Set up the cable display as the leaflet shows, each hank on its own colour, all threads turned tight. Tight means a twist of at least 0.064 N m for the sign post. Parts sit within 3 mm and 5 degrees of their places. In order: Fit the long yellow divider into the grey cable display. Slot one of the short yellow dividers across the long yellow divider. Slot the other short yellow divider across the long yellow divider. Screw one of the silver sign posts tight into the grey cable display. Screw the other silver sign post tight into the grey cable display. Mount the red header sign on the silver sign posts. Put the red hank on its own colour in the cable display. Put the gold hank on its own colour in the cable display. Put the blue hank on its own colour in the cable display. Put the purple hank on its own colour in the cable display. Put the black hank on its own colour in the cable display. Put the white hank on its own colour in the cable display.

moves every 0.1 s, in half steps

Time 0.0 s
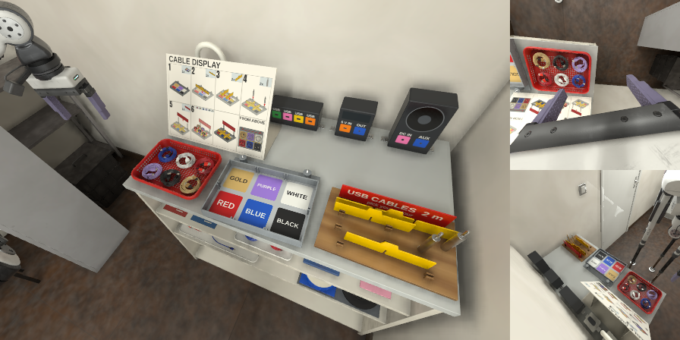C551 R373594379500600500400500509110e305558324

hold
B500499500
B499495500
B499489500
B498483500
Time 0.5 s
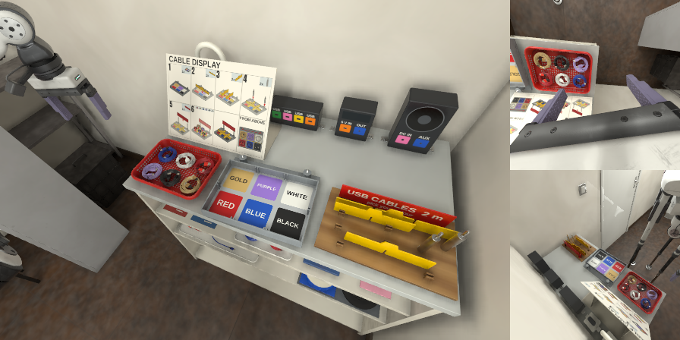C551 R374595379500600499400500509110e307558323

B498478500
B497473500
B497469500
B496465500
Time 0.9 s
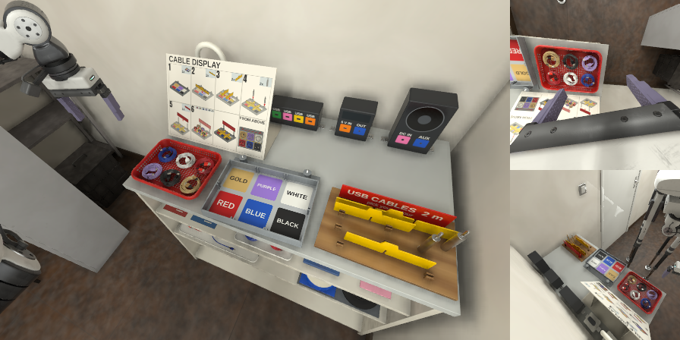C551 R384595377500600499400500509110e318558321

B496463500
B496460500
B496459500
B496457500
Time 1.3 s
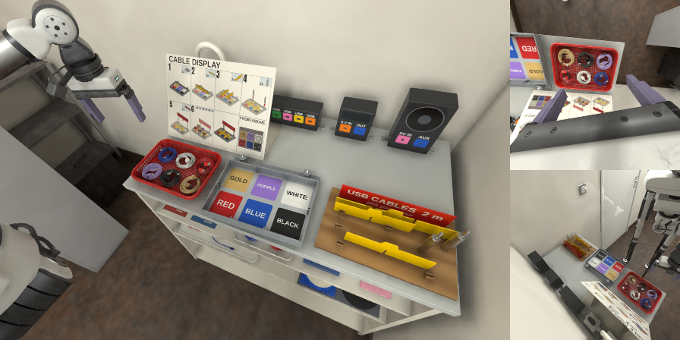C551 R403595373500600500400500509110e335558318

B496457500
B495458500
B495459500
B496461500
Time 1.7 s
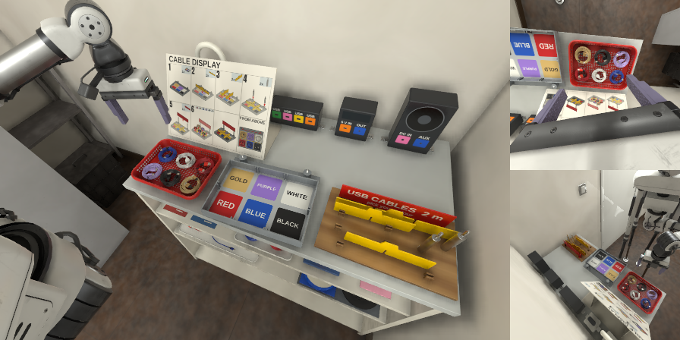C551 R421594370500600500400500509110e353558314

B497464500
B497467499
B497470500
B497475500
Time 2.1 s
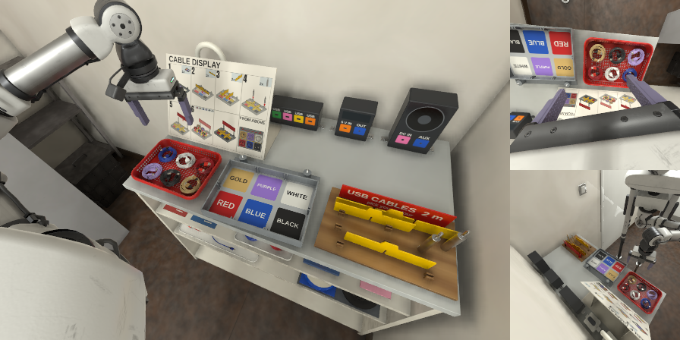C551 R436595367500600500400500509110e368558312

B497480500
B498485500
B499490500
hold
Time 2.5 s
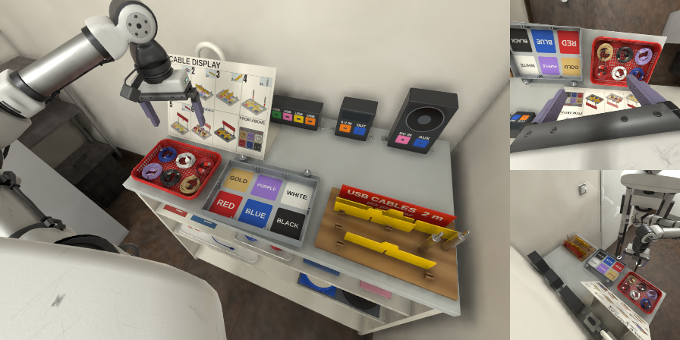C551 R442594366500600500400500509110e374558310

hold
hold
R534510491500490500460
R573520478500480500460
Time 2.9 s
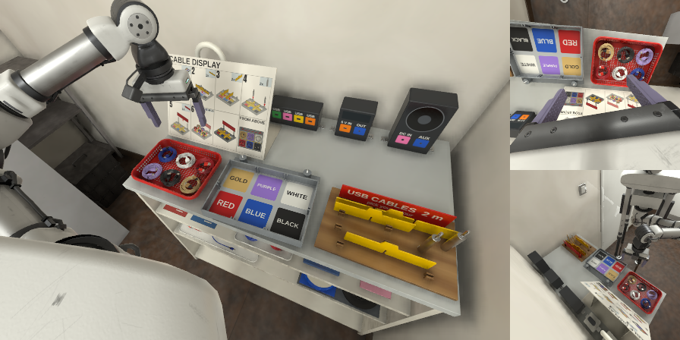C551 R445595365500600500400500506110e375558311

R598528472500474500460
R608532471500472500500
R614534468500470500500
R617534467500470497460
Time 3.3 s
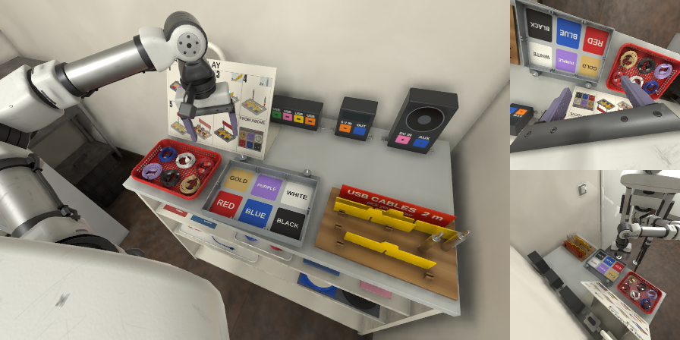C551 R467602358499600500401499485083e386553321

R615532469500470497460e569508566
R614532468500468497460e577514567
R614534468500468497464e585502559
R614534468500470500500e593516561
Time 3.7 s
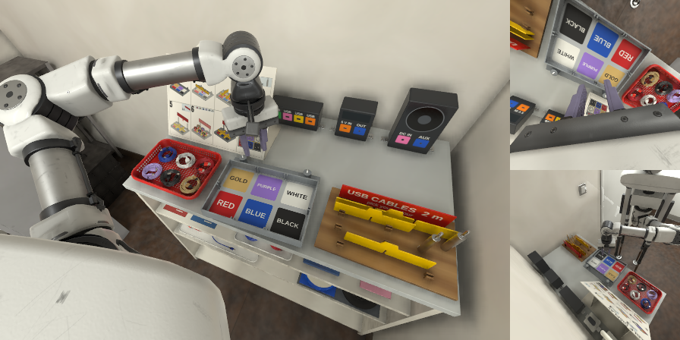C551 R492609351500600500407500463026e402553334

R614532468500470500500e600524560
R615534469500468497500
R614534468500468497500
R614532468501470499500
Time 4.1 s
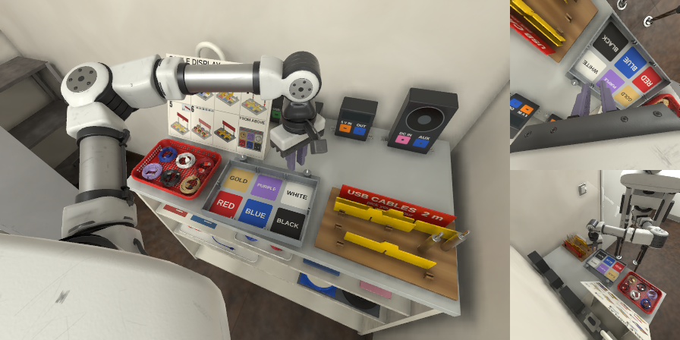C551 R516616343500600499418500443019e425556345

R614532468500470500500
R615532469499468499500
R615532469500468497500
R614532468501470499500
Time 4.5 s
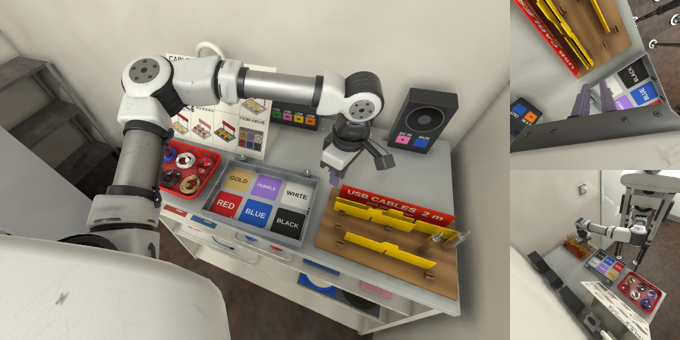C551 R541623336500600499433500426019e451557347

R614532468500470500500
R612534469500468500500
R607536472501470499500
R597538474500474497500
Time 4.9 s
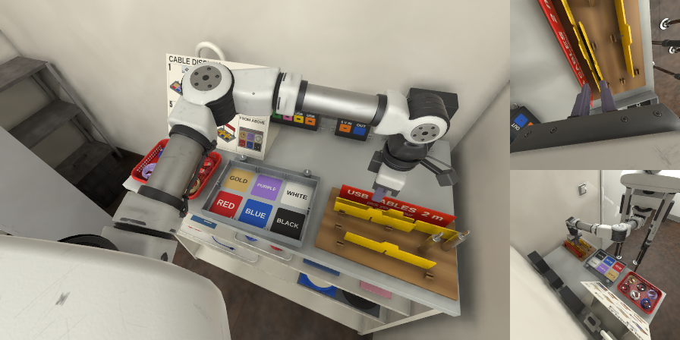C551 R562630329499600500449499414019e476561343

R576542481500480497500
R552542489501486499500
R525528497501492499500
hold
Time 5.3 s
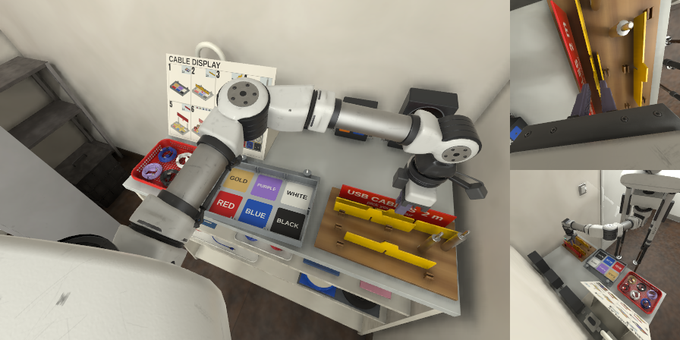C551 R576639325500600500461500408019e487567339

R499500501
hold
R500504500
R499522499
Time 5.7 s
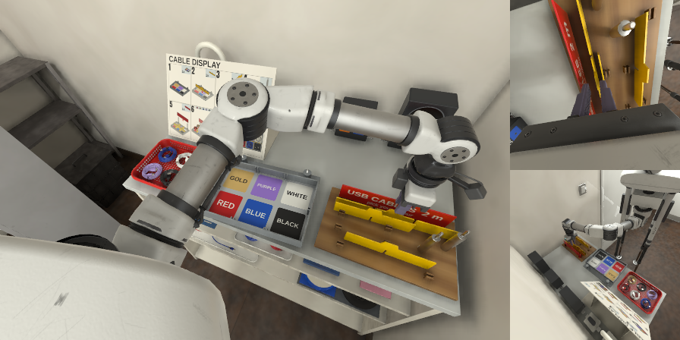C551 R576639325500600501462501408019e487567340

R496540496499500501500
R496534496
hold
hold
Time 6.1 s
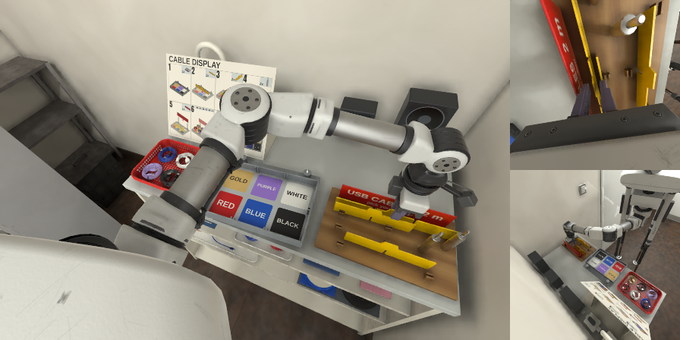C551 R575645324500600500462500408019e488570340

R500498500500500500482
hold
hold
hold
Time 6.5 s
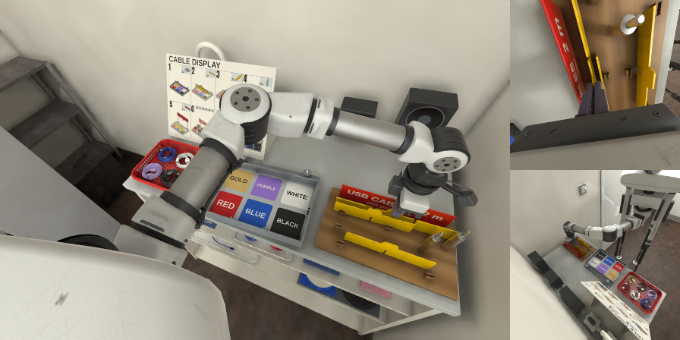C551 R575645324500600500462500408003e488570340

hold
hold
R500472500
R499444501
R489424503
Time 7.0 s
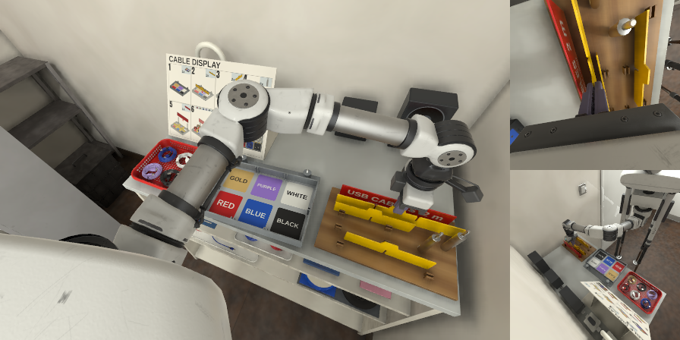C551 R575639325500600500462500408003e487567340

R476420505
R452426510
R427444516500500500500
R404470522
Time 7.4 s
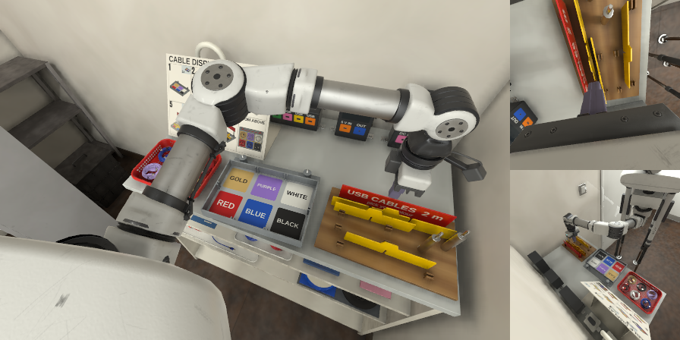C551 R566624327500600500462500408000e476558342

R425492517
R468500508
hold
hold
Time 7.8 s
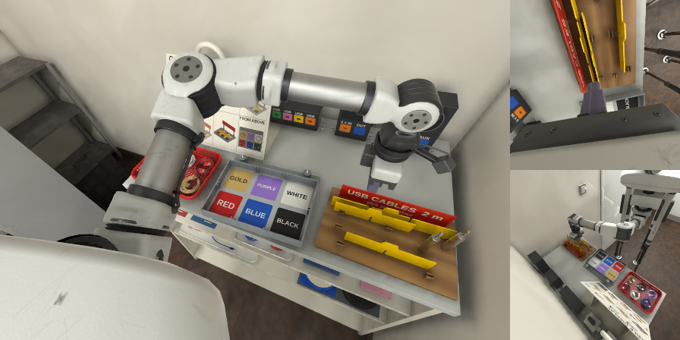C551 R556623329500600500462500408000e467556344

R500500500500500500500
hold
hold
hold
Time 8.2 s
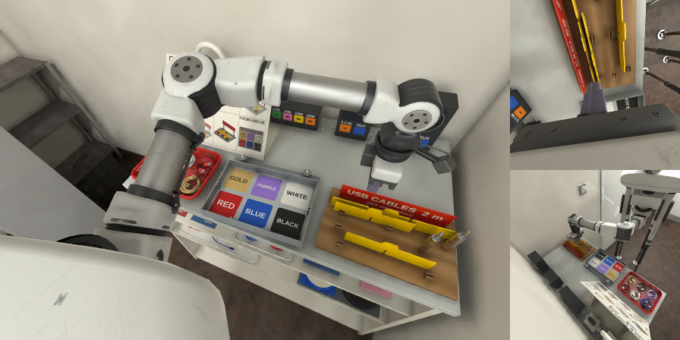C551 R556623329500600500462500408000e467556344

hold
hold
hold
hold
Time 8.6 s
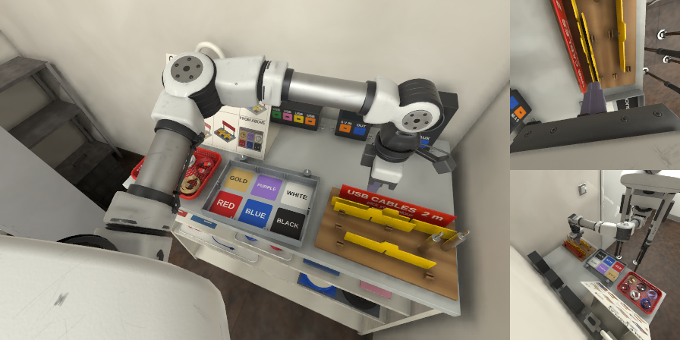C551 R556623329500600500462500408000e467556344

hold
R524516495500500500518
R551534490
R569548486
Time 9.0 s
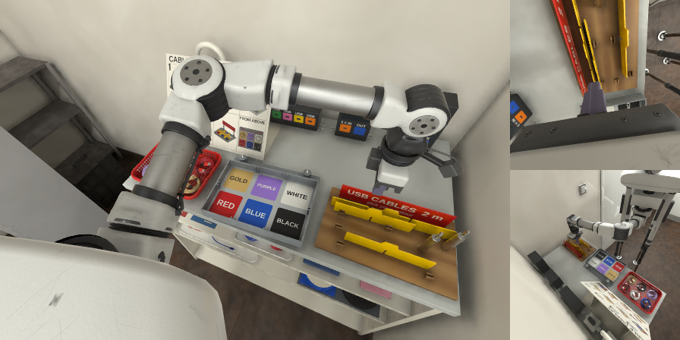C551 R559625328500600500462500408000e472558344

R569554486
R552556489
R531552494
R514532497
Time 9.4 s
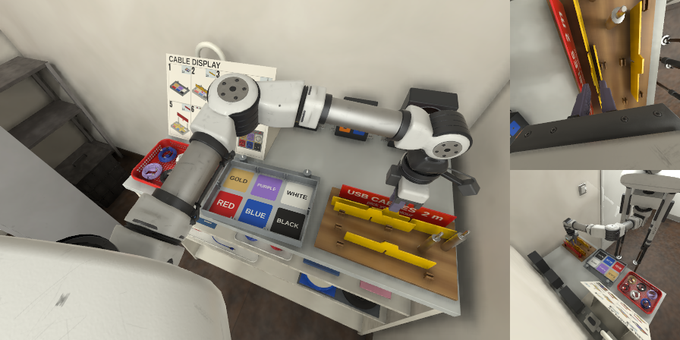C551 R572637326500600500462500408018e484566341

hold
hold
hold
hold
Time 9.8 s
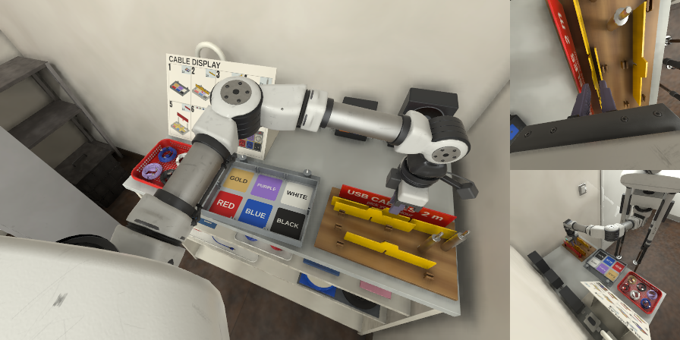C551 R573639325500600500462500408018e484566341

hold
hold
hold
R503512500
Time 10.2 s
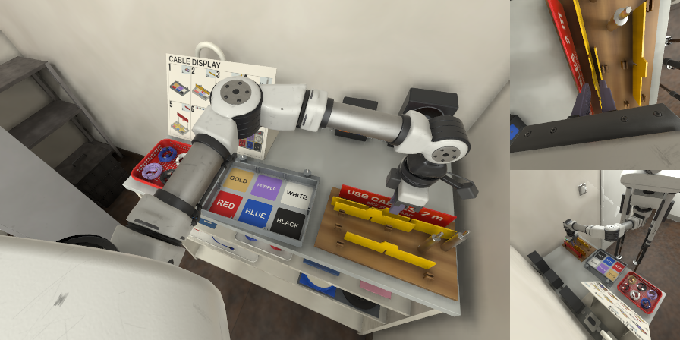C551 R573639325500600500462500408018e484566341

R503524500
R503530500
R500528500
R500518500
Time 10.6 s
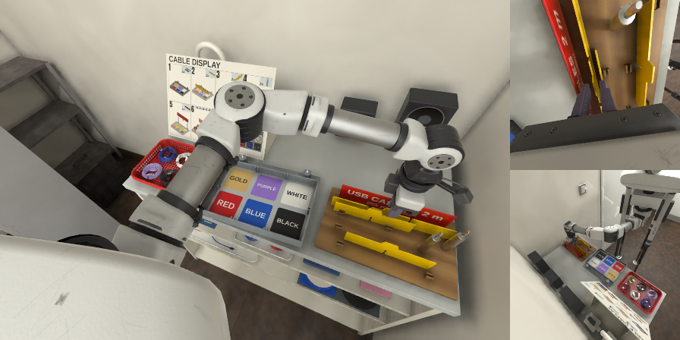C551 R573645325500600500462500408018e485569341

hold
hold
R500500500500500500482
hold
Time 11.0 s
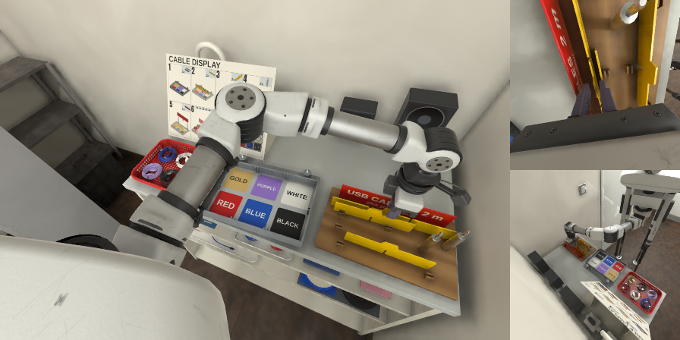C551 R573646325500600500461500408018e485570341

hold
hold
hold
hold
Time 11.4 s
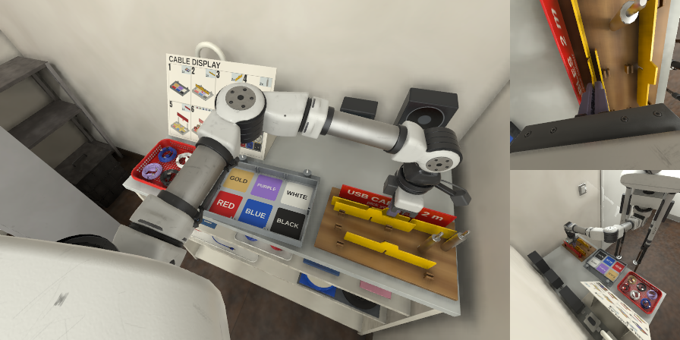C551 R573646325500600500461500408002e485570341

hold
hold
R500470500
R497438500
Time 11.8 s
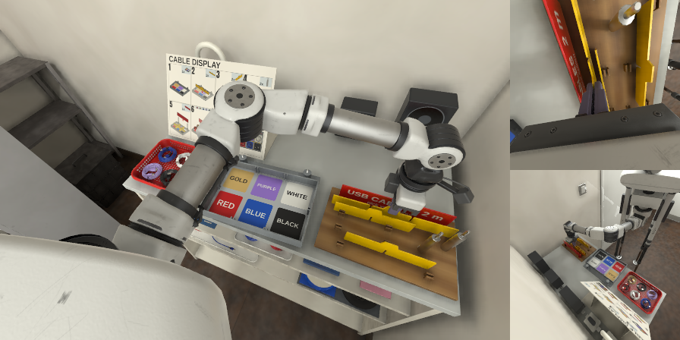C551 R573644325500600500462500408002e485569341

R486416503
R469414506
R440430514
R410452519
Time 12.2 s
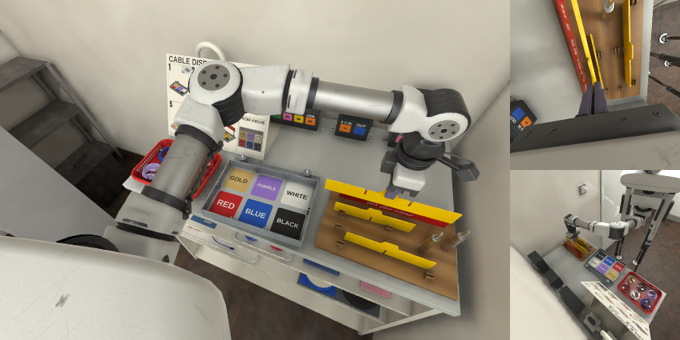C551 R564625328501600501462501408002e477559342

R390480525
R380500527499498501500
R376512528
R375514527
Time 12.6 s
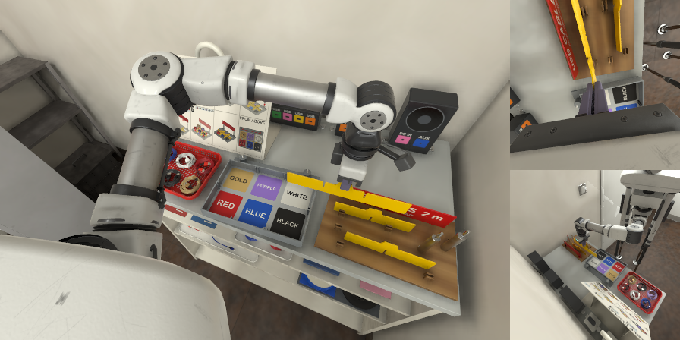C551 R539625334500600500462500407002e452555347

R375516527500498500500e374506499
R376516528e373532497
R376516528500498503500e375536489
R376516528500498503500e379520473
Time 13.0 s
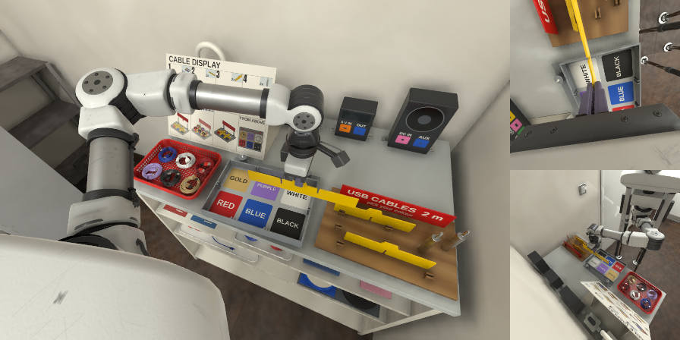C551 R516628339501600500463500407002e425560346

R380518527
R392522524500498500500
R416530519
R442536514
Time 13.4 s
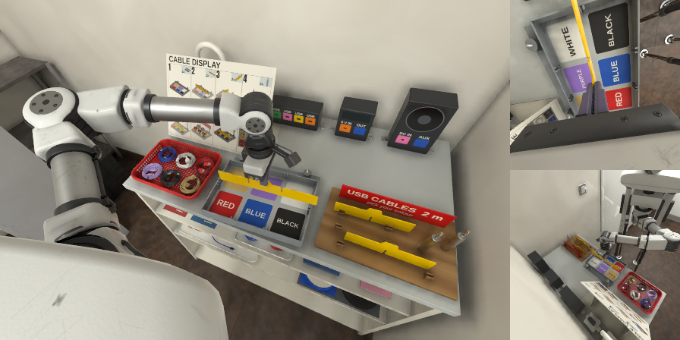C551 R491634345501600500465500407002e403563338

R472524506
R492508503
hold
hold
R500506497
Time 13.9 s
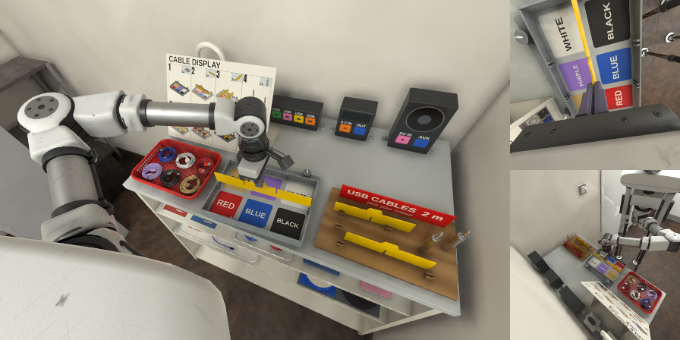C551 R489636345500600500465500407002e399564336

R498510496499498501500
R497512494
R497514497
R499520499
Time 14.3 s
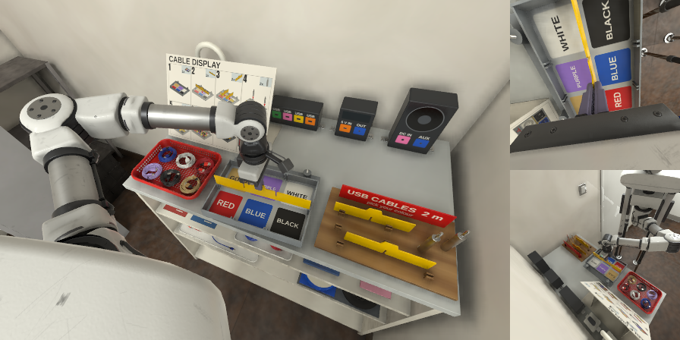C551 R489638344500600499465499406002e400565337

R500524500
R500532500
R499536501
R497526503
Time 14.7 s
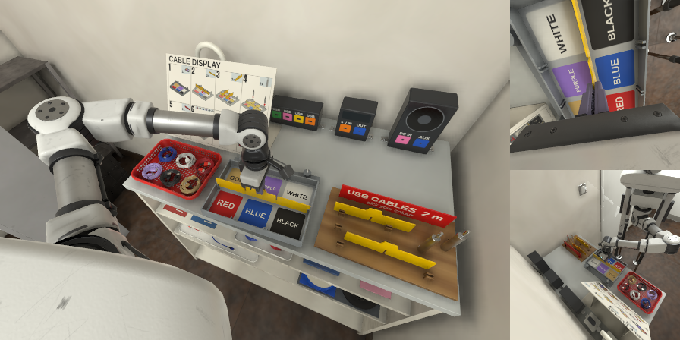C551 R489644344500600499465499406002e400568338

R499510501
hold
hold
R500504500501500501518
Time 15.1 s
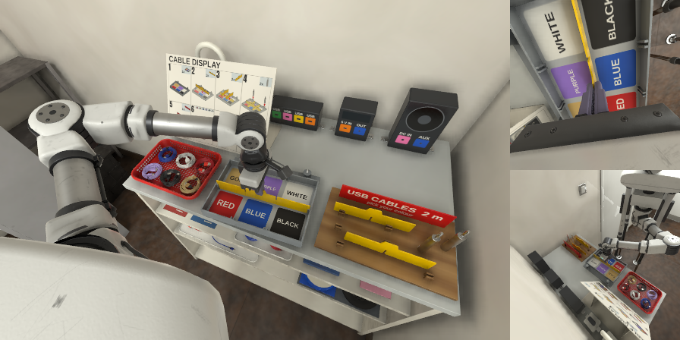C551 R489645345501600499465499406002e399569338

hold
hold
hold
hold
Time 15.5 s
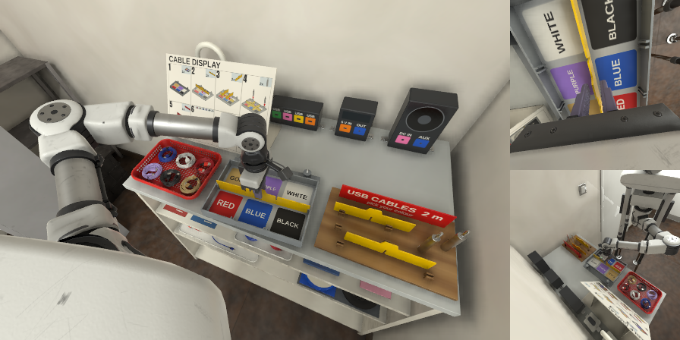C551 R489646345501600499465500406020e400569338

hold
hold
hold
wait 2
R506474500
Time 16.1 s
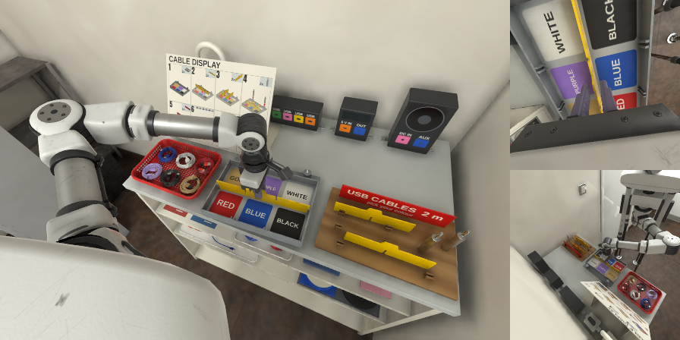C551 R489645345500600500465500406020e400569338

R515450495500500500505
R544448489
R575462483500502500500
R597478476
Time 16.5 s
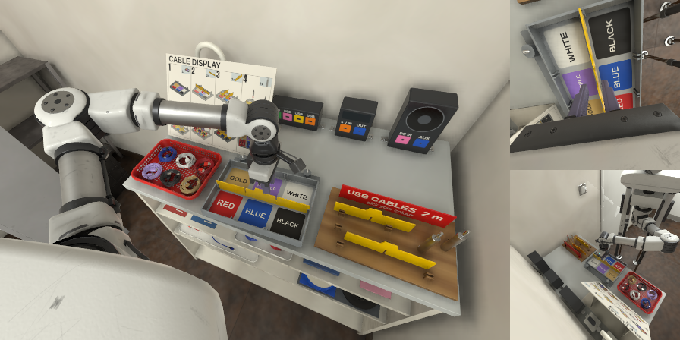C551 R498636342500600500465500406025e408564341

R608490473
R612498472500502500500
R614500473
R614502473
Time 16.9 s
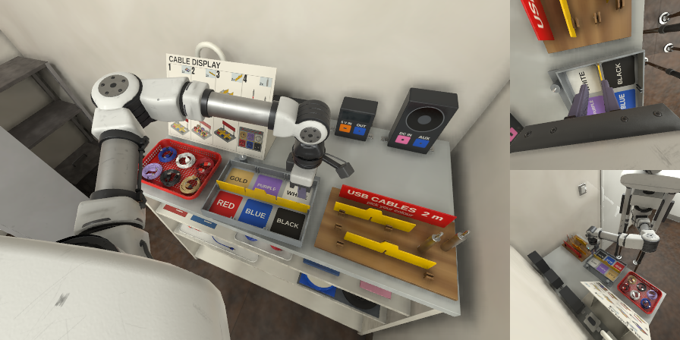C551 R521635336499600500464500407025e432563348

R612502472
R612502472
R611502473499502499500
R607504475
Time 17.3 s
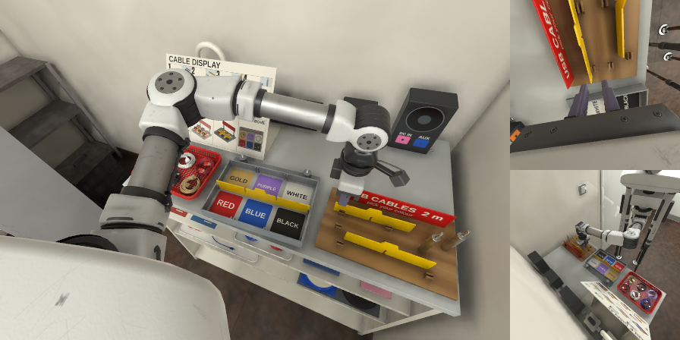C551 R542635331499600500463499407025e457565349

R596510478501502499500
R575520483
R549528489
R524522495
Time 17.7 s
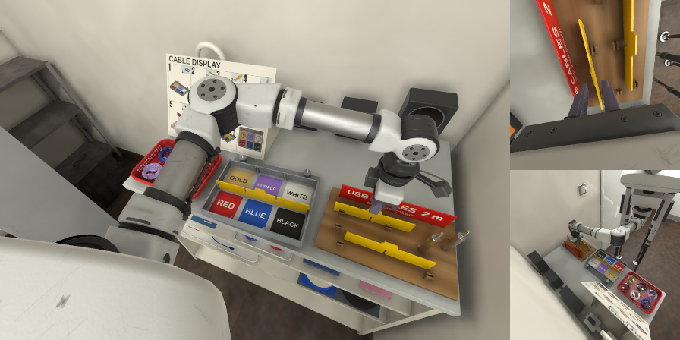C551 R562639326499600500462500407025e474568346

hold
hold
hold
hold
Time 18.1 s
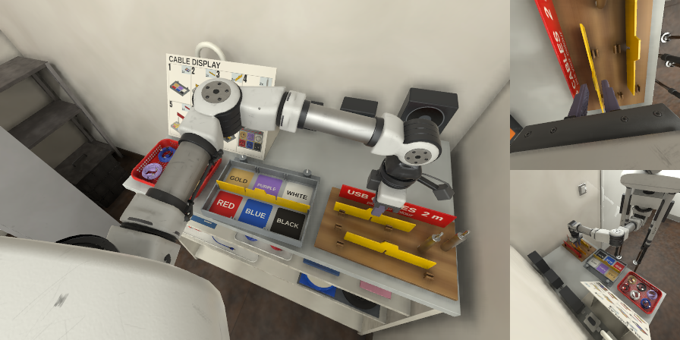C551 R563640326500600500462500407025e475569345

R503520500
R503536500500502500475
R501530499
hold
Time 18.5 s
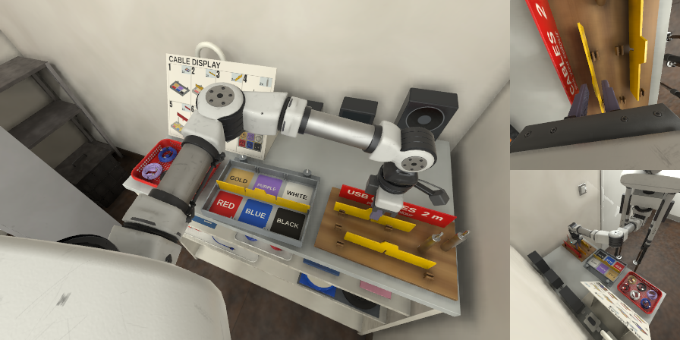C551 R563645326500600500462500408025e476572346

hold
hold
hold
hold
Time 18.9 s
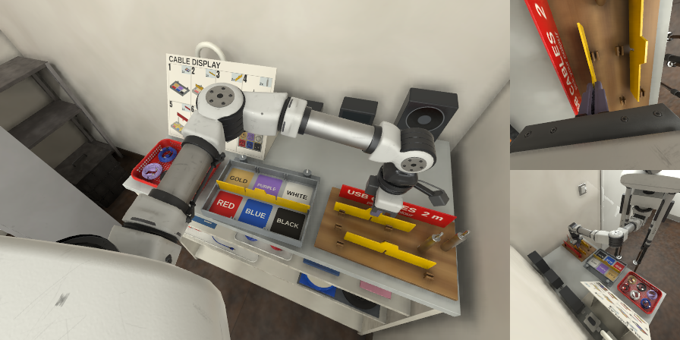C551 R563645326500600500461500408002e476572346

hold
R499470501
R494442503500502500500
R473428508500514500500
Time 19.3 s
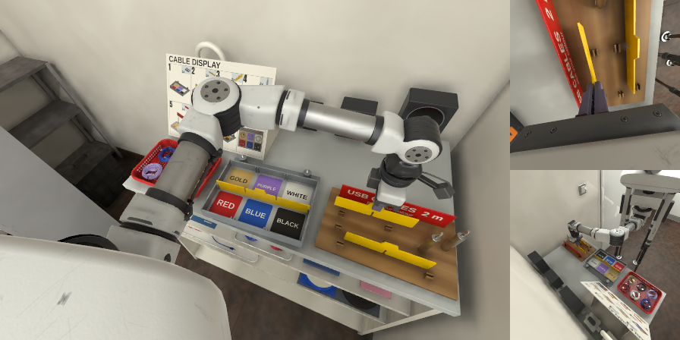C551 R563639326500600500461500408002e474569345

R447434513500528500500
R416450522500542500500
R392470527500554500500
R380484530499560501500
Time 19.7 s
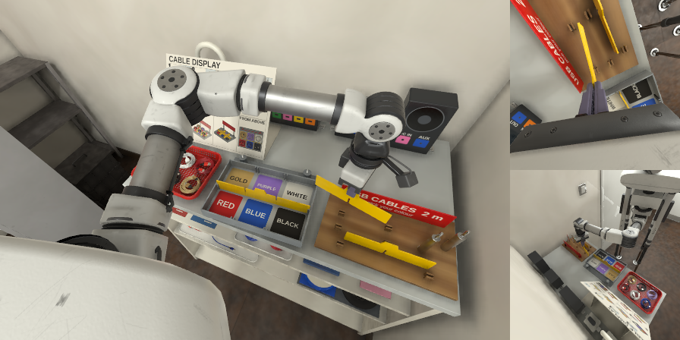C551 R543628331501600500432501427002e457563348

R378490533500562503500
R378492533500562503500
R376492531500562503500
R376492531499564501500
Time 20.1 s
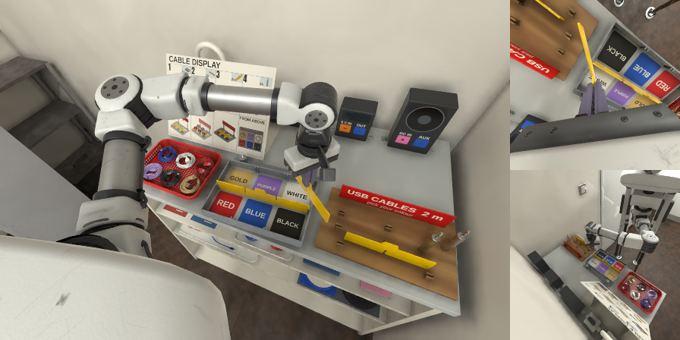C551 R517626338500600500406500465002e430564348

R378492530500564500500
R378494530501562501500
R379496531500562503500
R386504530500558503500
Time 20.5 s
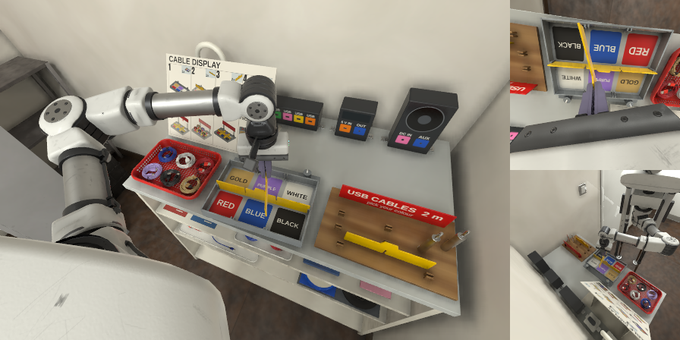C551 R491624345500600500401500511002e404569340

R397516527500552500500
R426532520500538500500
R455544512499524501500
R480532506500512503500
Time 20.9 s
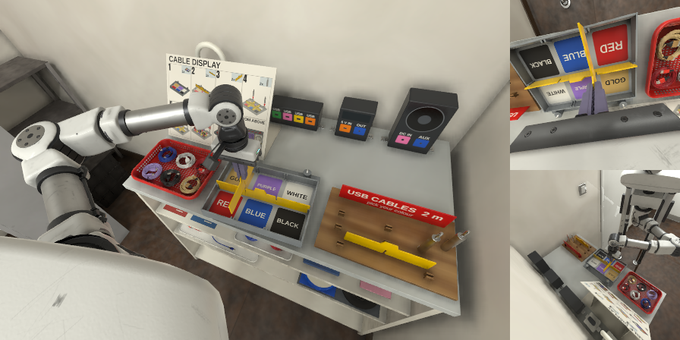C551 R478631349500600499406500535002e389576331

R493512502
hold
R500500500
hold
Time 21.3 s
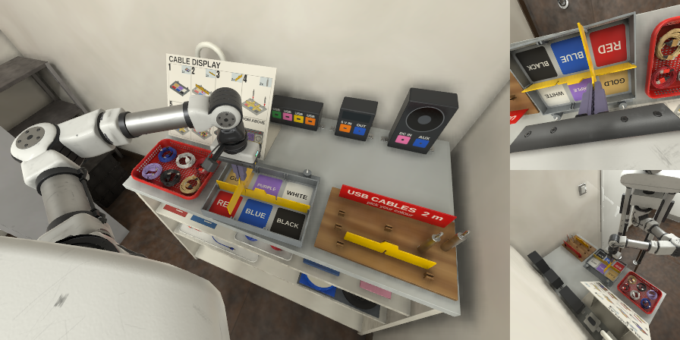C551 R477632349500600500406500535002e388577331

R503506500
R503512500
R501514501500500497500
R501514501
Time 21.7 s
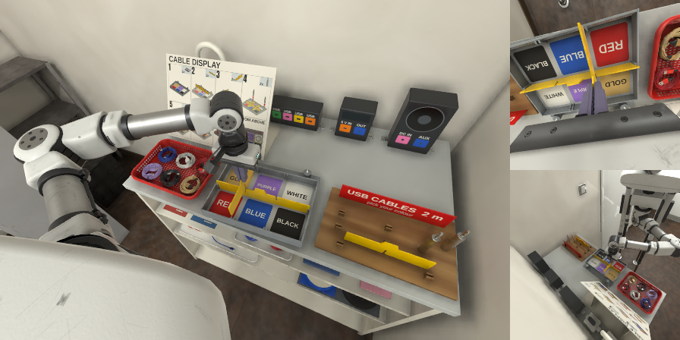C551 R478634349500600500406500535002e388578331

R500516500
R500522500
R500528500
R500534500e501520501
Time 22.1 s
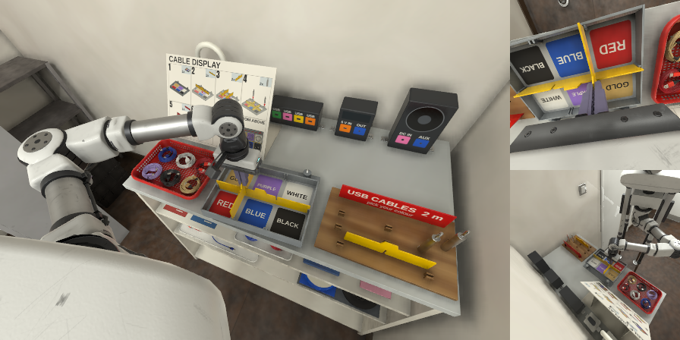C551 R478640349501600500406501535002e388580331

R500536500e501522501
R500534500e502522504
R500522500
hold
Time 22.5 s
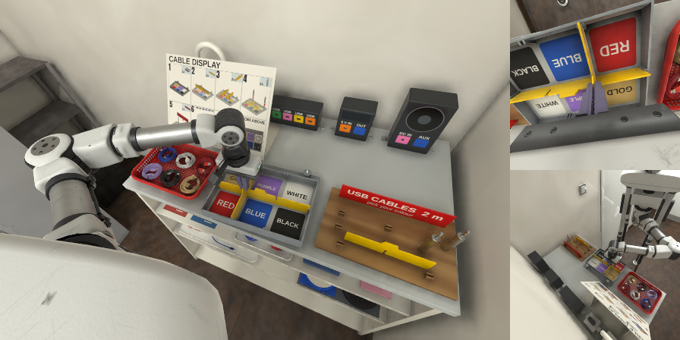C551 R478645349501600500406501535002e388584331

hold
R500506500500500500518
hold
hold
hold
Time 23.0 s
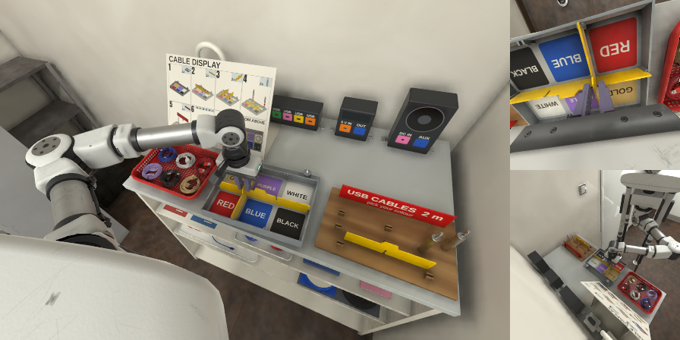C551 R478645349501600499406501535020e388585331

hold
hold
hold
hold
R503470500500498500500
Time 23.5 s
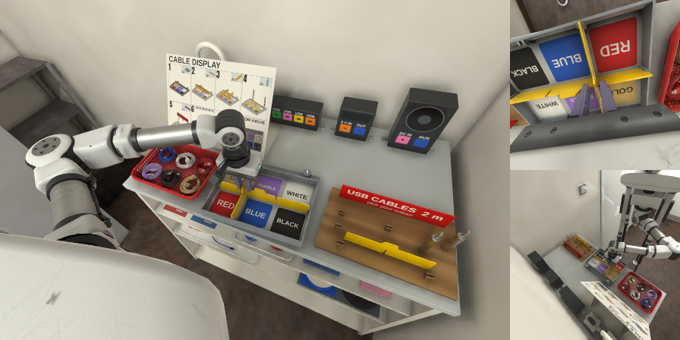C551 R478645349501600500406501535020e388585331

R511440494500494500505
R535434481500482500500
R560444469500470500500
R584464458500460500500
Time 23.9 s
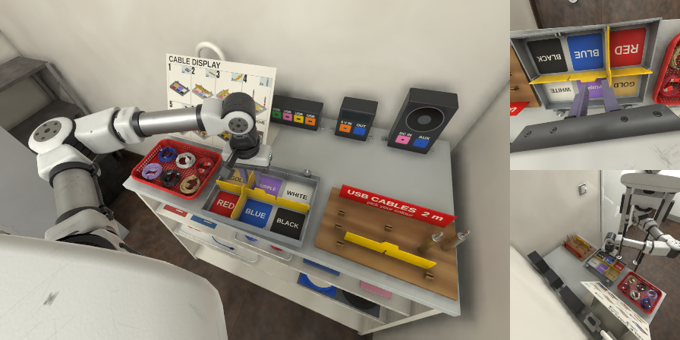C551 R487632344501600500402501519025e394577335

R599482451499452501500
R606494447499448501500
R609500446500448500500
R608502445500448497500
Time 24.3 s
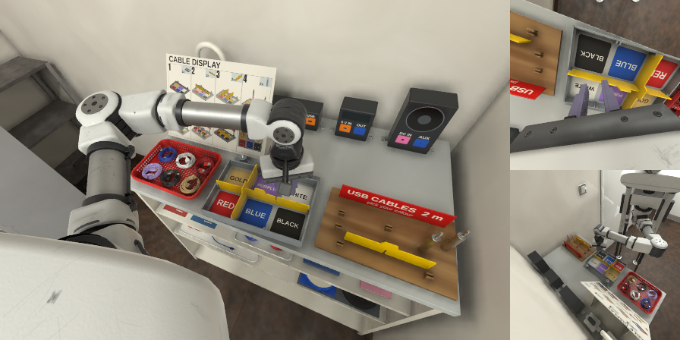C551 R509631332500600500402500482025e417571346

R606500447500448497500
R606500447499448499500
R606500447499446499500
R606500447499446499500e619496503
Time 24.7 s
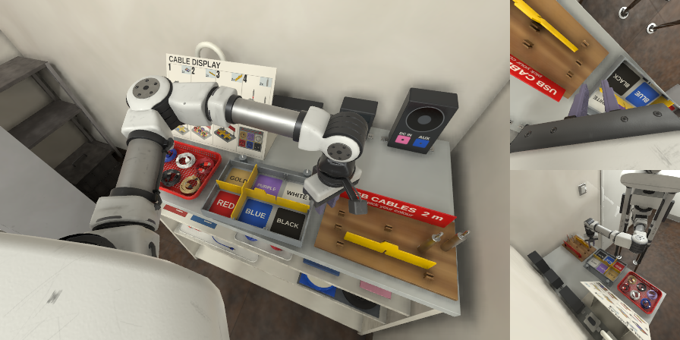C551 R532631321500600500416500446025e443568350

R605502445500448500500
R603502447500448500500
R605504448500448497500
R595512452500452497500
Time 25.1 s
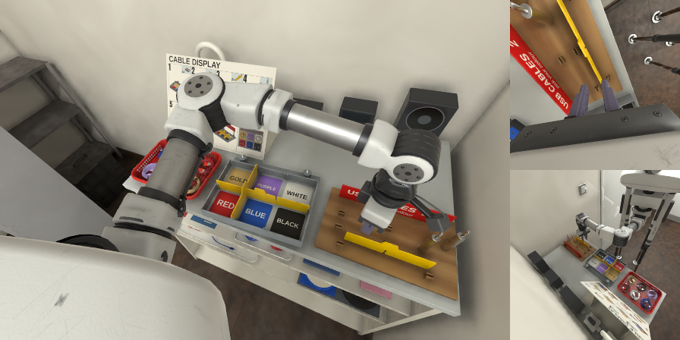C551 R554632309500600500442500418025e468567347

R583522460499460499500
R560538472500470500500
R536546482500482500500
R515532493501492499500
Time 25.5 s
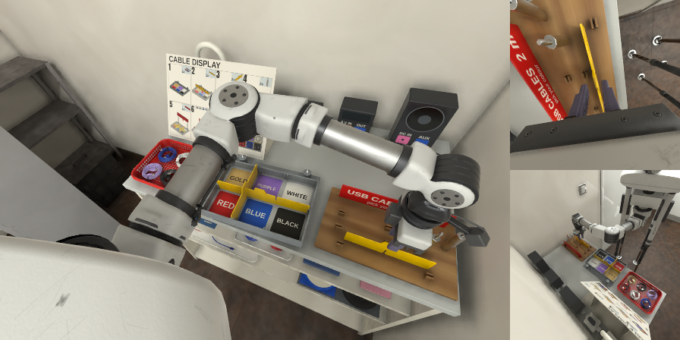C551 R565640303499600500459499409025e483570342

R504512498
hold
R500500500499500499500
hold
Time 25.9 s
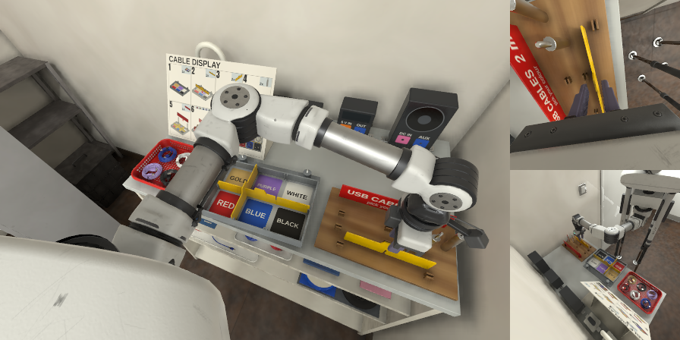C551 R565640303500600500460500409025e484570342

R499504501
R499520501
R499534501
R500526500
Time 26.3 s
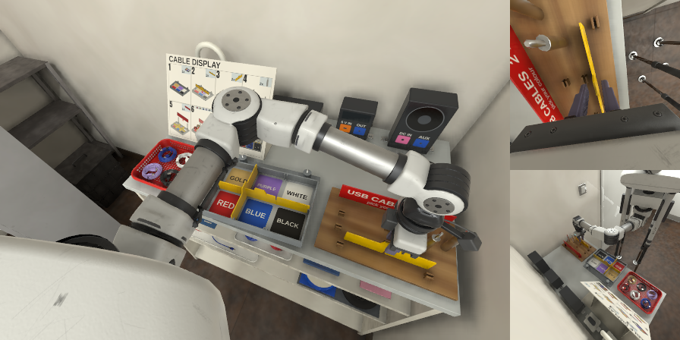C551 R565644303500600500460500409025e484572342

R500510500
hold
R500500500500502500475
hold
hold
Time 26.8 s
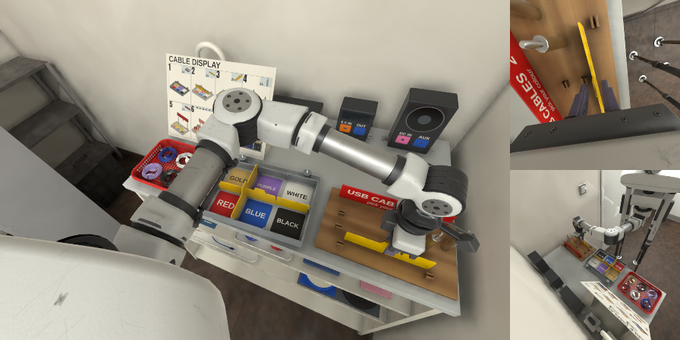C551 R565645303500600500459500409024e484573342

hold
hold
hold
hold
hold
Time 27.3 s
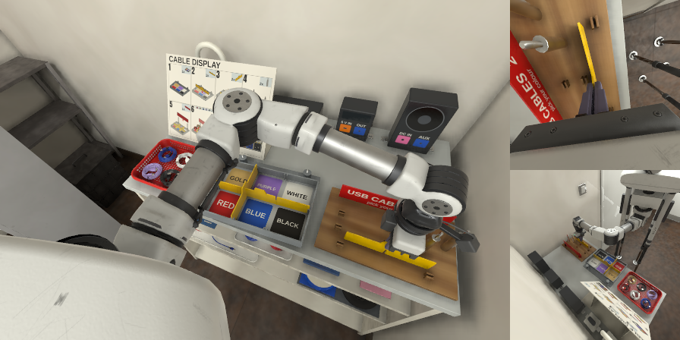C551 R565645303500600500459500409002e484573342

R499472501
R493448504500504500500
R468448516500520500500
R440462531500538500500
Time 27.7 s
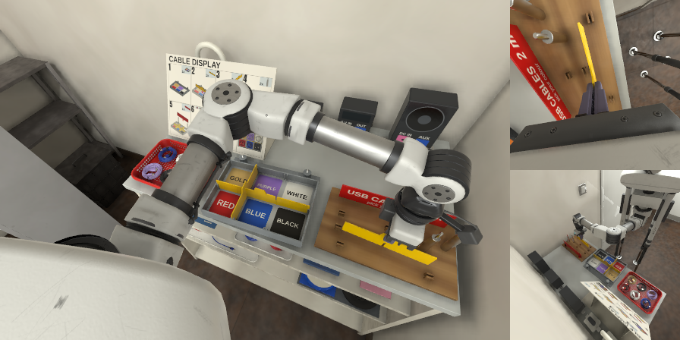C551 R561636306500600500450500414002e480569343

R418474546500554500500
R406480552501562501500
R401484555501566501500
R401486555501566501500
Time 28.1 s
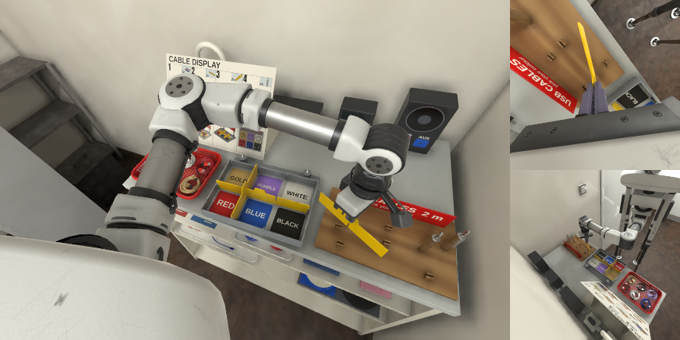C551 R541632317501600500417501445002e459567349

R401488555500566503500
R401490555500566503500
R401488555501566501500
R401488555500566500500
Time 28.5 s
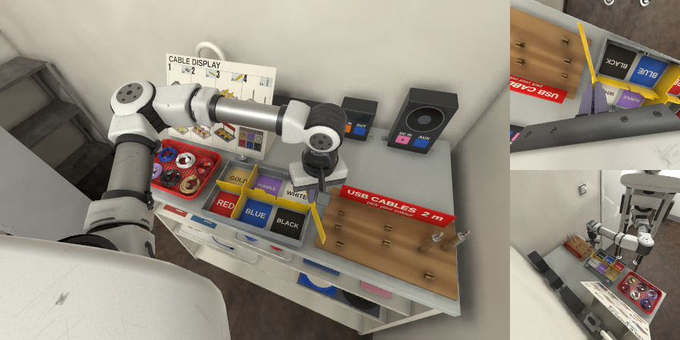C551 R520629329501600500400501490002e434569350

R404492555501566501500
R409500552501562501500
R426512540500548503500
R448522528499534501500
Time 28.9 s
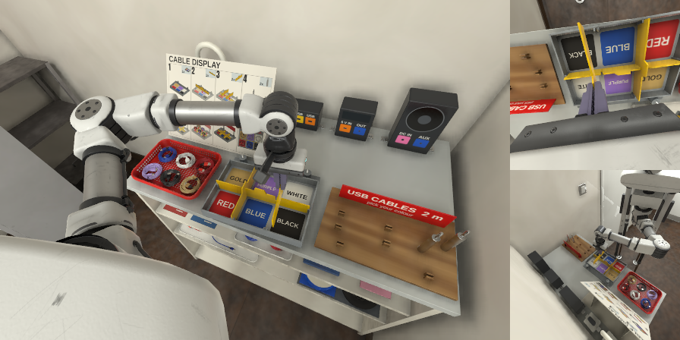C551 R502630339500600500405500530002e413573345

R475518515500518500500
hold
R500500500501502501500
hold
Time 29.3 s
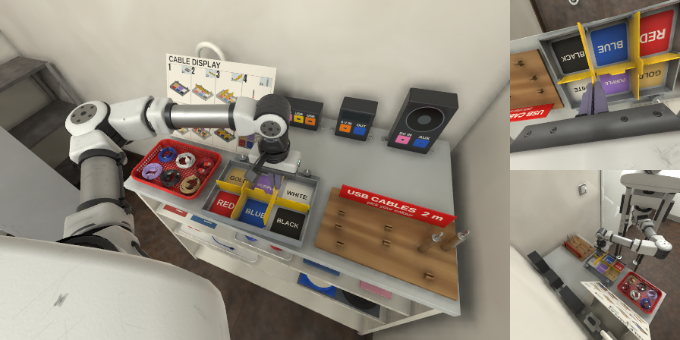C551 R500632340500600500406500535002e410575344

hold
R500506500
R499512501
R499514501
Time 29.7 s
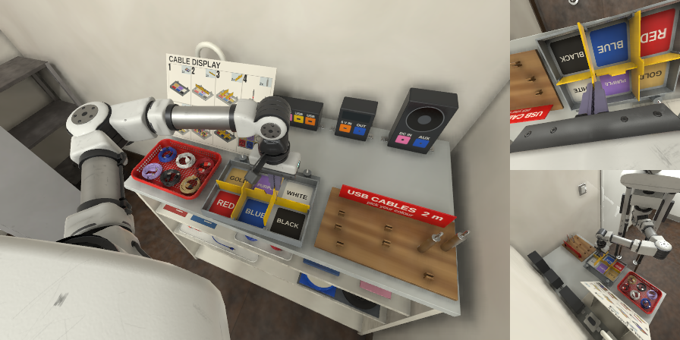C551 R500634340500600500407500536002e410576344

R500514500
R500518500
R500522500
R500528500
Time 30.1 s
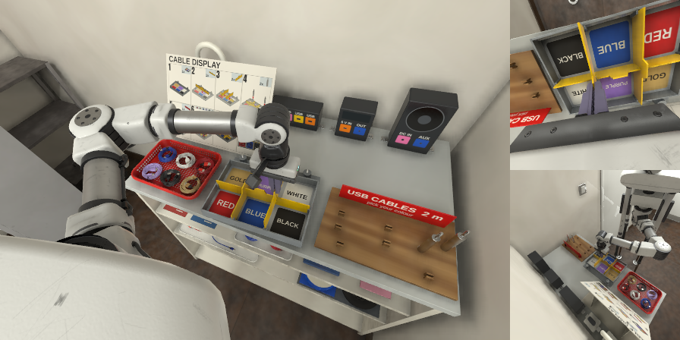C551 R500638340500600500407500536002e410577344

R500532500500498500500e499522501
R500536500e499526501
R500534500
R500520500
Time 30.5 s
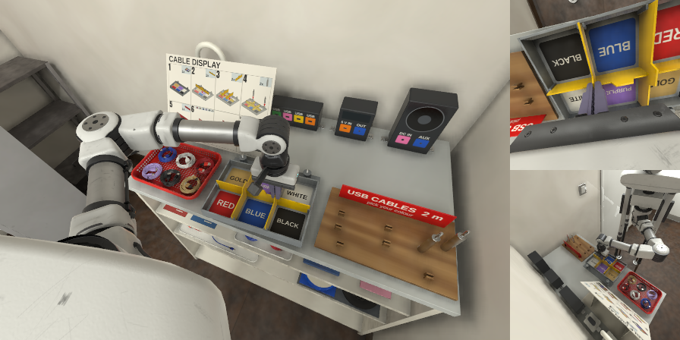C551 R500644340500600500406500535002e410582344

hold
hold
R500506500500500500518
hold
hold
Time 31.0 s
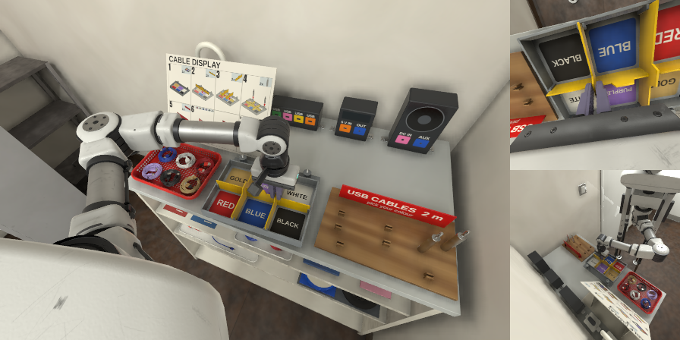C551 R500645340500600500406500535007e410582344

hold
hold
hold
hold
hold
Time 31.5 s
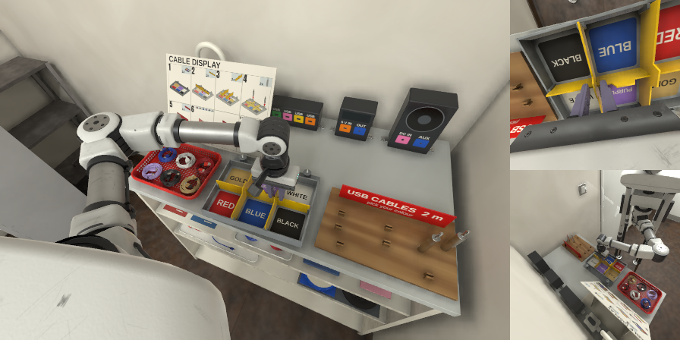C551 R500645340500600500406500535020e410582344

R501466499500496500500
R508432497500488500500
R529420489500464500500
R550428479500436500520
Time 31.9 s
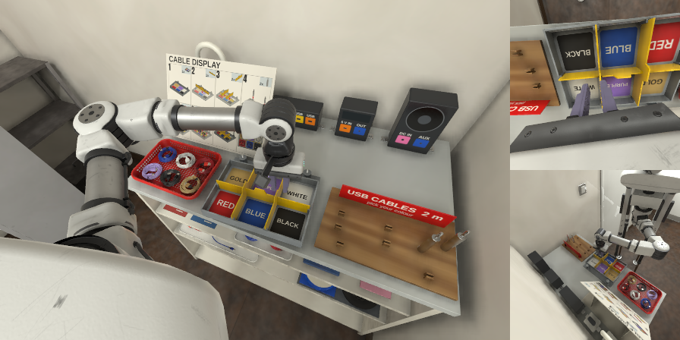C551 R504632339500600500401500516020e412576345

R567446473500412500500
R576468470499400499500
R580484468499396499500
R580494468499394499500
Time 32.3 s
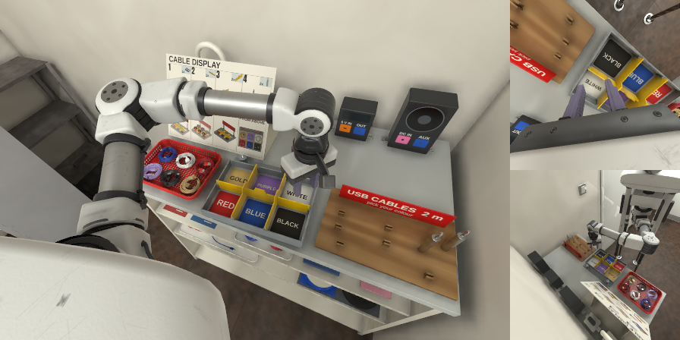C551 R520626332500600500416500446040e429567348

R578498470500394500500
R578498470500394500500
R580498468499394499500
R580498468499392499500e583480494
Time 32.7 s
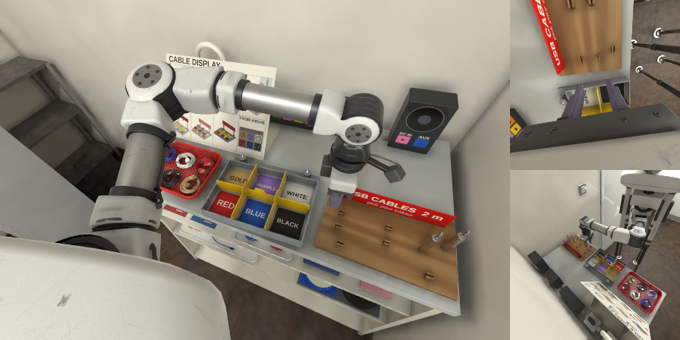C551 R537625325500600499478499402040e447560348

R578498470500392500500e582482490
R578498470500394500500
R580498468501394499500
R578496470501394499500e579506484
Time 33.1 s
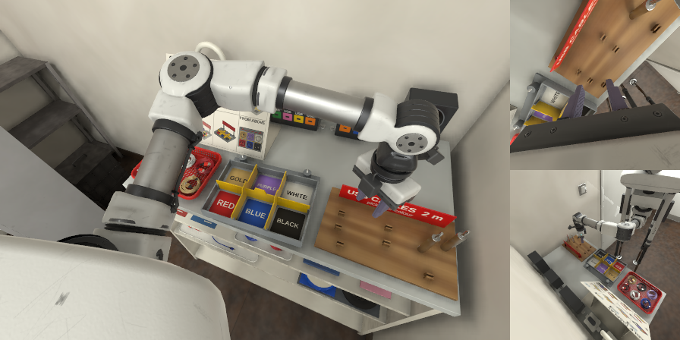C551 R554625318500600500554500416040e466556344

R577498468500394500500e577516483
R577500468499394499500e577502474
R578498470499394499500e577490466
R578498470500394500500
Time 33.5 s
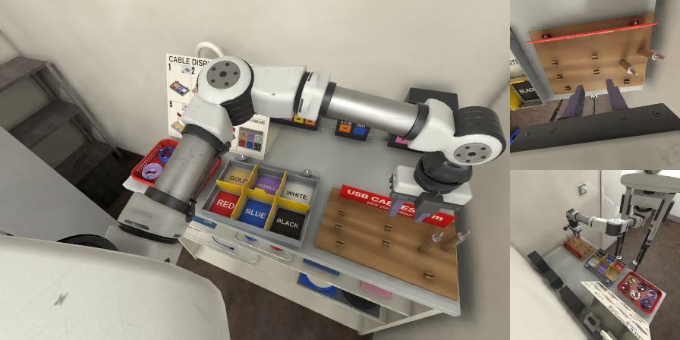C551 R569625313500600500595500469040e482557339

R578502467500394500500
R577506468500398500500
R566518474500412500500
R550528482500430500500
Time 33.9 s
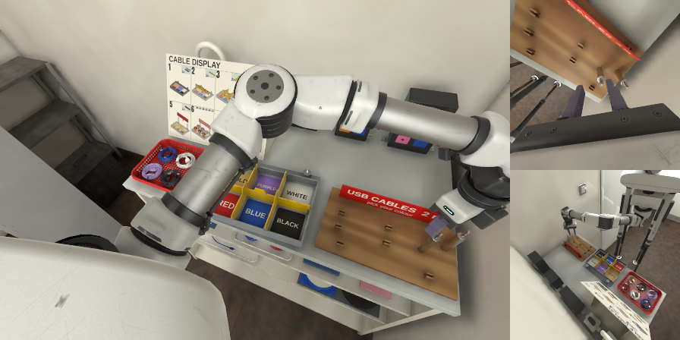C551 R586627305499600500589501546040e498556329

R527522489500460500500
R510508496
R500500500500498497500
hold
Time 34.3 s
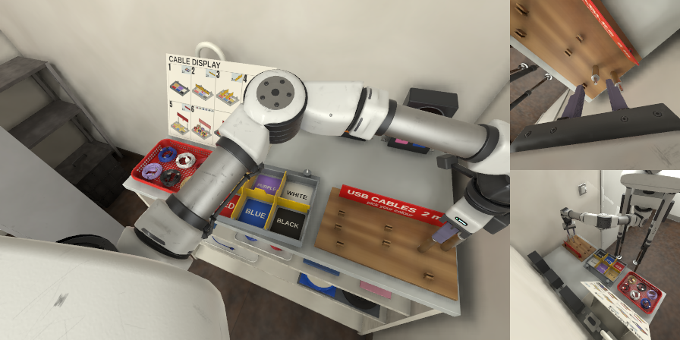C551 R588629304500600500583500557040e501558327

hold
R501518501
R501538501
R501548501
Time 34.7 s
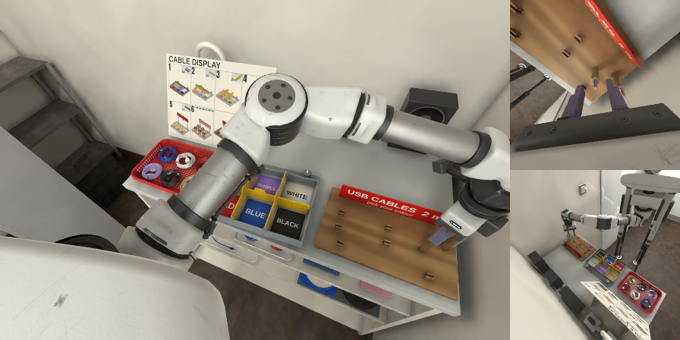C551 R588633305500600500583500557040e501559328

R501546501
R500544500
R499540501501502501500
R500526503
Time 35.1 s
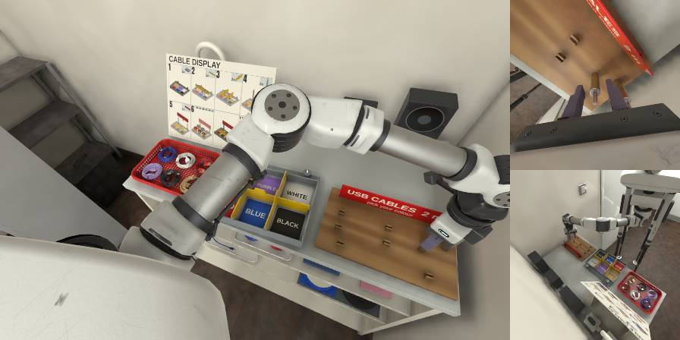C551 R588643305500600500583500556040e503564328

R501510501500500500500
hold
R499500499500500500460
hold
hold
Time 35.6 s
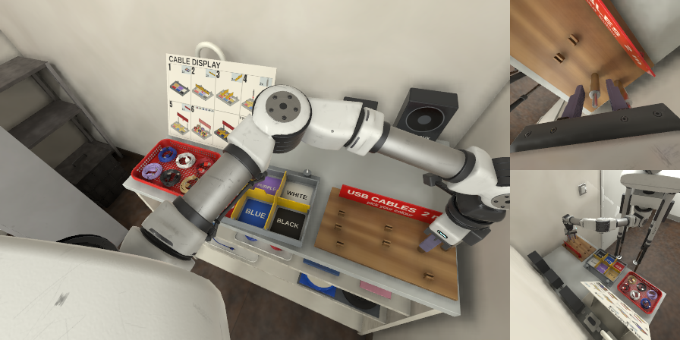C551 R588644305500600500583500556036e503565328

hold
hold
hold
hold
hold
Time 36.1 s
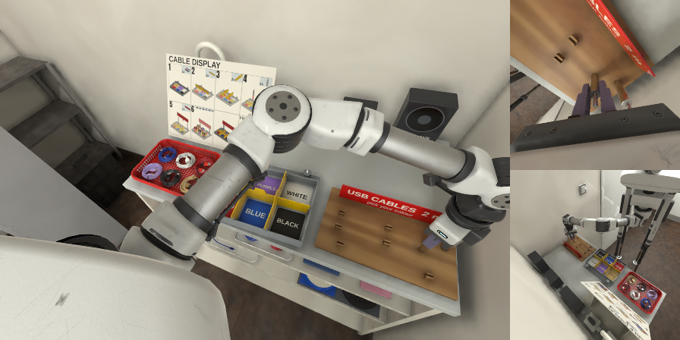C551 R588644305500600500583500556017e503565328

R500468500
R493440504500498500500
R471434519500492500500
R444446538500488500500
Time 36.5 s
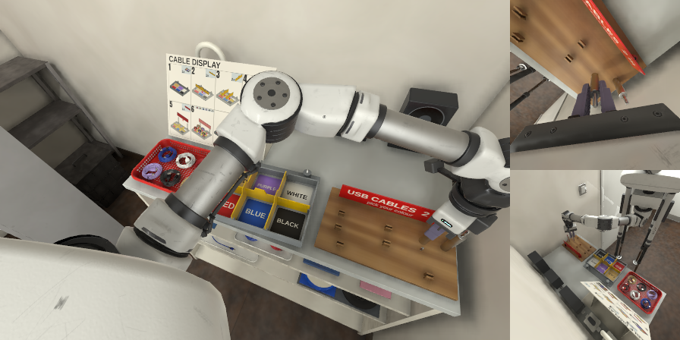C551 R584633308500600500581500559017e499559329

R419464556500482500500
R401480566500476500500e399474548
R391492570499474501500e388498554
R390496572499476501500e387502547
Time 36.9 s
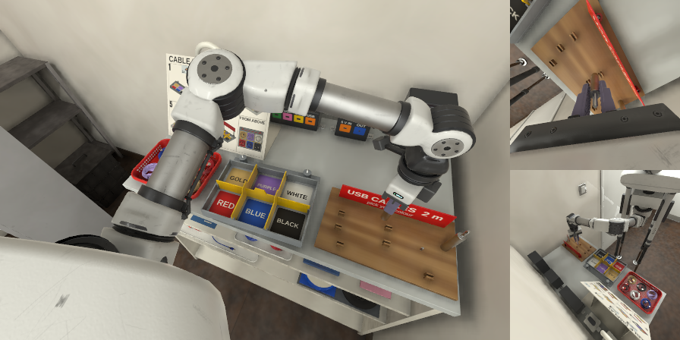C551 R563629322500600500570500572017e479554339

R393498572499476501500e389492532
R393498572500474500500e387500525
R391496571501474501500e385514523
R390496572501476501500e389510513
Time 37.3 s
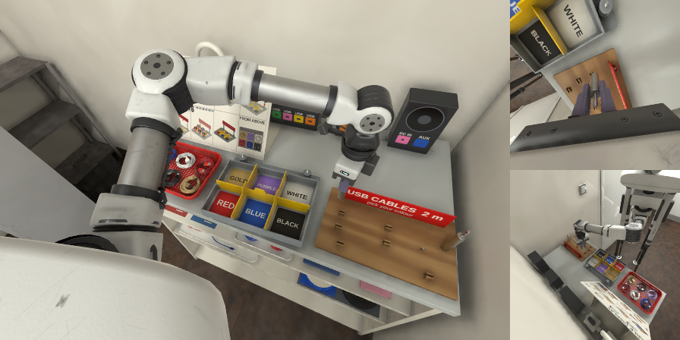C551 R540628338500600500555500583017e454554346

R393496572499476501500
R393496572499474501500
R393496572500474500500
R391498571501476501500
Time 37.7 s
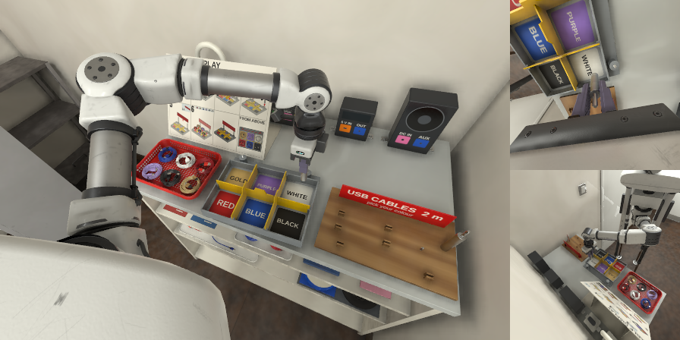C551 R517628353501600500538500592017e431553345

R391498571501476501500
R391496570500474500500
R393496572500474500500
R394496570499476501500
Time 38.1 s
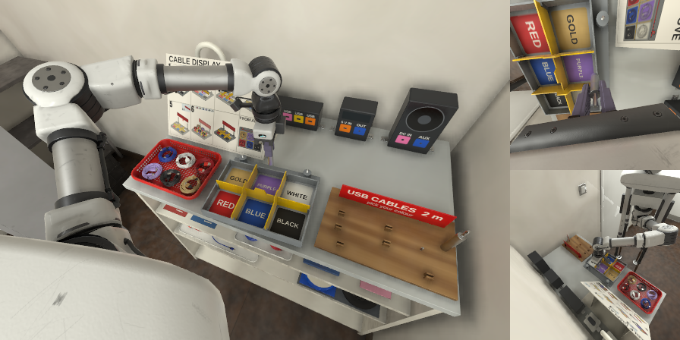C551 R497627367501600500523500597017e412552339

R396500569499476501500
R403506565500478500500e446514476
R423518551501482501500
R447528535501488501500
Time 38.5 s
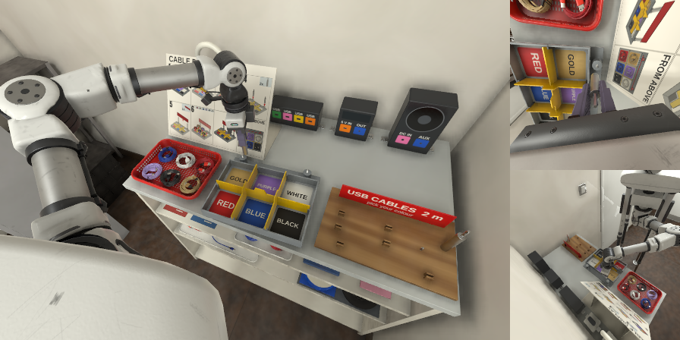C551 R476629382500600500506500600017e401555334

R475520518501494501500
R492508506
hold
hold
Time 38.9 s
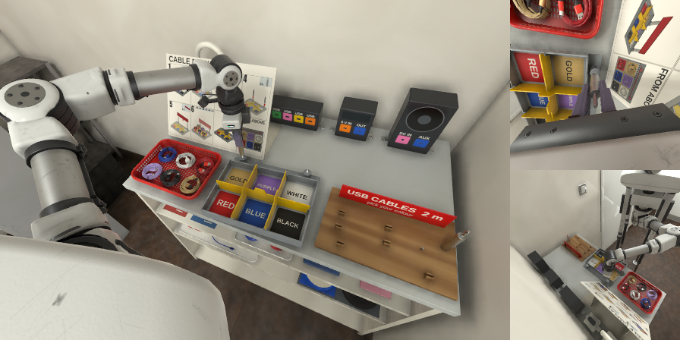C551 R474631383500600500504500600017e399556334

R501504499
R500510500499498499500
R500514500
R500516500
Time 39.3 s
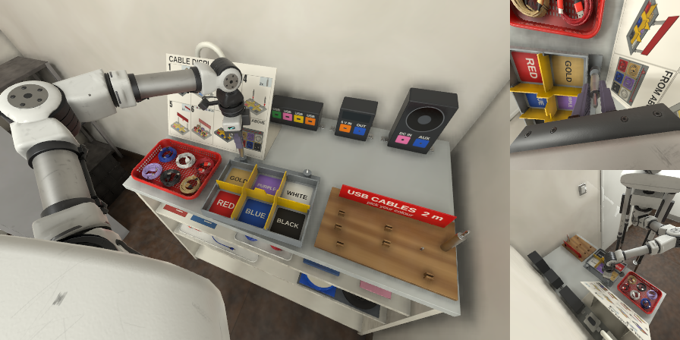C551 R474634383500600500503500600017e399557334

R500516500
R500516500
hold
hold
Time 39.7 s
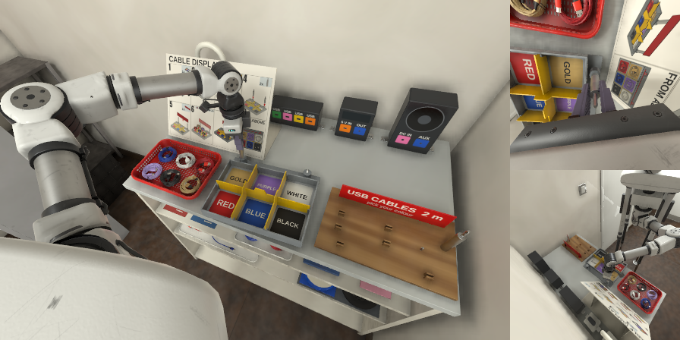C551 R474635383500600500503500600017e399558334

R501508499500548500500
R500508500500594500500
R499508499500614500500
R499508499500616500500
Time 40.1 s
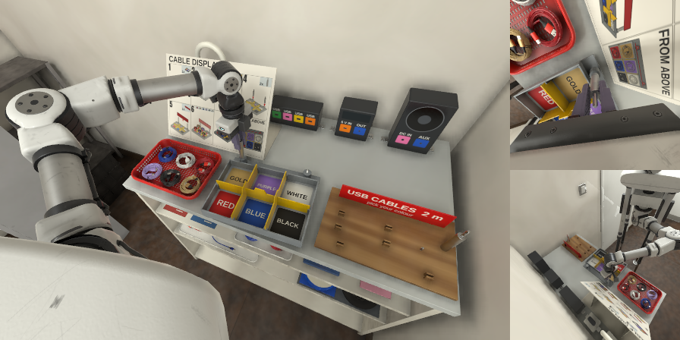C551 R474635383500600499563500578017e398561335

R500508497501616501500
R500508497503616500500
R499508499500618500500
R499508499500618500500
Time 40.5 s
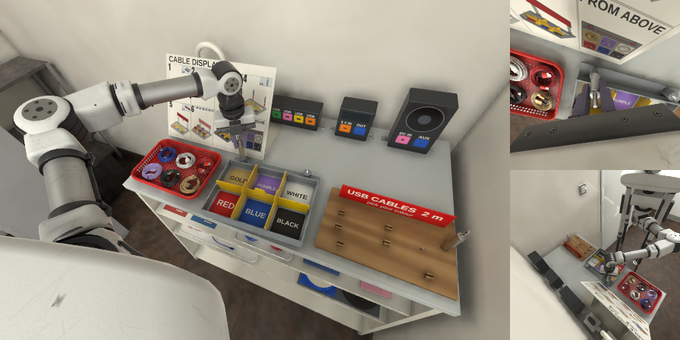C551 R474636383500600500600500503017e397565335

R499506499500616500500
R499506499500616500500
R499506499500618500500
R499506499500618500500
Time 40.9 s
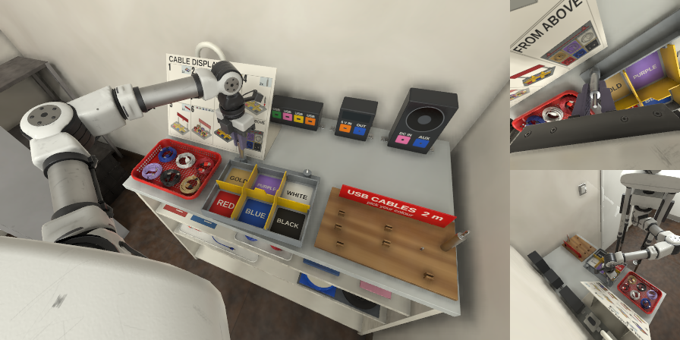C551 R474636383500600500576500435017e397569336

R499506499500616500500
R499506499500616500500
R499506499501616499500
R499506499501616499500
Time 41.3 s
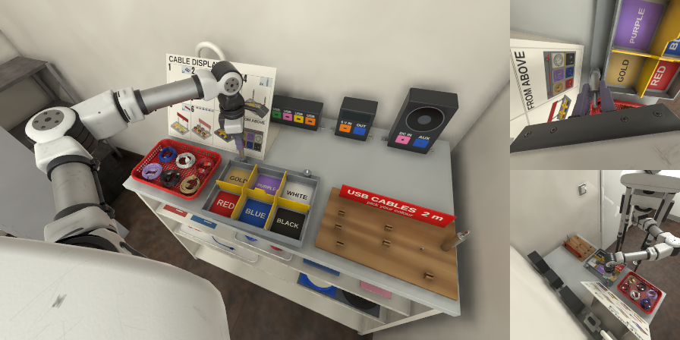C551 R474636383500600500490500400017e396572336

R499506499500616500500
R497506500500618500500
R497506500500618500500
R497506500501616501500
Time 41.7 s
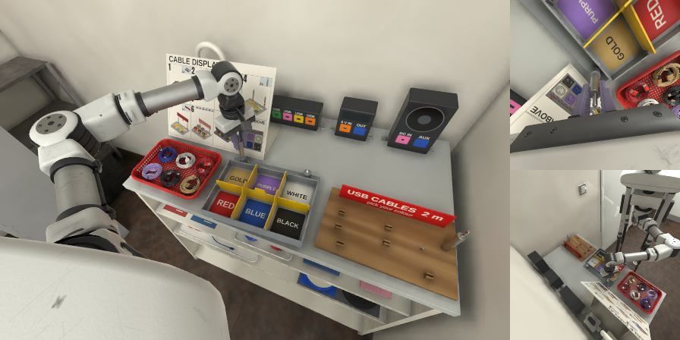C551 R474636383500600499425500434017e396574336

R497506500503616500500
R497506500501616499500
R497506500500616500500
R497506500501616501500
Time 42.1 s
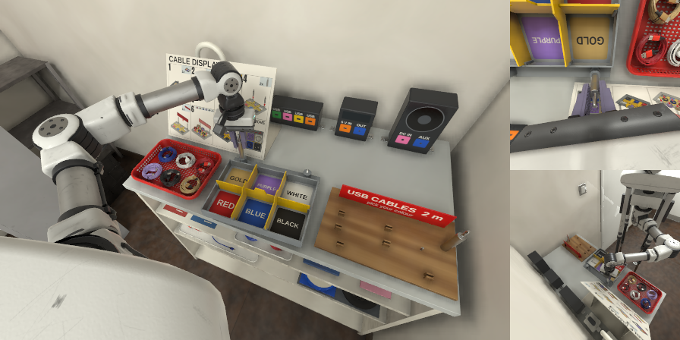C551 R474636383500600500403500523017e396576336

R497506500501618501500e497520500
R497508500500610500510
R497508500500570500508
hold
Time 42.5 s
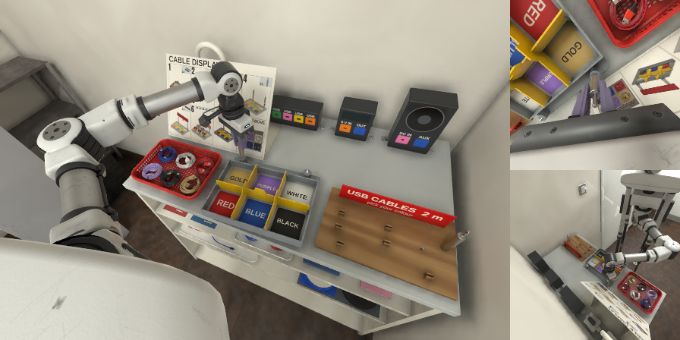C551 R474636383500600500435500576022e396579337

hold
hold
hold
hold
hold
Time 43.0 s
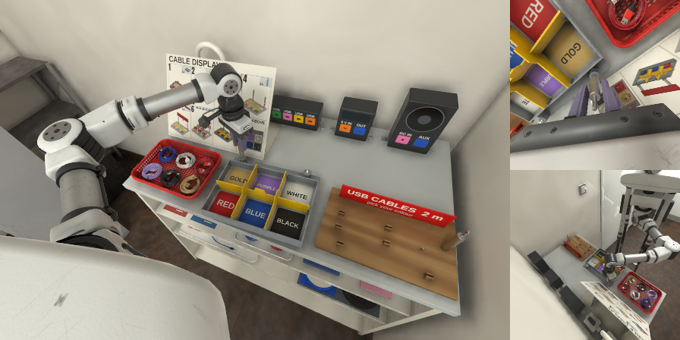C551 R474637383500600500435500576025e396579337

R500500500500452500500
R500498500500402500500
R501500499500382500500
R501500499500380500500
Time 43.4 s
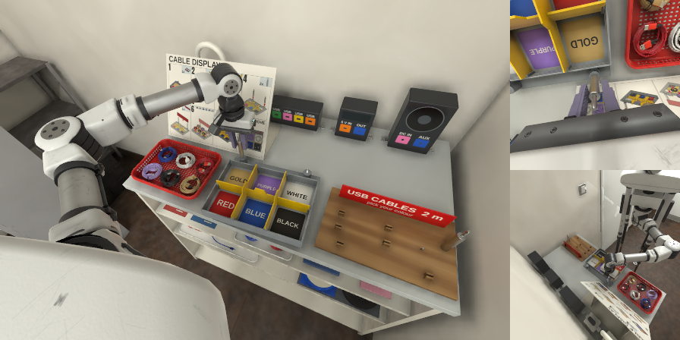C551 R474637383500600500404500529025e396578336

R500500500500380500500
R499500501499380499500
R500500500499380499500
R500500500500378500500
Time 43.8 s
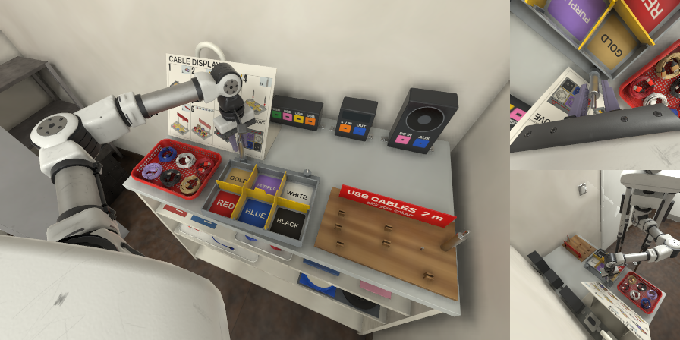C551 R474637383500600500424500435025e396576336

R501500501500380500500
R500500500500380500500e499496499
R500500500499380499500
R500500500499380499500
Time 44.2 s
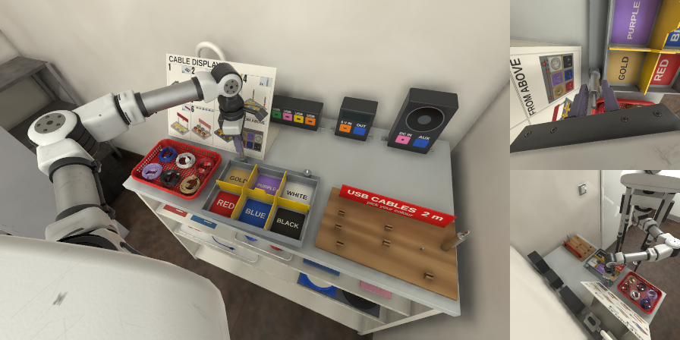C551 R474637383500600500492500400025e396574336

R500500500500380500500
R500500500500380500500
R500500500500380500500
R500500500500380500500
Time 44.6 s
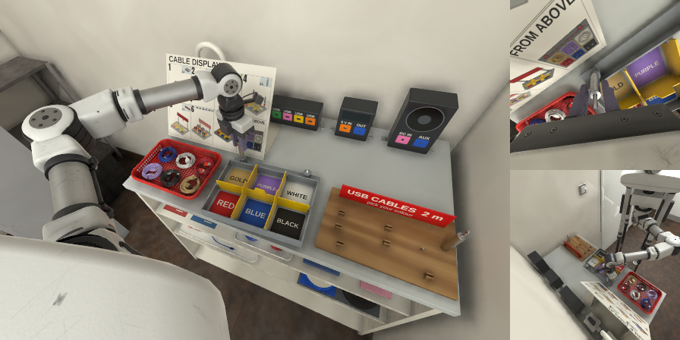C551 R474637383500600500572500431025e396570336

R500500500500380500500
R500500500499380499500
R501500499499380499500
R500500500500380500500
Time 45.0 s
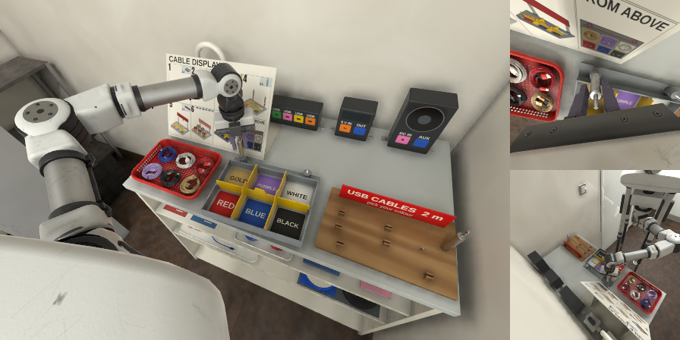C551 R474637383500600500599500512025e397566335

R501500501500380500500e504484498
R500500500500380500500
R500500500500378500500
R501500499499388499475
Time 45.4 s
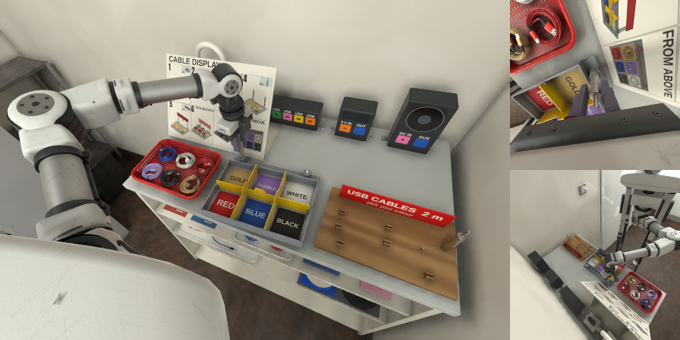C551 R474637383500600500544500590025e398562335

R501500499499430499500
R500500500500474500500
hold
hold
hold
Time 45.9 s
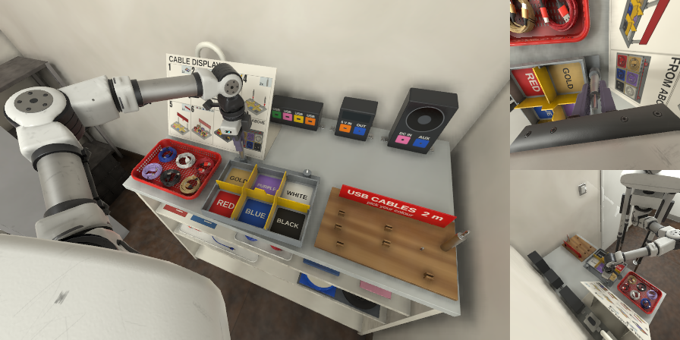C551 R474637383501600500524500597017e399560335

hold
hold
R499500499500550500500
R499500499500600500500
R499500499501620501500
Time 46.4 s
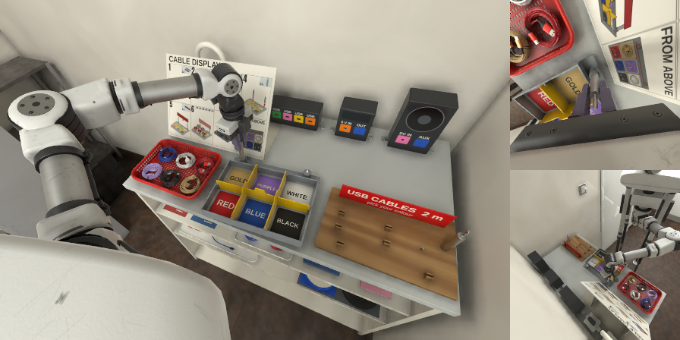C551 R474637383501600500565500576017e398562335

R499500499501620501500
R499500499501620501500
R499500499501622501500
R500500500503622500500
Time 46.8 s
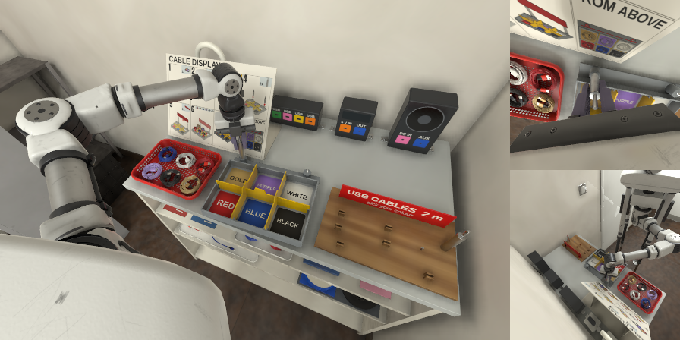C551 R474637383500600499600500498017e397566336

R500500500501622499500e493526502
R500500500501620499500
R500500500501620499500
R500500500501622499500
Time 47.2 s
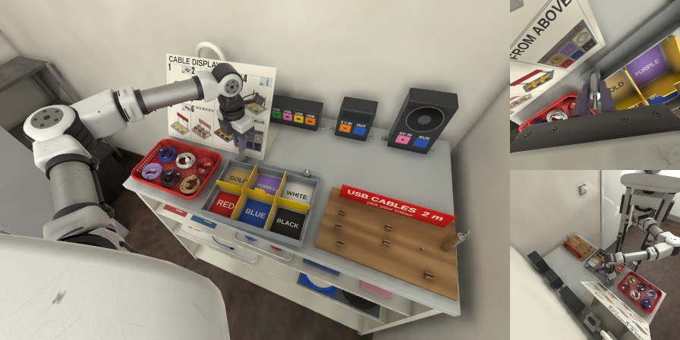C551 R474637383500600499570500428017e397571336

R500500500501622499500
R500500500501620499500
R500500500501620499500
R499500499501620499500
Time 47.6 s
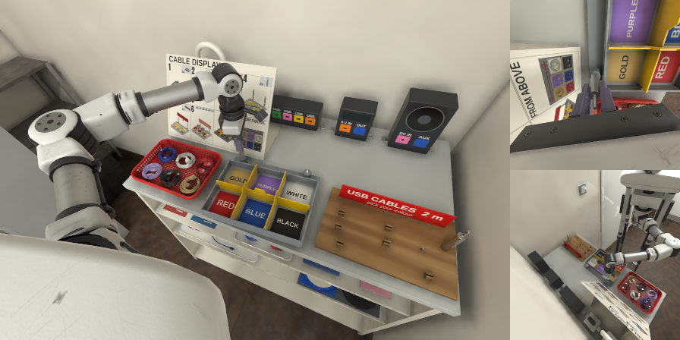C551 R474637383500600499488499401017e396573336

R499500499501620499500
R499500499501620499500
R499500499500620500500
R499500499500622500500
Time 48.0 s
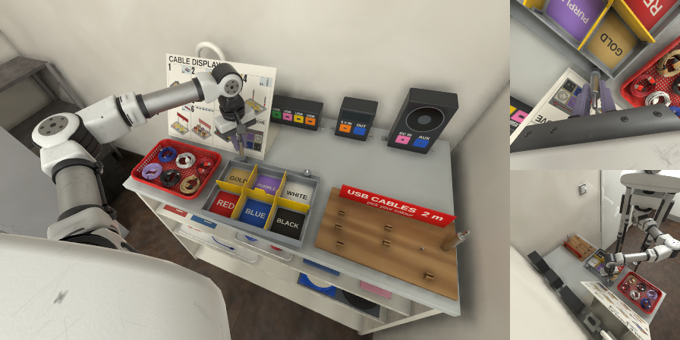C551 R474637383500600500415500447017e396576336

R499500499500622500500
R499500499500620500500
R499500499501620499500
R499500499501620499500
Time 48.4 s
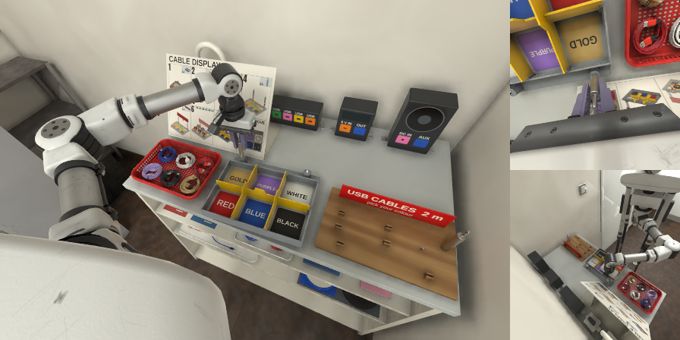C551 R474637383500600500406500533017e396578337

R499500499500612500510
R499500499500572500508
hold
hold
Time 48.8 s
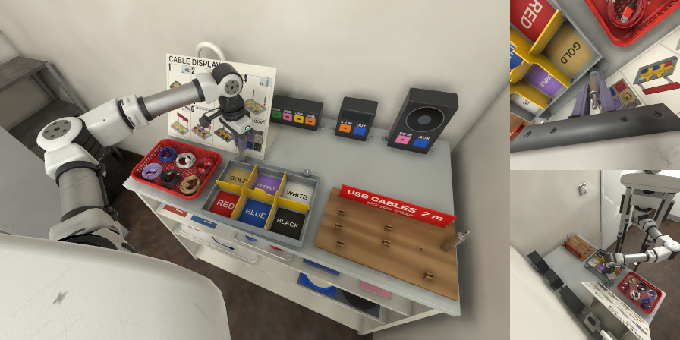C551 R474637383500600500436500577022e396578337

hold
hold
R500500500500500500500
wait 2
R500500500500450500500e500502500
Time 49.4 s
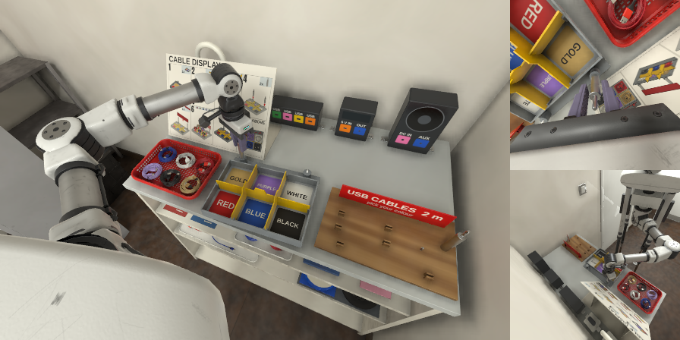C551 R474637383500600500436500577025e396578337

R500500500500400500500
R500500500500382500500
R500500500500380500500
R500500500500380500500
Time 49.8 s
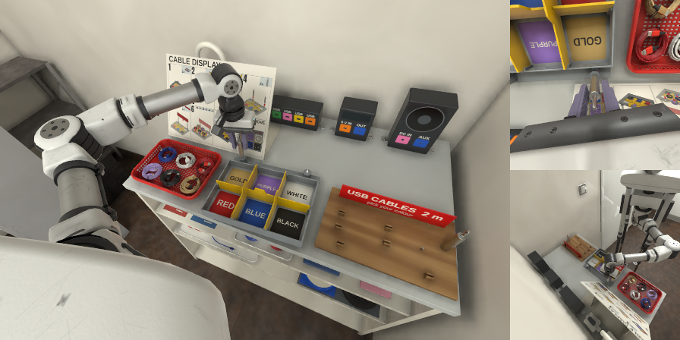C551 R474637383500600500402500519025e396577336

R500500500499380499500e499496499
R500500500499380499500
R500500500500378500500
R500500500500378500500
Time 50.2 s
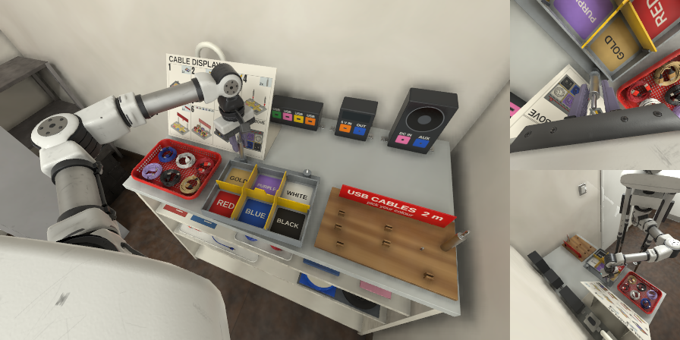C551 R474637383500600500431500427025e396575336

R500500500500380500500
R500500500499380499500e499496499
R500500500499380499500
R500500500500380500500
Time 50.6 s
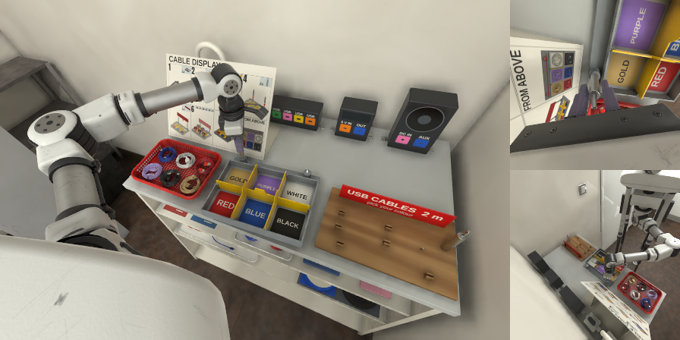C551 R474637383500600500502500400025e396574336

R500500500500380500500
R500498500500380500500
R500500500500378500500
R500500500500378500500
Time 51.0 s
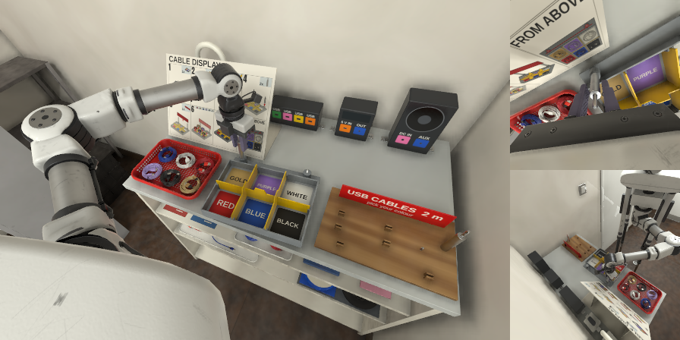C551 R474637383500600500579500439025e396570336

R500500500499380499500
R500500500499380499500
R500500500500380500500e504484498
R503500500500380500500
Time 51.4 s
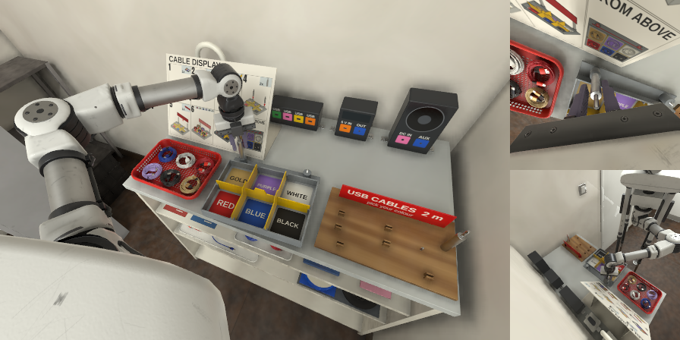C551 R474637383500600500594500534025e397566335

R503500500499380499500
R500500500499378499500
R500500500500388500475
R500498500499430501500
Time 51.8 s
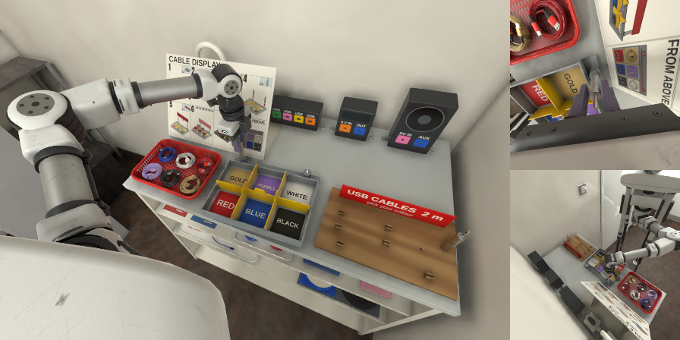C551 R474637383500600500535500594025e398561335

R500500500499474501500
hold
R499500499500500500500
hold
hold
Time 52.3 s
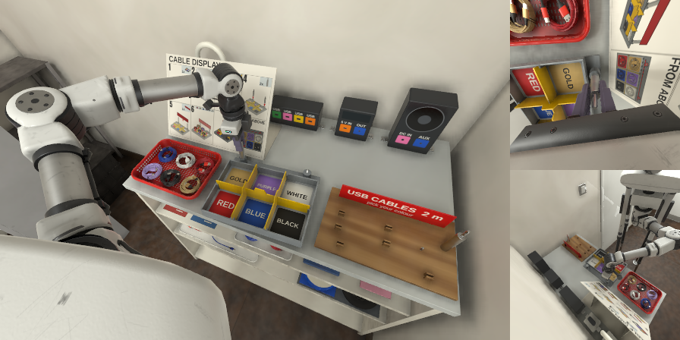C551 R474637383500600500524500597017e399561335

hold
R500500500500550500500
R499500499500600500500
R499500499500620500500e492528503
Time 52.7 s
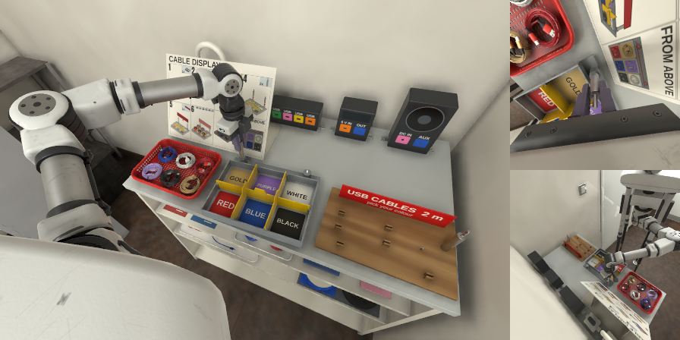C551 R474637383500600500565500576017e398562335

R499500499500620500500
R500500500501620499500
R500500500501620499500
R500500500501620499500
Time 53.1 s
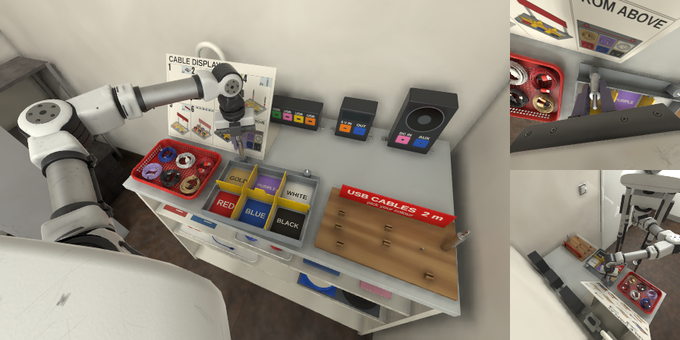C551 R474637383500600499600500509017e397567336

R500500500501620499500
R500500500501620499500
R500500500501620499500
R500500500501622499500
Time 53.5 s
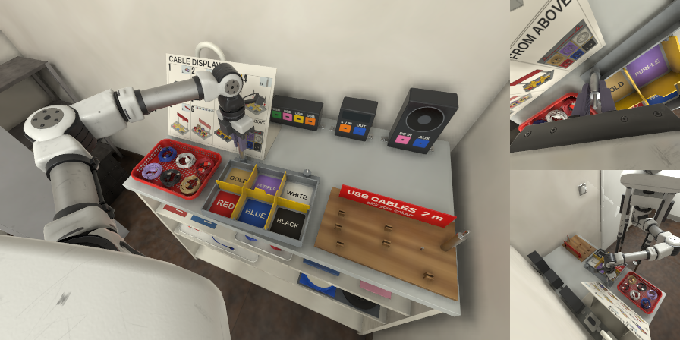C551 R474637383500600499561500421017e397571336

R500500500501622499500
R500500500501620499500
R500500500501620499500
R500500500501620499500
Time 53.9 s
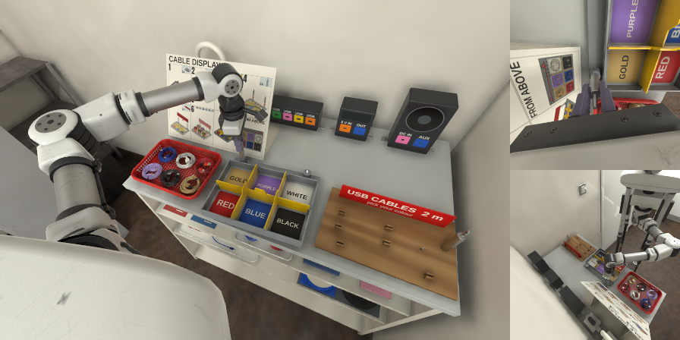C551 R474637383500600500488500401017e396574336

R500500500501620499500
R499500499501620499500
R499500499500622500500
R499500499500622500500
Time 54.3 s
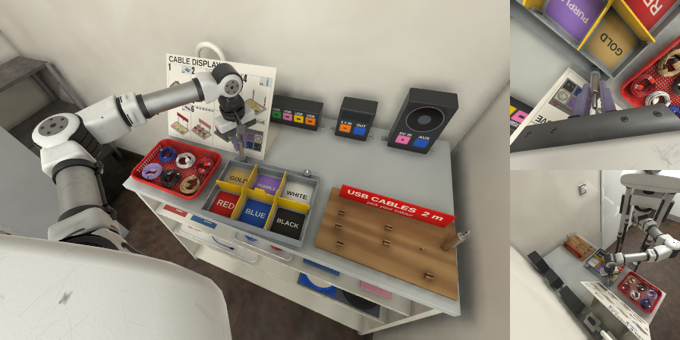C551 R474637383500600500410500457017e396576336

R499500499500620500500
R499500499500620500500
R499500499500620500500
R499500499500620500500
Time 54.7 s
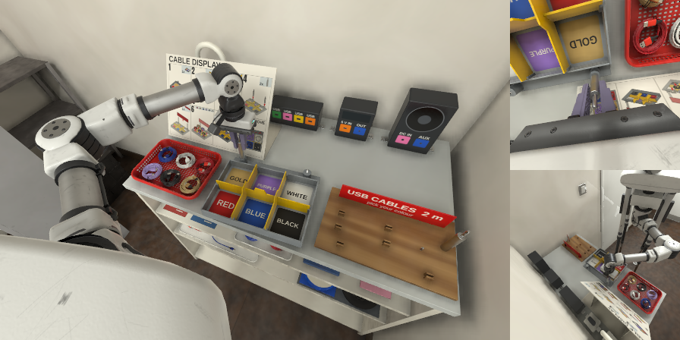C551 R474637383500600500410500543017e396578337

R499500499500612500510
R499500499500572500508
R499500499500528500500
hold
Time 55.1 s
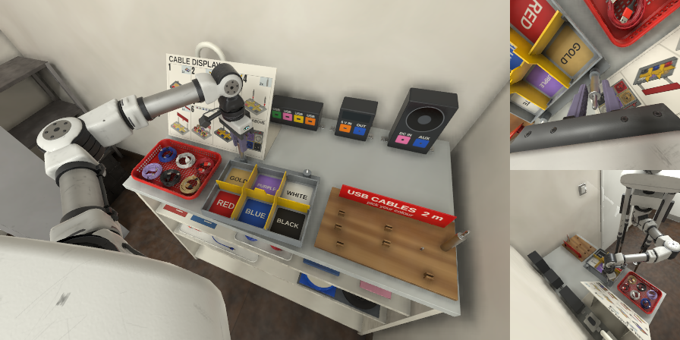C551 R474637383500600500436500577027e396579337

hold
hold
hold
hold
R500500500500450500500e500502500
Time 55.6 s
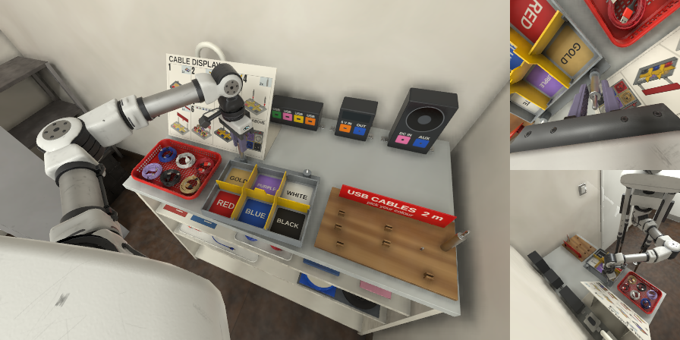C551 R474637383500600500433500574025e396579337

R500500500500400500500
R500500500500380500500
R500500500500380500500
R500500500500380500500
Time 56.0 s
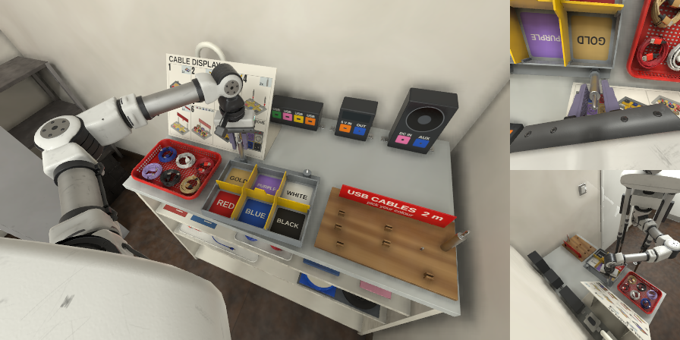C551 R474637383500600500400500497025e396577336

R500500500499380499500e500496500
R500500500499380499500
R500500500500378500500
R500500500500378500500
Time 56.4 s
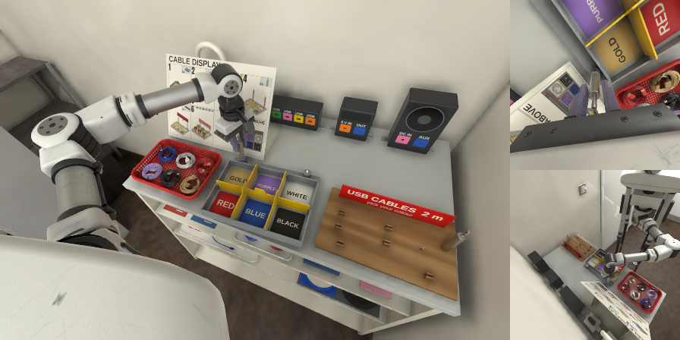C551 R474637383500600500440500420025e396576336

R500500500500380500500
R500500500500380500500e497494497
R500500500500380500500
R500500500499380499500
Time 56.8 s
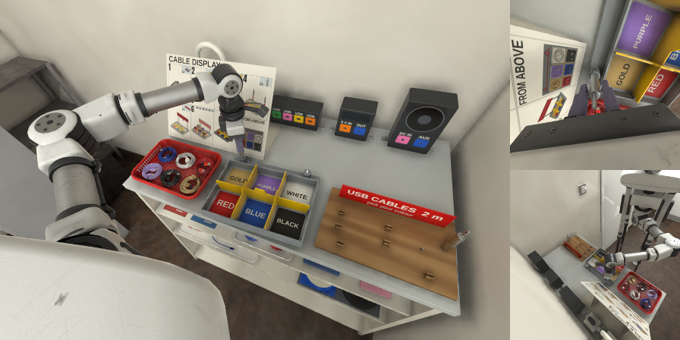C551 R474637383500600500524500403025e396574336

R500500500499380499500
R500500500500378500500
R500500500500378500500
R500500500500380500500
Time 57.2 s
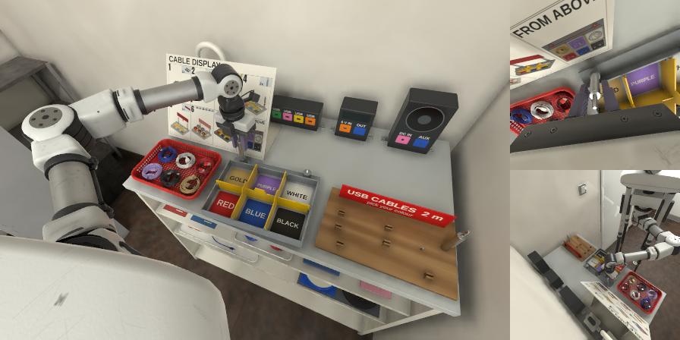C551 R474637383500600500586500449025e396570336

R500500500500380500500
R500500500500380500500
R500500500499380499500e501490499
R500500500499380499500
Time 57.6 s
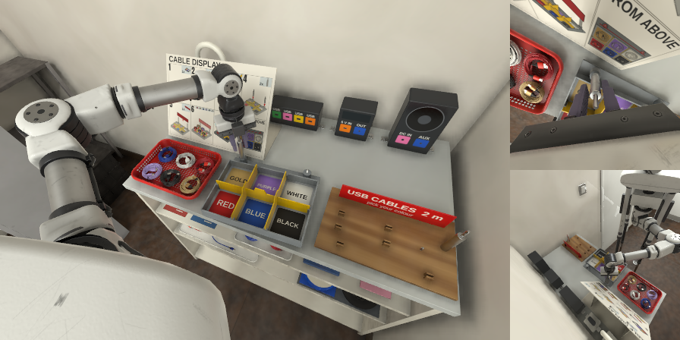C551 R474637383500600500594500534025e397567335

R500500500500380500500
R503500500500380500500
R501500499500386500475
R500500500500428500500
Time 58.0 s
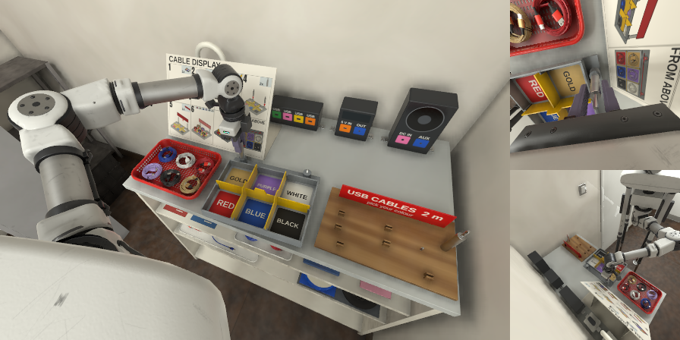C551 R474637383500600500528500596025e398562335

R500500500500474500500
R500500500
hold
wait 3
R500500500500550500500
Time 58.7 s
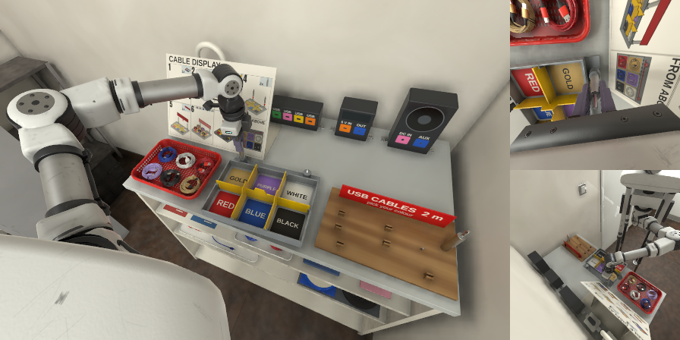C551 R474637383500600500527500596017e398561335

R500500500500600500500
R499500499500620500500
R499500499500620500500
R500500500500620500500
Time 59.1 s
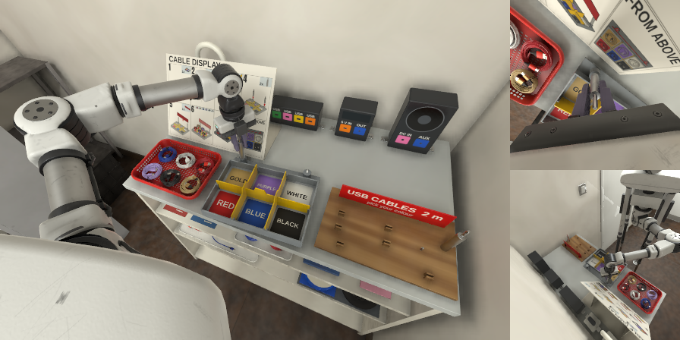C551 R474637383500600500591500541017e397565335

R500500500500620500500
R500500500501620501500
R500500500501622501500e492524500
R500500500501622499500
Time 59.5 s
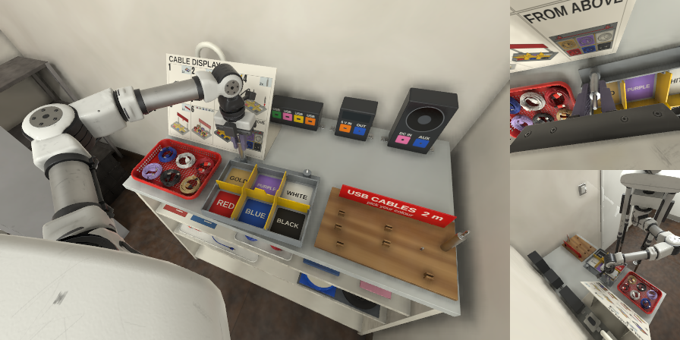C551 R474637383500600500589500455017e397570336

R500500500501620499500
R500500500501620499500
R500500500501622499500
R500500500501622499500
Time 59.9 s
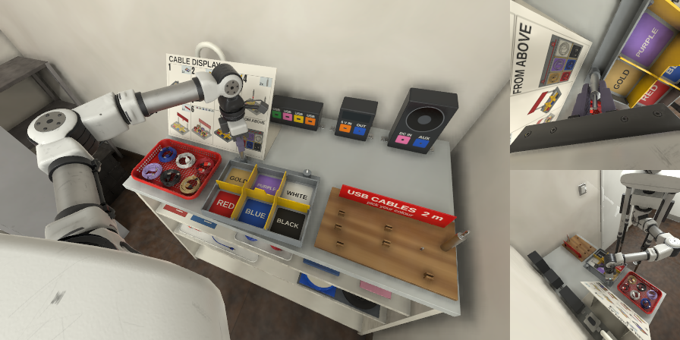C551 R474637383500600500531500405017e396573336

R500500500501620499500
R500500500501620499500
R500500500501620499500
R499500499501622499500
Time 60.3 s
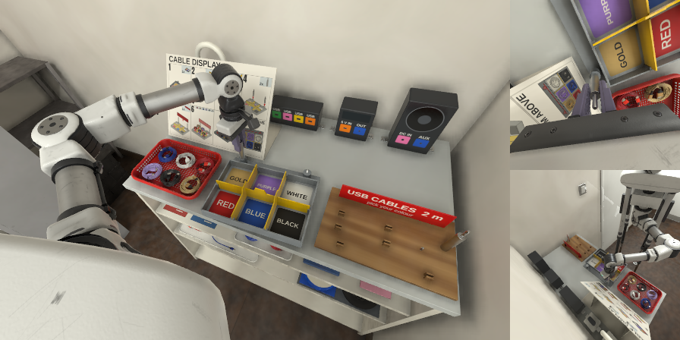C551 R474637383500600500446500416017e396575336

R499500499501622499500
R499500499500620500500
R499500499500620500500
R499500499501620499500
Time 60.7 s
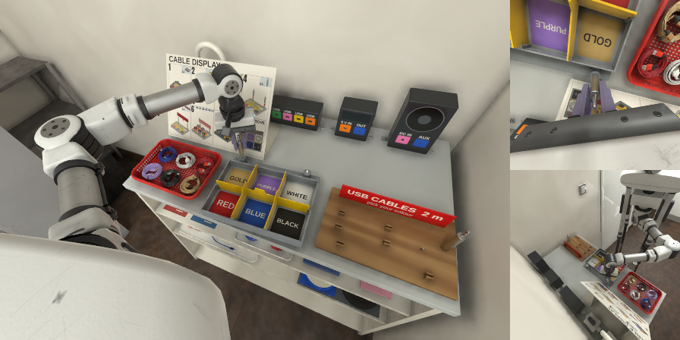C551 R474637383500600500401500489017e396577337

R499500499501622499500
R499500499500622500500
R499500499500612500510
R499500499501570499508
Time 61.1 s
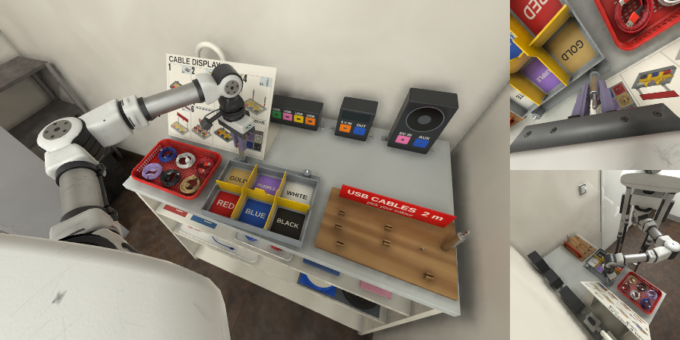C551 R474637383500600499428500569017e396579337

R499500499500526500500
hold
R500500500500500500500
hold
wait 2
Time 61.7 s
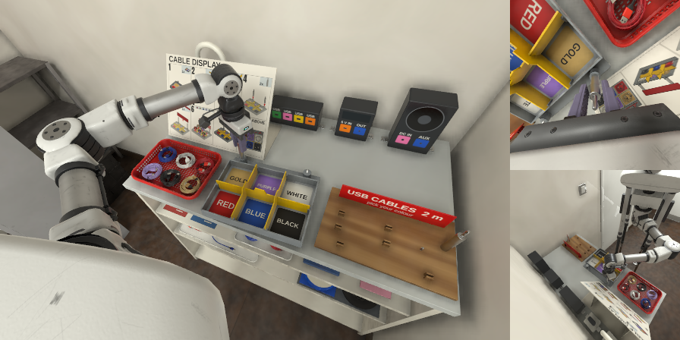C551 R474637383500600500437500577025e396579337

hold
R500500500500454500500e501508501
R500500500500406500500
R500500500500388500500
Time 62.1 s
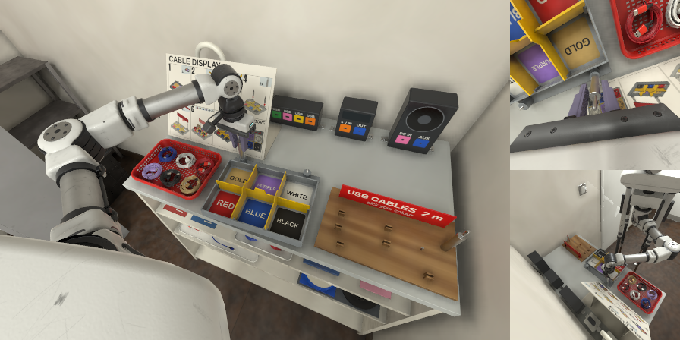C551 R474637383500600500410500543025e396580337

R500500500500388500500
R500500500500386500500
R500500500499386499500
R500500500499386499500
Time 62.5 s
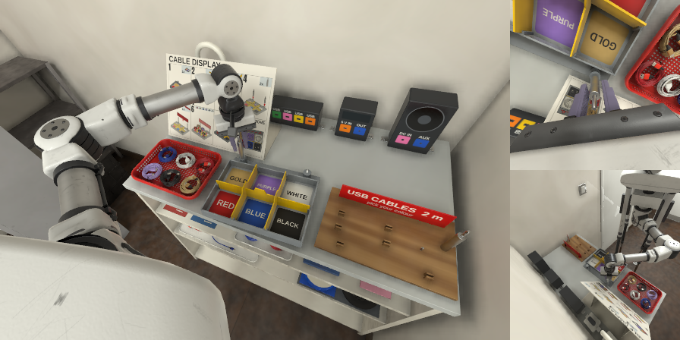C551 R474637383500600500404500472025e396578336

R500500500500386500500
R501500501500386500500
R500500500500388500500
R500500500500388500500
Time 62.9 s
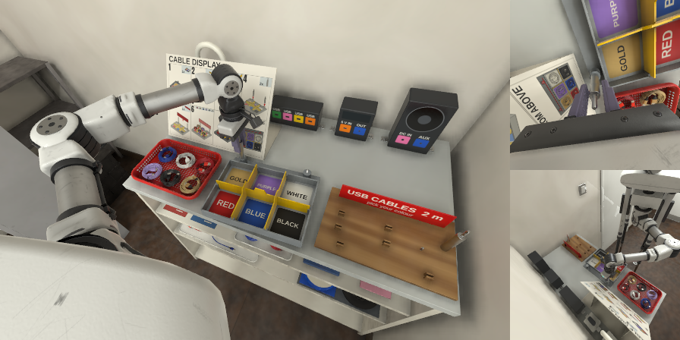C551 R474637383500600500457500410025e396575336

R500500500499386499500
R500500500499386499500e499498499
R500500500500386500500
R500500500500386500500
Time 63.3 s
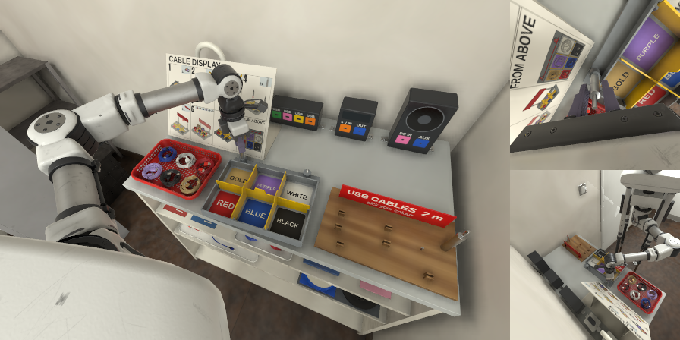C551 R474637383500600500548500412025e396574336

R500500500500386500500
R500500500500386500500
R500500500499388499500
R500500500499388499500
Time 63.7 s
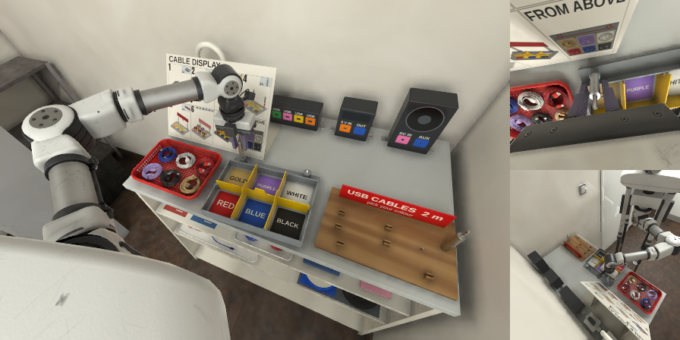C551 R474637383500600500597499477025e396570336

R500498500500386500500
R501500499500386500500
R500500500500394500486
R500500500500434500500
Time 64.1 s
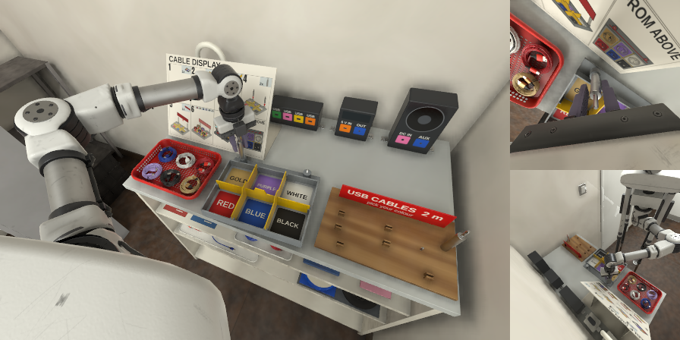C551 R474637383500600500585500552025e397566335

R501500501500476500500
R500500500
hold
R500500500500500500500
R500500500500500500493
R500500500500500500504
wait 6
R500500500500546500500
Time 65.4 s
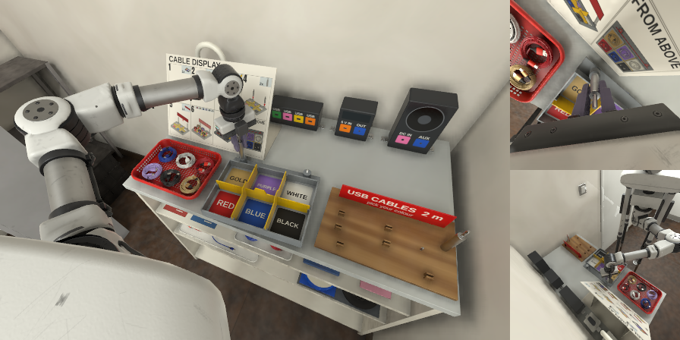C551 R474637383500600500583500556017e397566335

R500500500500594500500
R499500501500612500500e493524502
R499500501500612500500
R500500500500614500500
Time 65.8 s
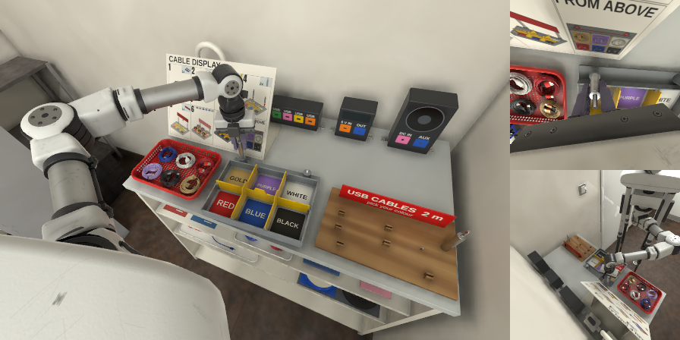C551 R474637383500600500599500484017e397570336

R500500500501614499500
R500500500501614499500
R500500500500614500500
R500500500500614500500
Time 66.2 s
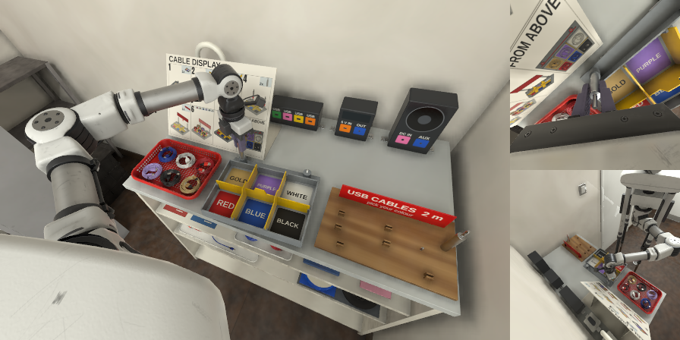C551 R474637383500600500563500422017e396572336

R500500500500614500500
R500500500500614500500
R500500500501614499500
R500500500501614499500
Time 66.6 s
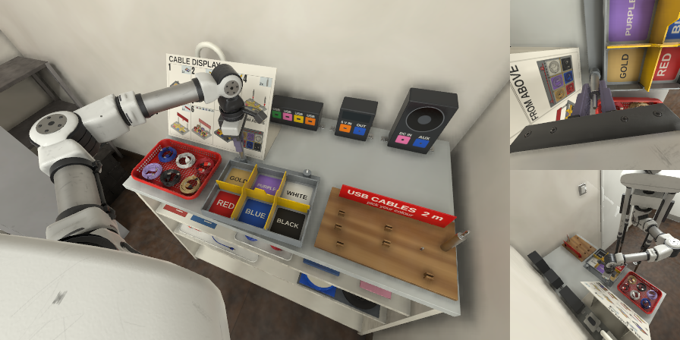C551 R474637383500600500473500404017e396575336

R500500500500614500500
R500500500501614501500
R499500499501614501500
R499500499500614500500
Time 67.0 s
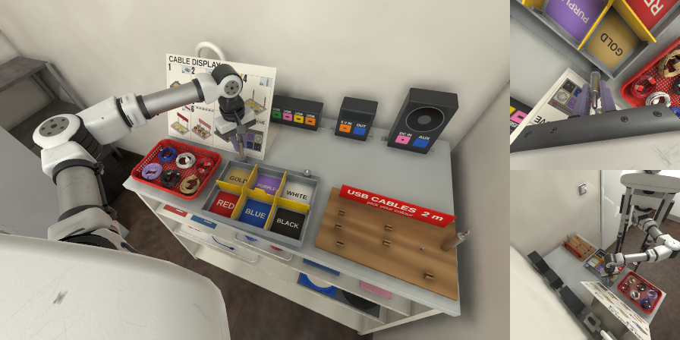C551 R474637383500600500410500456017e396577337

R499500499500614500500
R499500499501614499500
R499500499501614499500
R499500501503614500500e496516499
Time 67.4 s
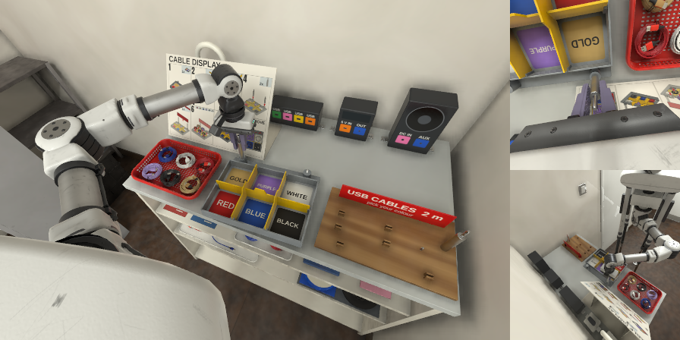C551 R474637383500600499407500537018e396578337

R499500501501606499500
R500500500500568500500
R500500500500526500500
hold
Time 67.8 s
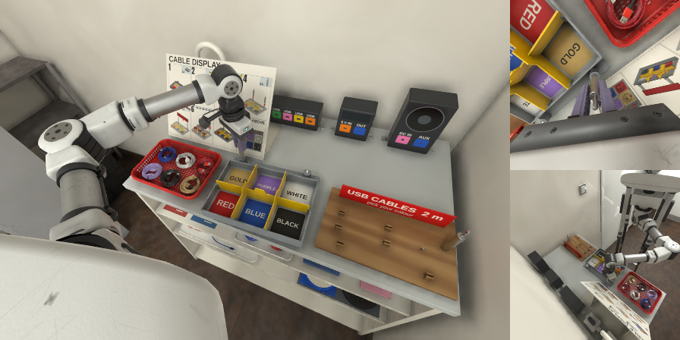C551 R474637383500600500437500577018e396580337

hold
R500500500500500500510
R500500500500500500508
hold
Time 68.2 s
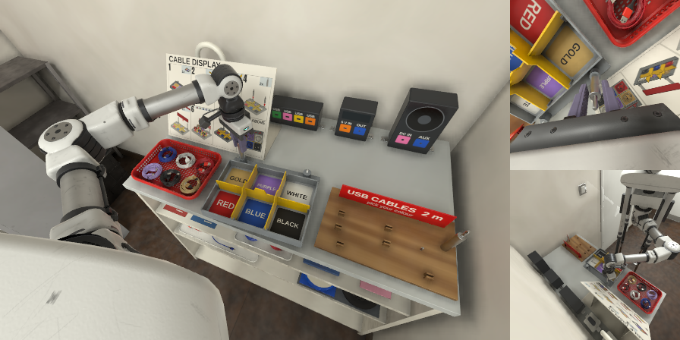C551 R474637383500600500437500578028e396580337

hold
hold
hold
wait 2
R500470500
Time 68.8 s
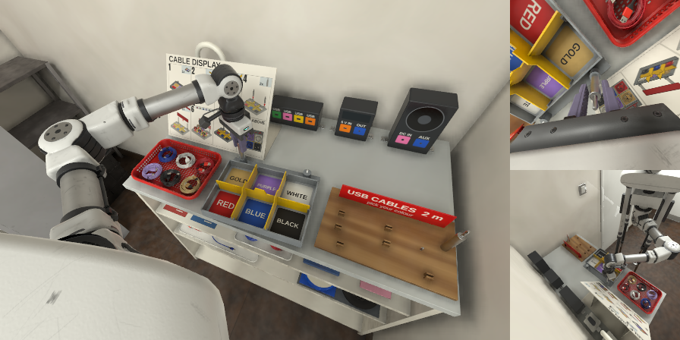C551 R474637383500600500437500578026e396580337

R500438500
R506416497500496500500
R514410491500486500515
R538418478500460500500
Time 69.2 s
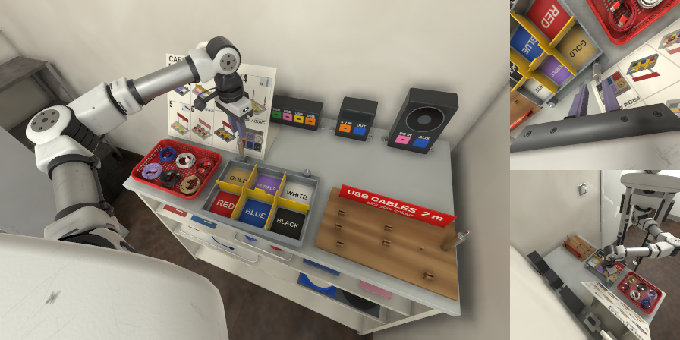C551 R476619382500600500431500572026e397572337

R563434463500434500500
R582462451499412499500
R593486445499398499500
R598502444499392499500
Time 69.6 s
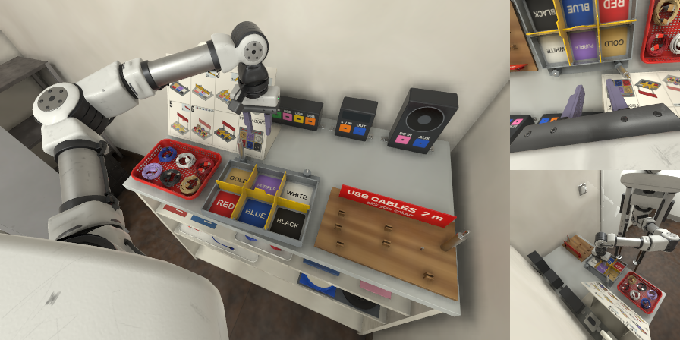C551 R494612371500600500401500513041e407562340

R601510444500392500500
R599512442500390500500
R599510442499390499500
R598510444499392499500
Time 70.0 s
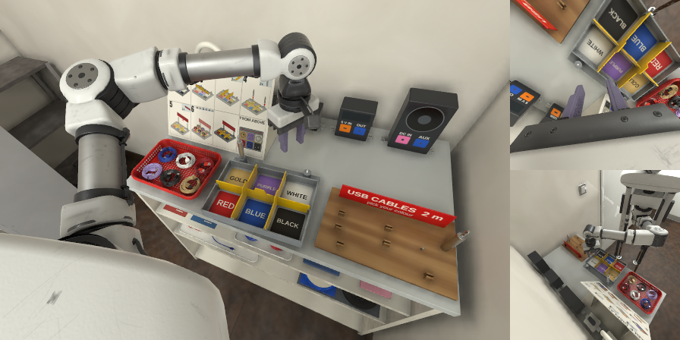C551 R515614358500600500422500438041e423555344

R598512444499392499500
R596510445499392499500e586490508
R595510444499394499500e587524516
R595510444501394499500e588530515
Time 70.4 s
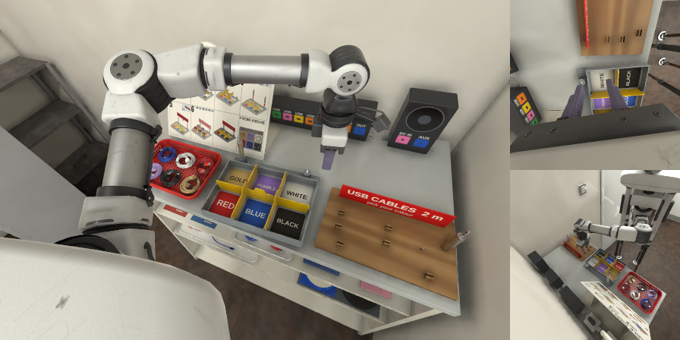C551 R535617346500600500488499401041e442553346

R598510444500392500500e594528509
R598510444499392499500e598512496
R599512442499392499500e599494484
R598510444500392500500e600486474
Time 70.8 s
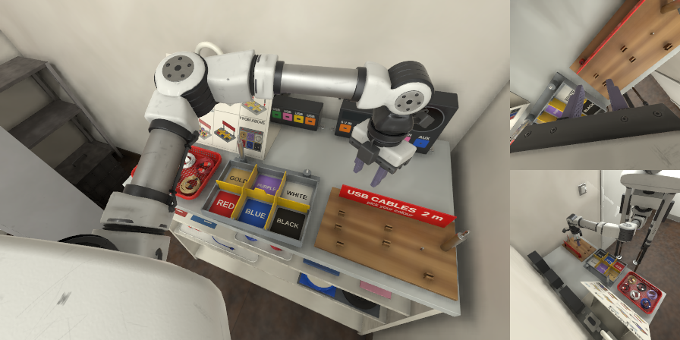C551 R553619335500600499555500416041e463556345

R599510442500390500500e600490468
R599510442500390500500e598498464
R598510444500392500500e597518465
R596510443500392500500e597524459
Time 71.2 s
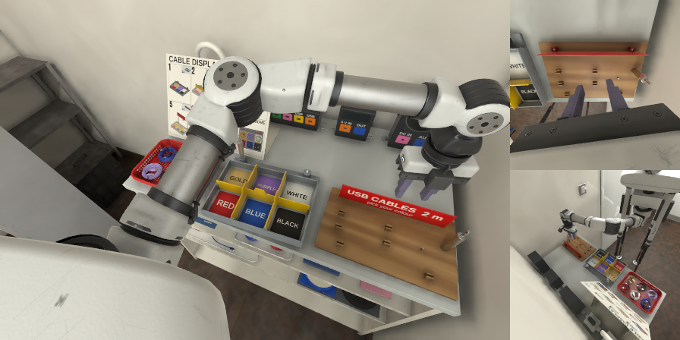C551 R577621321499600499600501491041e485556337

R596512443500392500500
R598514444500392500500
R593518445500396500500
R575528456501416499500
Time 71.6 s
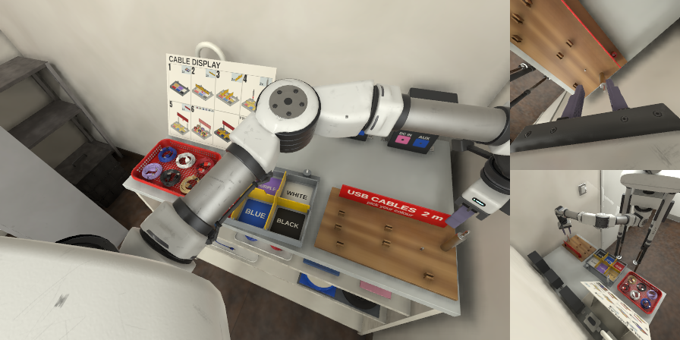C551 R597625309499600500578501563041e506560324

R554536469501440499500
R528526485500466500500
R510510496
hold
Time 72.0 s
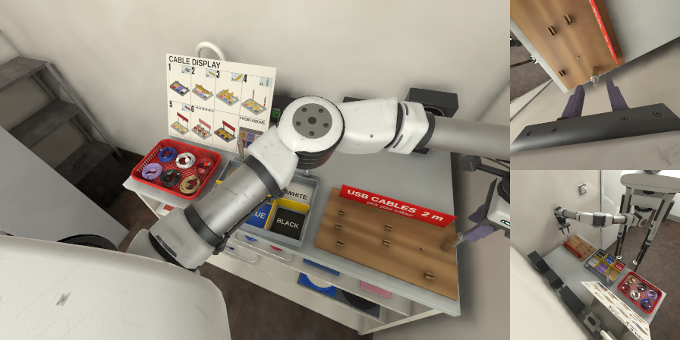C551 R602629306499600500562501578041e513563318

hold
R499520501
R500538500
R500548500500500497500
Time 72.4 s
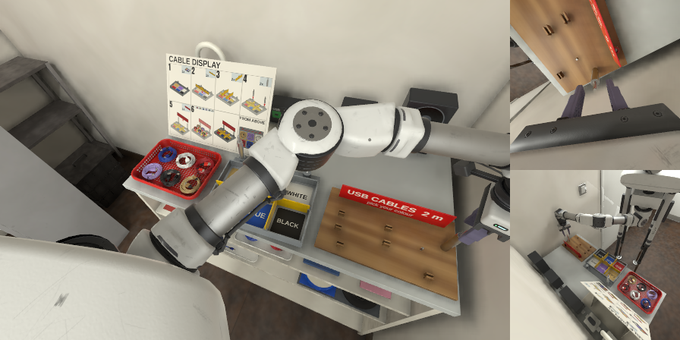C551 R602633306499600500563501578041e513565318

R500546500
R500546500
R501542499
R501526499
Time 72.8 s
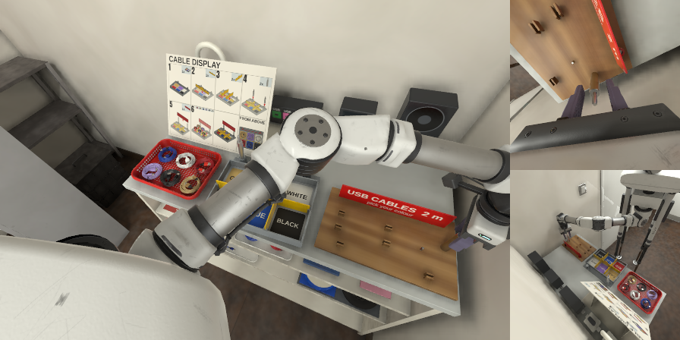C551 R602643306501600500563500578041e513569319

R500510500
hold
R500500500500500500460
hold
hold
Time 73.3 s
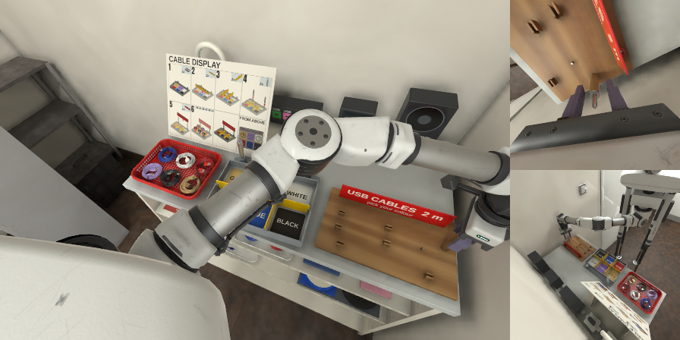C551 R602644306501600500563500578033e513570319

hold
hold
hold
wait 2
R500470500
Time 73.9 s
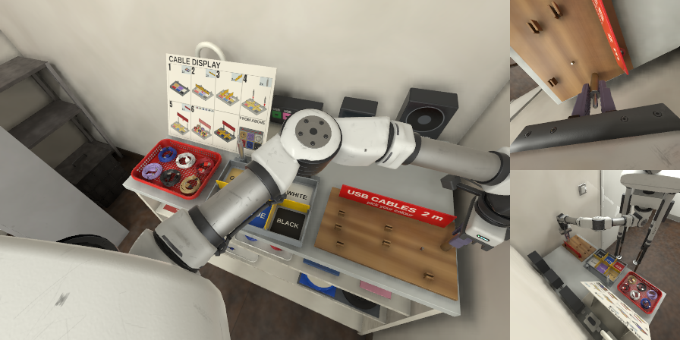C551 R602644306501600500563500578017e513570319

R496442502
R482426513
R464428526500498500500
R439442547500494500500
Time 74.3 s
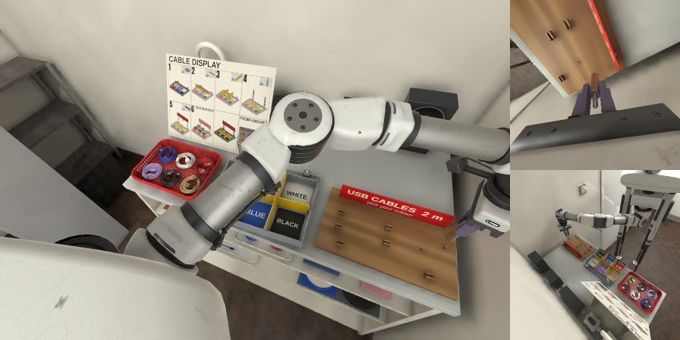C551 R600632308501600500563499578017e509562322

R419462559500492500500
R407480569499492501500
R403490570500492503500
R401496572500490503500
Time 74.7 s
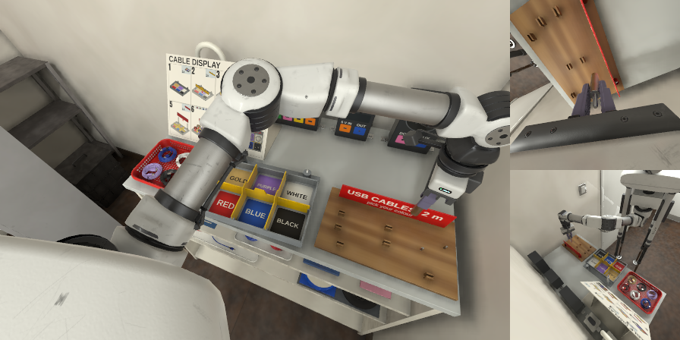C551 R580625323501600500558499582017e490555334

R401496572500490500500
R403496573500492500500
R403496573499492501500e402508536
R403496570499490501500e402518533
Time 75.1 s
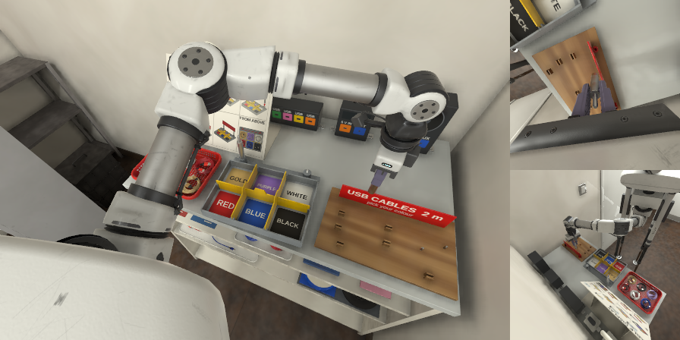C551 R559624338501600500552500585017e469552342

R401496572501490501500e404508522
R401496572501492501500e407496511
R403498570499492501500
R411506564499492501500
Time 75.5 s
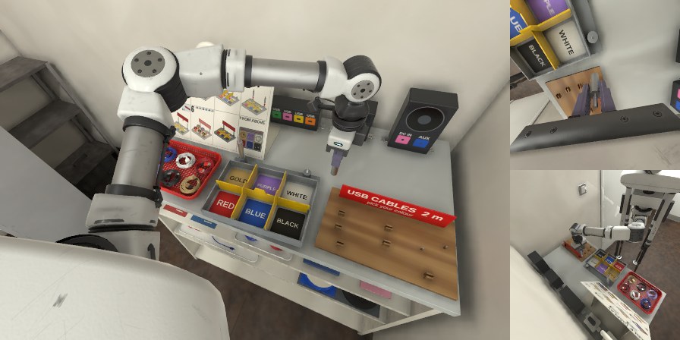C551 R541623352500600500547500588017e448553346

R424518557500492500500
R444536541
R467546526501496501500
R485532513
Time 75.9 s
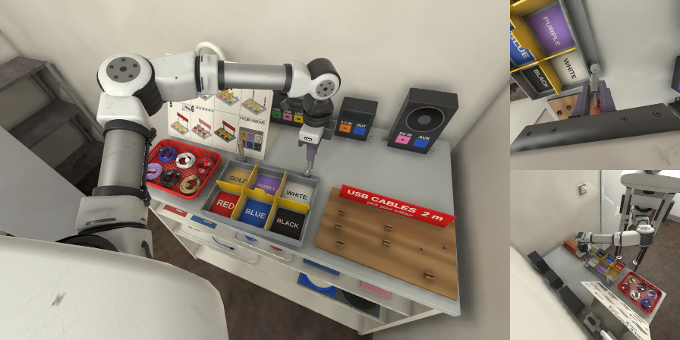C551 R526630363500600500542500591017e438555346

R496510504
hold
hold
R500506500
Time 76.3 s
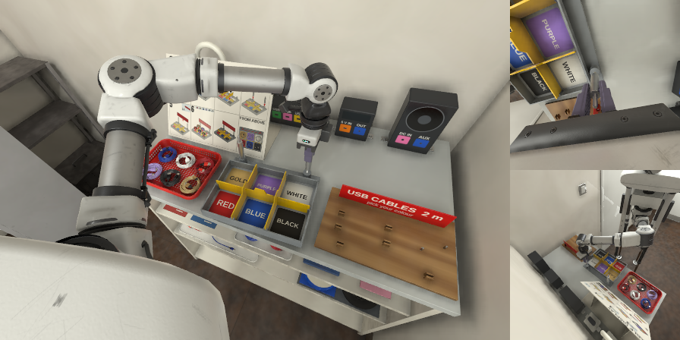C551 R525631364500600500542500591017e438556347

R499512499
R499514499
R500514500
R500516500
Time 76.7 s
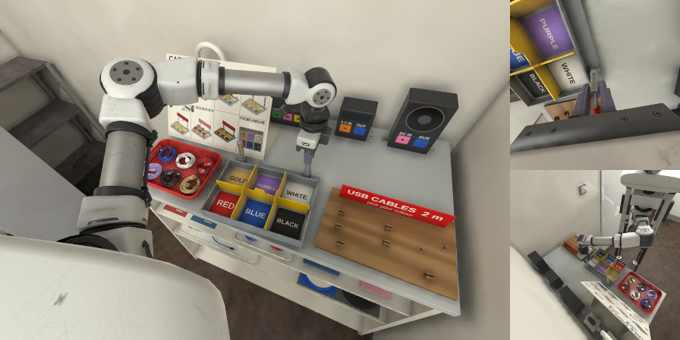C551 R525634364500600500542500591017e438557347

R500516500
R500510500
hold
hold
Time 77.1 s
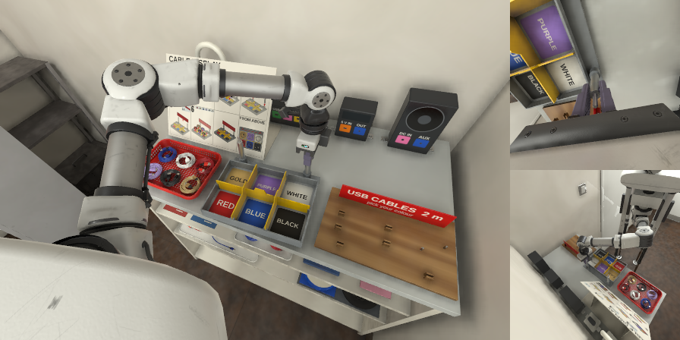C551 R525636364500600500542500591017e438558347

R501506499499548499500
R501506499500596500500
R501506499500614500500
R500506497500616500500
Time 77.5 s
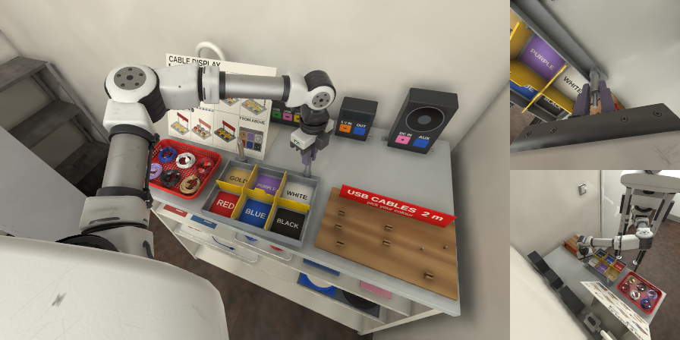C551 R525636364500600500577500564017e437561348

R499506499500616500500
R499506499500616500500
R499506499500616500500
R499506499500618500500
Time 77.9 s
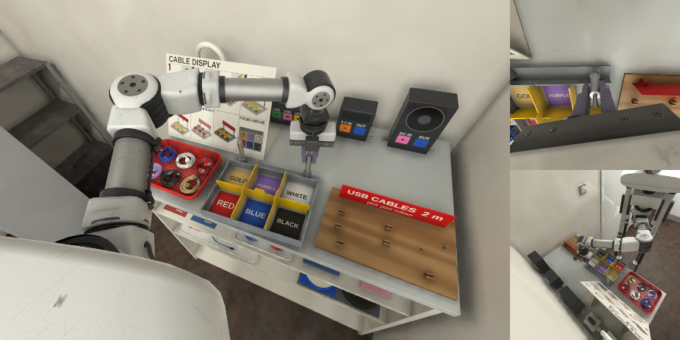C551 R525636364500600500597500475017e436565349

R499506499500618500500
R499506499500616500500
R499506499500616500500
R497506500500616500500
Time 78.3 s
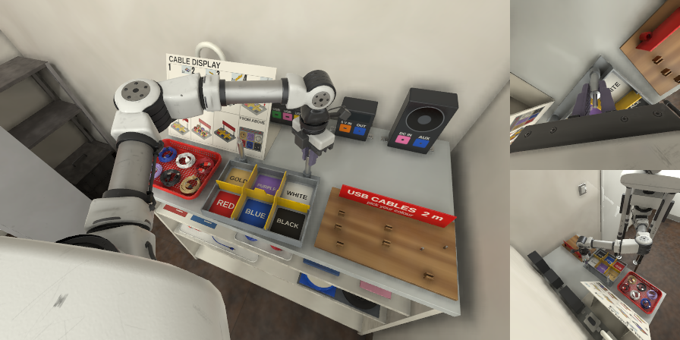C551 R525636364500600500545500411017e436569350

R497506500501618499500
R497506500501618499500
R497506500500616500500
R497506500500616500500
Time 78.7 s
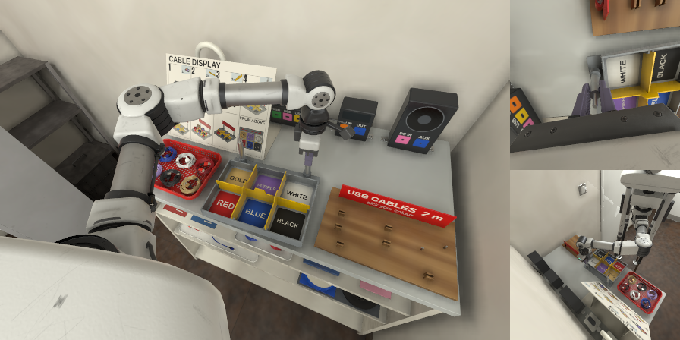C551 R525636364500600500472500404017e436572350

R497506500500616500500
R497506500500616500500
R499506501500616500500
R499506501501616499500
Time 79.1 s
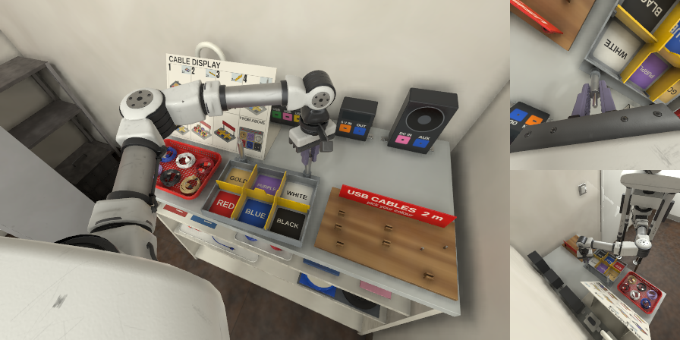C551 R525636364500600499405500468017e435574351

R497506503501618499500
R497506503501618499500
R499506501501616499500
R499506501501616499500
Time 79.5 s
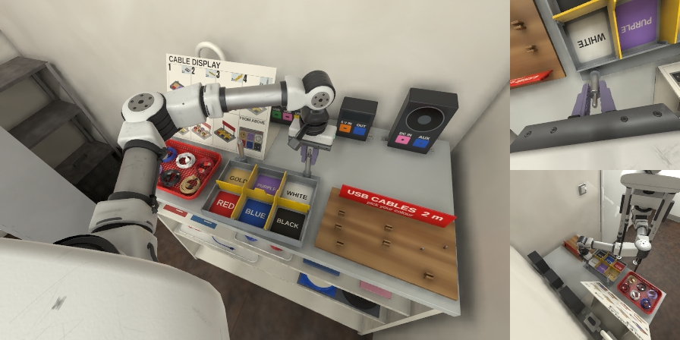C551 R525636364500600499414500550017e435576351

R499506501501616499500
R499508501501608499510
R499508501501570499508
hold
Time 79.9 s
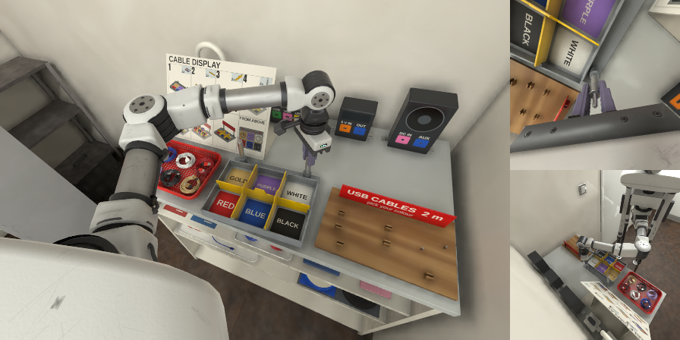C551 R525636364500600500467500595017e435577351

hold
hold
hold
R500498500
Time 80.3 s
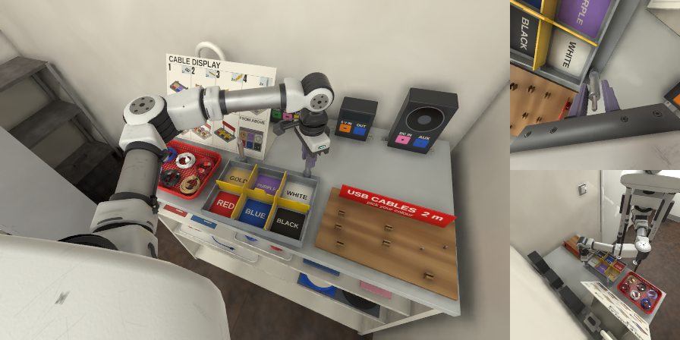C551 R525637364500600500469500595025e435578351

hold
hold
R500500500500452500500
R500500500500402500500
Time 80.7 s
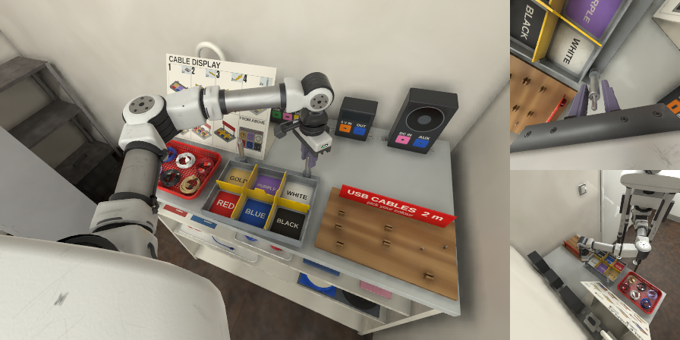C551 R525637364500600500457500590025e435578351

R500500500499382501500e503496500
R500500500499380501500
R500500500500380500500
R500500500500380500500
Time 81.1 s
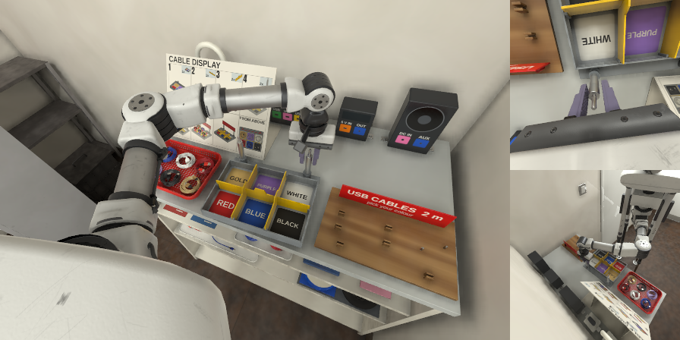C551 R525637364499600500403499524025e435576351

R500500500499380499500
R500500500499380499500
R500500500500380500500
R500500500500380500500e503496500
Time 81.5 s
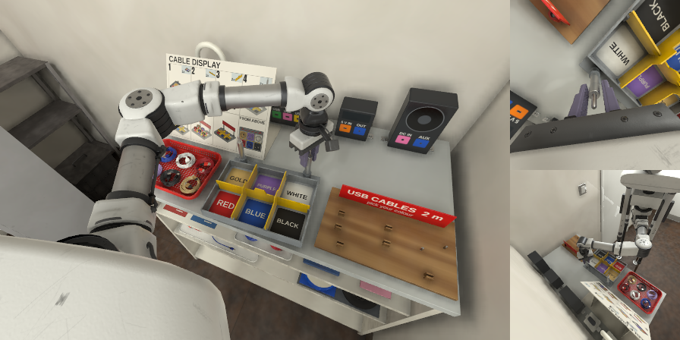C551 R525637364500600500427500432025e435574350

R501500499500380500500
R500500500500378500500
R500500500500380500500
R500500500499380499500
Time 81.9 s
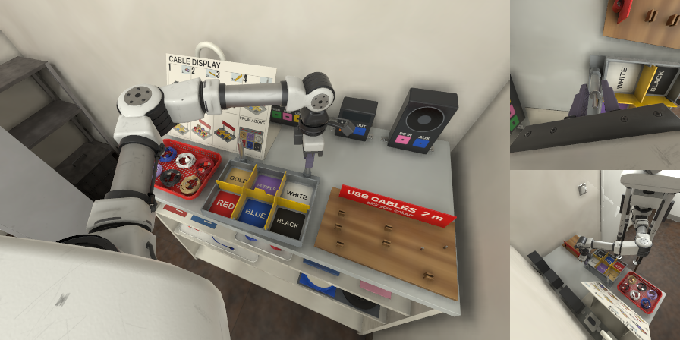C551 R525637364500600500496500400025e435572350

R501500499499380499500
R500500500500380500500
R500500500500380500500
R500500500500380500500
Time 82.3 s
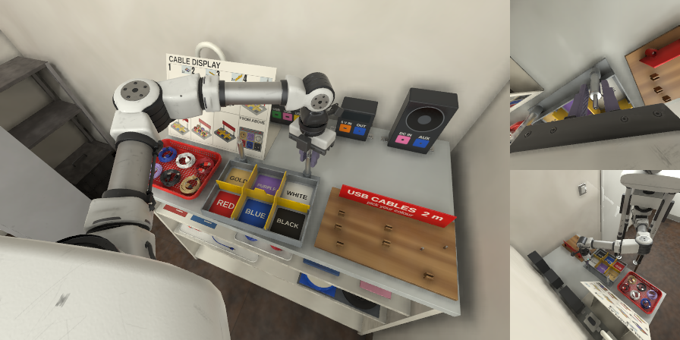C551 R525637364500600500575500434025e436568350

R500500500500380500500
R500500500500380500500
R501500499499380499500
R501498499499380499500
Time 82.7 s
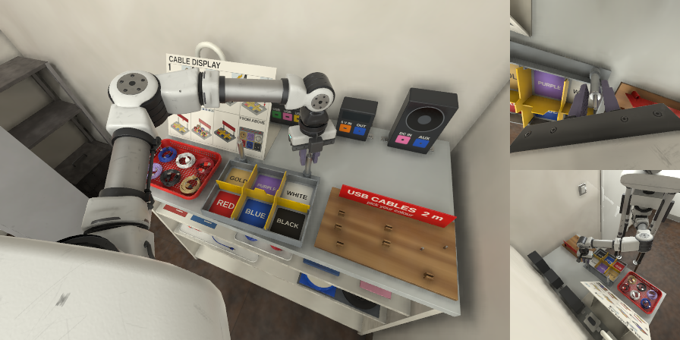C551 R525637364500600500596500527025e436564349

R500500500499380501500e504482496
R500500500499388501475
R500500500500428500500
hold
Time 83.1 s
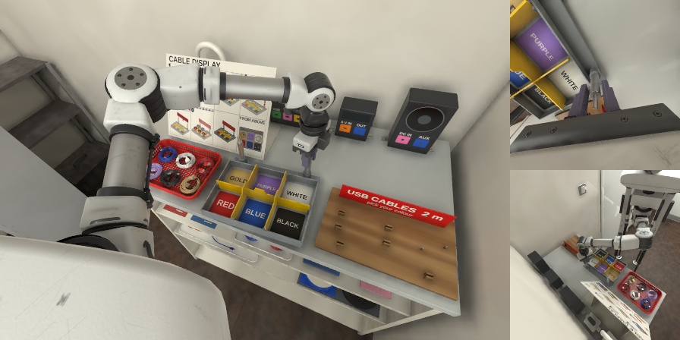C551 R525637364500600500560500580024e437560348

R500500500500496500500
hold
hold
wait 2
R500500500500550500500
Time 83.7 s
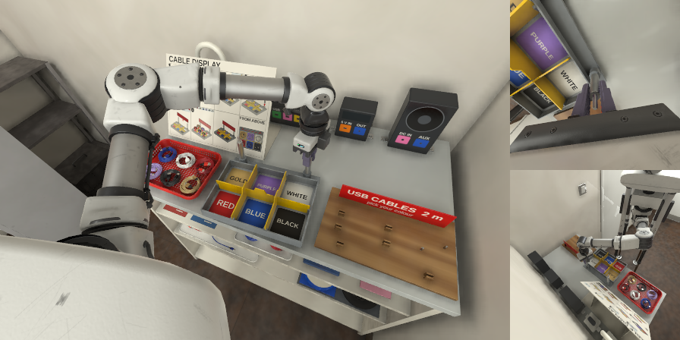C551 R525637364500600500563500578017e437560348

R500500500500598500500
R499500499500618500500
R499500499500620500500
R500500500500620500500
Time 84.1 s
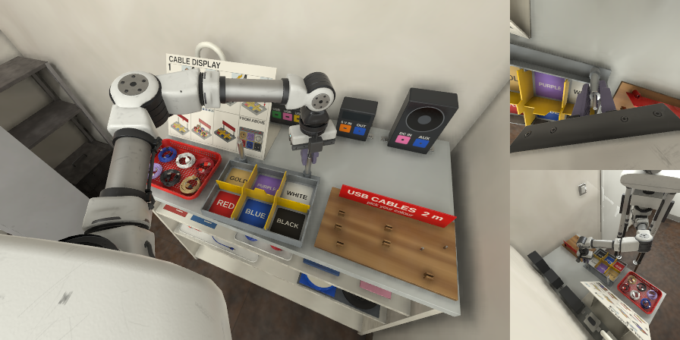C551 R525637364500600500600500503017e436564349

R500500500500620500500
R500500500501620499500
R499500501501620499500
R497500500501622499500
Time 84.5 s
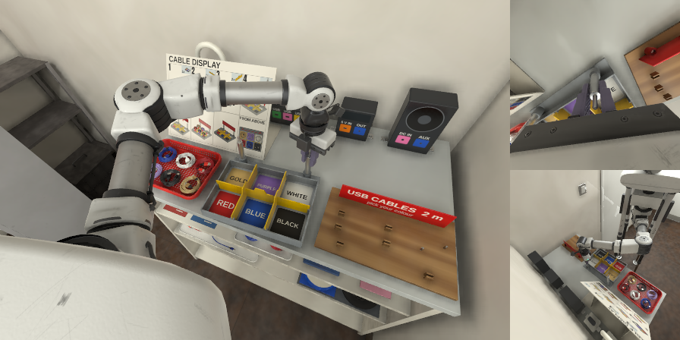C551 R525637364500600500573500432017e436568350

R499500501501622499500
R500500500501620499500
R499500501501620499500
R499500501501620499500
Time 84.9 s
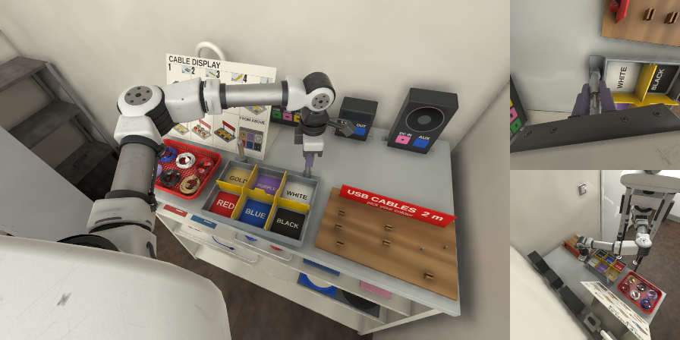C551 R525637364500600500493500400017e436571350

R497500500501620499500
R497500500501620499500
R497500500500620500500
R499500501500620500500
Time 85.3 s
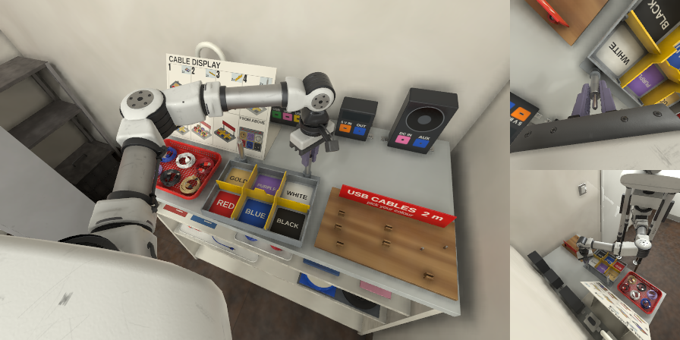C551 R525637364500600500412500452017e435574351

R499500501501620499500
R497500500501620499500
R497500500500622500500
R497500500500622500500
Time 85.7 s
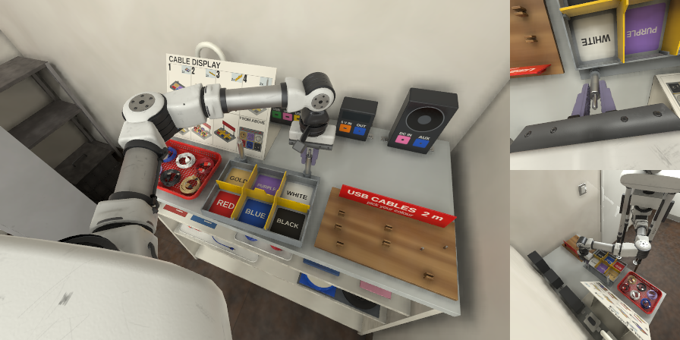C551 R525637364500600500408500539017e435576351

R499500501501620499500
R499500501501620499500
R497500500501612499510
R497500500500570500508
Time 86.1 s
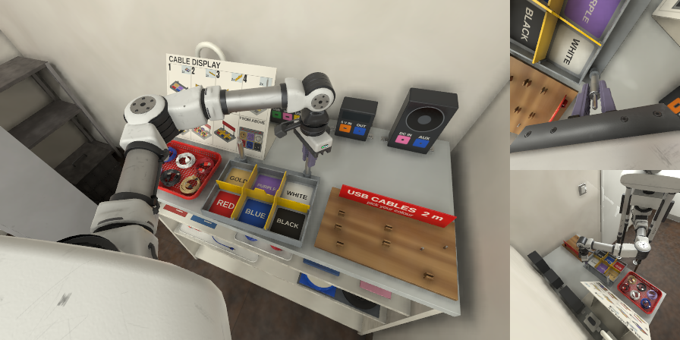C551 R525637364500600500466500594017e435578351

R497500500500526500500
hold
hold
hold
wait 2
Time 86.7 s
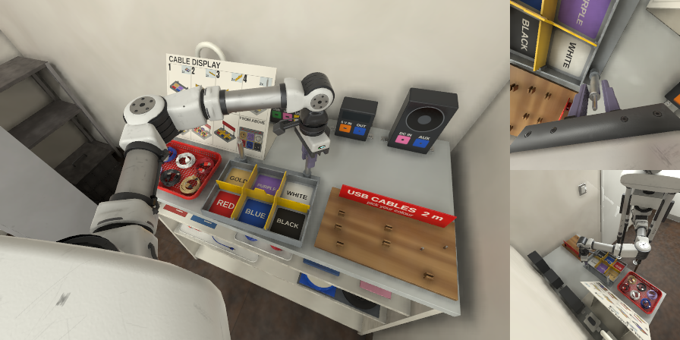C551 R525637364500600500470500595025e435578351

R500500500500452500500
R501500501500402500500e500500500
R500500500500380500500
R500500500500380500500
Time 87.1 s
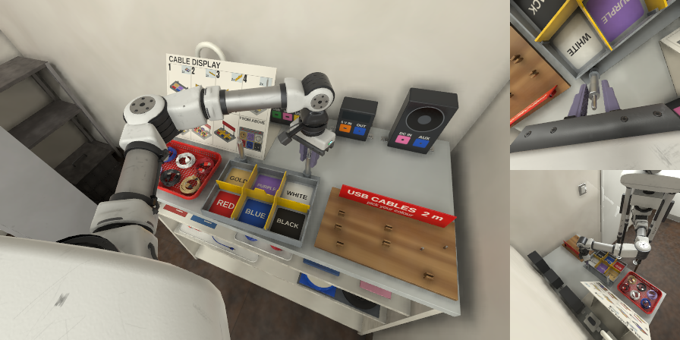C551 R525637364500600500431500572025e435578351

R500500500500380500500
R500500500499380499500
R500500500499378499500
R500500500500378500500
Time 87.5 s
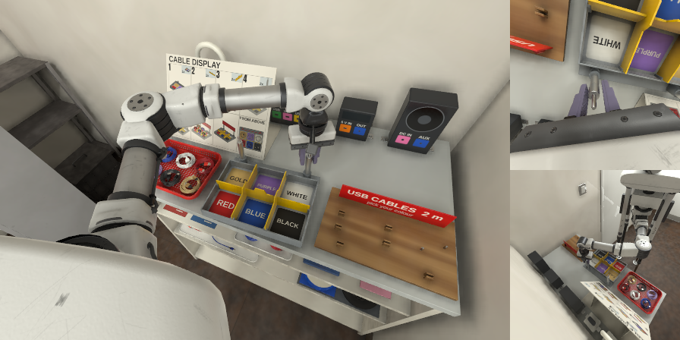C551 R525637364500600500402500480025e435575351

R500500500500380500500
R500500500500380500500
R500500500499380499500
R500500500499380499500e503496500
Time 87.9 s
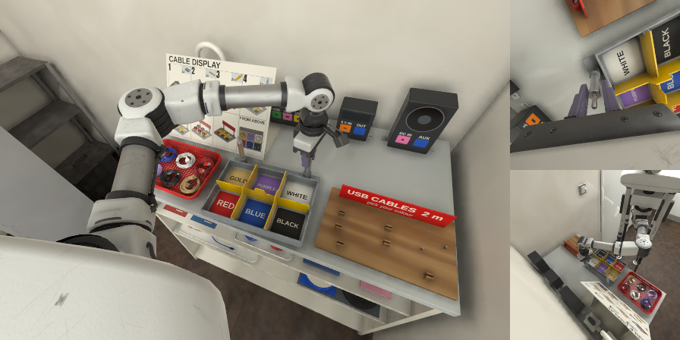C551 R525637364500600500444500417025e435573350

R500500500500380500500
R501500499500380500500
R501500499499380499500
R500500500499380499500
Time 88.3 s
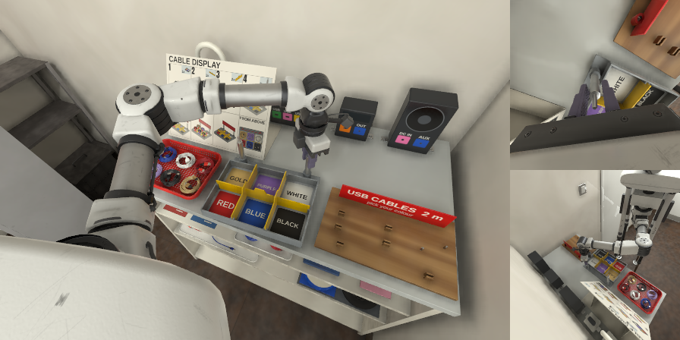C551 R525637364500600500529500404025e435570350

R499500501499378501500
R500500500499378501500
R501500499500380500500
R500498500500380500500
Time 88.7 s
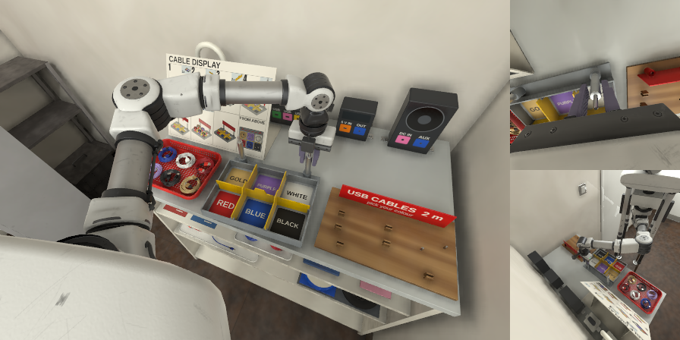C551 R525637364500600500596500473025e436566349

R500500500500380500500
R501500501500380500500e503486497
R501500499500380500500
R501500499500388500475
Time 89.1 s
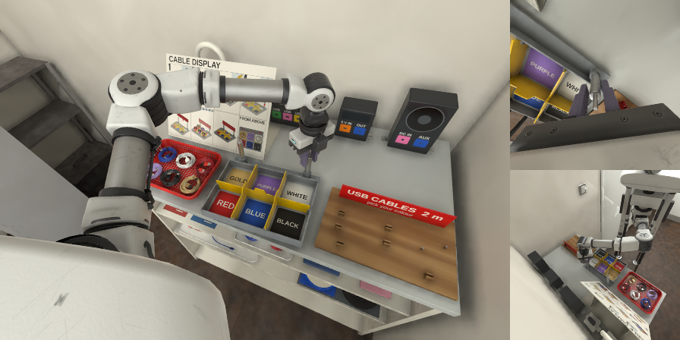C551 R525637364500600500582500558025e437563349

R500500500500428500500
hold
hold
hold
hold
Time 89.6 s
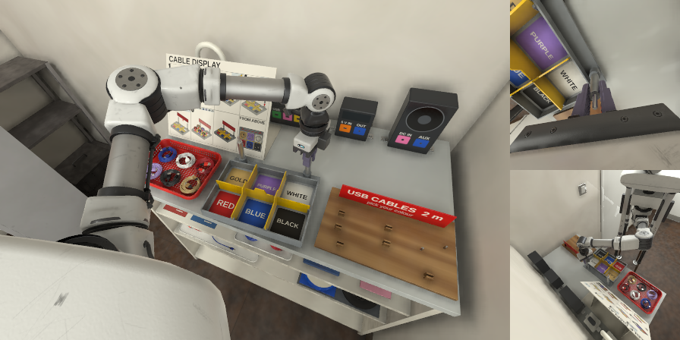C551 R525637364500600500559500580017e437561348

R499500499500550500500
R499500499500598500500
R499500501500618500500
R499500501500620500500
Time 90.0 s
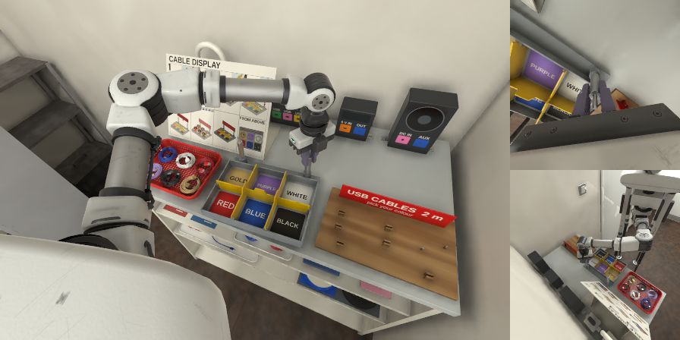C551 R525637364500600500594500535017e437564349

R499500501500620500500
R499500501500622500500
R499500501500622500500
R499500501501620499500
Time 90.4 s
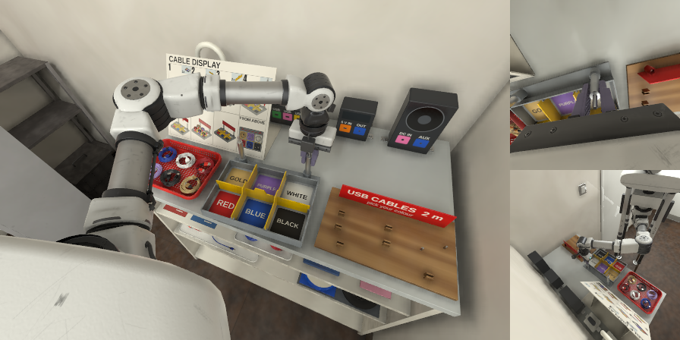C551 R525637364500600500591500459017e436568350

R499500501501620499500
R499500501501620499500
R499500501501620499500
R499500501501620499500
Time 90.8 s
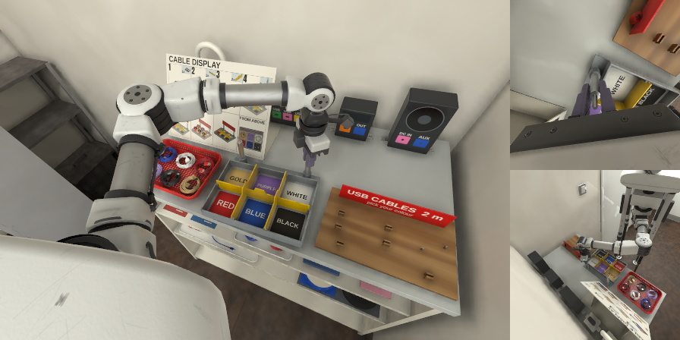C551 R525637364500600500515500401017e435571350

R500500500501620499500
R500500500500622500500
R500500500500622500500
R499500501500620500500
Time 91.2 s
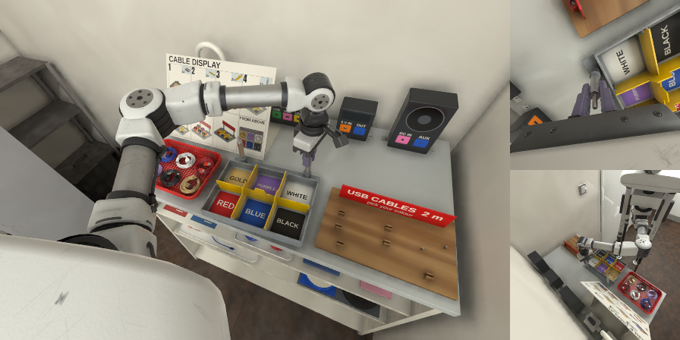C551 R525637364500600500432500426017e435574351

R497500500500620500500
R497500500501620499500
R499500499500620500500
R499500499500622500500
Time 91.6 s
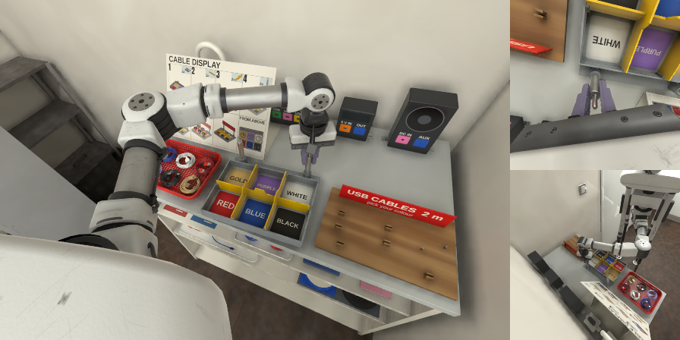C551 R525637364500600500400500495017e435576351

R497500500500622500500
R497500500501620499500
R497500500501620499500
R497500500500612500510
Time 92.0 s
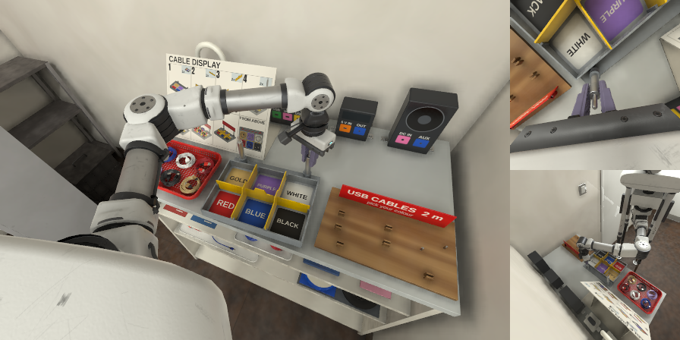C551 R525637364500600500442500582017e435578351

R497500500500572500508
hold
R497500500500504500500
hold
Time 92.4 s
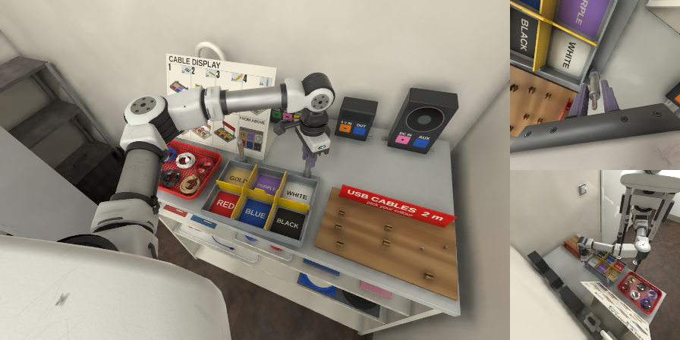C551 R525637364500600500471500596025e435578351

hold
hold
hold
hold
R500500500500450500500
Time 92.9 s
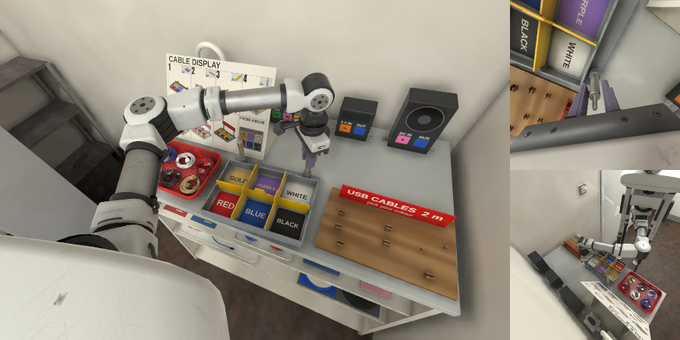C551 R525637364500600500471500596025e435578351

R500500500500400500500e500500500
R500500500500382500500
R500500500500380500500
R500500500500378500500
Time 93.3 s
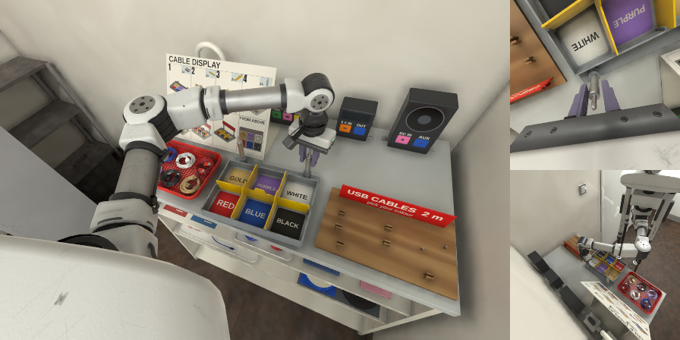C551 R525637364500600500411500546025e435577351

R500500500499380499500
R500500500499380499500
R500500500500378500500
R500500500500378500500
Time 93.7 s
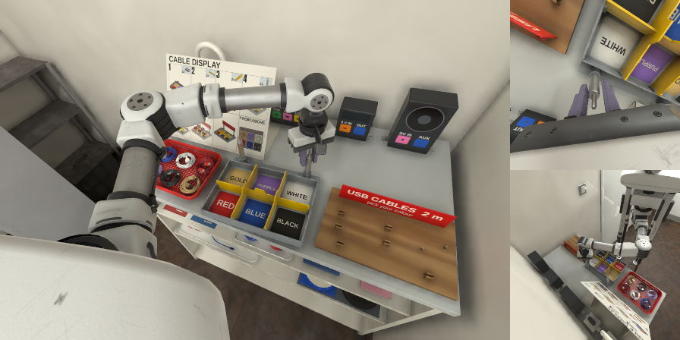C551 R525637364500600500409500459025e435575351

R500500500499380499500
R500500500499380499500e503496500
R500500500499380501500
R500500500500380500500
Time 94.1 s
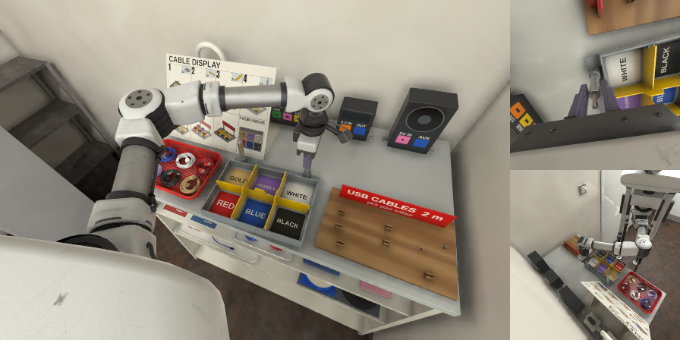C551 R525637364500600500474500403025e435573350

R500500500500380500500
R500500500500380500500
R501500499499378499500
R501500499499378499500
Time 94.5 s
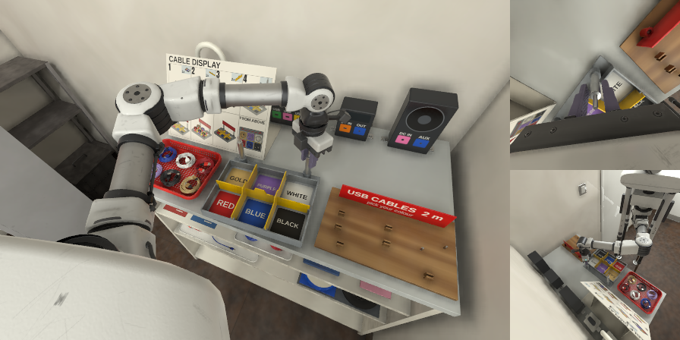C551 R525637364500600500559500419025e435570350

R500500500500380500500
R500500500500380500500
R500498500500380500500
R500500500499380501500e503486497
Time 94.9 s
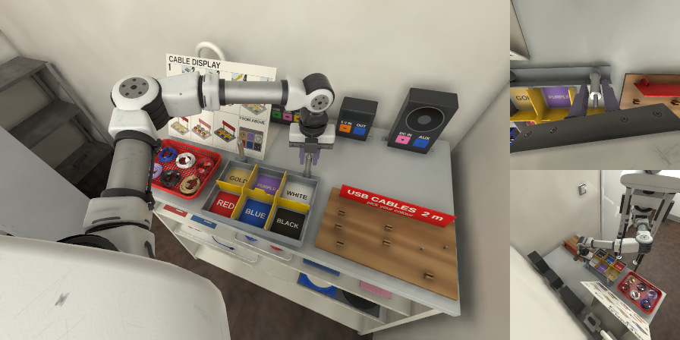C551 R525637364500600500600500495025e436566349

R500500500499380501500
R500500500500378500500
R500500500500386500475
R501500499500430500500
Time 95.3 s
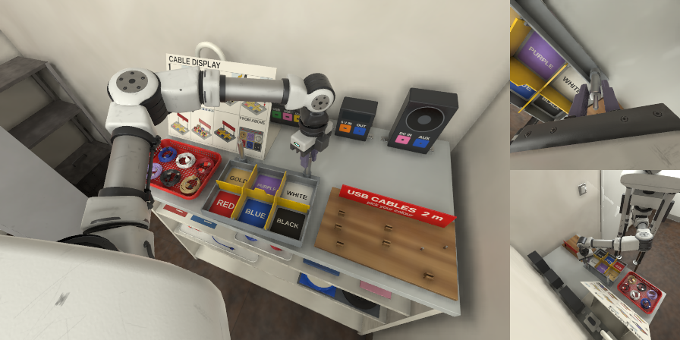C551 R525637364500600500568500573025e437562348

R500500500500474500500
R500500500
hold
hold
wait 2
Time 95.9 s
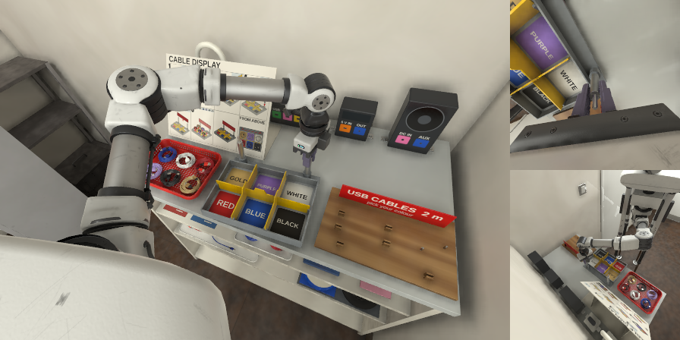C551 R525637364500600500559500581017e437561348

R500500500500550500500
R500500500500600500500
R500500500500618500500
R499500501500620500500
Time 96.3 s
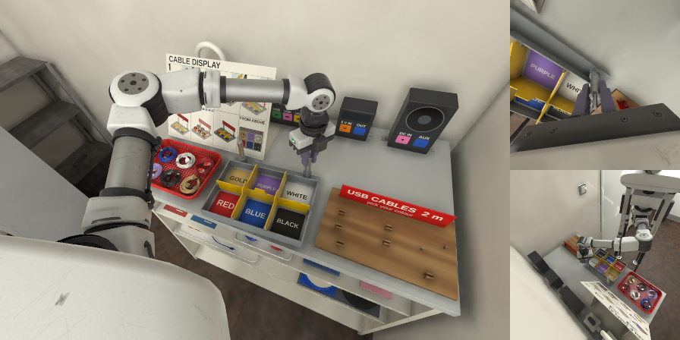C551 R525637364500600500593500536017e437564349

R499500501500620500500
R499500501500620500500
R499500501500620500500
R499500501501622499500
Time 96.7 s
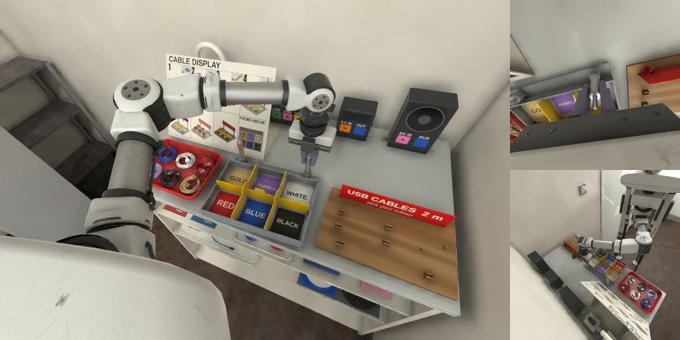C551 R525637364500600500592500460017e436568350

R499500501501622499500
R499500501500620500500
R499500501501620499500
R499500501501620499500
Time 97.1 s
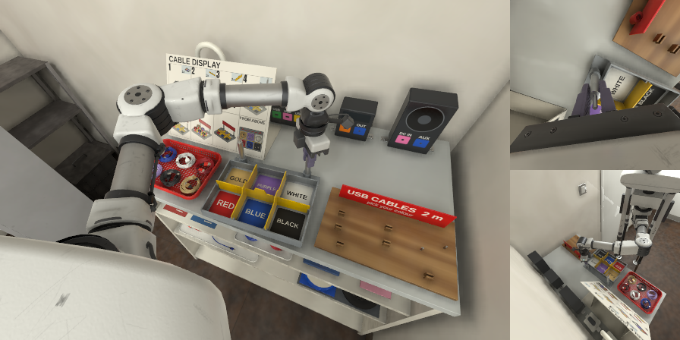C551 R525637364500600500515500401017e435571350

R499500501500620500500
R499500501501620499500
R499500501501622499500
R499500501500622500500
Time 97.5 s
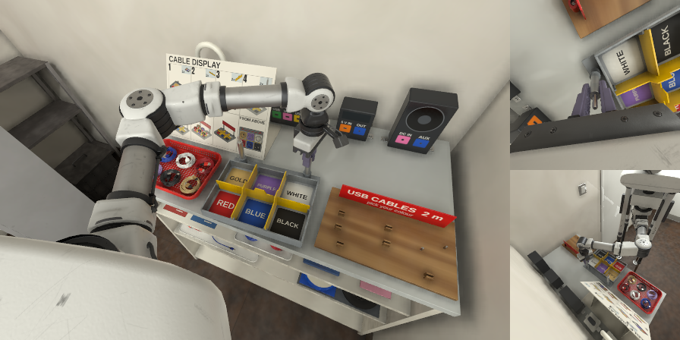C551 R525637364500600500433500426017e435574351

R499500501501620499500
R497500500501620499500
R497500500501620499500
R497500500501622499500
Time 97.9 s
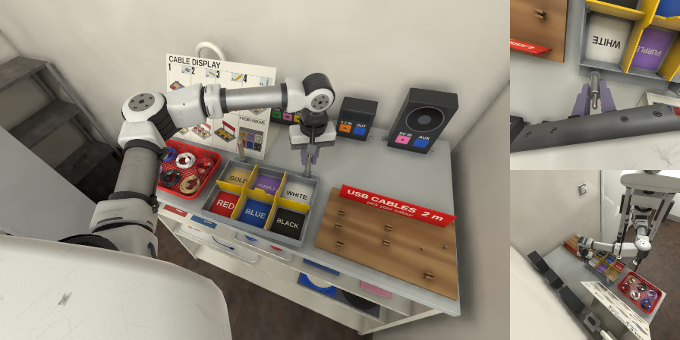C551 R525637364500600500400500506017e435576351

R497500500501622499500
R497500500501620499500
R497500500501620499500
R497500500501612499510
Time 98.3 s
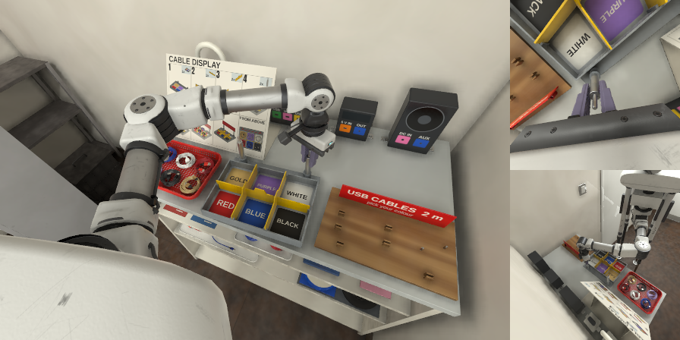C551 R525637364500600500442500582017e435578351

R497500500501572499508
hold
R497500500500504500500
hold
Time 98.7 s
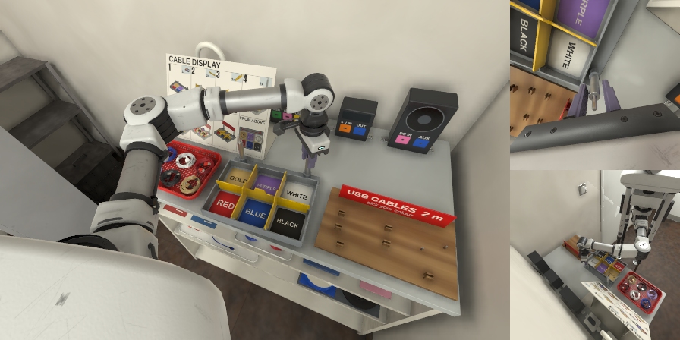C551 R525637364500600500471500596027e435578351

hold
hold
hold
hold
R500500500500454500500e497504500
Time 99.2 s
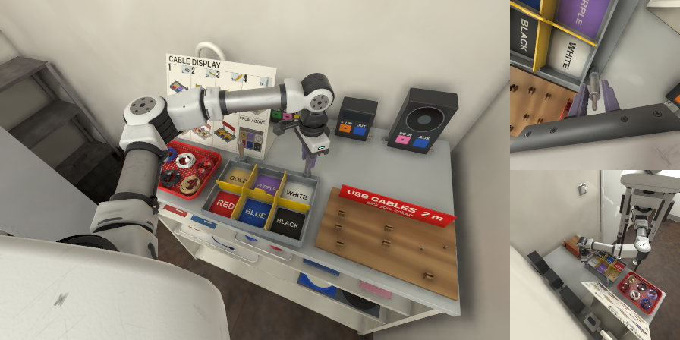C551 R525637364500600500471500596025e435578351

R500500500500406500500
R500500500500388500500
R500500500500386500500
R500500500500386500500
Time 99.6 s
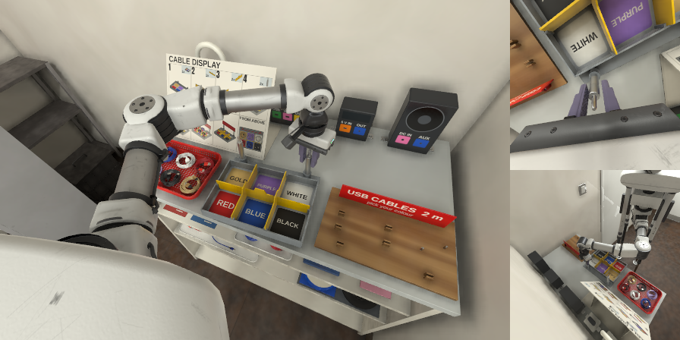C551 R525637364500600500419500559025e435577351

R500500500499386499500
R500500500499386499500
R500500500500386500500
R500500500499388501500
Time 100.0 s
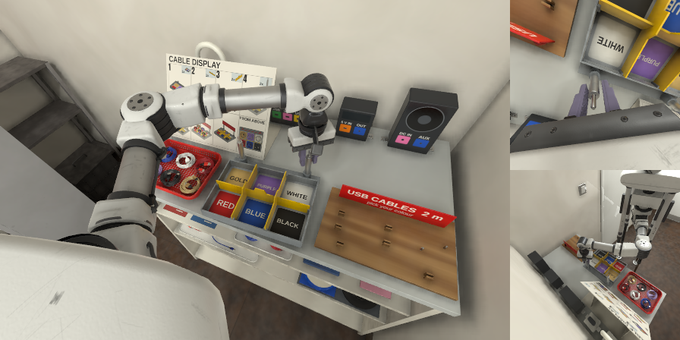C551 R525637364500600500405500468025e435575351

R500500500500388500500e503498500
R500500500500386500500
R501500499499386499500
R500500500499386499500
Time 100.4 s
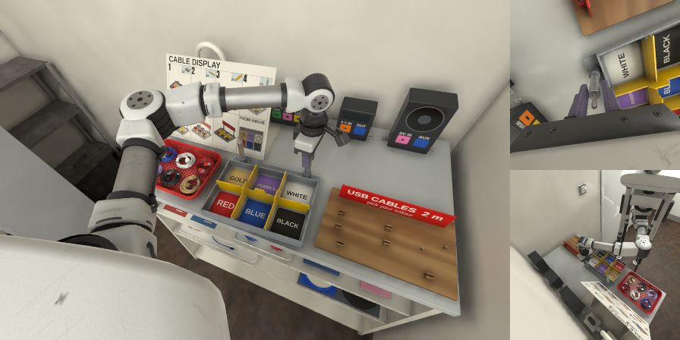C551 R525637364500600500460500408025e435574351

R500500500500386500500
R500500500500386500500
R500500500500388500500
R500500500500388500500
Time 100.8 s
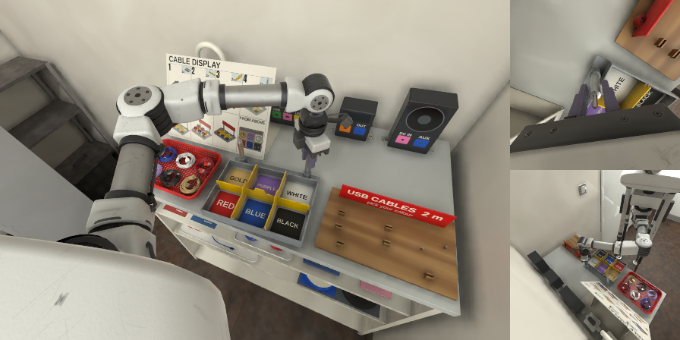C551 R525637364500600500541500409025e435571350

R501500501500386500500
R500500500500386500500
R501500499499386499500
R501500499499386499500
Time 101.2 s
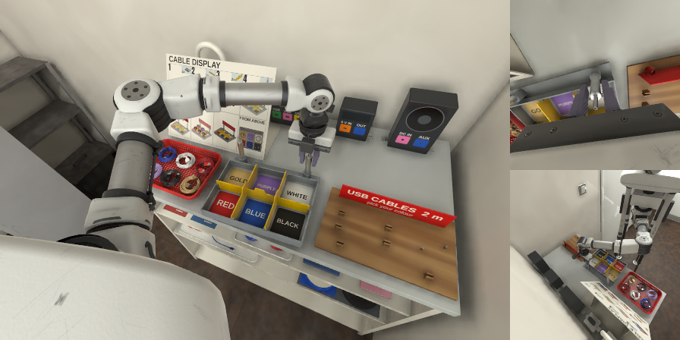C551 R525637364500600500595500470025e436568350

R500500500500394500486
R500500500500434500500
R500498500500476500500
hold
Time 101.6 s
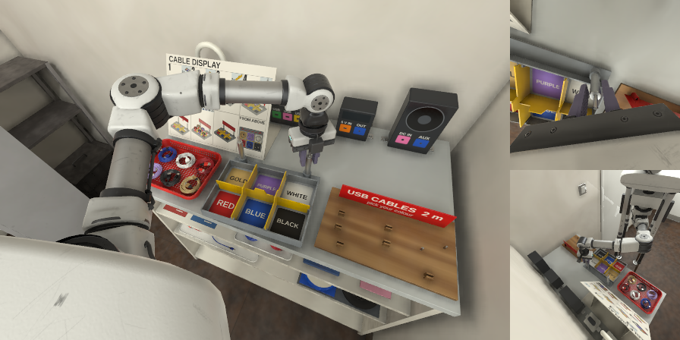C551 R525637364500600500598500520025e436565349

R500500500
hold
hold
hold
hold
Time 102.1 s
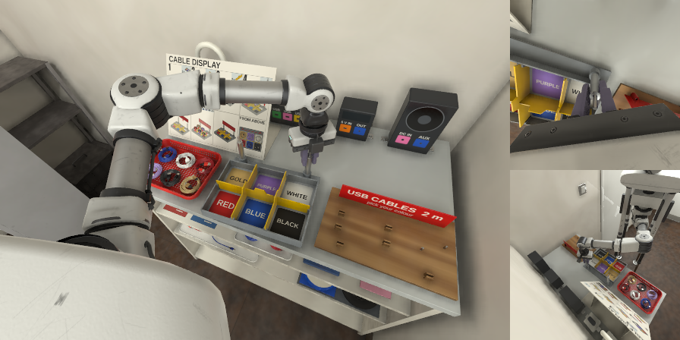C551 R525637364500600500598500520018e436565349

hold
hold
R500500500500500500493
R500500500500500500504
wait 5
R499500501500546500500
R499500501500592500500
R499500501500612500500
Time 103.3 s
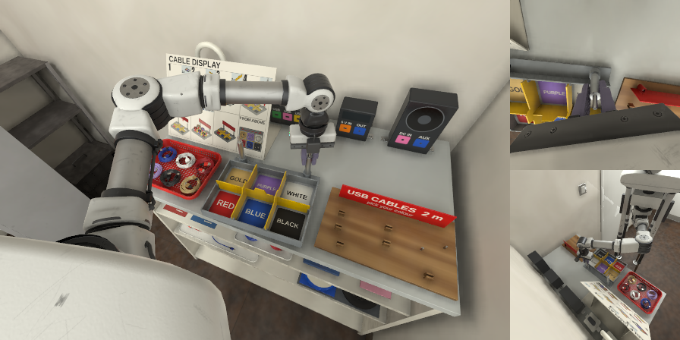C551 R525637364500600500599500487017e436567349

R500500500500614500500
R499500501500614500500
R499500501500614500500
R499500501501614499500
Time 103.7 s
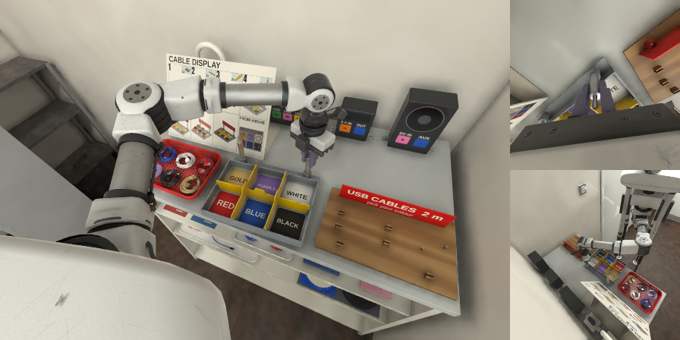C551 R525637364500600500565500424017e436570350

R499500501501614499500
R499500501500614500500
R499500501500612500500
R499500501500612500500
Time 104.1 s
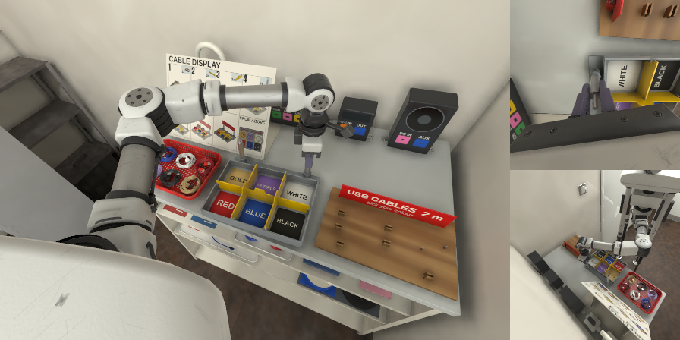C551 R525637364500600500476500403017e435573350

R499500501500614500500
R497500500501614499500
R497500500501614499500
R499500501500614500500
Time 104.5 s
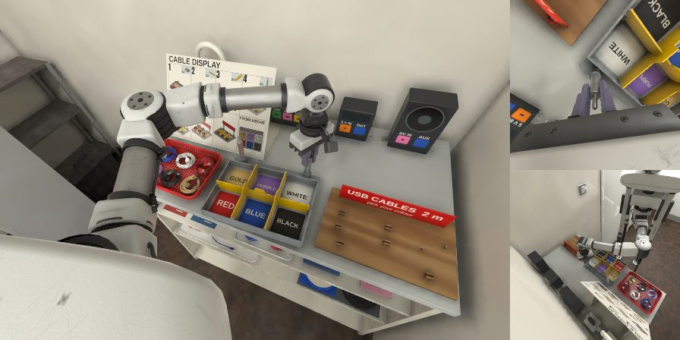C551 R525637364500600500412500453017e435575351

R499500501500614500500
R497500500503614500500
R497500500501614499500
R497500500500614500500
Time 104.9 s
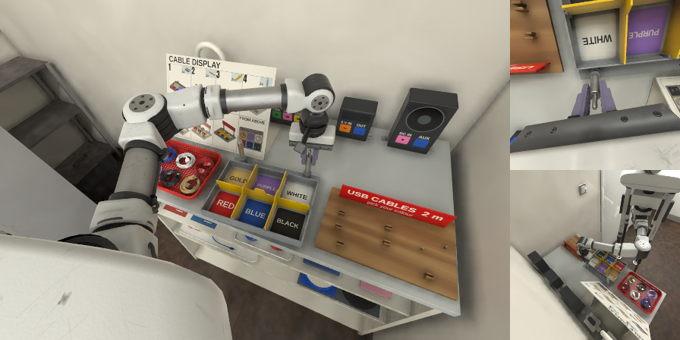C551 R525638364500600500403500524018e435577351

R497500500500614500500
R497500500501616499500
R499500501501608499500
R499500501500568500500
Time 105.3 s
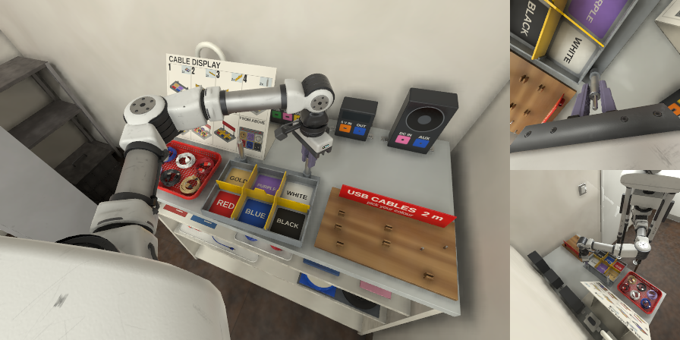C551 R525637364500600500461500592018e435578351

R499500501500526500500
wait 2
R499500501500500500510
R499500501500500500508
hold
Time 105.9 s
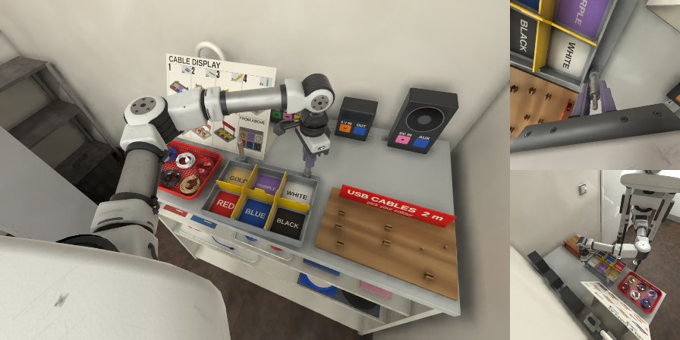C551 R525637364500600500472500596018e435578351

hold
hold
hold
hold
hold
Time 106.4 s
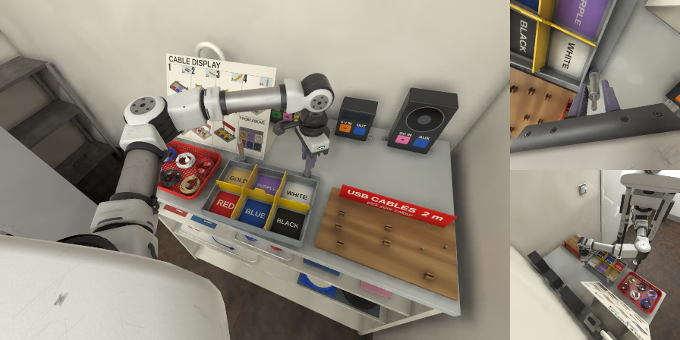C551 R525637364500600500472500596026e435578351

R500474500e503494500
R501444499
R503424497500496500500
R508420494500488500500
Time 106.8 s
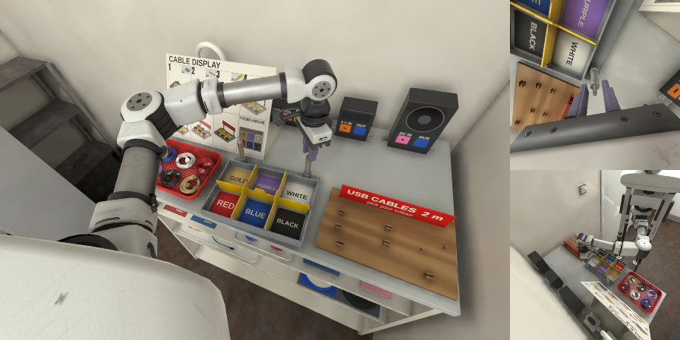C551 R525630364500600500471500596026e435574351

R526426484500468500500
R546438472500444500500
R563464463500422500500
R574492460499410499500
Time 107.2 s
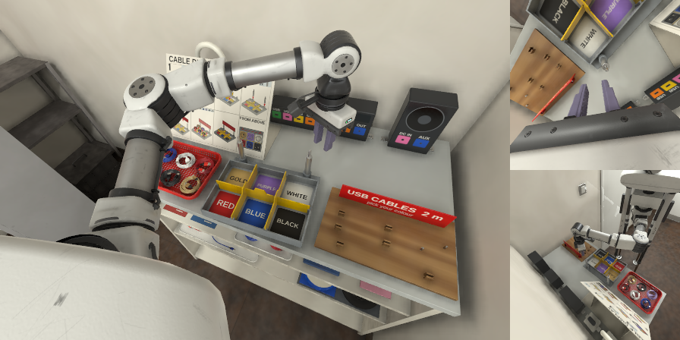C551 R534615358500600500437500578026e444566350

R580512457499404499500
R578522456499402501500
R580526454500402500500
R578526456499402499500
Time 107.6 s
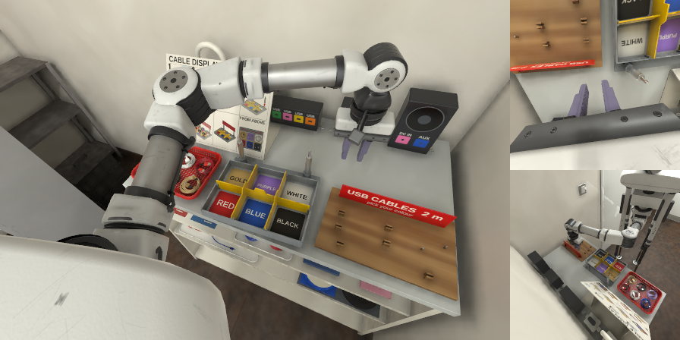C551 R551619349499600500402499518026e460564348

R578524456499402499500
R578526456500402500500
R578530456500402500500
R577534457500404500500
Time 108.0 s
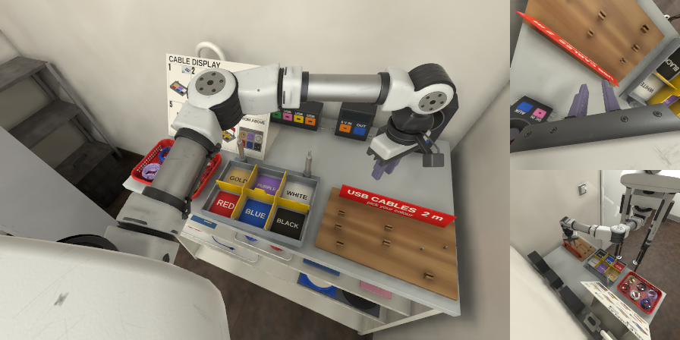C551 R565623340499600500410499456026e477564344

R570542462499414499500
R559550467500426497500
R540558478501448499500
R524558487500470500500
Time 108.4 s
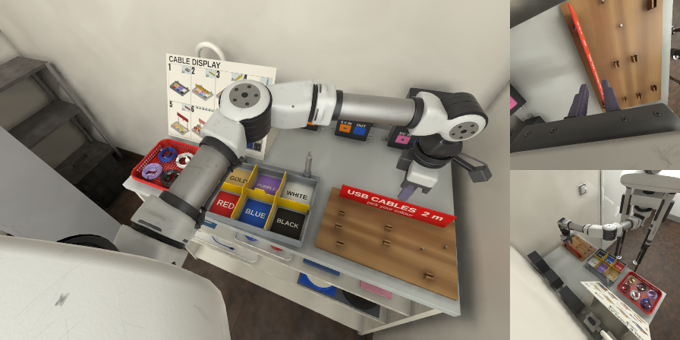C551 R580635332500600500453500412026e489568339

R508536494500486500500
R501512499
R500500500
hold
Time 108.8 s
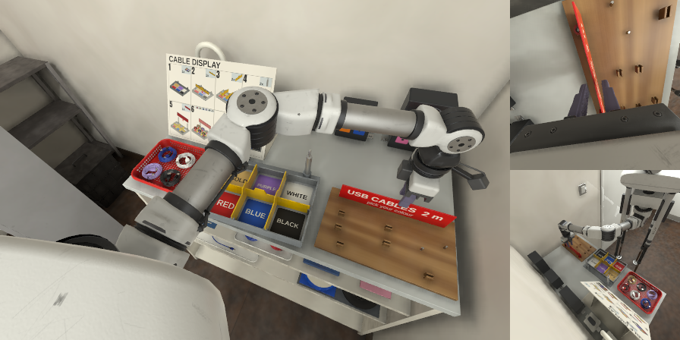C551 R581640331500600500459500409026e491570338

R500502500
R500514500
R499528501
R500534500
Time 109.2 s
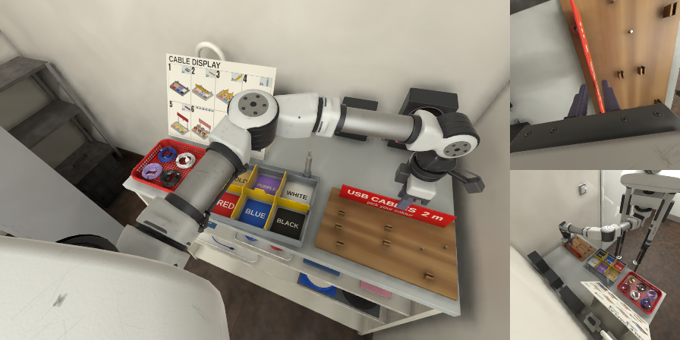C551 R581644331500600500459500409026e491572338

R500532500
R500520500
hold
hold
R500500500500500500475
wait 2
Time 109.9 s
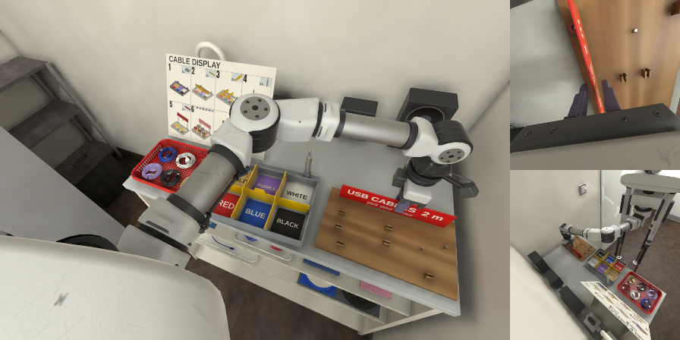C551 R581647331500600500459500409026e491574339

hold
hold
hold
hold
hold
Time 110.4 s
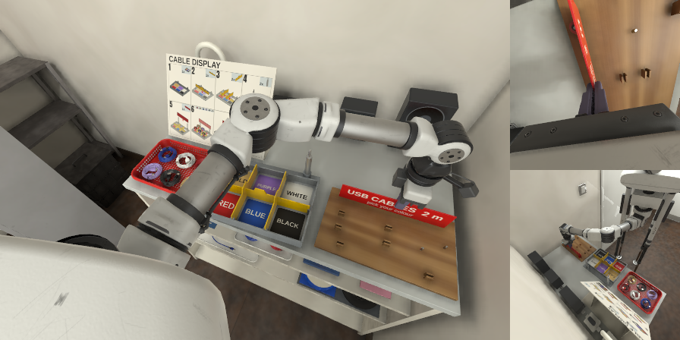C551 R581647331500600500459500409002e491574339

R500468500
R499436501
R487414505
R473408511
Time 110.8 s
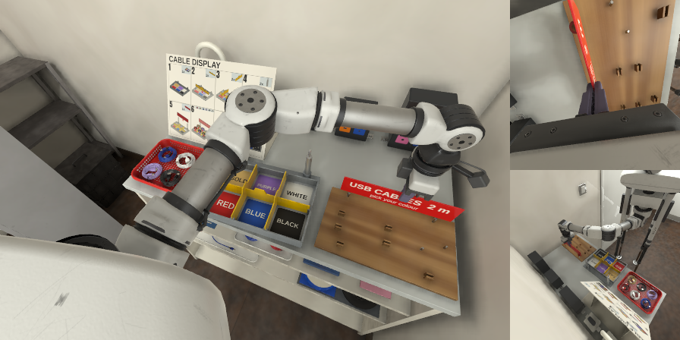C551 R580638331500600500459500409002e489568339

R450414524500498500500
R424428536
R402448545
R389464552499498501500
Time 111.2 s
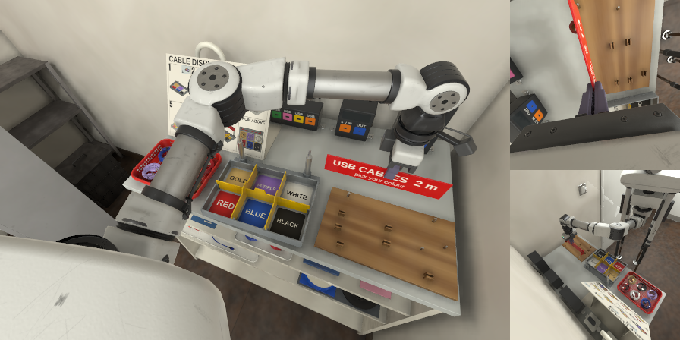C551 R565620339501600500460501408002e474559343

R385474556499496501500
R383476557
R383478557500498500500
R384476555500496500500
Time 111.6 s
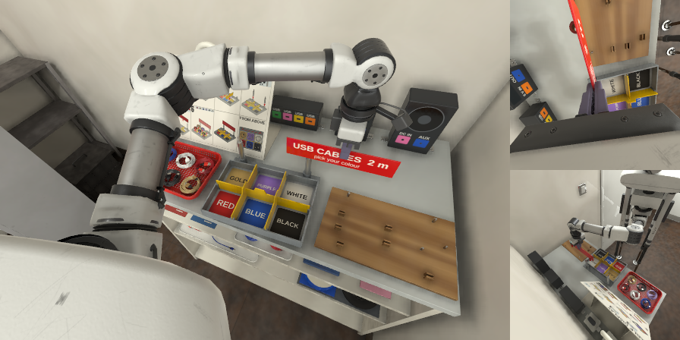C551 R540615351501600500462500408002e449555347

R384476555
R384478555500498503500
R387482555500498503500
R392488552
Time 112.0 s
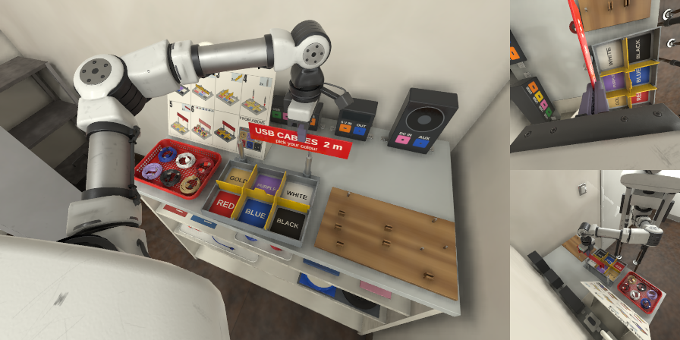C551 R516610363500600500464500407002e427554344

R415504540500498500500
R441518527
R469516515
hold
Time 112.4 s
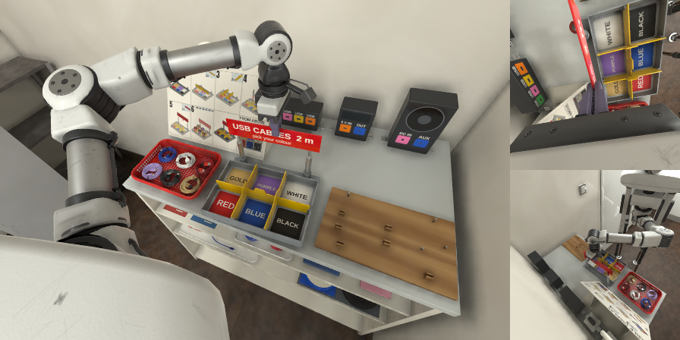C551 R502612370501600500465500406002e415556341

hold
hold
R501506501501498501500
R501510501
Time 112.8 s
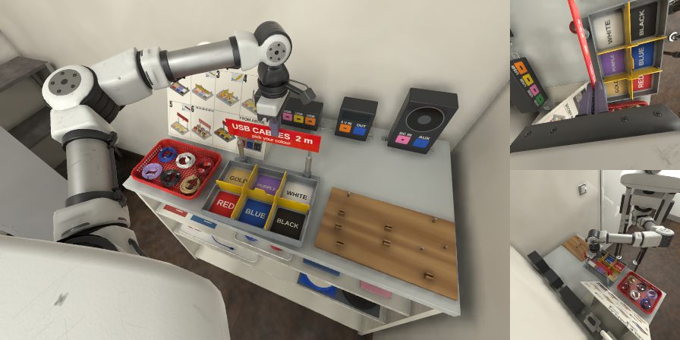C551 R502613370500600500465500406002e416556342

R503512500
R501514499499500501500
R500518500
R499522501
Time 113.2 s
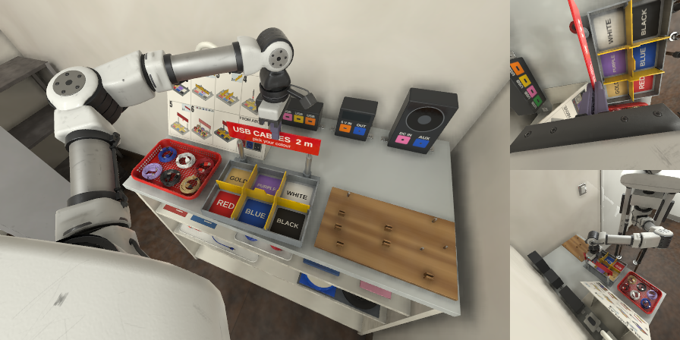C551 R502616370499600500465500406002e416557342

R500528500
R500530500
R500520500
hold
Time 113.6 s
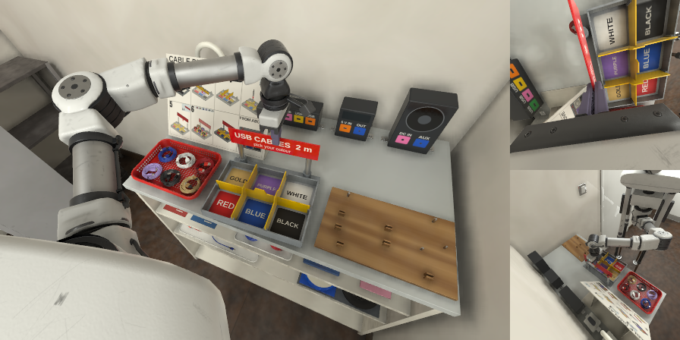C551 R502621370500600500465500406002e416559343

hold
R500504500500500500520
hold
hold
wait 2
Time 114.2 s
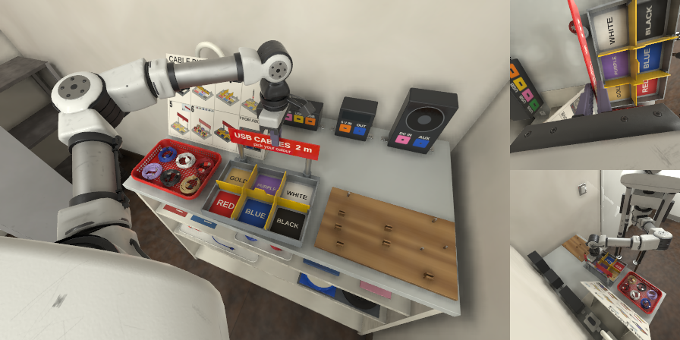C551 R502621370500600500465500406016e416560343

hold
hold
hold
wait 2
R493470502500502500500
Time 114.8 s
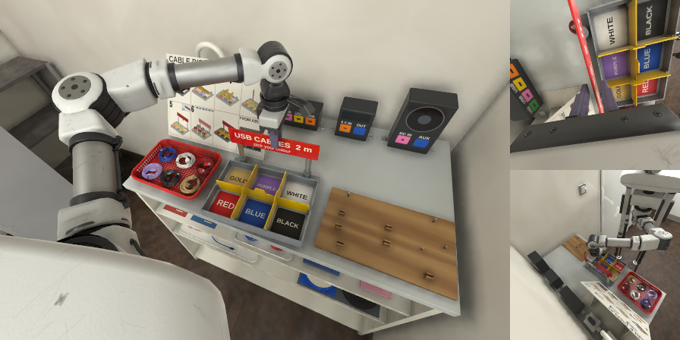C551 R502621370500600500465500406022e416560343

R482442502500506500540
R452440507500516500540
R421456513500528500540
R396476517500538500540
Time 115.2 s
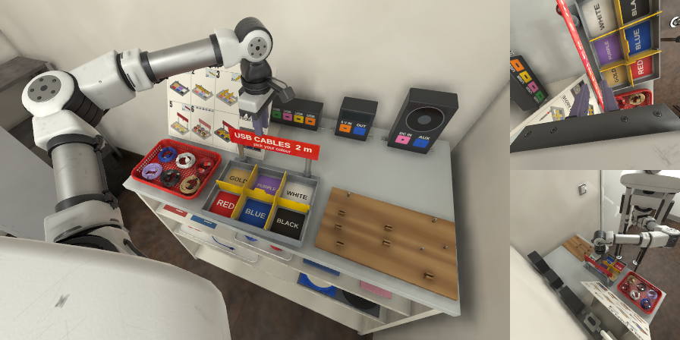C551 R493610372500600500454500411023e408556338

R383490518500544500540
R379500520500546500538
R379504520499546501500
R379506520500546503500
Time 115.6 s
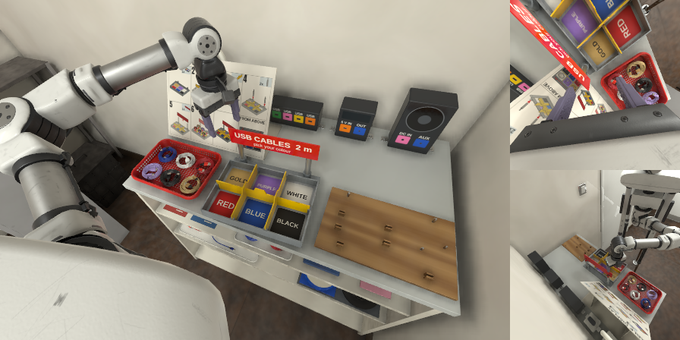C551 R464609377500600500425500434075e390561329

R380510518501544501500
R392524518500540500500
R406540515499536501500
R431556512499526501500
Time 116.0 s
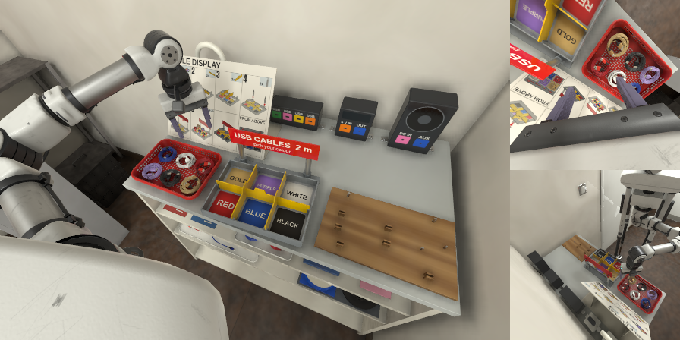C551 R444614380500600500411500455075e378568319

R456566508501516501500
R479572505501508501500
R492576503500504500500
R497578500
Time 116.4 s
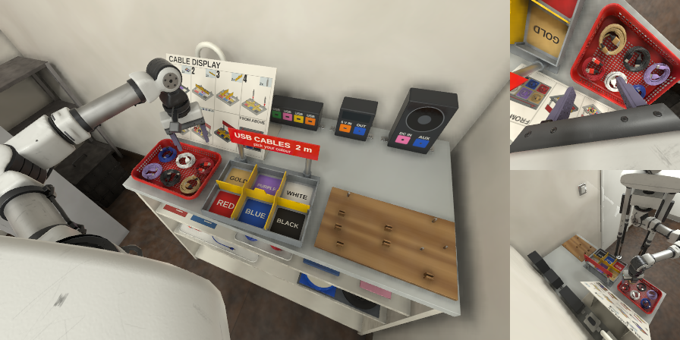C551 R438632382500600500407500463075e375576317

R500578500
R500574500
R500568500
R500542500
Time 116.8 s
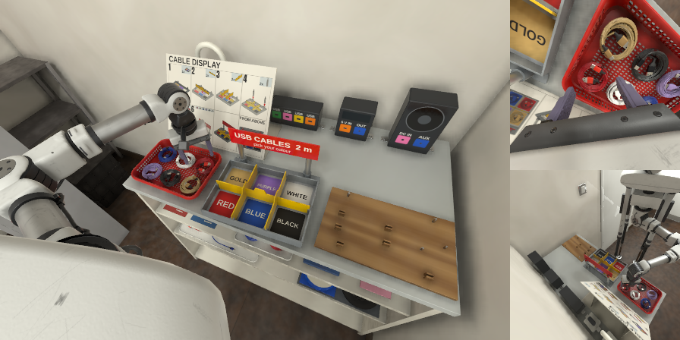C551 R438647381500600500407500463075e374584317

hold
hold
hold
R503518503
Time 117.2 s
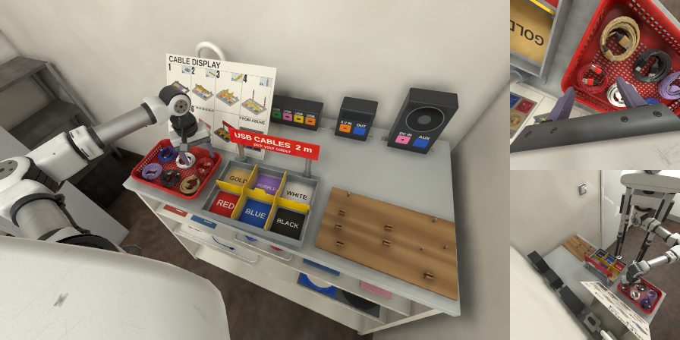C551 R438647382500600500407500463075e374585317

R506538503
R504548501
R501544501
R501526501
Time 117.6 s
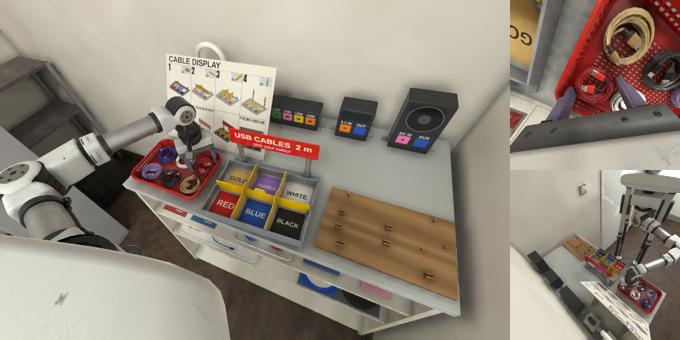C551 R439657382500600500407500463075e375589318

hold
hold
R500500500501500501484
hold
hold
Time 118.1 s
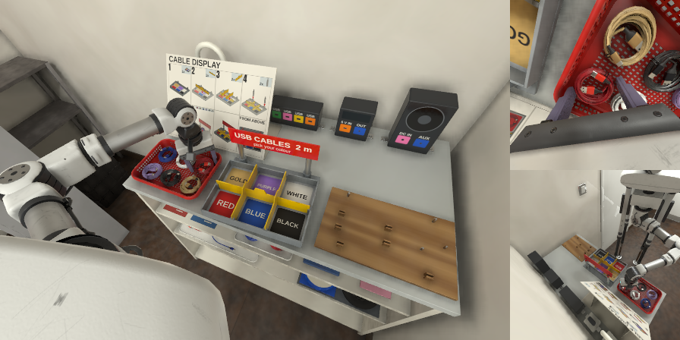C551 R439657382500600500407500463073e375589318

hold
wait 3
R500500500
hold
hold
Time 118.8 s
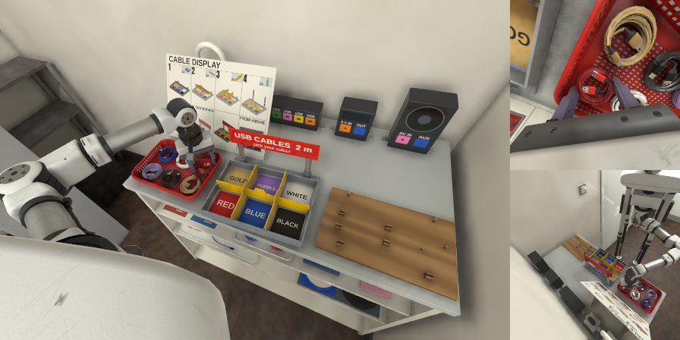C551 R439657382500600500407500463063e375589318

R501470499
R504442493
R512428478
R523430458
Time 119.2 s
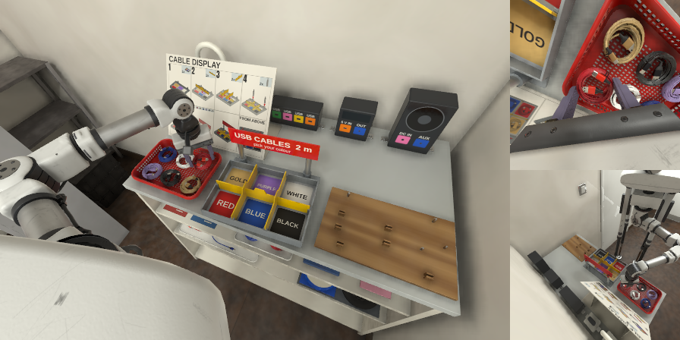C551 R440647380500600501407500463063e374584317

R538444434
R550464415
R556480407
R557490402497498500500
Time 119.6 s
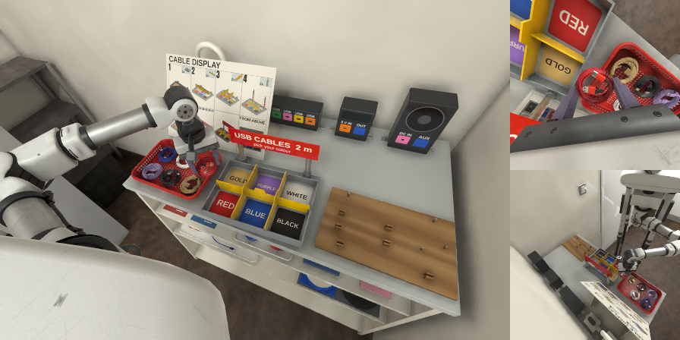C551 R448638366500600501407500463063e373579315

R557498405e503502506
R553506412
R541518434
R527526454
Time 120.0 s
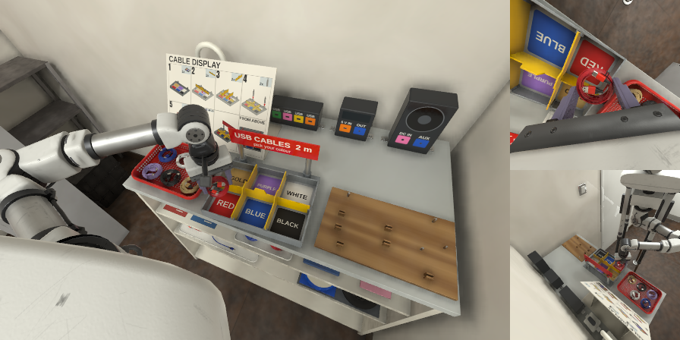C551 R459638346499600500407500462063e374579316

R514520477
hold
R501500499
hold
R500504500
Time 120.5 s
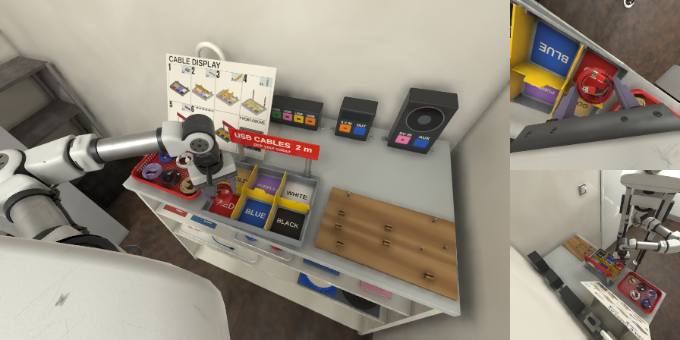C551 R462641342500600500407500462063e374580317

R501522501
R503540500501498499500
R503546500
R501544499
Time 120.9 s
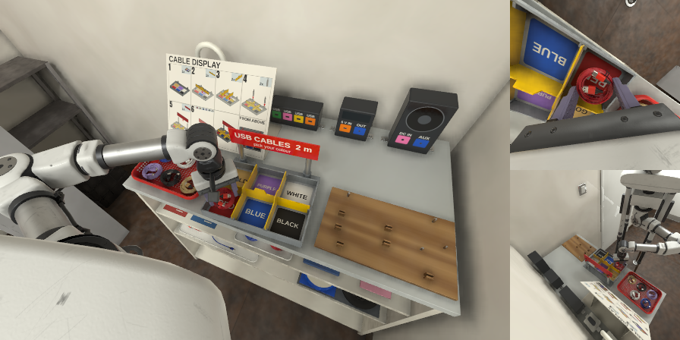C551 R462649342500600500408500461063e374584317

R500536500
R500526500
R500514500
hold
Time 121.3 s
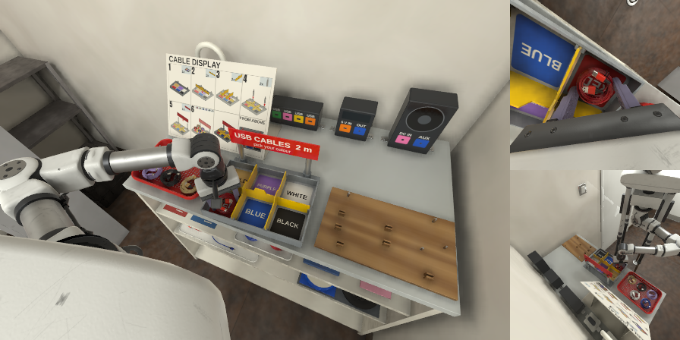C551 R462654342500600500408500461063e375586318

hold
R500500500500500500510
hold
hold
hold
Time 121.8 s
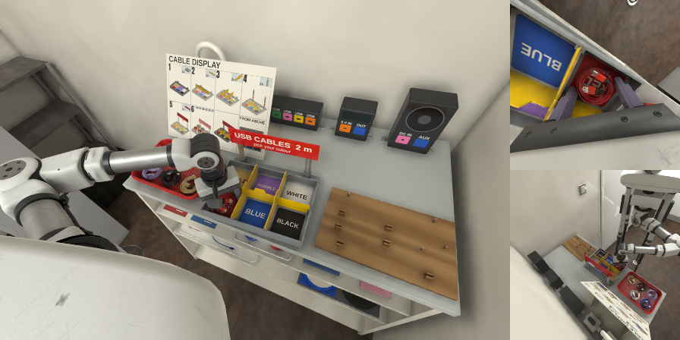C551 R462654342500600500408500461073e375586318

hold
hold
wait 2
R497468503
R492436506500500500503
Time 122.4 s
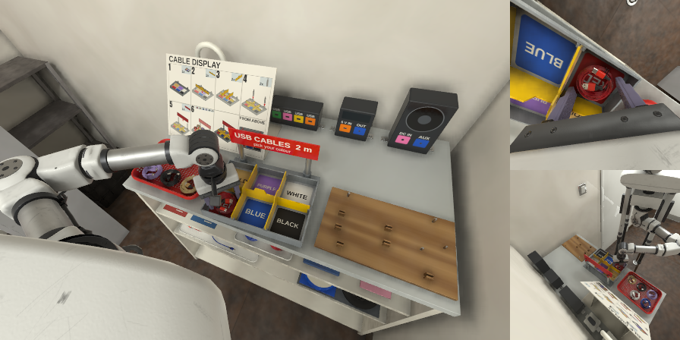C551 R462650342500600500408501461073e374585317

R471428516e484470476
R448440531499498501500
R422468547
R405494559500496500500
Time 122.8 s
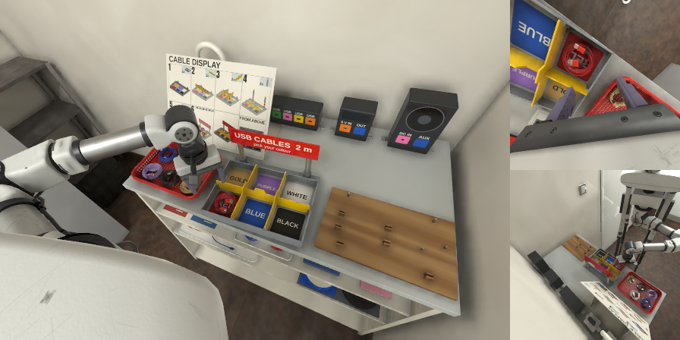C551 R449640350500600500408500460076e369580310

R401510560
R408520556500496500500
R429530543
R453536529
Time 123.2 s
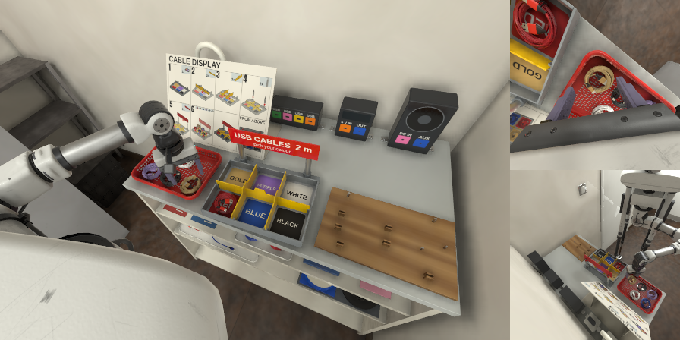C551 R432645361501600500409500458076e364582301

R478526515
hold
hold
hold
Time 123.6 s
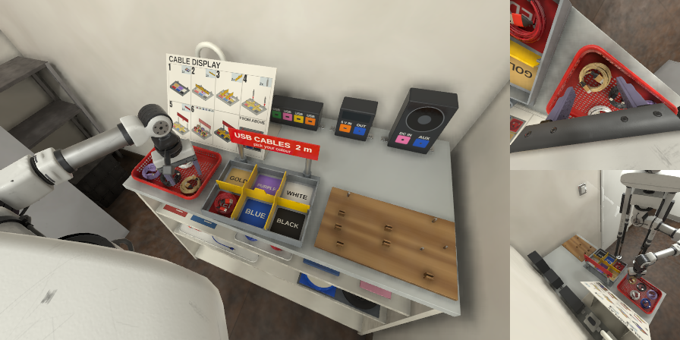C551 R430647362500600500409500458076e364584300

R501520499
R501538499
R501546499500498500500
R501544499
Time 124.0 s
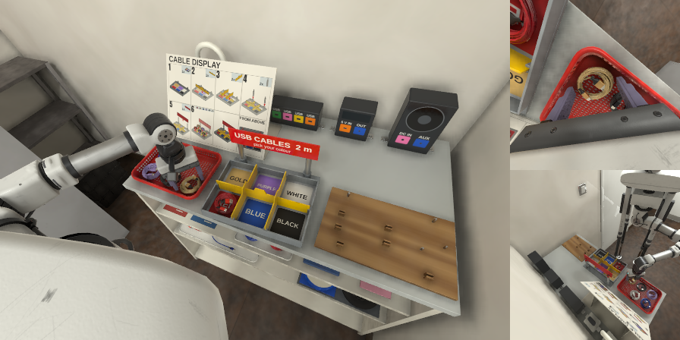C551 R430654362500600500409500458076e364586300

R500526500e501518501
R500508500e501508501
Re501502501
R500498500501500501483
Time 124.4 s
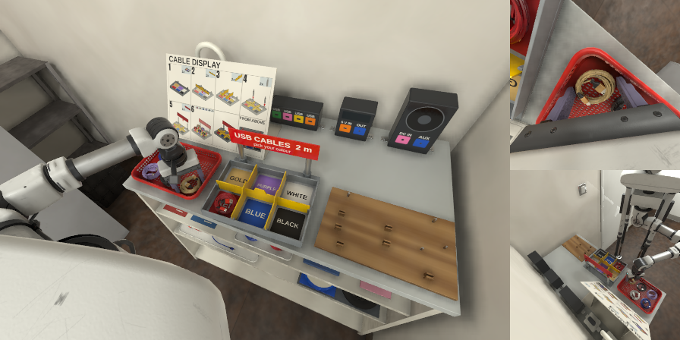C551 R430657362500600500410500457076e364589301

hold
hold
hold
hold
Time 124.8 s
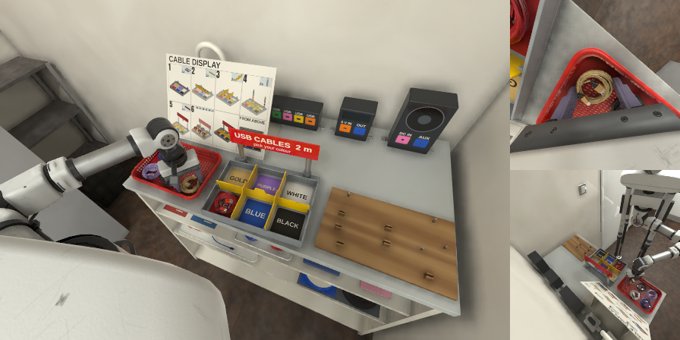C551 R430657362499600500410500457064e364588301

hold
hold
R503466500
R508432500
R530416501500502500500
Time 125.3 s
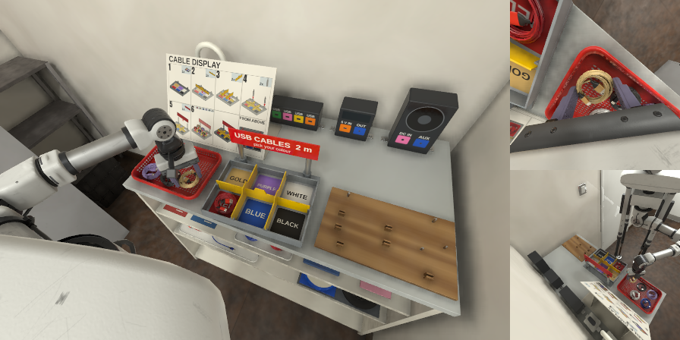C551 R432648362499600501410500457064e364585301

R557422501
R591442506499504499500
R615468510499504499500e559488589
R626488510500504500500e569498596
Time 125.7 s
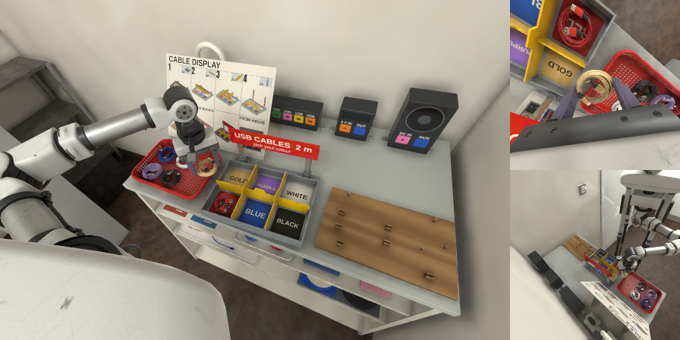C551 R452637363500600500408499460064e372578314

R622502508500504500500
R595516508
R565530504500502497500
R531522502
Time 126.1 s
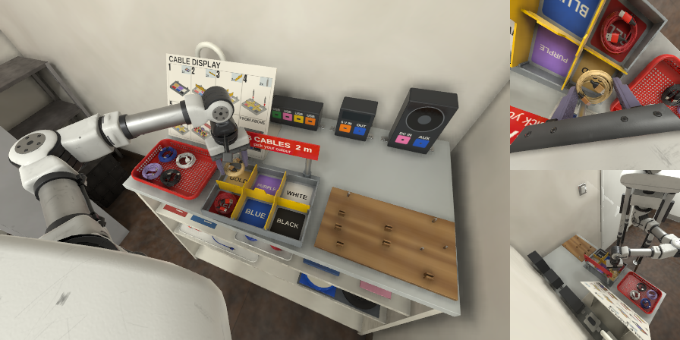C551 R469640364500600500408500462064e386579329

hold
hold
R500498500
R500504500
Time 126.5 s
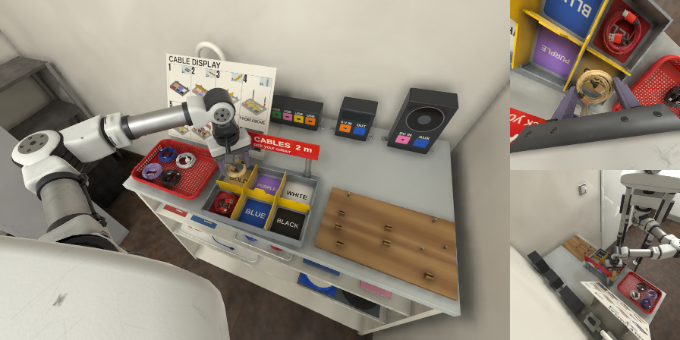C551 R471641364500600500408500462064e386580330

R499522501
R499542501
R499548501
R500544500
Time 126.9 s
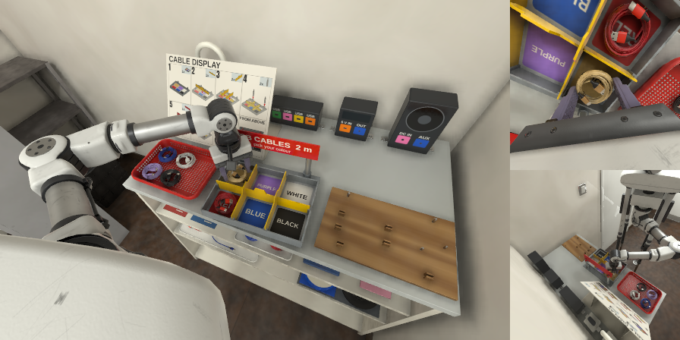C551 R470650364500600500408500462064e386584330

R500536500
R500526500
R500514500
hold
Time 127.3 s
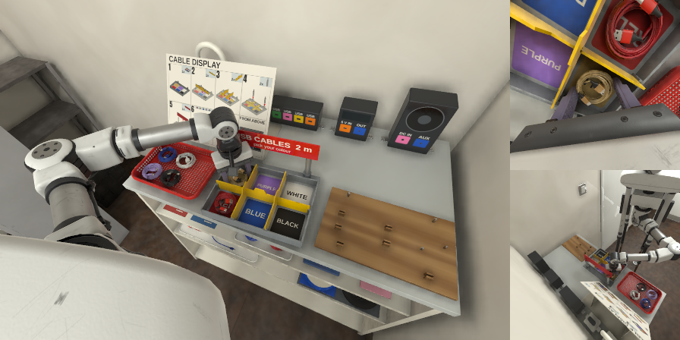C551 R470654364500600500408500462064e386586330

hold
hold
R500500500501500501510
R500500500501500501509
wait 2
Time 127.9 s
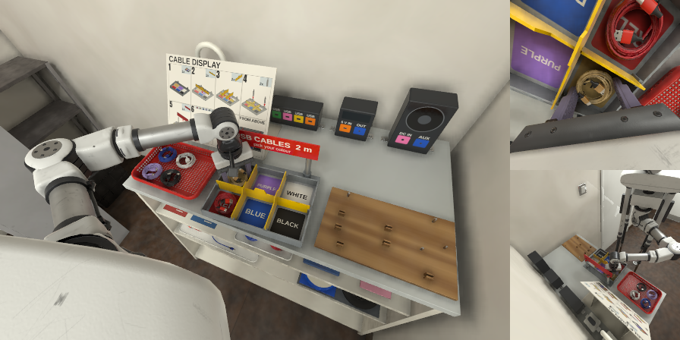C551 R470654364500600501408500462065e387586330

hold
hold
hold
hold
R500466500
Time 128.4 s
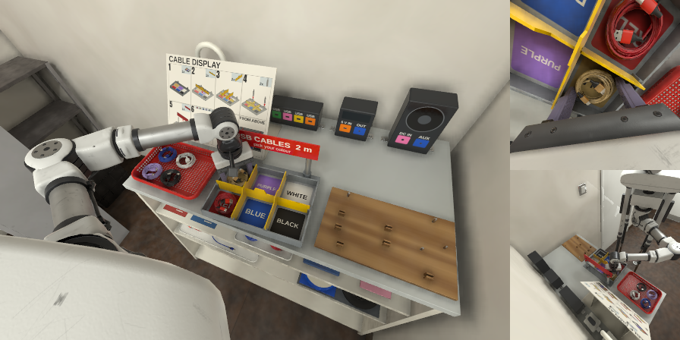C551 R470654364500600500408500462073e387586330

R499432499
R497412500
R487410505499500499503e493464490
R465420516
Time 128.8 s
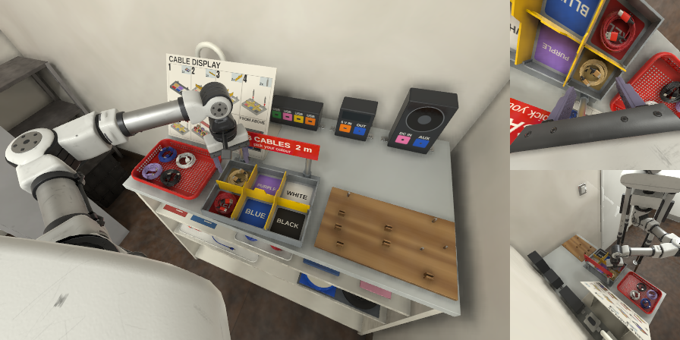C551 R469638365500600501408500462073e386578329

R440438528
R415468540
R396498548
R389516552
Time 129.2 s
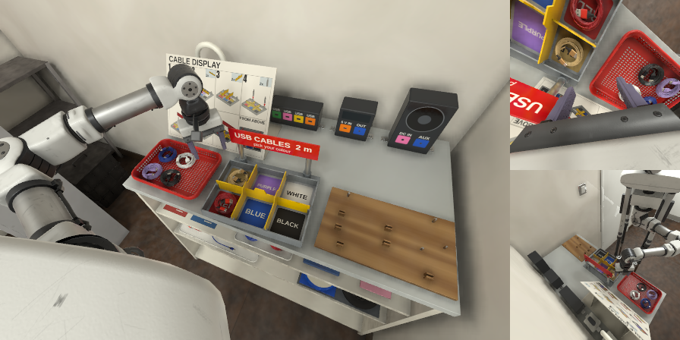C551 R450630374501600500408501462076e378576321

R389524552
R391526551
R391526551
R391526551
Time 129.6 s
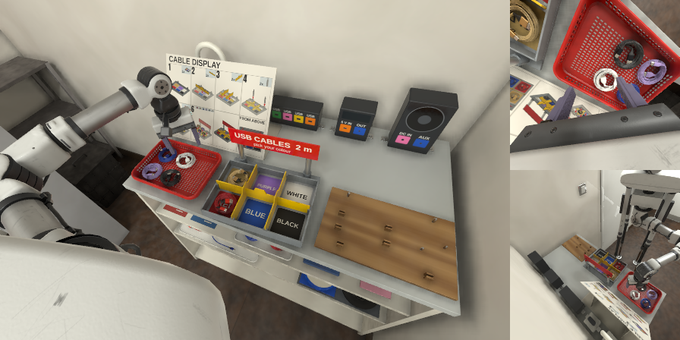C551 R426636386501600500408501462076e372579314

R391528551
R396530548
R405532545
R429538534
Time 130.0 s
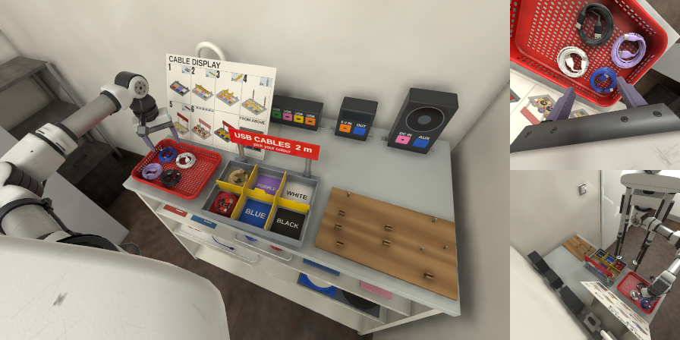C551 R407642395501600500408500462076e370583312

R452540524
R476526513
hold
hold
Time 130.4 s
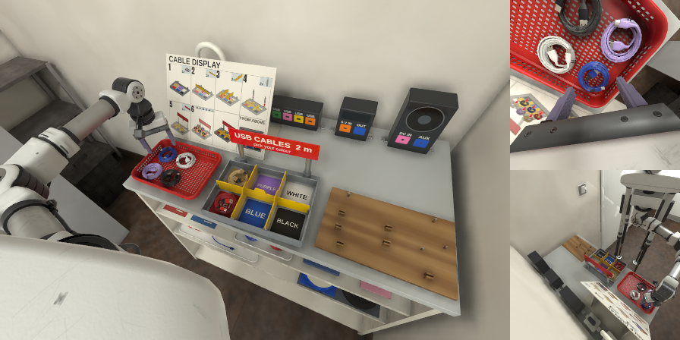C551 R401647398500600500408500462076e371585313

hold
R501518499
R504538498
R504548498
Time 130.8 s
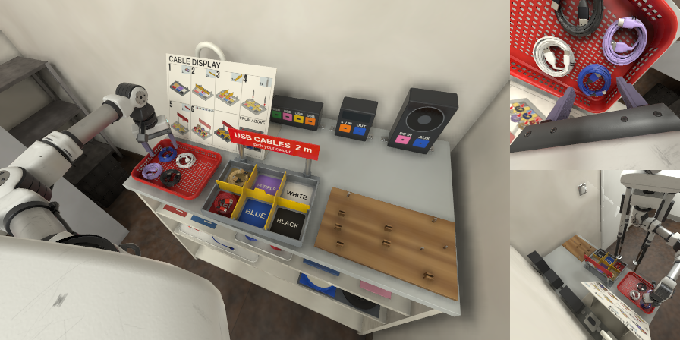C551 R401652398500600500408500462076e371587312

R501544499
R501528499
hold
hold
R500498500500500500483
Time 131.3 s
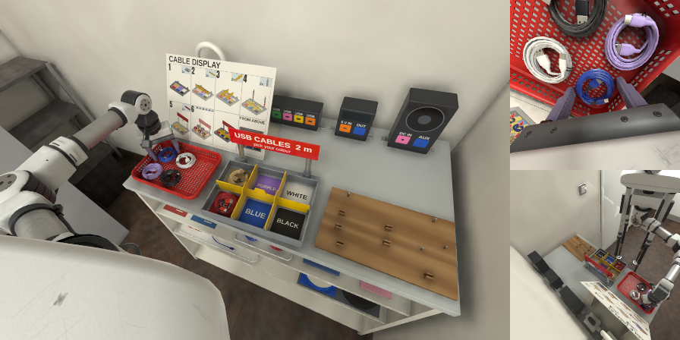C551 R401657398500600500408500462076e371590312

hold
hold
hold
hold
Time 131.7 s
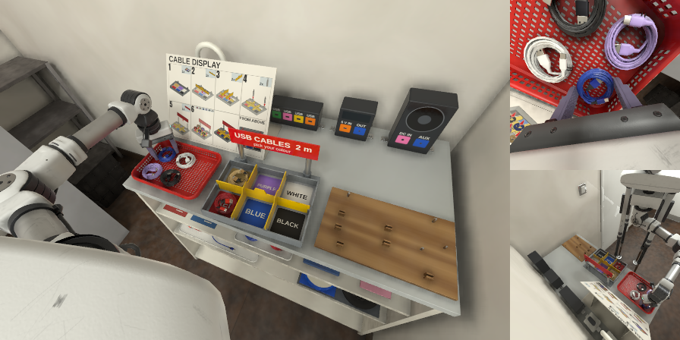C551 R401657398500600500408500462066e371590312

hold
R500502500
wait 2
R500470500
R503440497
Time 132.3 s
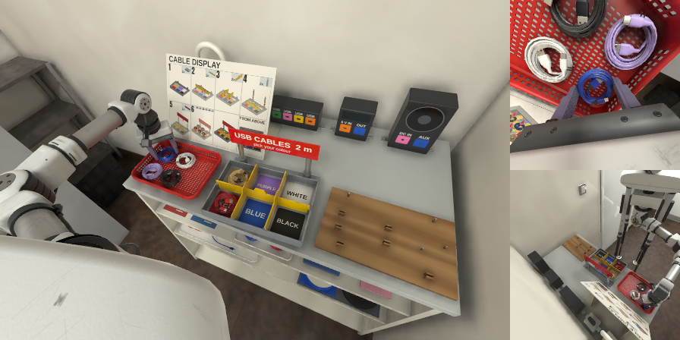C551 R401656398500600500408500462064e371589312

R514420488e494468494
R529422478
R524452484
R510484493499502501500
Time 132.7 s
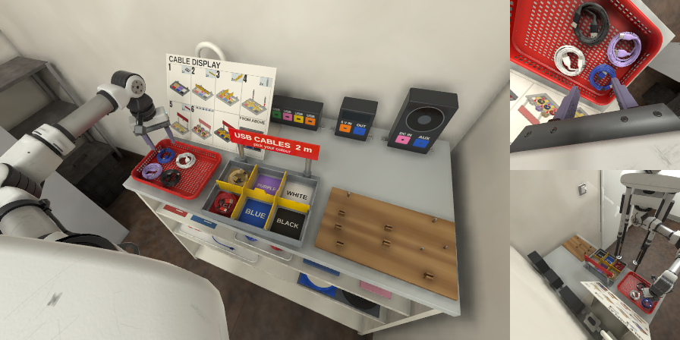C551 R405641395500600500408500462059e370583311

hold
R500502500500500500500
hold
hold
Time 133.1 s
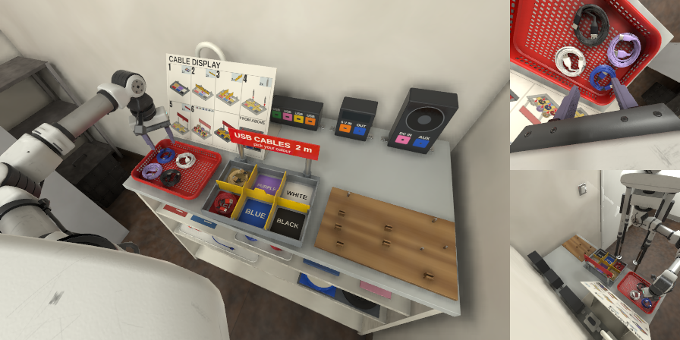C551 R405640395500600500407500462059e370582311

R486512506500494500516
R472526512500488500500
R471532511500488500500
R478530509500492500500
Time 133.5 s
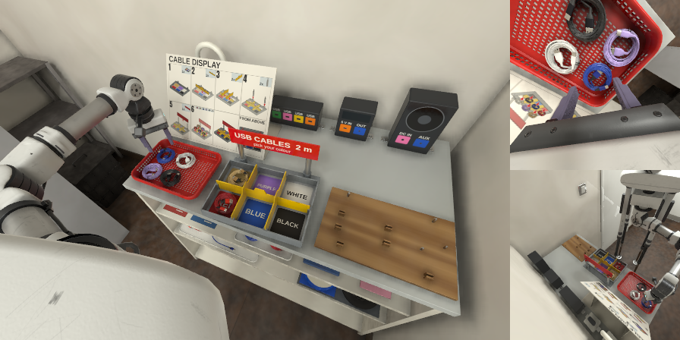C551 R401644396500600500410500456072e370584311

R487518505
hold
hold
R500500500
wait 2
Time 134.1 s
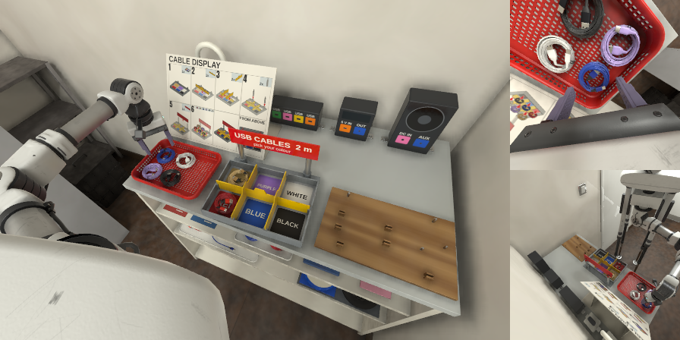C551 R400647397500600500411500455075e370586311

R501520499
R503540500
R503548500
R501542501501500499500
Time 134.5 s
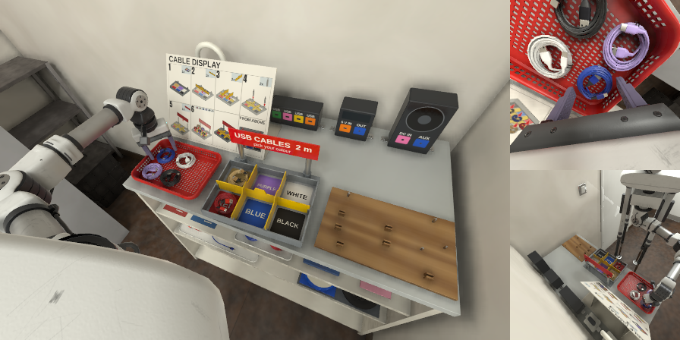C551 R400653397500600500411500455075e370589311

R500528500
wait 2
R500498500500500500484
hold
R500500500
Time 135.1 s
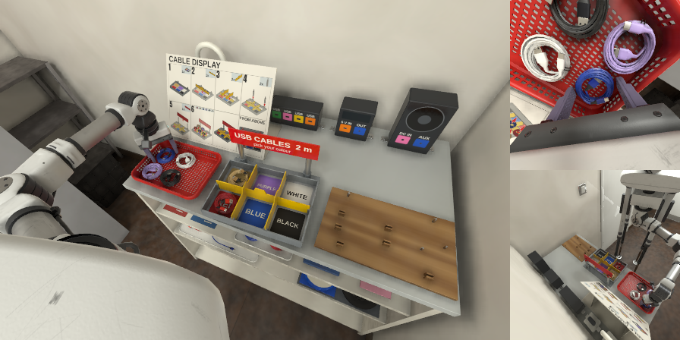C551 R400657397500600500411500455075e370591311

hold
hold
hold
hold
hold
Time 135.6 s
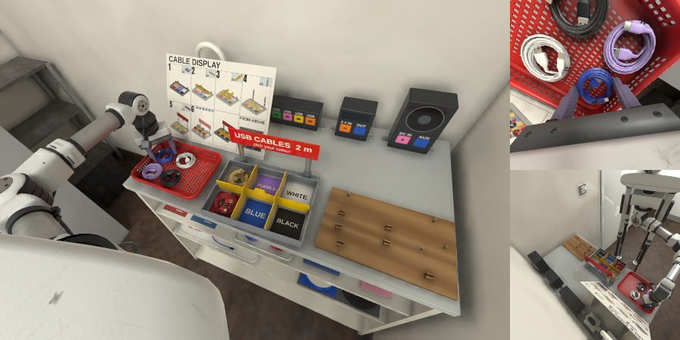C551 R400657397500600500411500455064e370591311

R501470499
R504438496
R514418488
R529420478
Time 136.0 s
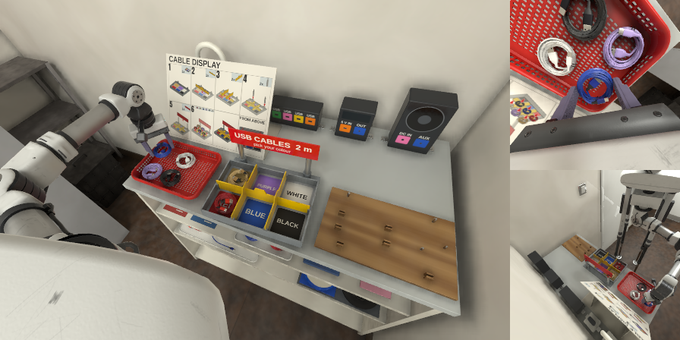C551 R401646396500600501411501455064e369585310

R553432462
R574450446499502499500
R589472436
R596488431499502501500e496500493
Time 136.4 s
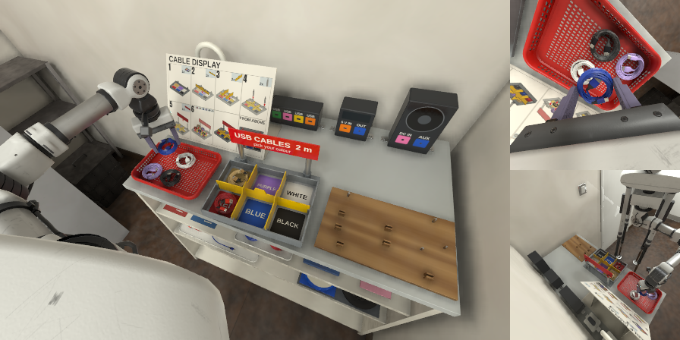C551 R416635385501600501410501456064e368579307

R597496430499504501500e500500500
R597498430e503496506
R597498430499502499500e509496514
R597498430499502499500e513496521
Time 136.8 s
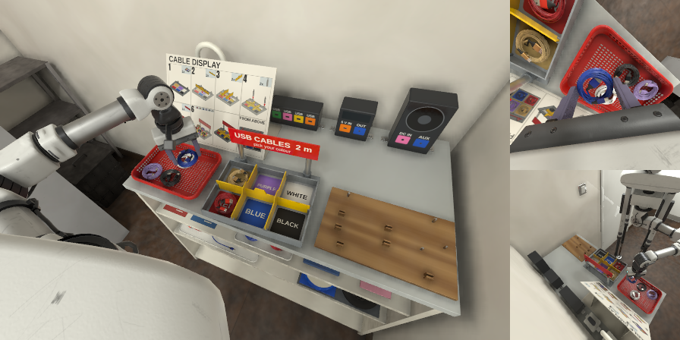C551 R436634370500600501409500457064e369578309

R599498431499504499500e521496531
R599498431e526492539
R599498428e534492546
R599498428500502500500e537494551
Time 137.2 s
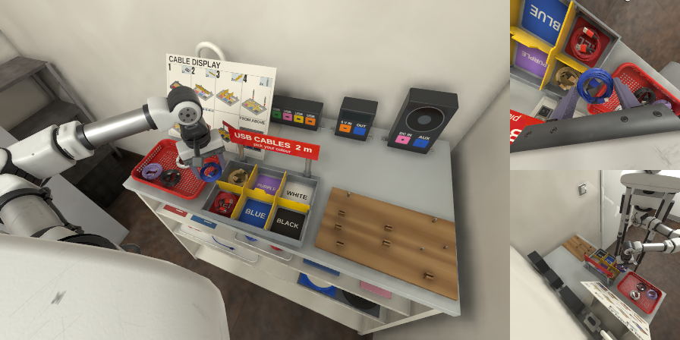C551 R454633356500600500409500459064e374576316

R597498430500504500500
R597500433499504499500
R590510437
R578520444500502497500
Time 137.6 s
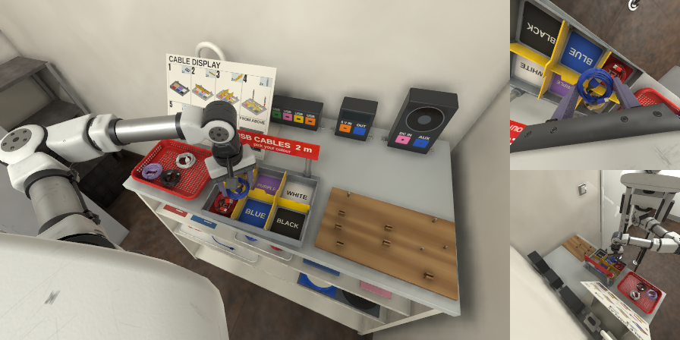C551 R477634339500600500408500461064e387575329

R554536461
R533544477
R517530488
R506510497
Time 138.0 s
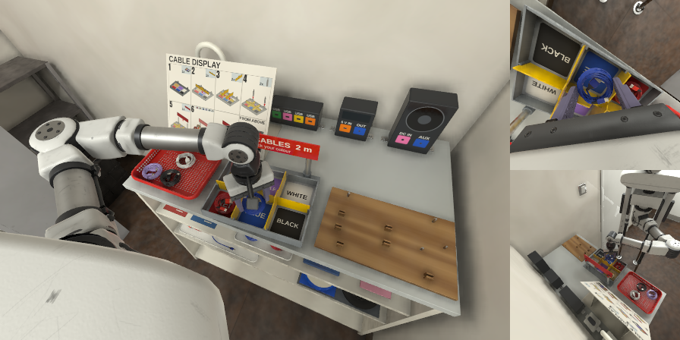C551 R485641333500600500408501462064e394578335

hold
hold
R500500500
R500504500
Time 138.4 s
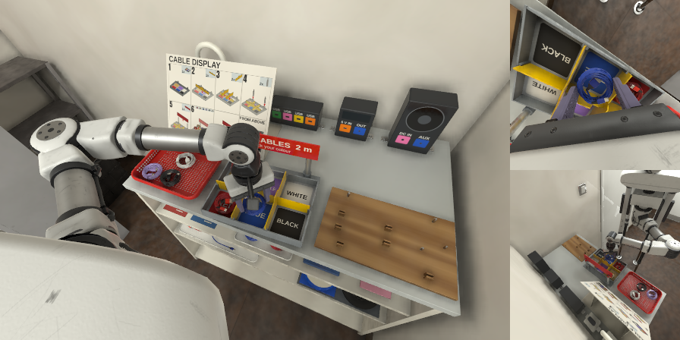C551 R485641333501600500408501462064e394578335

R499522501
R499542501499502501500
R499548501
R500544500
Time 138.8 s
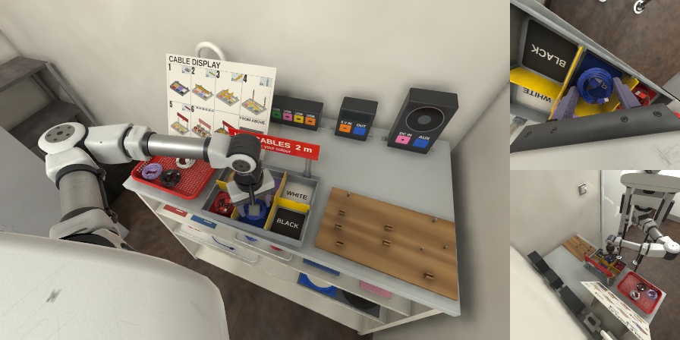C551 R485650333500600499407500462064e394581336

R500536500
R500526500
R500514500
hold
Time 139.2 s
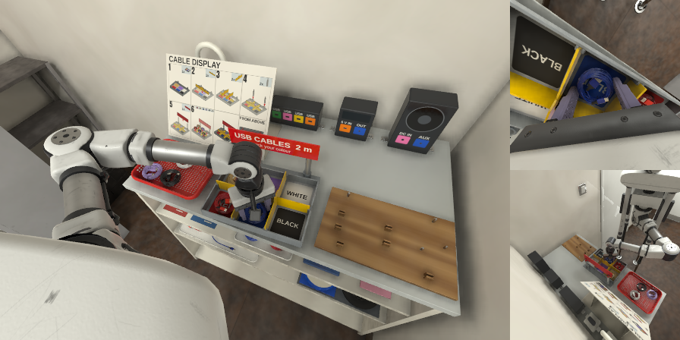C551 R485654333500600500407500463064e395584336

hold
R500502500500500500510
R500502500500500500509
hold
hold
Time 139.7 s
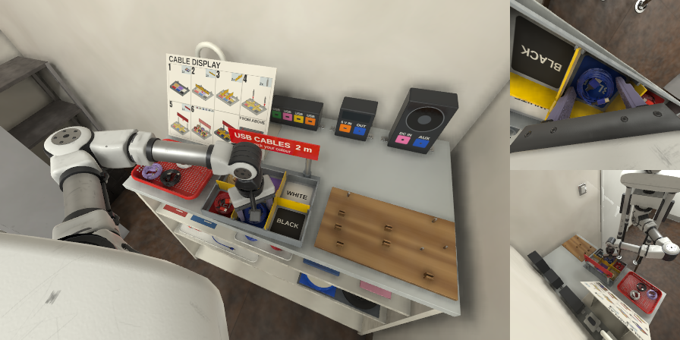C551 R485655333500600500407500463073e395584336

hold
hold
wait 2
R499468499
R497434500
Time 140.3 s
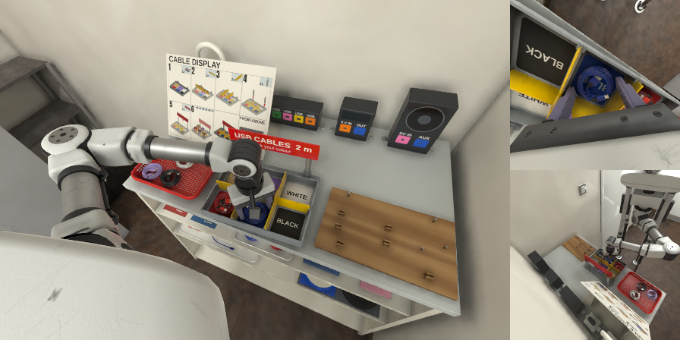C551 R485652333500600500407500462073e394583336

R493416502500496500500e493460490
R485414507500492500503e483464483
R461424518500482500500e461468466
R436440530499470501500e441476449
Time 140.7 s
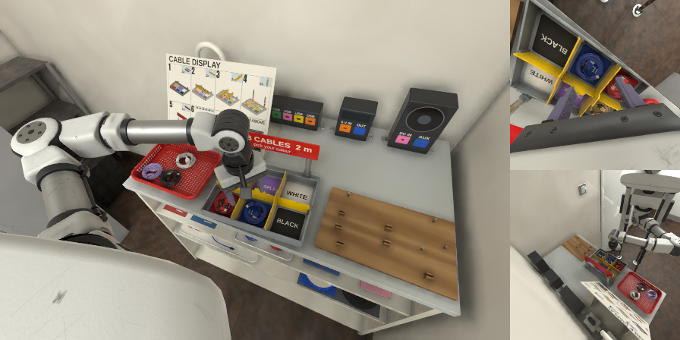C551 R479633336500600500411500453073e390575332

R410468542499458501500e429490432
R397494551500452500503e425500420
R392510552500450500500
R391516551500450500500
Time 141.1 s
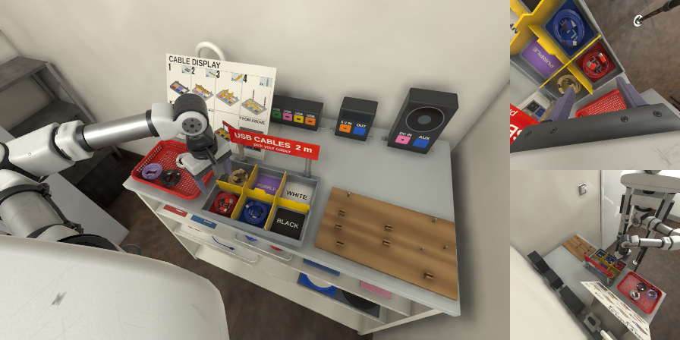C551 R457632347500600500433500426076e374574316

R391516551500450500500
R392516552501450501500
R392516552501450501500
R392518552500450500500
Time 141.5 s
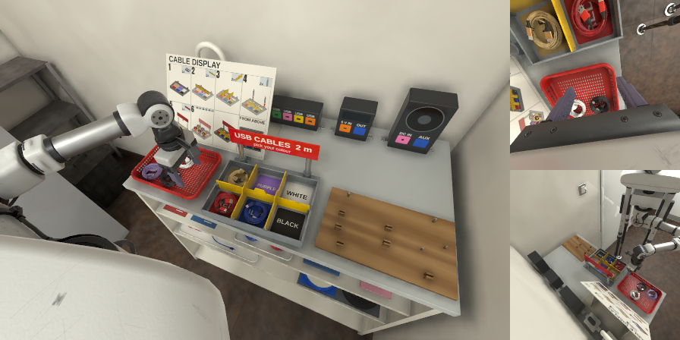C551 R434635358500600500465500406076e365576301

R392516552500450500500
R392516552500450500500
R392516552501450501500
R394516551501450501500
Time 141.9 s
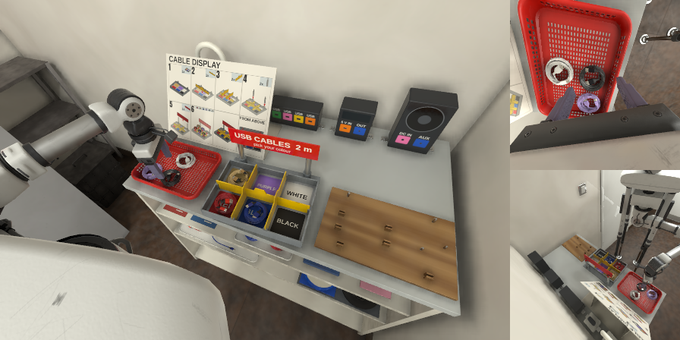C551 R411639370500600500502500400076e362578294

R399520548500452500500
R408524545500456500500
R429532534501466501500e502520507
R452536524501478501500e502522507
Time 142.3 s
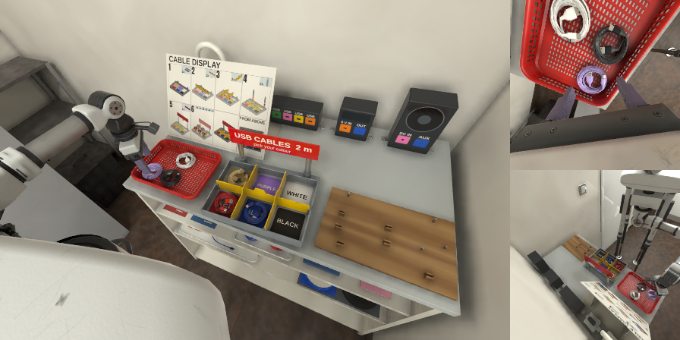C551 R394645378500600500531500405076e361581293

R479524513e500518503
hold
R500500500501500501500
hold
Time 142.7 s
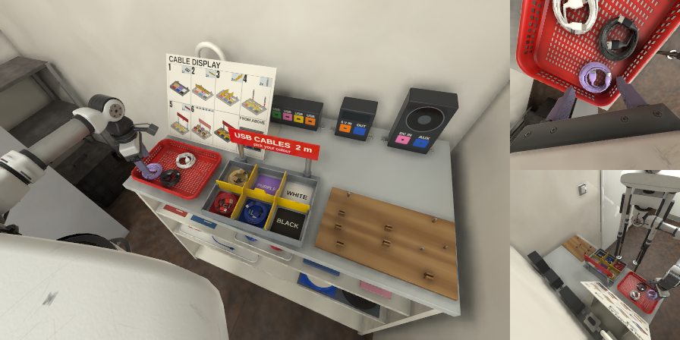C551 R392647379500600500533500406076e361583294

R500502500
R503518500
R501538499
R501546499
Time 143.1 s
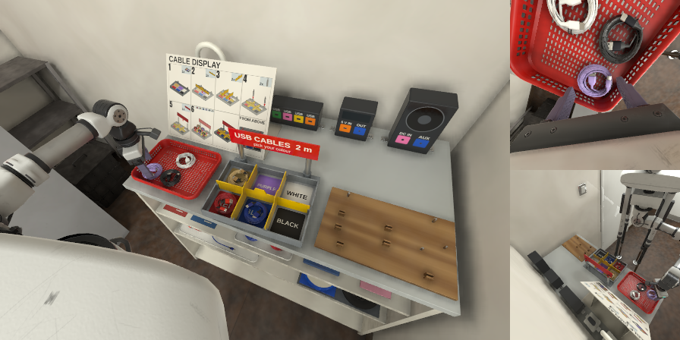C551 R392652379500600500533500406076e361585294

R500542500
R500526500
R500510500499500501500
hold
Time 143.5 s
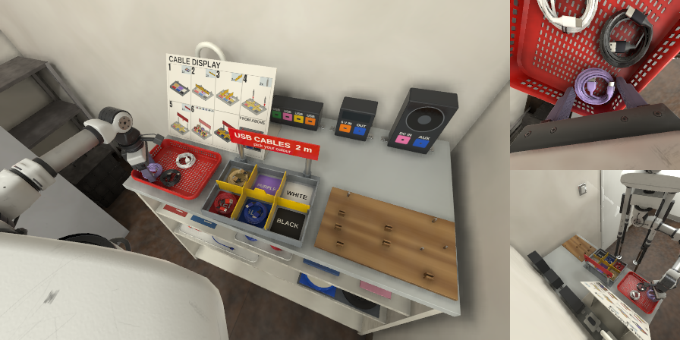C551 R392657379500600500533500406076e361588294

R500500500500500500483
hold
hold
hold
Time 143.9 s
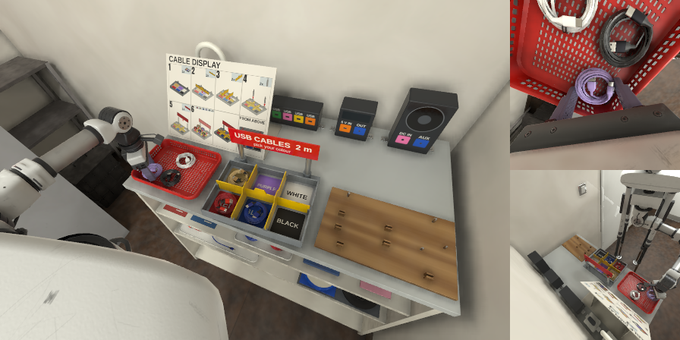C551 R392657379500600500533500406066e361588294

hold
hold
hold
R504466498
R511432497500504500500
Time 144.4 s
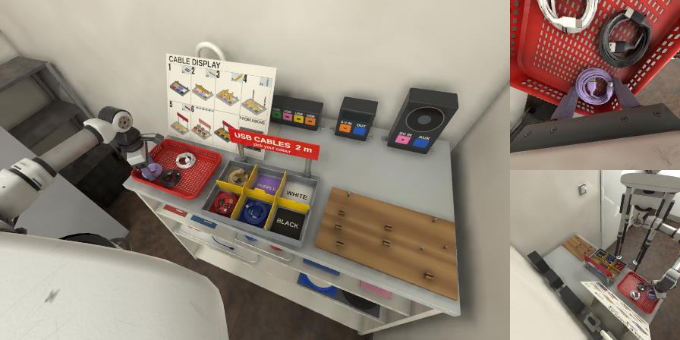C551 R393655379500600500533500406064e361586294

R532418492500516500500
R562426487500526500500
R593444481500538500500
R614464476499548499500
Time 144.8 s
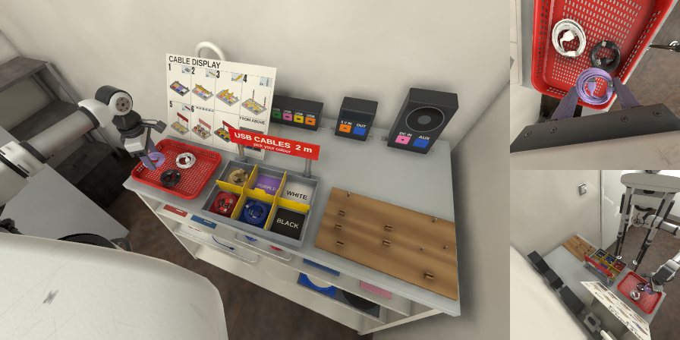C551 R405639376500600501515501401064e362578296

R624478474497554500500
R627484474500554500500e525498552
R627488474500554500500
R627488474499554499500
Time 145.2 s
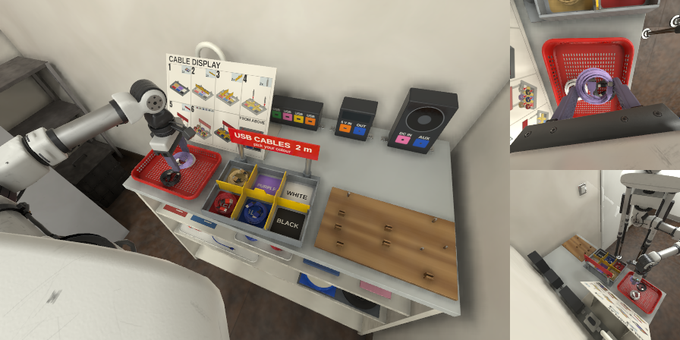C551 R431635370499600500475500403064e367576306

R627486474499554499500
R628486473500554500500
R628486473500554500500
R627486474500554500500
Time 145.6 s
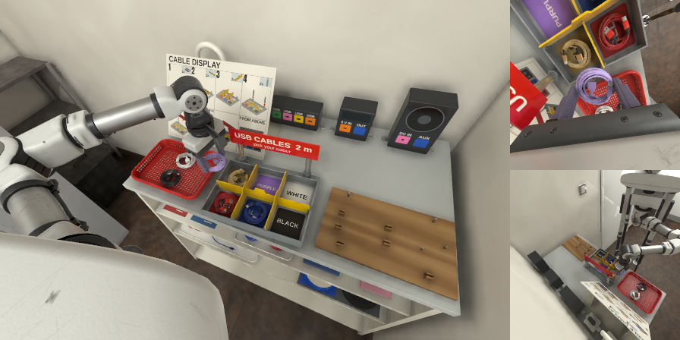C551 R459632364499600500439499421064e379574322

R627488474500554497500
R624494474500552497500
R611510476500548500500
R593528481500540500500
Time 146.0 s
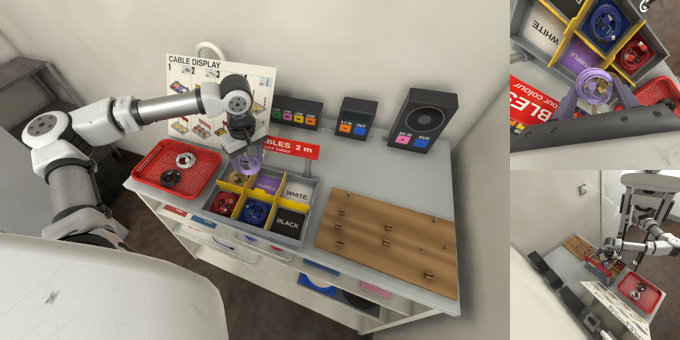C551 R482631359500600500416500446064e396573337

R562548487499526499500e550534534
R534558494501514499500
R514540497501506499500
hold
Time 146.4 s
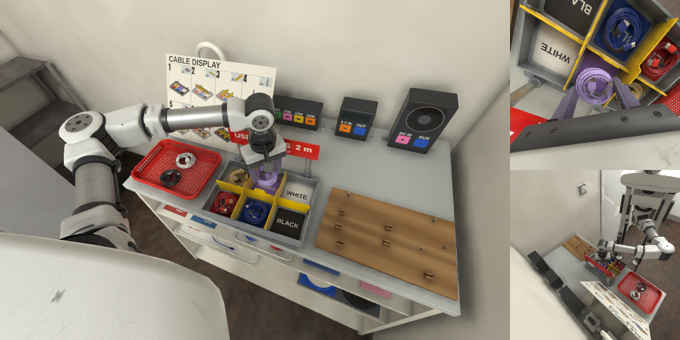C551 R494642356500600500408500462064e404579342

hold
hold
R499522501
R499544501
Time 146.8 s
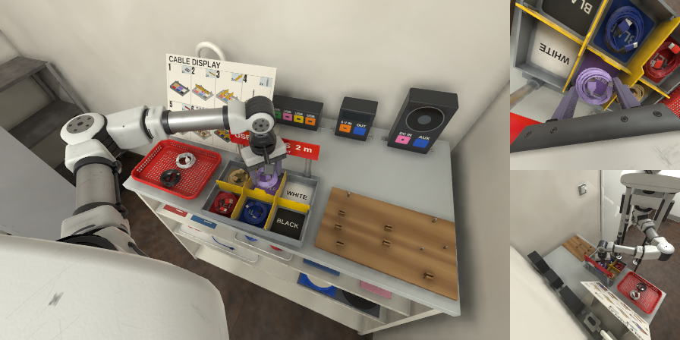C551 R494645356500600500408500462064e404580342

R499550501
R500544500
R500536500
R500526500
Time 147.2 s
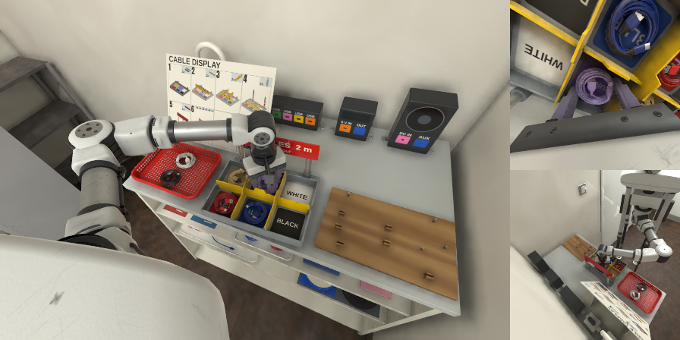C551 R494653356500600500408500462064e404585342

R500514500
hold
hold
R500500500500500500510
R500500500500500500509
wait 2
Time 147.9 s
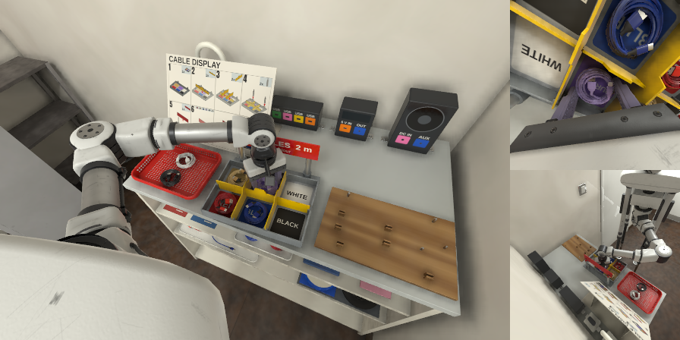C551 R494655356500600500408500462064e404586342

hold
hold
hold
hold
R500466500
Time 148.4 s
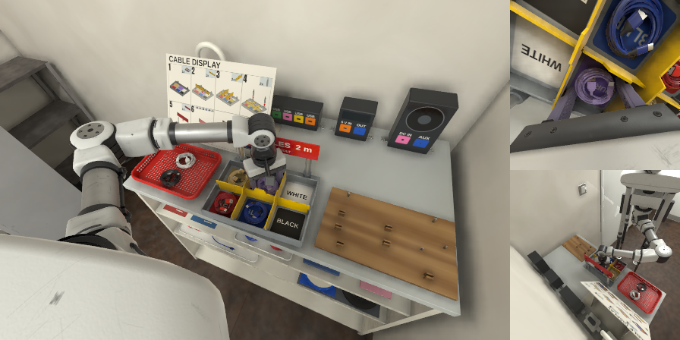C551 R494654356500600500408500462073e404586342

R497432500
R487414502
R472414504499500501503
R441432510
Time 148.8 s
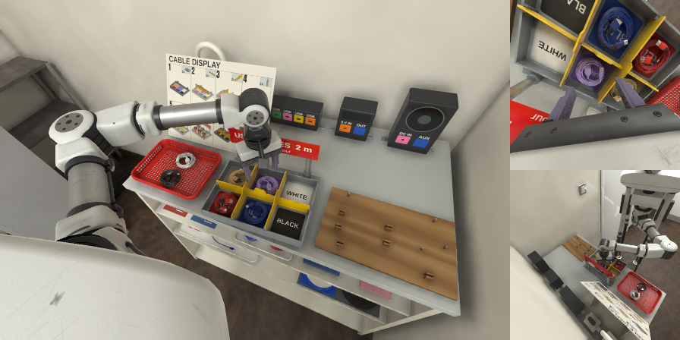C551 R489636357500600500408500462073e401577340

R408456515e428488451
R389484518
R382504520
R377516521
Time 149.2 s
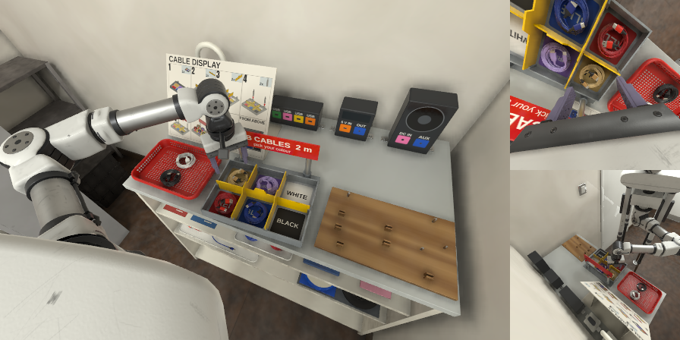C551 R469633361500600500408500462076e384576327

R377518521
R379518520
R379518520
R377518521
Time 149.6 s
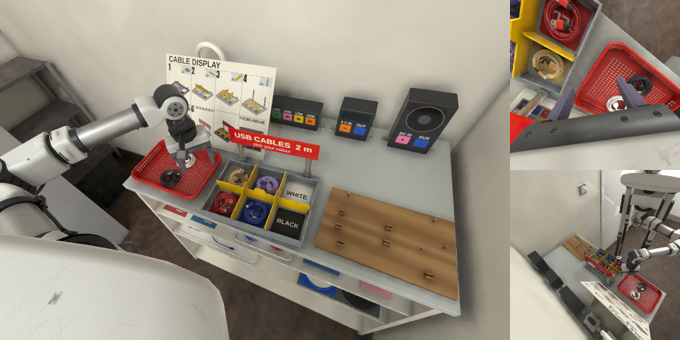C551 R443637366500600500408500462076e370579311

R379520520
R384522520
R394526518
R418532513
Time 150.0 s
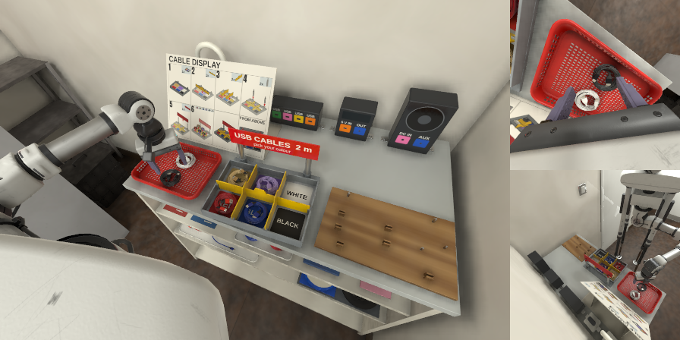C551 R416643370500600499408500462076e363582298

R444536510
R473524505
R493508502
R500500500
hold
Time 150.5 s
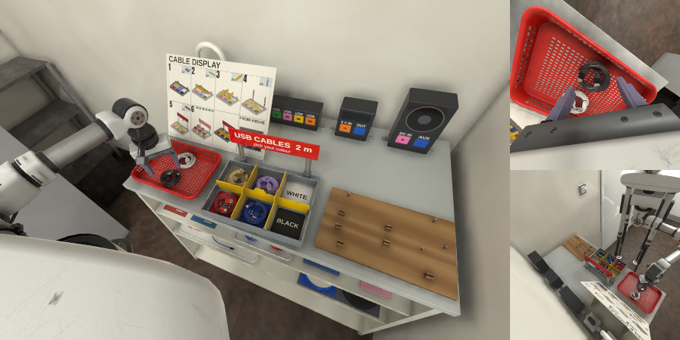C551 R411647371500600500408500462076e362584295

R500504500
R501520499
R503536497e498528496
R503546497e498530496
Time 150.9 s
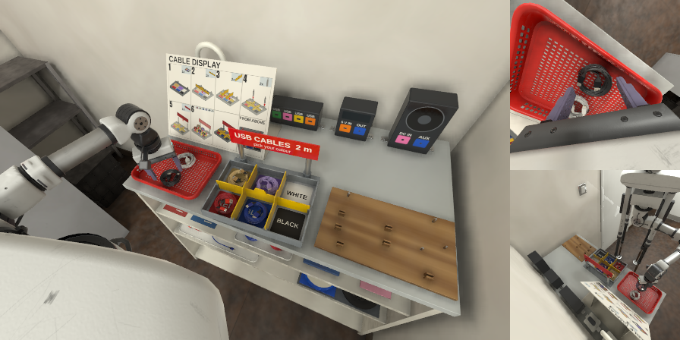C551 R411652371500600500408500462076e362587295

R501544499
R500526500
R500508500
hold
R500500500500500500483
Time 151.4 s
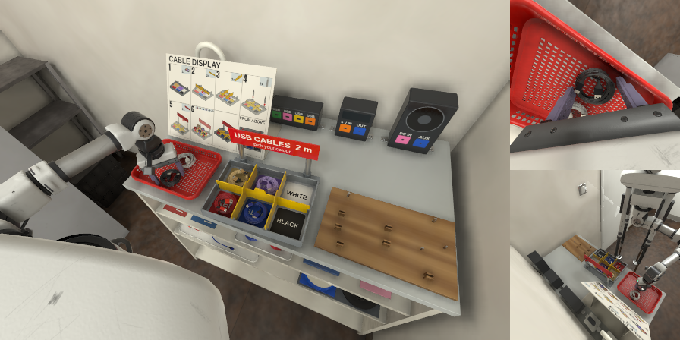C551 R411657371500600500408500462076e362590295

hold
hold
hold
hold
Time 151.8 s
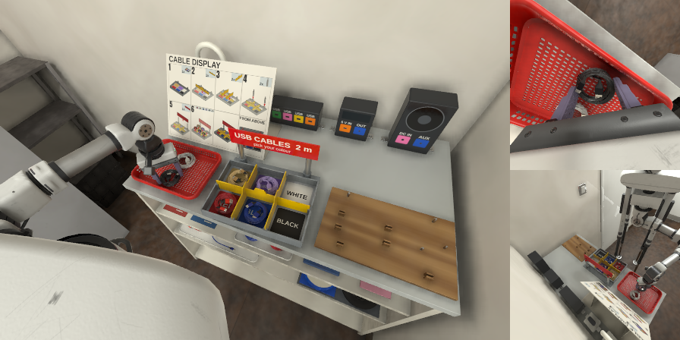C551 R411657371500600500408500462065e362590295

hold
hold
hold
R501468499
R504436498
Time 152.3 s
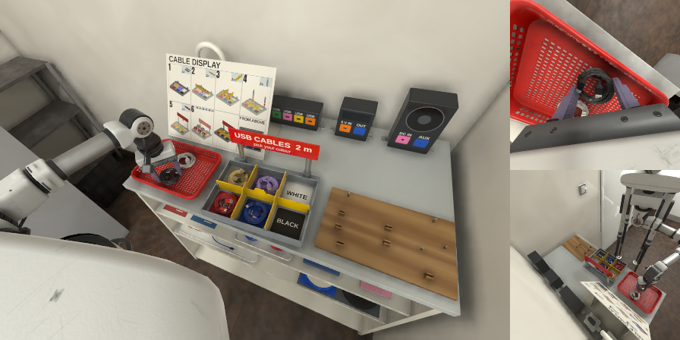C551 R411653371500600500408500462063e362589295

R517420491
R535422484
R560434472
R584450461
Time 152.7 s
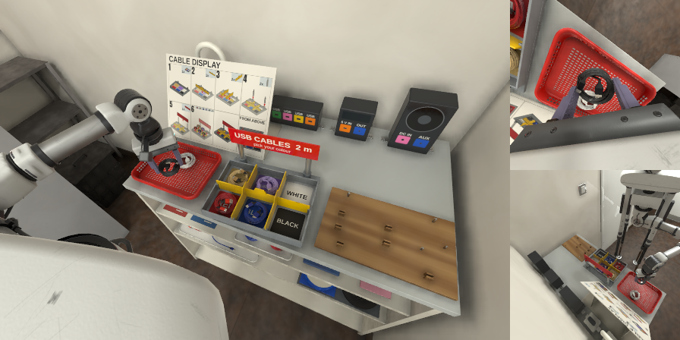C551 R421637366500600500408500462063e362580296

R601472455
R606488452e518494539
R609496449e527498550
R609496449e533496559
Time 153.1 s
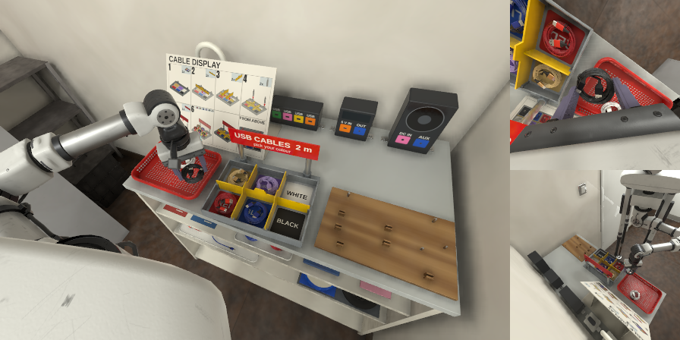C551 R443634355499600500408499462063e366577304

R611496451e535494564
R611498451
R609500449
R609498449
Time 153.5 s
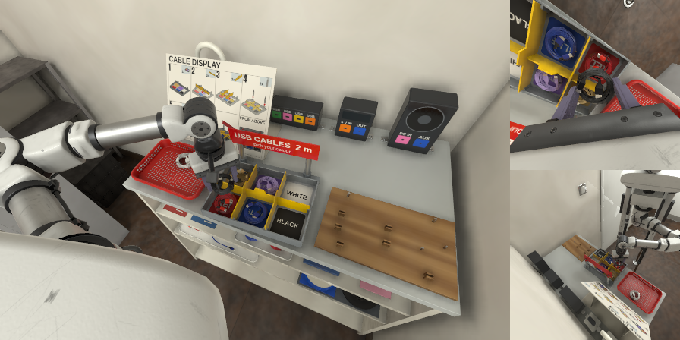C551 R464634345499600500408499462063e377575320

R609496449
R611496451
R611498451
R609500449
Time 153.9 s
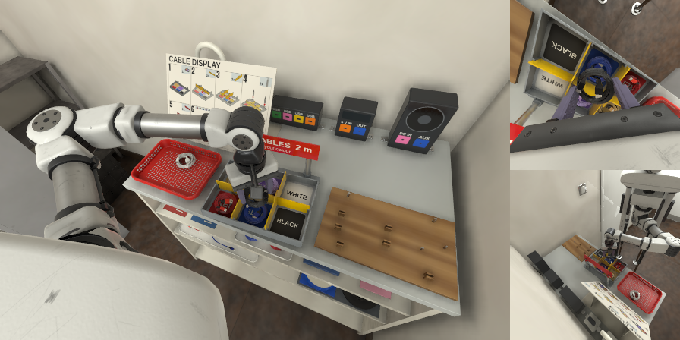C551 R490633333499600500408499462063e397572337

R599508454
R587518461
R563534472500500497500e570522531
R539546482
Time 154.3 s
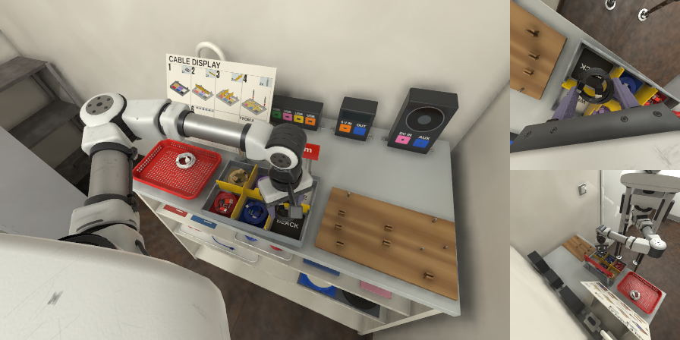C551 R506639325500600500408500462063e417573346

R518532492
hold
hold
hold
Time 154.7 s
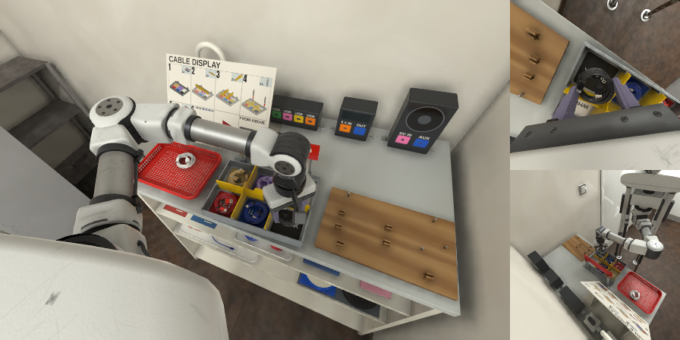C551 R507641324500600500408500462063e420575348

R499522501
R496544502
R499550501
R500544500
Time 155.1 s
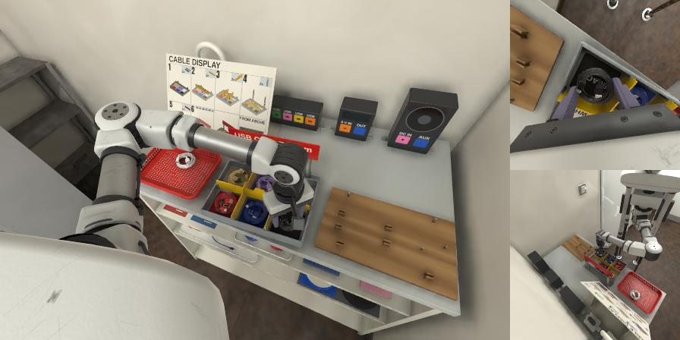C551 R507650324500600500408500462063e420579348

R500534500
R499526501
R500514500
hold
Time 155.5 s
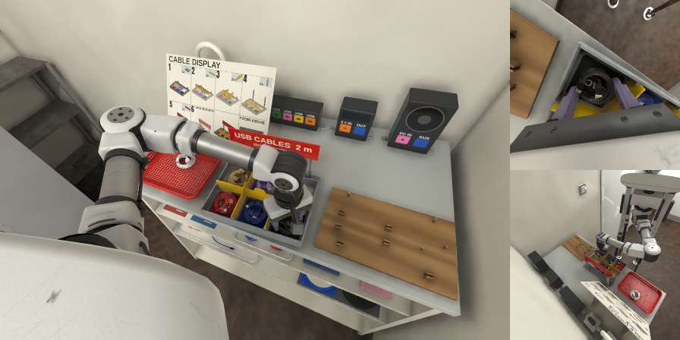C551 R507655324500600500408500462063e420582348

R500500500
hold
R500500500501500501510
R500500500
hold
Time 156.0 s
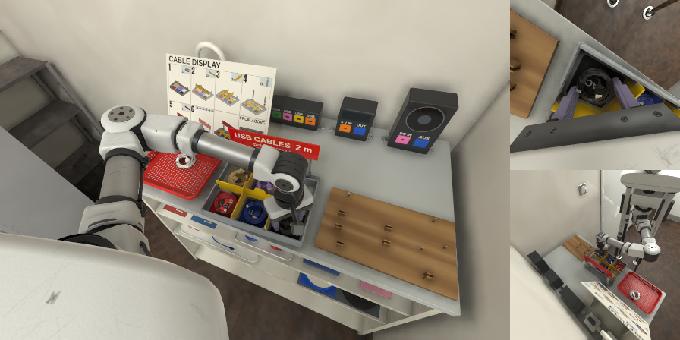C551 R507655324499600500408500462063e421581348

hold
hold
hold
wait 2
R499468501
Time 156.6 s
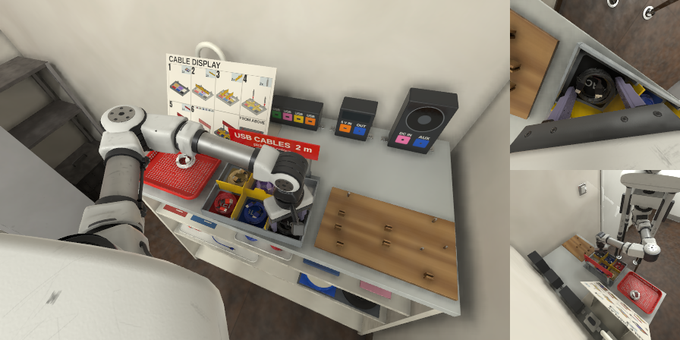C551 R507655324499600500408500462073e421581348

R494436503
R480422512
R465426525500500500503
R440442542
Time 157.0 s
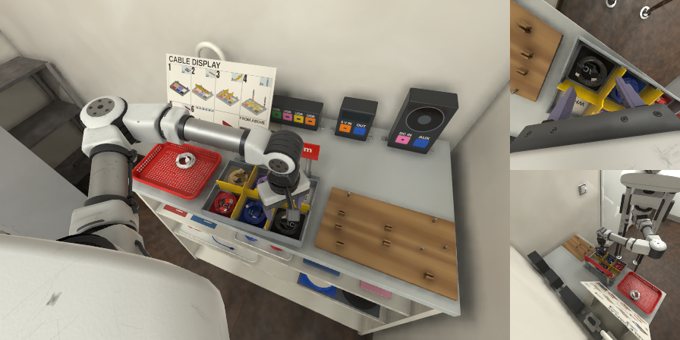C551 R503640327500600501408500462073e415573346

R419462556
R408484564500502500500e401508447
R405500570
R404508572
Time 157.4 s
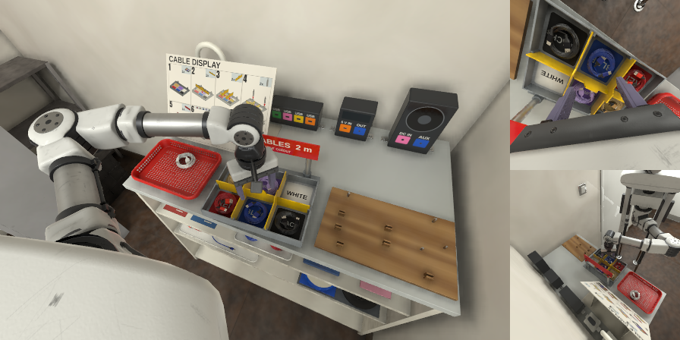C551 R488635339500600500407500463076e394574335

R403508570
R401508569499502501500
R403506570
R403506570
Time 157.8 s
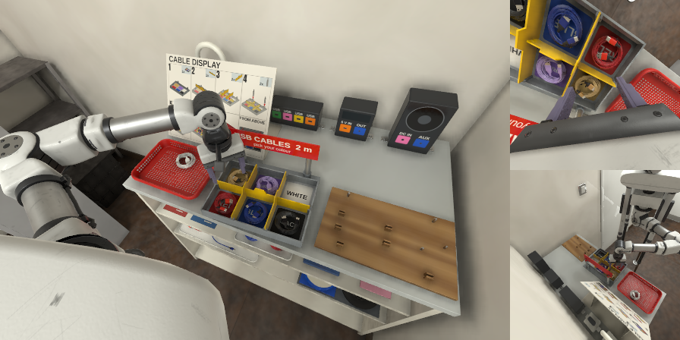C551 R464637356500600499407500464076e380576323

R404506569
R404508569501502501500
R404508572
R404508572
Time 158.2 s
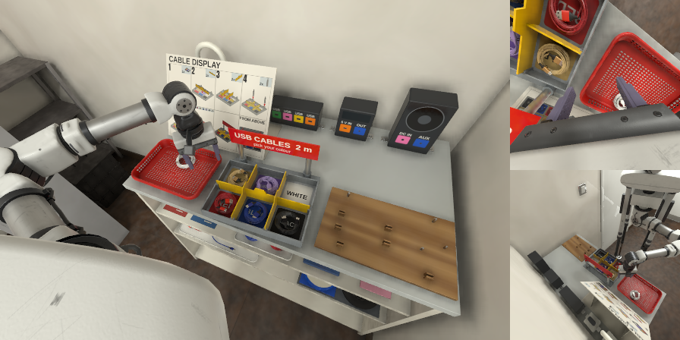C551 R446638370500600500406500465076e373578315

R404508569
R411512564
R421520557501502499500
R442534544
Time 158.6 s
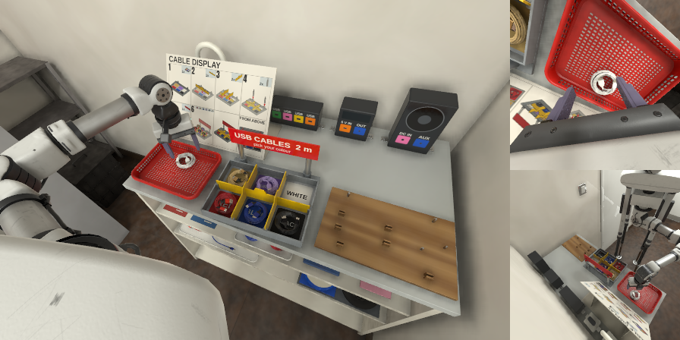C551 R425641386501600500406500465076e371580313

R462542528501500501500
R483528515
R496510504
hold
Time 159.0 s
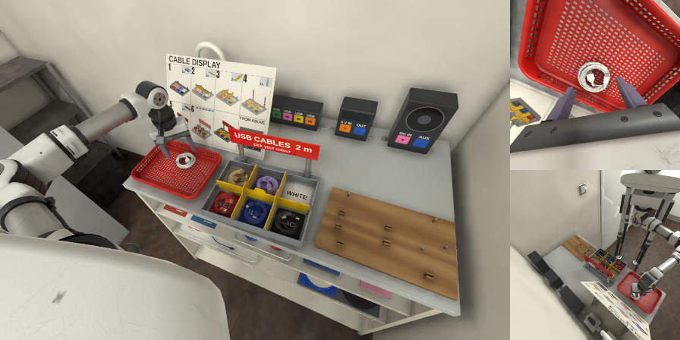C551 R420647390500600500406500465076e371583313

hold
R501518499
R503538500
R503548500
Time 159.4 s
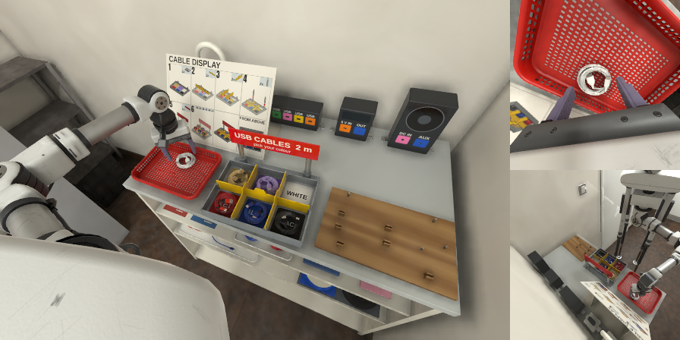C551 R420651390500600500406500465076e371585313

R503542500
R501526499
hold
hold
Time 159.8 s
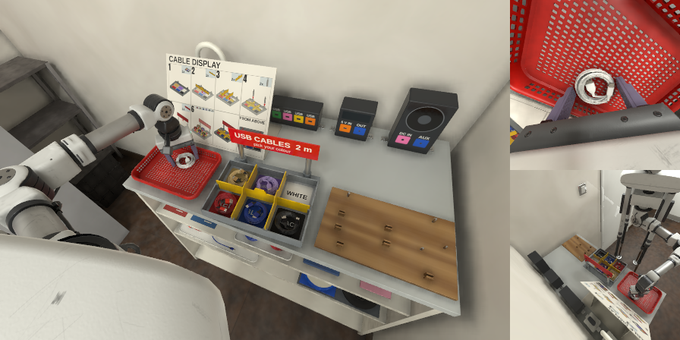C551 R420657389500600500406500465076e372588313

R500500500500500500484
hold
hold
hold
hold
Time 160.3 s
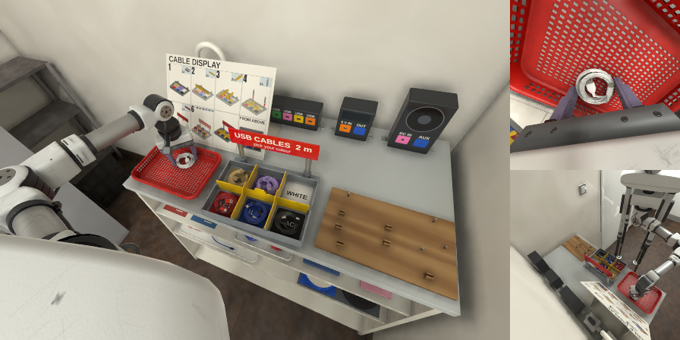C551 R420657389500600500406500465066e372588313

hold
hold
hold
R503466497500500500494
R510432493e499474499
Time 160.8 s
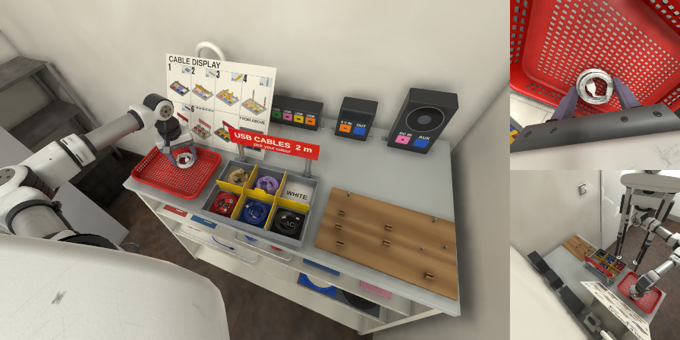C551 R421657389500600500406500465065e371586313

R529418481
R554428466
R579448451
R599466440
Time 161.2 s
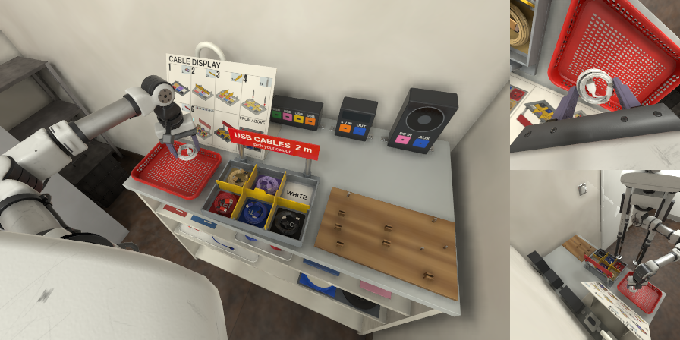C551 R429641384500600500406500465064e372579314

R609480432
R610488434499498499500
R613490436
R616490442
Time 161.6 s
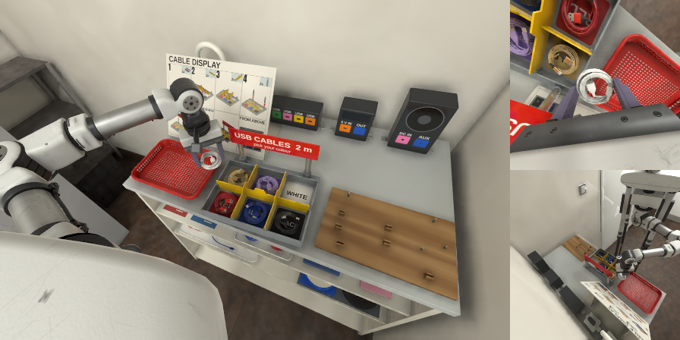C551 R451636370500600500407500464064e377576320

R619490448500498500500
R621490452
R622488456
R624488463
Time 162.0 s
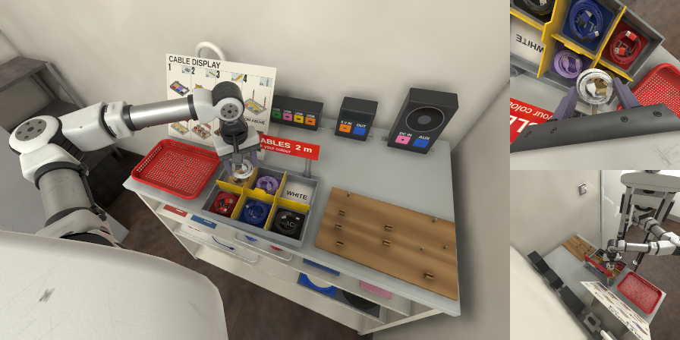C551 R480634357499600500407500463064e392573334

R625490467499498499500
R624494469
R614504473e600506546
R600520476
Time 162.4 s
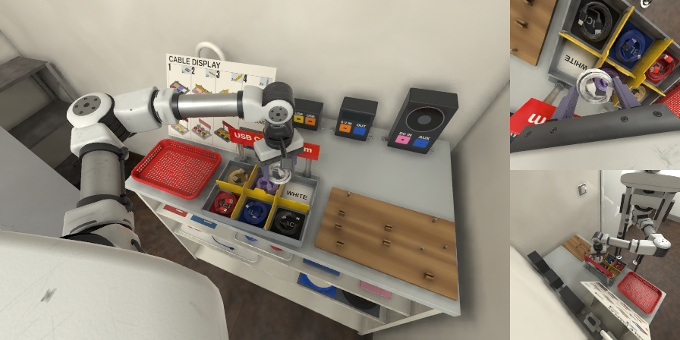C551 R506633350499600500407499462064e415572346

R570540484
R541550492501498499500
R517538497
hold
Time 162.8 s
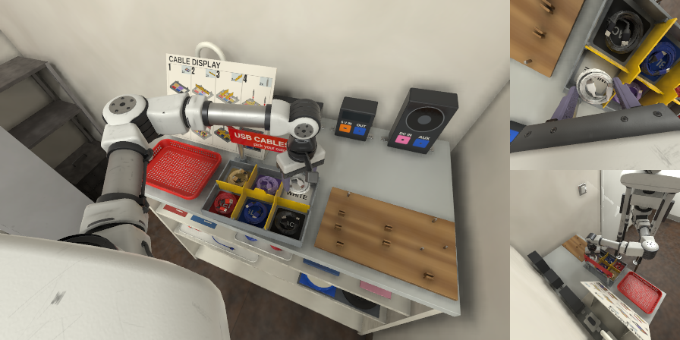C551 R516642347500600500408500462064e426576349

hold
hold
hold
R500522500
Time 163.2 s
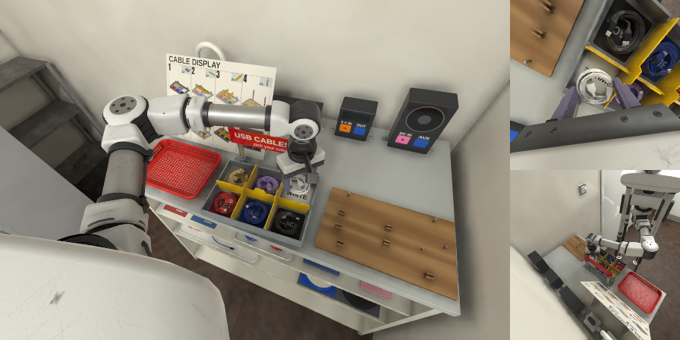C551 R516642347500600500408500462064e426576349

R500544500
R500550500
R500544500
R500536500
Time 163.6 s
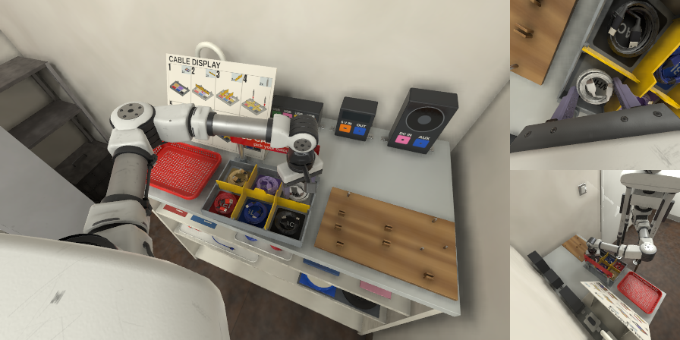C551 R516652347500600500408500462064e426581350

R500526500
R501514501
hold
R500500500
hold
R500500500500502500510
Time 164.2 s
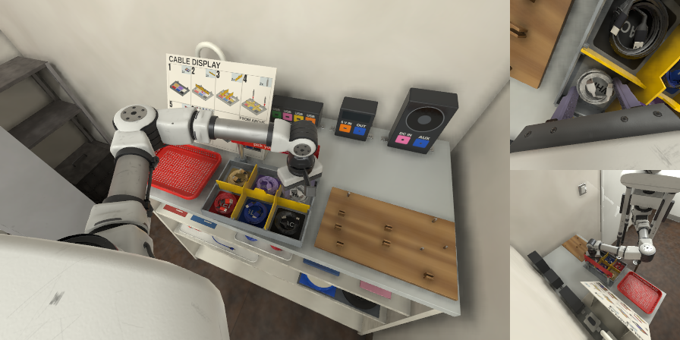C551 R516655347500600500408500462064e427582350

R500500500500500500509
hold
hold
hold
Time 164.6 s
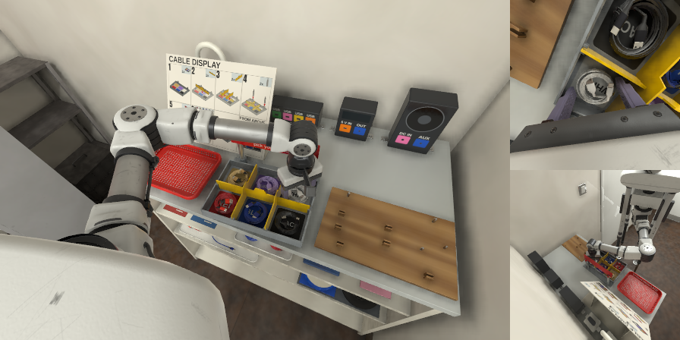C551 R516655347500600500408500462073e427582350

hold
R500496500
R500470500
R499440499
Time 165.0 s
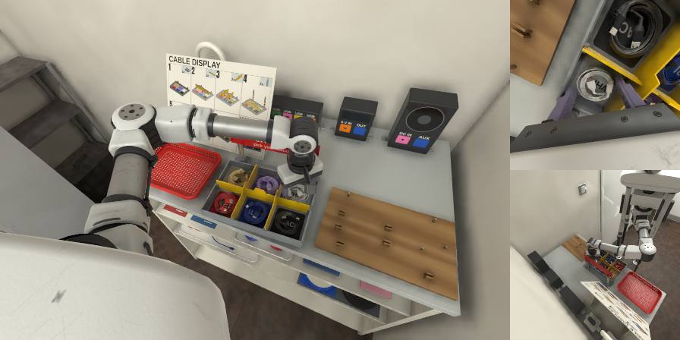C551 R517650347500600500408500462073e426581350

R496424490
R492424479499502499537
R489430471
R488436464499500501500
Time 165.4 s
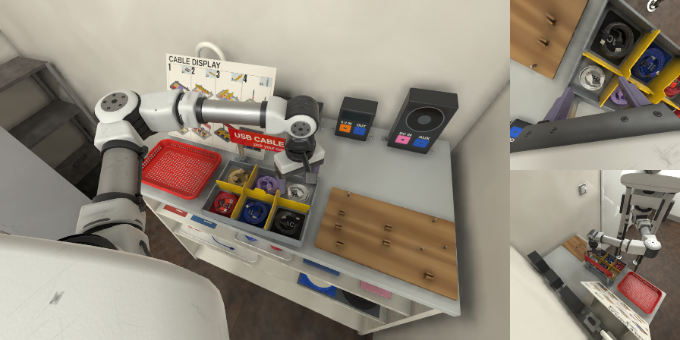C551 R515635343501600500407501462090e424573348

R485434455
R482428450
R482430452e487470490
R486442459500500500500
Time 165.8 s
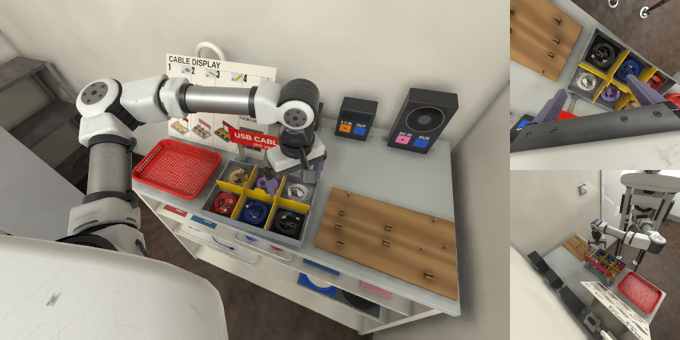C551 R511620333500600500407500462110e421565346

R491468478
R497490492
R500500500
hold
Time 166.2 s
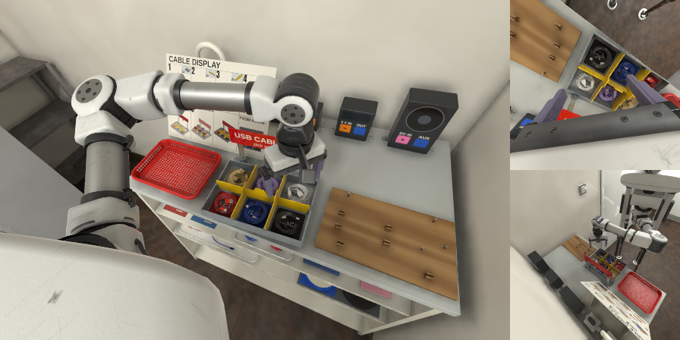C551 R510617331500600500407500462110e421563346

hold
hold
hold
hold
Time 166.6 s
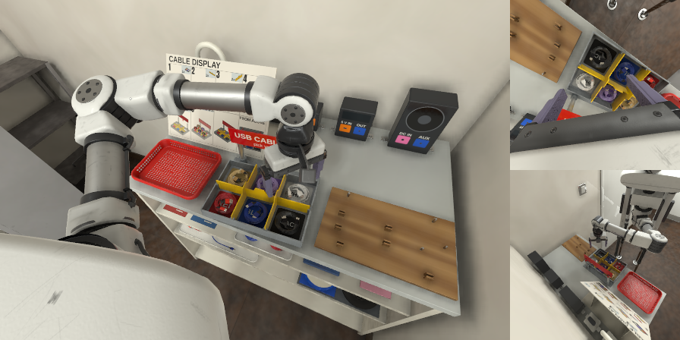C551 R510617331500600500407500462110e421563346

hold
hold
hold
hold
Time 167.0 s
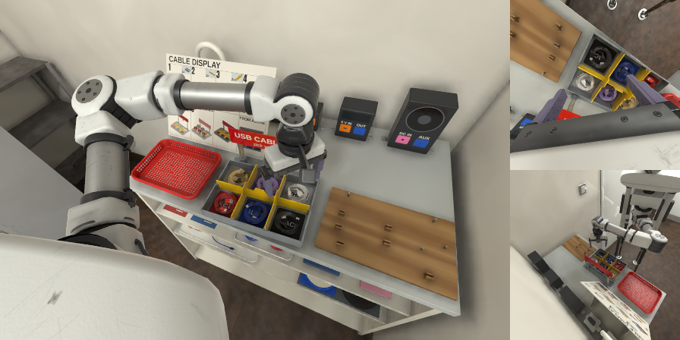C551 R510617331500600500407500462110e421563346

done
